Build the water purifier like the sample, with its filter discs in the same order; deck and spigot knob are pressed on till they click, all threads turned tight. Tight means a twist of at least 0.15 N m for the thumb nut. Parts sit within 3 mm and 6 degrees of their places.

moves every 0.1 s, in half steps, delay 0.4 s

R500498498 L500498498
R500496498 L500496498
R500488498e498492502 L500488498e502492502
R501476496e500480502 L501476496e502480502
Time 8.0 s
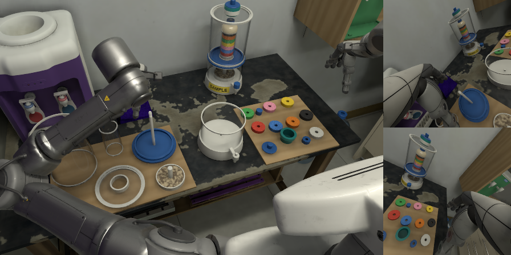C547 R616634429500600500503500600104t509490633i525612635m507613635r489613631e682614356 L471640407500600500497500400104t509510633i525388635m506387635r489387631e412636333

R501464496e500468502 L501464496e502468502
R501456496e498460502 L503456496e502460502
R502450498e497456504 L502450498e503456507
R502444498e495454503 L500444498e504452509
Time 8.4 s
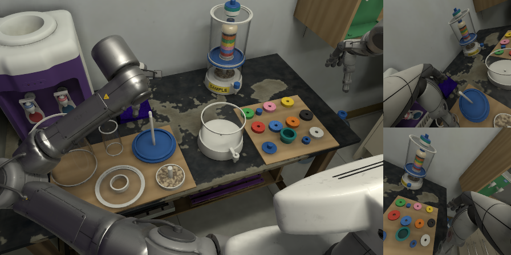C547 R616632429500600500503500600104t509490633i525612635m507613635r489613631e682613356 L471638407500600500497500400104t509510633i525388635m506387635r489387631e412636333

R500456498e497462504 L500454498e503460505
R500460498e497462504 L501458496e501462504
R500460498e497464504 L500460498e503464505
R501458496e498462502 L500458498e503462505
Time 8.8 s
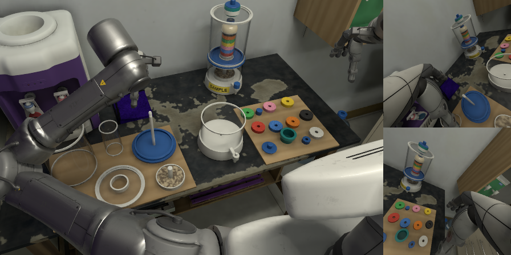C547 R616622429500600500503500600104t509490633i525612635m507613635r489613631e682604356 L471628407500600500497500400104t509510633i525388635m506387635r489387631e412627333

R501462496e498466502 L500462498e502466502
R500466498e497470504 L501466496e502470502
R500464498e497466504 L501462496e503466505
R500460498e498464502 L502460498e503464505
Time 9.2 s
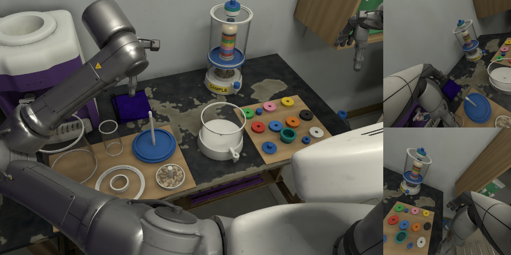C547 R616613429500600500503500600104t509490633i525612635m507613635r489613631e682595356 L471619407500600499497500400104t509510633i525388635m506387635r489387631e412618334

R503464496e498468502 L500464498e503468505
R503470496e500472502 L501468496e502472502
R500462498e497466504 L501462496e504466503
R500454498e497458504 L500454498e503458505
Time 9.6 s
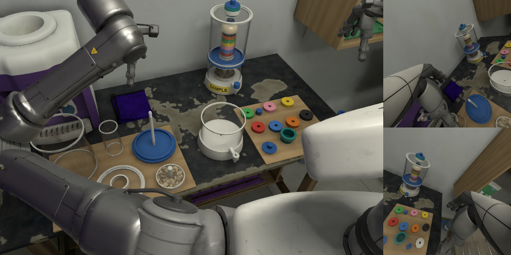C547 R616606429500600500503500600104t509490633i525612635m507613635r489613631e682587356 L471611407500600500497500400104t509510633i525388635m506387635r489387631e412610334

R501452496e497456504 L500454498e503456505
R501454496e498458502 L503454496e503456505
R500458498e497462504 L503458496e503460505
R500458498e497462504 L500458498e503462505
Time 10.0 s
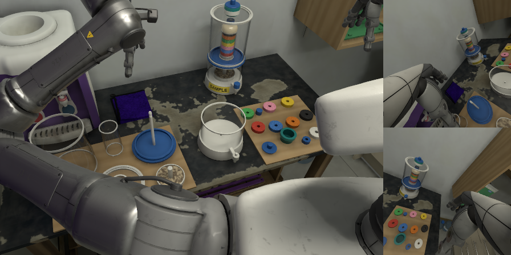C547 R616598429500600500503500600104t509490633i525612635m507613635r489613631e682579356 L471603407500600500497500400104t509510633i525388635m506387635r489387631e412602333

R500462498e500462502 L500460498e502464502
R501470496e500466500 L501468496e502468500
R503480496e500478502 L501480496e500478500
R503490496 L501490496
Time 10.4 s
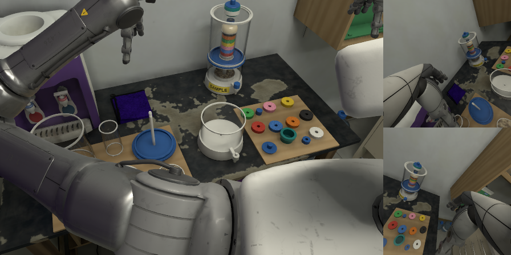C547 R616588429500600500503500600104t509490633i525612635m507613635r489613631e682570356 L471594407500600500497500400104t509510633i525388635m506387635r489387631e412593334

L500496498
hold
hold
hold
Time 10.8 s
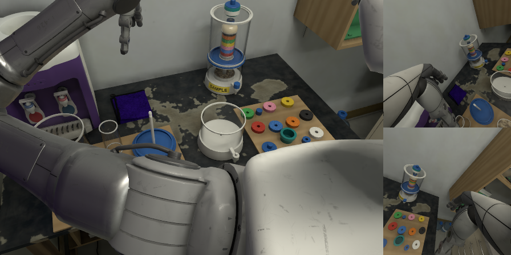C547 R616583429500600500503500600104t509490633i525612635m507613635r489613631e682563356 L471589407500600500497500400104t509510633i525388635m506387635r489387631e412585333

hold
R499498496500500502500
R493504494499498504500
R487510493498496510500e500502500
R480514490497494516500e508498491
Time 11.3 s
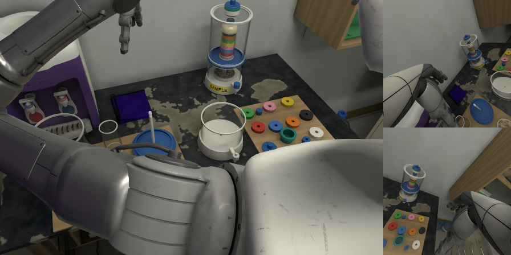C547 R616583429500600500503500600104t509490633i525612635m507613635r489613631e682562356 L471589407500600500497500400104t509510633i525388635m506387635r489387631e412585333

R474516486495494522500e510502490
R467520481494492527500e513502486
R460520477491494535500e515506485
R457518472487496540500e518506481
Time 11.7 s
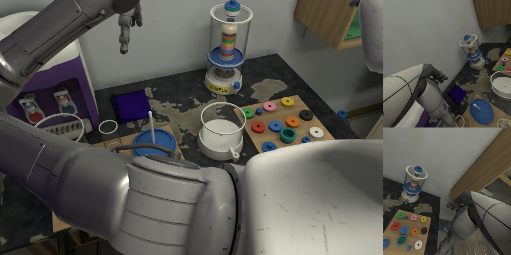C547 R614584428497600499501501600104t509490633i525612635m507613635r489613631e682563356 L471589407500600500497500400104t509510633i525388635m506387635r489387631e412585333

R455514472486498548500e519506479
R455508472482504556500e524506472
R460498477481512561500e525506470
R470486486477520569500e525502467
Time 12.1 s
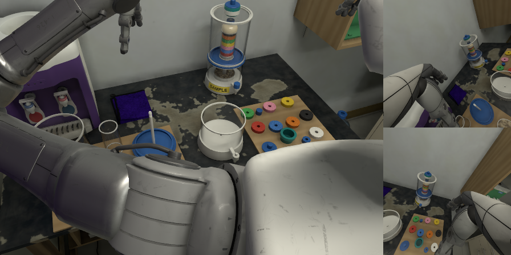C547 R606588425478597493495506600104t509490633i525612635m507613635r489613631e686563353 L471589407500600500497500400104t509510633i525388635m506387635r489387631e412585333

R484476499474528574500e526504465
R500466518471540580500e523508466
R512452541463552588500e520514472
R514428560449562606500e514518482
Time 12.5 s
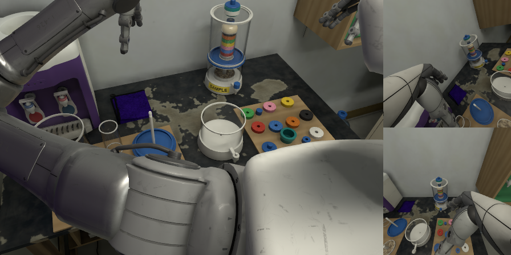C547 R594590419443580484494516599104t509490633i525612635m507613635r489613631e691563347 L471589407500600500497500400104t509510633i525388635m506387635r489387631e412585333

R506408567434562617500e502524502
R499400563428552620500e489538522
R496408556423542621500
R505424554421534620500
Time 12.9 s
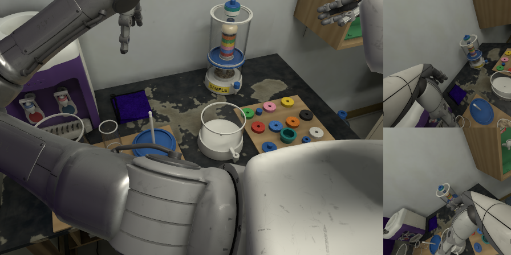C547 R591581424405532493506538593104t509490633i525612635m507613635r489613631e696564339 L471588407500600500497500400104t509510633i525388635m506387635r489387631e412585333

R521448556420530620500
R541474558417530622500e477552530
R555504559415532623500e478548526
R566534557417534623500e479550522
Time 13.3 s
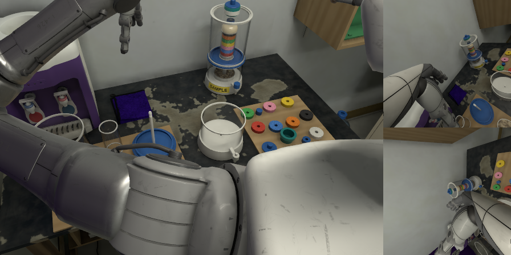C547 R592558439417457535485578560104t509490633i525612635m506613635r489613631e695569342 L471589407500600500497500400104t509510633i525388635m506387635r489387631e412585333

R570560547419536622500e480554518
R566582536420538618500e483552513
R555596522423540615500e481546514
R542604507426542607500e479546514
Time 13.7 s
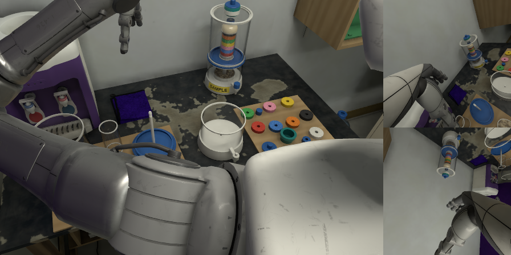C547 R603552455480446582426563523104t509490633i525612635m506613635r489613631e691578347 L471589407500600500497500400104t509510633i525388635m506387635r489387631e412585333

R530606492432542600500e482546508
R518606481435542593500e482544506
R512600474440542583500e482540506
R507592467442542574500e482536506
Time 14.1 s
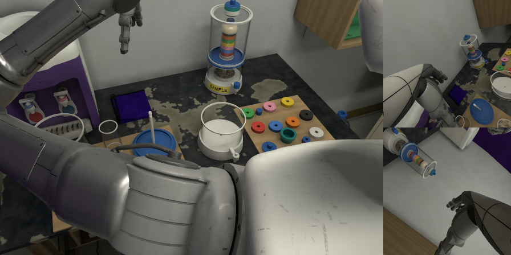C547 R618571464529508595404497529104t509490633i525612635m506613635r489613631e688588350 L471589407500600500497500400104t509510633i525388635m506387635r489387631e412585333

R508588461446544562500e485534503
R515586458450544551500e490532498
R528586457453544541500
R540584455455542529500
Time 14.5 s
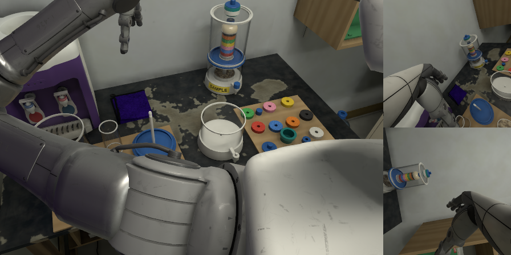C547 R623597460527570566435462566104t509490633i525612635m506613635r489613631e685597350 L471589407500600500497500400104t509510633i525388635m506387635r489387631e412585333

R546572457461536518500
R545560460469530512500
R537544469476522505500
R525528479485514503500
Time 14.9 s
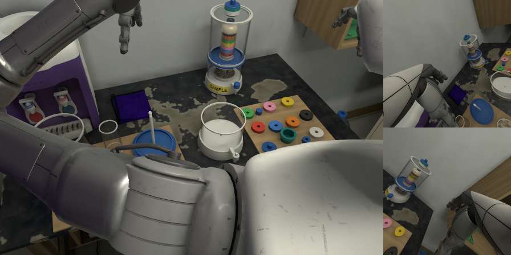C547 R626617450507596528475475594104t509490633i525612635m506613635r489613631e683604349 L471589407500600500497500400104t509510633i525388635m506387635r489387631e412585333

R513512488
R505502495498502500500
hold
hold
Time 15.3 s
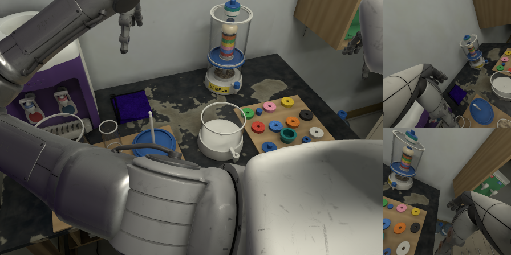C547 R634631441500600503499497600104t509490633i525612635m506613635r489613631e685607345 L471588407500600500497500400104t509510633i525388635m506387635r489387631e412585333

hold
hold
hold
R501496496
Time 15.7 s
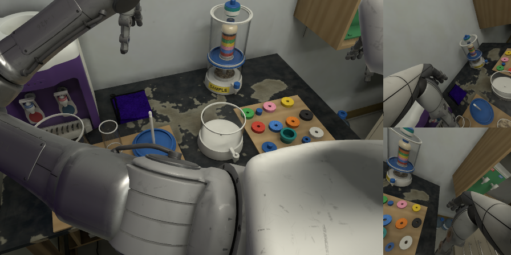C547 R636633440500600500502500600104t509490633i525612635m506613635r489613631e686608345 L471589407500600500497500400104t509510633i525388635m506387635r489387631e412585333

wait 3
B499499503
B497497512
B493493527
B489489542
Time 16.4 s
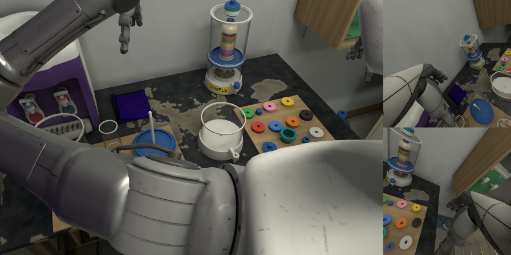C547 R636633440500600500502500600104t509490633i525612635m506613635r489613631e686607345 L471589407500600500497500400104t509510633i525388635m506387635r489387631e412585333

B486485554
B484483563
B482481569
B482480572
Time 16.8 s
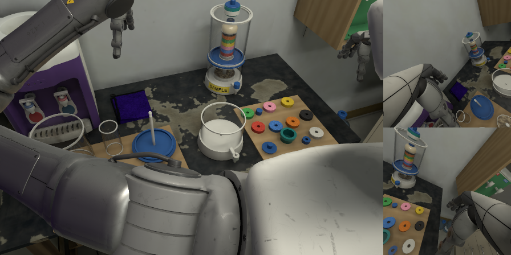C547 R628633442500600500497500600104t509490633i525612635m506613635r489613631e684607348 L465589401500600499503499400104t509510633i525388635m506387635r489387631e411585326

B482480572
B483482568
B485484561
B487487551
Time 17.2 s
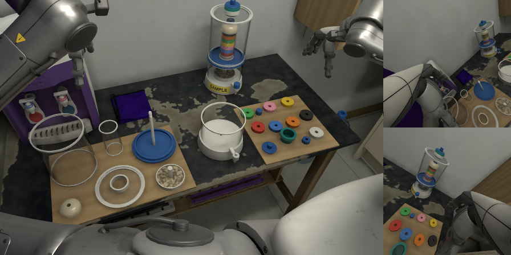C547 R601633445500600500478500597104t509490633i525612635m506613635r489613631e675607363 L449589373500600500522500402104t509510633i525388635m506387635r489387631e410585292

B490490539
B494494524
hold
hold
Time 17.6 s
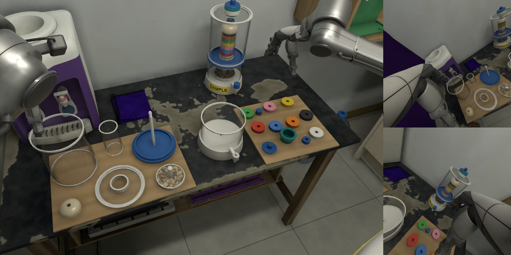C547 R573633444500600500459500591104t509490633i525612635m506613635r489613631e660607378 L438588343500600500541500409104t509510633i525388635m506387635r489387631e416585255

hold
hold
hold
hold
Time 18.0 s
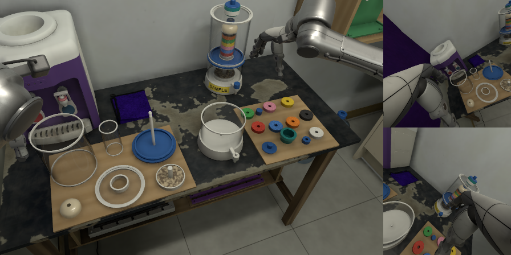C547 R564633442500600500454500589104t509490633i525612635m506613635r489613631e654607383 L436588334500600500546500411104t509510633i525388635m506387635r489387631e420585240

hold
hold
hold
hold
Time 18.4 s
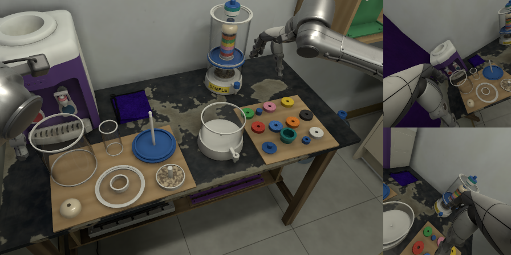C547 R564633442500600500454500589104t509490633i525612635m506613635r489613631e654607383 L436588334500600500546500411104t509510633i525388635m506387635r489387631e420585241

hold
hold
hold
hold
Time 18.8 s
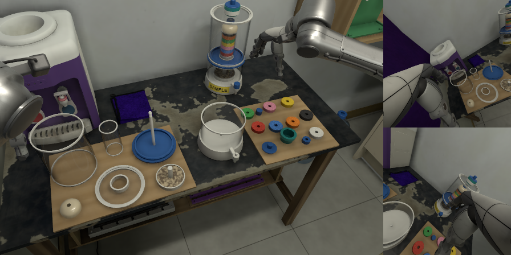C547 R564633442500600500454500589104t509490633i525612635m506613635r489613631e654607383 L436589334500600500546500411104t509510633i525388635m506387635r489387631e420585241

hold
hold
hold
hold
hold
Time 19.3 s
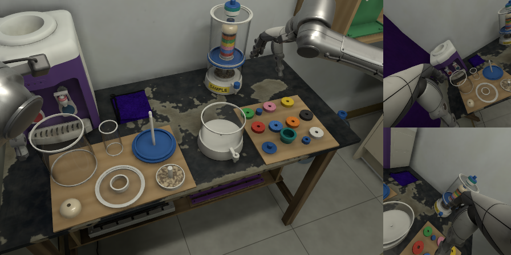C547 R565633442500600500454500589104t509490633i525612635m506613635r489613631e654607383 L436589334500600500546500411104t509510633i525388635m506387635r489387631e420585241

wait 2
Li498500500m499513500r500505501
Li495500500m498542489r499529498
Li493500500m500560463r499563474
Li494500500m501547449r500561447
Lm502521460r506533449
Lm501504481r502507469
Lr500502491
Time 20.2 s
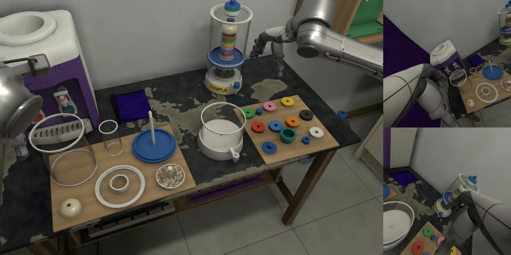C547 R564633442500600500454500589104t509490633i525612635m506613635r489613631e654607383 L436589334500600500546500411091t509510633i521388635m505419629r487408631e420585241

Lr500500495
hold
L502498498t500497501i499505501
R513506507500498500500 L513488507t501494501i500509501
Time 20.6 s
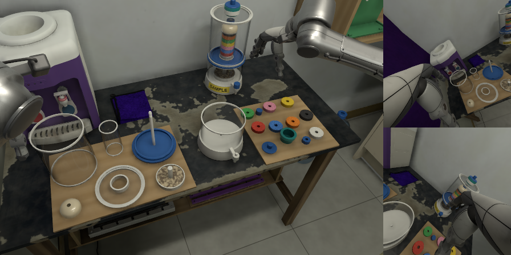C547 R564633442500600500454500589104t509490633i525612635m506613635r489613631e654607383 L436589334500600500546500411074t509510633i517388634m507453581r490457575e420585241

R527518516500494500500 L526478520500502500500t502491501i500511501e497476532
R547534530500492500500 L549484541t502490500i500511500e498470551
R563544542500490500500 L566500557500502500500t502491500i500510500e502492578
R573552550500486502500 L571530562502504500500t502491500i500510500e507522581
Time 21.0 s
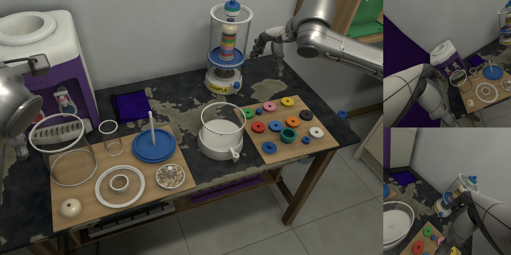C547 R565633442500600500454500589104t509490633i525612635m506613635r489613631e654607383 L436588334500600500546500411071t509509633i516391635m507453581r490457572e420585241

R573554552502486502500 L565560559502504500500t502491500i500510500
R570552547502486500500 L557578549500506500500t502490500i500511500
R565548540502488500500 L551588539500506500500t502490500i500511500
R552534533502490500500 L546592536502504500500t502491500i500511500
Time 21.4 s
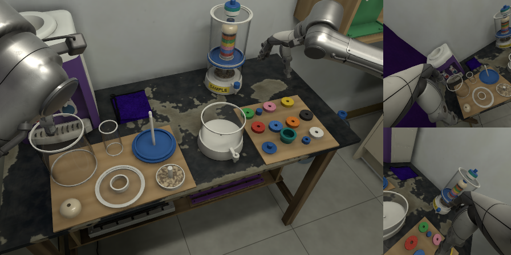C547 R575641450500600500448501585104t509490633i525612635m506613635r489613631e660608380 L447587344500600499544499410051t511496634i516406635m507453581r490457572e420581251

R534524522 L542594535502504498500t502492500i500507500
R516510510500498500500 L540596533502504498500t501493500i500505500
R504502501 L538596533502504500500t501492500i499504500
R500496498 L538596533t500495499i501509498m500500499r500500499
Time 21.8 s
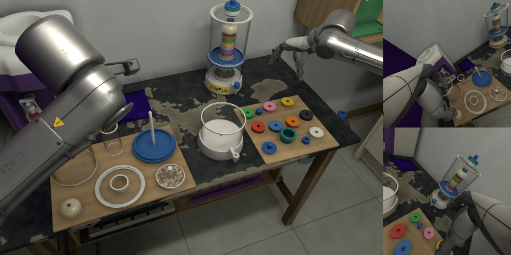C547 R590653460500600500439500579104t509490633i525612635m506613635r489613631e666608377 L459605355500600499541499409032t513484634i516419635m507453581r490457572e423591264

L540596533500504500500t500501500i500501500
L540596533t500499500i500499500
L540598533502504500500t500494499i500503499
L540596535502504500500t502477494i503521493m500500498r500499498e545570518
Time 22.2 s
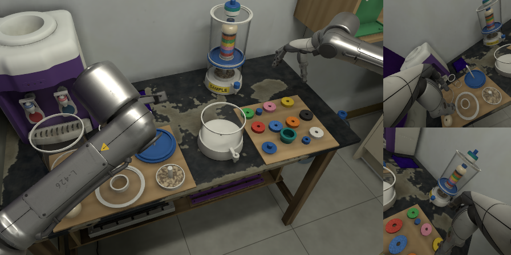C547 R593655463499600500438500578104t509490633i525612635m506613635r489613631e667608376 L467626363500600500539500408019t514475634i516426635m507453581r490457572e428605270

L538596533t500500501i499498501m500500501r500500501
L538596533502502500500t499505502m500500501
L538596535502504500500
L536594532502504498500
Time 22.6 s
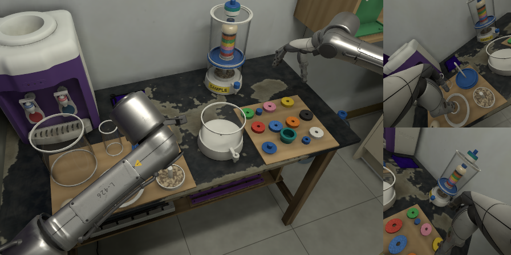C547 R593655463500600500438500578104t509490633i525612635m506613635r489613631e667608376 L476647371500600499536499407012t515470633i517431634m507453580r490457571e435619275

L535588530502504498500t500501500i500499500
L528568524e533526517
L517546516
L507524508502500500500
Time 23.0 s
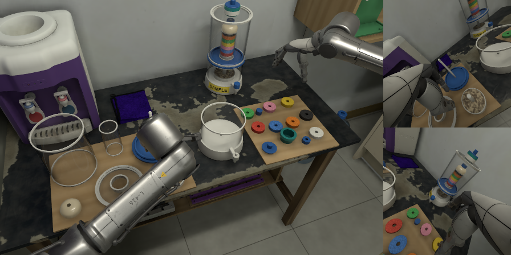C547 R593655463500600500438500578104t509490633i525612635m506613635r489613631e667608376 L485668379500600499534499406014t515471634i516428636m507453580r490457572e446631280

hold
hold
hold
hold
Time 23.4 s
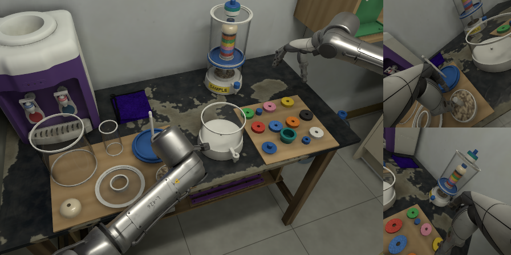C547 R593655463500600500438500578104t509490633i525612635m506613635r489613631e667608376 L490682384500600500532500405015t515471634i516427636m507453580r490457572e453638282

hold
hold
R497498495 L499496496
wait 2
R498496498 L498498498
hold
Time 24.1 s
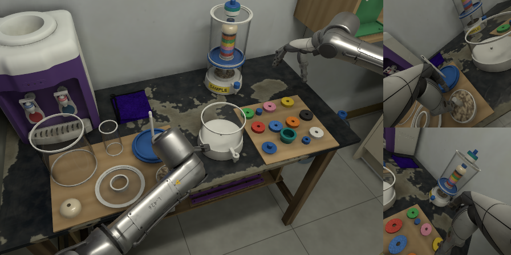C547 R593655463500600500438500578104t509490633i525612635m506613635r489613631e667608376 L490682384500600500532500405015t515471634i516427636m507453580r490457572e454638282

L498504498
L497516495
L497530495
L498536498
L498536498t501497500i500503500
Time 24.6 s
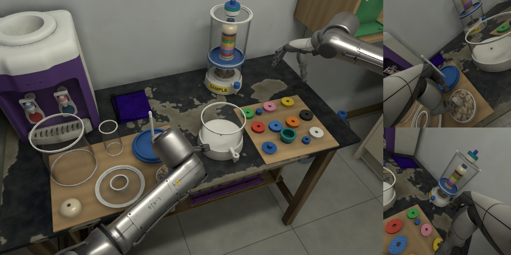C547 R593655463500600500438500578104t509490633i525612635m506613635r489613631e667608376 L490682384500600500532500405015t515471634i516427636m507453580r490457572e453638282

L501530496t501495500i500506500
L501518496t501495500
L498506498t501496500i501506500
Lt501496500i501506500
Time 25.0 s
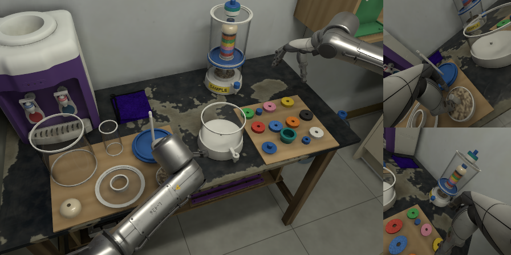C547 R593655463500600500438500578104t509490633i525612635m506613635r489613631e667608376 L490688384500600500532500405015t515471634i516428636m507453580r490457572e455641281

Lt501496500i501506500
Lt500499499i500502499
Lt500495498i500506497m500500499r500500499
Lt501490497i502510496m500500496r500500497
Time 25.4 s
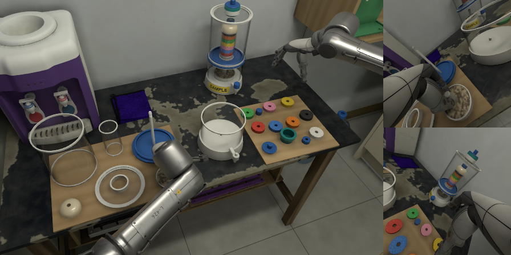C547 R593655463500600500438500578104t509490633i525612635m506613635r489613631e667608376 L490692383500600500532500405006t516465634i517435636m507453580r490457572e456642280

Lt501488497i502511497
Lt501489497m500500497r500500497
Lt500489497m500500497r500500497
Lt501489497m500500497r500500497
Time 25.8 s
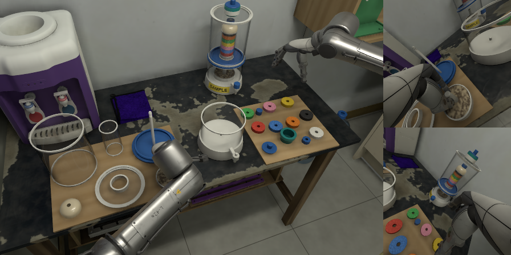C547 R593655463500600500438500578104t509490633i525612635m506613635r489613631e667608376 L490692383500600500532500405004t516465634i517437635m507453580r490457571e456642280

Lt501489497m500500497r500500497
Lt501489497m500500497r500500497
L500492498t501489497m500500497r500499497
L500474498t501489497m500500497r500499497
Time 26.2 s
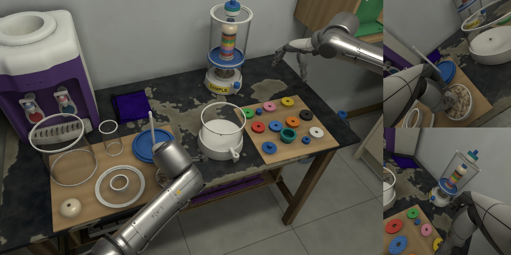C547 R593655463500600500438500578104t509490633i525612635m506613635r489613631e667608376 L490692383500600500532500405003t516464634i517437636m507453575r490457567e456642280

L500456500t501489497m500500497e488480516
L505446507t501490497m500499497r500499498
L512440519500502500500
L521428535500506500500
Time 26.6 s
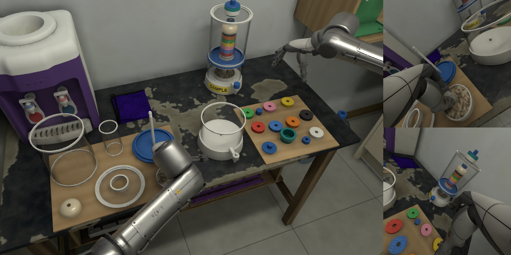C547 R593655463500600500438500578104t509490633i525612635m506613635r489613631e667608376 L490691383500600500532500405003t516464634i517437636m507453571r490456563e456642280

L529420549500506500500t501490497r499498499
L531414556500506500500e513452574
L533416556500508500500
L539418557500508500500
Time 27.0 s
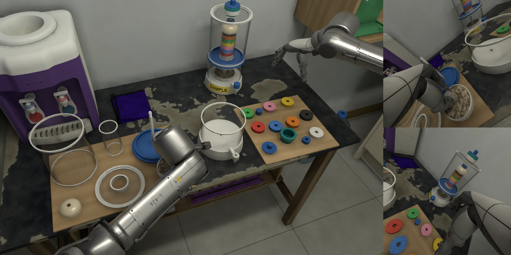C547 R593655463500600500438500578104t509490633i525612635m506613635r489613631e667608376 L492680387500600500531500405003t516464634i517437636m507452568r490455561e454638284

L549430559500508500500
L563444562500508500500
L573462560500508500500
L584482559502506500500e566470565
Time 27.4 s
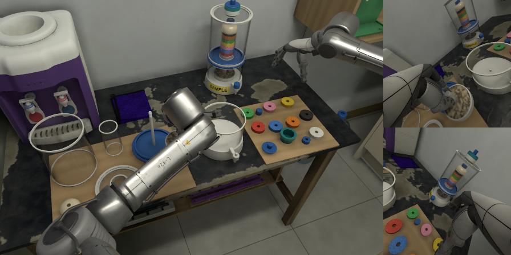C547 R593655463500600500438500578104t509490633i525612635m506613635r489613631e667608376 L499662399500600500526500403003t516464634i517437636m507452568r489453560e457629298

L587500551502506498500e572480556
L585512544502506498500e574492544
L575518534502506500500e568496535
L555518522
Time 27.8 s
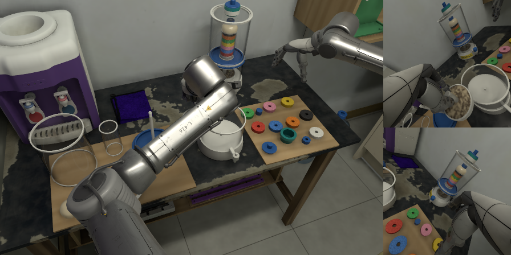C547 R593655463500600500438500578104t509490633i525612635m506613635r489613631e667608376 L513652413500600499520499402003t516464634i517437636m507452568r489453560e467621314

L532512511502502498500
hold
L501500496
hold
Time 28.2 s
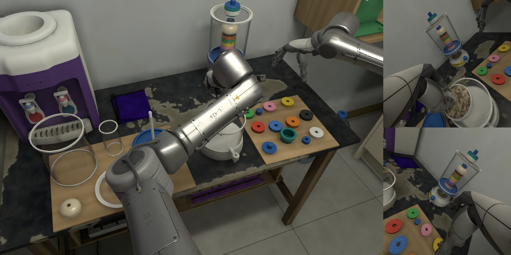C547 R593655463500600500438500578104t509490633i525612635m506613635r489613631e667609376 L530655423499600499516499401003t516464634i517437636m507452568r489453560e482618324

hold
L500518498
L500540498
L498562498
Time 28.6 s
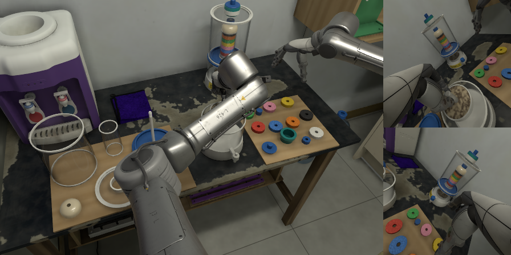C547 R592655463500600500438500578104t509490633i525612635m506613635r489613631e667609376 L533657424500600500515500401003t516464634i517437636m507452568r489453560e486618326

L499574496
L499572496
L501560496e518518494
L501542496
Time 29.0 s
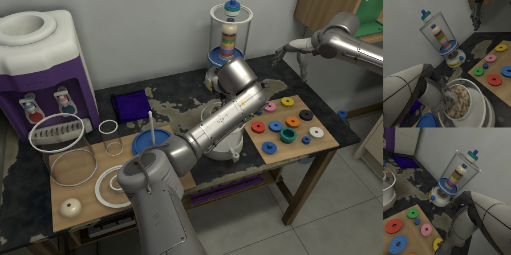C547 R593655463499600500438500578104t509490633i525612635m506613635r489613631e667609376 L533663424500600500515500401003t516464634i517437636m507452568r489453560e487620325

L498526498
L499520496
L499518496
L498510498
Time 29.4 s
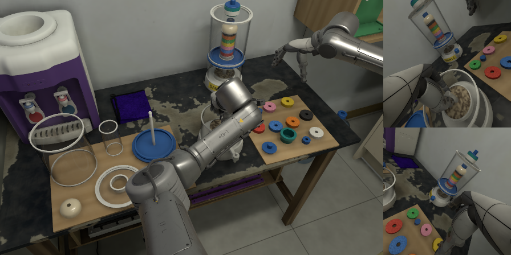C547 R593655463500600500438500578104t509490633i525612635m506613635r489613631e667609376 L533678424500600499515499401003t516464634i517437636m507452568r489453560e490626322

L498500498
hold
hold
Lt501492497i501508497
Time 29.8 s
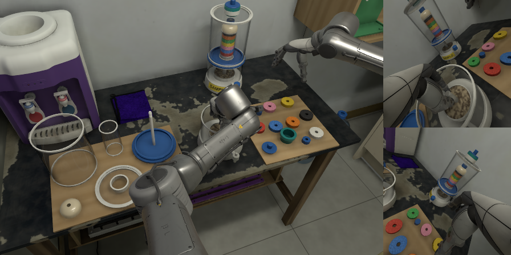C547 R593655463500600500438500578104t509490633i525612635m506613635r489613631e667609376 L533683424500600500515500401004t516464634i517437636m507452568r489453560e492628321

Lt500497499i500503499
Lt500501500i500499500
hold
Li500499500
Lt500501500i500499500
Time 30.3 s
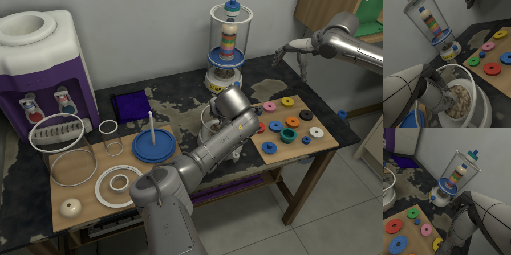C547 R593655463500600500438500578104t509490633i525612635m506613635r489613631e667609376 L533683424500600500515500401004t516465634i517437636m507452568r489453560e492628321

Lt500503500i500497500
Lt499507500i499492500m500501503r500501503
Lm500500505r501503506
Lt500502500m500503506r501503507
Lm500501507r500502507
Lm499499505r500500505
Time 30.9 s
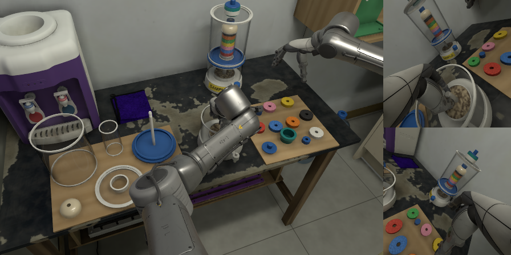C547 R593655463500600500438500578104t509490633i525612635m506613635r489613631e667609376 L533683424500600500515500401008t516467634i517435636m507452568r489453560e492628321

L499494496m499499504
L499476496r500500502
L498454498m500500502
L496434497m500500502
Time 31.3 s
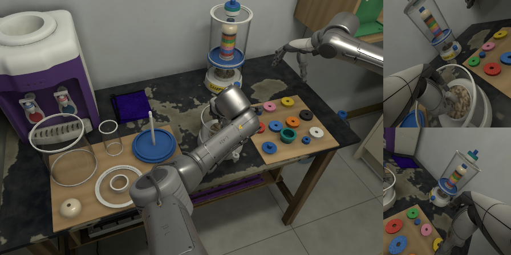C547 R593655463500600500438500578104t509490633i525612635m506613635r489613631e667609376 L533683424500600500515500401015t515472634i516427636m507454575r489457568e492628321

L487424493500496498500t500501500i500499500e477470512
L461428484501490494500
L432440473502484490500
L422462461502484490500
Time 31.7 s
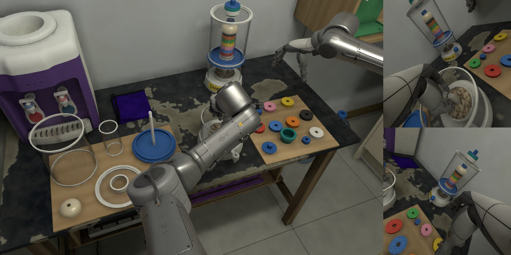C547 R593655463500600500438500578104t509490633i525612635m506613635r489613631e667609376 L533678424500600500516500401015t515471634i516427636m506453578r489457571e490627322

L427480456502484490500
L435500451502480488500
L439512448505478487500e456532446
L434528437505476487500e453540431
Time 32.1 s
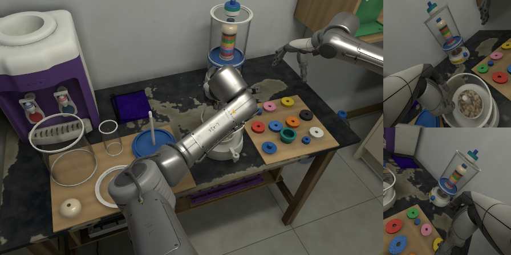C547 R593655463499600500438500578104t509490633i525612635m506613635r489613631e667608376 L526663421504600502522501403016t515472634i517426636m507453580r489457571e481624320

L427540429507474487500e456548417
L422550434507474485500
L421552449507474485500
L427546466505476487500
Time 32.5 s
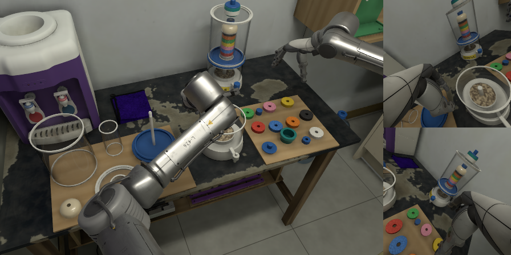C547 R593655463499600500438500578104t509490633i525612635m506613635r489613631e667608376 L512662412512599506536501407016t515472634i517426636m507453580r489457571e469630309

L437538487506480489500
L433540508508480489500
L422546522508478489500
L419544536510478490500e509502508
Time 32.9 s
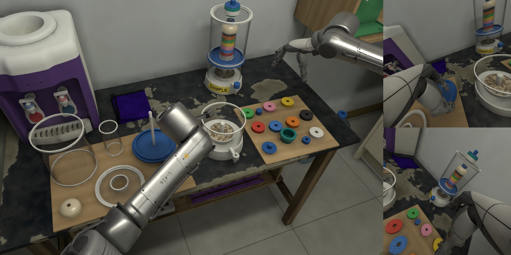C547 R592655463499600500438500578104t509490633i525612635m506613635r489613631e667608376 L496672399521597514553501415016t515472634i517426636m507453580r489457571e461640290

L423538545510478492500e513498523
L442526541508482493500e517498528
L466514527505488497500e515498524
L485504515504494499500
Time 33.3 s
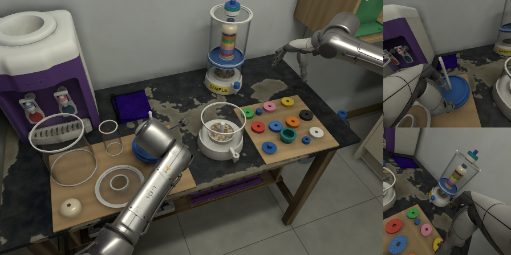C547 R593655463499600500438500578104t509490633i525612635m506613635r489613631e667608376 L481681401526594523566500425017t515472634i517426636m507453580r489457571e461645284

hold
hold
L499498496
L500500498
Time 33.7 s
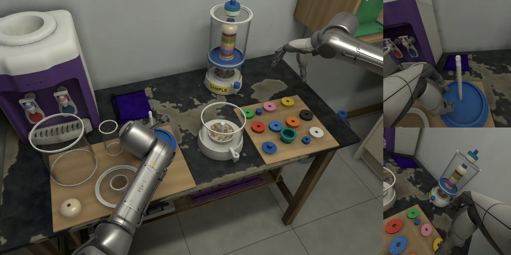C547 R592655463500600500438500578104t509490633i525612635m506613635r489613631e667609376 L468688410528591531575499434017t515472634i517426636m507453580r489457571e463644288

L505508507
L513518517
L518524520
L520526521t500498500i499503499
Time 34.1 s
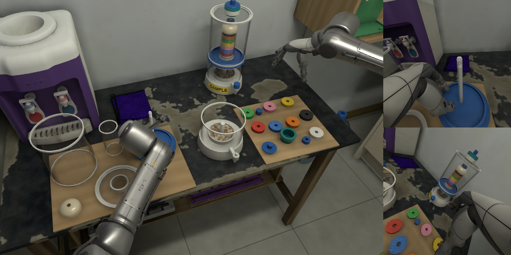C547 R593655463500600500438500578104t509490633i525612635m506613635r489613631e667609376 L468688410528591532575500434017t515472634i517426636m507453580r489457571e464644288

L515520517t501495500i500507499
L512512511i500506500
L505504503t501496500i500504500
Lt500496500i500504500
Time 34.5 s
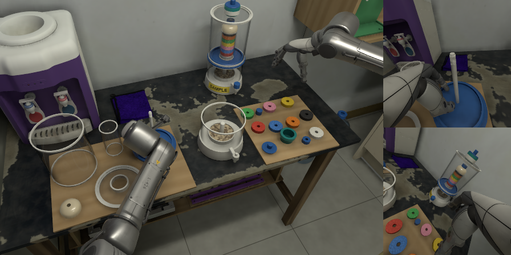C547 R593655463500600500438500578104t509490633i525612635m506613635r489613631e667609376 L470692414528591532575500434017t515472634i517426636m507453580r489457571e468645291

Lt501496500i501505500
Lt501496500i501505500
Lt500501500i501505500
Li500505500
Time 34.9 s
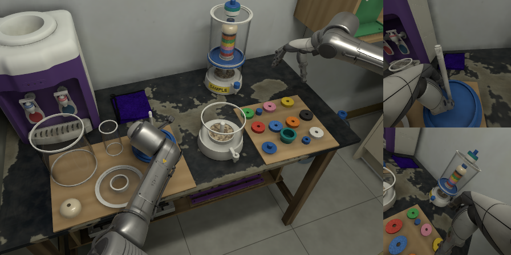C547 R593655463500600500438500578104t509490633i525612635m506613635r489613631e667609376 L473695417528591532575500434009t516467634i517432636m507453580r489457571e471645294

Li500505500
Li500504500
Lt501495499i501504498
Lt501489497i501508496m500500497r500500497
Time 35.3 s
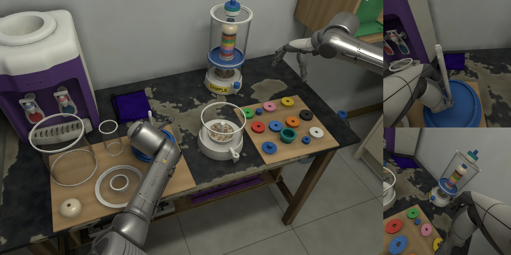C547 R593655463500600500438500578104t509490633i525612635m506613635r489613631e667609376 L473695417528591532575500434003t516464634i518438636m507453580r489457571e471645294

Lt501485496i502512495
Lt501486496i502512495m500500496r500500497
L500494498t501487496m500500497r500500497
L500478498t501487496i502513495m500500497r500500497
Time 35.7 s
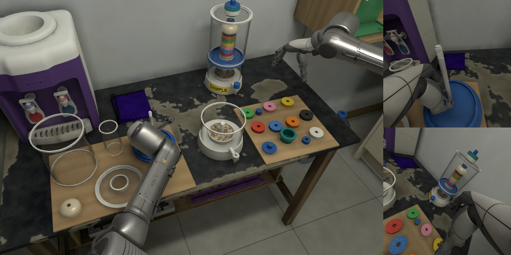C547 R593655463500600500438500578104t509490633i525612635m506613635r489613631e667609376 L473695417528591532575500434002t516466634i518442636m506453580r489457571e471645294

L505456497500502500500t501487496m500500497r500500497
L516430493500506500500t501487496i502512495m500500497r500499497e477480503
L527412489500510500500t501487496m500500497r500499497e471476502
L535402487500514500500t501487496m500500497r500499497e470472506
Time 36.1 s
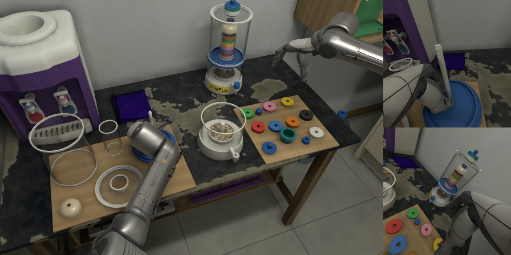C547 R593655463500600500438500578104t509490633i525612635m506613635r489613631e667609376 L473695417528591532575500434000t516463634i518442635m507453576r489457567e471645294

L543400491500516500500t501487496m500500497e475470513
L552406495500516500500t501487496m500500497r500499498e483470521
L562412497498518500500t501487496m500499498
L573422501498520500500t501487496m500499498r500498499
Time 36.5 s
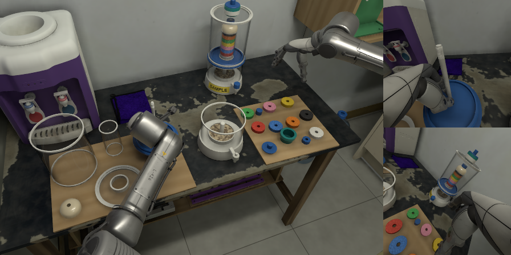C547 R593655463500600500438500578104t509490633i525612635m506613635r489613631e667608376 L476682416529591531573500431000t516463634i518443635m507453572r489456563e467642294

L583436505500520500500t501487496
L594456512500520498500t501487496
L599474517500520498500t501487496e535484546
L600494519500518500500t501487496e542488544
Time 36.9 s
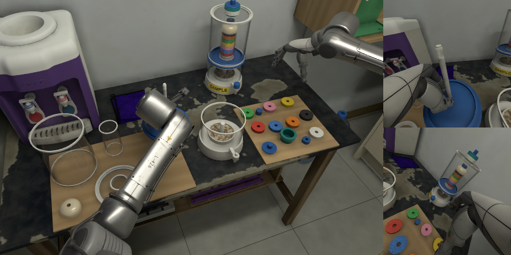C547 R593655463500600500438500578104t509490633i525612635m506613635r489613631e667609376 L487663415532591527564500423000t516463634i518443635m507452569r489455561e463637297

L600508521500516500500t500487496e551492541
L594518522500514500500t500487496
L581524521500512498500t500487496
L560520515500510498500t500487496
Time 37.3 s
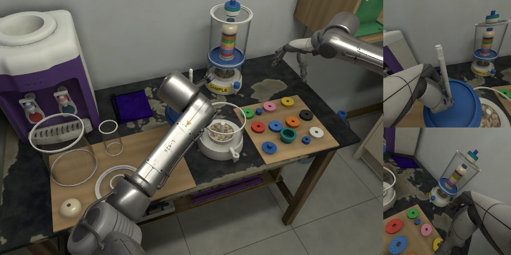C547 R593655463500600500438500578104t509490633i525612635m506613635r489613631e667609376 L507653417536591522552500415000t516463634i518443635m507452568r489453560e468633305

L537512508502506500500t500487496
L516504501502502500500t500487496
L504500499t500486496
Lt500486496
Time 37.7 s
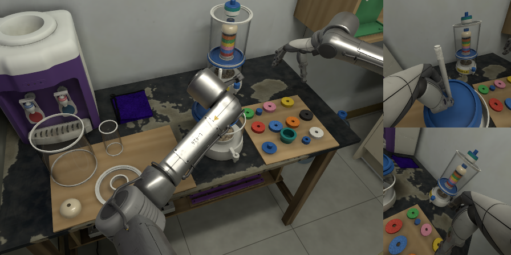C547 R593655463500600500438500578104t509490633i525612635m506613635r489613631e667608376 L527658423538591518543500410000t516463634i518443635m507452568r489453560e479633313

Lt500486496
Lt500487496
L501504496498500498500t500487496
L503512496496500497500t500487496
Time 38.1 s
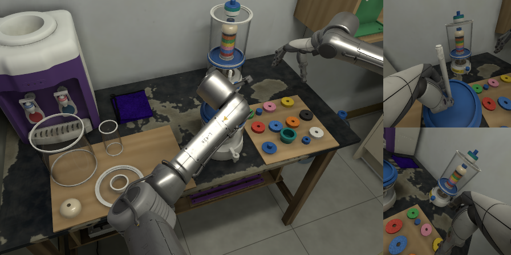C547 R593655463500600500438500578104t509490633i525612635m506613635r489613631e667608376 L533660424538591517540500409000t516463634i518443635m507452568r489453560e483633314

L501514496t500487496
L498514498t500487496
L498512498t500487496
L499510496t500487496
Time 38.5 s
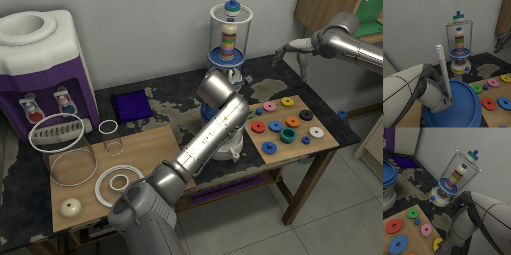C547 R593655463499600500438500578104t509490633i525612635m506613635r489613631e667608376 L533660424539591517540499409000t516463634i518442635m507452568r489453560e483633314

L499506496t500487496
Lt500487496
Lt500487496
Lt500487496i502511496
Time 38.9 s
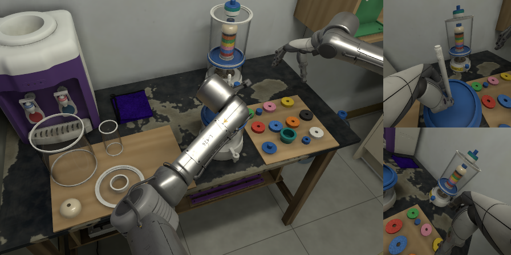C547 R593655463500600500438500578104t509490633i525612635m506613635r489613631e667608376 L533664424539591515540498409000t516463634i518442635m507452568r489453560e484634314

Lt500487496
L500512498t500487496
L502520498t500487496
L501528496t500486496
L500536498t500487496
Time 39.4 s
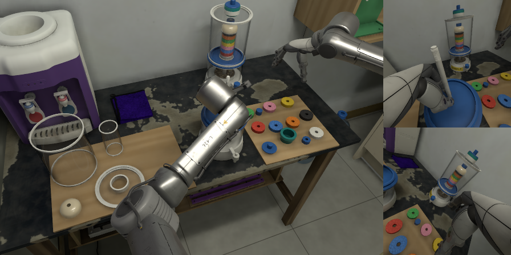C547 R593655463500600500438500578104t509490633i525612635m506613635r489613631e667608376 L533664424539591516540498409000t516463634i518442635m507452568r489453560e484634313

L502538498t501487496i502512495e506504499
L504532499t501487496e506504501
L504536499t501487496
L506542499t501487496
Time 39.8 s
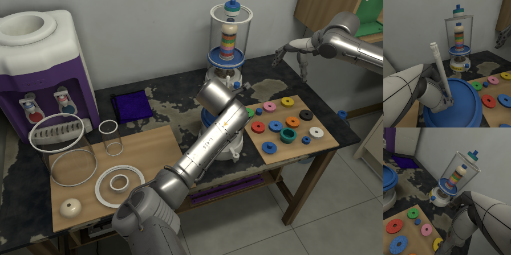C547 R593655462500600500438500578104t509490633i525612635m506613635r489613631e667608376 L533666424540590516540499409000t516463634i518442635m507452568r489453560e485635313

Lt501487496
L504542499t501487497
Lt501487497
Lt501487497
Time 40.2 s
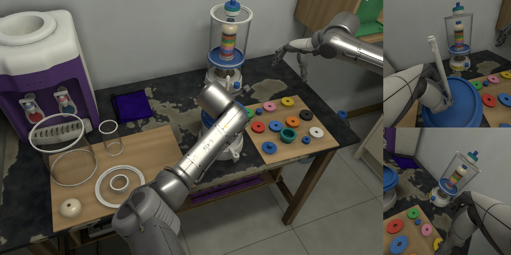C547 R592654462500600500438500578104t509490633i525612635m506613635r489613631e666609376 L533668424540590516540499408000t516463633i518442635m507452568r489453560e485635313

R500502502 L500502502500500500500t501487497
Lt501487497
Lt501487496
Lt501485495
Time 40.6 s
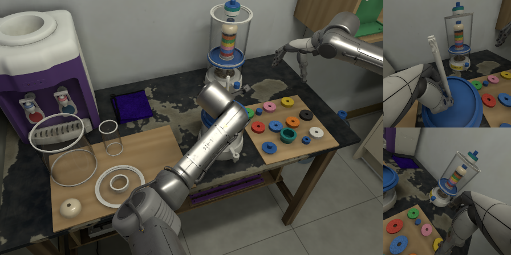C547 R592654462500600500438500578104t509490633i525612635m506613635r489613631e666609377 L533668424540590516540499408000t516463633i518442635m507452568r489453560e485635314

Lt501485495
L500502498t501486496
L500500498t501490497i501508497
L500494498t501492498i501506498
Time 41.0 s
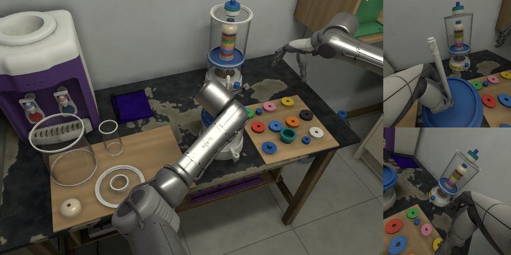C547 R593655463500600500438500578104t509490633i525612635m506613635r489613631e667609376 L533667425540590516540498408001t516465634i518444634m507452568r489453560e484635314

L500488498t500493499i500504499
L500486498t500495499m500500501r500501501
L499486496t500496499i501504499m500500502r500501502
Lt500497499i501504499m500500503r500501503
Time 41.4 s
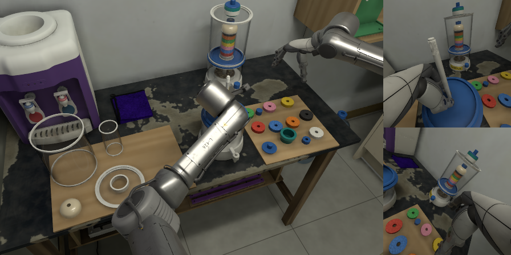C547 R593655463500600500438500578104t509490633i525612635m506613635r489613631e667609376 L533667425540590516540499408001t516464634i518443634m507452568r489453560e484635313

Lt500497499m500501503
Lt500497499i500503499m500501503r500501502
Lt500497499m500501503r500501502
L499496496t500494498i501507497r500501502
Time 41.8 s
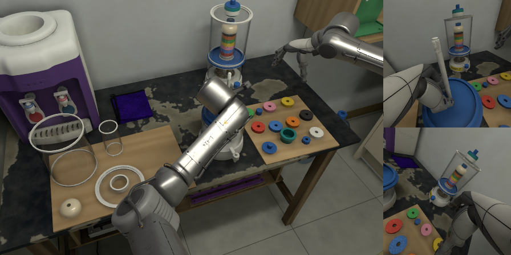C547 R593655463499600500438500578104t509490633i525612635m506613635r489613631e667609376 L534665425540590516540499408002t516464634i518442635m507452569r489454562e484634314

L497494493t500489497i502512495m500499500r499500500
L495492493500500502500t501486496i503514494m500499498r500499498
L495492493t501486496m500500497r500499497
Lt501486496i502513495m500500497r500499497
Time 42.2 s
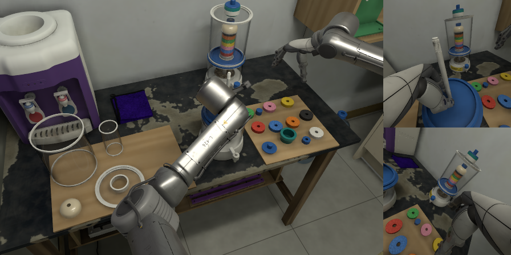C547 R593655463500600500438500578104t509490633i525612635m506613635r489613631e667609376 L533665425540590516540499408001t516465634i518442635m507453573r489455565e484634314

Lt501487496m500500497
Lt501487496m500499498r500499498
L499496496502500500500t501487496
Lt500487496
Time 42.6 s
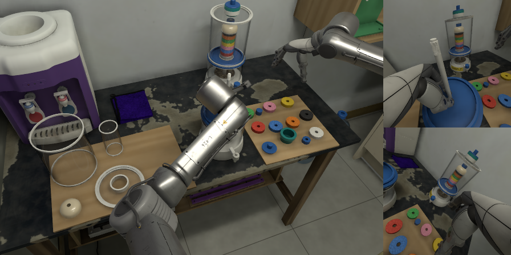C547 R593655463500600500438500578104t509490633i525612635m506613635r489613631e667609376 L533664424539591516540499408000t516464634i519443635m507452571r489454563e483634314

Lt500487496m500500499
L500500498498500502500t500487496
L500506500495500503500t500487496
L500510500495500503500t500487496
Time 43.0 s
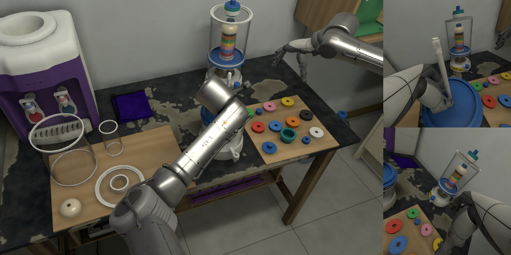C547 R593655463500600500438500578104t509490633i525612635m506613635r489613631e667609376 L533664424539591516540499408001t516464634i518443635m507451568r489453560e483634313

L498512498t500487496
L499508496t500487496
L499502496t500487496
Lt500487496
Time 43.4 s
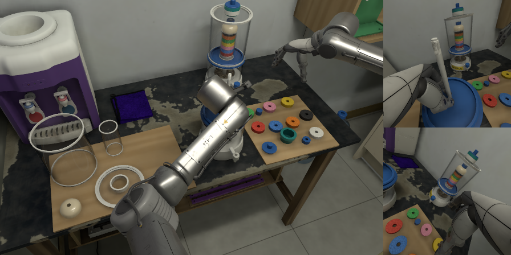C547 R593655463500600500438500578104t509490633i525612635m506613635r489613631e667609376 L533665424537592514540498408001t516464634i518443635m507451568r489453560e484634314

Lt500487496
Lt500487496
L500502498t500487496
L500508498t500487496
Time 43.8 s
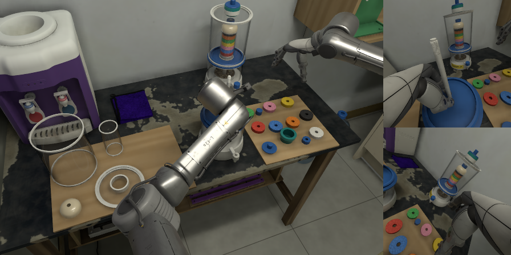C547 R593655463500600500438500578104t509490633i525612635m506613635r489613631e667609376 L533667424537592514540498408001t516464634i518443635m507451568r489453560e485634314

L503516496t500487496
L503522496t500487496
L504528499t500487496
L504536499t501486496i502511496
L506538499t501485496
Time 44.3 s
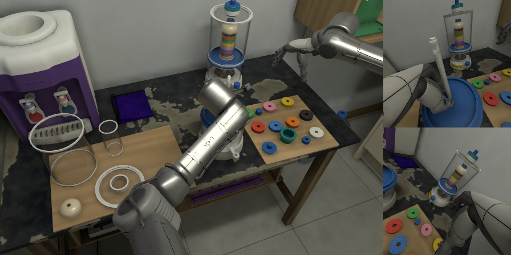C547 R593655463500600500438500578104t509490633i525612635m506613635r489613631e667609376 L533668424537592514540498408001t516464634i518444635m507452568r489453560e485634314

Lt501486496
Lt501486496i502512495
Lt501486496
Lt501486496
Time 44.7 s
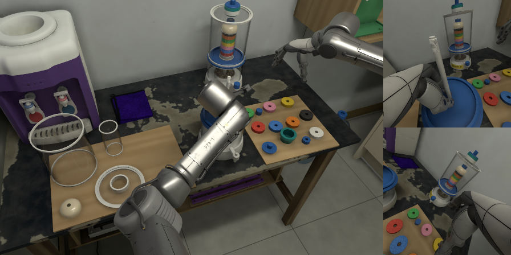C547 R592655462500600500438500578104t509490633i525612635m506613635r489613631e666609376 L533668424537592515540498408000t516464634i518444635m507452568r489453560e486635314

L504530499t501489498i501508497
L502516498t501491499i501506498e498502498
L500502498t500493499i500505498
L501494496t500494499i500504499m500500501r500501501
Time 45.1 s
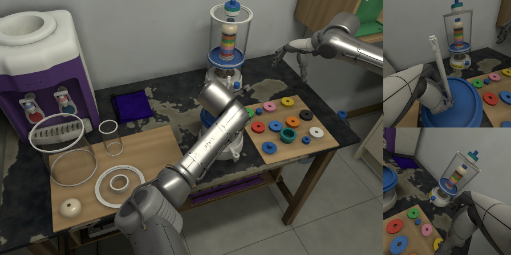C547 R592655462500600500438500578104t509490633i525612635m506613635r489613631e666609377 L533668424538592514540498408000t516464633i518443635m507452568r489453560e486634314

L501486496t501494498i500502499m500500502r500501502
L501482494t500494498m500501503r500501503
L501480496t500495499m500501503
Lt500496499m500501503r500501502
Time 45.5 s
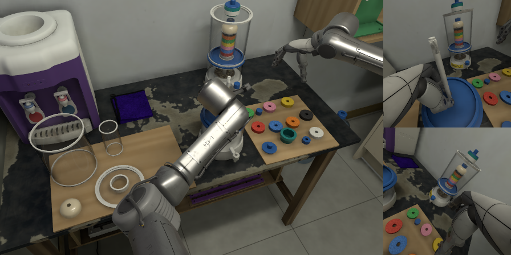C547 R593655463500600500438500578104t509490633i525612635m506613635r489613631e666609377 L533668424537592513540497408001t516465634i518443635m507452568r489453560e485634315

Li500503499m500500503r500501502
Lt500496499
Lt500496499m500500502r500500502
Lt500496499i500502500
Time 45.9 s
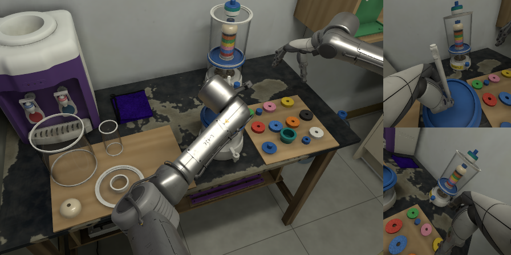C547 R593655463499600500438500578104t509490633i525612635m506613635r489613631e667609376 L533665424537592514540498408001t516465634i518442635m507453571r489455563e484634315

Lt500496499
Ri499500500m500494500r500499500
Ri496500500m499469495r499481501
Ri494500500m499443473r499449488
Ri493500500m500446455r500435456
Rm501470454r501456445
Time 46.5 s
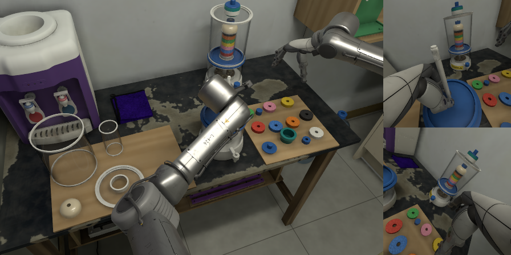C547 R593655463500600500438500578104t509490633i525612635m506613635r489613631e667609376 L533665424537592514540498408001t516465634i518441636m507453574r489455566e484633315

Rm501491473r502484459
Rr501498484
Rm500500497r501500493
Rr500500496
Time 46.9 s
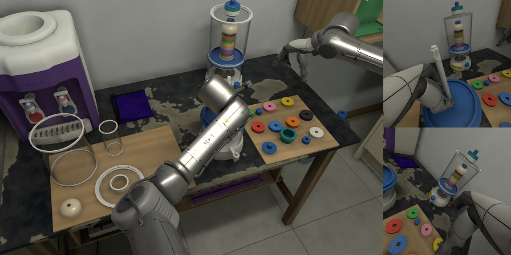C547 R593655463499600500438500578078t509490633i519611635m505556608r488559616e667609376 L533665424537592514540498408001t516465634i518442636m507453574r489455566e484633315

Rt501503501i500497501m500500499 Lt500497499m500500501
R508506489499502504500t501506501i500491502 Lt500499500i500501500
R521520478496504507500t502509501i500488501 Lt500501500i500499500m500500499
R540540464492508511500t502510500i500488500 L499498496m500500499
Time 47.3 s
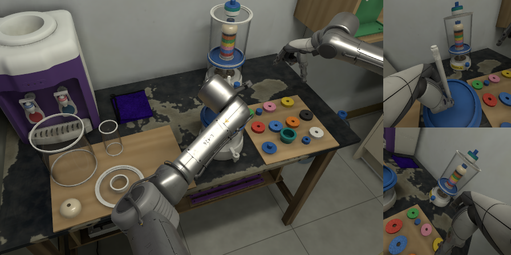C547 R593655463500600500438500578073t509490633i517612634m506547581r489543574e667609376 L533665424537592514540498408001t516465634i518442636m507453574r489455566e484633315

R555554452490512516500t502509500i500490500 Li500499500
R563566446488514520500t502509500i500496500 Lt500501500i500498500
R567568443487514522500t501504500i500495500 Lt500502500i500497500
R565568442487514522500t501503500 Lt499505500i499493500m500500501r500500501
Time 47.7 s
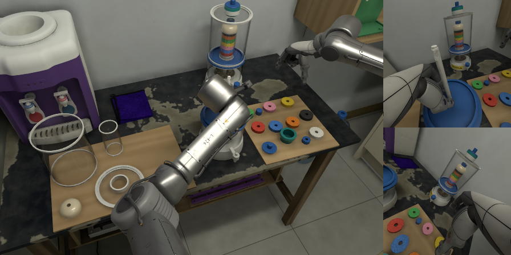C547 R595657461497600498439499579063t510496634i517603636m506547580r489543572e670610374 L533665424537592514540498408003t516466635i518441636m507453575r489455566e484633315

R565570442487514522500t501503500 Lt499508500i499489500m500500502r500501503
R563568442488514520500 L487490493i499489500m500500502r500501504
R563564446488514520500t499500500i500498500 L470480486m500500502
R548550455488512516500t500509500i500488500m500500498r500501498 L457470479500504502500t500500499m500500502r500500502
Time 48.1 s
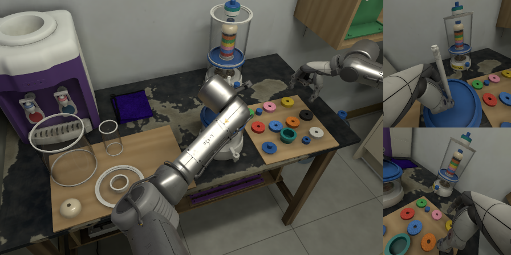C547 R607671450483598491447498585047t511507634i517594636m506547580r489543572e682614362 L533665424537592514540498408005t516467634i518439636m507453574r489455566e484633315

R533534468492508511500t500500499i499500500m500500499r500501500 L452464476499510504500t500498500m500500502
R516518481t500501500i500503500m500500501 L443454470499514506500m500500502
Ri500506500m500500501r500500501 L432446463497514505500m500500502e432466484
L436448464497512504500e436464482
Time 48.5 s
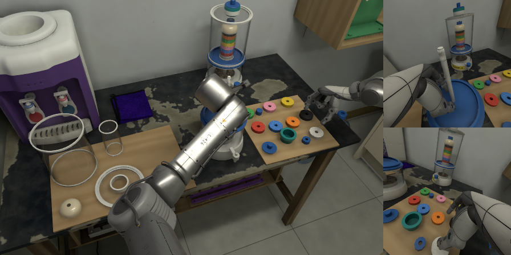C547 R620686438466593485456499590043t512509634i517591635m506547580r489543572e692618349 L530664423537592514540498408018t514474634i517428635m507453576r489456570e482633313

R498496498 L449458471499512504500
L462466476499514506500
L468468479500520510500
R500498498 L464464478501526513500r500500501
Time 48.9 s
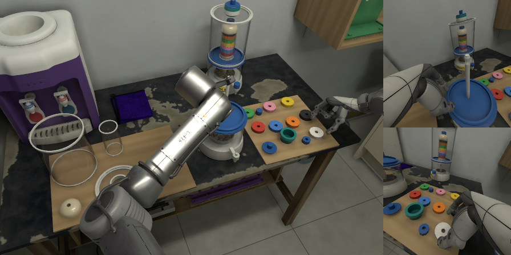C547 R625691434461590483460500592041t512511634i516590636m506547580r489544571e694619345 L518655417534593510533498405017t515472634i517426636m507453579r489456571e469629310

L455460472501530513500
L448454467501534515500
L442448463501534515500
L439444461501532515500
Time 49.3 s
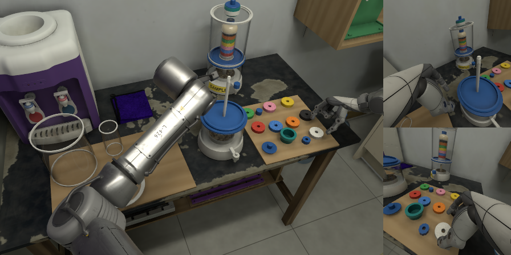C547 R625691434461591483460500591041t512511634i516590636m506547580r489544571e694619345 L509647412530595506522500402017t515472634i517426636m507453580r489456571e459623306

L437440460503534515500
L431436457503534515500
L428434454501534515500
L430436455501532515500
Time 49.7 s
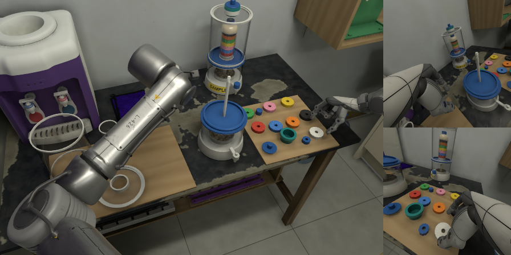C547 R625691434461591483460500591041t512511634i516590636m506547580r489544571e694619345 L498638405521598502498502400017t515472634i517426636m507453580r489456572e448613302

L433440457501530515500
L446452464499524512500
L462466476500518508500
L479480485499510504500
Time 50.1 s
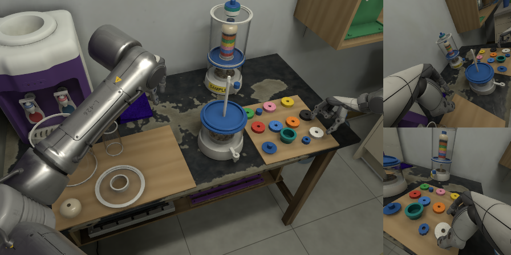C547 R625691434461591483460500591041t512511634i516590636m506547580r489544571e694619345 L483625397509600500473503404017t515472634i517426636m507453580r489456572e437601294

hold
hold
hold
hold
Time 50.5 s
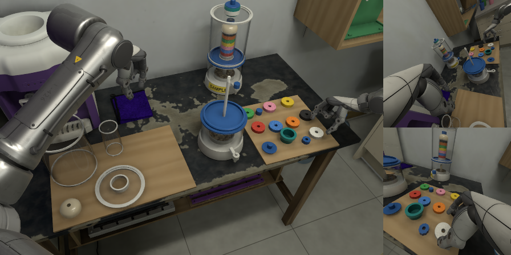C547 R625691434461591483460500591041t512511634i516590636m506547580r489544571e694619345 L471615389500600500456501410017t515472634i517426636m507453580r489456572e432593288

hold
hold
L499500496
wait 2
R499512496
R501528496
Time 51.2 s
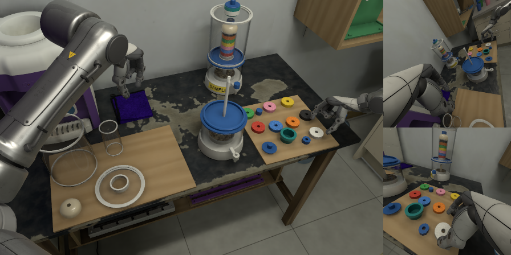C547 R625691434461591483460500591041t512511634i516590636m506547580r489544571e694619345 L470614389500600500454500411017t515472634i517426636m507453580r489456572e431592288

R500538498
R498540498i500499500
R499532496t501504500i500495500
R499522496t501507500i500492500
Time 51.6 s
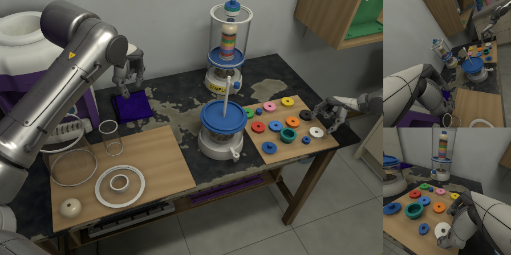C547 R625692434461591483460500591041t512511634i516590636m506547580r489544571e694619345 L470614389500600500454500411017t515472634i517426636m507453580r489456572e431592288

R500510498t502509500i500490500
Rt502509500i500495500
Ri500494500
Rt499499499i500496499
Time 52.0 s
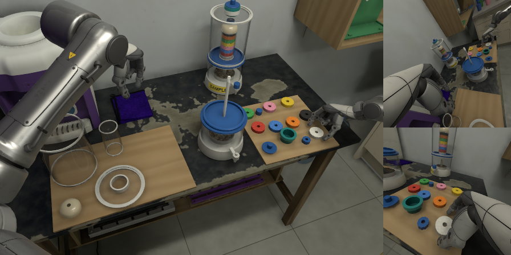C547 R625700434461591482460500591039t512512634i516589636m506547580r489544571e691624345 L470614389500600500454500411017t515472634i517426636m507453580r489456572e431592288

Rt500504499i501491498m500500498r500500498
Rt500511498i501487497m500500496r500500497
Rt500514499i501488498r500500497
Rt501515499i501487498m500500497r500500497
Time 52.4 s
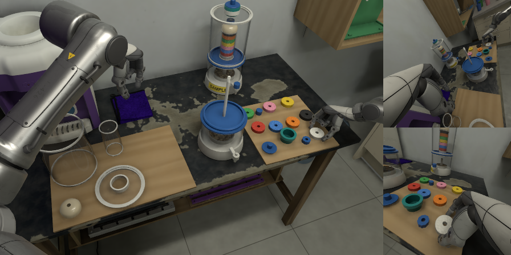C547 R625701433462591482460501591032t513516634i516581636m507547580r489544571e690625345 L470614388500600500454500411017t515472634i517426636m507453580r489456572e431592288

R500498498t501515499m500500497r500500497
R500482498t501515498m500500497r500500497
R498460498t501515498i502486497m500500497r500500497
R486432497t501516498m500500497r500501497
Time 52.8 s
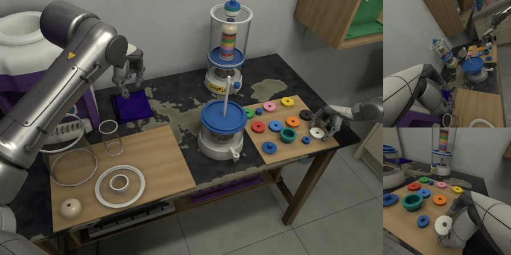C547 R625701434462591482460501592031t513515634i516578635m507547577r489544569e690625345 L470614389500600500454500411017t515472634i517426636m507453580r489456572e431592288

R471416494t501516498m500500497r500501497
R455410491t501515498i501486497m500500497r500501497
R442412492t501515498m500501497r500501498
R434416492500498502500t501515498r500501498
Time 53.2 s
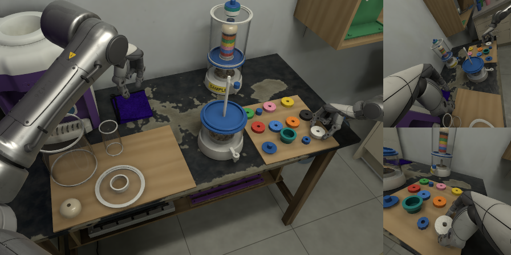C547 R625698434462591483460500592031t513516634i516578635m507547573r489544565e692623345 L470614389500600500454500411017t515472634i517426636m507453580r489456572e431592288

R430418491500496502500t501516498r500501499
R428420491500496500500t501516498m500501499
R429422489500496500500t501515498
R426422491t501515498
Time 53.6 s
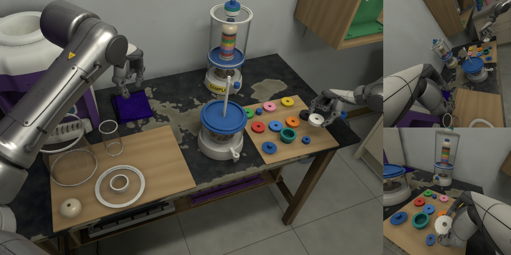C547 R616680433462591483460500592031t513516634i516578635m507547569r489545561e695617346 L470614389500600500454500411017t515472634i517426636m507453580r489456572e431592288

R424422490t501515498
R424424490500498502500t501516498
R424424490500496502500t501515498
R424424490t501515498
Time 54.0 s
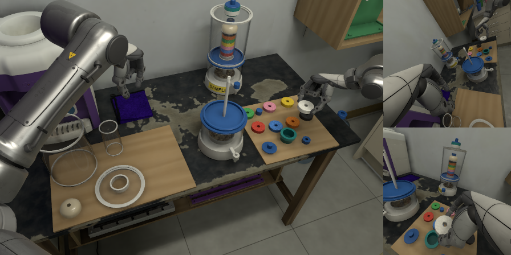C547 R601663431462591482458500591031t513516634i516578635m507549568r489546560e692614352 L470614389500600500454500411017t515472634i517426636m507453580r489456572e431592288

R422424490500498500500t501515498
R423426488500498500500t501515498
R420428489500496500500t501515498
R419434489t501516498
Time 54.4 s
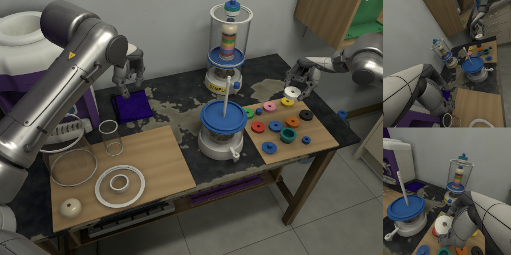C547 R585647430462591481456500590031t513516634i516578635m507549567r489546560e685613360 L470614389500600500454500411017t515472634i517426636m507453580r489456572e431592288

R414440490500496500500t501515498
R408450489t501515498
R404462488t501515498
R407484486502498502500t501515498
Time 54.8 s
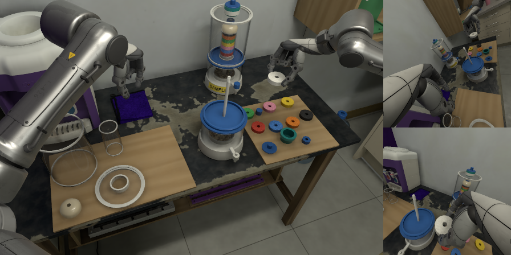C547 R568631428462591480455500589031t513516634i516578635m507549567r489546560e673610371 L470614389500600500454500411017t515472634i517426636m507453580r489456572e431592288

R415506488t501515498
R437518491t501515498
R462518494t501515498
R485510495t501515498
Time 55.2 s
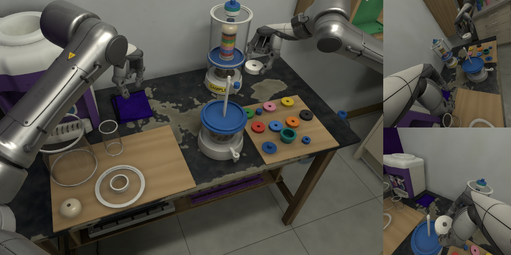C547 R548621426463591479453501588031t513516634i516578635m507549567r489546560e656609382 L470614389500600500454500411017t515472634i517426636m507453580r489456572e431592288

Rt501515498
Rt501515498
Rt501515498
Rt500515498
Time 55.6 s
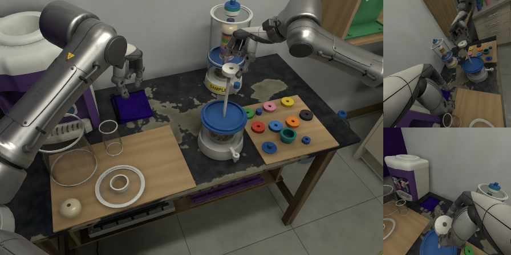C547 R534624425463590480452500588031t513516634i516578635m507549567r489546560e644612384 L470614389500600500454500411017t515472634i517426636m507453580r489456572e431592288

Rt500515498
R502504498t500515498
R504514499t500515498
R504522499t500515498
R504526499t500515498
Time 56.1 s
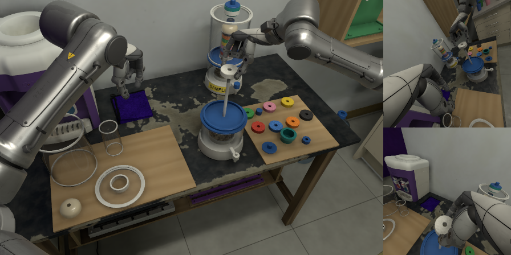C547 R534624425462590480452500588031t513516634i516578635m507549567r489546560e643613384 L470614389500600500454500411017t515472634i517426636m507453580r489456572e431592288

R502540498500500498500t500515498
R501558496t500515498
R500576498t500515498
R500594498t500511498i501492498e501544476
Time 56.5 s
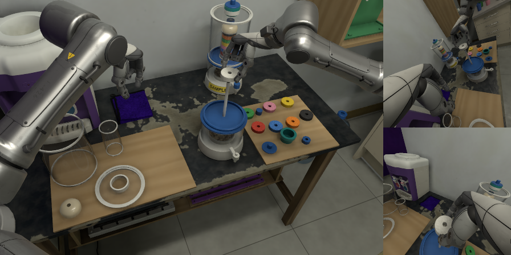C547 R534628425462590480452500588031t513516634i516578635m507549567r489546560e644614383 L470614389500600500454500411017t515472634i517426636m507453580r489456572e431592288

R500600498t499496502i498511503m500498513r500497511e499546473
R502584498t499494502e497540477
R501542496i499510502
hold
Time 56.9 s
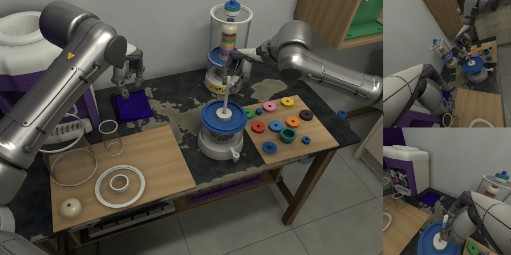C547 R534642425463591480452500588011t515529632i518565632m507549567r489546560e645621380 L470614389500600500454500411017t515472634i517426636m507453580r489456572e431592288

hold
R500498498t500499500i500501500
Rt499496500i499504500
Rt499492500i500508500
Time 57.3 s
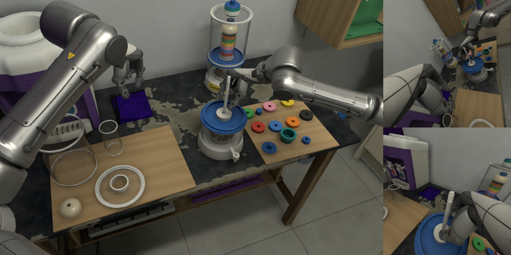C547 R534657425463591480452500588020t514525634i516576635m507547580r489543571e645628375 L470614389500600500454500411017t515472634i517426636m507453580r489456572e431592288

Rt499490500i500510500
Rt499492500i500508500
hold
hold
hold
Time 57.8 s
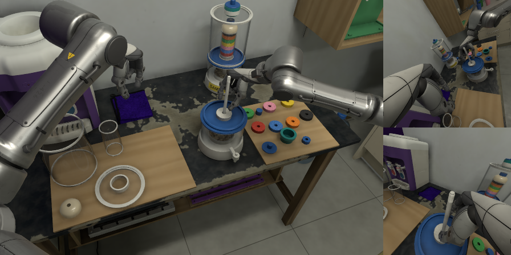C547 R534657425463591480452500588027t514521634i516581635m507547580r489543571e645628375 L470614389500600500454500411017t515472634i517426636m507453580r489456572e431592288

hold
hold
hold
hold
R502498498
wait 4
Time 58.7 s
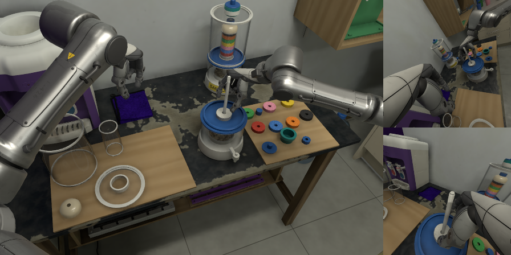C547 R534657425463591480452500588038t512513634i516589635m507547580r489543571e645628375 L470614389500600500454500411017t515472634i517426636m507453580r489456572e431592288

R504496499
R514484503
R529474510
R551478519500506500500
R569494523500512500500t500499500i500501500
R565512520500514500500t500498500i500502500
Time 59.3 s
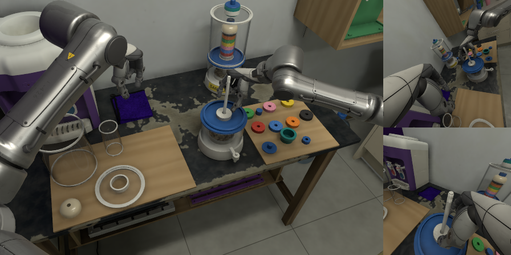C547 R535656425463591480452500588038t512513634i516589635m507547580r489543571e645628375 L470614389500600500454500411017t515472634i517426636m507453580r489456572e431592288

R554526517500514500500
R552546517500520500500
R556562518500524500500
R557576518500526500500
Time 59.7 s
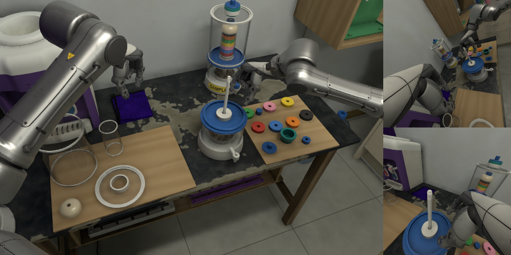C547 R546654430462591482457500590039t512512634i516589635m507547580r489543571e653625374 L470614389500600500454500411017t515472634i517426636m507453580r489456572e431592288

R557580518500526500500
R548574514502526500500
R540566513502524500500
R532560511500516498500e495526476
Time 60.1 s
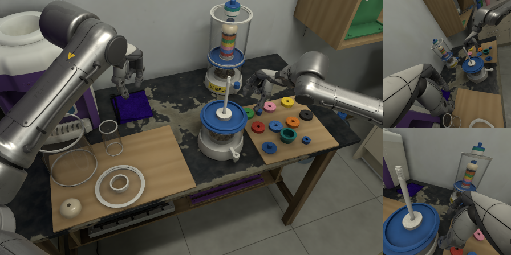C547 R558665434459591488472500596041t512511634i516590635m507547580r489543571e659630368 L470614389500600500454500411017t515472634i517426636m507453580r489456572e431592288

R529558508500510498500e497518483
R521548506
R514538503502504500500
R506518499
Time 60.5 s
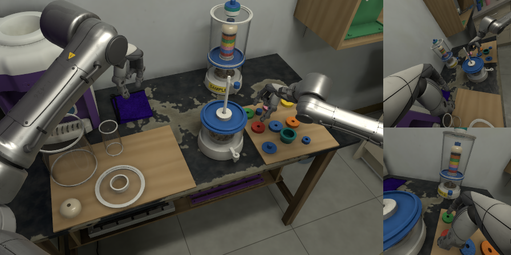C547 R568681438458590495489500599041t512511634i516590635m507547580r489543571e661639359 L470614389500600500454500411017t515472634i517426636m507453580r489456572e431592288

R500504498500502500500
R498498498
hold
hold
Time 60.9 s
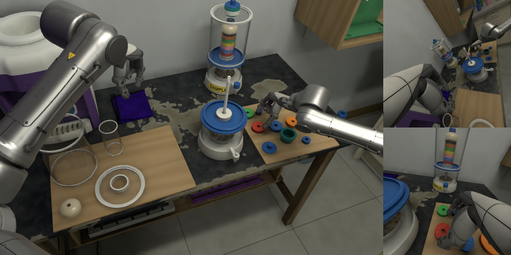C547 R572690440458591497493500600041t512511634i516590635m507547580r489543571e661643355 L470614389500600500454500411017t515472634i517426636m507453580r489456572e431592288

hold
R500512498
R500528498
R498538498
R498540498i500498500
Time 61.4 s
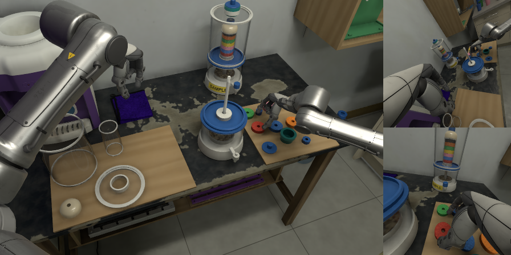C547 R572691440458591497493500600041t512511634i516590635m507547580r489543571e661643355 L470614389500600500454500411017t515472634i517426636m507453580r489456572e431592288

R500534498t500503500i500495500
R501522496t501507500i500492500
R500508498t501509500i500490500
R502502498t501509500i500495500
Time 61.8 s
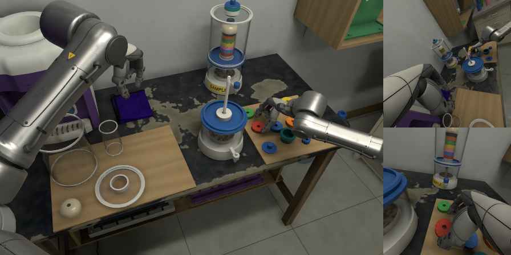C547 R572697440458591497493500600041t512511634i516590635m507547580r489543571e659645354 L470614389500600500454500411017t515472634i517426636m507453580r489456572e431592288

Ri500495500
Rt499498500i500497500
Rt500503499i501492499m500500498r500500499
Rt500509498i501487497m500500496r500500497
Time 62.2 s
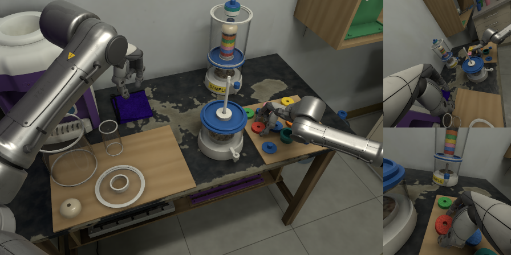C547 R572701440458591497493500600032t513516634i516581635m507547580r489543571e657647352 L470614388500600500454500411017t515472634i517426636m507453580r489456572e431592288

R500502498t500513498i501487497
Rt501517498i501486497m500500497r500500497
R500498498t501515499m500500497r500500497
R500482498t501515498m500500497r500500497
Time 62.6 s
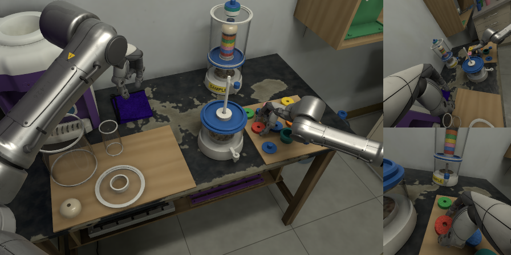C547 R572701440458590497493501600031t513515634i517578635m507547579r489543571e657647353 L470614389500600500454500411017t515472634i517426636m507453580r489456572e431592288

R500458498t501515498m500500497r500500497
R495426497502498500500t501516498m500500497r500501497e516472522
R489404494500496500500t501516498m500500497r500501497e518462532
R482396490500496500500t501515498m500500497r500501497e513460535
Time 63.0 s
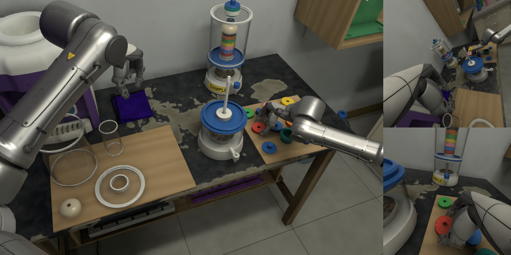C547 R572701440458591496493501600030t513516634i516577635m507547574r489543566e657647353 L470614389500600500454500411017t515472634i517426636m507453580r489456572e431592288

R476394487500494500500t501515498m500501497r500501498
R472394486500492500500t501515498
R470394488500490500500t501515498m500501498r500502499
R468394487498488500500t501515498m500501499
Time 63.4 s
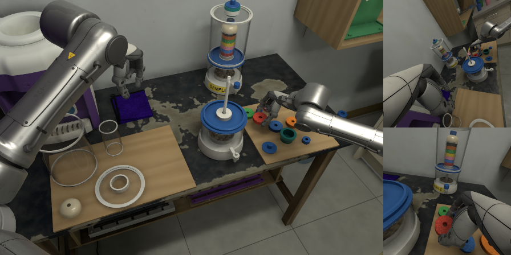C547 R570685439458591497492500600029t513517634i516577635m507547571r489544562e661643356 L470614389500600500454500411017t515472634i517426636m507453580r489456572e431592288

R468394485498490500500t501515498
R468394485500490500500t501515498
R466396485500490500500t501515498e480450545
R463398482500490500500t500515498e474448546
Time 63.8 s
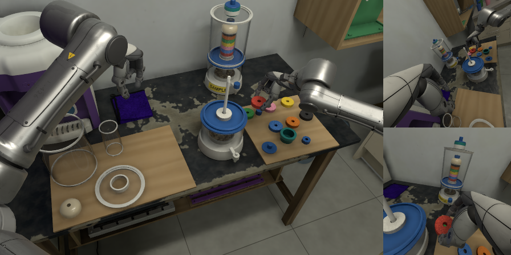C547 R564663437458591495486499599030t513517634i516577635m507548568r489546561e662634363 L470614389500600500454500411017t515472634i517426636m507453580r489456572e431592288

R459400481500490500500t500515498
R450408477500488500500t500515498
R438420473498488500500t500515498
R431450469498490500500t500515498
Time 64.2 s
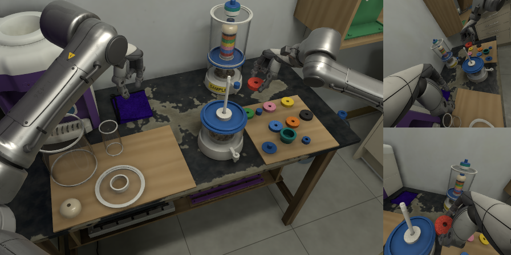C547 R557641434459591492479500598030t513517634i516577635m507549567r489547560e659624372 L470614389500600500454500411017t515472634i517426636m507453580r489456572e431592288

R429482469500492500500t500515498
R446506476t500515498
R466514485500496502500t500515498
R486512491t500515498
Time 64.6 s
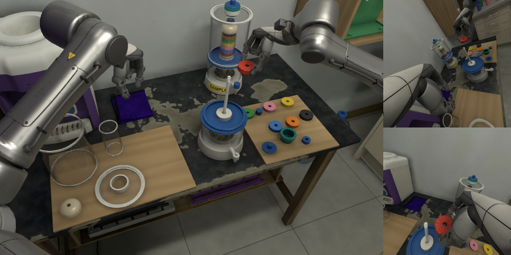C547 R545623429460591488471500596030t513517634i516577635m507549567r489547560e651615381 L470614389500600500454500411017t515472634i517426636m507453580r489456572e431592288

Rt500515498
Rt500515498
Rt500515498
Rt500515498
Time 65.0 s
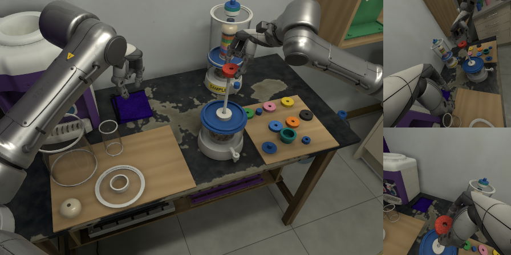C547 R534624425460591486468500595030t513517634i516577635m507549567r489547560e641616383 L470614389500600500454500411017t515472634i517426636m507453580r489456572e431592288

Rt500515498
Rt500515498
R500508498t500515498
R500518498t500515498
R500524498t500515498
R502528498t500515498
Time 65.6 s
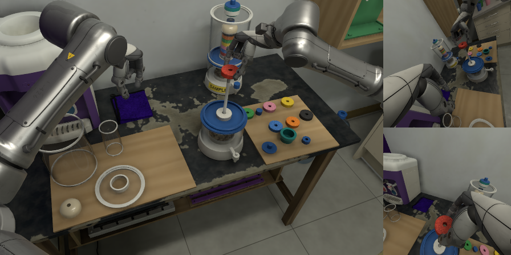C547 R534625425460590486468500595030t513517634i516577635m507549567r489547560e641617383 L470614389500600500454500411017t515472634i517426636m507453580r489456572e431592288

R500544498t500515498
R500562498t500515498
R500578498t500515498e505536478
R502590498t499515498
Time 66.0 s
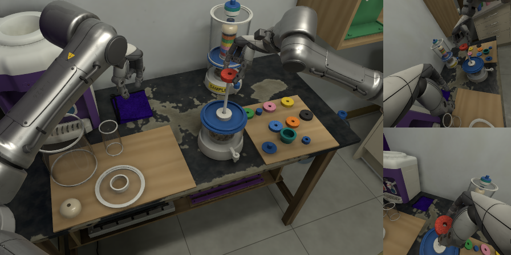C547 R534629425460591486468500595030t513517634i516577635m507549567r489547560e641619382 L470614389500600500454500411017t515472634i517426636m507453580r489456572e431592288

R502590498t499515498
R501584496t499515498
R501566496t499515498
R500546498t499515498
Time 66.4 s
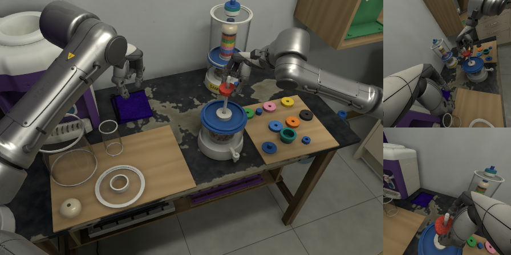C547 R534644425460591486468500595030t513517634i516577635m507549567r489547560e643625378 L470614389500600500454500411017t515472634i517426636m507453580r489456572e431592288

R500530498t499515498
R502520498t499515498
R502508498t499515498
R500500498t499515498
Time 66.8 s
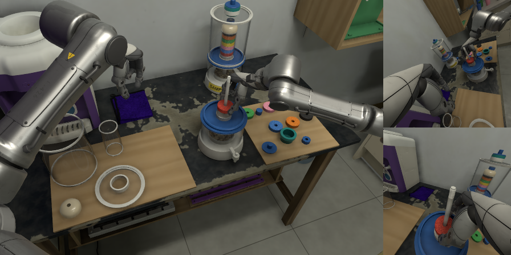C547 R534660425460590486467500595030t513517634i516577635m507549567r489547560e643634372 L470614389500600500454500411017t515472634i517426636m507453580r489456572e431592288

Rt499515498
Rt499515498
Rt499512498i501489498
Rt500504500i501496500
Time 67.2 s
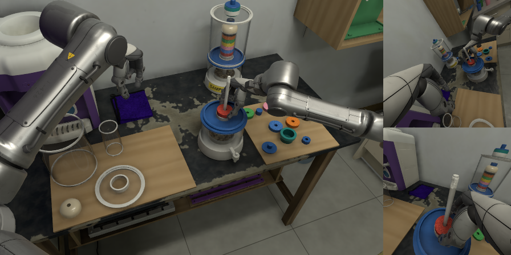C547 R534664425460590486468500595030t513517634i516577635m507549567r489547560e643636370 L470614389500600500454500411017t515472634i517426636m507453580r489456572e431592288

Rt500499500i500501500
hold
Rt500499500
Rt500499500i500501500
Rt499497500i500503500
Rt499495500i500509500m500499504r500499503
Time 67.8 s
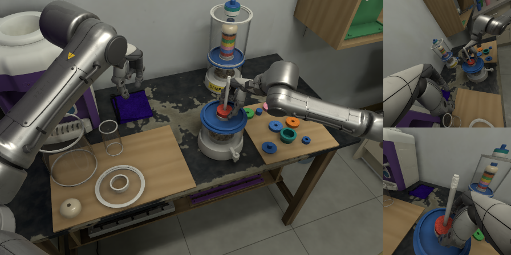C547 R534664425460590486468500595032t513516634i516579635m507549567r489547560e643636370 L470614389500600500454500411017t515472634i517426636m507453580r489456572e431592288

Rt499497500m500498507r500499505
Rt500499500m500498508r500499506
R504496499t500502500m500500507r500499506
R514484503m500500505r500499505
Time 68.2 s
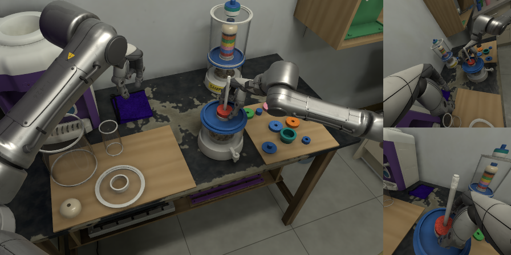C547 R534664425460591486468500595036t512513634i516581635m507549568r489547560e643636370 L470614389500600500454500411017t515472634i517426636m507453580r489456572e431592288

R527474508m500500504r500498504
R541472511500494500500t500501500m500500502
R550480515500484500500t500499500i501502500e549460512
R571492523500476500500e563448511
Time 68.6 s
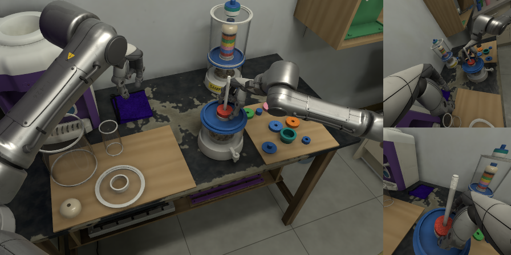C547 R535664425460590486468500595040t512512634i516588635m507547577r489545568e643636370 L470614389500600500454500411017t515472634i517426636m507453580r489456572e431592288

R586506528500474500500i500502500e571448503
R579516525500478500500
R559520519500482500500
R548524514500480500500
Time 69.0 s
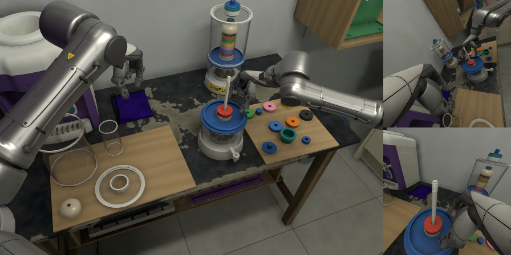C547 R544659428461591483460500592040t512512634i516589635m507547580r489543571e651630372 L470614389500600500454500411017t515472634i517426636m507453580r489456572e431592288

R546528514500474500500
R552538517500470500500
R561546521500466500500
R567556520500464498500
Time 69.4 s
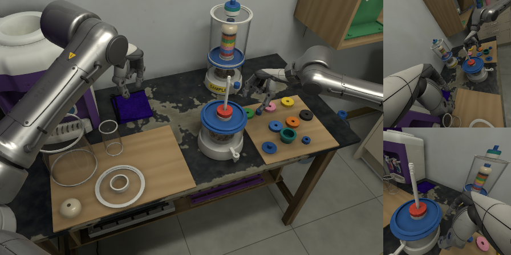C547 R559663433464591477446500584041t512512634i516590635m507547580r489543571e663622372 L470614389500600500454500411017t515472634i517426636m507453580r489456572e431592288

R567562520500462498500
R565568520500464500500
R559566519500466500500
R545552509500474500500
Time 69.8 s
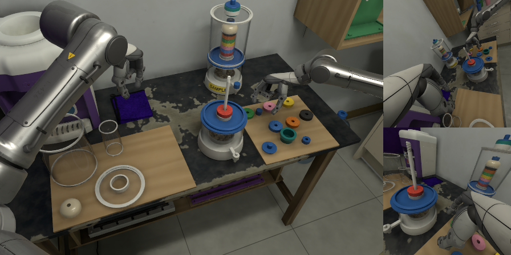C547 R572673437471591470428500569041t512512634i516591635m507547580r489543571e667616373 L470614389500600500454500411017t515472634i517426636m507453580r489456572e431592288

R529532506502484498500
R516514501502492498500
hold
hold
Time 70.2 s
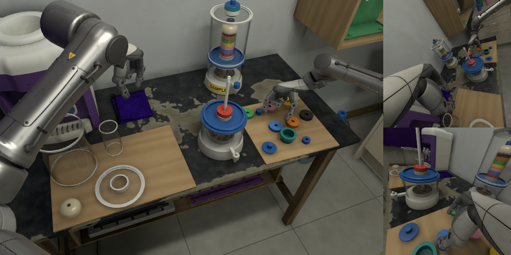C547 R585687441479590463413500549041t512512634i516591635m507547580r489543571e660619375 L470614389500600500454500411017t515472634i517426636m507453580r489456572e431592288

R498498498500500498500
hold
hold
hold
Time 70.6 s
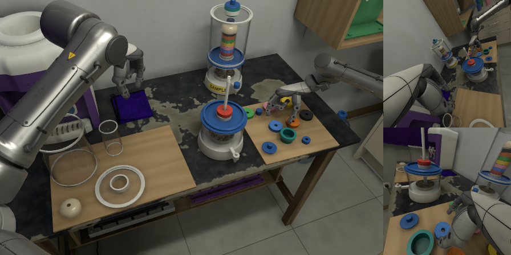C547 R589690442481591462410499544041t512512634i516591635m507547580r489543571e657620376 L470614389500600500454500411017t515472634i517426636m507453580r489456572e431592288

hold
R499496496
hold
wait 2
R498512498
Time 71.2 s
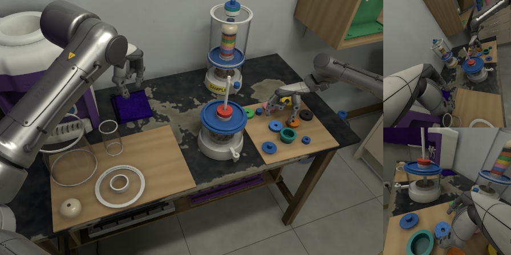C547 R588691442481591462410500544041t512512634i516591635m507547580r489543571e656620376 L470614389500600500454500411017t515472634i517426636m507453580r489456572e431592288

R499528496
R499538496
R500538498i500498500
R498532498t500503500i500494500
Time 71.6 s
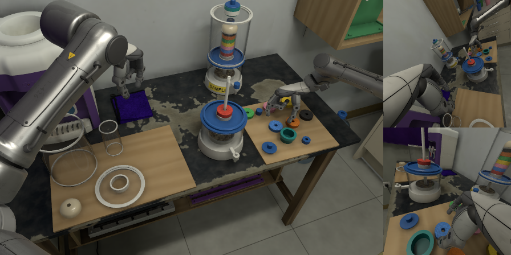C547 R588691442481591462410500544041t512512634i516591635m507547580r489543571e657620376 L470614389500600500454500411017t515472634i517426636m507453580r489456572e431592288

R499522496t501506500i500491500
Rt501509500i500490500
R501500496t501509500i500495500
Ri500496500
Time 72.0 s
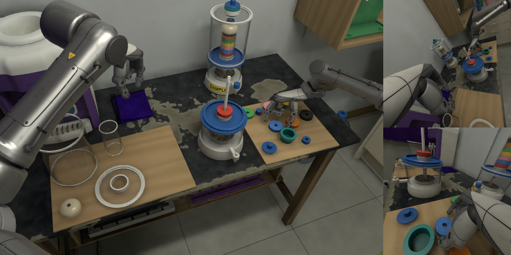C547 R588699442481591462410500544040t512512634i516589635m507547580r489543571e652624376 L470614389500600500454500411017t515472634i517426636m507453580r489456572e431592288

Rt499500500i501496500
Rt499505499i501490499m500500497r500501497
Rt500511498i502486497r500500497
Rt500512498m500500496r500500497
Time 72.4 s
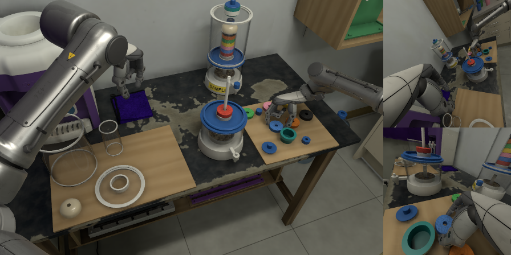C547 R588701442482591462410500544031t513517634i516581635m507547580r489543571e650625376 L470614389500600500454500411017t515472634i517426636m507453580r489456572e431592288

Rt501516498i501486497m500500497r500500497
R500496498t501515498m500500497r500500497
R498480498t501515498m500500497r500500497
R495460495t501516498m500500497r500501497
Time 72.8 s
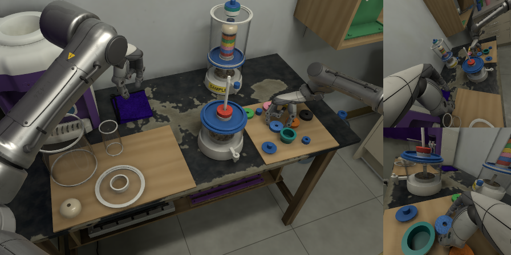C547 R588701442482591462410501544030t513516634i517578635m507547577r489544568e650625376 L470614389500600500454500411017t515472634i517426636m507453580r489456572e431592288

R482434490500504500500t501516498m500500497r500501497
R468418485500508500500t501516498m500500497r500501497
R461406484500508502500t501515498m500500497r500501498e532464505
R457404483500508502500t501515498m500501498e525460509
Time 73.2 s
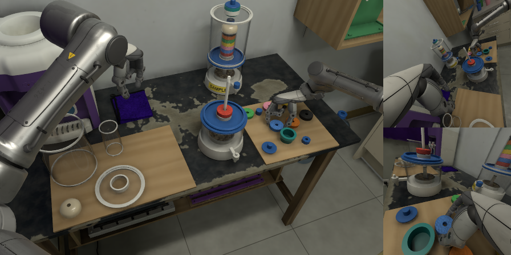C547 R588699442482591462410500544030t513516634i516578635m507547573r489544565e651625376 L470614389500600500454500411017t515472634i517426636m507453580r489456572e431592288

R456404485500508500500t501515498m500501498r500502499e518462510
R457406483500508500500t501515498m500501499e512464511
R457406483500508502500t501515498e508464512
R457404483500510502500t501515498
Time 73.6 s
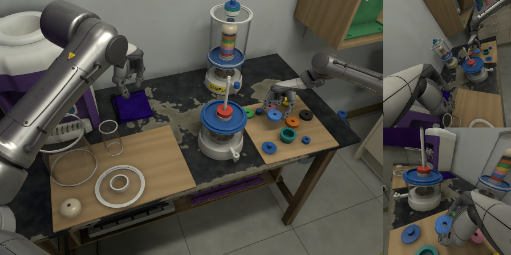C547 R581681440480591463413500549030t513517634i516578635m507547569r489545561e660619375 L470614389500600500454500411017t515472634i517426636m507453580r489456572e431592288

R457406483500510502500t501515498
R457404483500508502500t501515498
R457408483498508500500t501515498
R455408482500510500500t501515498
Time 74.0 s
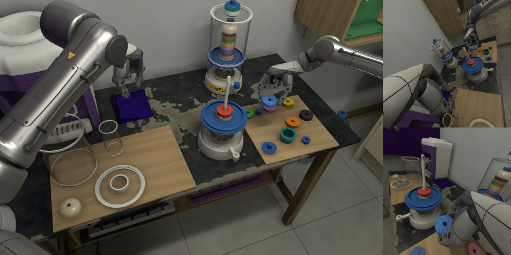C547 R571662437477591465416500554030t513517634i516578635m507548568r489547560e664610377 L470614389500600500454500411017t515472634i517426636m507453580r489456572e431592288

R449410479500514500500t501515498
R445414478500516502500t501515498
R438422475500512502500t501515498
R428434473500510500500t501515498
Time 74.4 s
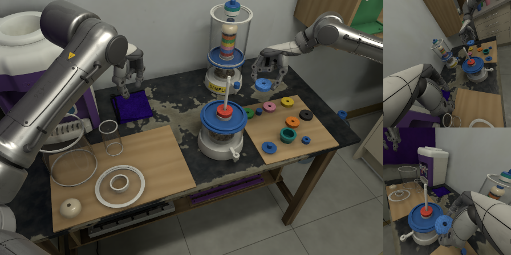C547 R562642434475591466420500560030t513517634i516578635m507548568r489547560e665602380 L470614389500600500454500411017t515472634i517426636m507453580r489456572e431592288

R422464471500510500500t501515498
R424492474500508500500t501515498
R443510478500506500500t501515498
R468514487t501515498
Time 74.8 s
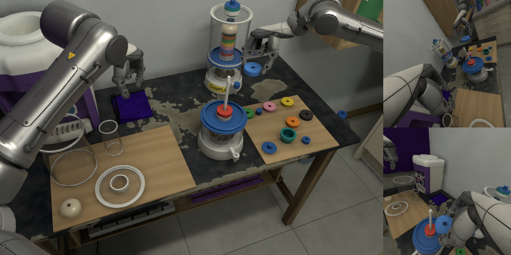C547 R549624429471591469427500568030t513517634i516578635m507548568r489547560e660596384 L470614389500600500454500411017t515472634i517426636m507453580r489456572e431592288

R488512491t501515498
Rt501515498
Rt501515498
Rt501515498
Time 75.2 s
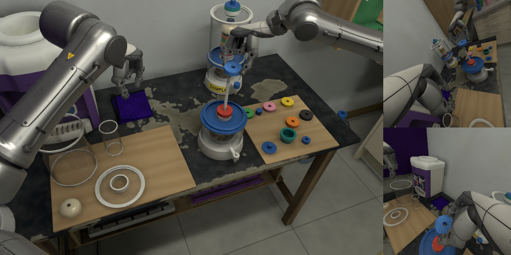C547 R535623425470591471430501572030t513517634i516578635m507548568r489547560e649598388 L470614389500600500454500411017t515472634i517426636m507453580r489456572e431592288

Rt501515498
Rt501515498
Rt501515498
Rt501515498
Rt501515498
R502498498t501515498
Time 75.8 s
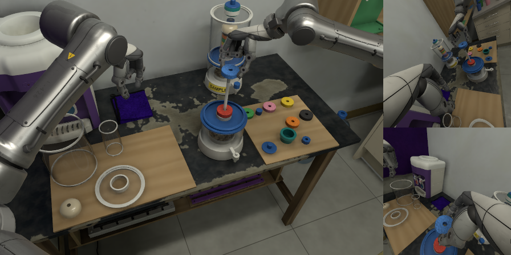C547 R534624424470591471431500572030t513517634i516578635m507548568r489547560e648599388 L470614389500600500454500411017t515472634i517426636m507453580r489456572e431592288

Rt501515498
R500498498t501515498
Rt501515498
Rt501515498
R500504498t501515498
R500514498t501515498
R500526498t501515498
R500532498t501515498
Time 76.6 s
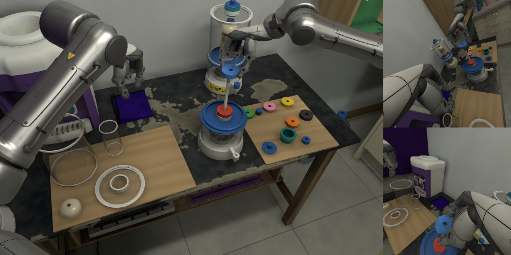C547 R534624424470591471430500572030t513517634i516578635m507548568r489547560e648599388 L470614389500600500454500411017t515472634i517426636m507453580r489456572e431592288

R500546498t501515498e495522495
R500568498t501515498e496532491
R500586498t501515498e495544487
R501598496t501515498e494552482
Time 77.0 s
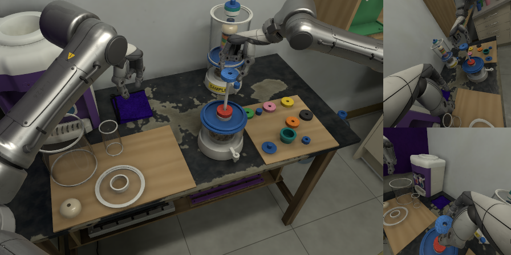C547 R534629425470591471430500572030t513517634i516578635m507548568r489547560e648601387 L470614389500600500454500411017t515472634i517426636m507453580r489456572e431592288

R500590498t501515498
R500570498t501515498
R501548496t501515498
R501530496t501515498
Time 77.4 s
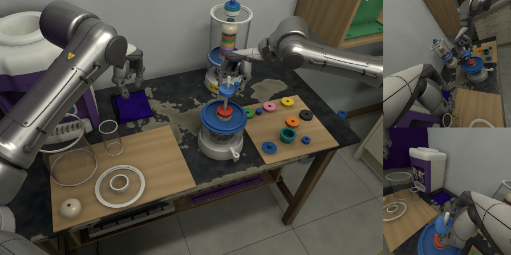C547 R534645425470591470430500572030t513517634i516578635m507548568r489547560e648607385 L470614389500600500454500411017t515472634i517426636m507453580r489456572e431592288

R500516498t501515498
Rt501515498
R502500498500502500500t501515498
Rt501515498
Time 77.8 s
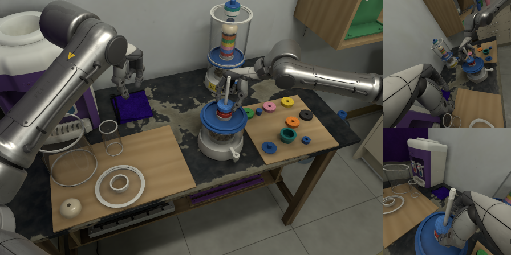C547 R534659425470591470430500572030t513517634i516578635m507548568r489547560e647616382 L470614389500600500454500411017t515472634i517426636m507453580r489456572e431592288

Rt501515498
Rt500508499i501493499
Rt500499500i500499500
Ri500501500
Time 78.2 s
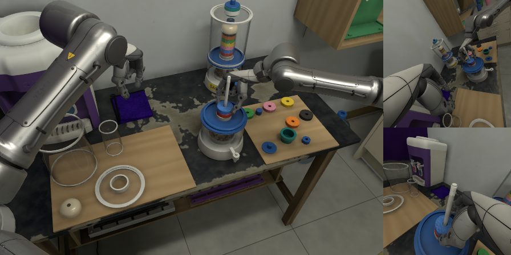C547 R534660425470591471431500572030t513517634i516578635m507548568r489547560e647617381 L470614389500600500454500411017t515472634i517426636m507453580r489456572e431592288

hold
Rt500499500i500501500
Ri500501500
Rt499495500i500505500m500500501
Rt499496500i500508500m500499506r500498505
Rt500498500
Rt500501500m500500507r500499506
R505490503t500502500m500500506r500499506
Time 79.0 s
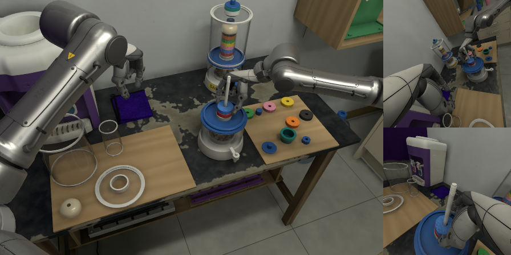C547 R534661425470591471431500572034t513514634i516580635m507548568r489547560e647617381 L470614389500600500454500411017t515472634i517426636m507453580r489456572e431592288

R516480512m500500505
R533484525500502500500m500500503r500499503
R551504539500504500500r500499502
R567524551500508500500t500499500i500502500m500500501
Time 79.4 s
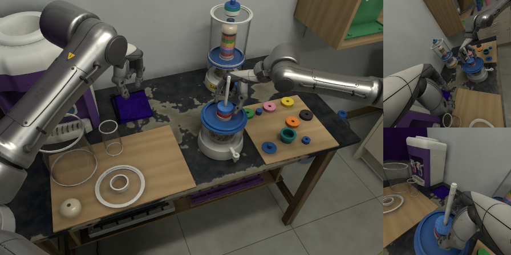C547 R534661425470591471431500572040t512511634i516588635m507547574r489545566e647617381 L470614389500600500454500411017t515472634i517426636m507453580r489456572e431592288

R575534559500512500500
R581538562502512500500i500502500
R583540562502512500500t500499500
R581542562500514500500
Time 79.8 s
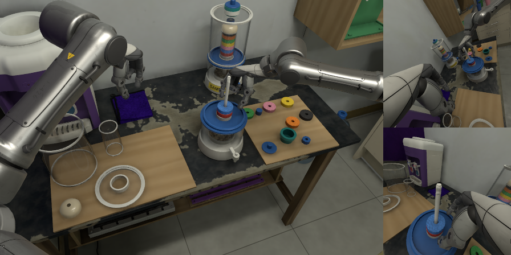C547 R541659430469591471432500573039t512513634i516588635m507547579r489544571e651614381 L470614389500600500454500411017t515472634i517426636m507453580r489456572e431592288

R579544562500516500500e505502497
R579548560500516500500e498504498
R577550559502512498500e487508501
R574554556502508498500
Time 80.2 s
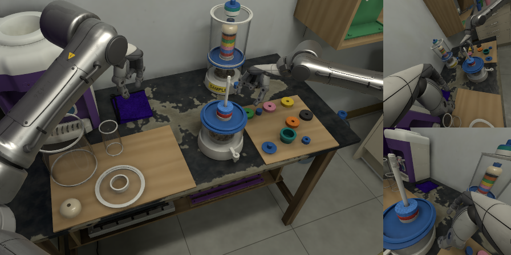C547 R557668444467591474438500579041t512512634i516590635m507547580r489543571e657614379 L470614389500600500454500411017t515472634i517426636m507453580r489456572e431592288

R568556553502508498500
R556550543500508498500
R537536526500506498500
R520520512
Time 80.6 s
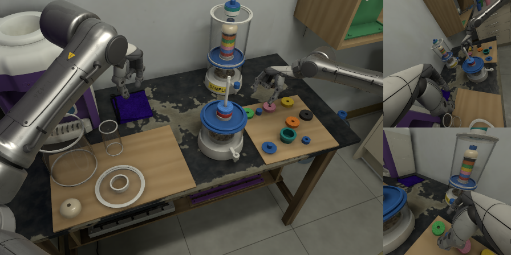C547 R575678458464590477447500585041t512511634i516590635m507547580r489543571e658615378 L470614389500600500454500411017t515472634i517426636m507453580r489456572e431592288

R508506502502502498500
R500498498
hold
hold
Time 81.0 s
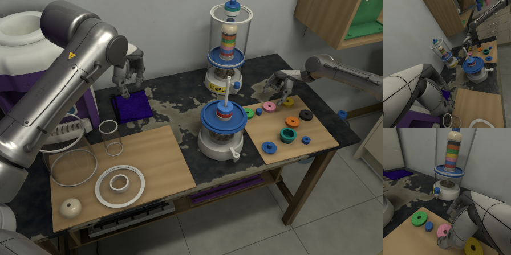C547 R587689468463590479451500587041t512511634i516590635m507547580r489543571e652618379 L470614389500600500454500411017t515472634i517426636m507453580r489456572e431592288

hold
hold
hold
R497496495
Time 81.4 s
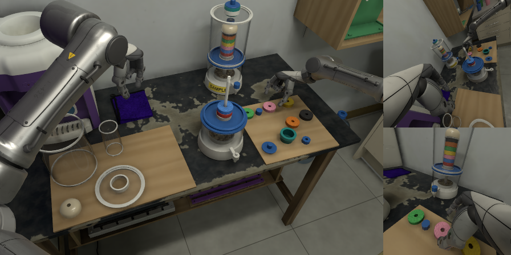C547 R588691469463591480452500588041t512511634i516590635m507547580r489543571e651619379 L470614389500600500454500411017t515472634i517426636m507453580r489456572e431592288

hold
R499496496
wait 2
R498512498
R498528498
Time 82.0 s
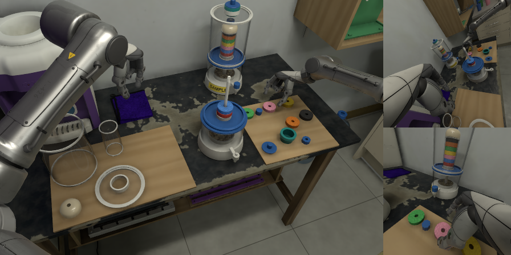C547 R587690469463591480452500588041t512511634i516590635m507547580r489543571e651619379 L470614389500600500454500411017t515472634i517426636m507453580r489456572e431592288

R499538496
R501538496i500498500
R501532496t500503500i500494500
R499520496t501506500i500491500
R500508498t501509500i500490500
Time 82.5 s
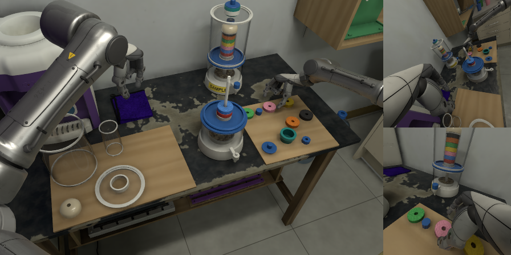C547 R587695469463591480452500588041t512511634i516590635m507547580r489543571e649620379 L470614389500600500454500411017t515472634i517426636m507453580r489456572e431592288

Rt501509500i500495500
Ri500495500
Rt499498500i500497500
Rt499503499i501491499m500500498r500500498
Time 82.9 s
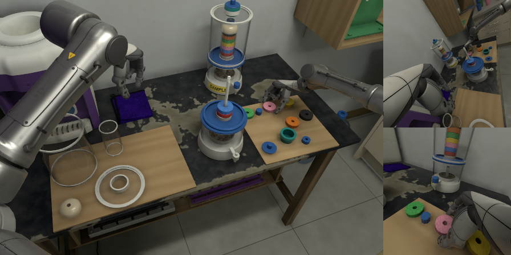C547 R587701469463591480452500588035t513514634i516583635m507547580r489543571e643624379 L470614389500600500454500411017t515472634i517426636m507453580r489456572e431592288

Rt500510498i502487497m500500496r500500497
Rt500513498i501487497r500500497
Rt501516498i501486497m500500497r500500497
R501496494t501515499i501487498m500500497r500500497
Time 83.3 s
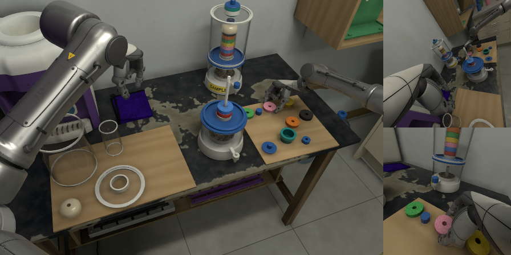C547 R587701469463591479452500588032t513516634i516580635m507547580r489543571e642623379 L470614389500600500454500411017t515472634i517426636m507453580r489456572e431592288

R501478496t501515499m500500497r500500497
R497454495t501514498i502486497m500500497r500500497
R490424488t501515498m500500497r500501497
R480406477t501515498m500500497r500501497e557460502
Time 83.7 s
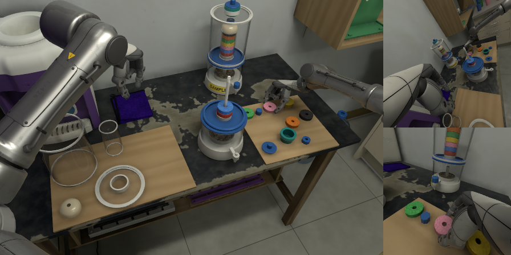C547 R587701469464591479452500588030t513516634i516577635m507547575r489543567e642623379 L470614389500600500454500411017t515472634i517426636m507453580r489456572e431592288

R470400469500500502500t501515498m500500497e551454502
R461400463t501515498m500501497r500501498
R455402462t501515498
R453404460t501515498r500501499
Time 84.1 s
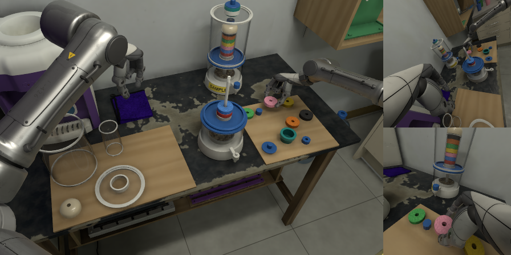C547 R586690468464591480452500588030t513516634i516577635m507547571r489544563e650620378 L470614389500600500454500411017t515472634i517426636m507453580r489456572e431592288

R454406458t501515498r499502499
R452406457t501515498
R450406457t501515498
R448406456t501515498
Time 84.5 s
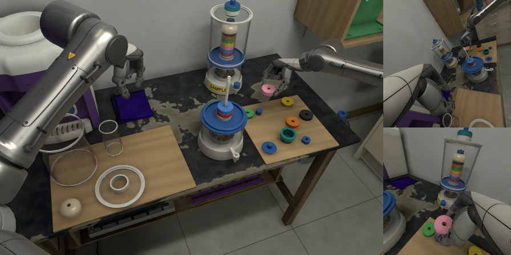C547 R577669460463591480452500588030t513516634i516577635m507548568r489545561e661611378 L470614389500600500454500411017t515472634i517426636m507453580r489456572e431592288

R450410457t501515498
R448412456t501515498
R445414452t501515498
R441418449t501515498e473474521
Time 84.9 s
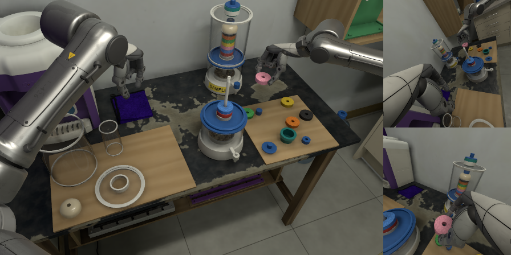C547 R567649452463591480452499588030t513516634i516577635m507548568r488547560e665605379 L470614389500600500454500411017t515472634i517426636m507453580r489456572e431592288

R436428444t501515498e464476523
R431440440t501515498
R427466438t501515498
R429494440t501515498
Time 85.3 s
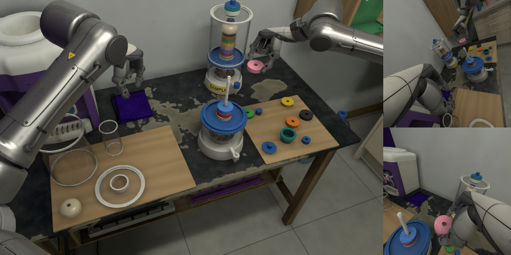C547 R556631442463591480452500588030t513516634i516577635m507548568r488547560e663599382 L470614389500600500454500411017t515472634i517426636m507453580r489456572e431592288

R446512454t501515498
R467518471t501515498
R487512485t501515498
Rt501515498
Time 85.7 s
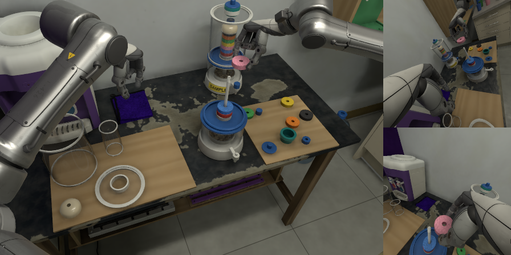C547 R540621430463591480452500588030t513516634i516577635m507548568r488547560e655596386 L470614389500600500454500411017t515472634i517426636m507453580r489456572e431592288

Rt501515498
Rt501515498
Rt501515498
Rt501515498
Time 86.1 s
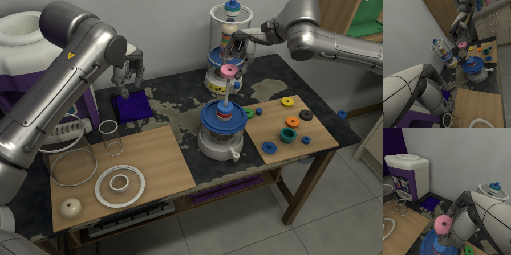C547 R534624425463591480452500588030t513516634i516577635m507548568r488547560e649600387 L470614389500600500454500411017t515472634i517426636m507453580r489456572e431592288

Rt501515498
Rt501515498
R502500498t501515498
R504500499t501515498
Rt501515498
Rt501515498
Rt501515498
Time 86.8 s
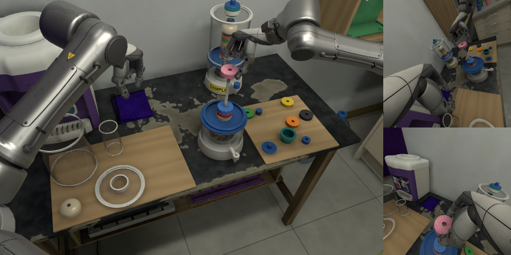C547 R534624425463591480452500588030t513516634i516577635m507548568r488547560e649600387 L470614389500600500454500411017t515472634i517426636m507453580r489456572e431592288

Rt501515498
R501504496t501515498
R501514496t501515498
R500522498t501515498
R500528498t501515498
R500540498t501515498
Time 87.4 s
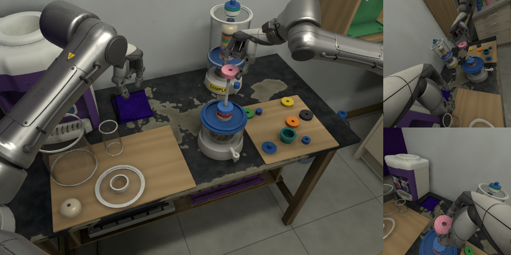C547 R535625425463591480452500588030t513516634i516577635m507548568r488547560e650600387 L470614389500600500454500411017t515472634i517426636m507453580r489456572e431592288

R500560498
R500576498
R500588498e495546485
R500580498e495540485
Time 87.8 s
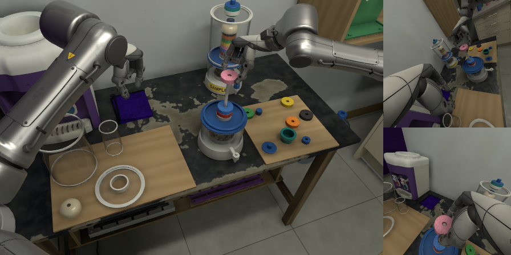C547 R535630425463591480452500588030t513516634i516577635m507548568r488547560e650603386 L470614389500600500454500411017t515472634i517426636m507453580r489456572e431592288

R501560496
R501540496
R501526496
R502516498
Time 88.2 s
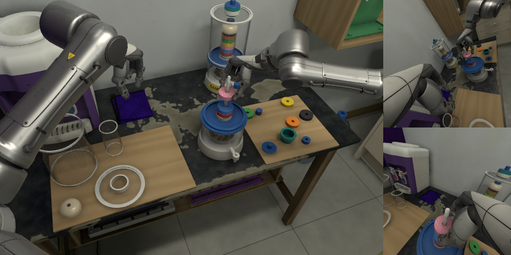C547 R534648425463591479452500588030t513516634i516577635m507548568r488547560e650612383 L470614389500600500454500411017t515472634i517426636m507453580r489456572e431592288

hold
hold
hold
Rt501511499i501489498
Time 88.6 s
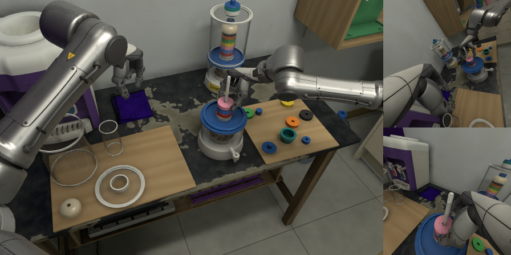C547 R534656425463591480452500588030t513516634i516577635m507548568r488547560e649617380 L470614389500600500454500411017t515472634i517426636m507453580r489456572e431592288

Rt500504500i500496500
Rt500499500i500501500
hold
Rt500499500i500501500
hold
Rt499497500i500503500
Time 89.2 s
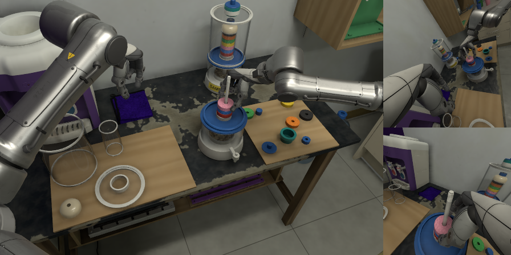C547 R535657425463591480452500588031t513516634i516578635m507548568r488547560e649618380 L470614389500600500454500411017t515472634i517426636m507453580r489456572e431592288

Rt499495500i500508500m500499503r500499503
Rt499496500i500508500m500499507r501497507
Rt500499500m500498508r501497507
R502496498t500502500m500500507r500498507
R513484505t500503500m500500505
R530474512t500501500i500502500r500500503
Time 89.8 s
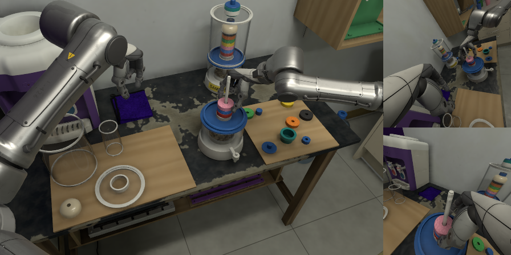C547 R535657425463591480452500588039t512511634i516585636m507548570r489546562e649618380 L470614389500600500454500411017t515472634i517426636m507453580r489456572e431592288

R554476526500502500500t500499500m500500502
R572490536500504500500i500502500
R582510546500506500500
R585526553500506500500
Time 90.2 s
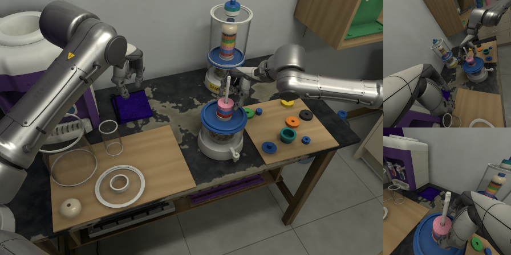C547 R536655426463591480452500588039t512512634i516588636m507547579r489543570e650617380 L470614389500600500454500411017t515472634i517426636m507453580r489456572e431592288

R583536554500508500500e535488487
R583542554500512500500
R581544554500512500500
R579546553500512498500
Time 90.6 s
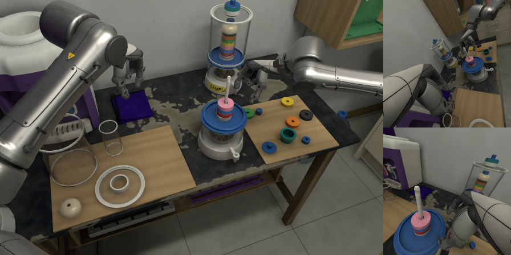C547 R552655435462591481455500589041t512511634i516590636m507547580r489544571e660612379 L470614389500600500454500411017t515472634i517426636m507453580r489456572e431592288

R577548553502510498500
R577550553502510500500
R576548555500510500500
R574548555500510498500
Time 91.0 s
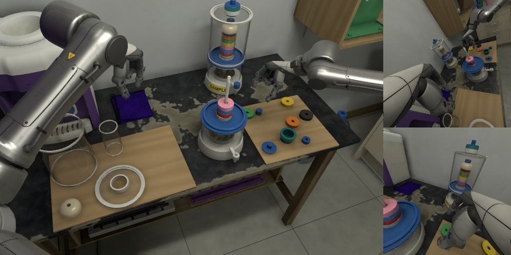C547 R569664447461590483462500592041t512511634i516590636m507547580r489544571e667610375 L470614389500600500454500411017t515472634i517426636m507453580r489456572e431592288

R575548553502508498500
R575550553502508498500
R571546552500508500500
R563542548500508500500
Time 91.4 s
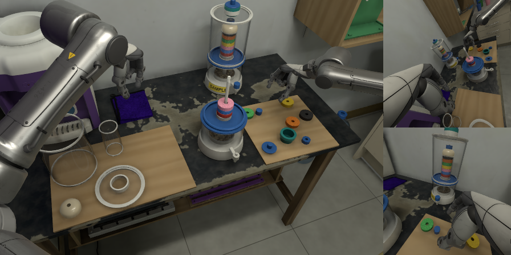C547 R586675460459590486468501595041t512511634i516590636m507547580r489544571e669611374 L470614389500600500454500411017t515472634i517426636m507453580r489456572e431592288

R550532535502508498500
R530520521
R514506509
hold
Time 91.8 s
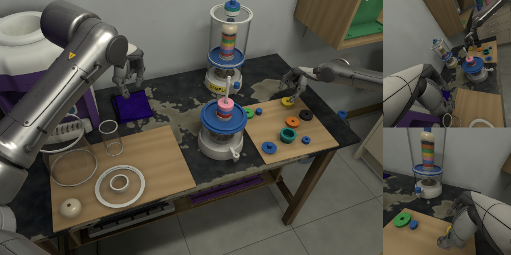C547 R602686472458590488473501596041t512511634i516590636m507547580r489544571e665613375 L470614389500600500454500411017t515472634i517426636m507453580r489456572e431592288

hold
hold
hold
hold
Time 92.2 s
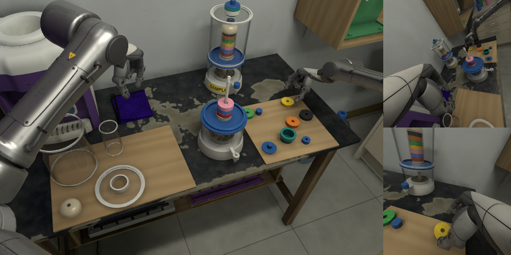C547 R608691476458590490476500597041t512511634i516590636m507547580r489544571e660615377 L470614389500600500454500411017t515472634i517426636m507453580r489456572e431592288

hold
R497494495
hold
R499496496
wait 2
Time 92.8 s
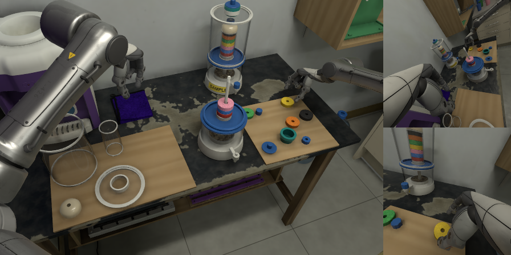C547 R608691476459591490476500597041t512511634i516590636m507547580r489544571e660615377 L470614389500600500454500411017t515472634i517426636m507453580r489456572e431592288

R499512496
R497528495
R497538495
R498540498i500499500
R498532498t500503500i500495500
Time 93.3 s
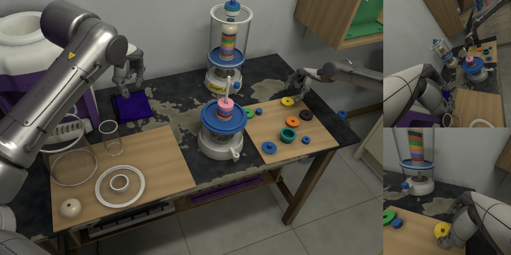C547 R608691476459591490476500597041t512511634i516590636m507547580r489544571e660615377 L470614389500600500454500411017t515472634i517426636m507453580r489456572e431592288

R499522496t501506500i500492500
Rt501509500i500490500
R499502494t501509500i500495500
Rt501509500i500494500
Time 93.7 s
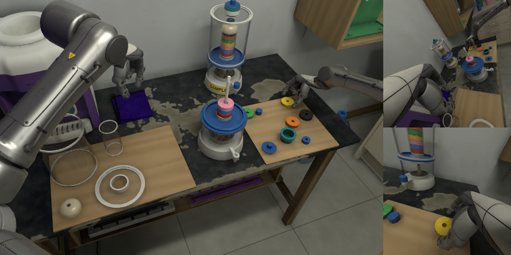C547 R607699476459590490476500597041t512511634i516590636m507547580r489544571e655620377 L470614389500600500454500411017t515472634i517426636m507453580r489456572e431592288

Rt501508500
Rt499499500i500498500
Rt500505499i501494499m500500499r500500499
Rt500511498i501489497m500500496r500500497
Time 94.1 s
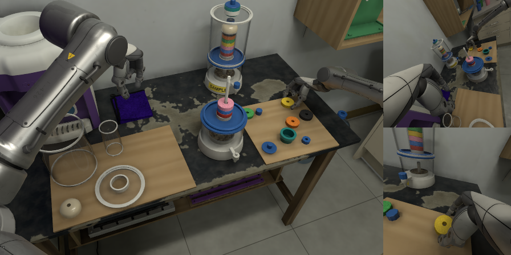C547 R608701476459591490476500597032t513516634i516581636m507547580r489544571e652621377 L470614388500600500454500411017t515472634i517426636m507453580r489456572e431592288

Rt501515498i502486497
R499498496t501514498i501489497m500500496r500500497
R495482495t501516498i501487498m500500497r500500497e512488502
R488460491t501516498m500500497r500500497e531476500
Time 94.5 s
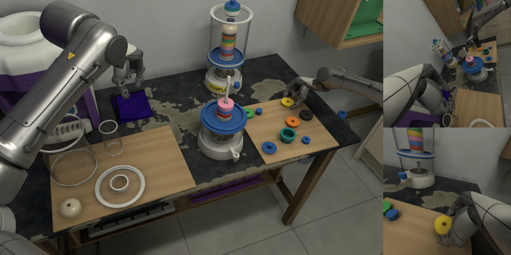C547 R607701476459591490476500597031t513515634i516578635m507547579r489544570e652621378 L470614389500600500454500411017t515472634i517426636m507453580r489456572e431592288

R472438478t501516498m500500497r500500497
R453428460500496500500t501516498i502486497m500500497r500501497
R441424451t501515498m500500497r500501497
R435420451500496502500t501515498m500500497r500501497
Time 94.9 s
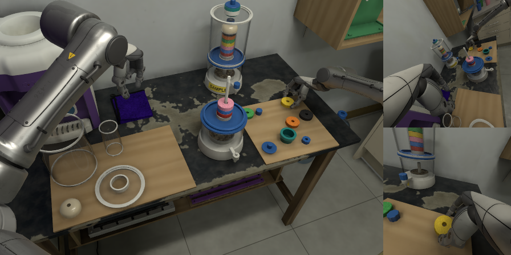C547 R607699476459591490476500597029t513517634i516577635m507547574r489544566e653620378 L470614389500600500454500411017t515472634i517426636m507453580r489456572e431592288

R435420451500494502500t501515498m500501497r500501498
R434420453t501515498
R436420454500496502500t501515498m500501499r500502499
R437420452500494502500t501515498
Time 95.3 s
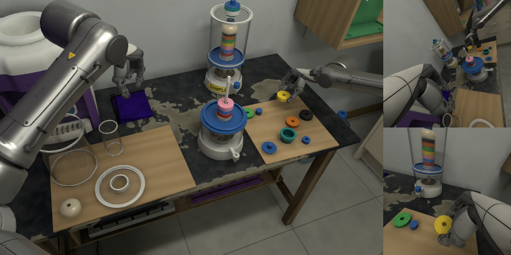C547 R597684468460591489474500597029t513517634i516577635m507547570r489545562e665613376 L470614389500600500454500411017t515472634i517426636m507453580r489456572e431592288

R437420452498494500500t501515498
R436420454498494500500t501515498
R434420453500494502500t501515498
R434420453500494502500t501515498
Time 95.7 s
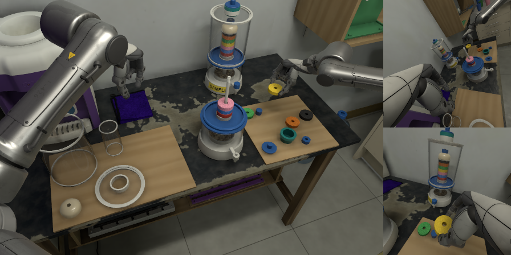C547 R583668459460591488471499596030t513517634i516577635m507548568r489546560e670608375 L470614389500600500454500411017t515472634i517426636m507453580r489456572e431592288

R436420454500494500500t501515498
R437420452498494500500t501515498e472472525
R437420452t501515498e468472526
R436420454500496500500t501515498e462476527
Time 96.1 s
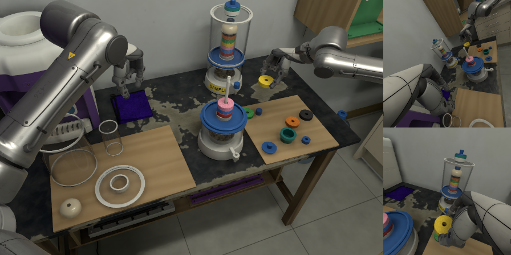C547 R569651449460591487468500595030t513517634i516577635m507548568r489547560e670604376 L470614389500600500454500411017t515472634i517426636m507453580r489456572e431592288

R434422453500494500500t501515498
R435430451500494500500t501515498
R431452449500494500500t501515498
R431478449t501515498
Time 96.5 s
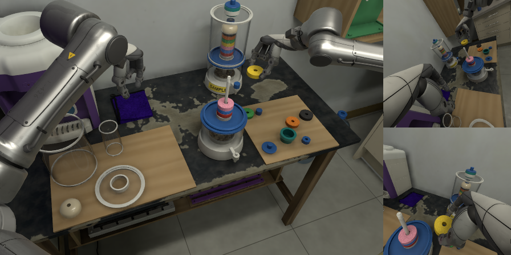C547 R555634439461591485465500594030t513517634i516577635m507548568r489547560e665599381 L470614389500600500454500411017t515472634i517426636m507453580r489456572e431592288

R445502460500496500500t501515498
R467514475t501515498
R486512487500498502500t501515498
Rt501515498
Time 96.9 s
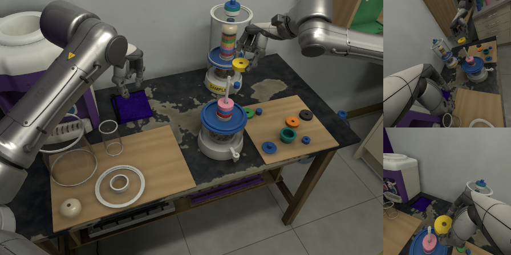C547 R541622429461591484461500592030t513517634i516577635m507548568r489547560e656595386 L470614389500600500454500411017t515472634i517426636m507453580r489456572e431592288

Rt501515498
Rt501515498
Rt501515498
Rt501515498
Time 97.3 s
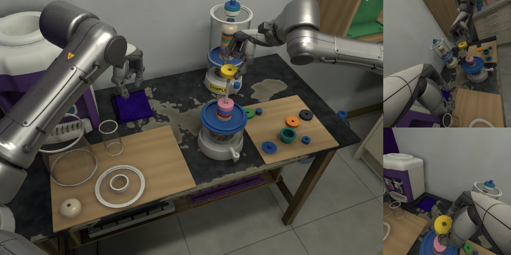C547 R534624425461591483460500592030t513517634i516577635m507548568r489547560e649599387 L470614389500600500454500411017t515472634i517426636m507453580r489456572e431592288

Rt501515498
Rt501515498
Rt501515498
R502498498t501515498
Rt501515498
Rt501515498
Rt501515498
Rt501515498
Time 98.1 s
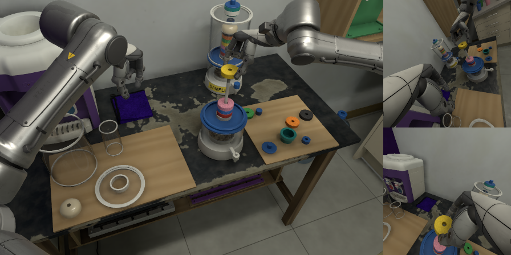C547 R534624425461591483460500591030t513517634i516577635m507548568r489547560e650599387 L470614389500600500454500411017t515472634i517426636m507453580r489456572e431592288

R501504496t501515498
R503514496t501515498
R503520496t501515498
R502524498t501515498
R502536498t501515498
R500552498t501515498e497526493
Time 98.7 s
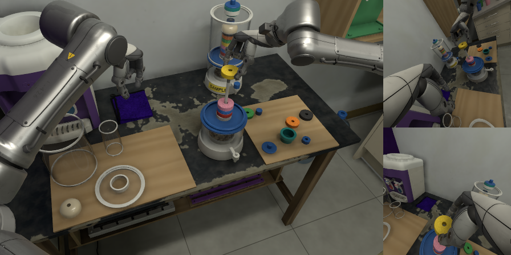C547 R535625425461591483460500591030t513517634i516577635m507548568r489547560e650599387 L470614389500600500454500411017t515472634i517426636m507453580r489456572e431592288

R500566498t501515498e496532491
R501578496t501515498
R501574496t501515498
R500556498t501515498
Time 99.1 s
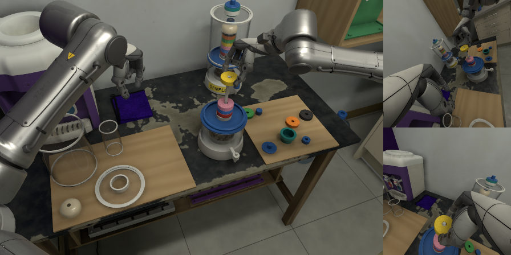C547 R535632425461591483460500591029t513517634i516577635m507548568r489547560e650603386 L470614389500600500454500411017t515472634i517426636m507453580r489456572e431592288

R500536498t501515498
R502524498t501515498
R503514496t501515498
R501504496t501515498
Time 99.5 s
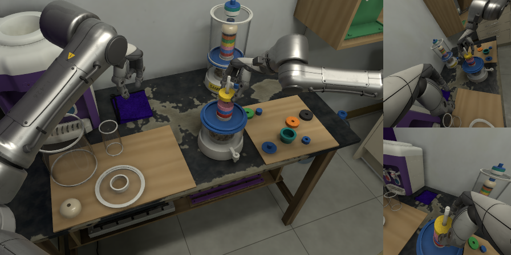C547 R535648425461591483459500591029t513517634i516577636m507548568r489547560e650611383 L470614389500600500454500411017t515472634i517426636m507453580r489456572e431592288

Rt501515498
Rt501515498
Rt501515498
Rt501507499i501492499
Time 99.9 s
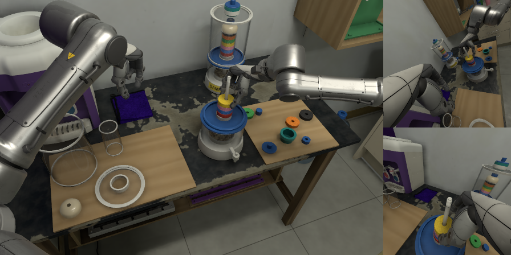C547 R535653425461591483460500591029t513517634i516578636m507548568r489547560e650614382 L470614389500600500454500411017t515472634i517426636m507453580r489456572e431592288

Rt500500499i500499500
Rt500499500i500501500
hold
Rt500499501i500501500
Rt500499500
Rt499496500i500505500m500500501
Rt499495500i500509500m500499506r500498505
Rt500497500
R500498498t500500499m500500507r500499506
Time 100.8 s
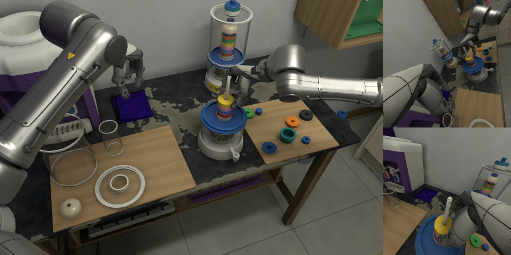C547 R535653425461591483460500591033t513515634i516580636m507548568r489547560e650615382 L470614389500600500454500411017t515472634i517426636m507453580r489456572e431592288

Rt500502500m500500506r500499506
Rm500500505r500499505
R508490502m500500503r500499504
R523476507
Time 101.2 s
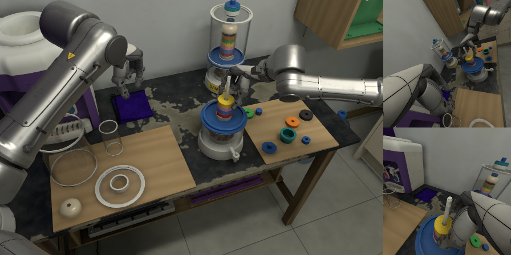C547 R535653425461591483460500591041t512511634i516588636m507547573r489545565e650615382 L470614389500600500454500411017t515472634i517426636m507453580r489456572e431592288

R541476519500498500500t500498500i500502500
R555492532500494500500m500500501
R560520545500488500500
R557550557500484500500
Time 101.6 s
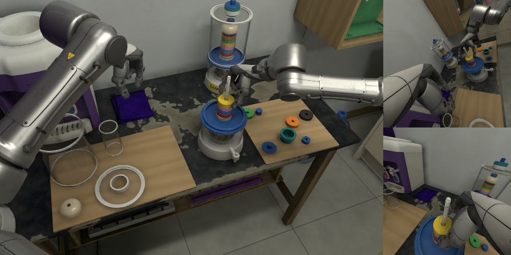C547 R536652425461591483460500591039t512513634i516589636m507547579r489544571e650614382 L470614389500600500454500411017t515472634i517426636m507453580r489456572e431592288

R550572562500482500500e501488504
R544582562500480500500
R539584559500478500500
R535584556502480500500
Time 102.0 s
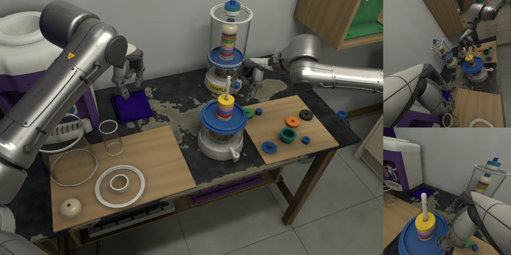C547 R547653433462591481454500589042t512511634i516591636m507547580r489544571e658609381 L470614389500600500454500411017t515472634i517426636m507453580r489456572e431592288

R536582554502482498500
R532582552502484498500
R524570542502488498500
R517550528502492498500
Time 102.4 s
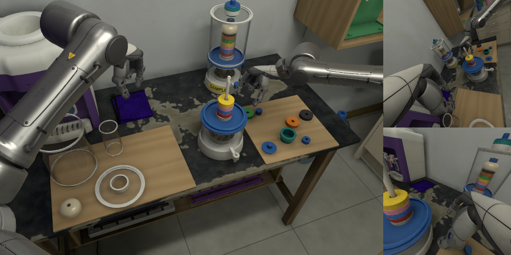C547 R556671447466590474440500580042t512511634i516591636m507547580r489544571e656607382 L470614389500600500454500411017t515472634i517426636m507453580r489456572e431592288

R511526515502494498500
R505508503
hold
hold
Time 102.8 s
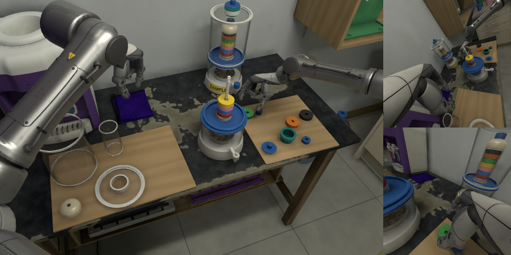C547 R563688457468590471432500574042t512511634i516591636m507547580r489544571e644613384 L470614389500600500454500411017t515472634i517426636m507453580r489456572e431592288

hold
hold
hold
hold
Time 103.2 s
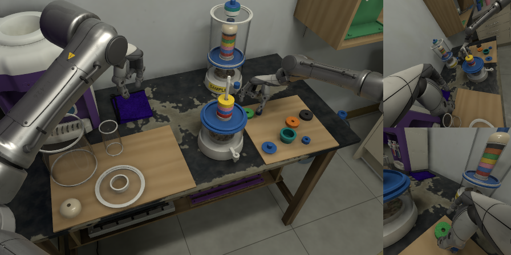C547 R564691459469591471431500572042t512511634i516591636m507547580r489544571e639616384 L470614389500600500454500411017t515472634i517426636m507453580r489456572e431592288

R499494496
hold
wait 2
R499514496
R499528496
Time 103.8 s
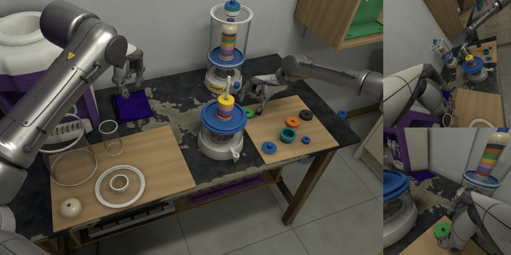C547 R563690459469591471431500572042t512511634i516591636m507547580r489544571e639615384 L470614389500600500454500411017t515472634i517426636m507453580r489456572e431592288

R501538496
R500538498i500499500
R500532498t501503500i500496500
R499522496t501507500i500493500
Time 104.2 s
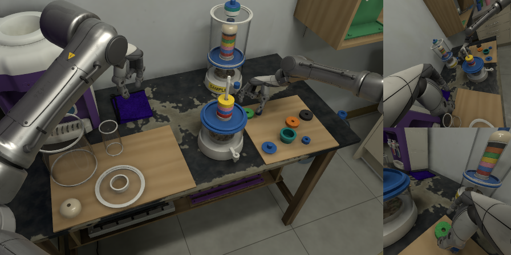C547 R563693459469591471431500572042t512511634i516591636m507547580r489544571e638616384 L470614389500600500454500411017t515472634i517426636m507453580r489456572e431592288

Rt502509500i500490500
Rt501509500i500490500
R501500496500500500500t501508500i500495500
Rt499497500
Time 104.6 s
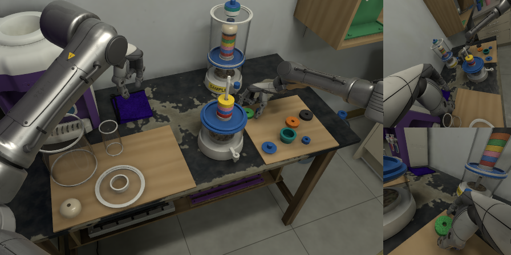C547 R563701459469591471431500572039t512512634i516588636m507547580r489544571e631620383 L470614389500600500454500411017t515472634i517426636m507453580r489456572e431592288

Rt500503499i501493498m500500499r500500499
Rt500509498i501487497m500500496r500500497
Rt500513498i501486497
Rt500514499i501488498m500500496r500500497
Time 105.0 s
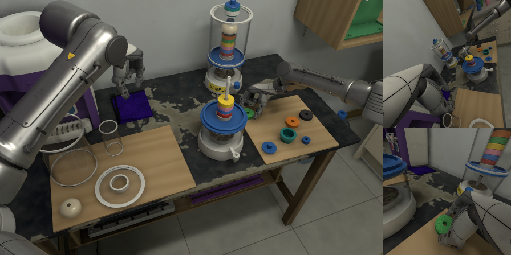C547 R563701459470591470431500572030t513517634i516580636m507547580r489544571e630621383 L470614389500600500454500411017t515472634i517426636m507453580r489456572e431592288

R501496496t501515499i502486498m500500497r500500497
R499482494t501515498m500500497r500500497
R496464491t501515498m500500497r500500497
R493452486t501515498m500500497r500501497
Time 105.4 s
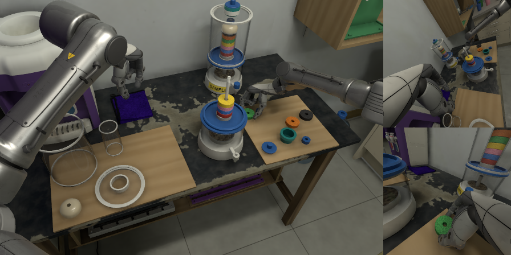C547 R563701459470591470431501572030t513516634i516577635m507547577r489544569e629621383 L470614389500600500454500411017t515472634i517426636m507453580r489456572e431592288

R488446479t501515498m500500497r500501497e535474507
R483432474t501515498m500500497r500501497e541462509
R480414471t501515498m500500497
R478404471500502500500t501515498m500501498r500501498
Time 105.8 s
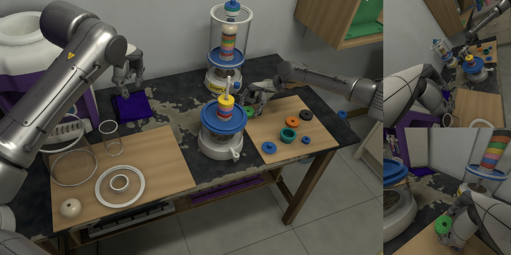C547 R562697458470591471431500572029t513517634i517578636m507547573r489544565e633620383 L470614389500600500454500411017t515472634i517426636m507453580r489456572e431592288

R478402471500504500500t501515498
R478400471t501515498m500501499r500501499
R478400471498502502500t501515498
R480400471498502502500t501515498e515452507
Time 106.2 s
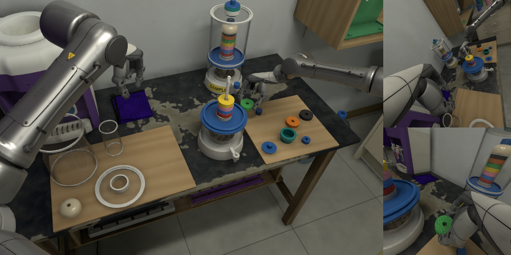C547 R559681453470591471431500573029t513517634i517578636m507547569r489545561e645612385 L470614389500600500454500411017t515472634i517426636m507453580r489456572e431592288

R480400471500502502500t501515498e510448510
R478400471500502500500t501515498e507454508
R476400470498502500500t501515498e500458508
R474402468498502500500t501515498
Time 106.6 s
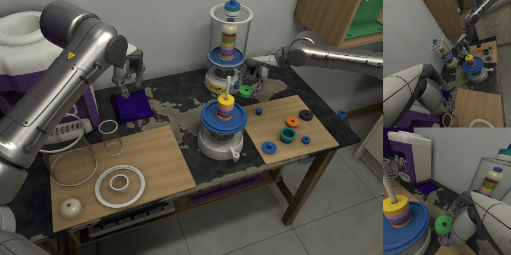C547 R554661448469591472433500574030t513517634i517578636m507549568r489546560e653601386 L470614389500600500454500411017t515472634i517426636m507453580r489456572e431592288

R471406461500504500500t501515498
R464412456t501515498
R458424448500502502500
R453456443498502502500
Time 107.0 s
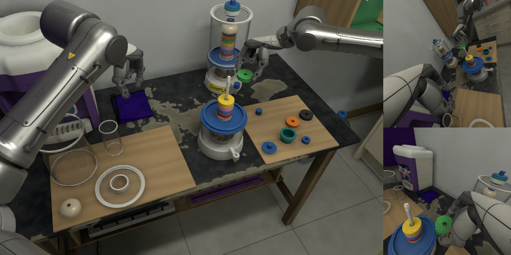C547 R549639442468591472435500576030t513517634i517578636m507549568r489546560e656590387 L470614389500600500454500411017t515472634i517426636m507453580r489456572e431592288

R453486441
R463508453500500500500
R478514471
R491512484
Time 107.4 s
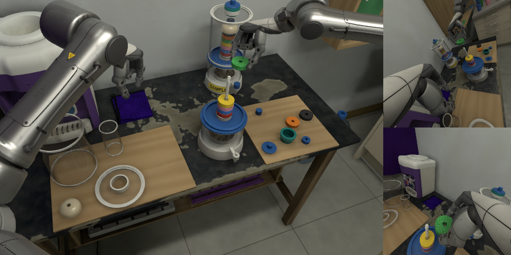C547 R541622433467591474437499577030t513517634i517578636m507549568r489546560e656583388 L470614389500600500454500411017t515472634i517426636m507453580r489456572e431592288

R499504494
hold
hold
hold
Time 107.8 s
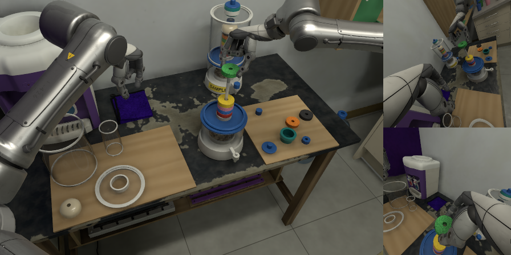C547 R534624424467591474437500578030t513517634i517578636m507549568r489546560e652586389 L470614389500600500454500411017t515472634i517426636m507453580r489456572e431592288

hold
hold
R500500498500502500500
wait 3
R502508498
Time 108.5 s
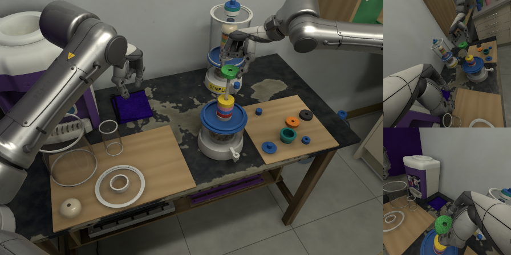C547 R534624424467591473437500578030t513517634i517578636m507549568r489546560e652586389 L470614389500600500454500411017t515472634i517426636m507453580r489456572e431592288

R504520501
R502530500
R500536498
R501556496
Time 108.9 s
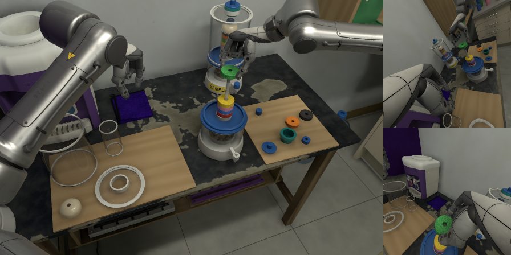C547 R534625424467591474438500578030t513517634i517578636m507549568r489546560e652586389 L470614389500600500454500411017t515472634i517426636m507453580r489456572e431592288

R501574496e491538496
R500572498
R500556498
R501540496
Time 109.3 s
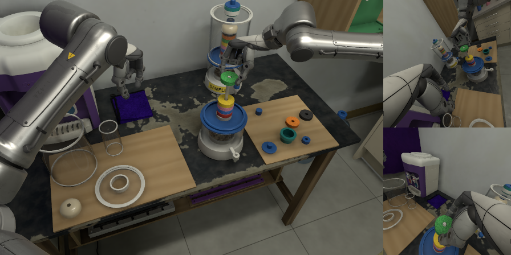C547 R534632425467591474438500578030t513517634i517578636m507549568r489546560e652590389 L470614389500600500454500411017t515472634i517426636m507453580r489456572e431592288

R500524498
R500510498
hold
hold
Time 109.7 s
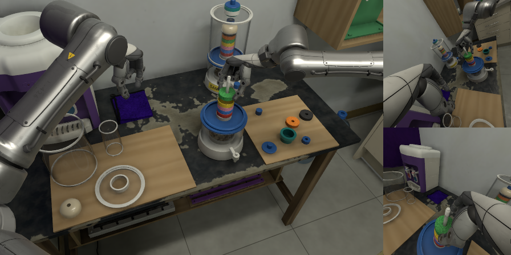C547 R534647425467591473438500578030t513517634i517578636m507549568r489546560e651598387 L470614389500600500454500411017t515472634i517426636m507453580r489456572e431592288

R501500496t501508499i500493499
Rt500499500i500499500
Ri500501500
hold
Rt500499500i500501500
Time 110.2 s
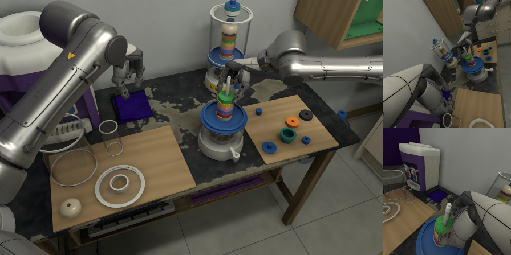C547 R534649425467591474438500578030t513517634i517578636m507549568r489546560e651600387 L470614389500600500454500411017t515472634i517426636m507453580r489456572e431592288

R500498498
Rt499495500i500505500m500500501r500500501
Rt499494500i500509500m500499506r500498505
Rt499496500m500498508r500499506
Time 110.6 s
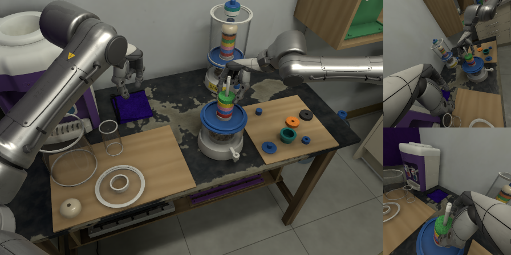C547 R534649425467591474438500578033t513515634i516580636m507549568r489546560e651600387 L470614389500600500454500411017t515472634i517426636m507453580r489456572e431592288

Rt500500499m500498508r500499506
Rt501502500m500500506r500499506
Rt501503500m499500504
R507490504r500499503
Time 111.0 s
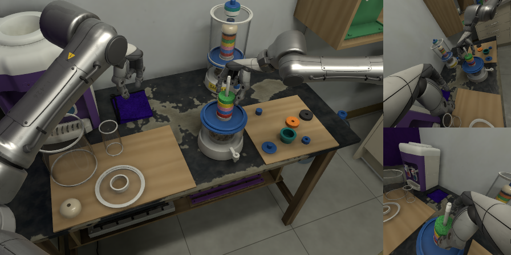C547 R534649425467591474438500578041t512510634i516586636m507548571r489545563e651600387 L470614389500600500454500411017t515472634i517426636m507453580r489456572e431592288

R520476512
R545474520t500498500i500502499m500500501
R573486524500498500500
R590508527
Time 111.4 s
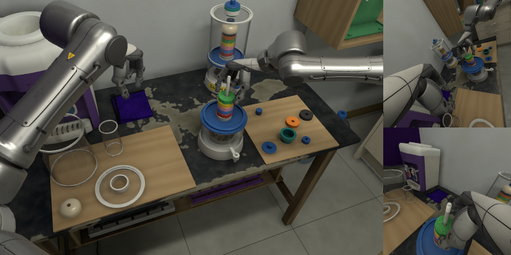C547 R534649425467591474438500578039t512512634i516589636m507547579r489544570e651600387 L470614389500600500454500411017t515472634i517426636m507453580r489456572e431592288

R596530528500496500500
R595548526
R591556525500496500500e534492483
R589562523500496500500
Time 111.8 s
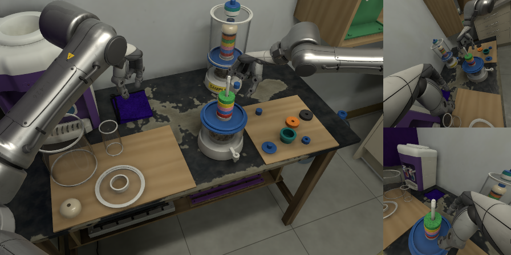C547 R546646430467591474437500578041t512511634i516590635m506547580r489543571e658595385 L470614389500600500454500411017t515472634i517426636m507453580r489456572e431592288

R587564522500496498500
R585564522500496498500
R585564522
R583566522500496500500
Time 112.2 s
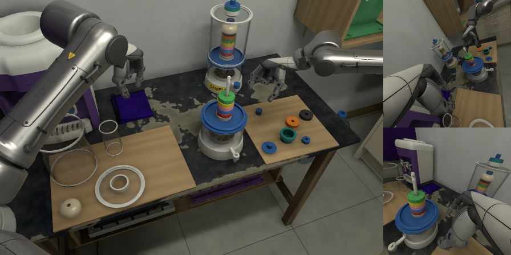C547 R566657436467590472435500576041t512511634i516591635m506547580r489543571e669592380 L470614389500600500454500411017t515472634i517426636m507453580r489456572e431592288

R583568522
R581566521500496498500
R575566520
R562556515
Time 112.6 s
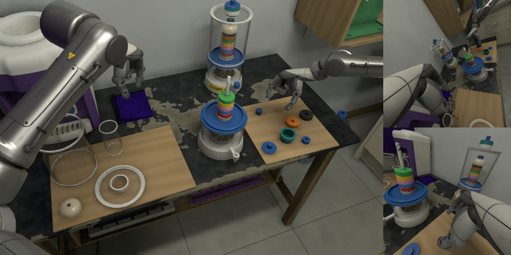C547 R585671441468590471433500574041t512511634i516591635m506547580r489543571e674595376 L470614389500600500454500411017t515472634i517426636m507453580r489456572e431592288

R545540509
R525520505
R510506500
hold
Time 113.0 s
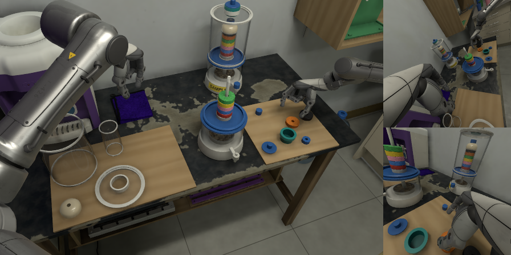C547 R602686446469590470431500573041t512511634i516591635m506547580r489543571e674604373 L470614389500600500454500411017t515472634i517426636m507453580r489456572e431592288

R497496495500498500500
hold
R498498498
hold
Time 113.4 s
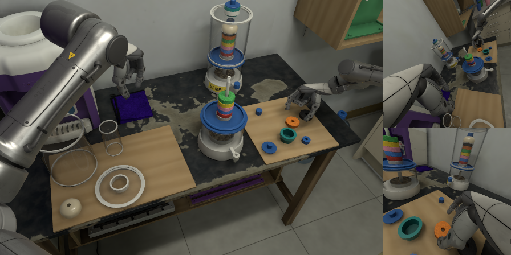C547 R607691448469590471431500573041t512511634i516591635m506547580r489543571e673609372 L470614389500600500454500411017t515472634i517426636m507453580r489456572e431592288

hold
hold
hold
R498496498
hold
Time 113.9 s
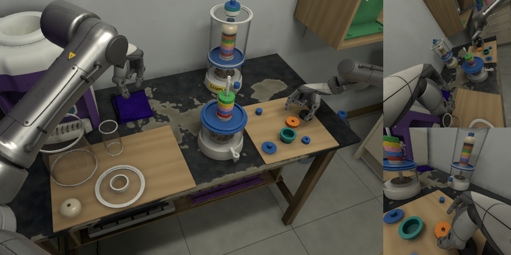C547 R606691448469590470431500572041t512511634i516591635m506547580r489543571e673609373 L470614389500600500454500411017t515472634i517426636m507453580r489456572e431592288

hold
R499496496
hold
R498500498
R498512498
R496526497
R498538498
R498540498t500501500i500497500
R498532498t501504500i500494500e474518505
R499520496t501507500i500491500
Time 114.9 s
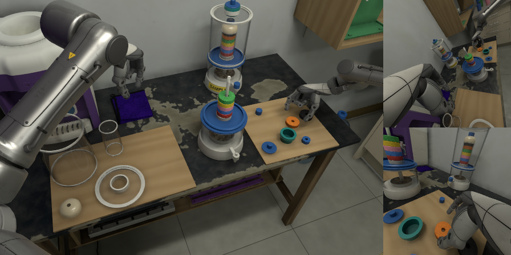C547 R606692448469590470431500572041t512511634i516591635m506547580r489543571e672610373 L470614389500600500454500411017t515472634i517426636m507453580r489456572e431592288

R500508498t502510500i500490500
Ri500496500
Rt501507500i500496500
Rt499499500i500497500
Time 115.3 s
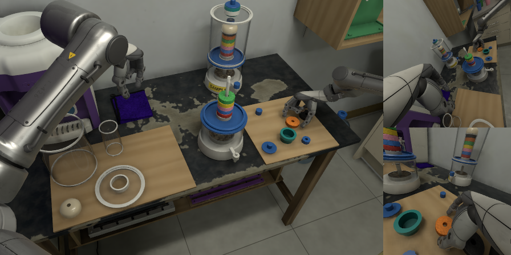C547 R606700448469590470431500572039t512512634i516588635m506547580r489543571e668615373 L470614389500600500454500411017t515472634i517426636m507453580r489456572e431592288

Rt500504499i501491499m500500497r500500498
R499500496502500500500t500510499i501487498r500500497
Rt500512499m500500496r500500497
Rt501516498i501486498m500500497r500500497
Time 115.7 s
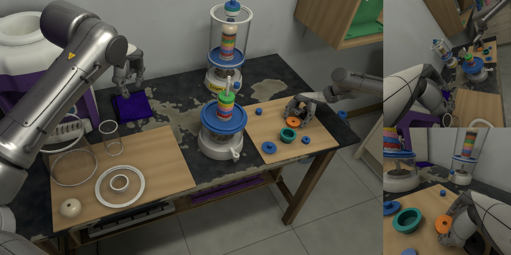C547 R606701448469590470431500572030t513518634i516581635m506547580r489543571e667615373 L470614389500600500454500411017t515472634i517426636m507453580r489456572e431592288

R499498496t501515498i501486497m500500497r500500497
R495480495t501515498i502485497m500500497r500500497
R487456493t501515498m500500497r500501497
R470428489500502500500t501516498m500500497r500501497
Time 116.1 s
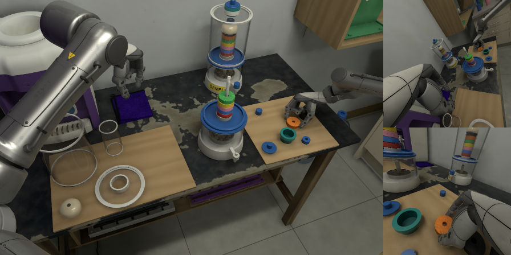C547 R606701448470591471431500572029t513517634i516578635m506547577r489543568e667615373 L470614389500600500454500411017t515472634i517426636m507453580r489456572e431592288

R451412481t501516498m500500497r500501497
R442406475500502500500t501516498m500500497
R437406477t501515498m500501498r500501498e509440514
R437406477500502500500t501515498m500501498e503440517
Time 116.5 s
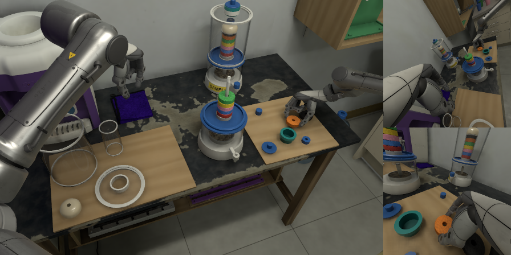C547 R605697447469591471431500572029t513517634i517578635m507547573r489544564e670613373 L470614389500600500454500411017t515472634i517426636m507453580r489456572e431592288

R439406477t501515497m500502499r500502499e499448514
R439406477500502502500t501516497e495456513
R437404477500502502500t501515498
R437404477500502500500t501515498
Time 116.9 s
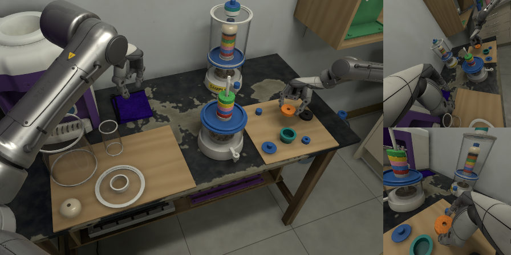C547 R593678443469591471432500573029t513518634i517578635m507547569r489545561e675599374 L470614389500600500454500411017t515472634i517426636m507453580r489456572e431592288

R437406477500502500500t501515498
R436408476500502502500t501516498
R436408476500504502500t501516498
R432410475t501515498
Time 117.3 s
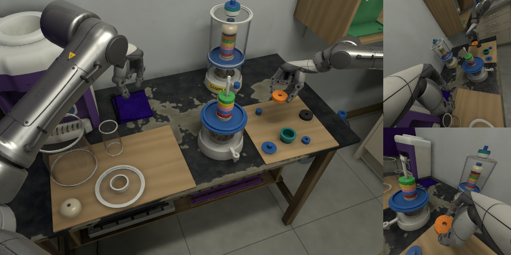C547 R580658439469591472433500574030t513518634i517578635m507549568r489547560e675588377 L470614389500600500454500411017t515472634i517426636m507453580r489456572e431592288

R428416475500502500500t501515498
R420424471500502500500t501515498e449484530
R414436470500502500500t501515498e440490532
R409464468500502502500t501515498e436504532
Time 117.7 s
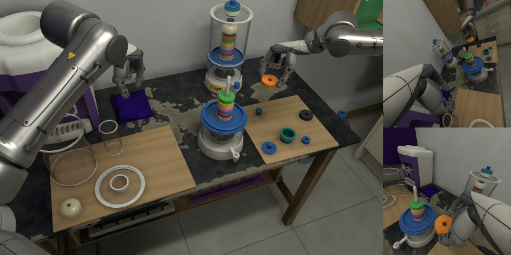C547 R566639435468591473435500576030t513518634i517578635m507549568r489547560e673581379 L470614389500600500454500411017t515472634i517426636m507453580r489456572e431592288

R410492469500502502500t501515498
R432510475500502500500t501515498
R461514484t501515498
R484512490t501515498
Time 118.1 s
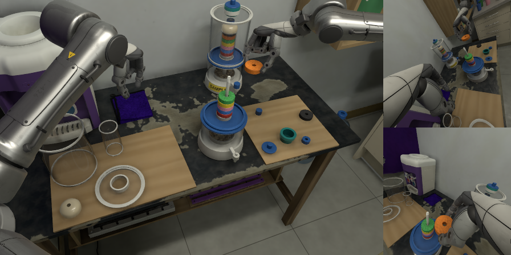C547 R550623429468591473436500577030t513518634i517578635m507549568r489547560e663578385 L470614389500600500454500411017t515472634i517426636m507453580r489456572e431591288

Rt501515498
Rt501515498
Rt501515498
Rt501515498
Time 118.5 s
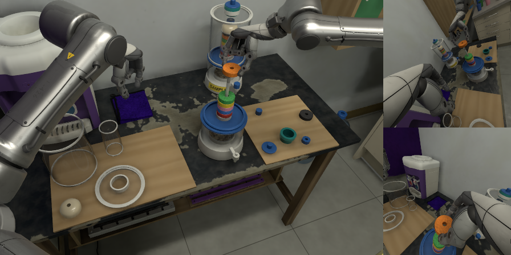C547 R534624425468591473437501578030t513518634i517578635m507549568r489547560e653581389 L470614389500600500454500411017t515472634i517426636m507453580r489456572e431592288

Rt501515498
Rt502515498
hold
R503498496
hold
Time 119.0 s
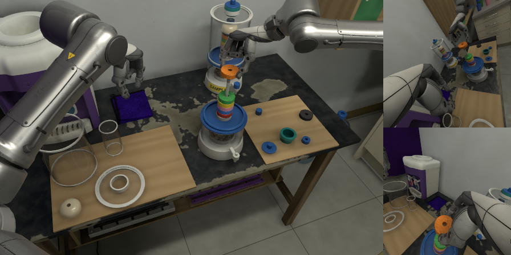C547 R534624424467591473437500578030t513518634i517578635m507549568r489547560e652582389 L470614389500600500454500411017t515472634i517426636m507453580r489456572e431592288

R503498496
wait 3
R502510500
R502520500
R502526500
R500530498
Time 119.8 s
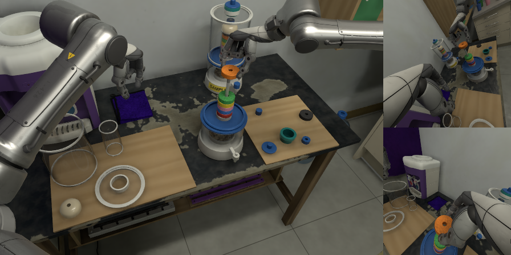C547 R534624424467591473437500578030t513518634i517578635m507549568r489547560e653582389 L470614389500600500454500411017t515472634i517426636m507453580r489456572e431592288

R501548496
R501562496
R500560498
R500548498
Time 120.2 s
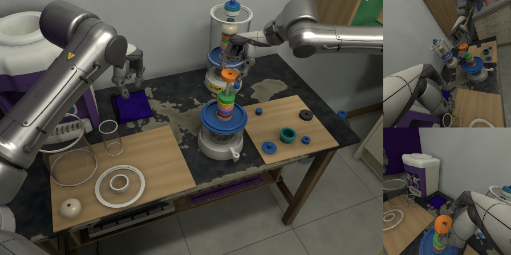C547 R534629425467591473437500578030t513518634i517578635m507549568r489547560e652584389 L470614389500600500454500411017t515472634i517426636m507453580r489456572e431592288

R501532496
R501522496
hold
R502502498
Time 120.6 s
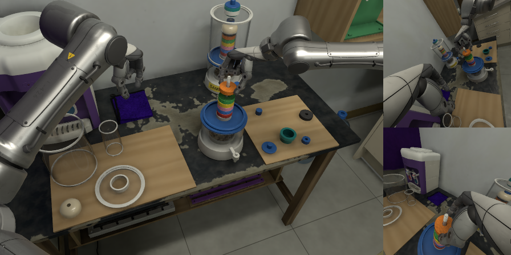C547 R534641425467591473437500578030t513518634i517578635m507549568r489547560e652591388 L470614389500600500454500411017t515472634i517426636m507453580r489456572e431592288

hold
hold
Rt501511499i500489498
Rt500504500i500496500
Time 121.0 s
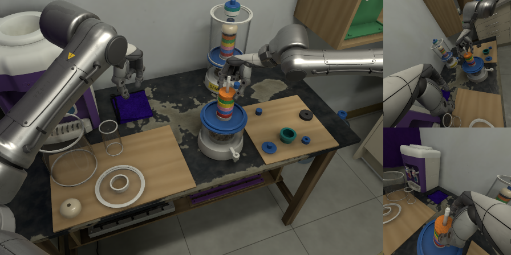C547 R534645425467591473437500578030t513518634i517578635m507549568r489547560e651595388 L470614389500600500454500411017t515472634i517426636m507453580r489456572e431592288

Rt500499500i501500500
Ri501500500
R501500496t500499500i500501500
Rt500499500
Rt500497500i500503500
Rt499495500i500509500m500499503r500499503
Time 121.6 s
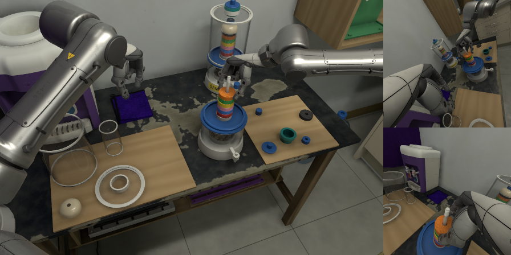C547 R534645425467591473437500578031t513517634i517579636m507549568r489547560e652595388 L470614389500600500454500411017t515472634i517426636m507453580r489456572e431592288

Rt499496500m500499506r500497506
Rt500499500i499505500m500500506r500497507
R502494498t500501500m500500507r500498507
R513484507m500499506
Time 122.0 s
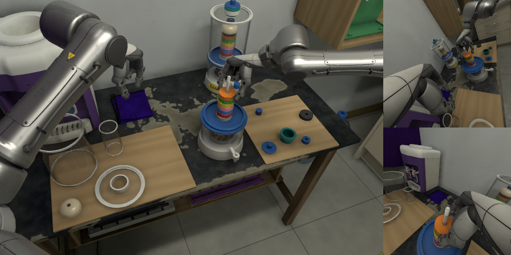C547 R534646425467591473437500578034t513515634i517581636m507549568r489547560e652595388 L470614389500600500454500411017t515472634i517426636m507453580r489456572e431592288

R527474516r500500503e510472502
R551478521500502500500e528468496
R572490525t500498500i500502500m500500501e544474487
R586510528500502500500e551482480
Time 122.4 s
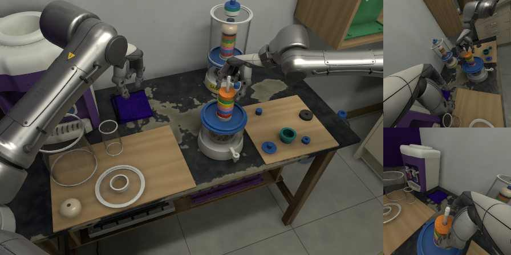C547 R535645425467591473437500578040t512512634i516589636m507548575r489543568e652595388 L470614389500600500454500411017t515472634i517426636m507453580r489456572e431592288

R592528530500502500500e548492477
R592542530500506500500e544500477
R588548529500508500500e539500478
R586552526500508500500
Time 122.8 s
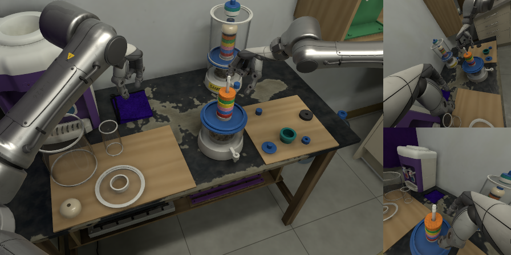C547 R545642430467591474438500578040t512512634i516589636m507547580r489543571e659589386 L470614389500600500454500411017t515472634i517426636m507453580r489456572e431592288

R586552528500506500500
R584554528500506498500
R582556528500506498500
R584556528502506500500
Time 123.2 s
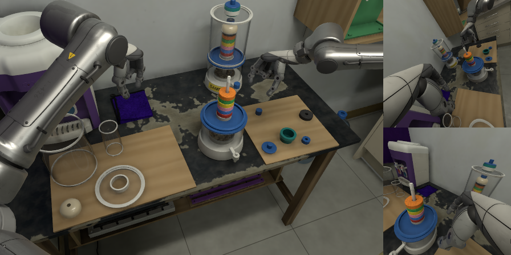C547 R564650436466590475441500581042t512511634i516591636m507547580r489543571e670587380 L470614389500600500454500411017t515472634i517426636m507453580r489456572e431592288

R584554526502506500500
R583554526500506498500
R583556526500504498500
R582556528500504498500
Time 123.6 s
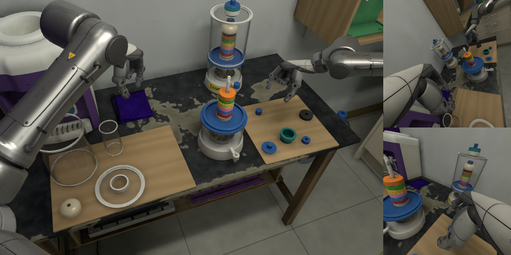C547 R582663443465590476445500583042t512511634i516591636m507547580r489543571e676589376 L470614389500600500454500411017t515472634i517426636m507453580r489456572e431592288

R582556528500506498500
R579554525
R573548524500504500500
R554536515500504500500
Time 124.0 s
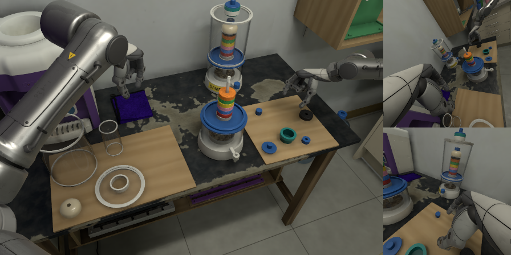C547 R601675450464590478448500585042t512511634i516591636m507547580r489543571e679593373 L470614389500600500454500411017t515472634i517426636m507453580r489456572e431592288

R535522509
R518508504
Re491498506
hold
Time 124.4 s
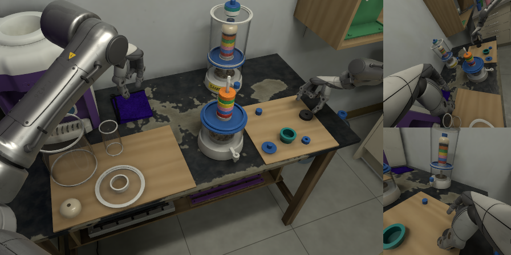C547 R618687456463590479451500587042t512511634i516591636m507547580r489543571e678603371 L470614389500600500454500411017t515472634i517426636m507453580r489456572e431592288

hold
hold
hold
hold
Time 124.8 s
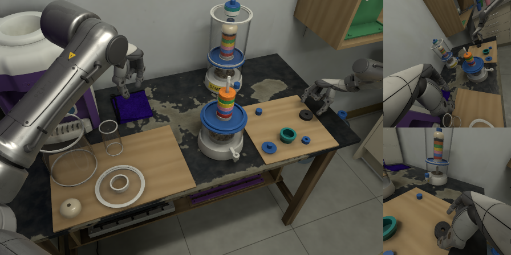C547 R623691457463590479452500588042t512511634i516591636m507547580r489543571e676606371 L470614389500600500454500411017t515472634i517426636m507453580r489456572e431592288

hold
R496496497
hold
R496496497
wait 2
R498512498
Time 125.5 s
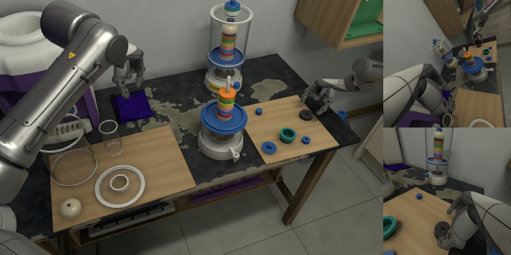C547 R623690457463590479452500588042t512511634i516591636m507547580r489543571e676605371 L470614389500600500454500411017t515472634i517426636m507453580r489456572e431592288

R498528498
R498540498
R498540498
R498532498t500503500i500496500
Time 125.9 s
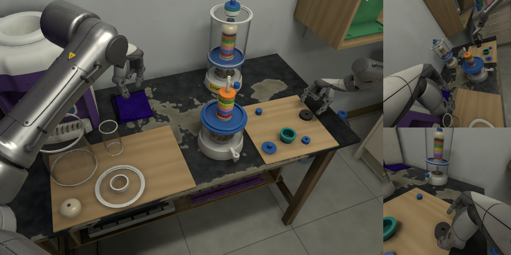C547 R622690458463590479452500588042t512511634i516591636m507547580r489543571e676605371 L470614389500600500454500411017t515472634i517426636m507453580r489456572e431592288

R499522496t501506500i500493500
R499510496t501509500i500490500
Rt501509500i500489500
Ri500494500
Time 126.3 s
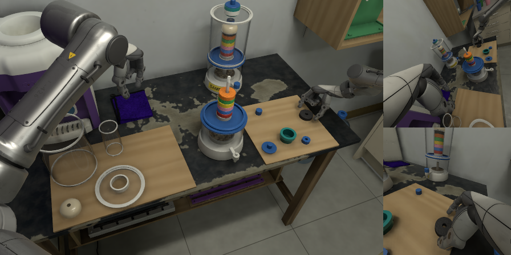C547 R622699458463590479452500588042t512511634i516591636m507547580r489543571e672612372 L470614389500600500454500411017t515472634i517426636m507453580r489456572e431592288

Rt499497499i500497499
Rt500503499i501493498m500500499r500500499
Rt500509499i501488498m500500496r500500497
R501500496t500514499i501487498
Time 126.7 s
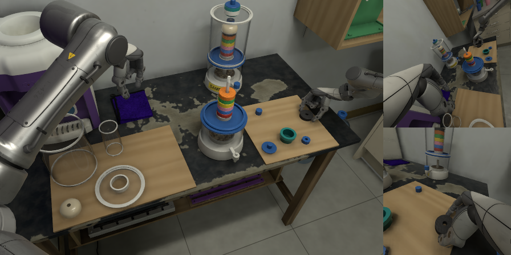C547 R622701457463590479452501588031t513516634i516581636m507547580r489543571e670614372 L470614388500600500454500411017t515472634i517426636m507453580r489456572e431592288

Rt501515499m500500497r500500497
R499496496t501516498i501486497m500500497r500500497
R495480497t501515498m500500497r500500497
R487458495t501516498i502485497m500500497r500500497
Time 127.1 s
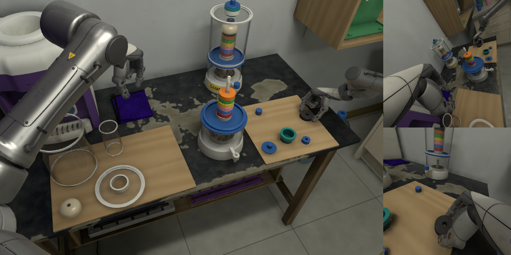C547 R622701458463590479452501588031t513515634i517577635m507547577r489544569e670614372 L470614389500600500454500411017t515472634i517426636m507453580r489456572e431592288

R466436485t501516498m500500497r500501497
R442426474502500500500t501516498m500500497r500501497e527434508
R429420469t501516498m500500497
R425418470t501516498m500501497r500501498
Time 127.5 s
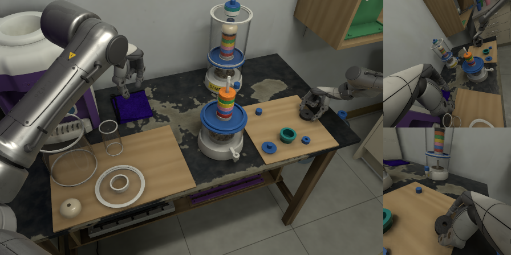C547 R621699458463590479452501588030t513516634i516578635m507547573r489544565e671613372 L470614389500600500454500411017t515472634i517426636m507453580r489456572e431592288

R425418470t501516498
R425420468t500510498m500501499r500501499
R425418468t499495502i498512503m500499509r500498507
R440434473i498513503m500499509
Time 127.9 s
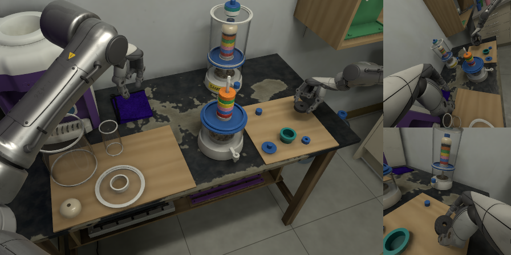C547 R609684453463591480452500588028t513517634i517576635m507547570r489545562e678599372 L470614389500600500454500411017t515472634i517426636m507453580r489456572e431592288

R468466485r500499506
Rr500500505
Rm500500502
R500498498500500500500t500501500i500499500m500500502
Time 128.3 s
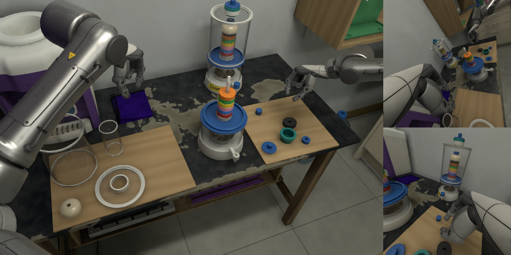C547 R593667447463591480452500588014t515529633i517571635m507547573r489544565e679587374 L470614389500600500454500411017t515472634i517426636m507453580r489456572e431592288

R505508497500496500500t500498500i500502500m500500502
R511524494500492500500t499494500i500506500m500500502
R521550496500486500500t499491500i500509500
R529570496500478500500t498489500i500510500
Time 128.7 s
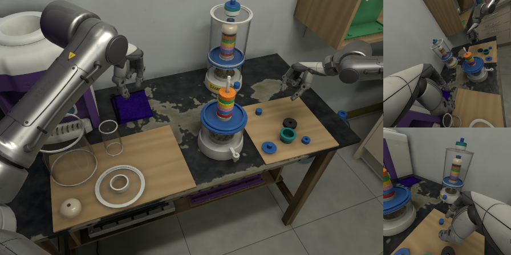C547 R591665446463591480452500588021t514525634i516577636m507547578r489543571e679586374 L470614389500600500454500411017t515472634i517426636m507453580r489456572e431592288

R533578497500476500500t499491500i500508500
R531576496500476500500
R526560495500480500500
R518542494500486498500
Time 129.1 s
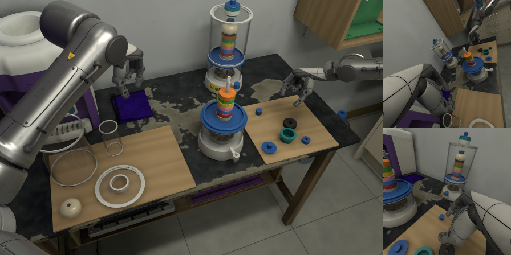C547 R595673446465591477445500583031t513518635i516584636m507547580r489543571e678588375 L470614389500600500454500411017t515472634i517426636m507453580r489456572e431592288

R509520496502492498500
R503504496
hold
hold
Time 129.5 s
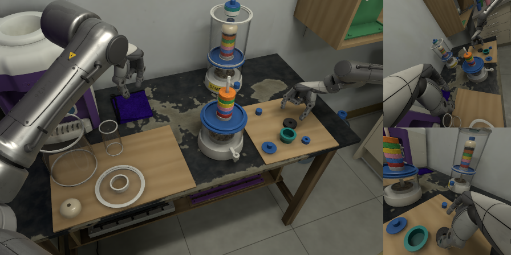C547 R601688446468590471432500574041t512511634i516590636m507547580r489543571e674602374 L470614389500600500454500411017t515472634i517426636m507453580r489456572e431592288

hold
R502512498
R506528499
R507540497
R504540499500502500500t500499500i500499500
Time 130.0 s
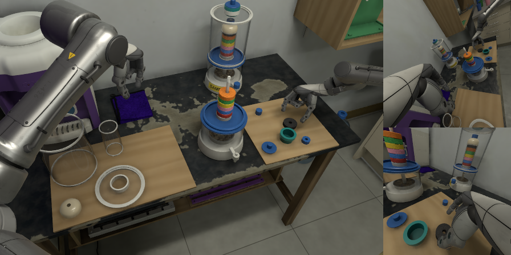C547 R602690445469591471431500572041t512511634i516590636m507547580r489543571e673605374 L470614389500600500454500411017t515472634i517426636m507453580r489456572e431592288

R500534498t501502500i500495500
R500522498t501506500i500492500
R501510496t501508500i500490500
Rt501508500i500495500
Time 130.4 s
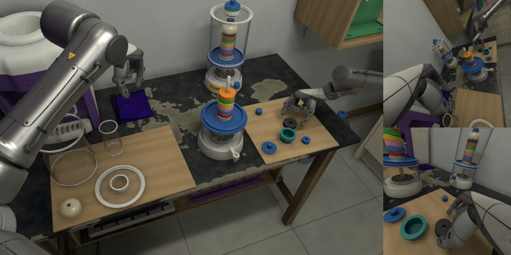C547 R603697445469591471431500572041t512511634i516590636m507547580r489543571e671609374 L470614389500600500454500411017t515472634i517426636m507453580r489456572e431592288

Rt501508500i500494500
Rt499497499i500497499
Rt500501499i501492498m500500499r500500499
Rt500507499i502487498m500500497r500500497
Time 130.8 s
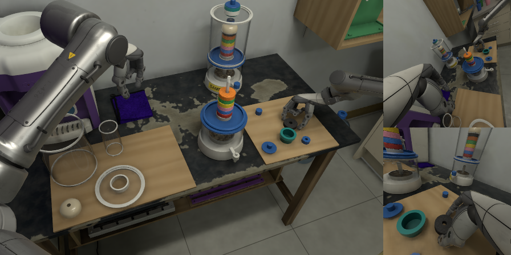C547 R604701446469590471431500573032t513516634i516581636m507547580r489543571e669613373 L470614389500600500454500411017t515472634i517426636m507453580r489456572e431592288

Rt500513499i501487498m500500496
Rt501514498i501489498r500500497
Rt501517497i501486497m500500497r500500497
R498498498t501517497m500500497r500500497
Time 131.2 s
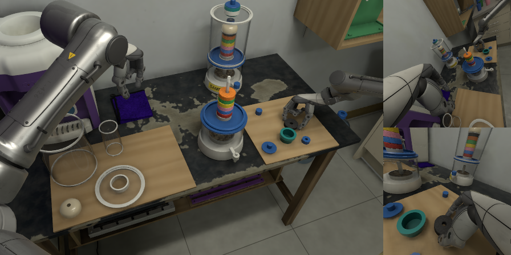C547 R603701446469591471431500573031t513515634i517578635m507547579r489543571e669613373 L470614389500600500454500411017t515472634i517426636m507453580r489456572e431592288

R498486498t501516498m500500497r500500497
R498464498t501515498m500500497r500501497e507474508
R493438496t501515498m500500497r500501497
R479414492t501515498m500500497r500501497
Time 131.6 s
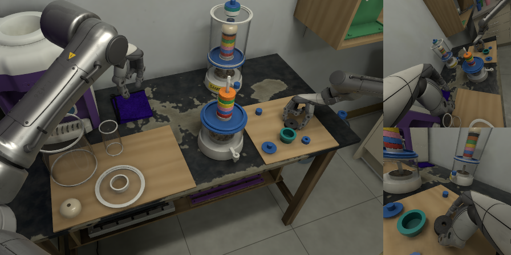C547 R604701446469591471431500573029t513516634i517577635m507547575r489543567e669613373 L470614389500600500454500411017t515472634i517426636m507453580r489456572e431592288

R464402486t501515498m500501497
R450398483500502500500t501515498r500501498
R443402480t501515498e505434513
R441404479500502500500t501515498m500501499r500502499e499440514
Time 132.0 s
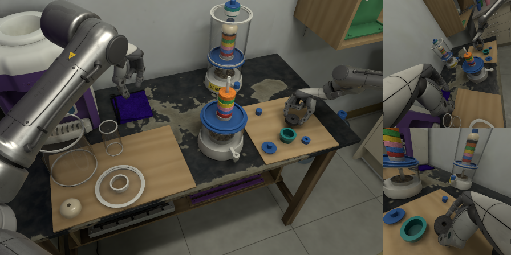C547 R602692445469591471431500573029t513517634i517577635m507547571r489544563e671608374 L470614389500600500454500411017t515472634i517426636m507453580r489456572e431592288

R439406479500504500500t501515498e495446513
R435408478t501515498e489456514
R433408478t501515498e485460515
R435408478500502502500t501515498
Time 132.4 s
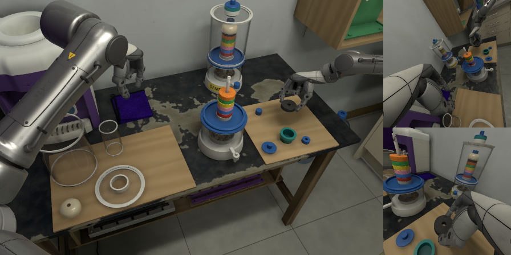C547 R592671442469591472432500573030t513517634i517577635m507548568r489546560e676593375 L470614389500600500454500411017t515472634i517426636m507453580r489456572e431592288

R433410478t501515498
R431410477500502500500t501515498
R430414475498504500500t501515498
R426418474t501515498
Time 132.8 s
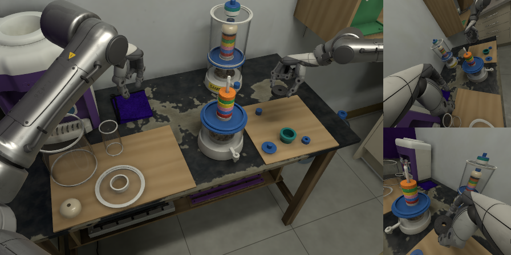C547 R578652438469591472433500575030t513517634i517577635m507549568r489547560e675581378 L470614389500600500454500411017t515472634i517426636m507453580r489456572e431592288

R418424472500502502500t501515498
R412434473t501515498
R408456470500502500500t501515498
R408482470500504500500t501515498e429512534
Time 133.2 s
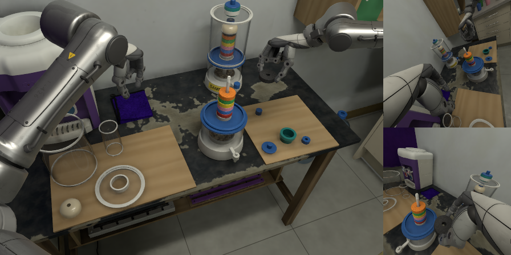C547 R563633434468591473435501576030t513517634i517577635m507549568r489547560e672575380 L470614389500600500454500411017t515472634i517426636m507453580r489456572e431592288

R420504473t501516498e435518529
R445516480t501516498
R474518488t501515498
R493506494t501515498
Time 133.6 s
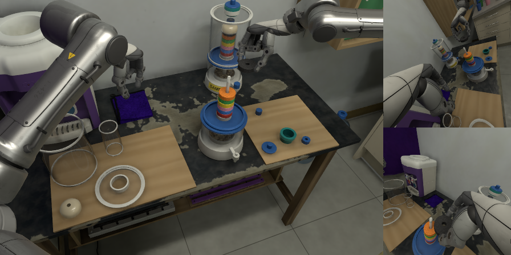C547 R544622428468591473437501577030t513517634i517577635m507549568r489547560e661574386 L470614389500600500454500411017t515472634i517426636m507453580r489456572e431592288

Rt501515498
Rt501515498
Rt501515498
Rt501515498
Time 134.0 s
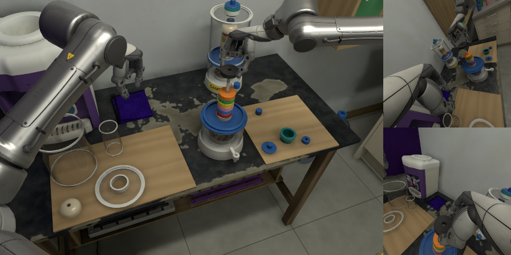C547 R534625426467591473437501578030t513517634i517577635m507549568r489547560e652577390 L470614389500600500454500411017t515472634i517426636m507453580r489456572e431592288

Rt501515498
Rt501515498
R501498496t501515498
R503500496t501515498
Rt501515498
Rt501515498
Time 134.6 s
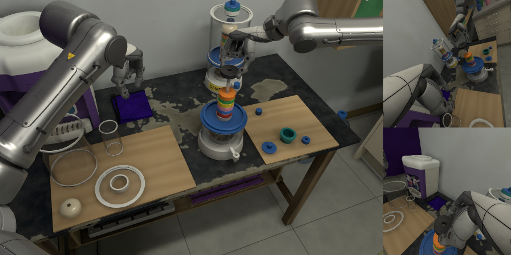C547 R534625425467591473437500578030t513517634i517577635m507549568r489547560e652577390 L470614389500600500454500411017t515472634i517426636m507453580r489456572e431592288

Rt501515498
Rt501515498
R501500496t501515498
R503510496t501515498
R503520495t501515498
R503532496t501515498
R501542496t501515498
R500550498t501515498
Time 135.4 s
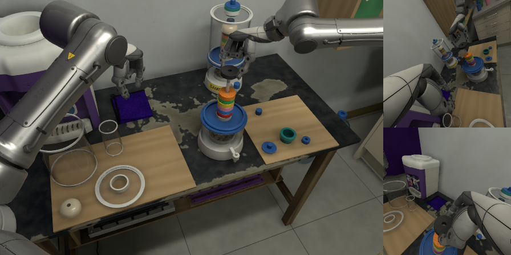C547 R534625425467591473437500578030t513517634i517577635m507549568r489547560e652578390 L470614389500600500454500411017t515472634i517426636m507453580r489456572e431592288

R500550498t501515498
R500540498t501515498
R501526496t501515498
R501512496t501515498
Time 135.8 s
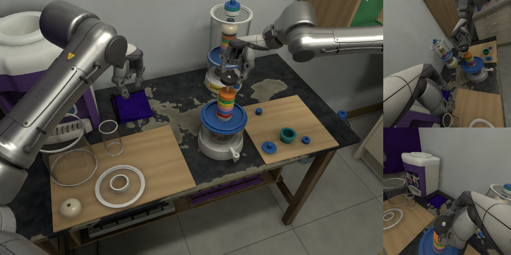C547 R534632425467591473437500578030t513517634i517577635m507549568r489547560e652582389 L470614389500600500454500411017t515472634i517426636m507453580r489456572e431592288

Rt501515498
Rt501515498
Rt501515498
Rt501515498
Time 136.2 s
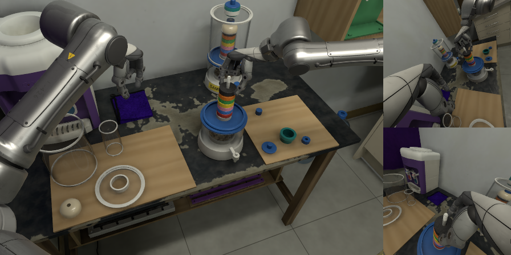C547 R534641425467590473437500578030t513517634i517577635m507549568r489547560e652587389 L470614389500600500454500411017t515472634i517426636m507453580r489456572e431592288

Rt501515498 Lt499504501i500494501m499500505
Rt501515498 Lt497515502i500482502m499496523
Rt501515498 Lt495528501i503472501m498472546
Rt501515498 Lt495531497i507471498m497447547
Rt501515498 Lt497522496i507480497m500449529
Li506490498m503465507
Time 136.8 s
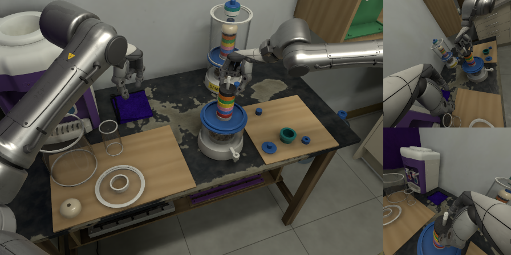C547 R534642425467591473437500578030t513517634i517577635m507549568r489547560e652588389 L470614389500600500454500411021t514475635i517422636m507453583r489456572e431592288

Lm503481500
Rt501515498i501485497
Rt501515498
Rt501514498i501486497 Lt500498501i500502501m500502501
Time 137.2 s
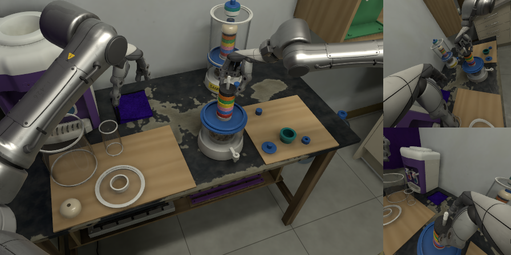C547 R534642425467591473437500578030t513517634i517577635m507549568r489547560e652588389 L470614389500600500454500411096t509508633i523390635m505401636r489456572e431592288

Rt500506500i501494499 L493510503500494500500t501493501i500506501m500506501
Rt500499500i501500500 L483526511500488500500t502490501i500509500m500509500
Ri501501500 L471550520500478500500t502488500i500508499m500510499
L459568530500470500500t501492500i500505499m500510500
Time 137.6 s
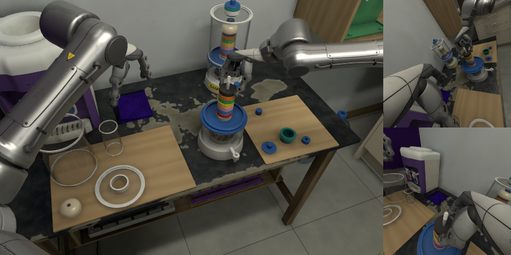C547 R534642425467591473437500578030t513517634i516577635m507549568r489547560e652588389 L470614389500600500454500411104t509510633i526388635m507387635r489456572e431592288

Rt500499500i500501500 L452580535502466500500t500497500i500501499m500505500
Rt500498500i500502500 L451584537502462502500t500498500i500504500m500503500
Rt499495500i500507500m500499502r500499502 L449586536502462502500t500497500i500501500r500500499
Rt499495500i499509500m500499506r500498505 L451586537502462502500t500501500
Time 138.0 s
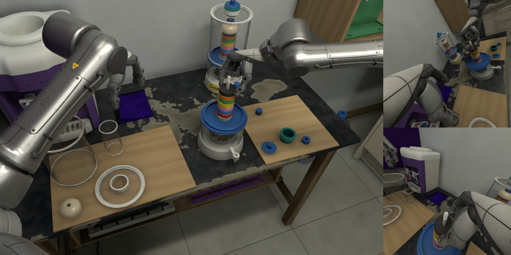C547 R534642425467591473437500578033t513515634i517579635m507549568r489547560e652588389 L465622392500600499466499406083t511497634i525399636m507399635r489456572e432595288

R509488504t500498500i500507500m500498508r500499506 L449586536502462500500t500501500i500501500
R520474510t500501500i500503500m500499508r500499506 L449584536502462500500t500498500i500503500m500502500r500500499
R542458513503496496500t500503500m500500506r500499505 L452584535502462502500t500497500r500500498
R563448509506492493500r500498504e539442488 L454578533501464504500t500500499i500501500m500500501r500500501
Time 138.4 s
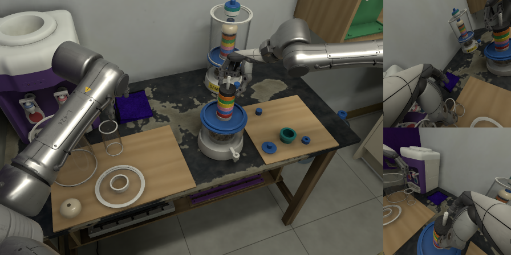C547 R534642425467591473437500578038t512512634i517584635m507548569r489546561e652588389 L454640401500600499492499400076t511494634i525401636m507403635r489456571e435605290

R576450506506490493500r500499503e544442485 L464562527502472502500t500501500m500499500
R579460504505492495500m500500501e545452479 L476542517502480502500e531512527
R571470505506492493500 L486524507502488502500
R559472502510488492500
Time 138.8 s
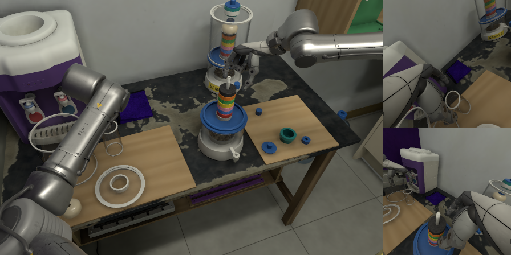C547 R541636428469591474436500577039t512512634i516588635m507547579r489544569e655583388 L444659409501600499520499402073t511493634i525403636m507404635r489456570e442614295

R563476501513482488500
R579470504517478487500
R591468505517476485500
R597468504517478487500
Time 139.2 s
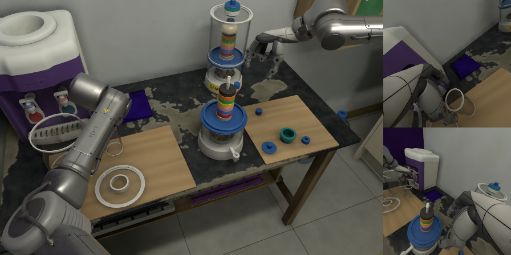C547 R557628429475594477431499572039t512513634i516588635m507547580r489544571e666572383 L439667413500600499532499405075t511495634i525403636m507403635r489456571e448617300

R599468507515480487500
R599472507515480487500 L498498498
R594472508513482488500
R589474506512484490500
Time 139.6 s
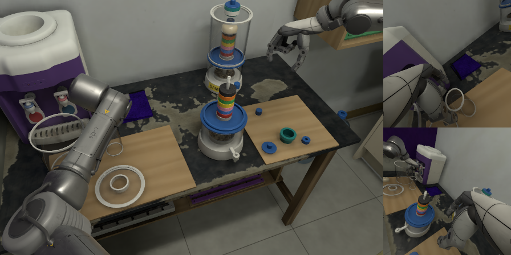C547 R575623431487598486420498560039t512513634i516588635m507547580r489544571e676565377 L439667413500600499532499405075t511495634i525403636m507403635r489456571e448617300

R571478503510486492500
R549484500508490493500
R525490499503494495500
hold
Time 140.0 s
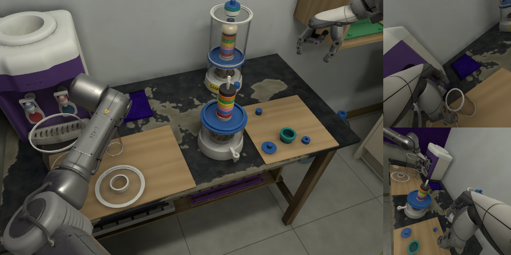C547 R596617434496600496413499549039t512513634i516588635m507547580r489544571e686558367 L439667413500600499532499405075t511495634i525403636m507403635r489456571e448617300

hold
R498498498
hold
hold
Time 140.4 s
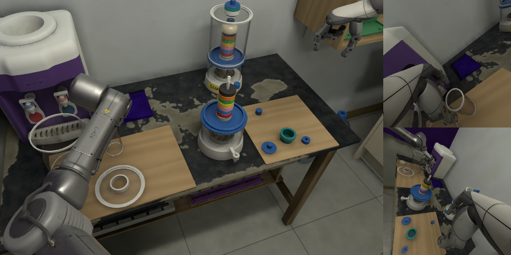C547 R606614434500600500410500543039t512513634i516588635m507547580r489544571e690555362 L439667413500600499532499405075t511495634i525403636m507403635r489456571e448617300

hold
R497496495 L500496498
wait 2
L501498496
hold
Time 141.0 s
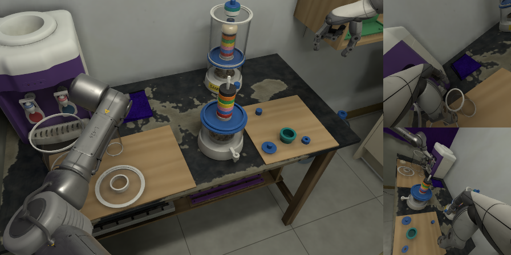C547 R606614435500600500410500543039t512513634i516588635m507547580r489544571e690555362 L439667413500600499532499405075t511495634i525403636m507403635r489456571e448617300

L499504496
L498518498
L498530498
L501538496
L501540496t500498500i500502500m500502500
L499534496t501495500i500505500m500506500
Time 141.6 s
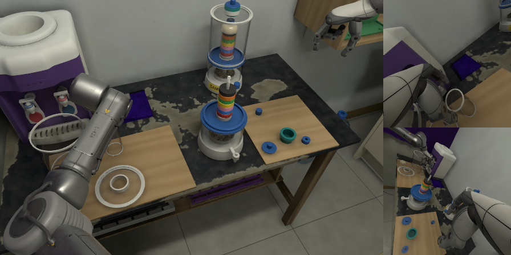C547 R606614434500600500410500543039t512513634i516588635m507547580r489544571e690555362 L439667413500600499532500405075t511495634i525403636m507403635r489456571e449617300

L498520498t501492500i500508500m500509500
Lt502490500i500510500m500511500
L501500496t502490500i500511500m500510500
L501498496t500498500i500501500m500501500
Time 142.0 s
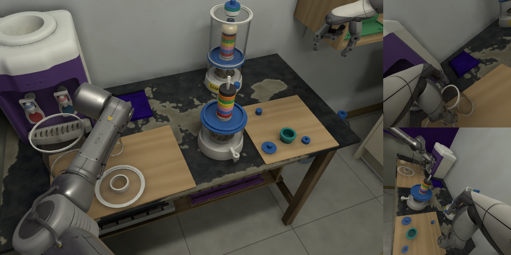C547 R606614435500600500410500543039t512513634i516588635m507547580r489544571e690555362 L439675413500600499532499405074t511494634i525404636m507404635r489456571e451620300

Lt500493499i500501499m500502499r500500498
Lt501487498i500504499m500504498r500500497
Lt501487499i499506500m500506499r500500497
Lt501486499i499509500m500508499r500500497
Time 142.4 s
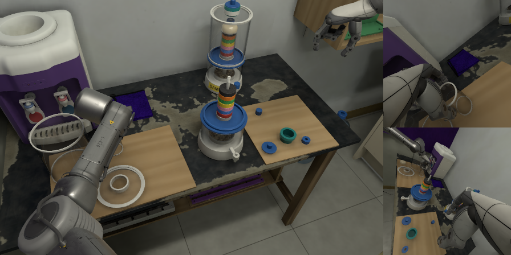C547 R606614435500600500410500543039t512513634i516588635m507547580r489544571e690555362 L439678413500600499532499405055t513485634i525414636m507415635r489456571e452622300

Lt501486498m500509499r500500497
Lt501486498r500500497
Lt501485498r500499497
L500492498t501485498r500499497
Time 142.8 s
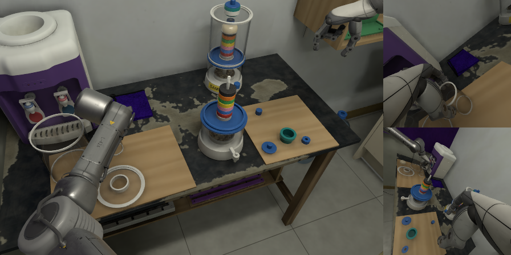C547 R606614435500600500410500543039t512513634i516588635m507547580r489544571e690555362 L439678413500600499532499405053t513484634i525414635m507415635r489456568e452622300

L503476496t501485498r500499497
L515456499t501485498r500499497
L536440502t501485498
L558430504502504500500t501485498r500499498
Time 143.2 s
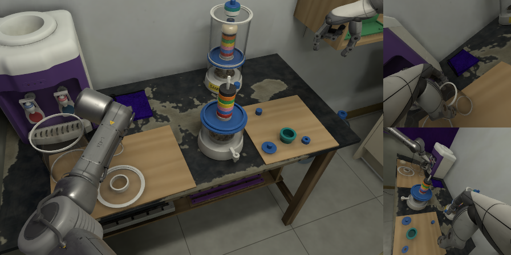C547 R606614434500600500410500543039t512513634i516588635m507547580r489544571e690555362 L439678413500600499532499405053t513484634i525415636m507416635r489455564e452622300

L571426505t501485498e499478514
L573426503500504500500t501485498
L573424505498504498500t501485498
L574422505498504498500t501485498
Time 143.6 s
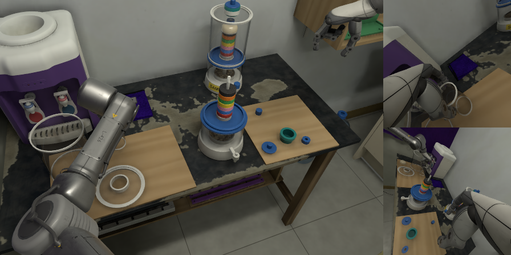C547 R606614434500600500410500543039t512513634i516588635m507547580r489544571e690555362 L445669414500600500532500405053t513484634i525415636m507416635r489454561e451620300

L574422505498504500500t501485498
L574424505500506500500t501485498
L574424505t501485498
L574424505498504500500t501485498
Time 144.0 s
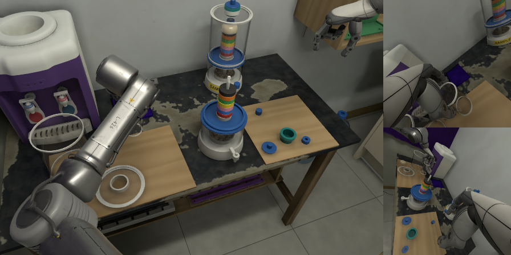C547 R606614434500600500410500543039t512513634i516588635m507547580r489544571e690555362 L460653415500600500529500404053t513484634i525415636m507416635r489454560e450616303

L574422505498506500500t501485498e524458542
L574424505500506498500t501485498e526460540
L577426504500506498500t501485498e531462539
L577426504500504500500t501485498e536458542
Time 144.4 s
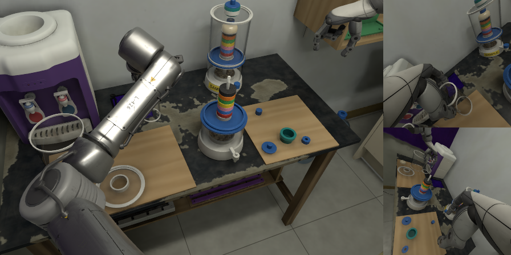C547 R606614435500600500410500543039t512513634i516588635m507547580r489544571e690555362 L477637417500600500526500403053t513484634i525415636m507416635r489454560e453610310

L576426506500504500500t501485498
L578428506t501485498
L581430505500504500500t501485498
L581434505500504500500t500485498
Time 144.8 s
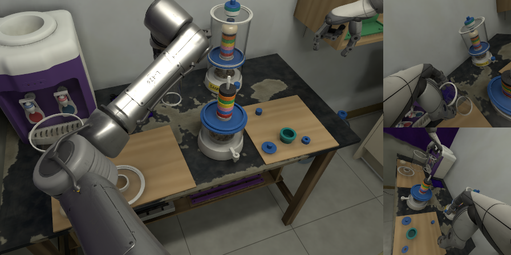C547 R606614435500600500410500543039t512513634i516588635m507547580r489544571e690555362 L493621419500600500522500402053t513484634i525415636m507416635r489454560e459602318

L587440506500504500500t500485498
L591456505500506500500t500485498
L589484504t500485498
L577514504t500485498e541482519
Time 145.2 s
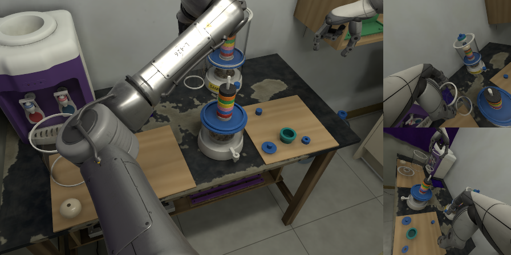C547 R606614435500600500410500543039t512513634i516588635m507547580r489544571e690555362 L511606421500600500519500402053t513484634i525415636m507416635r489454560e468593327

L547542502502502498500t500485498e513494507
L518556500t500485498e498514498
L501552496t500485498e500526498
L499536496t500485498e504524499
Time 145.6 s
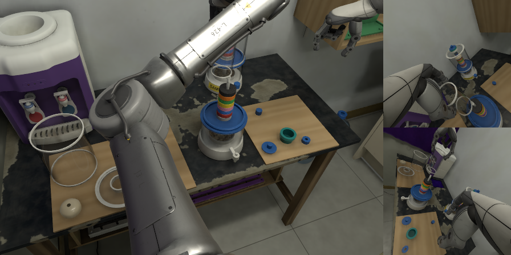C547 R606614434500600500410500543039t512513634i516588635m507547580r489544571e690555362 L530600423500600499516499401053t513484634i526415636m507416635r489454560e480586334

L499516496t500485498
L501502496t500485498
R501498496 Lt500485498
Lt500485498
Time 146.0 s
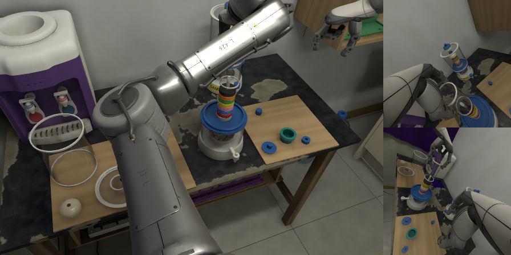C547 R605614435500600500410500543039t512513634i516588635m507547580r489544571e690555362 L534611423500600500516500401053t513484634i526415636m507416635r489454560e481588334

Lt500485498
Lt500485498
Lt500485498
Lt500485498
L496504497t500485498
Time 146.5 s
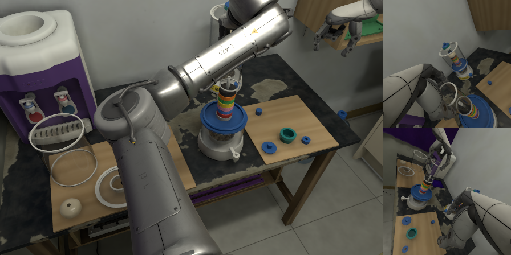C547 R606614434500600500410500543039t512513634i516588635m507547580r489544571e690555362 L535612423500600500515500401053t513484634i526415636m507416635r489454560e481590334

L495514497t500485498
L495524497t500485498
L496528497t500485498
L498542498t500485498
L499560496t500485498
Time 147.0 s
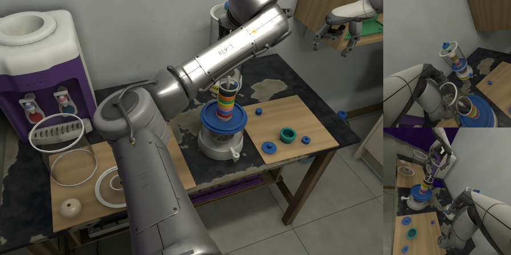C547 R606614434500600500410500543039t512513634i516588635m507547580r489544571e690555362 L534613423500600500515500401053t513484634i526415636m507416635r489454560e481590334

L499580496t500485498
L498592498500500500500t500485498
L498584498t500485498
L499562496t500485498
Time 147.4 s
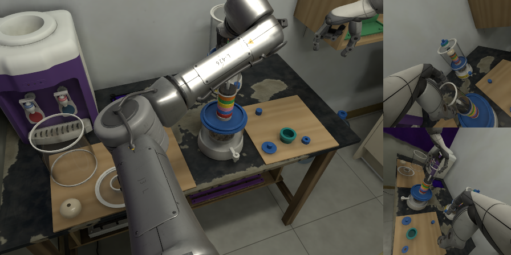C547 R606614434500600500410500543039t512513634i516588635m507547580r489544571e690555362 L534620424500600500515500401053t513484634i526415636m507416635r489454560e481594333

L499540496t500485498e505516497
L499526496t500485498
L499512496t500485498
Lt500485498
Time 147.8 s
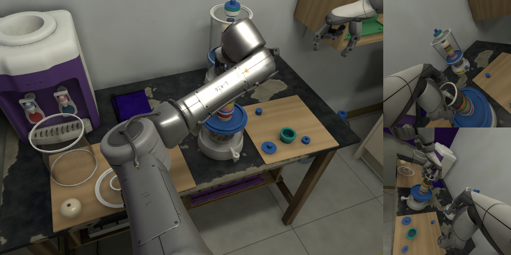C547 R606614435500600500410500543039t512513634i516588635m507547580r489544571e690555362 L533638424500600500515500401053t513484634i526415636m507416635r489454560e481605330

Lt500485498
Lt500485498
L500500498t500486498i500507499m500506499
Lt500494500i500503500m500503500
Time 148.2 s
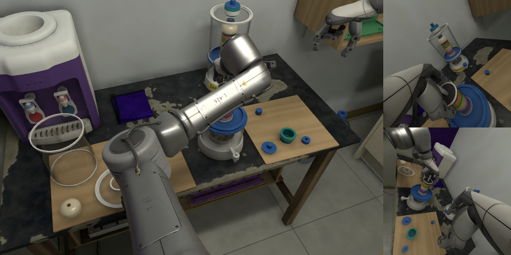C547 R606614434500600500410500543039t512513634i516588635m507547580r489544571e690555362 L533645423500600500515500401053t513484634i526415636m507416635r489454560e481608329

Lt500501500i500499500m500499500
hold
Li500499500m500499500
Lt500501500i500499500m500499500
Lt500502500i500498500m500498500
Lt499505500i500495500m500494500r500501502
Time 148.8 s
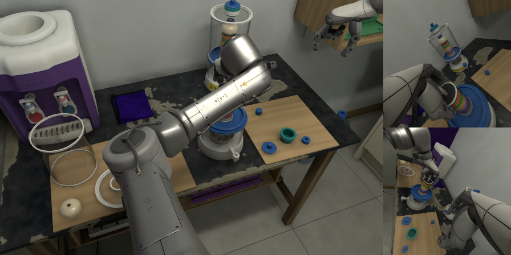C547 R606614434500600500410500543039t512513634i516588635m507547580r489544571e690555362 L534645424500600500515500401055t513486634i526414636m507415636r489454560e482608329

L499496496t499507500i500492500m500492500r500501505
Lt499505500r500503507
Lr500502507
Lr500501506
hold
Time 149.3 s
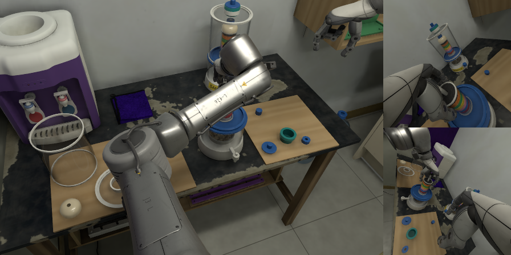C547 R606614434500600500410500543039t512513634i516588635m507547580r489544571e690555362 L534645424500600500515500401063t512489634i526410636m507410635r489454561e482608329

L498482498
L499462496
L484446487500498500500
L464442476500494500500m500499500
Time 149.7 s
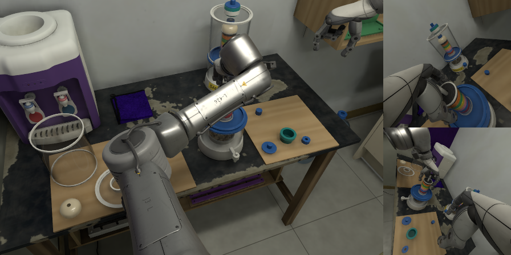C547 R606614434500600500410500543039t512513634i516588635m507547580r489544571e690555362 L534645423500600500515500401072t511493634i526405636m507406635r489457570e482608329

L439454461500492500500
L419472446500492500500e432498465
L409494438498490500500e426508454
L407510435498488500500e430518446
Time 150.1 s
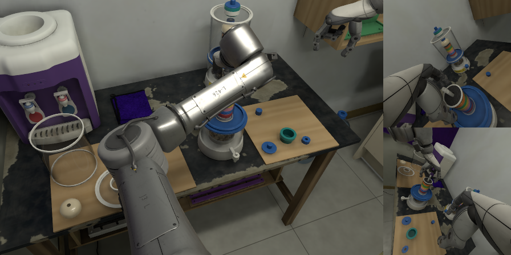C547 R606614435500600500410500543039t512513634i516588635m507547580r489544571e690555362 L531637422500600500517500401072t511493634i526405636m507406635r489457571e480606329

L409526436498484500500
L413534439498480502500
L415542439498480502500
L415546439500480500500
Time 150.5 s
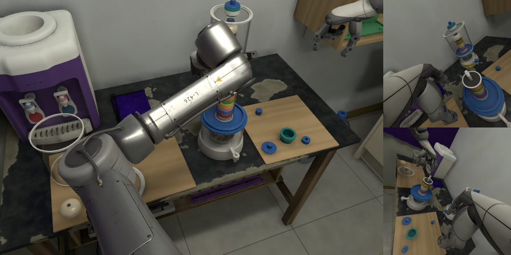C547 R606614434500600500410500543039t512513634i516588635m507547580r489544571e690555362 L515633411500600500523500403072t511493634i526405636m507405635r489457571e466605322

L417548440500482500500e453528431
L419550440498486500500
L418550442498488500500
L418552442500486502500
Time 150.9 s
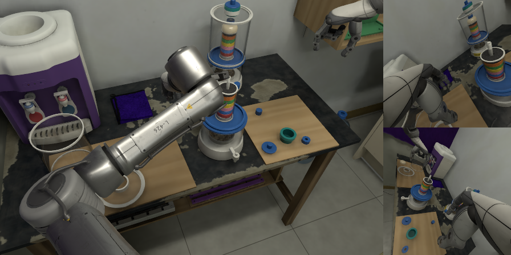C547 R606614435500600500410500543039t512513634i516588635m507547580r489544571e690555362 L496640399500600500536500407072t511493634i526405636m507405635r489457571e453612308

L421550440500486502500
L421550440500486500500e471512424
L419550440500486500500e471508422
L419550440500486500500e477508426
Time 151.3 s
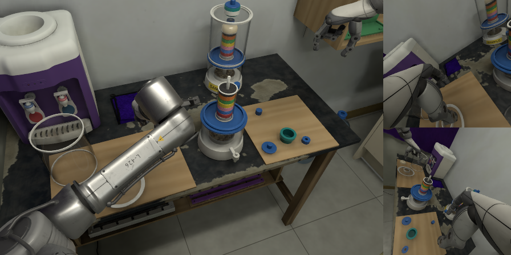C547 R606614434500600500410500543039t512513634i516588635m507547580r489544571e690555362 L478651386500600500547500412072t511493634i526405636m507405635r489457571e443619292

L418552442498486500500e480508428
L420550444500486500500e485506434
L420550444500482500500
L417552446500478500500
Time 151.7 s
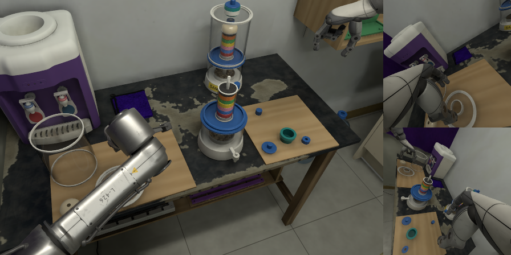C547 R606614434500600500410500543039t512513634i516588635m507547580r489544571e690555362 L461663374500600500556500417072t511493634i526405636m507405635r489457571e437622274

L415552449500480502500
L413552455500484502500
L415552466500488500500e496498469
L417550478502492500500
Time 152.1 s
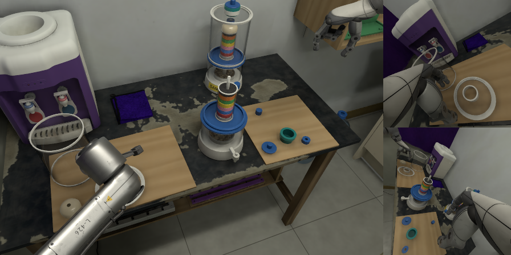C547 R606614434500600500410500543039t512513634i516588635m507547580r489544571e690555362 L444674362501600500565499424072t511493634i526405636m507405635r489457571e433624259

L430538491502494502500
L454526505500496502500
L478510510
hold
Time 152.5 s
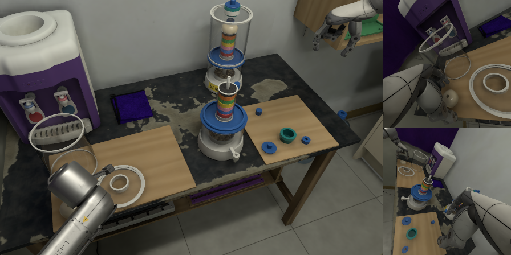C547 R606614434500600500410500543039t512513634i516588635m507547580r489544571e690555362 L425685354501600500573499432072t511493634i526405636m507405635r489457571e432624249

hold
hold
hold
hold
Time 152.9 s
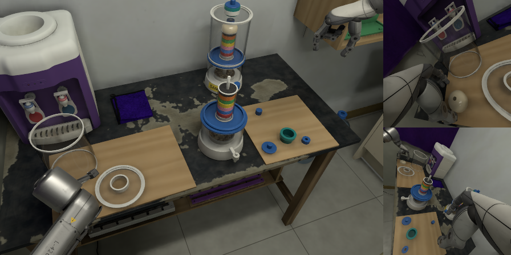C547 R605614434500600500410500543039t512513634i516588635m507547580r489544571e690555362 L416691355500600499575499434072t511493634i526405636m507405635r489457571e433625249

hold
hold
hold
L500500500
hold
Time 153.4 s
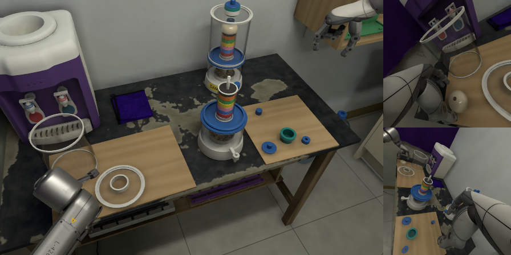C547 R606614434500600500410500543039t512513634i516588635m507547580r489544571e690555362 L416690355500600500575500434072t511493634i526405636m507405635r489457571e433625249

hold
L502514498
L502530498
L500540498
L498542498500498500500t500499500m500502500
L500534498t501496500i500504500m500505500
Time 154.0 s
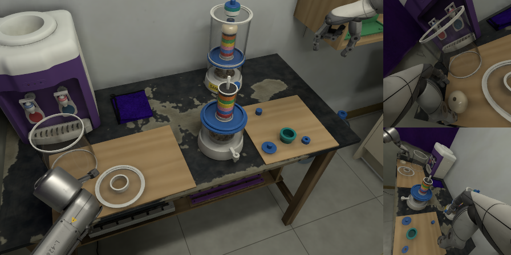C547 R606614434500600500410500543039t512513634i516588635m507547580r489544571e690555362 L416691355500600500575500434072t511493634i526405636m507405635r489457571e433625250

L501524496t501492500i500507500m500508500
Lt502490500i500510500m500510500
L502502498t502490500i500511500m500505500
Lt501497500i500505500m500505500
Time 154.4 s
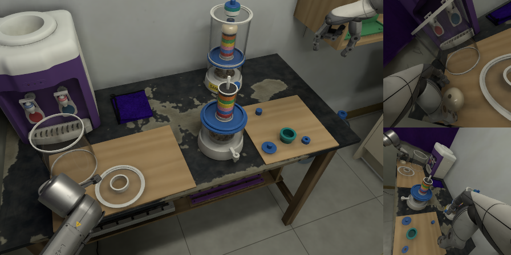C547 R606614434500600500410500543039t512513634i516588635m507547580r489544571e690555362 L416699355500600499575499434072t511493634i526405636m507405635r489457571e436630251

Lt500499500i499501500m500501500
Lt500495499i499502499m499503499r500500499
Lt501489499i499504499m499505499r500500497
Lt500489499i500505499
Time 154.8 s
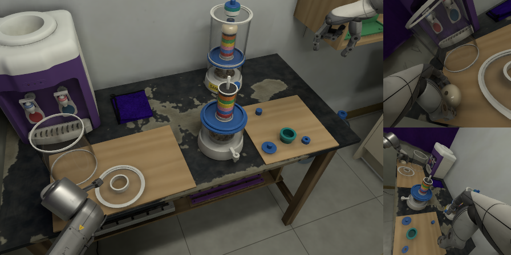C547 R606614434500600500410500543039t512513634i516588635m507547580r489544571e690555362 L416701355500600500575500434055t513485634i526413636m507414635r489457571e437631251

Lt500488499i500507500m500506499r500500497
Lt500488499m500507499r500500497
Lt500488499r500500497
L501498496t500488499r500499497
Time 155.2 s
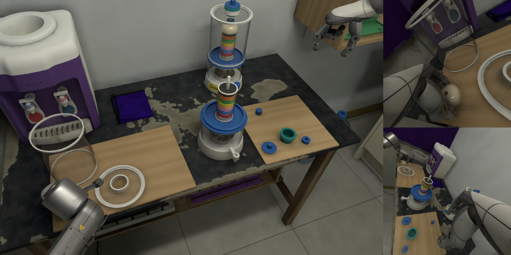C547 R606614434500600500410500543039t512513634i516588635m507547580r489544571e690555362 L417702355500600500575500434055t513485634i525413635m507415635r489456570e437631251

L503486495t500488499r500499497e492488500
L510468492t500488498r500499497
L531454488500504500500t500488498i499506499r500499497
L554450487t500488498
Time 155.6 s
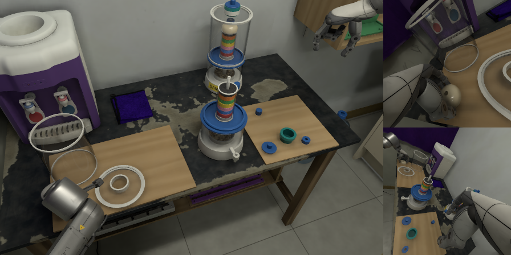C547 R606614434500600500410500543039t512513634i516588635m507547580r489544571e690555362 L417702355500600500575500434053t513484634i526414636m507416635r489456566e437631251

L571444503500504500500t500488499r500499499
L579438521500504500500t500488499r500499499
L581436533500508498500t500488499e499492543
L577436541500514498500t500487499e498486551
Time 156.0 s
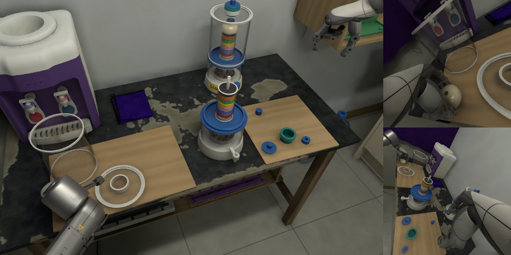C547 R605614435500600500410500543039t512513634i516588635m507547580r489544571e690555362 L420696354500600500575500433053t513484634i526414636m507416635r489455562e435629249

L577436543498516500500t500487499e502488558
L576434545498514500500t500487499e507490565
L574436546500512500500t499488499e510490570
L574436548500512500500t499488499e513490572
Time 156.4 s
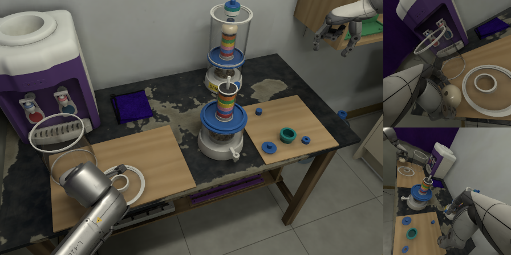C547 R606614434500600500410500543039t512513634i516588635m507547580r489544571e690555362 L436684357500600501572501431053t513485634i526414635m507416635r489454560e435628252

L574436548500510498500t499487498e516488577
L571436550500508498500t499487498e520486578
L572436548500510500500t499487498e524484581
L572436548500510500500t499488499e526480579
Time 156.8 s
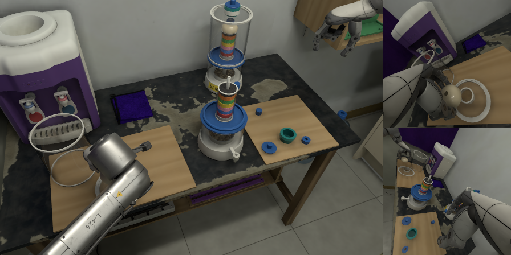C547 R606614434500600500410500543039t512513634i516588635m507547580r489544571e690555362 L452670367499600500564500424053t513485634i526414635m507416635r489454560e436625264

L572438548500510498500t499488499e530476580
L572436548500508498500t499488499e534472579
L572436546500508500500t499487498
L572436548500510500500t499487498m501505499
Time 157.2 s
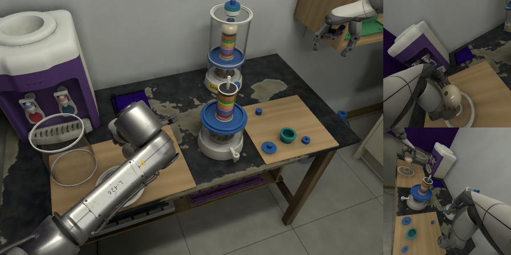C547 R606614435500600500410500543039t512513634i516588635m507547580r489544571e690555362 L468657379500600500559500419053t513484634i526414635m507416635r489454560e440622281

L572438548502510500500t499487498
L572438548502510500500t499488499
L572438548500512500500t499488499m500506499
L574442548500514498500t499488499e550454566
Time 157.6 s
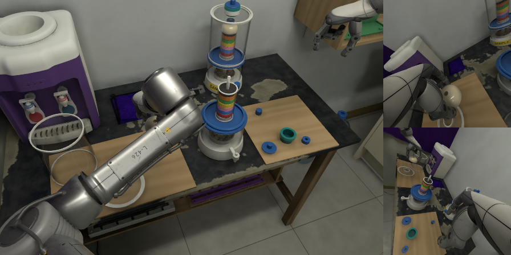C547 R606614435500600500410500543039t512513634i516588635m507547580r489544571e690554362 L484644390500600500553500415053t513485634i526414635m507416635r489454560e447617298

L578446549502514498500t499487498e552454562
L580454549502514500500t499487498e559458559
L583464552502512500500t499487498e570464558
L585476553502508498500t498488499e577468553
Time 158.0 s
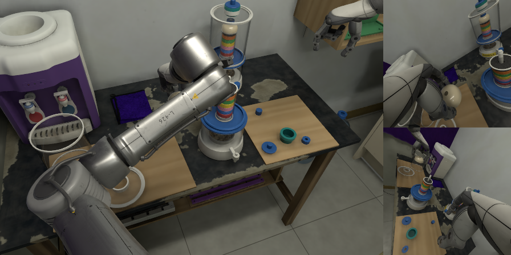C547 R606614435500600500410500543039t512513634i516588635m507547580r489544571e690555362 L499631401500600499546500411053t513485634i526414635m507416635r489454560e457609313

L583496550502506498500t498488499
L574514544502506500500t498488499
L553522530502506500500t498487498
L531520517t498487498
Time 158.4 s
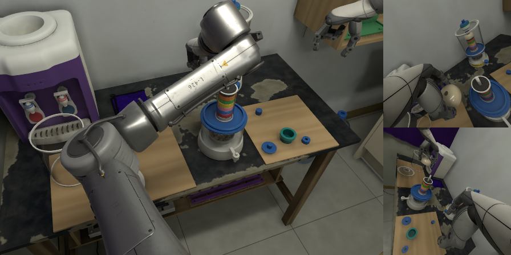C547 R606614434500600500410500543039t512513634i516588635m507547580r489544571e690555362 L517621413500600499537500407053t513484634i526414635m507416635r489454560e470600326

L511514504t498487498
Lt498488499
Lt498488499
L498498498t498488499
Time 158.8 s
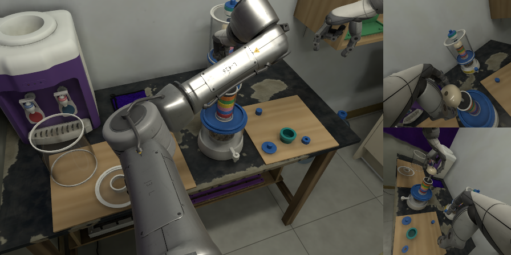C547 R606614435500600500410500543039t512513634i516588635m507547580r489544571e690555362 L533623423499600499533499406053t513485634i526414635m507416635r489454560e484597333

Lt498487498
Lt498487498
Lt498487498
Lt498488498
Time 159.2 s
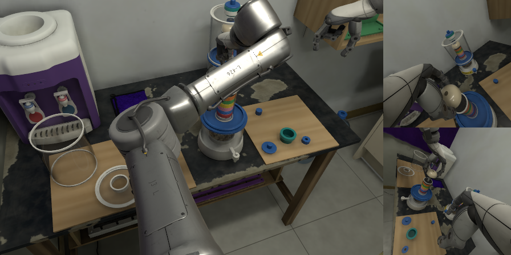C547 R606614434500600500410500543039t512513634i516588635m507547580r489544571e690555362 L534625424500600500533500405053t513485634i526414635m507416635r489454560e486598334

L497496493t498488499
L497496493t498488499
Lt498488499
L499498496t498487498
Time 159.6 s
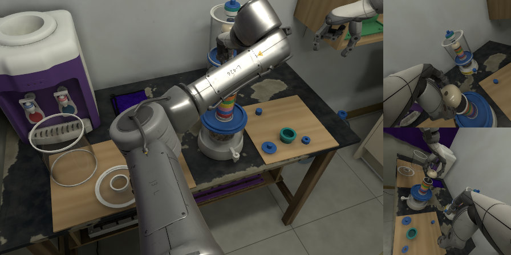C547 R606614435500600500410500543039t512513634i516588635m507547580r489544571e690555362 L535625424500600500532500405053t513484634i526414635m507416635r489454560e486598334

Lt498487498
Lt498487498
L499502496t498488498
L497512495t498488499
L495522495t498488499
L496528497t498487499
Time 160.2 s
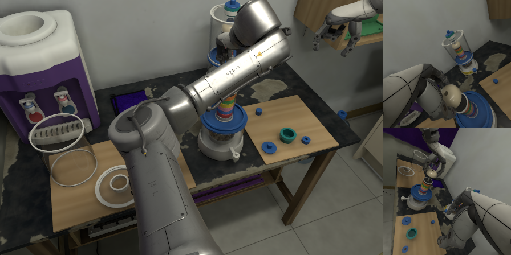C547 R606614435500600500410500543039t512513634i516588635m507547580r489544571e690555362 L534625423500600500533500405053t513484634i526414635m507416635r489454560e485598333

L498534498t498488498
L501540496t498488498
L499536496t498488498
L499528496t498488499e500508498
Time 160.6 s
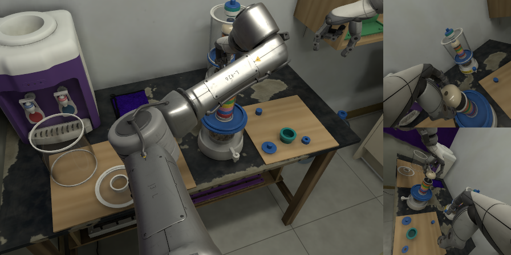C547 R606614434500600500410500543039t512513634i516588635m507547580r489544571e690555362 L534629423500600500533500405053t513484634i526414635m507416635r489454560e485600333

L501516496t498488499e502502500
Lt498488499
Lt498488498
L499500496t498488498
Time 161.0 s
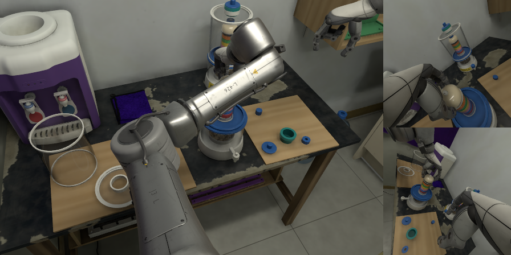C547 R606614435500600500410500543039t512513634i516588635m507547580r489544571e690555362 L534637423500600500532500405053t513484634i526414635m507416635r489454560e485605331

Lt498488498
R496506499500504502500t500502500i500497500 Lt498488499
R491518504499510504500t501505500i500493500 L501502496t498488499
R483536511497520505500t501508500i500490500 L500504498t498488499
R478554516496528509500t502509500i500495500e488524520 L498506498t498488498
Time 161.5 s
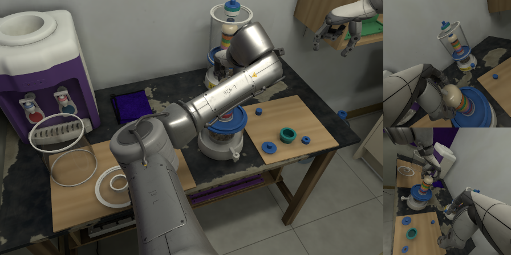C547 R606614434500600500410500543039t512513634i516588635m507547580r489544571e690555362 L534638423500600500532500405053t513484634i526414635m507416635r489454560e485605331

R475566521496532511500t500498500i500499500e485530523 Lt498488499
R475570523496536511500t499501500i500494499m500500499r500500499e485536523 L499506496t498488499
R473574523496538511500t500498500i500498500m500500501r500500501 Lt498488499
R471572522496536511500t501504500m500500501 Lt497488498
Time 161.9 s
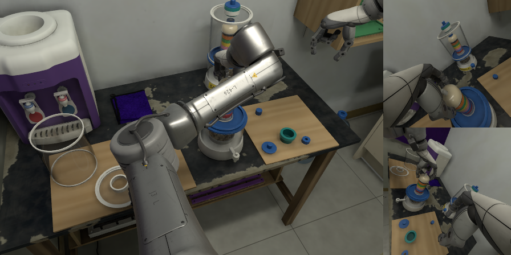C547 R603620436497600498415498552029t513519634i516580636m507547580r489544571e689557363 L534638423500600500533500405053t513484634i526414635m507416635r489454560e485605331

R471572522496536511500t500502500i500499500m500500501r500500501 Lt497488498
R471572520498536512500t500507499i500493499m500500498r500500498 Lt497488499
R471574520497536514500t500502500i499500500m500501500r500500499 Lt497488499
R473572521495536513500t500503500i500498500 Lt497488499
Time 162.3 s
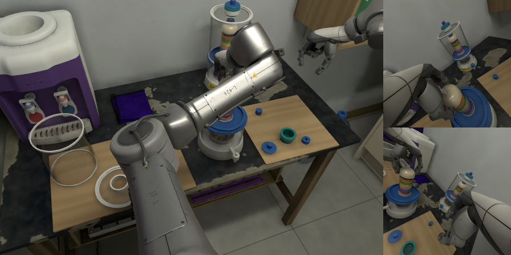C547 R597635442488599496431495573026t513520634i517577635m507547580r489543571e686563368 L534639423500600500532500405053t513484634i526414635m507416635r489454560e485605331

R473572523496538511500t500499501i500504501m500500501r500500501 Lt497488498
R471572522496538511500i500502500 Lt497488498
R471574522496538511500 Lt497488499
R473574523496538511500 Lt497488499
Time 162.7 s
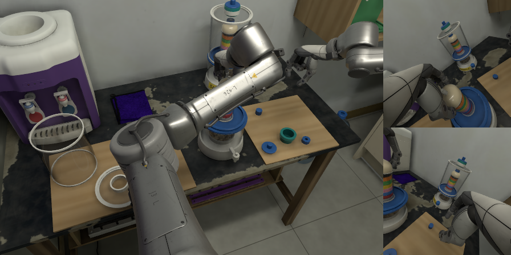C547 R591651447478597496453493588021t514524634i516575635m507547579r489544571e682578372 L534639423500600500532500405053t513484634i526414635m507416635r489454560e485605331

R473572521498536512500e453590502 Lt497488499
R471572520498536512500 Lt497488499
R471572520496536511500 Lt497488499
R473570521496536511500 Lt497488498
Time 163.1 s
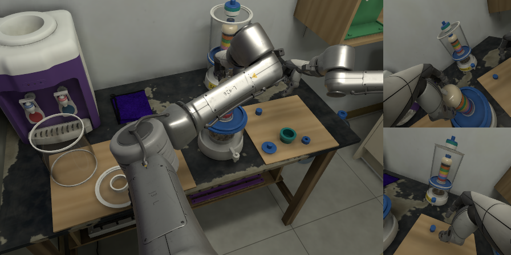C547 R585667453469595499479495598023t514523634i516577635m507547580r489544571e676597375 L534639423500600500532501405053t513484634i526414635m507416635r489454560e485605331

R478556516496530507500 Lt497488498
R483540511499522506500 Lt497488498
R491524506499514504500 Lt497488499i500505500
Lt497488499
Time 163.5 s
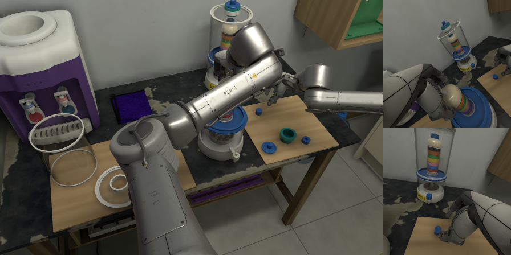C547 R579682458461592504505498600023t514523635i516578635m507547580r489544571e666615374 L534639423500600500532500405053t513484634i526414635m507416635r489454560e485605331

Lt497488499
Lt497488499
Lt497488499
R498498498 Lt497488499
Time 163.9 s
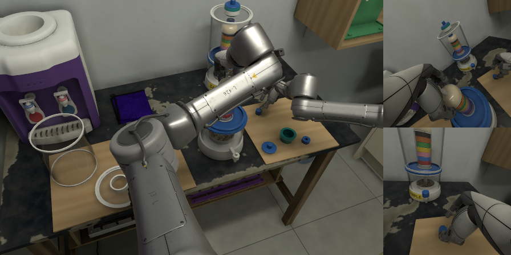C547 R576690461458591508520501598023t514523635i516578635m507547580r489544571e657625373 L534639423500600500532501405053t513484634i526414635m507416635r489454560e485605331

Lt497488498
Lt497488498
Lt497488498
R500498500 Lt497488499i499506500
Lt497488499
Lt497488499
Lt497488498
Lt497488498
R498500498 Lt497488498
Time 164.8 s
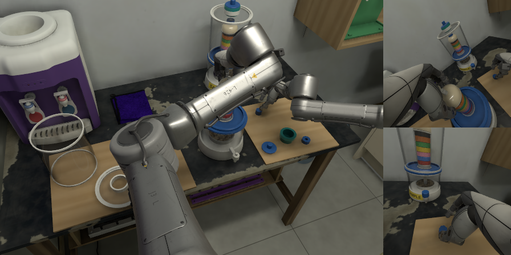C547 R576690461458591508520500598023t514523635i516578635m507547580r489544571e657626373 L534639423500600500532501405053t513484634i526414636m507416635r489454560e485605331

R498512498 Lt497488498
R498528498 Lt497488499
R498538498e478520495 Lt497488499
R496540497t501503500i500499500e476518497 Lt497488499
R498532498t501507500i500495500e480516496 Lt497488498
R498522498t502510500i500492500e484514497 Lt497488498
R500510498502500498500t501506500i500490500 Lt497488498
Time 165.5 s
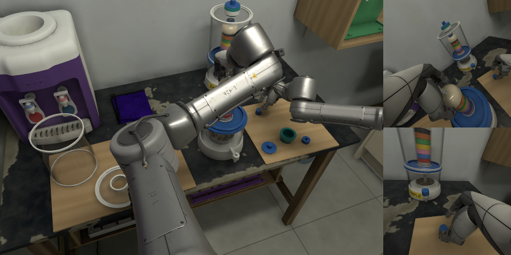C547 R576693461458591508520501598023t514523635i516578635m507547580r489544571e655627372 L534639423500600501532501405053t513484634i526414636m507416635r489454560e485605331

Rt501505500i500495500 Lt497488499
Rt500503499 Lt497488499
Rt501510497i501492497m500500498r500500498 Lt497488499
Rt501516495i502485495m500500496r500500497 Lt497488498
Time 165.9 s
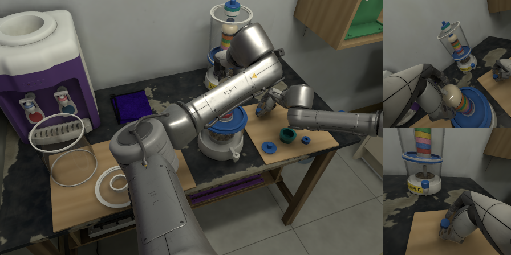C547 R575701461458591508520501598014t515530635i516573635m507547580r489544571e652631371 L534639423500600500533501405053t513484634i526414636m507416635r489454560e485605331

Rt502517495i503484495r500500497 Lt497488498
Rt502517495i503484495m500500497r500500497 Lt497488498
Rt501517495m500500497r500500497 Lt497488499
R498496498t501517495m500500497r500500497 Lt497488499
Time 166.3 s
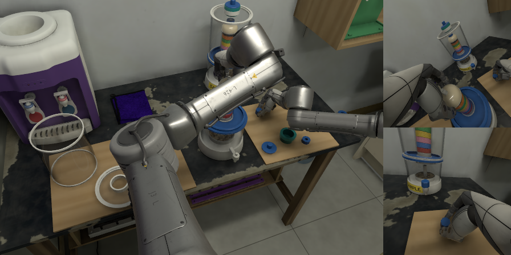C547 R575701461459591509519500598010t516532634i516570636m507547580r489544571e652631371 L534639423500600501533501405053t513484634i526414636m507416635r489454560e485605331

R499480496t501517495m500500497r500500497 Lt497488499
R496464489500502500500t501517495m500500497r500501497 Lt497488498
R491458474t502517495m500500497r500501497 Lt497488498
R485462454500504500500t502517495m500500497r500501497 Lt497488498
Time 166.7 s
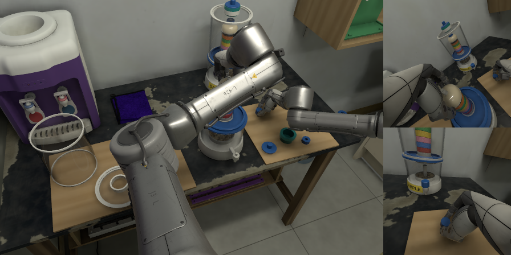C547 R575701461459591509519500598009t516533634i517570635m507547575r489544567e652631371 L534639423500600501532501405053t513484633i526414636m507416635r489454560e485605331

R480462430500508500500t502517495m500501497r500501498e521502488 Lt497488499
R475460413500512500500t502517495e519506486 Lt497488499
R475460405500516500500t502517495r499502499e512514482 Lt497488499
R474462402498518500500t502517495m500501499e504520482 Lt497488499
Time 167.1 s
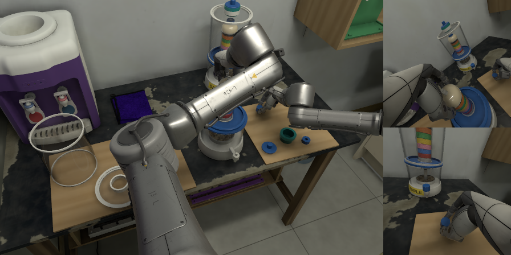C547 R574695458459591509520500598009t516533634i517570635m507547571r489544563e655629371 L534639423500600500532501405053t513484633i526414636m507416635r489454560e485605331

R472464400498516500500t502517495e495524485 Lt497488498
R470464402500516500500t502517495e487528485 Lt497488498
R465468403498518500500t502517495e470534486 Lt497488498
R459474403498518500500t502517495e453540488 Lt497488499
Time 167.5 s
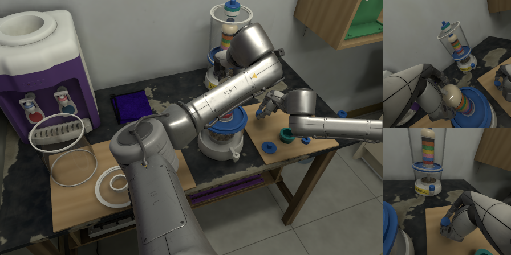C547 R570687442460591513529499596009t516533634i517570635m507548568r489546561e660631367 L534639423500600500533501405053t513484634i526414636m507416635r489454560e485605331

R450482406498516500500t502517495e439546487 Lt497488499
R442492408500516500500t502517495e425548486 Lt497488499
R433504420500514498500t502517495 Lt497488498
R432512435498510498500t502517495 Lt497488498
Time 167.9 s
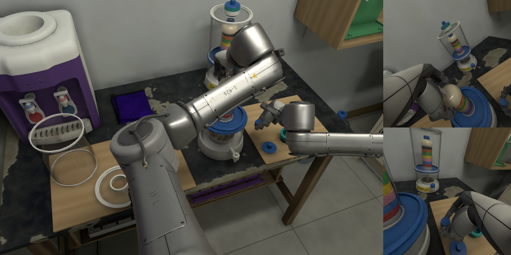C547 R564680421461590518541500591010t516533634i517570635m507549567r488547560e658637363 L534639423500600500533501405053t513484633i526414636m507416635r489454560e485605331

R444514455498508500500t502517495 Lt497488498
R461514473500506500500t502517495e453514492 Lt497488499
R480508488t502517495 Lt497488499
Rt502517495 Lt497488499
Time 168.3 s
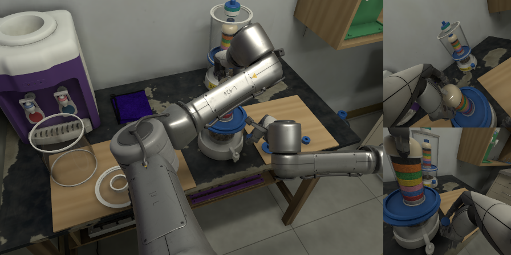C547 R553678403464590523552499585010t516533634i517570635m507549567r488547560e644647360 L534639423500600500532501405053t513484634i526414636m507416635r489454560e485605331

Rt502517495 Lt497488498
Rt502517495 Lt497488498
Rt502517495 Lt497488498i499506499
Lt497488499
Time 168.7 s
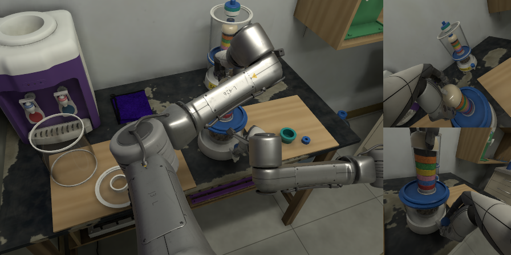C547 R544681397465591524556499583010t516533634i517570635m507549567r488547560e633651357 L534639423500600501532501405053t513484634i526414636m507416635r489454560e485605331

R498500498 Lt497488499
R499506496 Lt497488499
R499512496 Lt497488499
R500516498 Lt497488499
R500518498 Lt497488499
R500516498 Lt497488499
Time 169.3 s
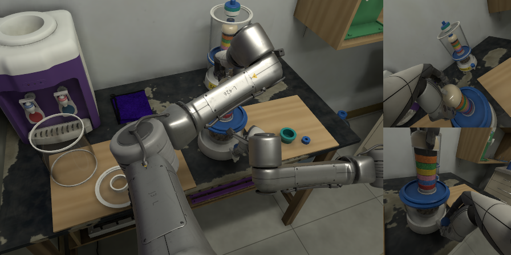C547 R544681397465591524556500583010t516533634i517570635m507549567r488547560e633651357 L534639423500600500532501405053t513484634i526414635m507416635r489454560e485605331

R498512498 Lt497488499
R498506498 Lt497488499
Lt497488499
Lt497488498
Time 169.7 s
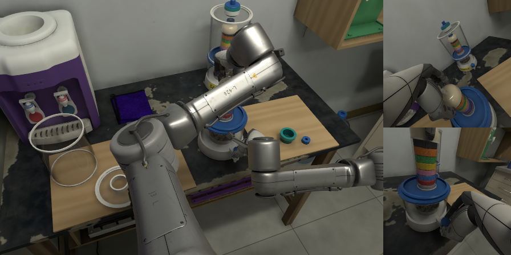C547 R544685396465591524556500583010t516533634i517570635m507549567r488547560e634652356 L534639423500600500532500405053t513484634i526414635m507416635r489454560e485605331

Lt497488498
Rt502513496i501488496 Lt497488498
Rt500504499i500496499 Lt497488499
Rt500499500i501500500 Lt497488499
Ri501500500 Lt497488499
Rt500499500i500501500 Lt497488499
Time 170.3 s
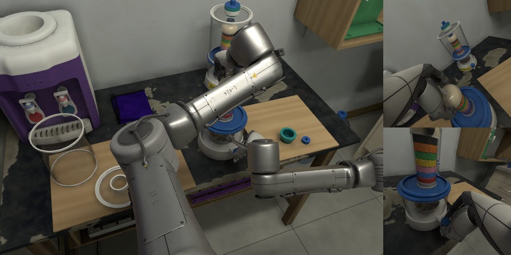C547 R544686396465591524556500583010t516533634i517570635m507549567r488547560e634653355 L534639423500600500532500405053t513484634i526414635m507416635r489454560e485605331

Rt500499500 Lt497488499
Rt500498500i500502500 Lt497488499
Lt497488498
Rt500499500i500501500 Lt497488498
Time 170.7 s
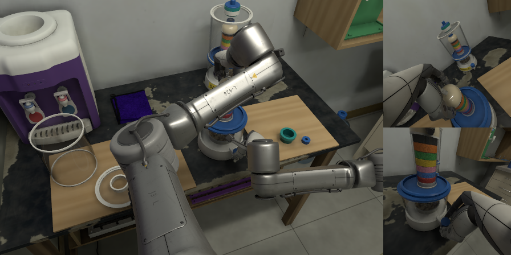C547 R544686396465591524556500583012t515532634i517571635m507549567r488547560e634653355 L534639423500600500532500405053t513484634i526414635m507416635r489454560e485605331

R500486500t500498500m500499505r500498505 Lt497488498
R500472500i500499500m500498508r501497507 Lt497488499
R502470500i500499500m500499509r501497507e497490514 Lt497488499
R504474501i499500500m499500506r500499506e499490514 Lt497488499
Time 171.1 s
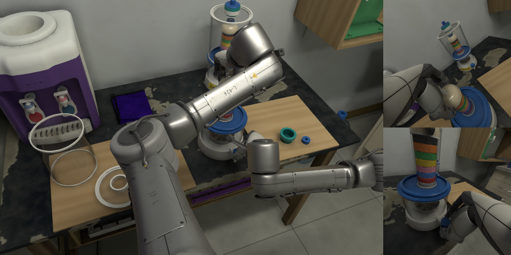C547 R544686396465591524556500583015t515530634i517573635m507549567r488547560e634653355 L534639423500600500532500405053t513484634i526414635m507416635r489454560e485605331

Rm499500502 Lt497488499
R500494498m500500502r500500503 Lt497488499
Rm500500502 Lt497488499
Rt501504500i500497500m500500503 Lt497488498
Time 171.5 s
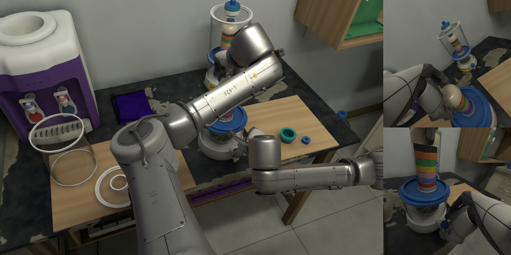C547 R545682397465591524556500583015t515528634i517573635m507547575r489544567e634652357 L534639423500600500532500405053t513484634i526414635m507416635r489454560e485605331

Rt501505500i500495500 Lt497488498
Ri500495500 Lt497488498
Rt500504500i500495500 Lt497488499
Rt501504500i501495500 Lt497488499
Ri501495500 Lt497488499
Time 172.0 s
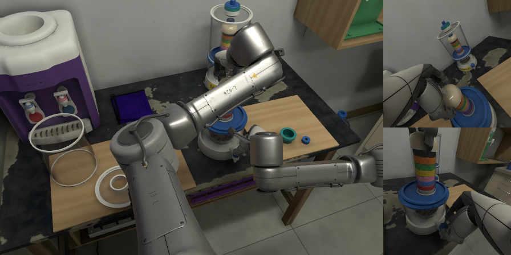C547 R545680397465591524556500583015t515529634i516573635m507547579r489543571e634651358 L534639423500600500532500405053t513484634i526414635m507416635r489454560e485605331

Rt501504500i501495500 Lt497488499
Rt500504500i500495500 Lt497488499
Rt501504500i500495500 Lt497488498
Rt500504500i500494500 Lt497488498
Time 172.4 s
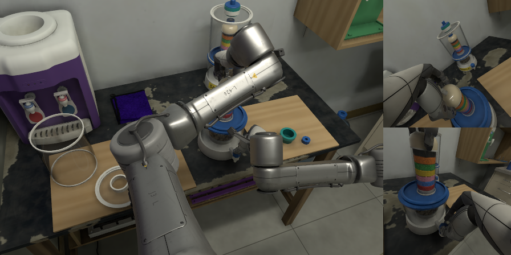C547 R545680397465591524556500583006t516535634i517567636m507547580r489543571e634651358 L534639423500600500532500405053t513484634i526414635m507416635r489454560e485605331

Rt501504500i501494499 Lt497488498
Rt501504500i501496499 Lt497488499
R498502498t500504500 Lt497488499
R498512500t501505498i501494498m500500499 Lt497488499
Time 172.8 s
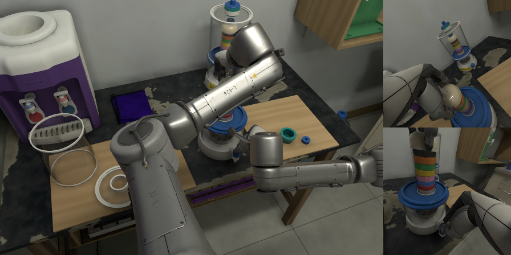C547 R545680397465591524556500583000t517540634i517561636m507547580r489543571e634651358 L534639423500600500532500405053t513484634i526414635m507416635r489454560e485605331

R498518500t500504498m500500497r500500497 Lt497488499
R496520499m500500496 Lt497488499
R496526501t502519492i504479491r500500497 Lt496488498m500507498
R496534501t504535482i507463479m500500497r500500497 Lt496489498
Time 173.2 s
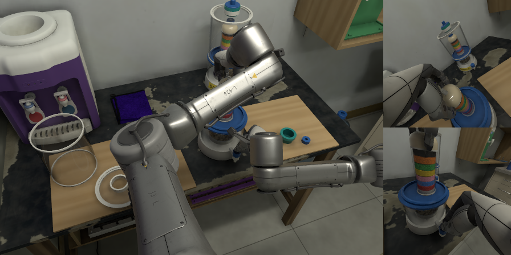C547 R545681397465591524556500583000t517543635i518557636m507547580r489543571e634651357 L534639423500600500532500405053t513484634i526414635m507416635r489454560e485605331

R495536503t506544473i510456469m500500497r500500497 Lt496490498
Rt506543473m500500497r500500497 Lt496490499
Rt506543474i510457469m500500497r500501497 Lt496490499
Rt506542474m500500497r500501497 Lt496490499
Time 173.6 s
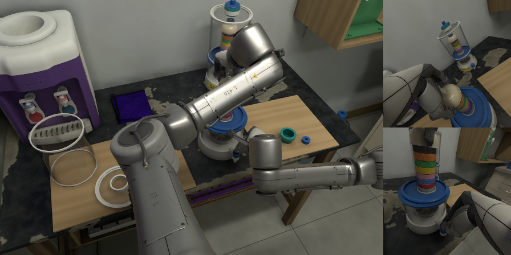C547 R545682397464590524556500583000t518544633i518555635m507547577r489543568e634652357 L534639423500600500533501405053t513483634i526413635m507415635r489454560e485605331

Rt506542474m500500497r500501497 Lt496490499
Rt506543474m500500497 Lt496490499
Rt506543474m500501497r500501498 Lt496490499
R498526502t505536480i508463477 Lt496490499
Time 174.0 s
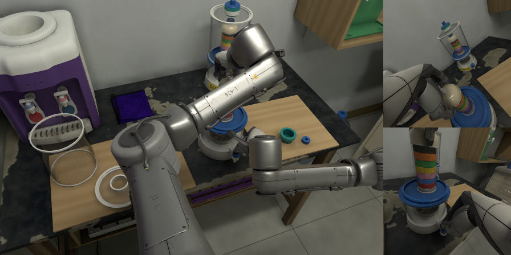C547 R544682397464590525556500583000t518545633i518554635m507547573r489544564e634652356 L534639423500600501532501405053t513483634i526413635m507414635r489454560e486605331

R500514500t503529486i506470483m500501498r500501498e502498502 Lt496490499
R502502498t502522491i504477489m500501498r500501498e501496506 Lt496490499
R503492496t501514495i503484493r500501499e501496504 Lt496489498
R503488496t501511496i502488495m500500501r500500501 Lt496489498
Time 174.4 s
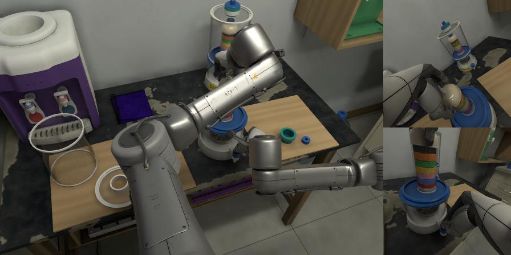C547 R544682397464590525556500583000t518545633i518554635m507548569r489545561e634652356 L534639423500600501532501405053t513483634i526413635m507414635r489454560e486605331

R501488496t499499499i500502499m500499506r500498505 Lt496488498i499505500m500506500
R501494496t497486501i498518501m500499508r500499508 Lt496487499
Rt497482501i498520500m500497509r500499508 Lt496488499
Rm500500503r500499506 Lt496488499
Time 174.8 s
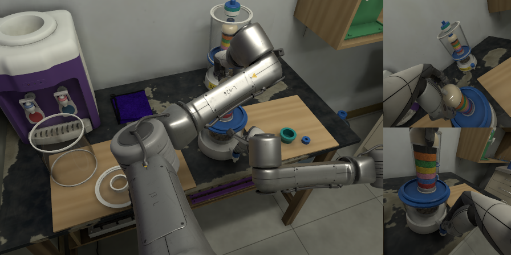C547 R545682397465591523556500583000t518544634i518554635m507549567r489546559e634652357 L534639423500600500532500405053t513485634i526415635m507416634r489454560e485605331

Rm500500502r500499504 Lt496488498
Rm500500502 Lt496488498m500507499
Rm500500502 Lt496488498
Rm500500502 Lt496489498
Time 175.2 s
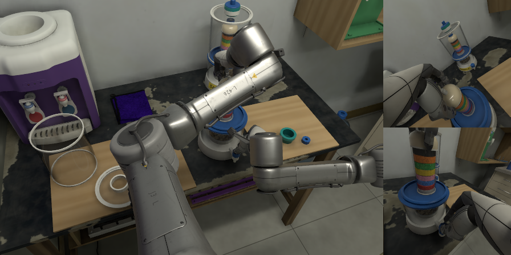C547 R545681397465591524556500583009t516533634i517568636m507547575r489545567e634651357 L534639423500600500533501405053t513484634i526414635m507415635r489454560e485605331

Rm500500502 Lt496489499
R498506498m500500502 Lt496488499
R496520497 Lt496488499
R495528497 Lt496488498
R495528497 Lt496489498
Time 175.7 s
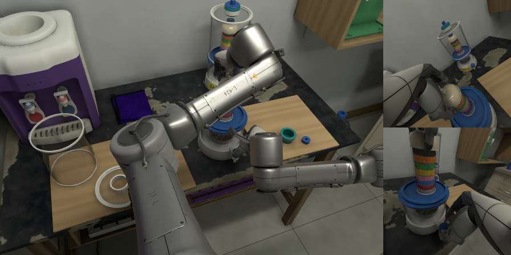C547 R545681397465591524556500583020t514525635i516576635m507547578r489544571e634651357 L534639423500600501532501405053t513484634i526414636m507415635r489454560e485605331

R496520497 Lt496489498
Lt496488499
Lt496488499
Rt500502500 Lt496488499
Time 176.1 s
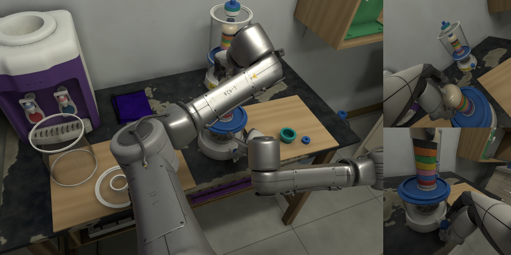C547 R544685397465591524556500583020t514525635i516576635m507547580r489544571e634652356 L534639423500600501533501405053t513484634i526414636m507415635r489454560e485605331

Rt501505500i500497500 Lt496488498
Rt501506500i500493500 Lt496489498
Rt501506500i500490500 Lt496488498
Rt501505500i500495500 Lt496488499
Rt500502499i500499499 Lt496488499
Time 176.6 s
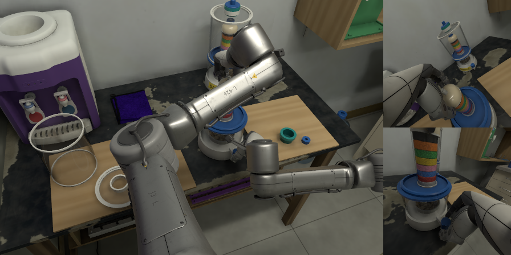C547 R544687397465591524556500583019t515526635i516576635m507547580r489544571e634653355 L534639423500600501532501405053t513484634i526414636m507415635r489454560e485605331

Rt500504499i500497499m500500499r500500499 Lt496488499
Rm500500497r500500498 Lt496488498
Rt500504499r500500497 Lt496488498
Rt500504499m500500497 Lt496488498
Lt496489498
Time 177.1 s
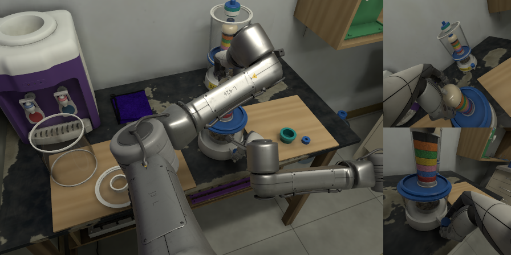C547 R544687397465591524556500583011t515531634i516570635m507547580r489544571e634653355 L534639423500600501532501405053t513484634i526414636m507415635r489454560e485605331

Lt496489499
Lt496488499
R500494498 Lt496488499
R500490498 Lt496488498
R498488498 Lt496488498
R498490498 Lt496488498
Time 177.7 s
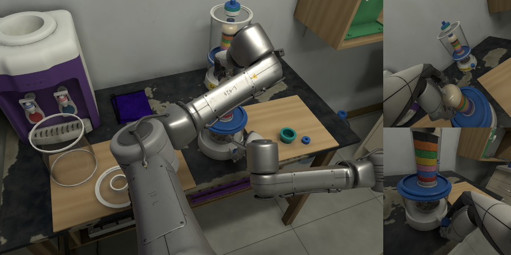C547 R544687397465591524556500583011t515531634i516570636m507547576r489544568e634653355 L534639423500600501532501405053t513484634i526414636m507415635r489454560e485605331

Lt496488499
Lt496488499
Lt496488499
Rt500504499i501496499r500500499 Lt496489498m500506499
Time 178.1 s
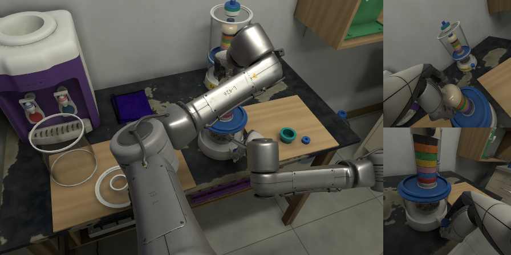C547 R544686397465591524556500583011t515531634i516570636m507547576r489544568e634653355 L534639423500600500532501405053t513484634i526414636m507415635r489454560e485605331

Rt500502500i500498500 Lt498495499i499503500m500503500
Rt500499500i500501500r500500501 Lt500501500i500499500m500501500
Rr500500501 Lm500499500
Rt500499500i500501500 Li500499500
Rt500499500i500501500 Lt500501500i500499500m500499500
Rt500498500i500502500 Li500498500m500498500
Rt499495500i500506500m500500501 Lt499505500i500495500m500494500r500501501
R500498498t500496500i500505500m500500502r500500502 Lt499507500i500493500m500491500r500502505
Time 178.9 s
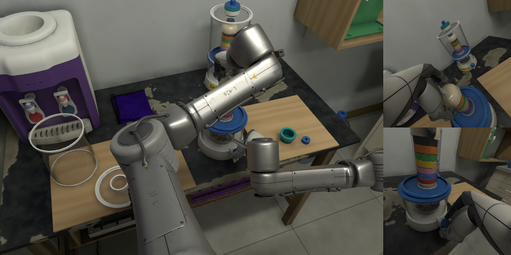C547 R544686397465591524556500583013t515530635i516571636m507547576r489544568e634653355 L534639423500600500532500405056t513486634i526413636m507414635r489454560e485605331

Ri500502500m500500502 Li500495500m500493500r500501506
Rm500500502r500500502 Lm500497500r500501506
Rm500500502r500500502 Li499500500r500501506
Lr500501505
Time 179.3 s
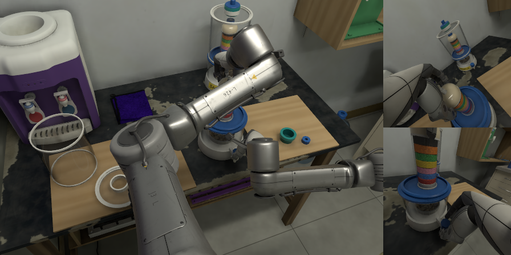C547 R544686397465591524556500583018t515526635i516575636m507547576r489544568e634653356 L534640423500600500532500405063t512489634i526409636m507410635r489454561e485606331

hold
hold
Rt500501500
hold
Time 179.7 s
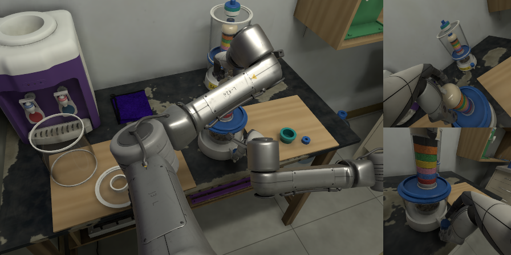C547 R544686397465591524556500583020t514525635i516576636m507547579r489544571e634653356 L534640423500600500533500405072t511493634i526405636m507405635r489456569e485605331

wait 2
R498486498m499500501e498492512 L498488498
R500468498 L497472495
R506460501498496498500 L489470494501498496500
R514464503497490495500 L480480490504496491500t500501500i500499500m499499500
R532470513497482493500 L474496486507494487500t499504500i500496500m499496500
R556474524496476491500e576456528 L474510486507494487500t499505500i500494500m500495500
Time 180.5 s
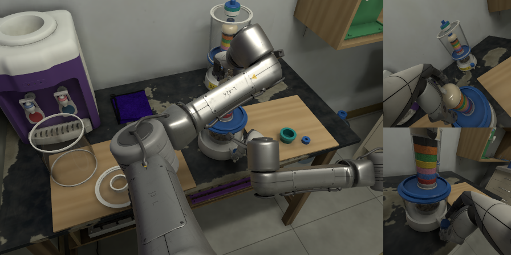C547 R544685397465591524556500583019t515526635i516576636m507547580r489544571e634652356 L534639423500600500533500405072t511493634i525405636m507405635r489456571e485605331

R564480526496476491500e583450526 L478522487508492483500m500496500
R555488520497480493500 L482526488510490480500
R540494515498482491500 L478534487513488476500t500501500
R530496511498478489500 L472542486516486475500
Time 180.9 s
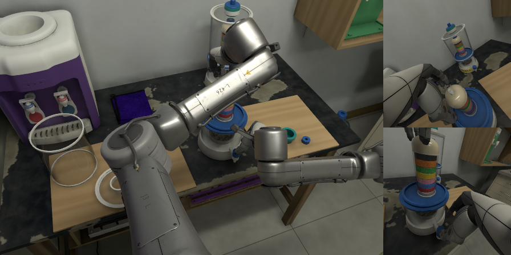C547 R548677398466592520549500587019t514526635i517576636m506547580r489544571e638648360 L530635422505600503535501406074t511494634i525404636m507404635r489456571e481606329

R530498512501472488500 L472548486516486473500
R537500516501468486500 L481550486516486471500
R543500517501468486500e554444514 L488542489516486475500e492558451
R546498516499466485500 L494534491515488479500
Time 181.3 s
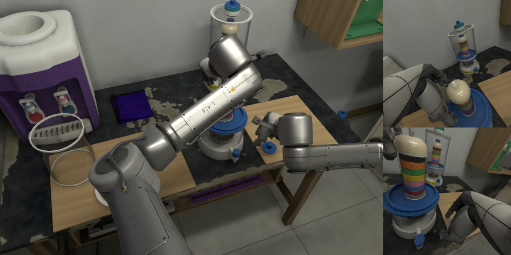C547 R560675403469594512535499594019t514526635i517576636m506547580r489544571e653640363 L527641420519598511542502409083t511498634i525399636m507400635r489456571e475616322

R545500518499466484500 L501532494514490481500
R547500518501466484500 L507536495514490482500
R549502521501466486500 L517538497514490482500
R551504519499466485500 L524534501516490481500
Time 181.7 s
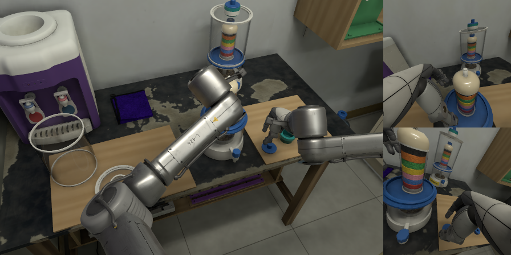C547 R568675407477597506513497599019t514526635i517576636m506547580r489544571e664630366 L523651419536590525552503414083t511499634i525399636m507400635r489456571e472630311

R553504519499468485500 L526532503513492484500
R551504519501468486500e533442501 L522530505508494489500
R541504517501474488500 L516528503
R530500512500482492500 L510526502502498498500
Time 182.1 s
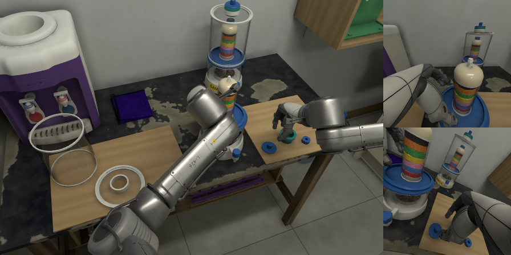C547 R579676411488599502486497599019t514526635i517576636m506547580r489544571e675617366 L525658419546581537558504419083t511499634i525399636m507400635r489456571e476641303

R517498506501490496500 L504522501
R506498499 L500518498e504500501
L498516498
hold
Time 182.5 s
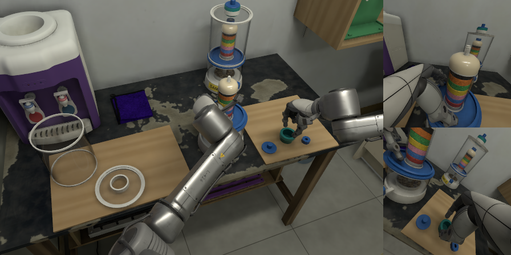C547 R590678415498600500464499593019t514526635i517576636m506547580r489544571e683606366 L530665421550575544562504422083t511499634i525399636m507400635r489456571e483647300

hold
L498514500
Lt500501500
hold
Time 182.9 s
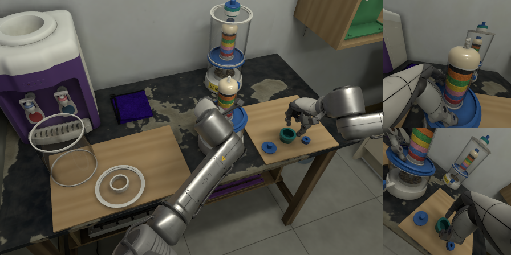C547 R592678416500600500460500591019t514526635i517576636m506547580r489544571e684603365 L531667421551574544562504422082t511498634i525399636m507400635r489456571e484648300

Lt500502500
Rt499495501i500506501m500500506
Rt497484502i500519502m499507527 Lm500499501
Rt495472500i503528500m498533547
Rt495471498i507527498m497559545
Rt497480497i507518497m502557525
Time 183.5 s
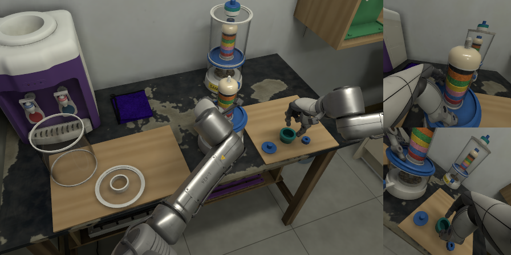C547 R592678416500600500460500592019t514526635i517576636m506547580r489544571e684604366 L531667421551574544562503422082t511498634i525399636m507400635r489456571e483647300

Ri506508498m503531505 Lm500498500
Rm503512499
Rm501504500
R502500500t501504501i500501500m500497501 Lt500503499m499499500
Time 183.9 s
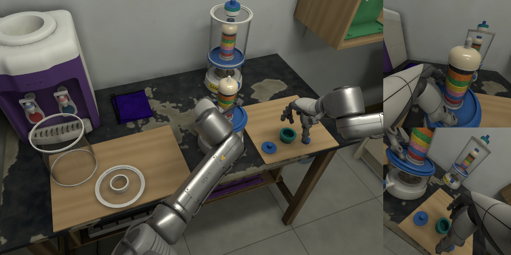C547 R592678416500600500460500592087t510496635i521608636m504591634r489544571e684604366 L531667421551574544562503422082t511498634i525399636m507400636r489456571e483647300

R513508505t501508500i500498499m500491500
R529518510t502510501i500495500m500488500
R549528519t502510500i500492500m500489500 Lm499499500
R563536523t502510500i500491500m500490500
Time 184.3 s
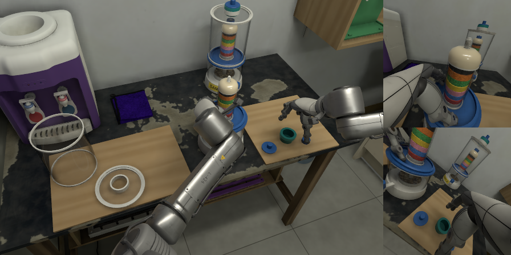C547 R592678416500600500460500592104t509490633i525609636m507612635r489544571e684604366 L531667421552574544562503422083t511498634i525399636m507399636r489456571e483647300

R566538524t502510500i500490500m500490500
R561536523t502510500i500491499m500489500 Lt500502501
R545528518t502510500i500490499m500489500
R529516510500500500500t502510500i500490500m500494500
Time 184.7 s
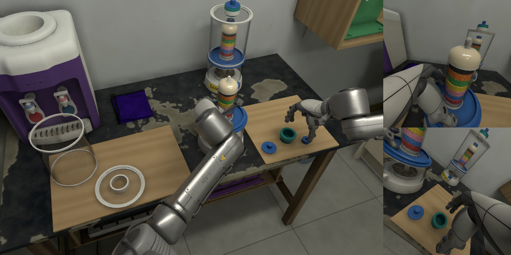C547 R600683419500600500460500592081t511503634i525602636m507598635r489544571e687603363 L531667421551574544562503422083t511499633i525399636m507399635r489456571e484648300

R511506504t501508500i500490500m500495500
R502500500t500502500i500495500m500496500 Lt500503500
Rt500502500i500496500
Ri500499500r500500499 Lm499500500
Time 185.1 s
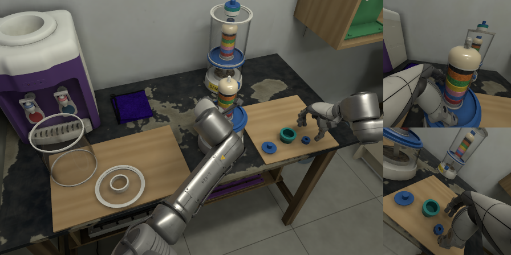C547 R612690424500600500460500591055t513515634i525589635m507584635r489544571e691602359 L531667421551574544562503422083t511498634i525399636m507399635r489456571e483647300

Rt500500501r500499500 Lt500502500
Rt500501500i500499500m500499500 Lt500496500i500502500m500503500r500500499
R500502500t500505499i500497500m500497499r500500499 Lt500491500i500505500m500505500r500500497
R498516500t500501500i500499500m500501500r500501500e493508505 Lt500489501m500506500
R498530500m500501500 Lt500490500r500500497
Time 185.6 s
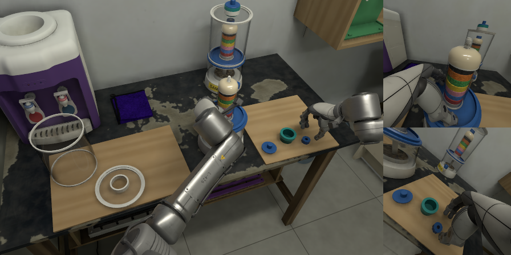C547 R613690424500600500460500592043t514521634i525581635m507580635r489544571e691602359 L531667421552574543562503422083t511498634i525399636m507399635r489456571e483647300

R498540502r500500501 Lt500494500i500500501m500501500r500500497
R498542500t500502500i500498500m500498500 Lt500496500i500498500m500499500r500500497
R500534500t501506500i500495500m500494500 Lt500497500r500499497
R500524500t502509500i500491500m500491500 Lt500498500i500498499m500498500r500499499
Rt502511500i500490500m500490500 Lt500499500r500499501
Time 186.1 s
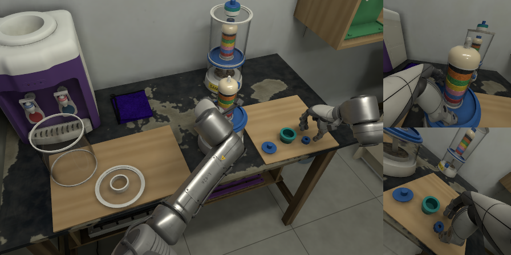C547 R613694424500600500460500592041t514522634i525579635m507579635r489544571e690604359 L531667421552574543562503422077t511496634i525404636m507403635r489456568e483647300

Rt501505500i500495500m500495500 Lm499497500r500500502
Rt500501500i501500500 Li500499500r500501503
R500502498t501506498i500498499m500498499r500500499
Rt501512497i499495499m500496498r500500497 Lt500500501r500500502
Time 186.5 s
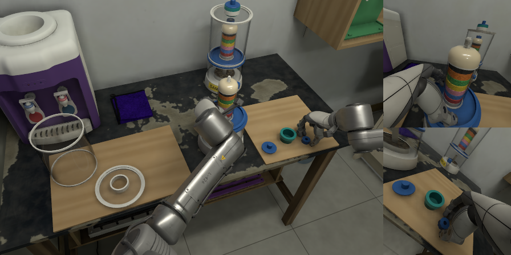C547 R613701425500600500460500591031t515527634i525574635m507574635r489544572e689610358 L531667421551574543562503422078t511497634i525402636m507403635r489456564e483647300

Rt501515495i499493498m499494497
Rt501514496r500500497 Lr500500501
Rt501515496i499492498m500493498r500500497
R500496500t501514496r500500497 Lr500500501
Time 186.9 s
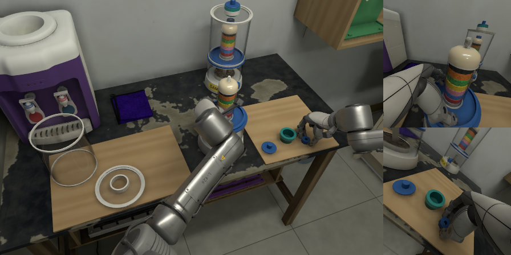C547 R613701424500600500460500591024t515530634i526570635m507570635r489544571e689610358 L531667421551574544562503422080t511497633i525401635m507402635r489456568e483647300

R500480500t501514496r500500497 Li500499500
R498462500500498500500t501514497r500501497
R490446498500490500500t501514497r500501497
R484434499500482500500t501514497r500501497
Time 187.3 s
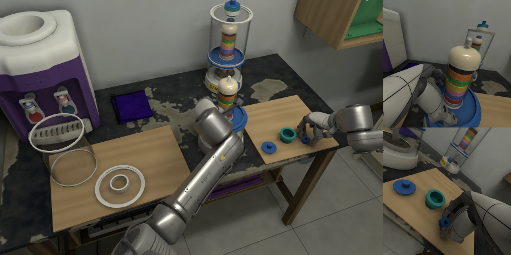C547 R613701424500600500460500591022t515531634i526570635m507569635r489544567e689610358 L531667421552574543562503422081t511498634i525401635m507401635r489456569e483647300

R469422500500480500500t501514496
R457420499500484500500t501514496r500501498
R460434498498488500500t501514496
R470454498498488500500t501514496r500502499e490464520
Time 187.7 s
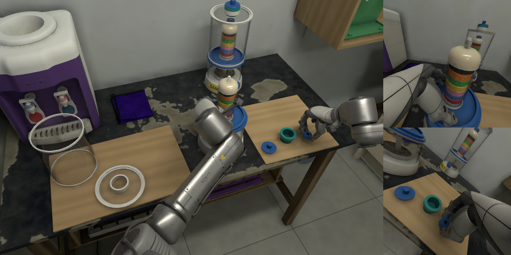C547 R612693424500600500455500589022t515531634i526570635m507569635r489545563e690605359 L531667421552574543562503422081t511498634i525400635m507401635r489456569e483647300

R476464499500482500500t501514496
R478466499500474500500t501514496
R473462501500468500500t501514496
R467456499500464500500t501514496
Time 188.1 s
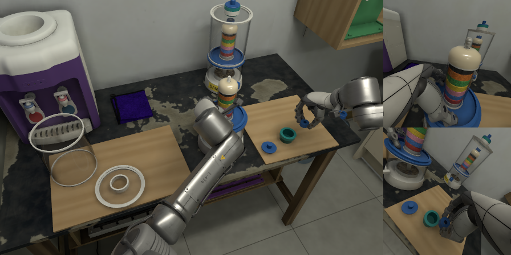C547 R604678424500600500445500584022t515531634i526570635m507569635r489546561e690594363 L531667421552574543562502422081t511498634i525400635m507401635r489456569e483647300

R462452498500464500500t501514496
R458450497498464500500t501514496
R455444499498462500500t501514496
R451438500500462500500t501514496
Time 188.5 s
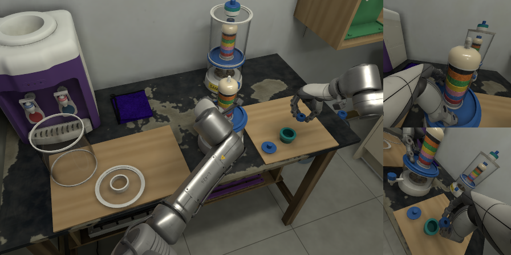C547 R599670425500600501429500571022t515531634i526570635m507569635r489547560e688586366 L531667421552574543562503422081t511498634i525400635m507401635r489456569e483647300

R447434499500464500500t501514496
R444432496498464500500t501514496
R441430498498462500500t501514496
R439432497500462500500t501514496
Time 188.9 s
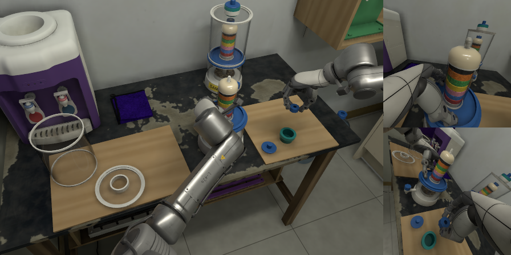C547 R590659425500600500413500549022t515531634i526570635m507569635r489547560e683576372 L531667421552574543562503422081t511498634i525400635m507401635r489456569e483647300

R443436498500464500500t501514496
R447442497498464500500t501514496
R451448498498464500500t501514496e449494530
R453454498500464500500t501514496e447498530
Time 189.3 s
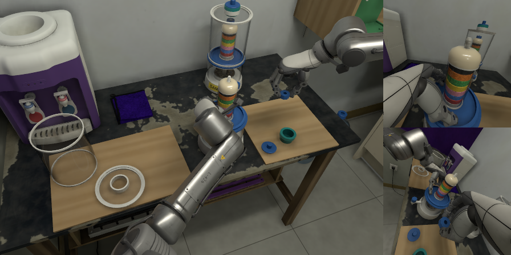C547 R578645424500600500403500523022t515531634i526570635m507569635r489547560e676568377 L531667421552574543562503422081t511498634i525400635m507401635r489456569e483647300

R457462499500464500500t501514496e447504528
R462468498500464500500t501514496e445508527
R464472496500464500500t501514496e446504523
R468476497500468500500t501514496
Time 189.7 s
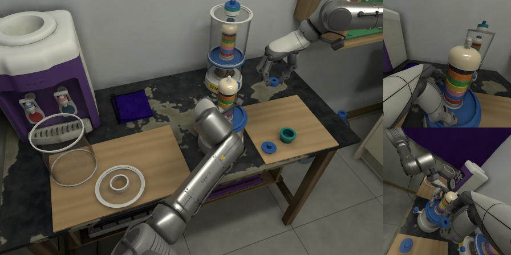C547 R567633424500600500400500496022t515531634i526570635m507569635r489547560e666566383 L531667421552574543562502422081t511498634i525400635m507401635r489456569e483647300

R471480500500476500500t501514496
R469482500500484500500t501514496
R449480498500482498500t501514496
R427478499500478498500t501514496
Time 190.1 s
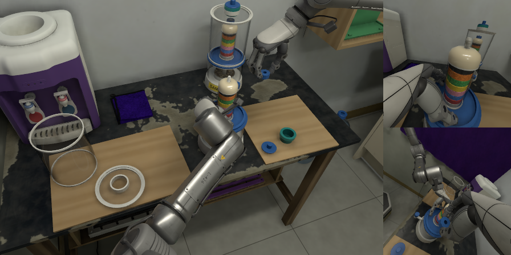C547 R558626424500600500405500469022t515531634i526570635m507569635r489547560e656566388 L531667421552574543562502422081t511498634i525400635m507401635r489456569e483647300

R415492498500472500500t501514496
R423510498500470500500t501514496
R446518497500478500500t501514496e422512510
R470518498500486500500t501514496e450508504
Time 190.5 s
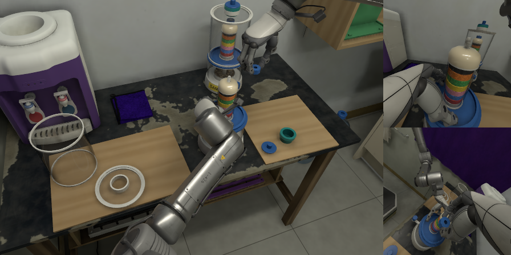C547 R549622424500600500411500455022t515531634i526570635m507569635r489547560e646567391 L531667421551574543562503422081t511497634i525400635m507401635r489456569e483648300

R488508499t501514496
R496504499502498500500t501514496
R500500498t501514496
Rt501514496
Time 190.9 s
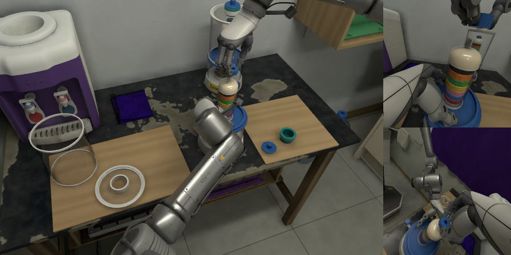C547 R535624424500600499421500439022t515531634i526570635m507569635r489547560e627570395 L531667421552574543562502422081t511498634i525400635m507401635r489456569e483648300

Rt501514496
Rt501514496
Rt501514496
Rt501514496
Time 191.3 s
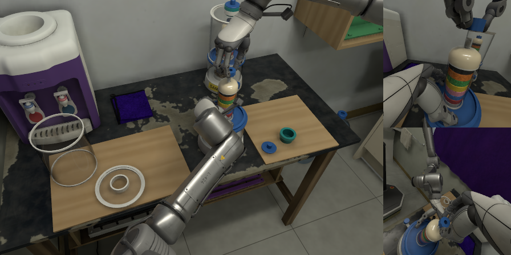C547 R534625424500600500422500437022t515531634i526570635m507569635r489547560e624570395 L531667421552574543562502422081t511498634i525400635m507401635r489456569e483648300

R500500500t501513496
Rt501513496i498492497
R500500500t501514496
Rt501514497
Rt501514496i499492498
Rt501514496
R500506500t501514496
R500514500t501514496
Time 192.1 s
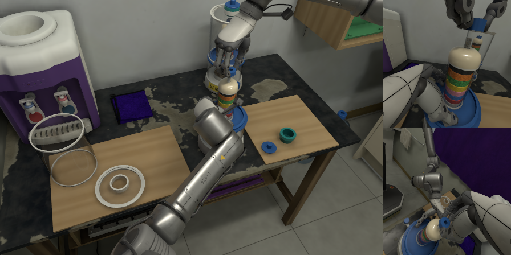C547 R534625424500600500422500438022t515531634i525569635m507568635r489547560e625570395 L531667421552574543562502422081t511498634i525400635m507401635r489456569e483648300

R500518500t501514496
R498518500t501514496
R498514498t501514497
Rt501514497
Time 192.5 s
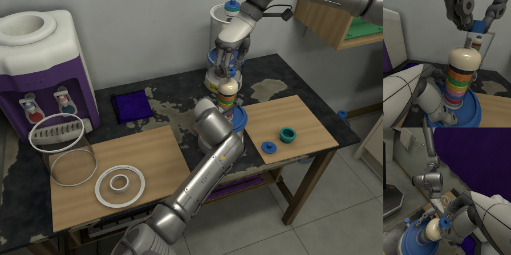C547 R534626424500600500422500438022t515531634i526569635m507568635r489547560e625571395 L531667421552574543562502422081t511498634i525400635m507401635r489456569e483648300

Rt501514497
Rt501514496m500493497
Rt501514496
R502500500500528500500t501513496
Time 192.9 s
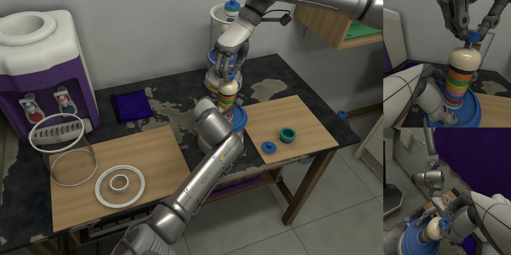C547 R534629424500600500422500438022t515531634i526569635m507569635r489547560e624573395 L531667421552574544562502422081t511498634i525400635m507401635r489456569e483648300

R502500500500574500500t501513496e565476493
R504500501500596500500t501513496
R504500501500592500500t500513497e554442487
R502500500502586500500t500513497
R500500500502582500500t500513497
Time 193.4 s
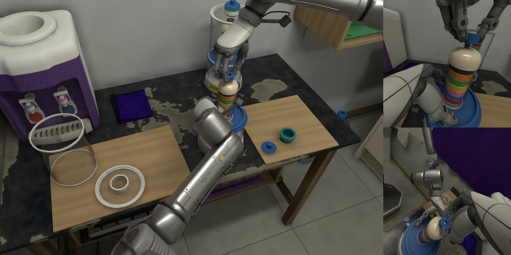C547 R534629424500600500417500444022t515531634i526569635m507569635r489547560e627573395 L531667421552574543562502422081t511498634i525400635m507401635r489456569e483648300

R500500498502580502500t500513497e511478494
R500500498502582502500t501513496
R500500498502594502500t501513496
R500500500502608500500t501513496
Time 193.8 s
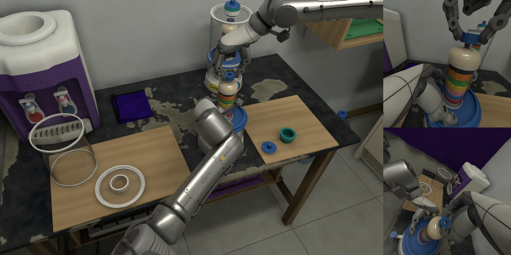C547 R534629424501600500400501508022t515531634i526570635m507569635r489547560e639561393 L531667421552574544562503422081t511497634i525400635m507400635r489456569e483648300

R500498500502612500500t501513497e436514513
R498498500500612500500t501513497
R498498500500612498500t501514497
R500498500500612498500t501515496e389506505
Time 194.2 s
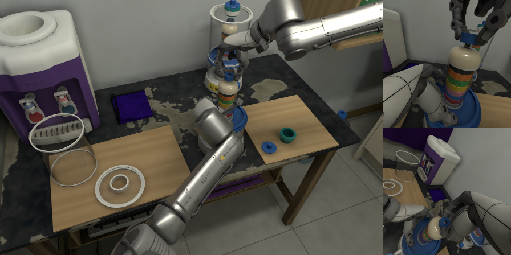C547 R534629424500600499425501566022t515531634i526570635m507569635r489547560e640561392 L531667421552574544562502422081t511498634i525400635m507401635r489456569e483648300

R500498500500612498500t501515496
R500500500501612496500t501515496m499495498e384478488
R500500500499612496500t501515496i499494498e377440474
R500498500500602498500t501511498i499496499m500497499e387430466
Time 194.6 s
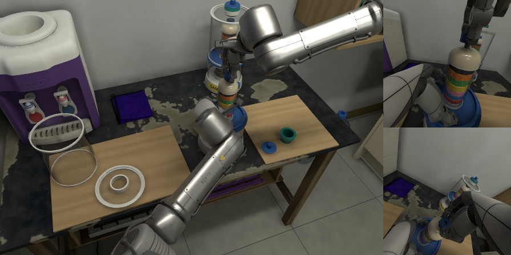C547 R534629424499600499498501600022t515530634i526568635m507568635r489547560e624564395 L531667421552574544562502422081t511498634i525400635m507401635r489456569e483648300

R498498498500562498500t500503500i500499500m501499500e428454473
R498498498500512498500t500499500i500501500m501500500e468472485
R500500500500452500500m500500499e517468497
R502500500498408500500t500499500i500501500m500501500
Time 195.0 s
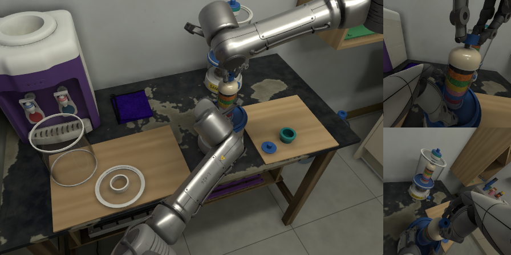C547 R534630424499600500573501569022t515530635i526568635m506567634r489547560e601558392 L531667421552574544562502422081t511497634i525400635m507401635r489456569e483648300

R502498500498390500500t500499500i500501500m500501500
R500498500500388502500t500497500i500503500m500503500
R500500498500388502500t500497500
R500502498500388502500t500498500m500503500r500499502
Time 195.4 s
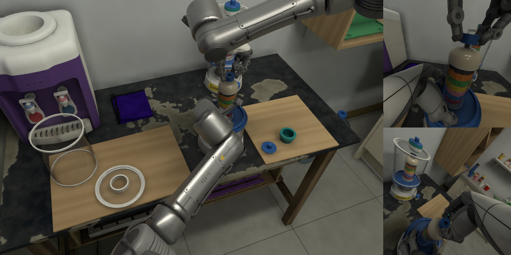C547 R534630424500600501580500560025t515528635i526569635m507569635r489547560e595549389 L531667421552574544562502422081t511498634i525400635m507401635r489456569e483648300

R502500498500388502500t500501499i500501500r500497506e602508499
R502500500498388502500i500501500r500497507
R500500500498388502500i500501500r500498507
R500498500498394502500r500499505e537482489
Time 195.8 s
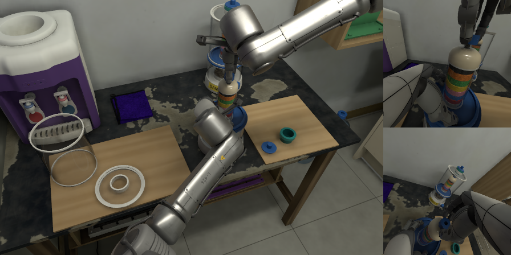C547 R534629424501600500511500599030t514526635i526572635m507572635r489547560e615547392 L531667421552574544562502422081t511498634i525400635m507401635r489456569e483648300

R500498500499414504500
R498496502499432504500
R499496504500442502500e480482498
R497496504500442502500e496532511
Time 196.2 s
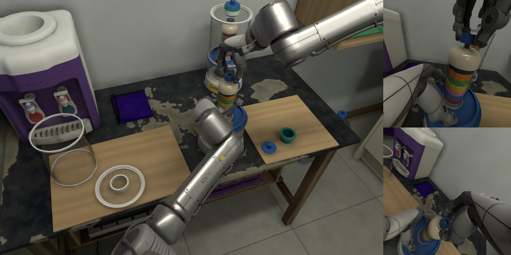C547 R534630424502600500434501575031t515527634i526573635m507574635r489544568e633548391 L531667421552574544562502422081t511498634i525400635m507401635r489456569e483648300

R498500500500436500500r500500501e513590523
R500500498498428500500e507618526
R502498498498420500500t500502500i500499500m500498500
R500500498498406500500t501505500i500496500m500496500
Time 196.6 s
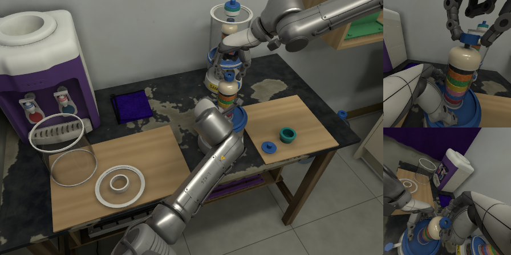C547 R534630424501600500404501528031t515527634i526574635m507574635r489543571e633541389 L531667421552574544562502422081t511498634i525400635m507401635r489456569e483648300

R496498497500408500500t501508500m500496500
R497500495498442500500t501503500i500496500m500501500
R501500496498494498500t499500500i499500500m499500500
R502500498501552496500t500506498i499498499m500497499r500500499e538478496
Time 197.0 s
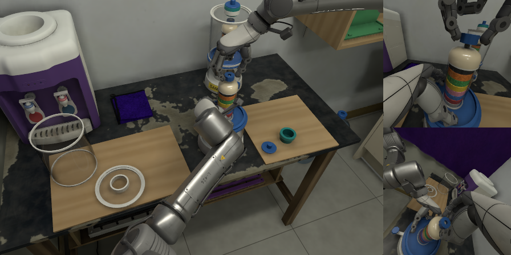C547 R534629424500600500403500476030t515527634i526573635m507573635r489543571e634561393 L531667421551574543562502422081t511498634i525400635m507401635r489456569e483648300

R502500500501590496500t501512497i499496499m500494498r500500497
R502500498500592500500t501514496i499494498m500494498e556442485
R500500498502582502500t501512497i499493498r500500497e530430484
R498498498502576500500t501512497m499494498r500500497
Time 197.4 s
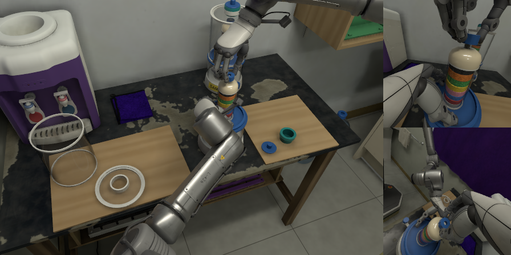C547 R534629424499600500420499440026t515529634i526570635m507572635r489543571e625568395 L531667421552574543562502422082t511498634i525400635m507401635r489456569e483648300

R498498498500572500500t501512497r500500497
R499500496500568502500t501512497m500494498r500500497e513496497
R501500496502570500500t500513497r500501497
R500498498502586500500t500513497r500501497
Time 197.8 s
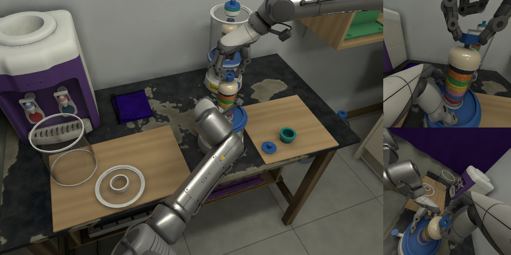C547 R534630424501600500400501499022t515531634i525570635m507570635r489543568e636555392 L531667421552574543562503422081t511497634i525400635m507401635r489456569e483648300

R498498498502602500500t500512497r500501497
R496498497502610500500t500512497
R496498499502612500500t500512497r500501498e416512513
R496498499502614498500t500512497
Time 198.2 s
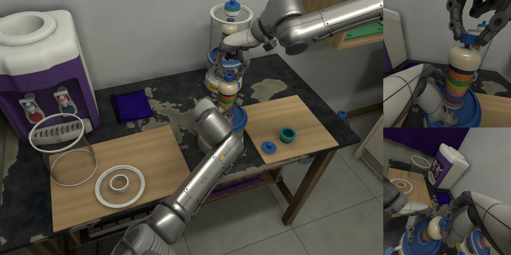C547 R534630424501600499413501549022t516532634i525571635m507570635r489544564e638552391 L531667421552574544562502422081t511498634i525400635m507401635r489456569e483648300

R498498500502614498500t500512497r500502499e389500503
R498498500503614496500t500512497
R498496502503612496500t500513496
R500498500503612496500t500513496e393502486
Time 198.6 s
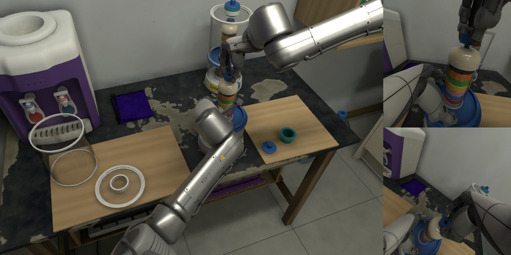C547 R534630424499600498473501596022t515532634i525570635m507569635r489545561e629556393 L531667421552574543562503422081t511498634i525400635m507401635r489456569e483648300

R500498500503608496500t500513496e391472473
R500496500503572496500t500513496e423470476
R500496500502528498500t500513496
R502496500500506498500t500513497
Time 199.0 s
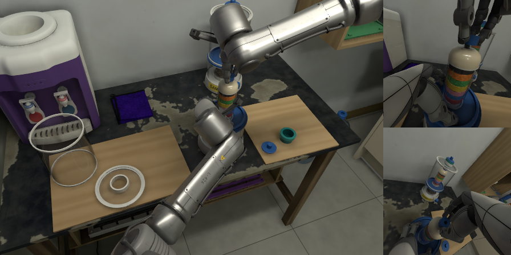C547 R534630424499600499553502585022t515531634i525570635m507569635r489547560e608558393 L531667421552574544562502422081t511498634i525400635m507401635r489456569e483648300

Rt500513497
Rt500513497
Rt500513497i500494499
Rt500513497
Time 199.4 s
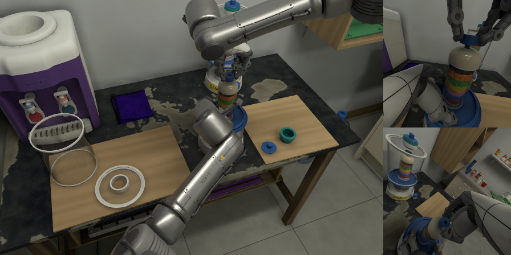C547 R534630424500600500588500547022t515531634i525570635m507569635r489547560e594553390 L531667421552574544562502422081t511498634i525400635m507401635r489456569e483648300

Rt500513497
Rt500507498i499497499m500497499
R500500500t500501500i499500500m500499500e493496496
R500500500500480500500t500499500i500501500m500501500e501476494
R500500500500436500500e535468501
R502500500500402500500t500499500i500501500m500501500
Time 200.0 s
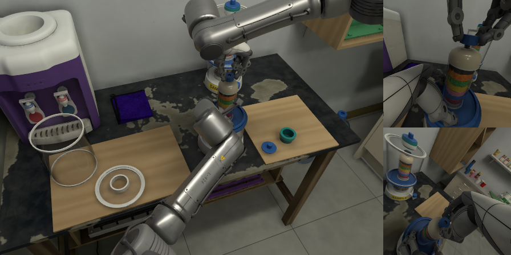C547 R534630424500600500589500547022t515531634i526570635m507569635r489547560e593553389 L531667421552574544562502422081t511498634i525400635m507401635r489456569e483648300

R504500499500390502500i500501500m500501500
R502498498500388502500t500498500i500502500m500502500
R500500498500388502500
R500500500500388502500m500502500r500498504e605508504
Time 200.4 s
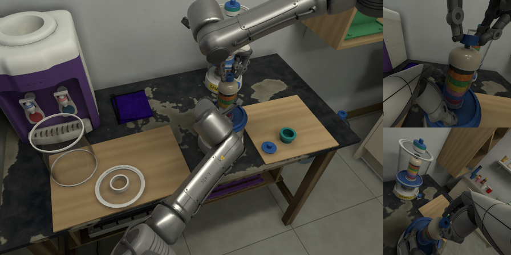C547 R534630424501600500577500564025t515529634i526571635m507571635r489547560e596549389 L531667421552574544562502422081t511498634i525400635m507401635r489456569e483648300

R500500500500388502500r500498505
R502500498500388502500m500501500r500499505e587506494
R502500498498388502500i500501500r500499505
R500498500498398502500r500499504
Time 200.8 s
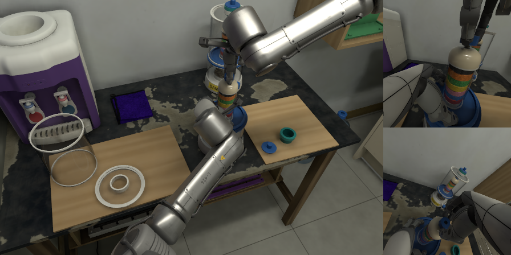C547 R534630424501600500505500600029t515528634i526573635m507572635r489547560e616547392 L531667421552574544562502422081t511498634i525400635m507401635r489456569e483648300

R498496502499420504500r500499503e498466489
R498496502499438504500
R499496504500446502500e484492501
R498498502500442500500r500500501e505550515
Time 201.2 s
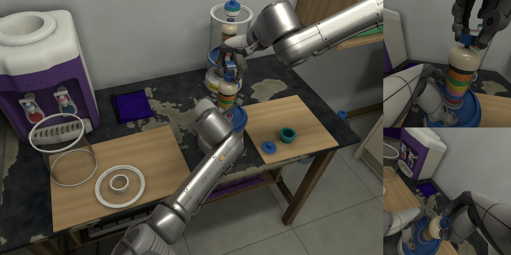C547 R534630423502600500429501571030t515527634i526574635m507574635r489545566e634547390 L531667421552574544562502422081t511498634i525400635m507401635r489456569e483648300

R498500500500434500500e513598525
R500500498498426500500r500500502e503616525
R502500498498418500500t501504500i500497500m500497500
R500500498498404498500t501505500i500495500m500495500
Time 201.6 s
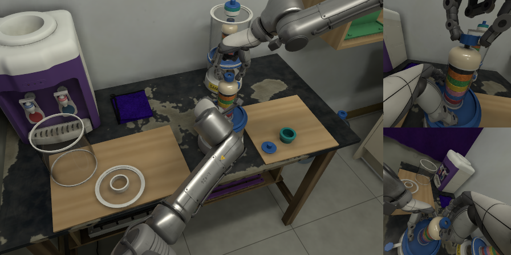C547 R534630424500600500403500526031t515527634i526574635m507574635r489544569e633541389 L531667421552574544562502422081t511498634i525400635m507401635r489456569e483648300

R499500496498412500500t501505500i500495500m500495500
R499500496498452500500t500500499i500494500m500501500
R501500496500506498500t500503499i499498499m500499499
R502502498501562496500t501509498i499497499m500497499r500500498e546472493
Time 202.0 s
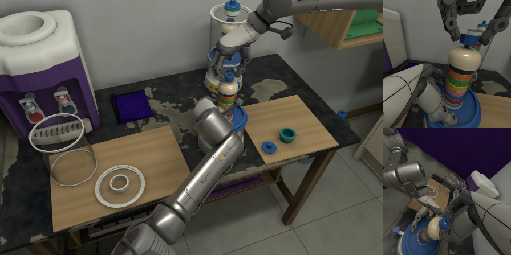C547 R534630424500600501404500473029t515528634i526574635m507573635r489544571e633561394 L531667421551574543562502422081t511498634i525400635m507401635r489456569e483648300

R502500500500592498500t501515497i499496498m500494498r500500497
R502500498500590500500t501516496i499493498m500493498r500500497e548440486
R500500498502580502500t501514496r500500497e526426483
R498500498502574500500t501513496r500500497
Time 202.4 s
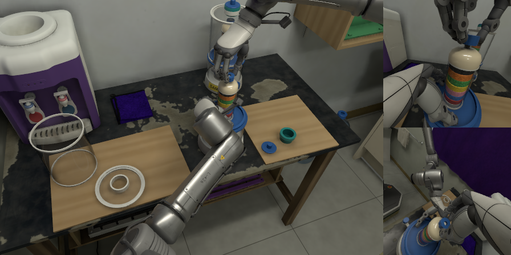C547 R534630424499600500418500442025t515529634i526569636m507571635r489544571e626568395 L531667421552574544562502422082t511498634i525400635m507401635r489456569e483648300

R499500496500570500500t501513496r500500497
R499500496500568502500t501514496r500500497e515508499
R501500496502572500500t501514496r500501497
R500500498502588500500t501514496r500501497
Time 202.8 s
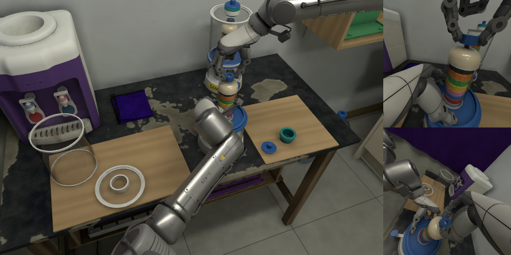C547 R534630424501600500400501502022t515532634i526570635m507570635r489544568e636554392 L531667421552574543562502422081t511497634i525400635m507400635r489456569e483648300

R498500498502604500500t501513497r500501497
R498498498502612500500t501513497r500501498e436516513
R498498500502614500500t501513497
R498498500502614498500t501513497r500502499e400500508
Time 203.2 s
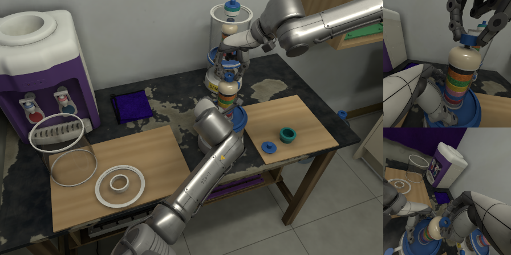C547 R534630424501600499414501552022t516532634i526570635m507570635r489544564e638552391 L531667421552574543562502422082t511498634i525400635m507401635r489456569e483648300

R498498500500614498500t501513496
R498498500501612496500t501513496m499493497e386504496
R500498500501612496500t501514496
R500498498501614496500t501514496e391500483
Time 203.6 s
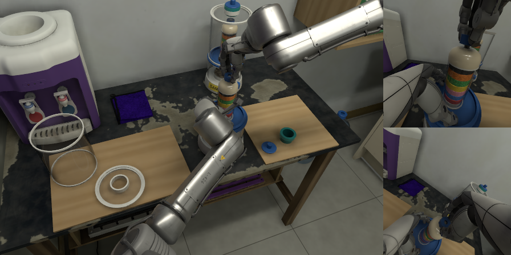C547 R534630424499600499477501597022t515531634i526570635m507570635r489545561e628556393 L531667421552574544562502422081t511498634i525400635m507401635r489456569e483648300

R500498498501604496500t500510498i499495499m500496499e393476473
R500498498503562496500t500503500i500499500m500499500e427470476
R500498498502510498500t500499500i500501500m500501500e470470486
R502500500500452500500e517468497
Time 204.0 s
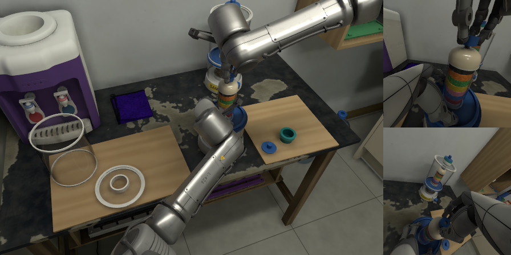C547 R534630424499600499556502583022t515531634i526569635m506569635r489547560e606557393 L531667421552574544562502422081t511498634i525400635m507401635r489456569e483648300

R502500500500408500500i500501500m500501500e563482511
R504500499500390500500t500499500i500501500m500501500
R502498498500388500500t500497500i500503500m500503500
R500500500500388500500e602500509
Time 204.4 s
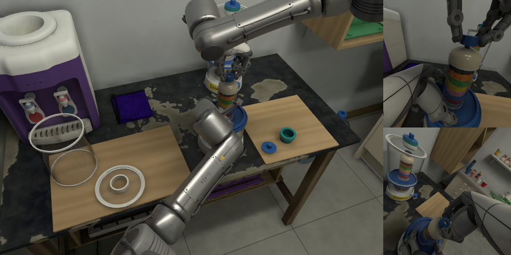C547 R534630424500600500587500549024t515530635i526571636m506570635r489547560e593551389 L531667421552574544562502422081t511498634i525400635m507401635r489456569e483648300

R500500500500388502500t500499500r500499502
R500498498500388502500r500498505e602506499
R502498498500386502500r500499506
R502500498500386502500r500499506e571498491
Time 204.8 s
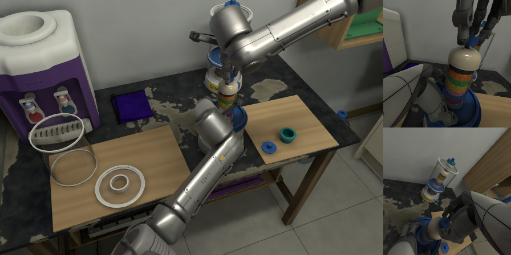C547 R534630424501600500532500595028t515528634i526573636m506572635r489547560e609547391 L531667421552574544562502422081t511497634i525400635m507400635r489456569e483648300

R500500500499392504500r500499505
R498496502499414504500r500498504
R500496502500434502500m501500500
R500496502500444502500
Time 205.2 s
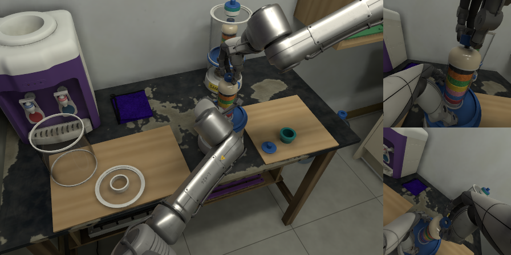C547 R534630423502600500451501587030t515527634i526574635m506574635r489545565e630548391 L531667421552574544562502422081t511498634i525400635m507400635r489456569e483648300

R498498502500444502500e496526509
R496498499500436500500e513588525
R500500498498428498500e508618528
R502500498498422500500t500502500i499498500m500498500r500500501
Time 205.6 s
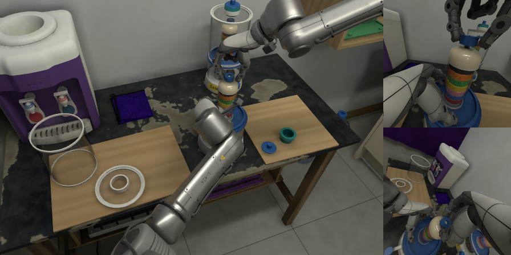C547 R534630423501600500408501539030t515527634i526574635m507574635r489543570e634542389 L531667421552574543562502422081t511498634i525400635m507401635r489456569e483648300

R502500498498408500500t501505500i499495500m499495500
R499500496500404500500t501505500i500495500
R497500495498438500500t501505500i500495500m500501500
R498500498498488498500t500503499i500498499m500500499
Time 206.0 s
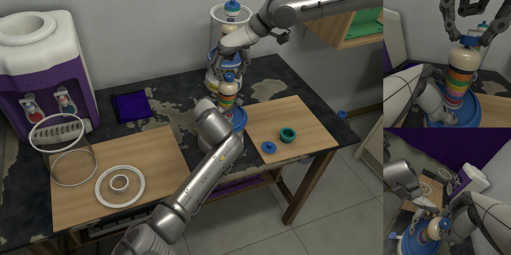C547 R534630424500600501400501493030t515527634i526574635m507574635r489543570e635555392 L531667421552574544562503422081t511498634i525400635m507401635r489456569e483648300

R502500498500548498500t501510498i499497499m500497499r500500498e533478497
R502502498500588498500t502515495i499495498m500493498r500500497
R502500498500592500500t501514496r500500497
R500500498500582500500t501514496i499493498r500500497e532436484
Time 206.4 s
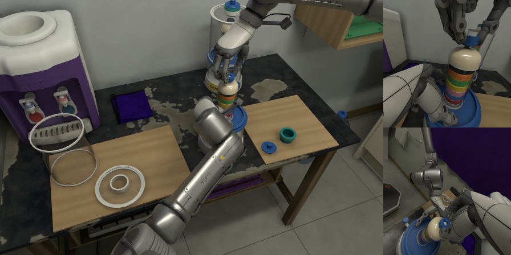C547 R534630424499600500421499439025t515529635i526570636m507570635r489543571e625568395 L531667421552574543562502422082t511498634i525400635m507401635r489456569e483648300

R498500498500576500500t501513496r500500497e510424484
R499498496502572500500t501513496r500500497
R499500496502566500500t501513496r500500497e511492496
R499500496500566500500t501513496r500501497
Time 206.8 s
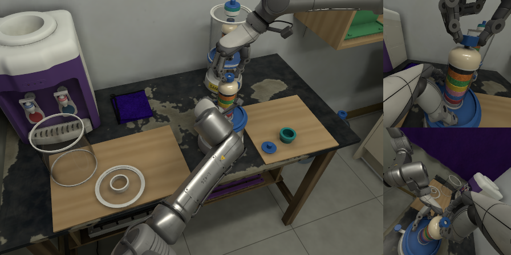C547 R534630424500600500401500483022t515532634i526570635m507570635r489543569e635560393 L531667421551574544562503422081t511497634i525400635m507400635r489456569e483648300

R501500496500580500500t501513497r500501497
R499500496502598500500t501513497
R498498498502610500500t501512497i499492498m500494498r500501498
R496498497502612500500t501512497e422512512
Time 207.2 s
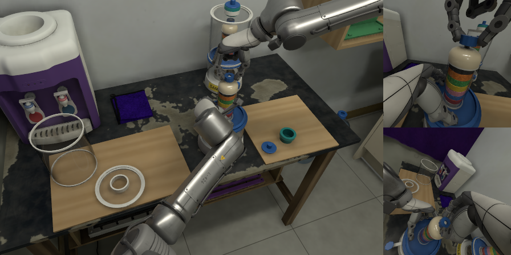C547 R534630424501600500406501535022t515531634i526570635m507570635r489543565e637549391 L531667421552574544562503422081t511498634i525400635m507401635r489456569e483648300

R496498499502614498500t501512497r500501499
R498498500502614498500t501512497r500502499e389504505
R498498500503614496500t501513496
R498498500503612496500t501513496i499493498e391508493
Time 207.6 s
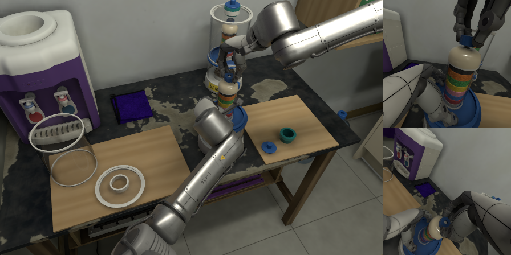C547 R534630424500600499450501587022t516532634i526571635m507570635r489545562e634555393 L531667421552574543562503422081t511498634i525400635m507401635r489456569e483648300

R500498498501612496500t501514496e392510488
R500498498501610496500t501514496e391482475
R500496498500580498500t501514496e411470475
R500496498502534498500t501514496
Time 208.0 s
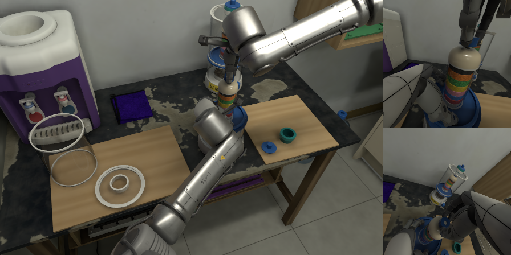C547 R534630424499600499531501595022t515531634i526570635m507569635r489547560e614556394 L531667421552574544562503422081t511498634i525400635m507401635r489456569e483648300

R502496500500508498500t501513496
Rt501513497
Rt501514497
Rt501514497
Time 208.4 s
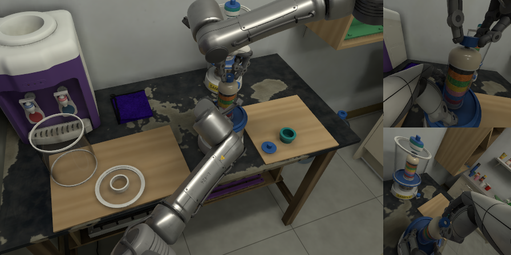C547 R534630424499600500587501550022t515531634i526570635m507569635r489547560e594553390 L531667421552574544562502422082t511498634i525400635m507401635r489456569e483648300

hold
hold
R502496500
hold
hold
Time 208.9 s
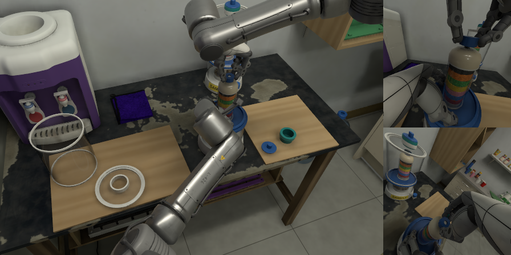C547 R534630424500600500588500547022t515531634i526570635m507569635r489547560e592553389 L531667421552574544562502422081t511498634i525400635m507401635r489456569e483648300

Rt501509498i499496499m499496499e495496497
R502498500502492500500t500502500i500499500m500499500e495484495
R502498500502454500500t500499500i500501500m500501500e521470498
R502498500500412500500
R502500498498392500500i500501500m500501500
R502500498500390502500t500500499i500502500m500502500
R502500500500388502500t500498500i500503500m500504500
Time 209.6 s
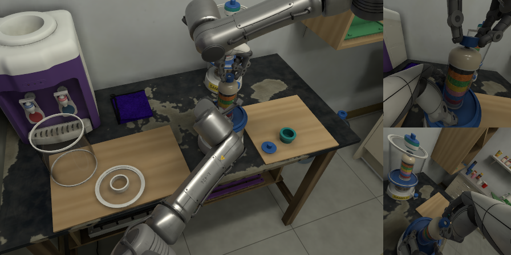C547 R534630424500600500585500552024t515530635i526570635m507569635r489547560e592551389 L531667421552574544562502422081t511498634i525400635m507401635r489456569e483648300

R502500500500386502500t500497500i500502500m500503500
R500502498500386502500t500498500m500501500e602508501
R500500498500388502500r500498504
R500500498498388502500r500497507
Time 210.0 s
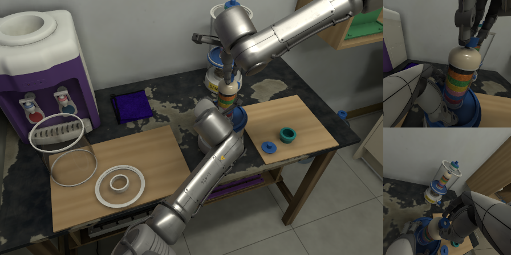C547 R534630424500600500524500597027t515529634i526572635m507572635r489547560e608547391 L531667421552574544562502422081t511498634i525400635m507400635r489456569e483648300

R502500500498392502500r500497507e543484489
R500498500499412504500m500501500r500499506
R498496502499432504500
R498498502500444502500
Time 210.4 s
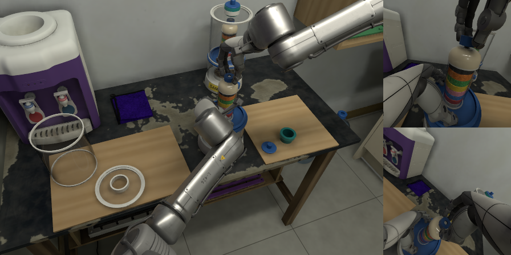C547 R534630423502600500444501583031t515526634i526573635m507574635r489546562e629547391 L531667421552574544562503422081t511498634i525400635m507400635r489456569e483648300

R498498502500446500500t500501500e491516506
R498498500500440500500i499500500r500500501e514578521
R500500498500430500500e515612528
R502500498500424500500t500501500i500499500m500499500r500500501e493610525
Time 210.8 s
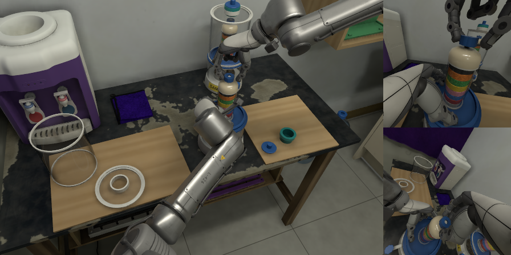C547 R535630424500600500406500535031t515527634i526574635m507574635r489544570e634542389 L531667421552574543562502422081t511498634i525400635m507400635r489456569e483648300

R500500498498410498500t501505500i500495500m500496500
R498500498498400498500m500492500
R497500495498430500500t501505500i499500500m500495500
R501500496498478500500t500502499i500498499m500500499
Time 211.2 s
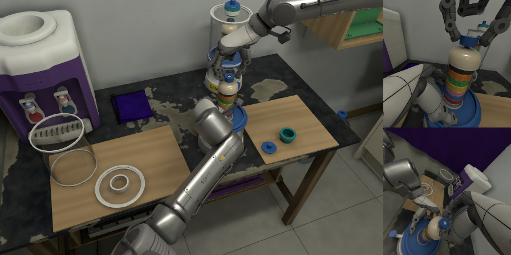C547 R534630424500600501401500489031t515527634i525574635m507574635r489544571e635553392 L531667421551574544562503422081t511498634i525400635m507401635r489456569e483648300

R503500496498536498500t501509498i500496499m500500499r500500499e523482497
R502502498500582498500t501514496i500493498m500497498r500500497 Lt500499500
R502500498500594498500t501514496m500495498
R500500498500584500500t501514496i499493498r500500497e538436484
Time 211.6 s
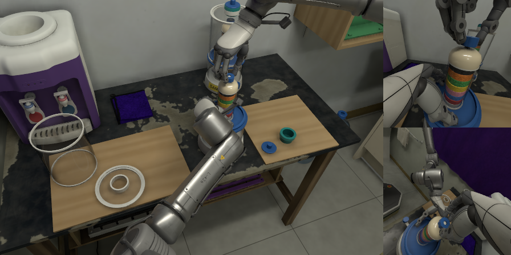C547 R534630424499600500421500438025t515529635i525571636m507569635r489544571e625568395 L531667421552574544562502422082t511498634i525400635m507401635r489456569e483648300

R500500498502578502500t501513496r500500497
R500498498502572502500t501513496r500500497e503434484
R499500496500566500500t501512497r500500497e506478493
R499500496500566500500t501512497r500501497
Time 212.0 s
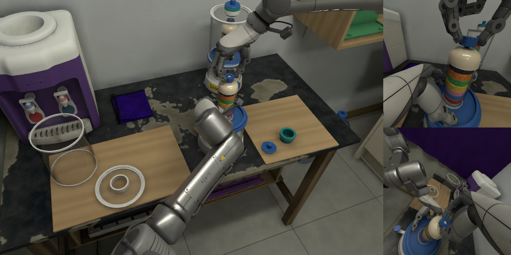C547 R534630424501600500401501488022t516532634i526571635m507571635r489544568e634560393 L531667421551574544562503422081t511497634i525400635m507400635r489456569e483648300

R499500496502578500500t501513497r500501497
R498500498502594500500t501512496r500501497
R498498498502608500500t501512496i498492498
R498498500502614500500t501512496r500501498
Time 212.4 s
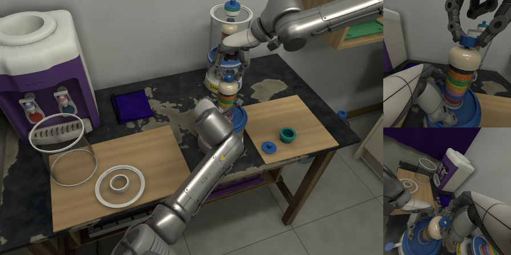C547 R535630424501600499408501539022t516532634i526571635m507570634r489544564e637549390 L531667421552574544562503422082t511498634i525400635m507400635r489456569e483648300

R498498500502614500500t501512497e406508511
R498498500502612498500t501513497
R498498500502612498500t501513497e385504500
R500498500500614498500t501514496
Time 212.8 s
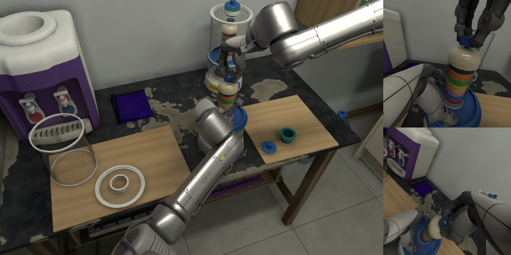C547 R535630424500600499455501589022t516532634i526571635m507571634r489545561e634555392 L531667421551574544562503422082t511498634i525400635m507400635r489456569e483648300

R500498500501614496500t501514496e390512489
R500498500501612496500t501514496m500497499e386488478
R500498500501588496500t501508498i500497499m500499499e408470472
R500498500500544498500t500501500i500501500m500501500
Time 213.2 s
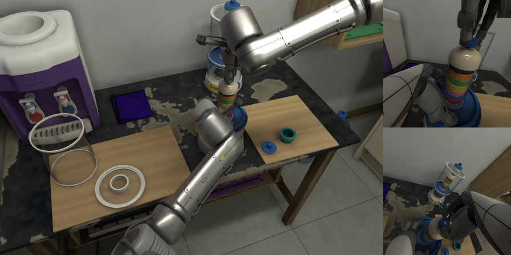C547 R534630424498600499536501593023t515531634i525570635m507569634r489546560e615556394 L531667421552574544562503422082t511498634i525400635m507400635r489456569e483648300

R502498500500488498500t500499500
R504498501500432498500e542484507
R504500501500400500500t500499500i500501500m500501500
R502500498500390500500t500499500e587486512
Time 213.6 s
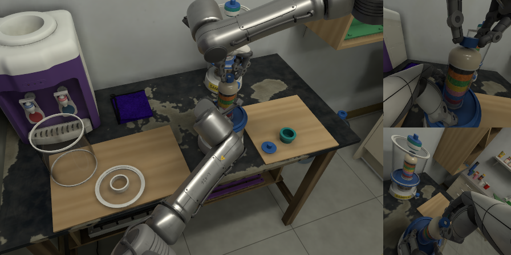C547 R534630424499600500588501548023t515531634i526570635m507570634r489546560e595554390 L531667421552574544562503422082t511498634i525400635m507400635r489456569e483648300

R502500498500388502500i500502500m500502500
R500498498500386502500m500501500e605496506
R500500498500386502500t500499500m500501500r500499504
R500500498500388502500i500501500m500501501r500497507e599504496
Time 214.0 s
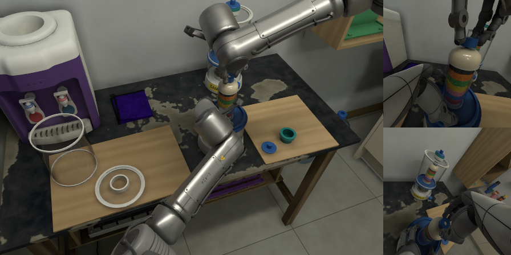C547 R534631424500600500553500585027t515528634i525571635m507571634r489546560e602550391 L531667421552574544563503422082t511498634i525400635m507400635r489456569e483648300

R502498500500388502500r500497507
R502500498500386502500m500501501r500499506e557490490
R500500500499400504500r500500504e521468488
R498496502499424504500
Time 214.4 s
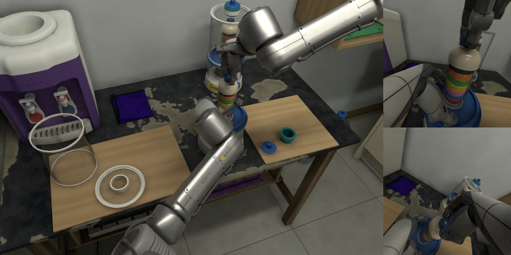C547 R534631424501600500472501596029t515528634i525573635m507573634r489545562e623549392 L531667421552574544562503422082t511498634i525400635m507400635r489456569e483648300

R498496502500442502500
R500498502500448500500e480486498
R498498502500446500500r500500501e501542513
R498500498500436500500e515596526
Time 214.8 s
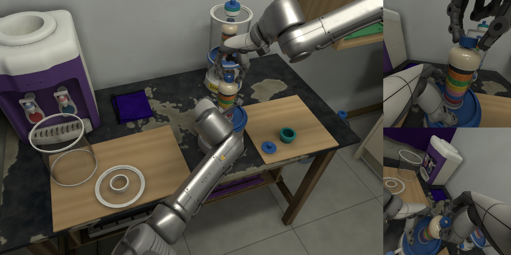C547 R535631424501600500413501550031t515527634i525574635m507574636r489543570e635545390 L531667421551574544562503422082t511498634i525400635m507400635r489456569e483648300

R501500496498426500500e509616526
R502498498498418500500t500503500i500498500m500497500
R500500498498404500500t501505500i500495500m500494500
R499500496498410500500i500496500
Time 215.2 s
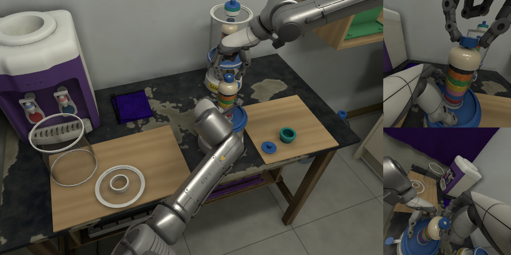C547 R534630424500600501401500511030t515527634i525574635m507574636r489543571e633544390 L531667421552574544562503422081t511498634i525400635m507400635r489456569e483648300

R499500496498448500500t501504500i500501500m500500499
R501500496500500498500t500505499i500499500m500498499
R502500498501558496500t501510497i499496499m500496498r500501497
R502500498500590498500t501514496i499493499m499492498r500500497e562450488
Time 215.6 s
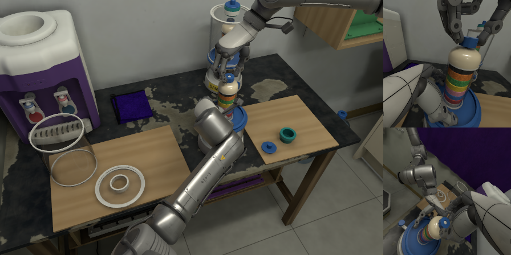C547 R534630424499600500414499449025t515530634i526571635m507571636r489543571e629564394 L531667421551574544562503422082t511498634i525400635m507401635r489456569e483648300

R502500498500590500500t501513496i499494498m499492497r500500497
R500500498500580500500t501513496i499493498m499492497r500500497e528432483
R498500498502574500500t501512497r500500497
R500500498502570500500t501513497r500500497
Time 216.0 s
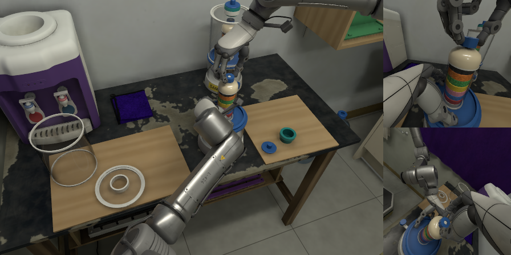C547 R534630424501600500408501462023t515532634i525571635m507570635r489544569e629566395 L531667421551574544562503422082t511498634i525400635m507401635r489456569e483648300

R501500496500566502500t500513497r500501497e511492496
R501500496500566502500t500513497r500501497
R500500498502582500500t500513496r500501497
R498500498502600500500t500512496r500501498
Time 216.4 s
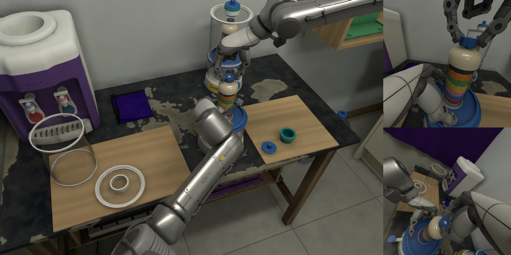C547 R534630424501600500402501519022t515532634i525571635m506569635r489544566e636551391 L531667421552574544562503422081t511498634i525400635m507400635r489456569e483648300

R498500498502610500500t500512496
R498498500502614500500t500512496r500501499e422510512
R498498500502614498500t500512497r500501499
R498498500502612498500t500513497e391502504
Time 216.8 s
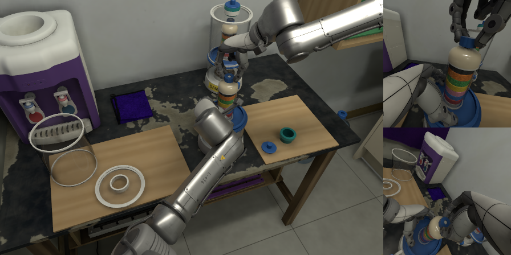C547 R534631424501600499427501569022t516532634i525571635m506570635r489545562e638552391 L531667421551574544562503422082t511498634i525400635m507401635r489456569e483648300

R500498500502612498500t500513497
R500498500501614496500t500514496e389510493
R500498500501614496500t500515496
R500498498501610496500t500515496e394492478
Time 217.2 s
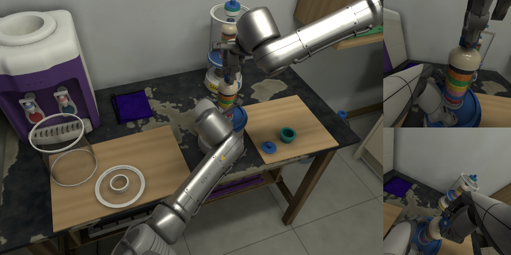C547 R534631424499600499502501600022t515531634i525570635m506569635r489546560e624556394 L531667421552574544562503422082t511498634i525400635m507400635r489456569e483648300

R500496498500576498500t500514496m501494498e423476478
Rt499514496
R502496498500506498500t499514497
Rt499514497
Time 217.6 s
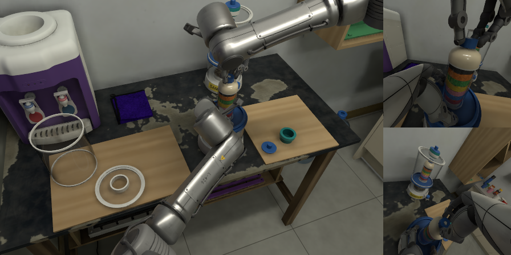C547 R534631424499600500575501566022t515531634i525570635m506568635r489546560e603558393 L531667421552574544562503422082t511498634i525400635m507400635r489456569e483648300

Rt499514496m499494498
R502498500t499512497i500495499m499495498
Rt500505499i500498500m500498499
R502500500500496500500t500499500i499500500m501500500e493486494
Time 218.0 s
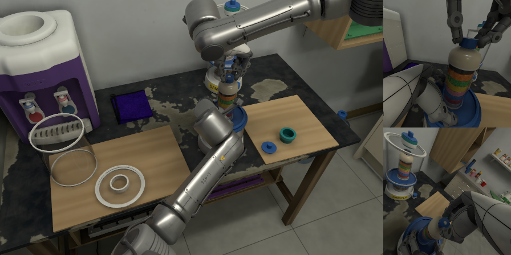C547 R534631424500600500589500546022t515531634i525570635m507569635r489546560e593554390 L531667421552574544562503422082t511498634i525400635m507401635r489456569e483648300

R502500500500462500500i499501500m501501500e513470497
R502500500500420500500m500501500
R504500499500394500500t500499500i500501500m500501500
R504500499500388502500t500498500i500502500m500502500
R502500498500388502500t500498500m500503500
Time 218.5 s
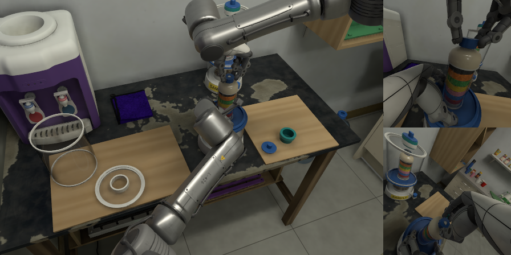C547 R534631424500600500588500547024t515530635i525570635m507569635r489546560e593553389 L531667421552574544562503422082t511498634i525400635m507401635r489456569e483648300

R500500500500388502500m500503500r500499502e605504506
R500500500500388502500i501501500r500498505
R500500498500388502500r500499506e597508496
R502500498500386502500m499500500r500499506
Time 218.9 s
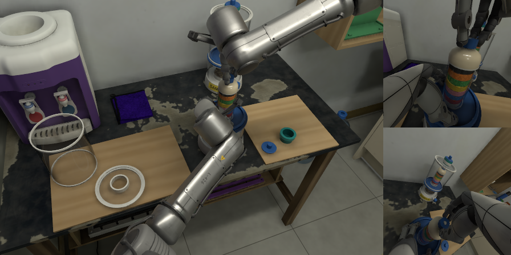C547 R534631424501600500537500593027t515528634i525572635m508571635r489546560e608548391 L531667421552574544562503422081t511498634i525400635m507400635r489456569e483648300

R502500498498390502500t500501500r500499506e547486490
R500500500497406504500
R500498502499428504500
R499496504500442502500
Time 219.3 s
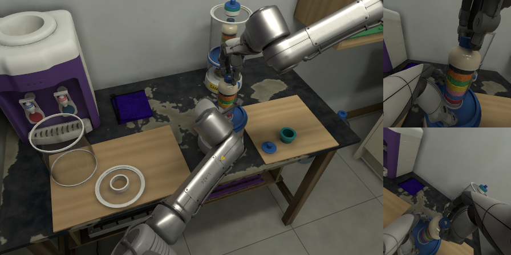C547 R534631424501600500456501590031t515527634i526574635m508574635r489544565e629549392 L531667421552574544562503422082t511498634i525400635m507400635r489456569e483648300

R497496504500446502500e485502503
R496498499500440500500e508566518
R501502496500430500500e513610527
R502500498500424500500t500502500i500499500m500499500e495612523
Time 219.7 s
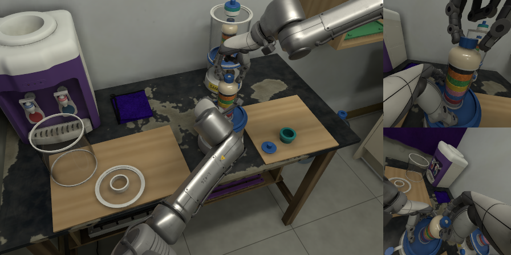C547 R535631424501600500409501541031t515527634i526574636m506574635r489543571e635544389 L531667421552574544562503422082t511498634i525400635m507400635r489456569e483648300

R500500498498412500500t501505500i500495500m500495500
R498500498498400498500t501506500i500495500
R497500495498426500500t501505500i500494500m501500500
Rt500503499i499498499m500498499
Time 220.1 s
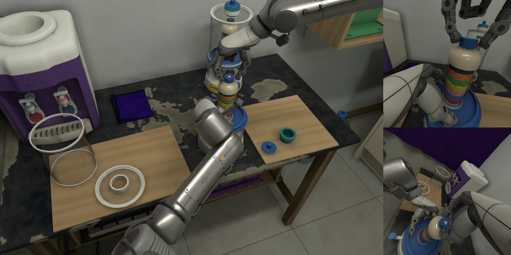C547 R534631424500600501400500497030t515527634i526574635m506574635r489543571e635554392 L531667421552574544562503422082t511498634i525400635m507400635r489456569e483648300

R503500496500530498500t501510497i499497499m500496498r500500499e519482498
R502502500501580496500t502516495i499495498m500493497r500500497
R504500499500596498500t501516495i499494498
R502500498500586500500t501514496i499493498r500500497e542438484
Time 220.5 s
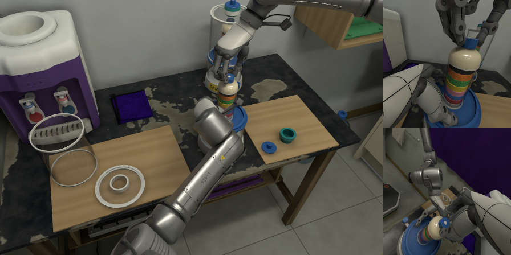C547 R534631424499600500420499440025t515530635i526570636m507571636r489543571e625569395 L531667421552574544562502422082t511498634i525400635m507401635r489456569e483648300

R500500500502578502500t501513496m499492497r500500497
R500498500502574500500t501513496r500500497e505434485
R501500496500568500500t501513496m499493498r500500497e508476493
R500500498500564500500t501513496r500501497
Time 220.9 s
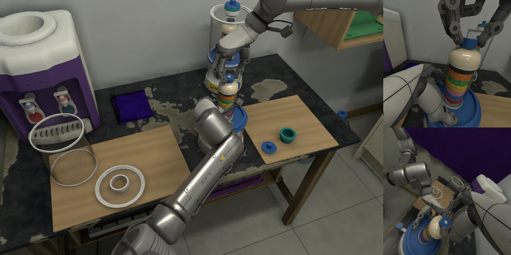C547 R535631424501600500402501479023t516532634i526571635m507571635r489544568e634561393 L531667421551574544562503422081t511497634i525400635m507400635r489456569e483648300

R500500498502574500500t501513496r500501497
R500500498502594500500t501513497
R500498500502606502500t500513497r500501498
R500498500502612500500t500513497
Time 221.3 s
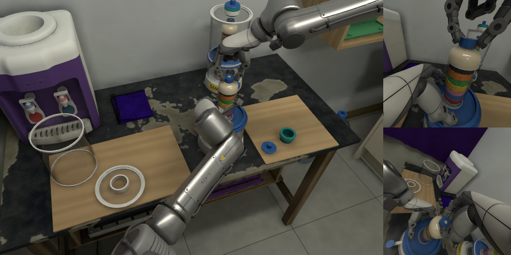C547 R535631424501600499405501533023t516532634i526571635m506571635r489544565e637550391 L531667421552574544562503422081t511498634i525400635m507400635r489456569e483648300

R500498500500612500500t500514496r500501499e412506510
R500498502500612498500t500514496r499501499
R500498500500612498500t500514496e389504501
R502498500500612498500t500515496
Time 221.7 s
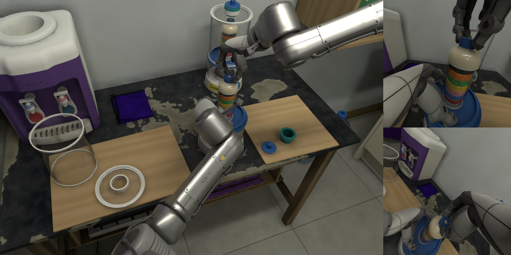C547 R534631424500600499445500583023t516532634i526571635m506571635r489545562e635556393 L531667421552574544562503422082t511498634i525400635m507400635r489456569e483648300

R502498500501612496500t500515495e394510490
R502500500499612496500t500515496i499495499e390488479
R502498498498592498500t500509498i499497499m500497499e405466474
R502498498500548498500t500501500i500501500m500500501e443470480
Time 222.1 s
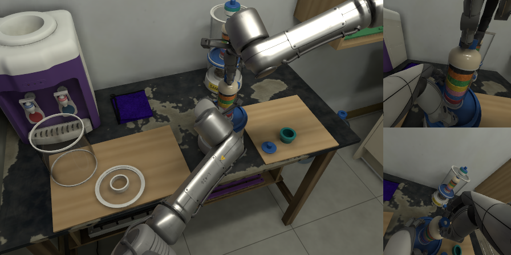C547 R534631424499600499525501597023t515531634i526570635m506570635r489546560e616557394 L531667421552574544562503422082t511498634i525400635m507400635r489456569e483648300

R504500501500494498500t500499500m500501500e486470489
R504500501500440500500i500501500e529468500
R504500499500406500500i500501500m500502500e567484512
R502500498500394500500t500500499i500502500m500502500
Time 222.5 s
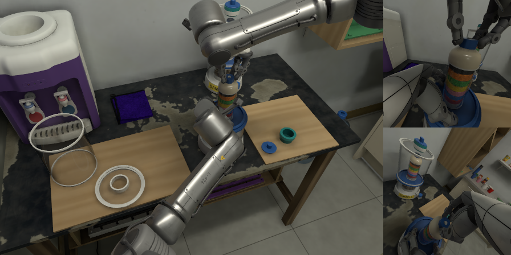C547 R534631424499600500586501551023t515530634i526569635m506569635r488546560e595555390 L531667421552574544562502422082t511498634i525400635m507401635r489456569e484648300

R502500498500392502500t500498500i500503500m500503500
R500500498498392502500i500502500
R500500498500392502500m500501500r500500501e595504504
R500500498500392502500i500501500r500498505
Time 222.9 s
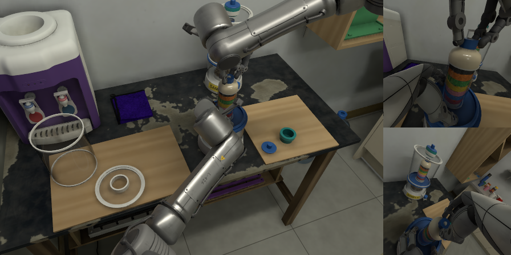C547 R534631424500600500565499576026t515528634i526571635m506571635r488546560e600549390 L531667421552574544562503422081t511498634i525400635m507400635r489456569e483648300

R500500498500392502500t500501500m500501500r501497507e585506495
R500498498500392502500r501498507
R500498498500400502500r500499506
R500498498500418502500r500500504e514476491
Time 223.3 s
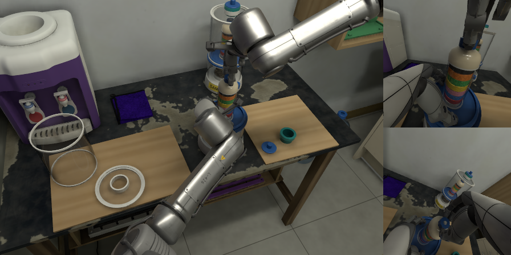C547 R534631424501600500492500600031t515526634i526573635m506573635r488546560e620548392 L531667421552574544562503422082t511498634i525400635m507400635r489456569e483648300

R498498498499434504500
R498496500500440502500
R498496502500442500500e482492500
R496496501500444500500e503546513
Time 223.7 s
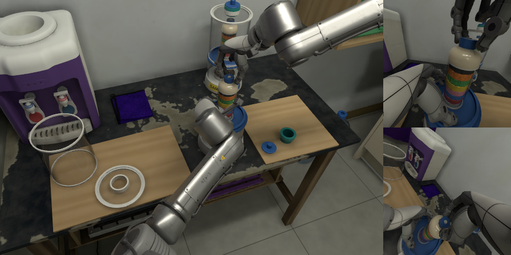C547 R535631424502600500425501566031t515527634i526574635m506574635r489543569e635548391 L531667421552574544562503422082t511498634i525400635m507400635r489456569e483648300

R499500496498446500500e514582521
R501500496498442500500t500502500i500499500m500499500e506592522
R502500498500426500500t501506500i500495500m500495500
R500500498500414500500m500492500
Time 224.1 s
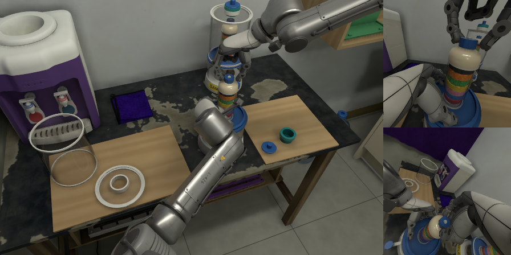C547 R535631424501600501403500525031t515527634i526574635m506574635r489543571e633542389 L531667421552574544562503422082t511498634i525400635m507400635r489456569e483648300

R499500496498438502500t501505500i500501500m500496500
R499500496498480500500t500501500i499499500m501499500
R500500498500532498500t501507498i499497499m501499499
R502502498501576496500t501512497i499493499m500495498r500500497e537446487
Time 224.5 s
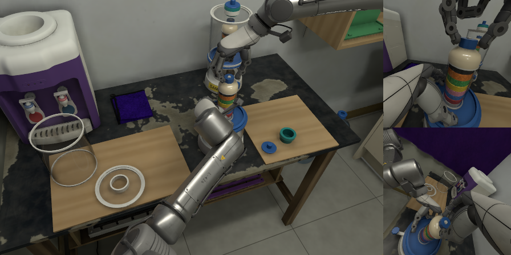C547 R535631424500600501402500480028t515529634i526573635m506573635r489543571e634559393 L531667421551574544562503422082t511498634i525400635m507400635r489456569e483648300

R502500498500586498500t501515495i499492498m499493497
R500500498502576502500t501514496r500500497
R500500498502568502500t501513496r500500497
R501500496500568500500t501513496r500500497e515494495
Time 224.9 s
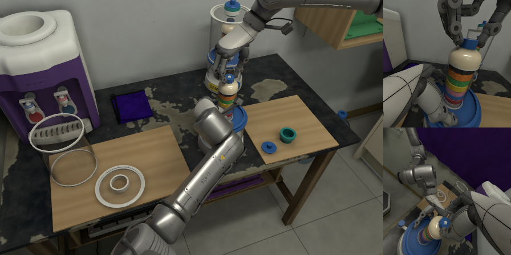C547 R534631424500600500407500463024t515531635i525572636m507571636r489543571e631563394 L531667421552574544562502422082t511498634i525400635m507401635r489456569e483648300

R499500496500572500500t501513496r500500497e519544506
R500500498502576502500t501513496r500501497
R500500498502586502500t501513497r500501497
R498500498502598500500t501513497r500501497
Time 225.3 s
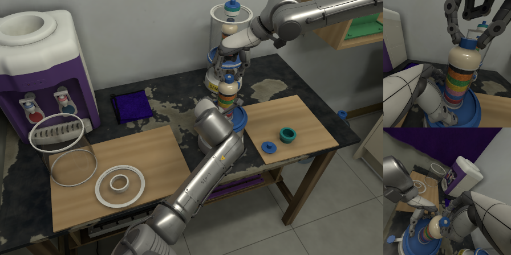C547 R535631424501600500402501520022t516533634i526571636m506570635r489543567e636549391 L531667421552574544562503422081t511497634i525400635m507400635r489456569e483648300

R498500500502604500500t501512497r500501498
R498500500502606500500t501513496i499492498e418506511
R500498500500606498500t501513496r500502499
R500498500500606498500t501514496e395498502
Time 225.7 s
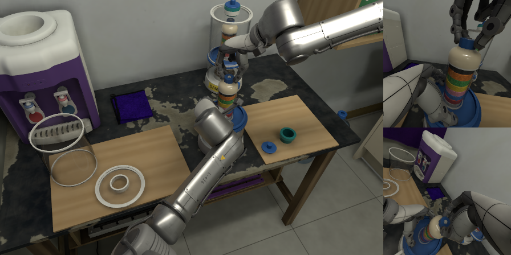C547 R535631424500600499429501570021t516533634i526572636m506570635r489544563e638557392 L531667421551574544562503422082t511498634i525400635m507400635r489456569e483648300

R500500502500606498500t501514496m501495498e393492496
R502498500501606496500t501514496
R502498500499606496500t501515496m500496499e395492484
R502500500498602498500t501515496e396460472
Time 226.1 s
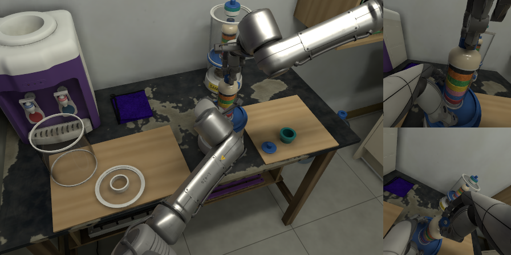C547 R534631424499600500499500600021t516532634i526571635m506569635r489546561e623560394 L531667421552574544562503422082t511498634i525400635m507400635r489456569e483648300

R502498500500570498500t501515496i499495499e422458473
R502496500500530498500t501515496m500497499
Rt501516495
Rt501516495
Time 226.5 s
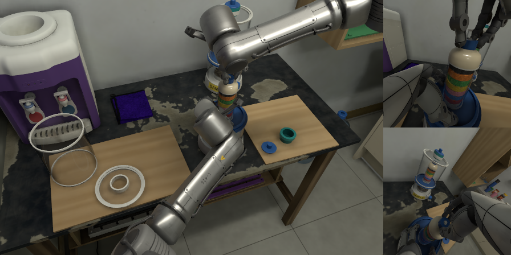C547 R534631424499600500570501572022t515531634i526570635m507569635r489547560e602559393 L531667421552574544562503422082t511498634i525400635m507400635r489456569e483648300

Rt501513496
Rt500506499i499498500m500499500
R502500500500498500500t500499500i500501500m500501500
R502500502500468500500
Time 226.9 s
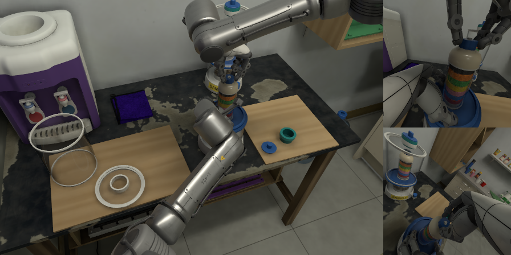C547 R534631424500600500589500546022t515531634i526570635m506569635r489547560e593553389 L531667421552574544563503422082t511498634i525400635m507400635r489456569e483648300

R502500502500430502500i500501500m500501500
R502500500498410502500t500500499i500501500m500501500
R502500498498404500500t500502500i500498500r500497508e574484509
R502500498500404500500t500502500i500494500r500497511
R502500498500406502500t500501500
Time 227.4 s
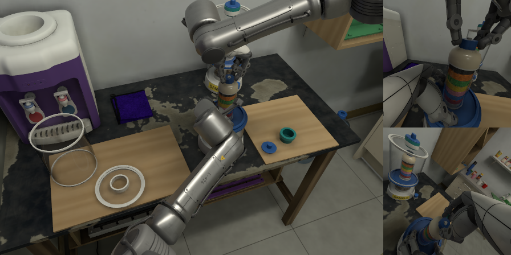C547 R534631424501600501584499554025t515529634i526571636m506570635r489547560e594553390 L531667421552574544562502422082t511498634i525400635m507400635r489456569e483648300

R500500498500436502500t501507498i499497499m500497499e558502504
R500500498500472502500t502516496i498494498m500493498r500500498
R498500498t502524493i498490496m500490496r500500497
R498500498498500500500t502523493i498489496r500500497
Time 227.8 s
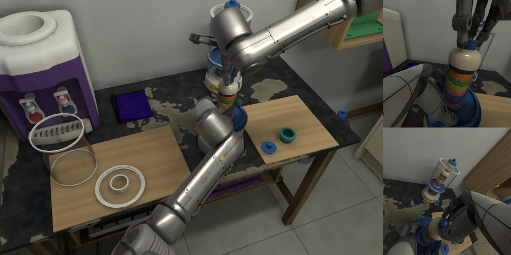C547 R534631424501600500532499595026t515528635i526569636m506571635r489544567e610549392 L531667421552574544562503422082t511498634i525400635m507400635r489456569e483648300

R500500500498532500500t501518495i499490497m500493498r500500497
R500500500500568500500t501516496i498491497m500494498r500500497e433502496
R500500500500588500500t501517495r500500497
R498500500500594500500t502520494i498490497m500493497r500501497
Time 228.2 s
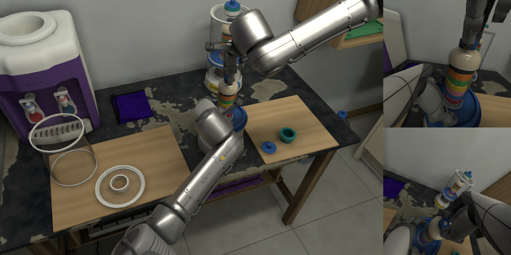C547 R534631424500600501503499600022t515531634i526568636m506568634r489544569e618549392 L531667421552574544562503422082t511498634i525400635m507400635r489456569e483648300

R500498500500596498500t502523493i498489497m500492497r500501497e415518488
R500498500500594498500t502524493m500491497r500501497
R500498500500564498500t502524492i498489496
Rt502523492r500501498
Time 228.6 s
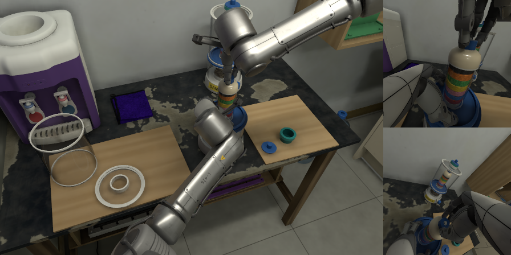C547 R534631424499600500543500590021t515530634i526568635m507568634r489544565e607550392 L531667421552574544562503422082t511498634i525400635m507400635r489456569e483648300

R502500500500504500500t502523493i498488496m499491496
Rt502523493r500501499
Rt502523492
Rt502523492
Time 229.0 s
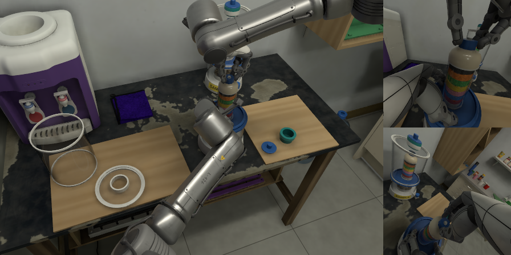C547 R534631424500600500588500548021t515531634i526568636m507568635r489545561e593553390 L531667421552574544562502422082t511498634i525400635m507400635r489456569e483648300

Rt501520494i498490497m500493497
Rt500508498i499496499m500497499
Rt500499500i500501500m500501500
hold
Ri500501500m500501500
Rt500500499i500501500m500501500
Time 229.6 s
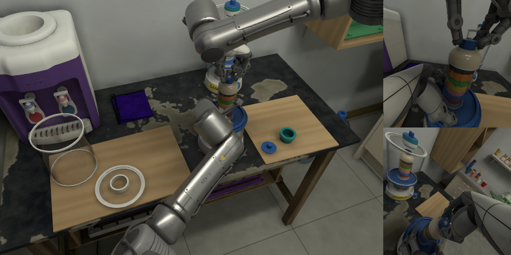C547 R534631424500600500588500547022t515530634i526569636m506568635r489546560e593554389 L531667421552574544562503422082t511498634i525400635m507400635r489456569e483649300

Rt500499500i500502500m500502500
Rt500497500i500503500m500504500
Rm500503500
Rt500499500i500503500r500499502
R500498498500498500500m500501500r500499506
R500498500500470500500t500501500r500499506
R500500500500432500500r500499506e543482507
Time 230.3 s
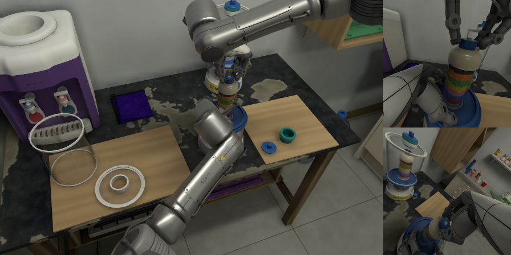C547 R534631424500600500588500547029t515527634i526572636m506572635r489546560e593554389 L531667421552574544562503422082t511498634i525400635m507400635r489456569e483648300

R502500498500410500500r500499505
R502498498500406500500t500501500i499498500m501500501r500499505
R502500500500406502500t501504500i499495500m501497501r500499503
R502500500500408502500t501505500i500494500m500496500e582498507
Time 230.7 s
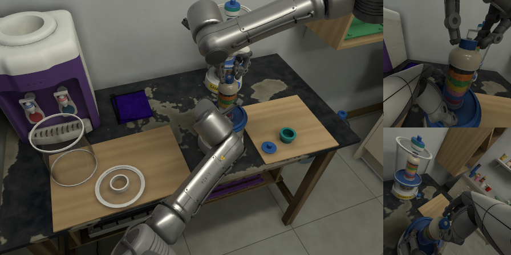C547 R534631424500600500580500560031t515526634i526574636m506573635r489545566e594553390 L531667421552574544562502422082t511498634i525400635m507400635r489456569e483649300

R502500498500438502500t500499500i500494500m500494500
R500498498500474502500t500499500i500497500m500494500
Rt500501500m500498500
R498500498500502500500t501509498i499494498m500498498r500500499
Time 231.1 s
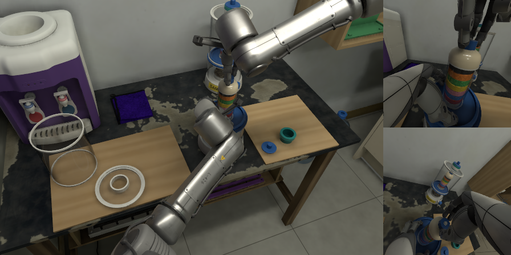C547 R534631424501600500523500597027t515528634i525571636m507572636r489543571e610550392 L531667421552574544562503422082t511498634i525400635m507400635r489456569e483648300

R498500498500532500500t502518496i499490497m500494497r500500497
R498500500500568500500t502523493i498487496m499490496e435502497
R498500500500588500500t502522493i498487496r500500497
R496498499500596500500t502523493i498487496m499490496r500500497
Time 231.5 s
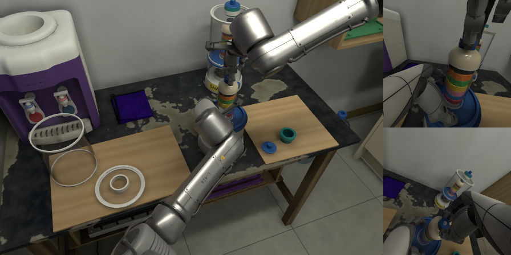C547 R534631424500600500503500600024t515528634i526570636m507568636r489543571e618549392 L531667421552574544562503422082t511498634i525400635m507400635r489456569e483648300

R498498500500598498500t502523493m500491496r500500497e413518488
R498498500500594498500t502524492r500500497
R498498502500566498500t502524492r500501497
Rt502524492m500492497r500501497
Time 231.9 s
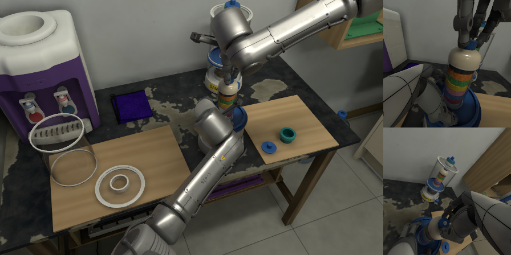C547 R535631424499600500550501586021t515530634i526568636m506567635r489543568e608550392 L531667421552574544562503422081t511498634i525400635m507400635r489456569e483648300

Rt502523493m500490496r500501497
Rt502523493
Rt502523493r500501498
Rt502523493
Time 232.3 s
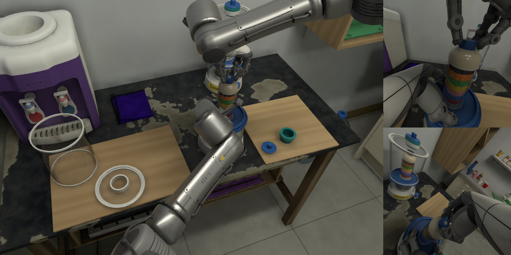C547 R534631424500600500588500548020t515531634i527567636m507567635r489544564e594553390 L531667421552574544562502422082t511498634i525400635m507401635r489456569e483648300

Rt502520494i497490497m499491497r500501499
Rt501508498i499496499m500496499
Rt500499500i500501500m501500500r500499501
Rm500501500
Ri500501500
Rt500500499i500501500m500501500
Rt500499500i500502500m500503500
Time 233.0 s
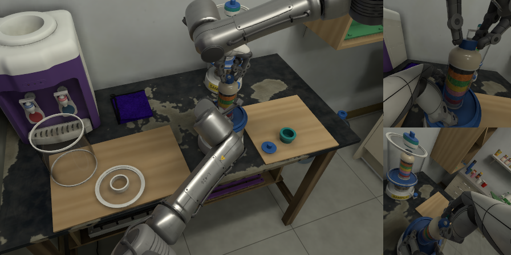C547 R534631424500600500588500548021t515530634i527567636m506568635r489546560e593554390 L531667421552574544562503422082t511498634i525400635m507400635r489456569e483648300

Rt499496500i500504500m500505500
hold
R500500498t500499500i499504500r500499503
R500500498500498500500t500503500i498497500m500499500r500499510
R500500500500464500500t501507500i498493500m500495500
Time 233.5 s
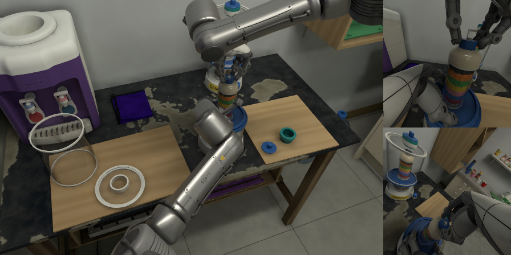C547 R534631424500600500588500547026t515528634i528569636m507570635r489545561e593554390 L531667421552574544562503422082t511498634i525400635m507400635r489456569e483648300

R500500500500422500500e553482509
R502498498500432500500t501505500i500495500m500495500
R503498496500470500500t500504499i500496499m500499499
Rt501512497i499492497m500496498r500500498
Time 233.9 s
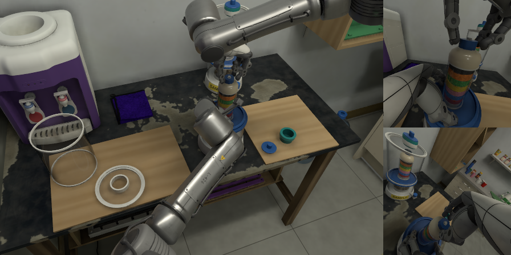C547 R534631424500600500588500547031t514526634i527573636m507573635r489543565e593554390 L531667421552574544562503422082t511498634i525400635m507400635r489456569e483648300

R498500500500502502500t502517495i498489496m500494497r500500497
R500498500500536502500t501516495r500500497
R500498500500578500500t502518494i498488496m500494497r500500497
R498498500500570498500t502521494i498488496m499493497r500500497
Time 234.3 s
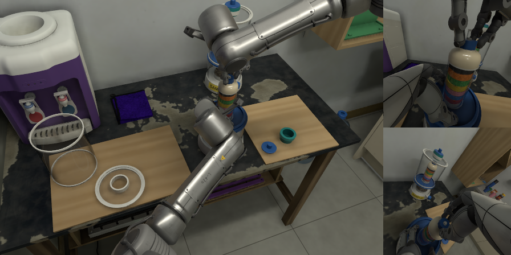C547 R534631424501600500563500578024t515529635i526569637m507569635r489544571e601551391 L531667421551574544562503422081t511497634i525400635m507400635r489456569e483648300

R498498500500532498500t502521494r500500497
Rt502520494m500491497r500500497
Rt502521493i497488496m500490496r500501497
R502498498t502521493r500501497
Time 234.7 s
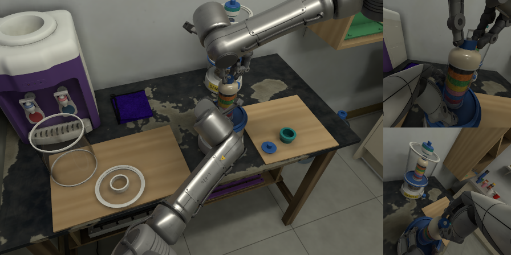C547 R534631424499600500581501558022t515530634i527567636m507568634r489544568e596553390 L531667421551574544562503422081t511497634i525400635m507400635r489456569e483648300

Rt502522493r500501497
Rt502518495i497490497m500492497
Rt501508498i499496499m500497499r500500501 L497504495
Rt500499500i500501500m500501500 L494492491
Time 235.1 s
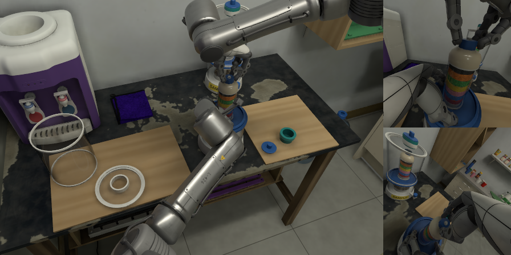C547 R534631424500600500588500547020t515531634i527567635m507569635r489544564e593554390 L531667421552574544562503422082t511498634i525400635m507400635r489456569e483648300

L477474481
Ri500501500m500501500 L460456469t500501500m500499500r500501502
Rt500501500i500501500m500501500 L441450459500502508500e439482481
Rt500499500i500503500m500503500 L429452457497502516500t500501500e428470481
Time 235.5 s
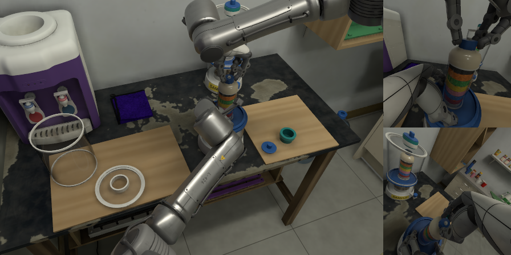C547 R534631424500600500588500547021t515531634i527567636m507569635r489545561e593554390 L531667421551574544563503422081t511497634i525400635m507400635r489456569e483648300

Rt499496499i500507499m500505500r500499502 L426458462497502516500e430468481
Rt499495500i499508500r500499505e493498496 L429466467498502512500
R502484498t500497500i499505500r500499506e491480492 L440474475498502512500
R505466497t500500501r500500505e492462488 L455480480499502516500
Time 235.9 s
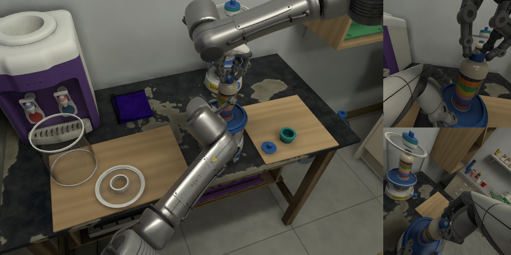C547 R534631424500600500588500547025t515528634i527568636m507570635r489545563e593554390 L523660415549575544562505422082t511498634i525400635m506400635r489457571e475647296

R509464498500494500500t500501500i499500500m500501500r500500503e504464491 L455482480499502524500
R515472499500486500500m500501501r500500502 L444480476498504530500
R530476502500476500500 L430476473497504534500
R548474506500468500500r500500501 L420474471499504535500
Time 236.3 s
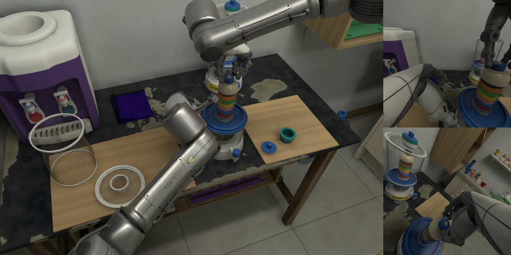C547 R534630424500600500588500547035t514524634i527576635m507575635r489544567e593552389 L507653408542581542561510421083t511498634i525400635m507399635r489457571e462642291

R566472508500468500500 L414474470499504535500e445456472
R574476507500470502500 L410474469497502532500e445452468
R562484507500476500500 L409474468497502532500e449454463
R540492504500480500500 L409476468500502531500e453458460
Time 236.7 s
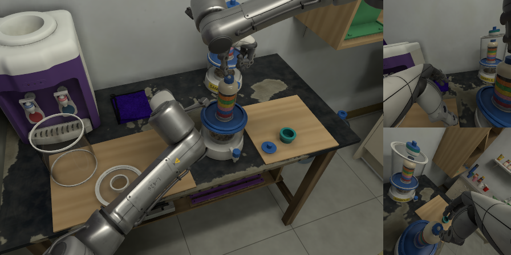C547 R537624424500600500583500555035t514525634i526576635m507576636r489544571e597544388 L494649403525588541556521420083t511498634i525400635m507399635r489457571e453636288

R524496503500476500500 L409478468500502529500
R522494503500470500500 L414478472499502526500
R526494501500466500500e553510501 L434482476497502522500
R531494500500464500500 L459488483499502516500
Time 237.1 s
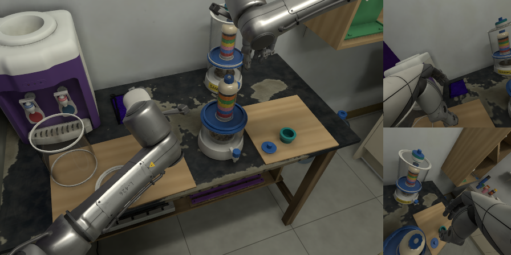C547 R551619427500600500569500572035t514525634i526576635m507576636r489544571e616539389 L474644397503592539547533418083t511498634i525400635m506399635r489457571e441626280

R532496503500464500500 L481494492
R532496503500464500500 L495496497
R532496503500464500500
R532494503500464502500
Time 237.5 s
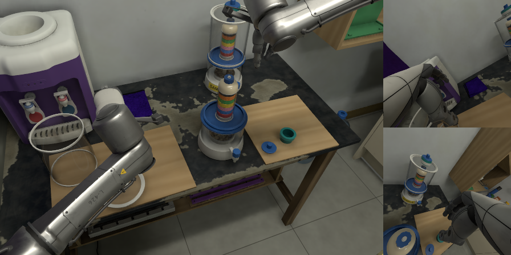C547 R556618427500600500552500586035t514525634i526576635m507576636r489544571e627539389 L455640391486591539538541417083t511498634i525400635m506399635r489457571e433619271

R532494503500462502500
R534494503500462500500
R536494504500464500500
R536496504500464502500e556502475
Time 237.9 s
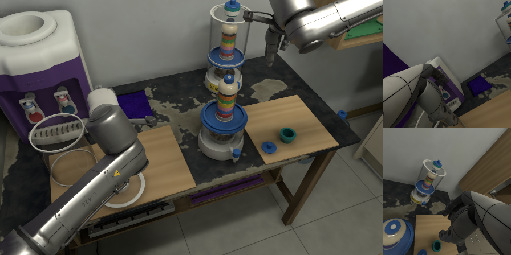C547 R562617428501600500527500596035t514525634i526576635m507576636r489544571e640540387 L452639390483591539537542417083t511498634i525400635m507399635r489457571e432617270

R536496504500464502500
R538494504500464500500
R540494504500464500500
R542496503500464502500
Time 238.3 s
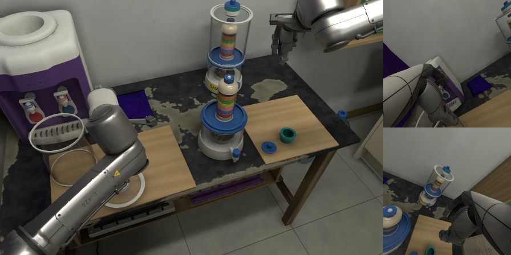C547 R570616429501600500499500600035t514525634i526576635m507576636r489544571e655541383 L452639390483591539537542417083t511498634i525400635m507399635r489457571e432617270

R542496503500464502500
R542496505500464500500
R544494505500462500500
R544494505500462500500
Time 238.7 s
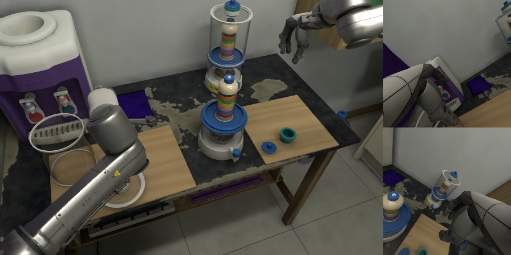C547 R577616431501600500471500596035t514525634i526576635m507576636r489544571e667542376 L452639390483591539537542417083t511498634i525400635m507399635r489457571e432618270

R544494503500464500500
R544496503500464500500
R542496505500464500500
R542494505500464500500
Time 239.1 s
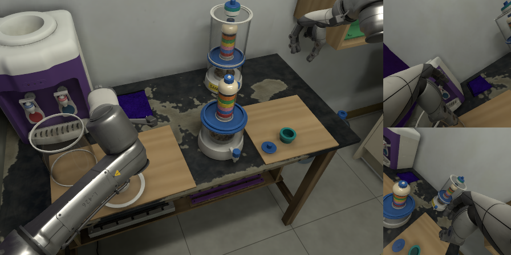C547 R587615432500600500446500584035t514525634i526576635m507576636r489544571e678543369 L453639390483591539537542417083t511498634i525400635m507399635r489457571e432618270

R542494505500464498500e504492493
R538494502500464498500
R531494500500472500500
R520496500500482500500
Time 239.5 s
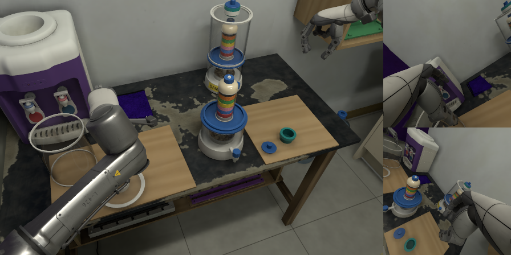C547 R596615434500600500425500567035t514525634i526576635m507576636r489544571e683543364 L453639390483591539537542417083t511498634i525400635m507399635r489457571e432618270

R510498500500490498500
hold
R499498496
hold
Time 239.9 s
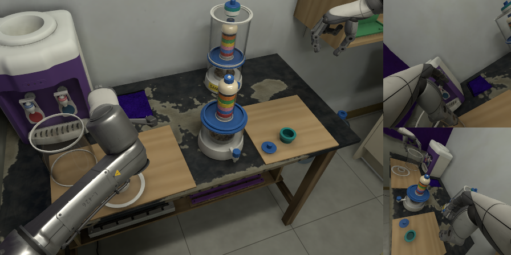C547 R604614435500600500412499547035t514525634i526576635m507576636r489544571e685542361 L453639390483591539537542417083t511498634i525400635m507399635r489457571e432618270

hold
hold
R499498496
R497498493 L500500498
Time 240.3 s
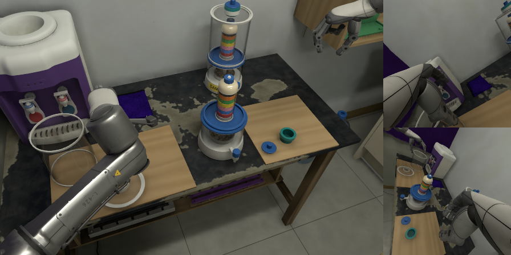C547 R606614435500600500410500543035t514525634i526576635m507576636r489544571e685543361 L453639390483591539537542417083t511498634i525400635m507399635r489457571e432618270

hold
L500498498
hold
hold
hold
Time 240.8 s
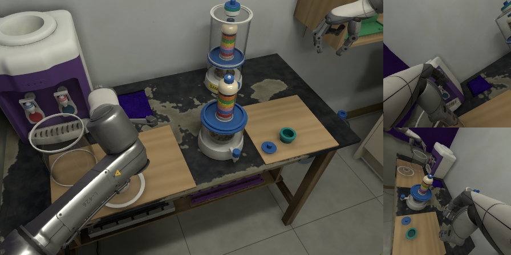C547 R606614435500600500410500543035t514525634i526576635m507576636r489544571e686543361 L453639391483591539537542417083t511498634i525400635m507399635r489457571e432618270

Lt500502500i500497501m500499501r500500502
Lt499506500i500493501m500495501r500503517
Lt499508499i499494500m500492500r499482547
Lt499508499i499495499m500490499r498448556
Lt499506499i499496499r500432538
Li500498500m500496500r501448511
Li500499500r501481499
Li500498499r500492498
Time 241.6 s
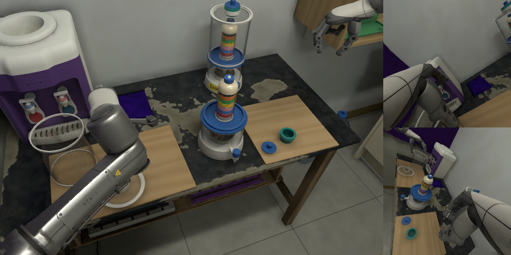C547 R606614435500600500410500543035t514525634i526576635m507576636r489544571e686543361 L453639391483591539537542417094t510504634i525393636m507394636r489458594e432618270

Re494488507 L495500495t501495501i500503500m500503500r500501499
L480506490t501491501i500506500m500507500r500504500
L461514482t502489501i500510501m500509500r500509500
L438522473t502489500i500510500m500510500r500510500
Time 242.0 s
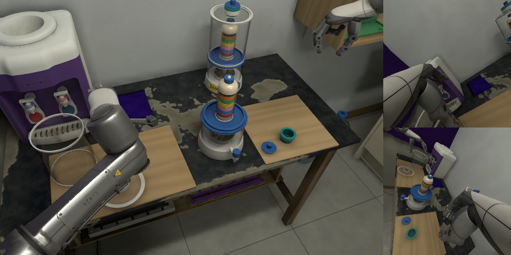C547 R606614435500600500410500543035t514525634i526576635m507576636r489544571e686543361 L453639391483591539537542417104t509510633i525390635m507387635r489390632e432618270

L421526467t502490500i500510500m500510500r500510500
L414530463t502490500i500510500m500511500r500511500e485490446
L414530463t502490500i500510500m500511500r500511500e486486450
L420528465t502490500i500511500m500511500r500511500e489488457
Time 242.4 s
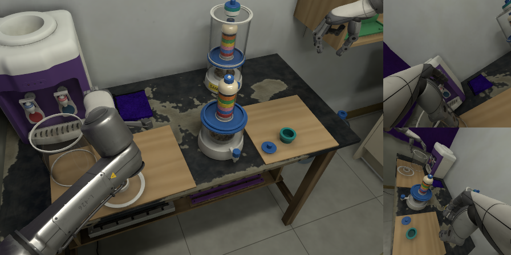C547 R606614435500600500410500543035t514525634i526576635m507576636r489544571e685541362 L449641389483591538537542417090t510501634i525396636m507394635r489394631e432617267

L429524471t502490500i500511500m500511500r500510500
L447518479t501491500i500511500m500511500r500510500
L468510485t501492500i500505500m500506500r500505500
L488504491t500498500i500504500m500505500r500505500
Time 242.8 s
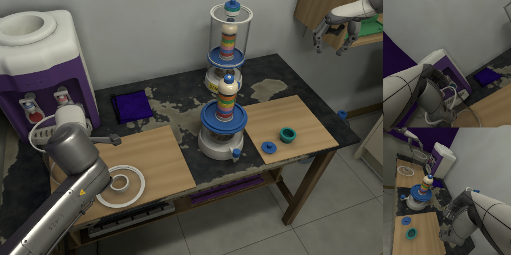C547 R605614435500600500410500543035t514525634i526576635m507576636r489544571e685541362 L431647382483591538536542417064t512488634i525409636m507407635r489408631e428614255

Lt500498500m500504500
L500498498t500498500i500503500m500501500r500503500
Lt500501500i500501500m500501500r500501500
Lt500499500i500499500
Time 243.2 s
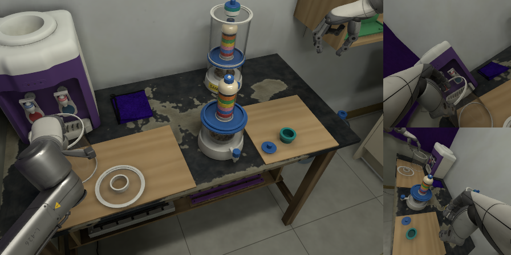C547 R605614435500600500410500543035t514525634i526576635m507576636r489544571e685541362 L419652378484591539537542417039t514477634i524422636m506420635r489420631e427613249

Li500499500m500501500
L502504498
L502522498
L500540498
L500550498
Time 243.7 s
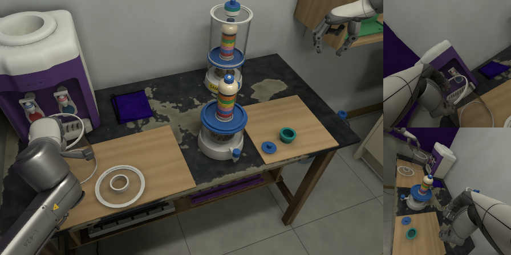C547 R605614435500600500410500543035t514525634i526576635m507576636r489544571e685541362 L419652377483591539537542417035t514475634i524424636m506424635r489424631e427613248

L500552498t500498500i500503500m500502500r500502500
L500540498t501495500i500506500m500505500r500505500
L501528496m500505500e509516506
L501512496t501496500i500506500m500505500r500505500
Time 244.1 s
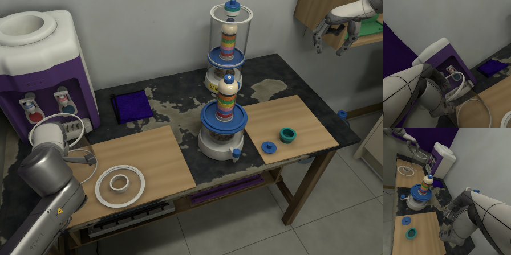C547 R605614435500600500410500543035t514525634i526576635m507576636r489544571e685541362 L419658377483591538537542417035t514474634i524424636m506424635r489424631e429617248

Lt501496500i500506500m500505500r500505500
Li500506500m500505500r500505500
Lt501496500i500506500m500505500r500505500
Lt501496500i500506500m500505500r500505500
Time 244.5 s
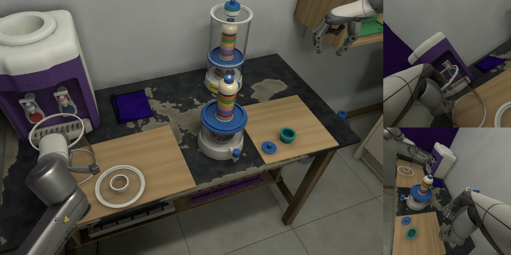C547 R605614435500600500410500543035t514525634i526576635m507576636r489544571e685541362 L419666377483591538537542417025t515470634i524430636m506429635r489428631e432623249

Lt501496500i500506500m500505500r500505500
Lt501496500i500507500m500505500r500505500
Lt501496500i500502499m500505500r500505500
Lt500501500m500505500r500505500
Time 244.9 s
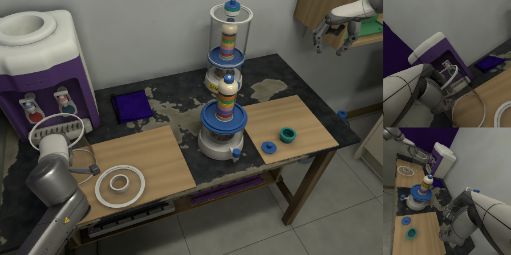C547 R605614435500600500410500543035t514525634i526576635m507576636r489544571e685541362 L419666377483591539537542417014t516466634i525437636m506435635r489435631e432623249

Lt500497499i500505498m500501499r500501500
Lt502479492i497515495m500504497r500505498
Lt505462482i495523490m499509495r500507497
Lt505461480i495523489m499509495r500507497
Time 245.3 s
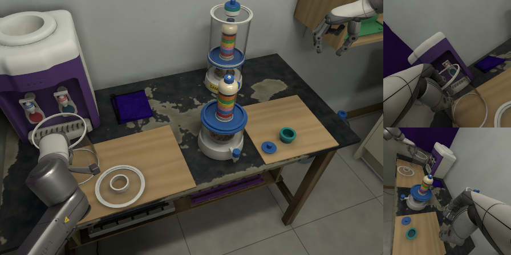C547 R605614435500600500410500543035t514525634i526576635m507576636r489544571e685541362 L419666377483591539537542417005t516462635i525442636m506441636r489439632e432623249

Lt505460478i495522489r500508497
L500494500t506456474i494523487m500507495
L498480500t506456475
L500460500t506457475i494523487r500508496
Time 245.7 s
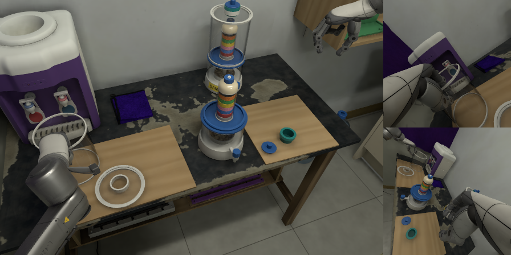C547 R605614435500600500410500543035t514525634i526576635m507576636r489544571e685541362 L419666377483591538537542417000t517461634i524447635m506446633r489441632e432623249

L506440499502502502500t506457475
L518424500t505457475m500507496
L542416507504502501500t505457475r501506497
L561416511502504500500t505457475e487464524
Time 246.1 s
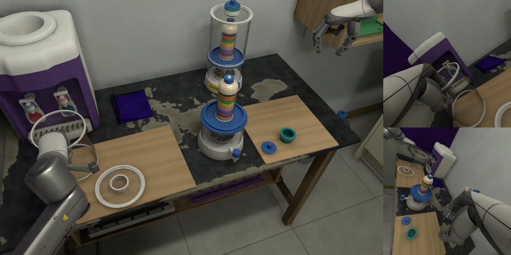C547 R605614435500600500410500543035t514525634i526576635m507576636r489544571e685541362 L419664377484591538537541417000t517460633i525448635m506446633r488441632e431621249

L574420516502506500500t505457475e489464532
L580424517502508500500t505458475
L584424518502510500500t505458475r500506498
L584428518500510500500t505458475
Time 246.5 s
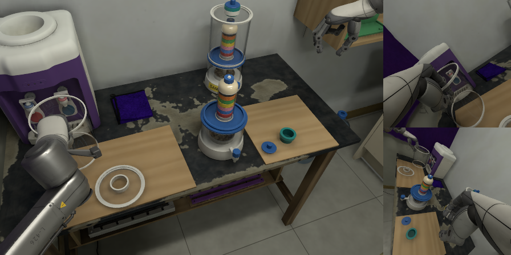C547 R605614434500600500410500543035t514525634i526576635m507576636r489544571e685541362 L425649379484591539535542416000t517460633i524447635m507446633r489442631e428614250

L586430518500510500500t505458476
L588430519502510500500t505458476r500507497e506478560
L590430519502508500500t505458476e509478565
L588432519502508500500t505458476e512480568
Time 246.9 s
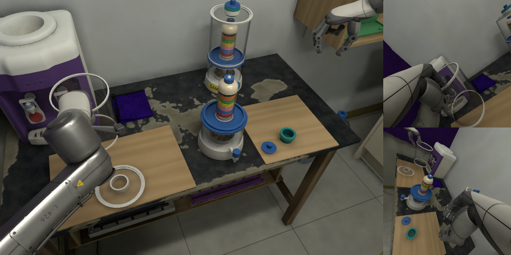C547 R605614435500600500410500543035t514525634i526576635m507576636r489544571e685541362 L442633383486591540530542414000t517459633i524447635m507446633r489441631e426607256

L588432519502508500500t505458476e518482571
L588432517502506500500t505458476e519474574
L588432517502506500500t505458476
L586434518502508500500t505458476
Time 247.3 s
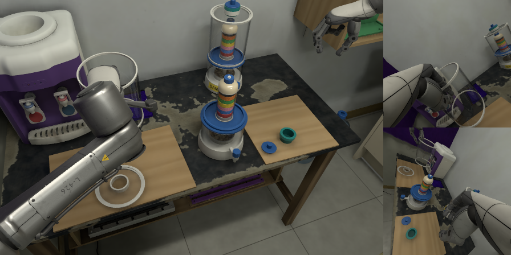C547 R605614435500600500410500543035t514525634i526576635m507576636r489544571e685541362 L461619388488591540525542413000t517459633i524447635m507446633r489442631e427602269

L588432519502508500500t505458476
L588432517502508500500t505458476
L588436517502508498500t505458476e542462574
L590438517502510498500t504458476
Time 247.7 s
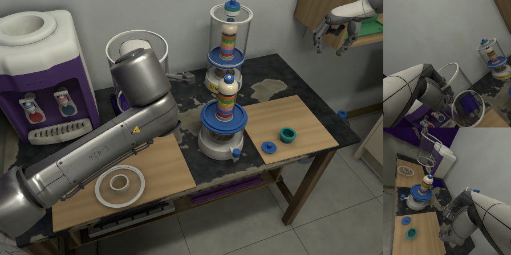C547 R606614435500600500410500543035t514525634i526576635m507576636r489544571e685541362 L480605392490591541520542412000t517459633i524447635m507446633r489442631e431597284

L592444517502512500500t504458476
L596450518502512500500t504458476
L600464519502508500500t504458476e565474569
L600478519502506500500t504458476e570478566
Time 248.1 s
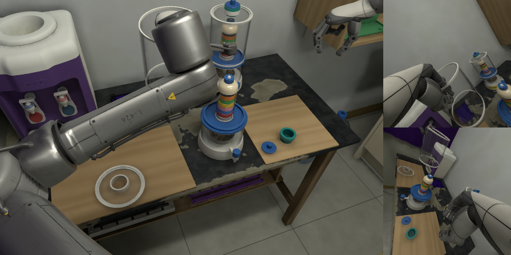C547 R606614435500600500410500543035t514525634i526576635m507576636r489544571e685541362 L500592397493591541515542410000t517459633i524447635m507446633r489442631e439590301

L596502518t504458476e566496555
L581526515504504499500t504458476e557516541
L551548509504504499500t504458476e533530519
L524566501t504458476
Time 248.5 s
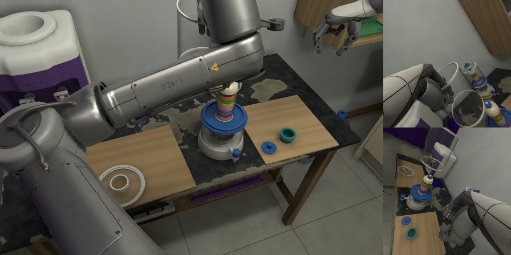C547 R606614435500600500410500543035t514525634i526576635m507576636r489544571e685541362 L521584402495591541509542409000t517459633i524447635m507446633r489442631e451582316

L505584497t504458476
L499596496t504458476
L498600498t504458476
L501592496t504458476e500558482
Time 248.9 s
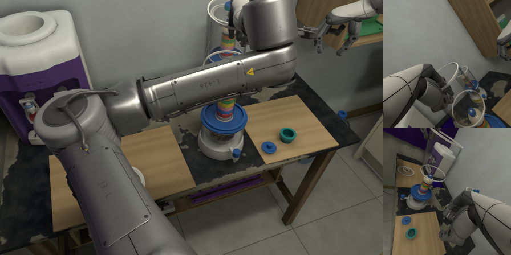C547 R606614435500600500410500543035t514525634i526576635m507576636r489544571e685541362 L537591406497591542506542410000t517459633i524447635m507446633r489442631e462584325

L501576496t504458476
L499558496t504458476
L499540496t504458476
L499524496t504458476
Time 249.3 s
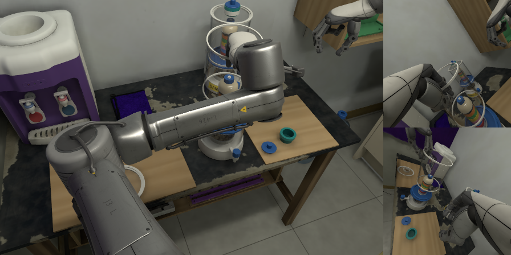C547 R605614435500600500410500543035t514525634i526576635m507576636r489544571e685541362 L537612406497591542506542410000t517459633i524447635m507446633r489442631e463598322

L499508496t504458476
Lt504458476
Lt504458476
Lt504458476
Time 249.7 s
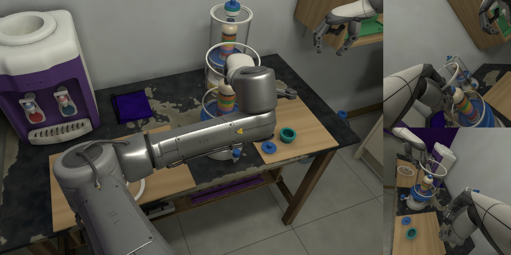C547 R606614435500600500410500543035t514525634i526576635m507576636r489544571e685541362 L537625406497591542506542410000t517459633i524447635m507446633r489442631e463607319

Lt504458476
Lt504458476
Lt503458476
Lt503458476
L498496498498500500500t503458476r500506498
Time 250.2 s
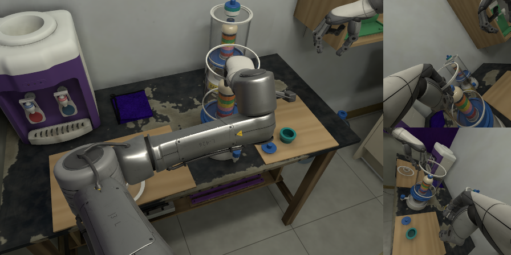C547 R606614435500600500410500543035t514525634i526576635m507576636r489544571e685541362 L537626406497591542506542410000t517459633i524447635m507446633r489442631e463608319

L496496499492500500500t503458476
L496496501488500499500t503458476
L498496500490500500500t503458476r500507497
L500496498494500499500t503458476
Lt503458476
Lt503458476
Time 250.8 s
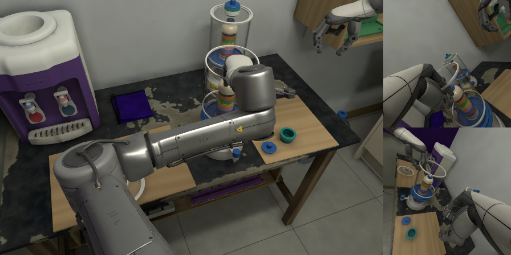C547 R606614435500600500410500543035t514525634i526576635m507576636r489544571e685541362 L537626406497593538506538408000t517459633i524447635m507446633r489441632e463607319

Lt503458476
Lt503458476
Lt503458476
Lt503458476
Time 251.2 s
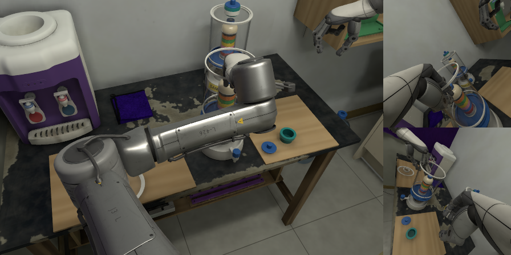C547 R606614435500600500410500543035t514525634i526576635m507576636r489544571e685541362 L537626406498594533506533406000t517459633i524447635m507446633r489442631e464605320

L497502495t503458476e498496500
L496514497t503458476
L496520497t503458476
L499522496t503459476
L499520496t503458476
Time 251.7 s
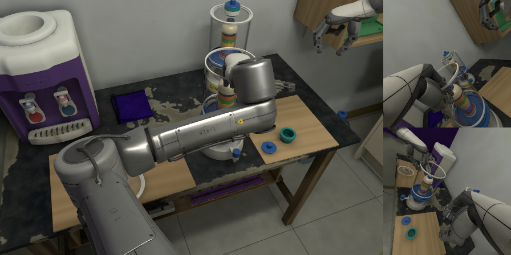C547 R606614435500600500410500543035t514525634i526576635m507576636r489544571e685541362 L537626406498594533507533406000t517459633i524447635m507446633r489442631e464605320

L499518496t503459476
L499512496t503458476
Lt503458476
Lt503459476
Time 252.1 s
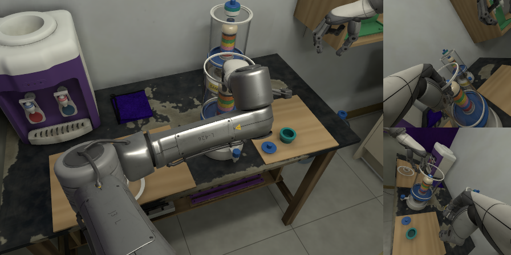C547 R606614435500600500410500543035t514525634i526576635m507576636r489544571e685541362 L536631406498594533507533406000t517459633i524447635m507446633r489442631e464607319

Lt502459476
L498500498500500500500t502461480i495521489r500506498
Lt500482493i498510495m499503498r500503499
Lt500501500i500501500m500499500r500500499
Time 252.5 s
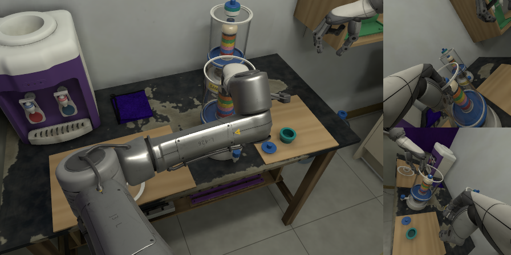C547 R606614435500600500410500543035t514525634i526576635m507576636r489544571e685541362 L536633406498594533506533406000t517459633i524447635m507446633r489442631e464609318

Li500499500r500499500
hold
Lt500500499i499500500m500499500r500499500
Lt500501500i499499500m500498500r500498500
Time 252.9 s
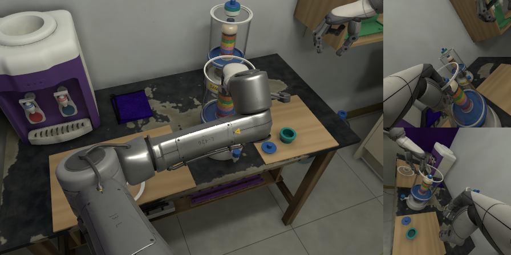C547 R606614435500600500410500543035t514525634i526576635m507576636r489544571e685541362 L536633406498594533506533406000t517460633i525447635m507446633r489441632e464609319

Lt499505500i500493499m500494500r500494499
Lt499509501i501483500m500489501r500491499
Lt498510501i501483500m500487502r500490500
L500498498t499508501m500489502r500492500
Lt499503500
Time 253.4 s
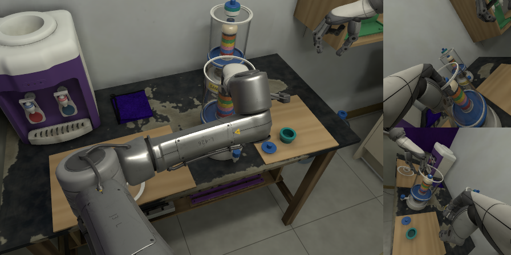C547 R606614435500600500410500543035t514525634i526576635m507576636r489544571e685541362 L536633406498594533506533406002t517462633i524444636m507443633r489439632e464609318

hold
hold
hold
L499484496
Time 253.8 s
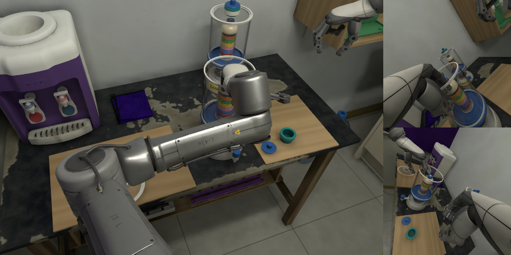C547 R606614435500600500410500543035t514525634i526576635m507576636r489544571e685541362 L536634406498594533506533406028t515472634i525427635m507430635r489428631e464609318

L499464496
L493444494m499499500e494464511
L485436493498500500500t500501500i500499500m499498500r500499500e486454509
L459442483496500501500t499504500i500496500m500495500r500495500
L430458473494498501500t499507500i500492500m500492500r500492500
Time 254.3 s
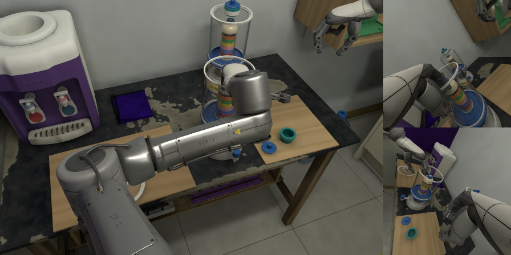C547 R606614435500600500410500543035t514525634i526576635m507576636r489544571e685541362 L536633406498594533506533406030t515473634i525426635m507427635r489426631e464609319

R497496495500500500500 L411488467494498499500t498510500i500490500m500490500r500490500
L405518464494498499500t498511500i500489500m500489500r500489500e434504437
L409542465492498498500t498511500i500490500m500489500r500489500e442508437
L415554468488498499500t498510500i500491500m500491500r500490500
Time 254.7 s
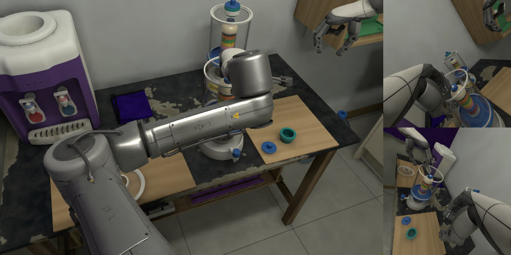C547 R606614435500600500410500543035t514525634i526576635m507576636r489544571e685541362 L532621405497595532506532405033t515474634i525425635m506425635r489424631e460601319

L422562471486496499500i500494500m500494500
L424568474488496499500
L426572472490498498500
L428574473490498498500
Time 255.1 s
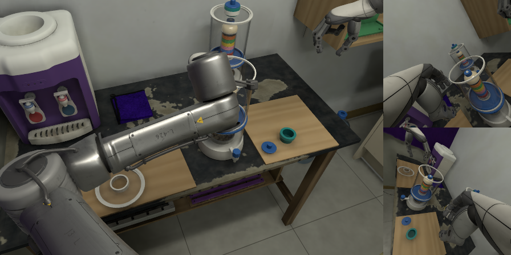C547 R605614435500600500410500543035t514525634i526576635m507576636r489544571e685541362 L513623398498596527508527404059t513486634i525411635m506411635r489411631e446600306

L428574473492498500500e476516448
L428574473492498500500
L430574473492498498500
L430574473492496498500
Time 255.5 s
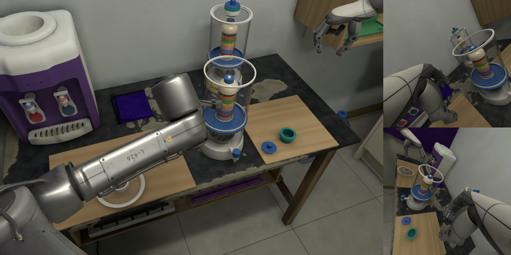C547 R606614435500600500410500543035t514525634i526576635m507576636r489544571e685541362 L497638392498598519510519402071t511493634i525406635m506405635r489405631e438605293

L430574473492496498500
L430574473492498498500
L430576473494498501500e492508468
L430574473494498501500
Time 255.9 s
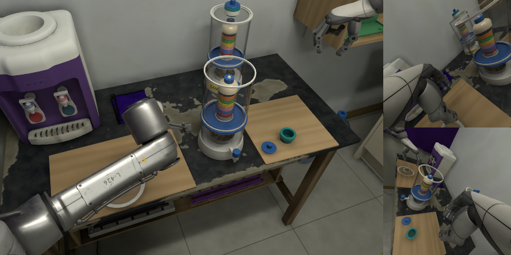C547 R605614435500600500410500543035t514525634i526576635m507576636r489544571e685541362 L481655386499599512512512401071t511493634i525406635m506405635r489405631e433609282

L432570475494498499500
L436568476494498499500
L449556479494498501500
L464536484496498501500
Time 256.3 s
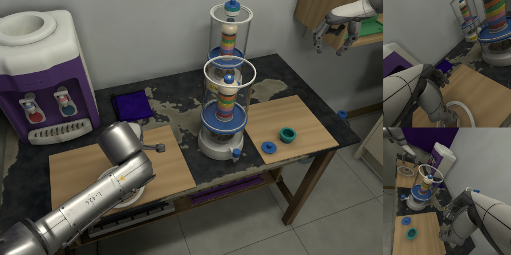C547 R605614435500600500410500543035t514525634i526576635m507576636r489544571e685541362 L466671381499600506513506401071t511493634i525406635m506405635r489405631e431612273

L482518490
hold
hold
hold
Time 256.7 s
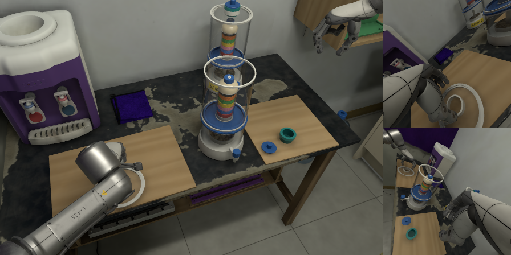C547 R605614435500600500410500543035t514525634i526576635m507576636r489544571e685541362 L453686376500600501515501401071t511493634i525406635m506405635r489405631e431614268

hold
L500512500
L498528500
L498538498
L500538498t500498500i500502500m500502500r500502500
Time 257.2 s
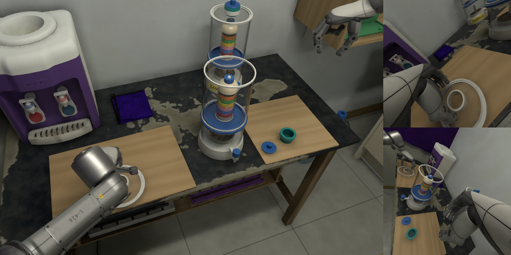C547 R605614435500600500410500543035t514525634i526576635m507576636r489544571e685541362 L451689375500600500515500401071t511493634i525406635m506405635r489405631e431614267

L500532498t501494500i500506500m500505500r500506500
L500522498t501491500i500509500m500508500r500509500
Lt502490500i500510500m500510500r500510500
L501502496t502491500i500505500m500507500r500505500
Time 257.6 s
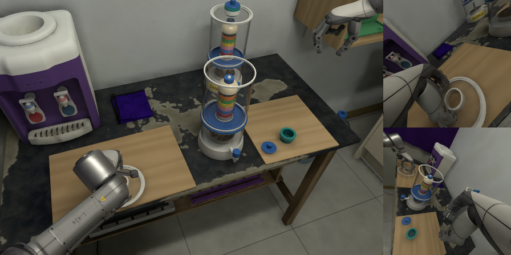C547 R605614435500600500410500543035t514525634i526576635m507576636r489544571e685541362 L450694375500600500515500401071t511493634i525406635m506405635r489405631e432618267

Lt500502500i500505500m500505500r500505500
Li499500500m500505500r500504500
L498502498t500495500i499503500m500501500r500505500
Lt501487499i499504500
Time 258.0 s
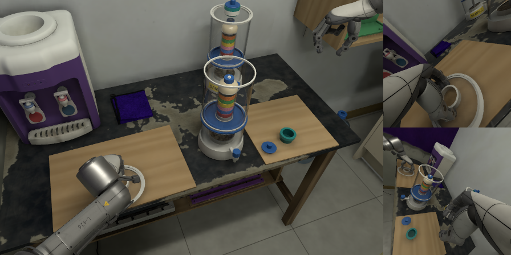C547 R605614435500600500410500543035t514525634i526576635m507576636r489544571e685541362 L451699375500600500515500401056t513486634i525415635m506413635r489414631e434621268

Lt501483498i500507499m500502499
Lt501486498i500508499m500504499
Lt501486498i500511498m500507499r500502500
Lt501486498m500507499
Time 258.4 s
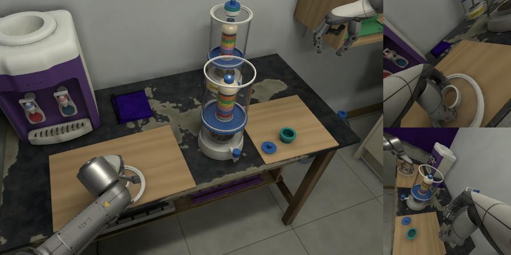C547 R605614435500600500410500543035t514525634i526576635m507576636r489544571e685541362 L451699375500600500515500401054t512487634i524417635m506418635r489419631e434621268

L500498498t501486498
L502480498t501485498i499510499
L507458504t501485498
L519432514t501485498e486462519
L532414523t501485498
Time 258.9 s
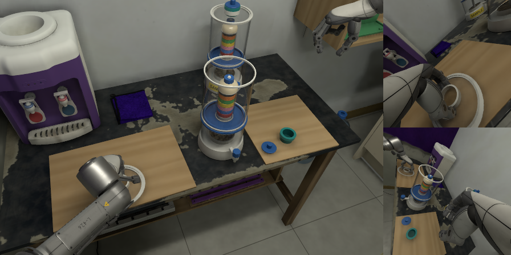C547 R605614435500600500410500543035t514525634i526576635m507576636r489544571e685541362 L451699375500600500515500401051t513484634i525417635m507417635r489423631e434621268

L539404529t501485498
L540402531t501485498
L542402531t501485498
L541404529t501485498e500452547
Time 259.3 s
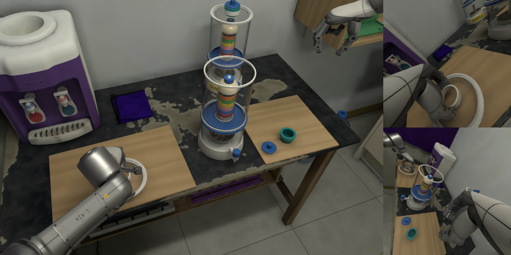C547 R605614435500600500410500543035t514525634i526576635m507576636r489544571e685541362 L453689378500600500515500401051t513484634i525417636m507418635r489423631e432617269

L541402529t501485498e502450547
L541402529t501485498e506452548
L541404529t501485498e510452551
L540402531t501485498
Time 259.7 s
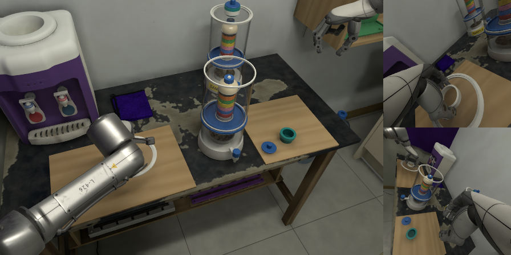C547 R605614435500600500410500543035t514525634i526576635m507576636r489544571e685541362 L462668385500600500515500401051t513484634i525417636m507418635r489423631e431608276

L540402531t501485498
L540402531t501485498
L545406530t501485498
L551408531t501485498
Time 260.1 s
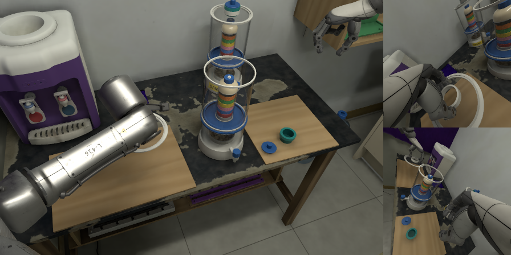C547 R605614435500600500410500543035t514525634i526576635m507576636r489544571e685541362 L471648392500600500515500401050t513484634i525417636m507418635r489423631e432597286

L556416534t501485498e535452558
L564422538t501485498e544452564
L575436540t501485498e553460568
L583448542t501485498
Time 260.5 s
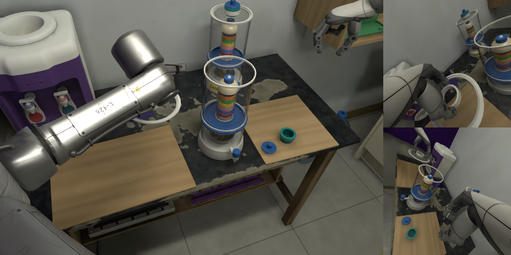C547 R605614435500600500410500543035t514525634i526576635m507576636r489544571e685541362 L481628399500600500515500401050t513484634i525417636m507418635r489423631e435587297

L589464541t501485498
L594478540t501485498
L596498539t501485498
L597510537t501485498
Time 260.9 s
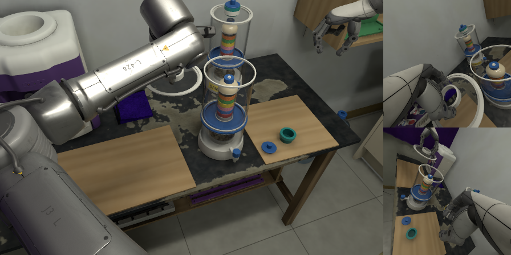C547 R606614435500600500410500543035t514525634i526576635m507576636r489544571e685541362 L496613408500600500515500401050t513484634i525417636m507418635r489423631e444577310

L591520534t501485498e578504549
L582526529t501485498i498510498
L561522521t501485498
L539518510t501485498
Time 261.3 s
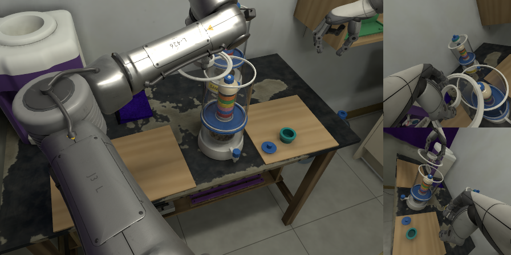C547 R606614435500600500410500543035t514525634i526576635m507576636r489544571e686541361 L516610418500600499515499401050t513484634i525417636m507418635r489423631e460575324

L516508501502500498500t501485498m500505499
L503502496t501485498
Lt501485498
Lt501485498
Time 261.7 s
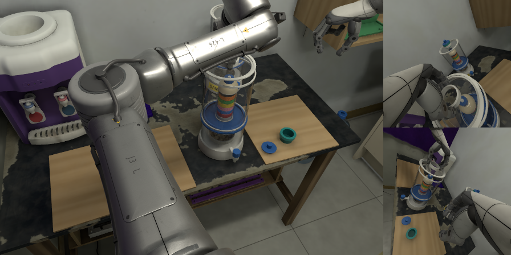C547 R606614435500600500410500543035t514525634i526576635m507576636r489544571e685541362 L532615424499600499515499401050t513484634i524417635m507418635r489423631e474576332

Lt501485498
Lt501485498
Lt501485498
L499506496t501485498
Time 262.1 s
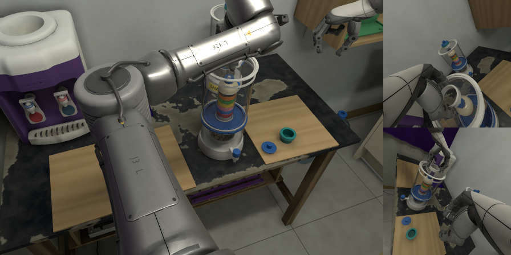C547 R605614435500600500410500543035t514525634i526576635m507576636r489544571e685541362 L533616424500600500515500401051t513484634i524417635m507418635r489423631e476577333

L496514497t501485498
L496518497t501485498
L499516496t501485498
L501510494t500485498
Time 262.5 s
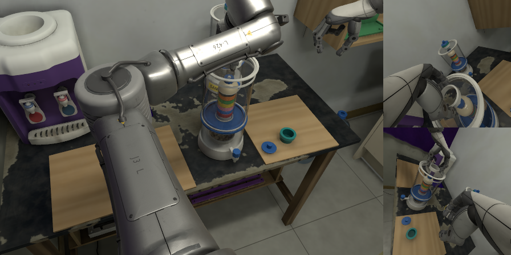C547 R606614435500600500410500543035t514525634i526576635m507576636r489544571e685541362 L534616424500600500515500401051t513484634i524417635m507418635r489423631e476577333

L501506494t500485498
Lt500485498
Lt500484498
Lt500484498
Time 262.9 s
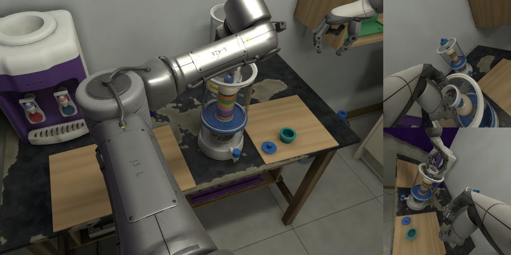C547 R605614435500600500410500543035t514525634i526576635m507576636r489544571e685541362 L533620424500600500515500401051t513484634i524417635m507418635r489423631e476580333

Lt500484498
R498500498t500498500i500502500m500502500 Lt500488499i500507499m500504499
R495518495500504500500t499495500i500505500m500505500 Lt500496500i500502500m500501500
R492540490500510500500t499492500i500509500m500508500 Lt500501500i500499500m500499500
R488564487500518500500t498490500i500510500m500510500 Lr500499500
R483584484500524500500t498489500i500511500m500511500 Li500499500m500499500r500498500
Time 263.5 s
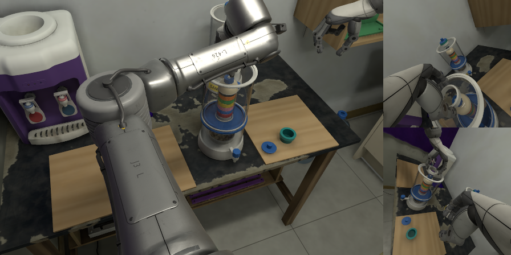C547 R606614435500600500410500543035t514525634i526576635m507576636r489544571e685541362 L534621424500600500515500401051t513484634i524418635m507418635r489423631e476580333

R481596484502526500500t498489500i500511500m500511500 Lt500501500i500499500m500499500
R479602481502528500500 Lt500503500i500497500m500496500r500496500
R480604479502530502500 Lt499506500i500492500m500491500r500491500
R480602479502532502500 L498496498t499506500i500491500m500488500r500486500
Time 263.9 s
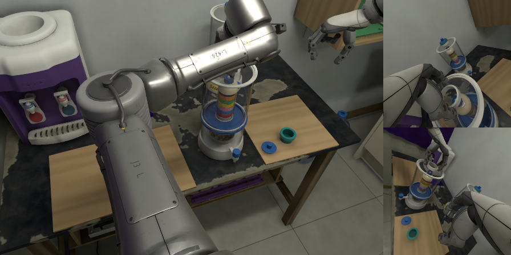C547 R604623434500600500413501549051t513517634i526585635m507585636r489544571e685543363 L534621424500600500515500401054t513486634i525416635m507417635r489423631e476580333

R483596484502530502500 L498480498t499503500i500494500m500489500
R486590487502528502500 L497462495m500496500
R488590487502522500500 L488450489500506500500m500501500
R488596489502518500500e478578526 L477448483500512500500m500503500
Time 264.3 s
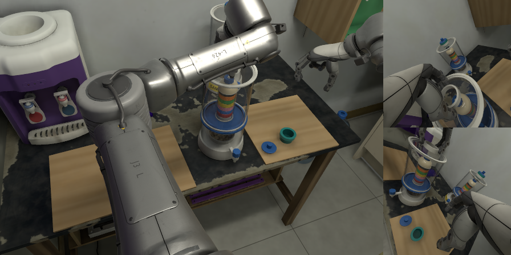C547 R600644431501600500425501566072t511507634i526595635m507595636r489544571e683552368 L534621424500600500515500401061t512489634i525412635m507413635r489417631e476580333

R490596490500518500500 L457460472500512500500
R491590492500516500500 L442476465500510500500e447488472
R495568495502514500500e486550507 L443488468498510500500e449494469
R497542495502510500500e487544503 L453492472498514500500e452498474
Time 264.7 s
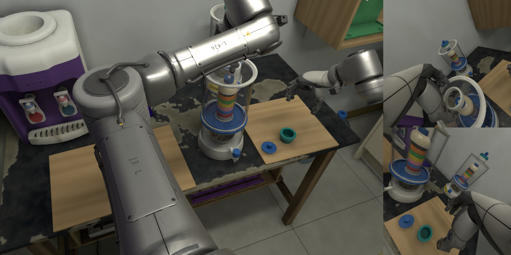C547 R597665428500600500440500580073t511506634i526596635m507595636r489544571e681569373 L533615424500600500514500401071t512492634i525406635m507404635r489407631e475577333

R499520496 L444496464500522500500
L427500456500528500500
L415502449500530500500
L409508448498528500500
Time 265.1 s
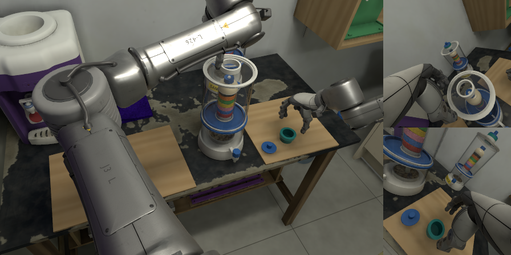C547 R595684427500600500450500587073t511506634i526596635m507595636r489544571e676583377 L522609418500600500505500400070t512492634i525406635m507406635r489406631e464574327

L409508448498526498500
L409510448498524500500
L411510448500522500500e447500430
L413510447500520500500
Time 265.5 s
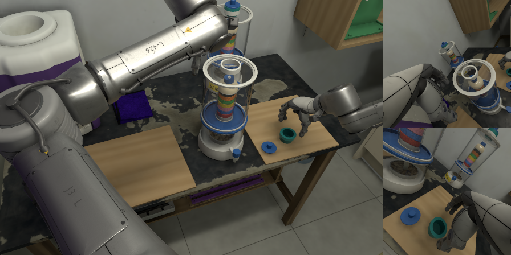C547 R595687427500600500452500588073t511506634i526596635m507595636r489544571e676586376 L508609410499600501486501401070t512492634i525406635m507406635r489406631e449575315

L415508449498520500500
L422510455498518500500
L442508467500514500500
L462504478500510500500
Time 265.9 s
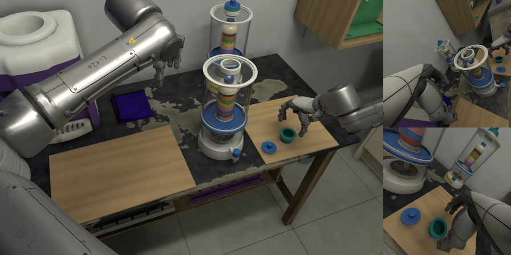C547 R595687427500600500452500588073t511506634i526596635m507595636r489544571e676586376 L489612399500600501468500405070t512492634i525406635m507406635r489406631e436577299

L482500488
hold
hold
R502512500
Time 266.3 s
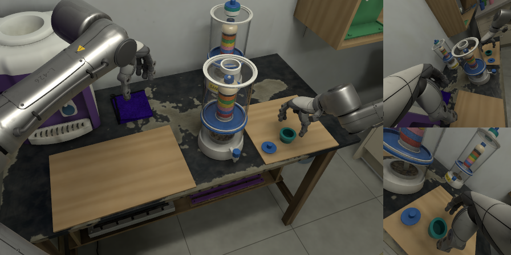C547 R595686427500600500452500588073t511506634i526596635m507595636r489544571e676586376 L473614390500600501456501410070t512492634i525406635m507406635r489406631e429577286

R502528500
R500536500
R500538500t500501500i500498500m500498500
R500530500t501505500i500495500m500495500
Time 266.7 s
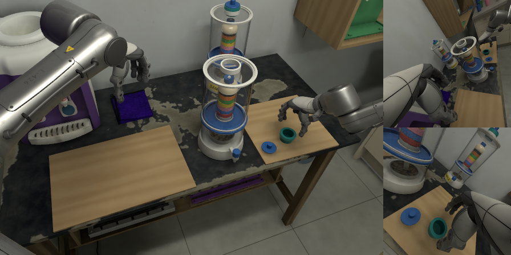C547 R595686427500600500452500588073t511506634i526596635m507595636r489544571e676586376 L470614389500600500454500411070t512492634i525406635m507406635r489406631e428577285

R501522496t501508500i500491500m500492500
R501510496t502510500i500490500m500490500
Rt502510500i500489500m500489500
Rt501508500i500495500m500494499
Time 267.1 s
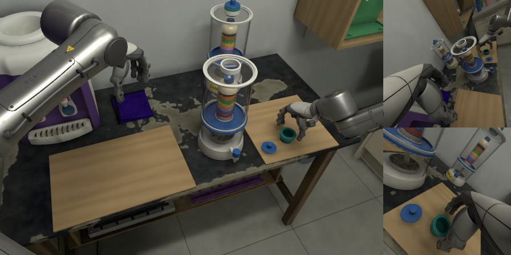C547 R595694428500600500452500587073t511506634i526595635m507595636r489544571e675592376 L470614389500600500454500411070t512492634i525406635m507406635r489406631e428577285

Rt500500499i500499500m500499499
Rt500505499i499499500m500499499r500500499
Rt500510499i499496499m500496499r500500497
Rt501512499i499495499m500495499
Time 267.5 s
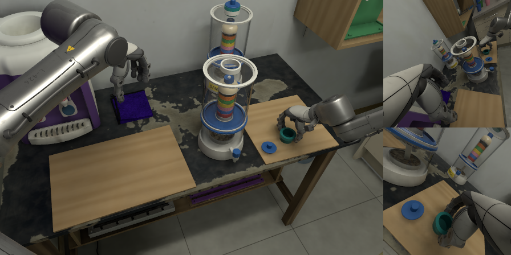C547 R596697427500600500452500587053t513516634i526585635m507584636r489544571e674595376 L471614389500600500454500411070t512492634i525406635m507406635r489406631e428577285

Rt501512499i500493499m500493499r500500497
Rt500512499r500500497
Rt500512499r500500497
R500494498t500512499r500500497
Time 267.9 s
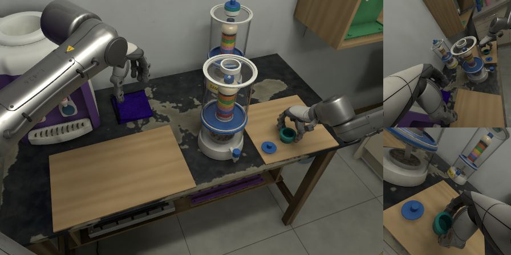C547 R596697427500600500452500588052t513516634i525584636m507584635r489544570e674595376 L470614389500600500454500411070t512492634i525406635m507406635r489406631e428577285

R500476498t501512499r500501497
R498454498t501512499r500501497
R495428497t501512499r500501497e502446509
R490406498t501512498r500501498e502432509
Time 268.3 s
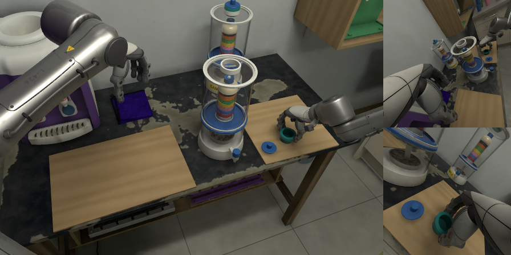C547 R596697427500600500452500587051t513516634i526584635m507583635r489544566e674595376 L470614389500600500454500411070t512492634i525406635m507406635r489406631e428577285

R484394501t501512498e500426508
R479392502t501512499r500502499e496430507 Le501496504
R473394502t501512499e492434507 Le501494504
R467392503t501512499
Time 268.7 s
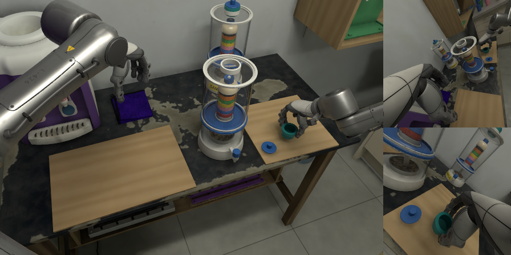C547 R595688428500600500452500587051t513516634i526584635m507583635r489545562e676588376 L471614389500600500454500411070t512492634i525406635m507406635r489406631e428577285

R465396501t501512499
R463396502t501512499
R460396504t501512499
R458398503t501512498e471448510
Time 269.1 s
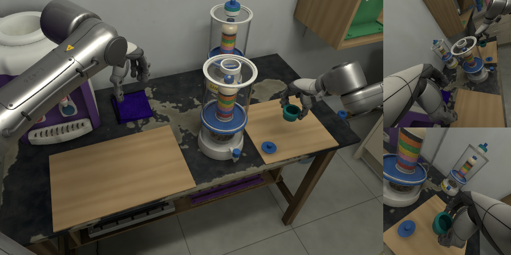C547 R591666428500600500452500588051t513516634i526584635m507583635r489547560e676572377 L470614389500600500454500411070t512492634i525406635m507406635r489406631e428576285

R456400503t501512498
R453400502t501512499
R445404499t501512499
R437410497t501512499
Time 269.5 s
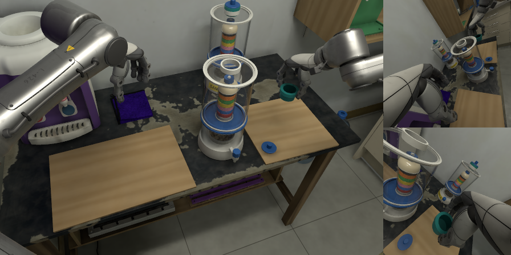C547 R583644429500600500452500588051t513516634i526583635m507583635r489547560e674561377 L470614389500600500454500411070t512492634i525406635m507406635r489406631e428576285

R429418495t501512499
R418430491t501512499e429470528
R407448485t501512499e418472530
R400466479t501512499
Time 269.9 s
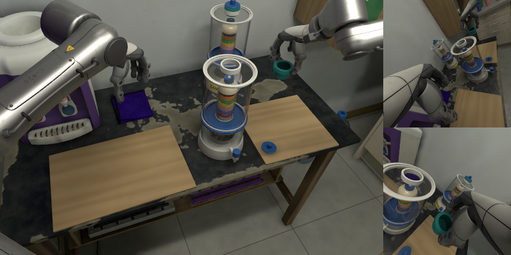C547 R573623430500600500452500587051t513516634i526583635m507583635r489547560e668551379 L470614389500600500454500411070t512492634i525406635m507406635r489406631e428576285

R403490475t501512498
R411506475t501512498
R435512480t501512499
R458512485t501512499
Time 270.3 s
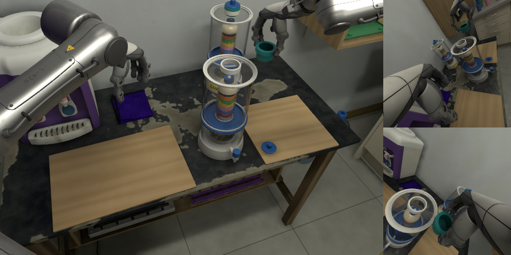C547 R555608429500600500452500587051t513516634i526583635m507583635r489547560e655545384 L470614389500600500454500411070t512492634i525406635m507406635r489406631e428576285

R483506492t501512499
Rt501512499
R502498498t501512499
Rt501512499
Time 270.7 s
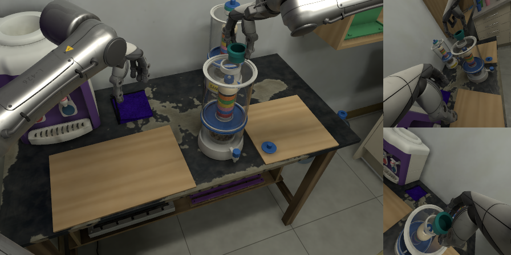C547 R536609424500600500452500588051t513516634i526583635m507583635r489547560e638545390 L470614389500600500454500411070t512492634i525406635m507406635r489406631e428576285

Rt501512498
Rt501512498
Rt501512498
Rt501512499
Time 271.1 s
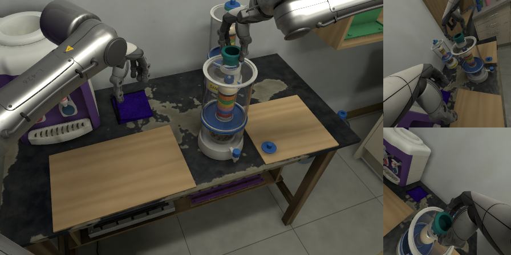C547 R534610424500600500452500588051t513516634i526583635m507583635r489547560e636546390 L470614389500600500454500411070t512492634i525406635m507406635r489406631e428576285

R505498497t501512499
R504498499
hold
R502498498
hold
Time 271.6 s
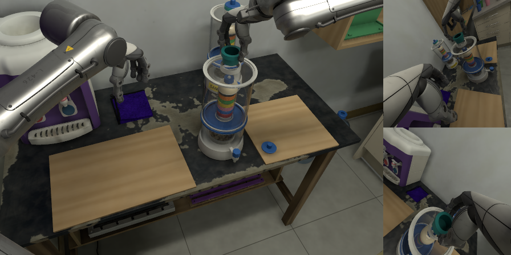C547 R534610424500600500452500587051t513516634i526584635m507583635r489547560e636546390 L470614389500600500454500411070t512492634i525406635m507406635r489406631e428576285

hold
R502506498
R504514501
R504518501e495508503
R502518498
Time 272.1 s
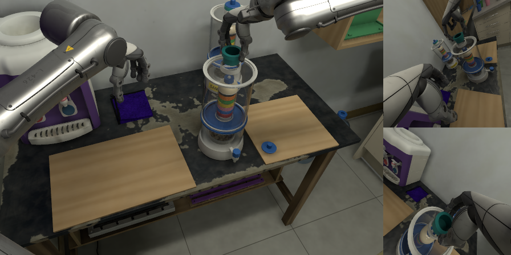C547 R534610424500600500452500587051t513516634i526583635m507583635r489547560e636546390 L470614389500600500454500411070t512492634i525406635m507406635r489406631e428576285

R500516498
R500516498
R501516496
R501514496
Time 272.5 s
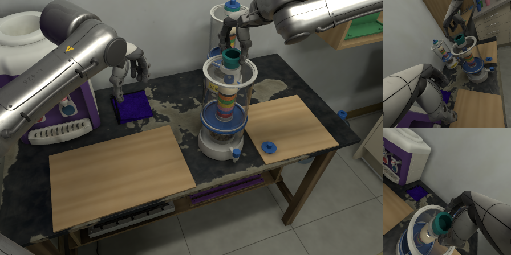C547 R535613424500600500452500588051t513516634i526583635m507583635r489547560e636547391 L470614389500600500454500411070t512492634i525406635m507406635r489406631e428576285

R503510496
R503506496
hold
hold
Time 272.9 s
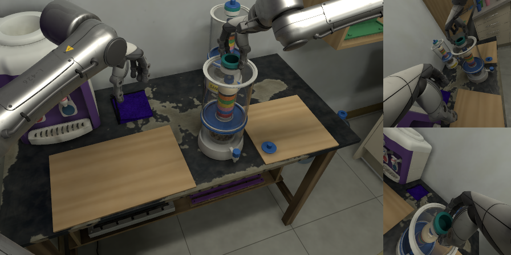C547 R535617424500600500452500588051t513516634i526583635m507583635r489547560e636549391 L470614389500600500454500411070t512492634i525406635m507406635r489406631e428576285

hold
Rt500506500i499497500m500497500
Rt500500499i500499500m500499500
Rt500499500i500501500m500501500
hold
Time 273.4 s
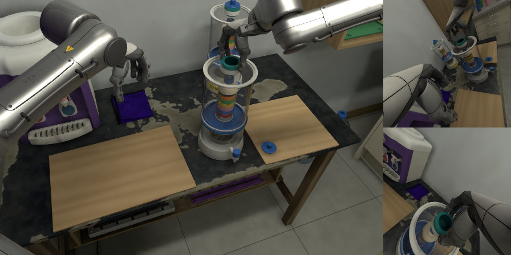C547 R535618424500600500452500588051t513516634i526584635m507583635r489547560e636551391 L470614389500600500454500411070t512492634i525406635m507406635r489406631e428576285

Rt500499500i500501500m500501500
Ri500501500m500501500
Rt499496500i500505500m500506500
Rt499493500i500508500m500511500r500498505
Rt499495500m500508500
Rr500499506
Rr500499506
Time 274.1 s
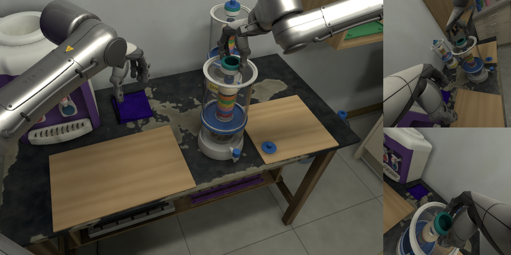C547 R535618424500600500452500588055t513514634i526585635m507585636r489547560e636551391 L470614389500600500454500411070t512492634i525406635m507406635r489406631e428576285

hold
R502490498r500499503
R504472499r500499502
R522462503500502500500
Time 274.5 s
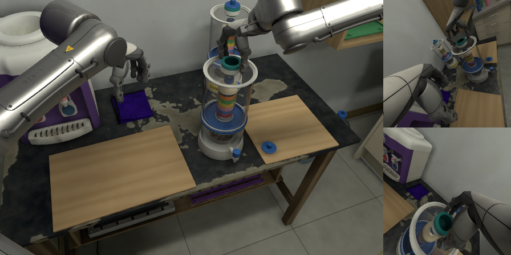C547 R535618424500600500452500588069t512508634i526593635m507594636r489545566e636551391 L470614389500600500454500411070t512492634i525406635m507406635r489406631e428576285

R549464508
R577476512500502500500t501504500i500496500m500496500e561484480 L503498496
R598490512t501507500i500493500m500493500e577490473
R600514509500502500500t502510500i500490500m500490500e579506474
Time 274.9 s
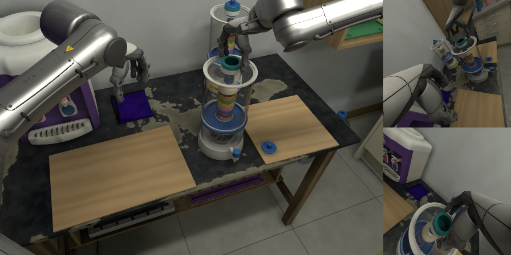C547 R535616424500600500452500587069t512508634i526593635m507594636r489544571e636549391 L470614389500600500454500411070t512492634i525406635m507406635r489406631e428576285

R592544501500504500500t502510500i500489500m500490499e566522479
R575570493t502510500i500489500m500489499
R556586485500504500500t502509500i500495500m500495500
R541594482t500502500i500495500m500496500
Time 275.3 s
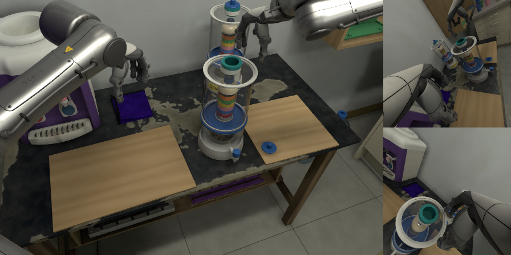C547 R549611427500600500453500588062t512511634i526590635m507590636r489543571e650546387 L470614389500600500454500411070t512492634i525406635m507406635r489406631e428576285

R531598478500504500500t500502500m500496500
R525602477t500503500e503552507
R519602475500502500500i499498500m500499500r500500499
R518602475t500499500i500499500m500499500r500501500
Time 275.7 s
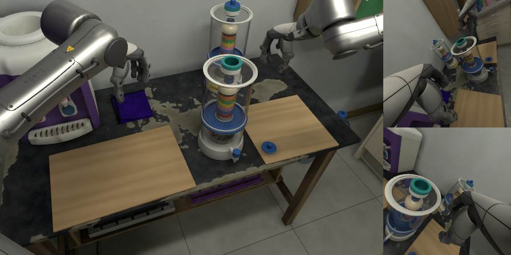C547 R566624426500600500455499589037t514524634i526577635m507578635r489543571e663552382 L470614389500600500454500411070t512492634i525406635m507406635r489406631e428576285

R517604477500504500500t500499500i500499500r500501500
R517602479500504500500t500504499i500498499m500498499r500500499
R515604479t500501500i500501500m500500501r500499500e491566504
R514600481500502500500t500501500i499500500m500499500
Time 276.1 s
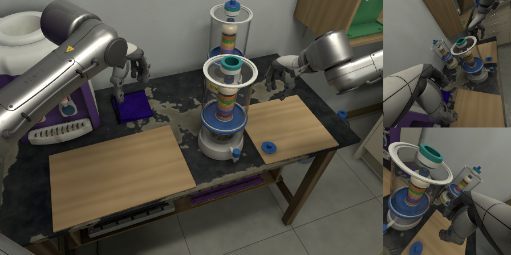C547 R572646422500600500457500590031t515527634i526574635m507574635r489543571e666564383 L470614389500600500454500411070t512492634i525406635m507406635r489406631e428576285

R512596484t500504500i500498500m500498500r500500499
R509580488t500500501i500501500m500501500r500500501
R506556493i500501500m500501500r500500501
R503530496t500498500r500500501
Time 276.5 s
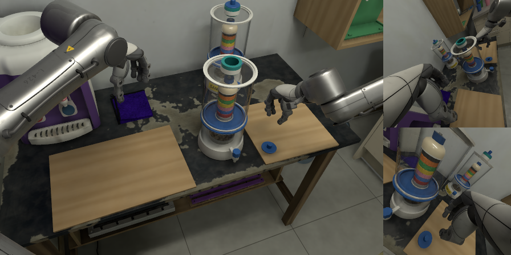C547 R575669418500600500459500591028t515528634i526572635m507573635r489544571e665578384 L470614389500600500454500411070t512492634i525406635m507406635r489406631e428576285

R499512496
R500500498e491498504
hold
hold
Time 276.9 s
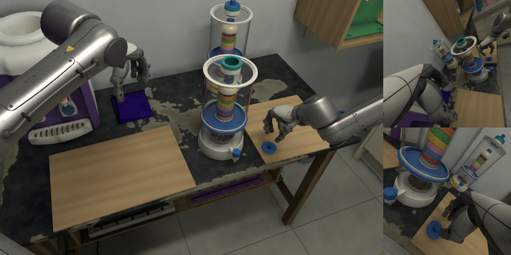C547 R577687415500600500459500591029t515528635i525573635m507574635r489543571e664591383 L470614389500600500454500411070t512492634i525406635m507406635r489406631e428576285

hold
hold
hold
hold
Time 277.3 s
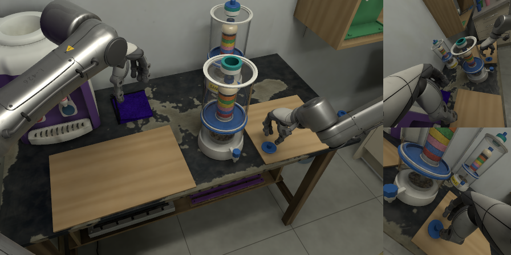C547 R577688415500600500459500591029t515528634i525573635m507574635r489543572e664591383 L470614389500600500454500411070t512492634i525406635m507406635r489406631e428576285

R498498498
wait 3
R498512498
R498528498
R498536498
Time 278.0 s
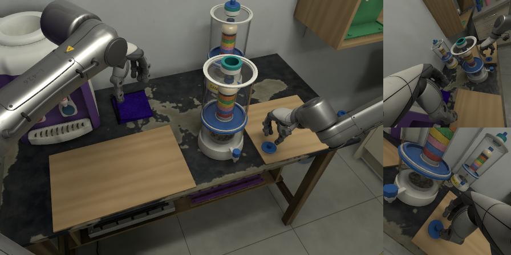C547 R577688415500600500459500591029t515528634i525573635m507574635r489543572e663592383 L470614389500600500454500411070t512492634i525406635m507406635r489406631e428576285

R498536500t500501500i500499500m500499500
R500530498t501504500i500496500m500495500
R500520498
R500510498t501504500i500496500m500495500
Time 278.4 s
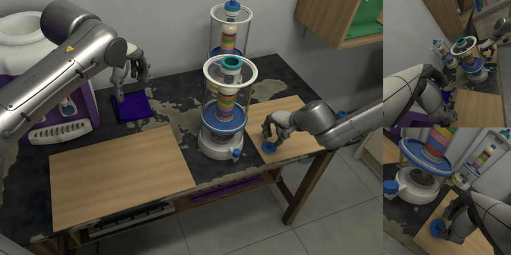C547 R577693415500600500459500591029t515528634i525573635m507574635r489543572e663594383 L470614389500600500454500411070t512492634i525406635m507406635r489406631e428576285

Rt500503500i500496500m500495500
Rt500503500i500496500m500495500
Rt500503500i500496500m500495500
Rt501503500i500496500m500495500
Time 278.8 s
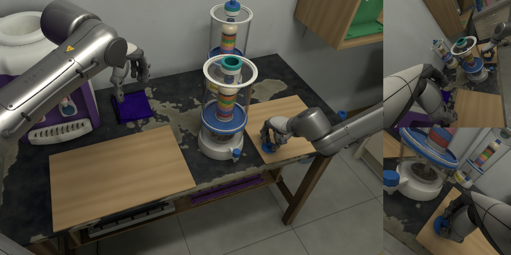C547 R577699415500600500460500591022t515532634i525570635m507569635r489543572e661599382 L470614389500600500454500411070t512492634i525406635m507406635r489406631e428576285

Rt500501500i500496500m499500500
Rt500499500i500495500m500501500
Ri500497500
R500496498t501505499i500499499m500496499r500500499
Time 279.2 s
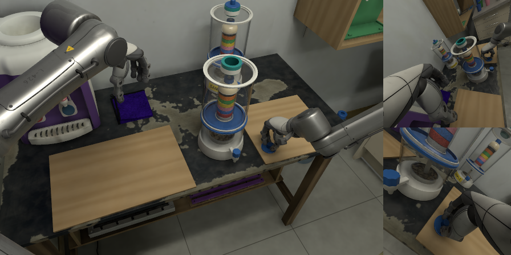C547 R577699415500600500459500591014t516534634i525565635m507564636r489543572e661600382 L470614389500600500454500411070t512492634i525406635m507406635r489406631e428576285

R500480498t501509498i500499499m500495498r500500497
R500456498t501507498i500500499m500496499e500468508
R500428498t501507498i499498499r500500497e504446511
R498408500t501507498i499497499m500496498r500500497
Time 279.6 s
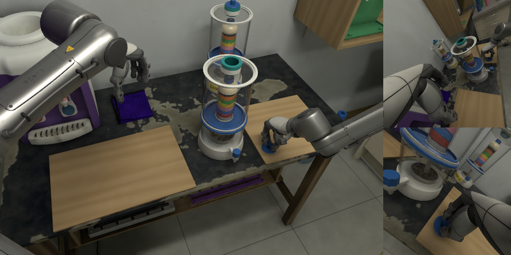C547 R577699415500600500459500591014t516533634i526561636m507564636r489543571e661600382 L470614389500600500454500411070t512492634i525406635m507406635r489406631e428576285

R498396502500498500500t501508498i499496499m499495498r500500497
R495392505t501509498i499495499r500500497
R492392507t501510497m500494497r500501497e508426502
R490394508t501511497i499495498r500501497e501424504
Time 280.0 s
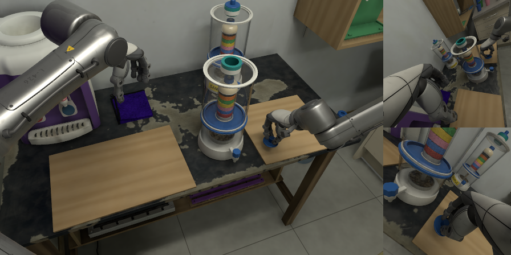C547 R577688415500600500460500591011t516535634i526563635m507563636r489543568e663593383 L470614389500600500454500411070t512492634i525406635m507406635r489406631e428576285

R487392512500498500500t501511497r500501497
R485394513500496500500t501511497
R485396513t501511497r500501498
R485394515500498498500t501511497
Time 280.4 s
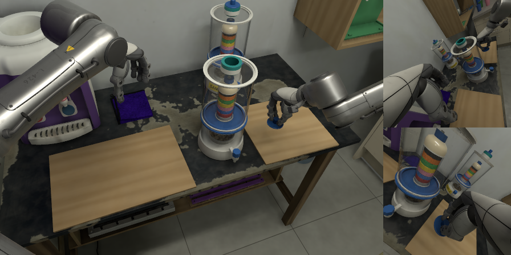C547 R575665417500600500459499591010t516536634i525562635m507562635r489544564e666578383 L470614389500600500454500411070t512492634i525406635m507406635r489406631e428576285

R482396519t501511497r500502499e488438498
R479396520500498500500t501511497e484440497
R474396519500496500500t501511497e478448499
R466400517t501511497e471454504
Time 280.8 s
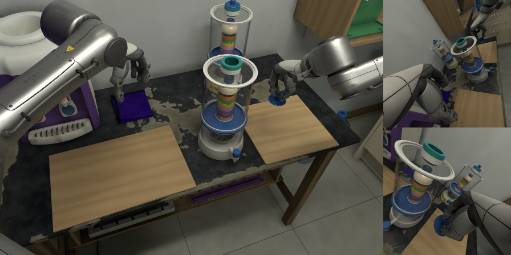C547 R572643420499600500457499590010t516536634i525562635m507562635r489545561e667564382 L470614389500600500454500411070t512492634i525406635m507406635r489406631e428576285

R450408514500498500500t501511497
R435420509500496500500t501511497
R418440501t501511497
R408466493500498498500t501511497
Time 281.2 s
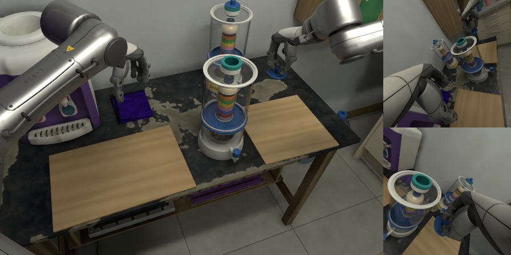C547 R567621425500600500455500589010t516536634i525562635m507562635r489547560e665551381 L470614389500600500454500411070t512492634i525406635m507406635r489406631e428576285

R405490486t501511497e408494530
R412508483502498500500t501511497e415502525
R434514484t501511497
R460512487t501511497
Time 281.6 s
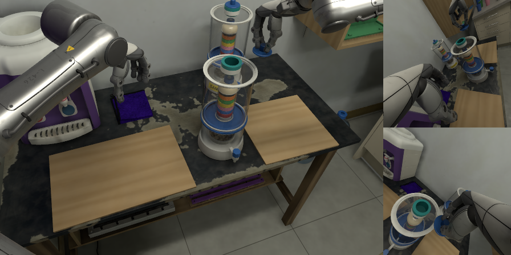C547 R552606426500600500453500588010t516536634i525562635m507562635r489547560e654544384 L470614389500600500454500411070t512492634i525406635m507406635r489406631e428576285

R483506492t501511497
Rt501511497
Rt501511497
Rt501511497
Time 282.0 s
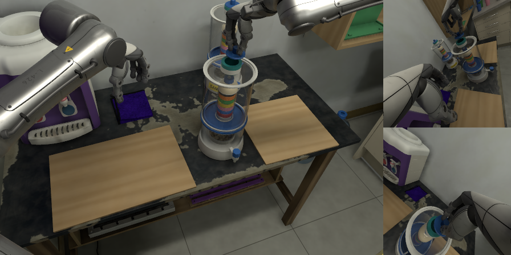C547 R535607424501600500452500588010t516536634i525562635m507562635r489547560e637544389 L470614389500600500454500411070t512492634i525406635m507406635r489406631e428576285

Rt501511497
Rt501511497
R502500498t501511497
R504506501t500511497i499496499
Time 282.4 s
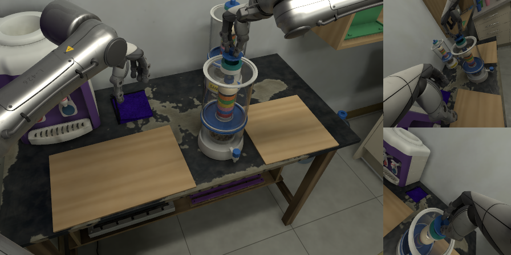C547 R534608423500600500452500588010t516536634i525562635m507562635r489547560e635544390 L470614389500600500454500411070t512492634i525406635m507406635r489406631e428576285

R506512501t500511497
R504514499t500511497
R502514498t500510497m499494498
R500510498t500510497
R500506498t500510497
Rt500511497
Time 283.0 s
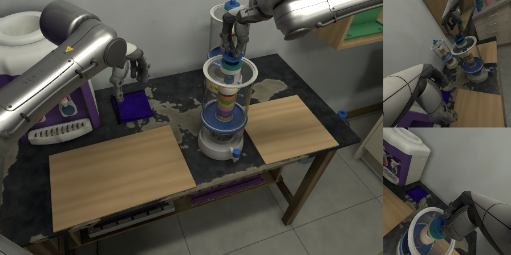C547 R534610424500600500452500588010t516536634i525562635m507562635r489547560e635545390 L470614389500600500454500411070t512492634i525406635m507406635r489406631e428576285

Rt500511497
Rt500511497
Rt500511497
R500504498t500511497
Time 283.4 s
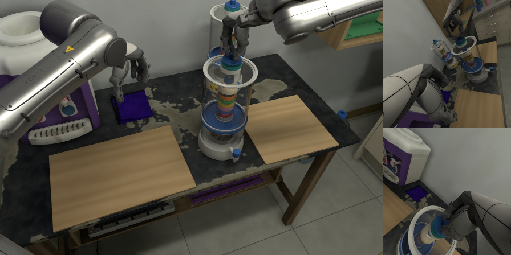C547 R534612424500600501452500588010t516536634i525562635m507562635r489547560e635547391 L470614389500600500454500411070t512492634i525406635m507406635r489406631e428576285

R500510498t500511497m500495498
R500518498t500511497
R500522498t500511497
R502528500498500500500t500511497
R502532500t500511497
R502534500
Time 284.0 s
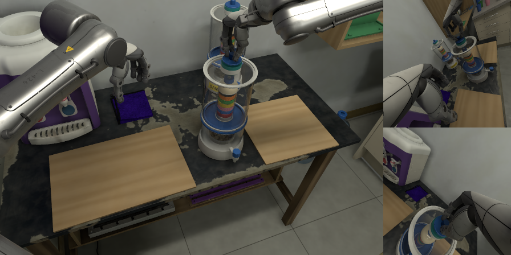C547 R534612424500600501452499588010t516536634i525562635m507562635r489547560e635547391 L470614389500600500454500411070t512492634i525406635m507406635r489406631e428576285

R502536500
hold
hold
R502524500
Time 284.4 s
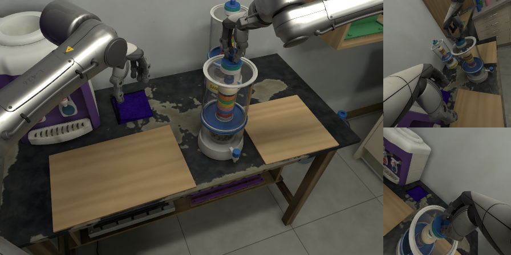C547 R534613424500600501452499588010t516536634i525562635m507562635r489547560e635548391 L470614388500600501454501411070t512492634i525406635m507406635r489406631e428576285

R502514498
R502506498e498496500
R503498496t501508498i500497499m500496499
R501498496t500503500i500499500m500499500
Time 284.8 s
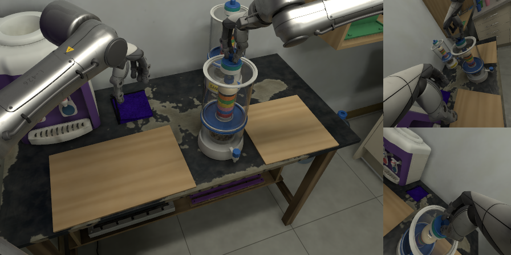C547 R534613424499600500452500588010t516536634i525562635m507562635r489547560e635549391 L470614388500600501454501411070t512492634i525406635m507406635r489406631e428576285

R501498496t500500499i500501500m500501500
Rt500499500
Ri500501500
Rt500499500i500501500m500501500
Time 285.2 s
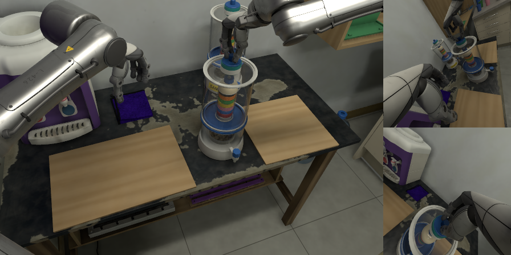C547 R534613424500600500452500588011t516535634i525562635m507562635r489547560e635547391 L470614389500600500454500411070t512492634i525406635m507406635r489406631e428576285

Rt500497500i500503500m500503500
Rt499495500i500507500m500509500r500499503
Ri500507500r500499505
Rm500505500r500499506
R502494498m500501500r500499506
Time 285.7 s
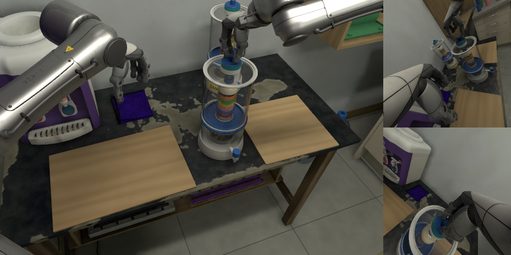C547 R534613424500600500452500588014t516533634i525564635m507563635r489547560e635547391 L470614389500600500454500411070t512492634i525406635m507406635r489406631e428576285

R502478498r500499505
R502460498t500501500r500498504
R513448499500496500500
R528444502500492500500
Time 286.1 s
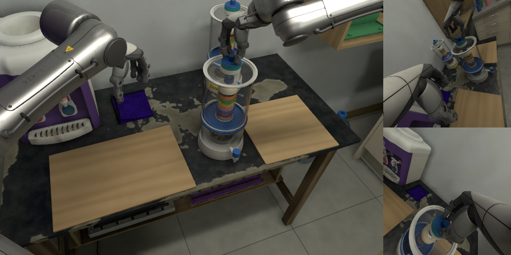C547 R534613424500600500452500588026t515529634i525571635m507572635r489546565e635547391 L470614389500600500454500411070t512492634i525406635m507406635r489406631e428576285

R556458506500490500500
R580476509500490500500e570490478
R580492511500490500500e568496478
R568500508500490500500e553502481
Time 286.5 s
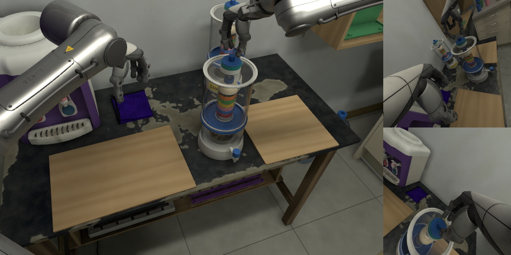C547 R535606424500600500451500587026t515529634i525571635m507572635r489543571e637544389 L470614389500600500454500411070t512492634i525406635m507406635r489406631e428576285

R564508507500484500500
R568510508500476500500
R583514511500470500500
R596518512498470500500
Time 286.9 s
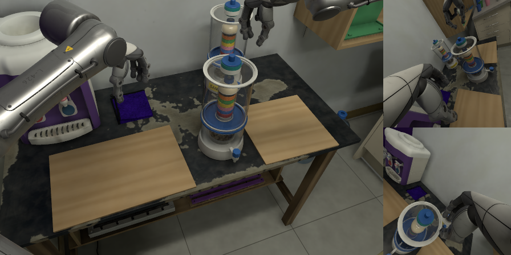C547 R549600426500600500445500583026t515529634i525571635m507572635r489543571e651541385 L470614389500600500454500411070t512492634i525406635m507406635r489406631e428576285

R601522513498472500500
R599524513500472500500
R598526512500474500500e549502461
R595524514500476500500
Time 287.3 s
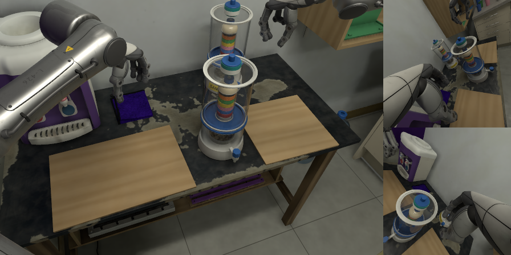C547 R564603428500600501432500573026t515529634i525571635m507572635r489543571e666543378 L470614389500600500454500411070t512492634i525406635m507406635r489406631e428576285

R591524513500478498500
R584522509500480498500
R564516507500484498500
R542510503500490498500
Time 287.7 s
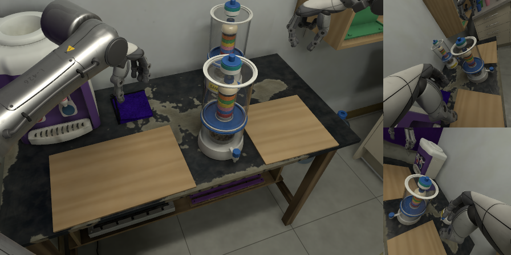C547 R586608432499600500418499557026t515529634i525571635m507572635r489543571e680544368 L471614389500600500454500411070t512492634i525406635m507406635r489406631e428576285

R518502500500494498500
hold
hold
R499498496
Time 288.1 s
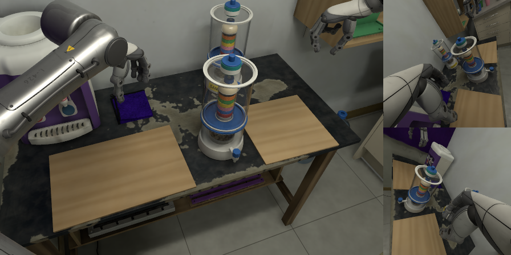C547 R603613435499600500411499545026t515529634i525571635m507572635r489543571e687546362 L471614389500600500454500411070t512492634i525406635m507406635r489406631e428576285

hold
hold
hold
R499498496
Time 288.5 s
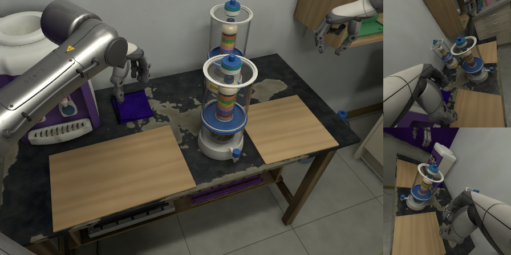C547 R606614435500600500410500543026t515529634i525571635m507572635r489543571e687546362 L470614389500600500454500411070t512492634i525406635m507406635r489406631e428576285

hold
hold
hold
hold
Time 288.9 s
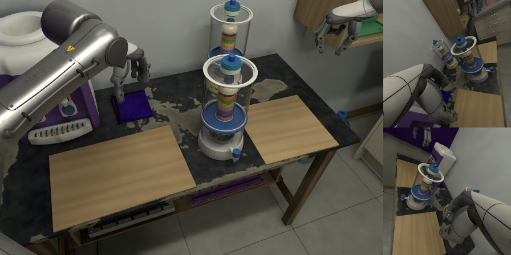C547 R606614435500600500410500543026t515529634i525571635m507572635r489543571e687546362 L471614389500600500454500411070t512492634i525406635m507406635r489406631e428576285

hold
hold
hold
hold
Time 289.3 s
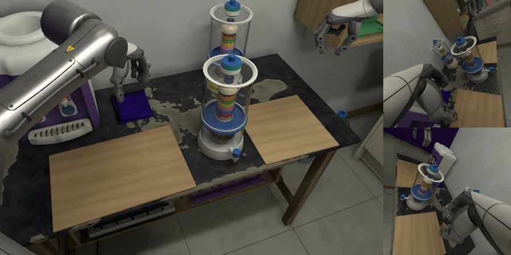C547 R606614435500600500410500543026t515529634i525571635m507572635r489543571e687546362 L471614389500600500454500411070t512492634i525406635m507406635r489406631e428576285

done
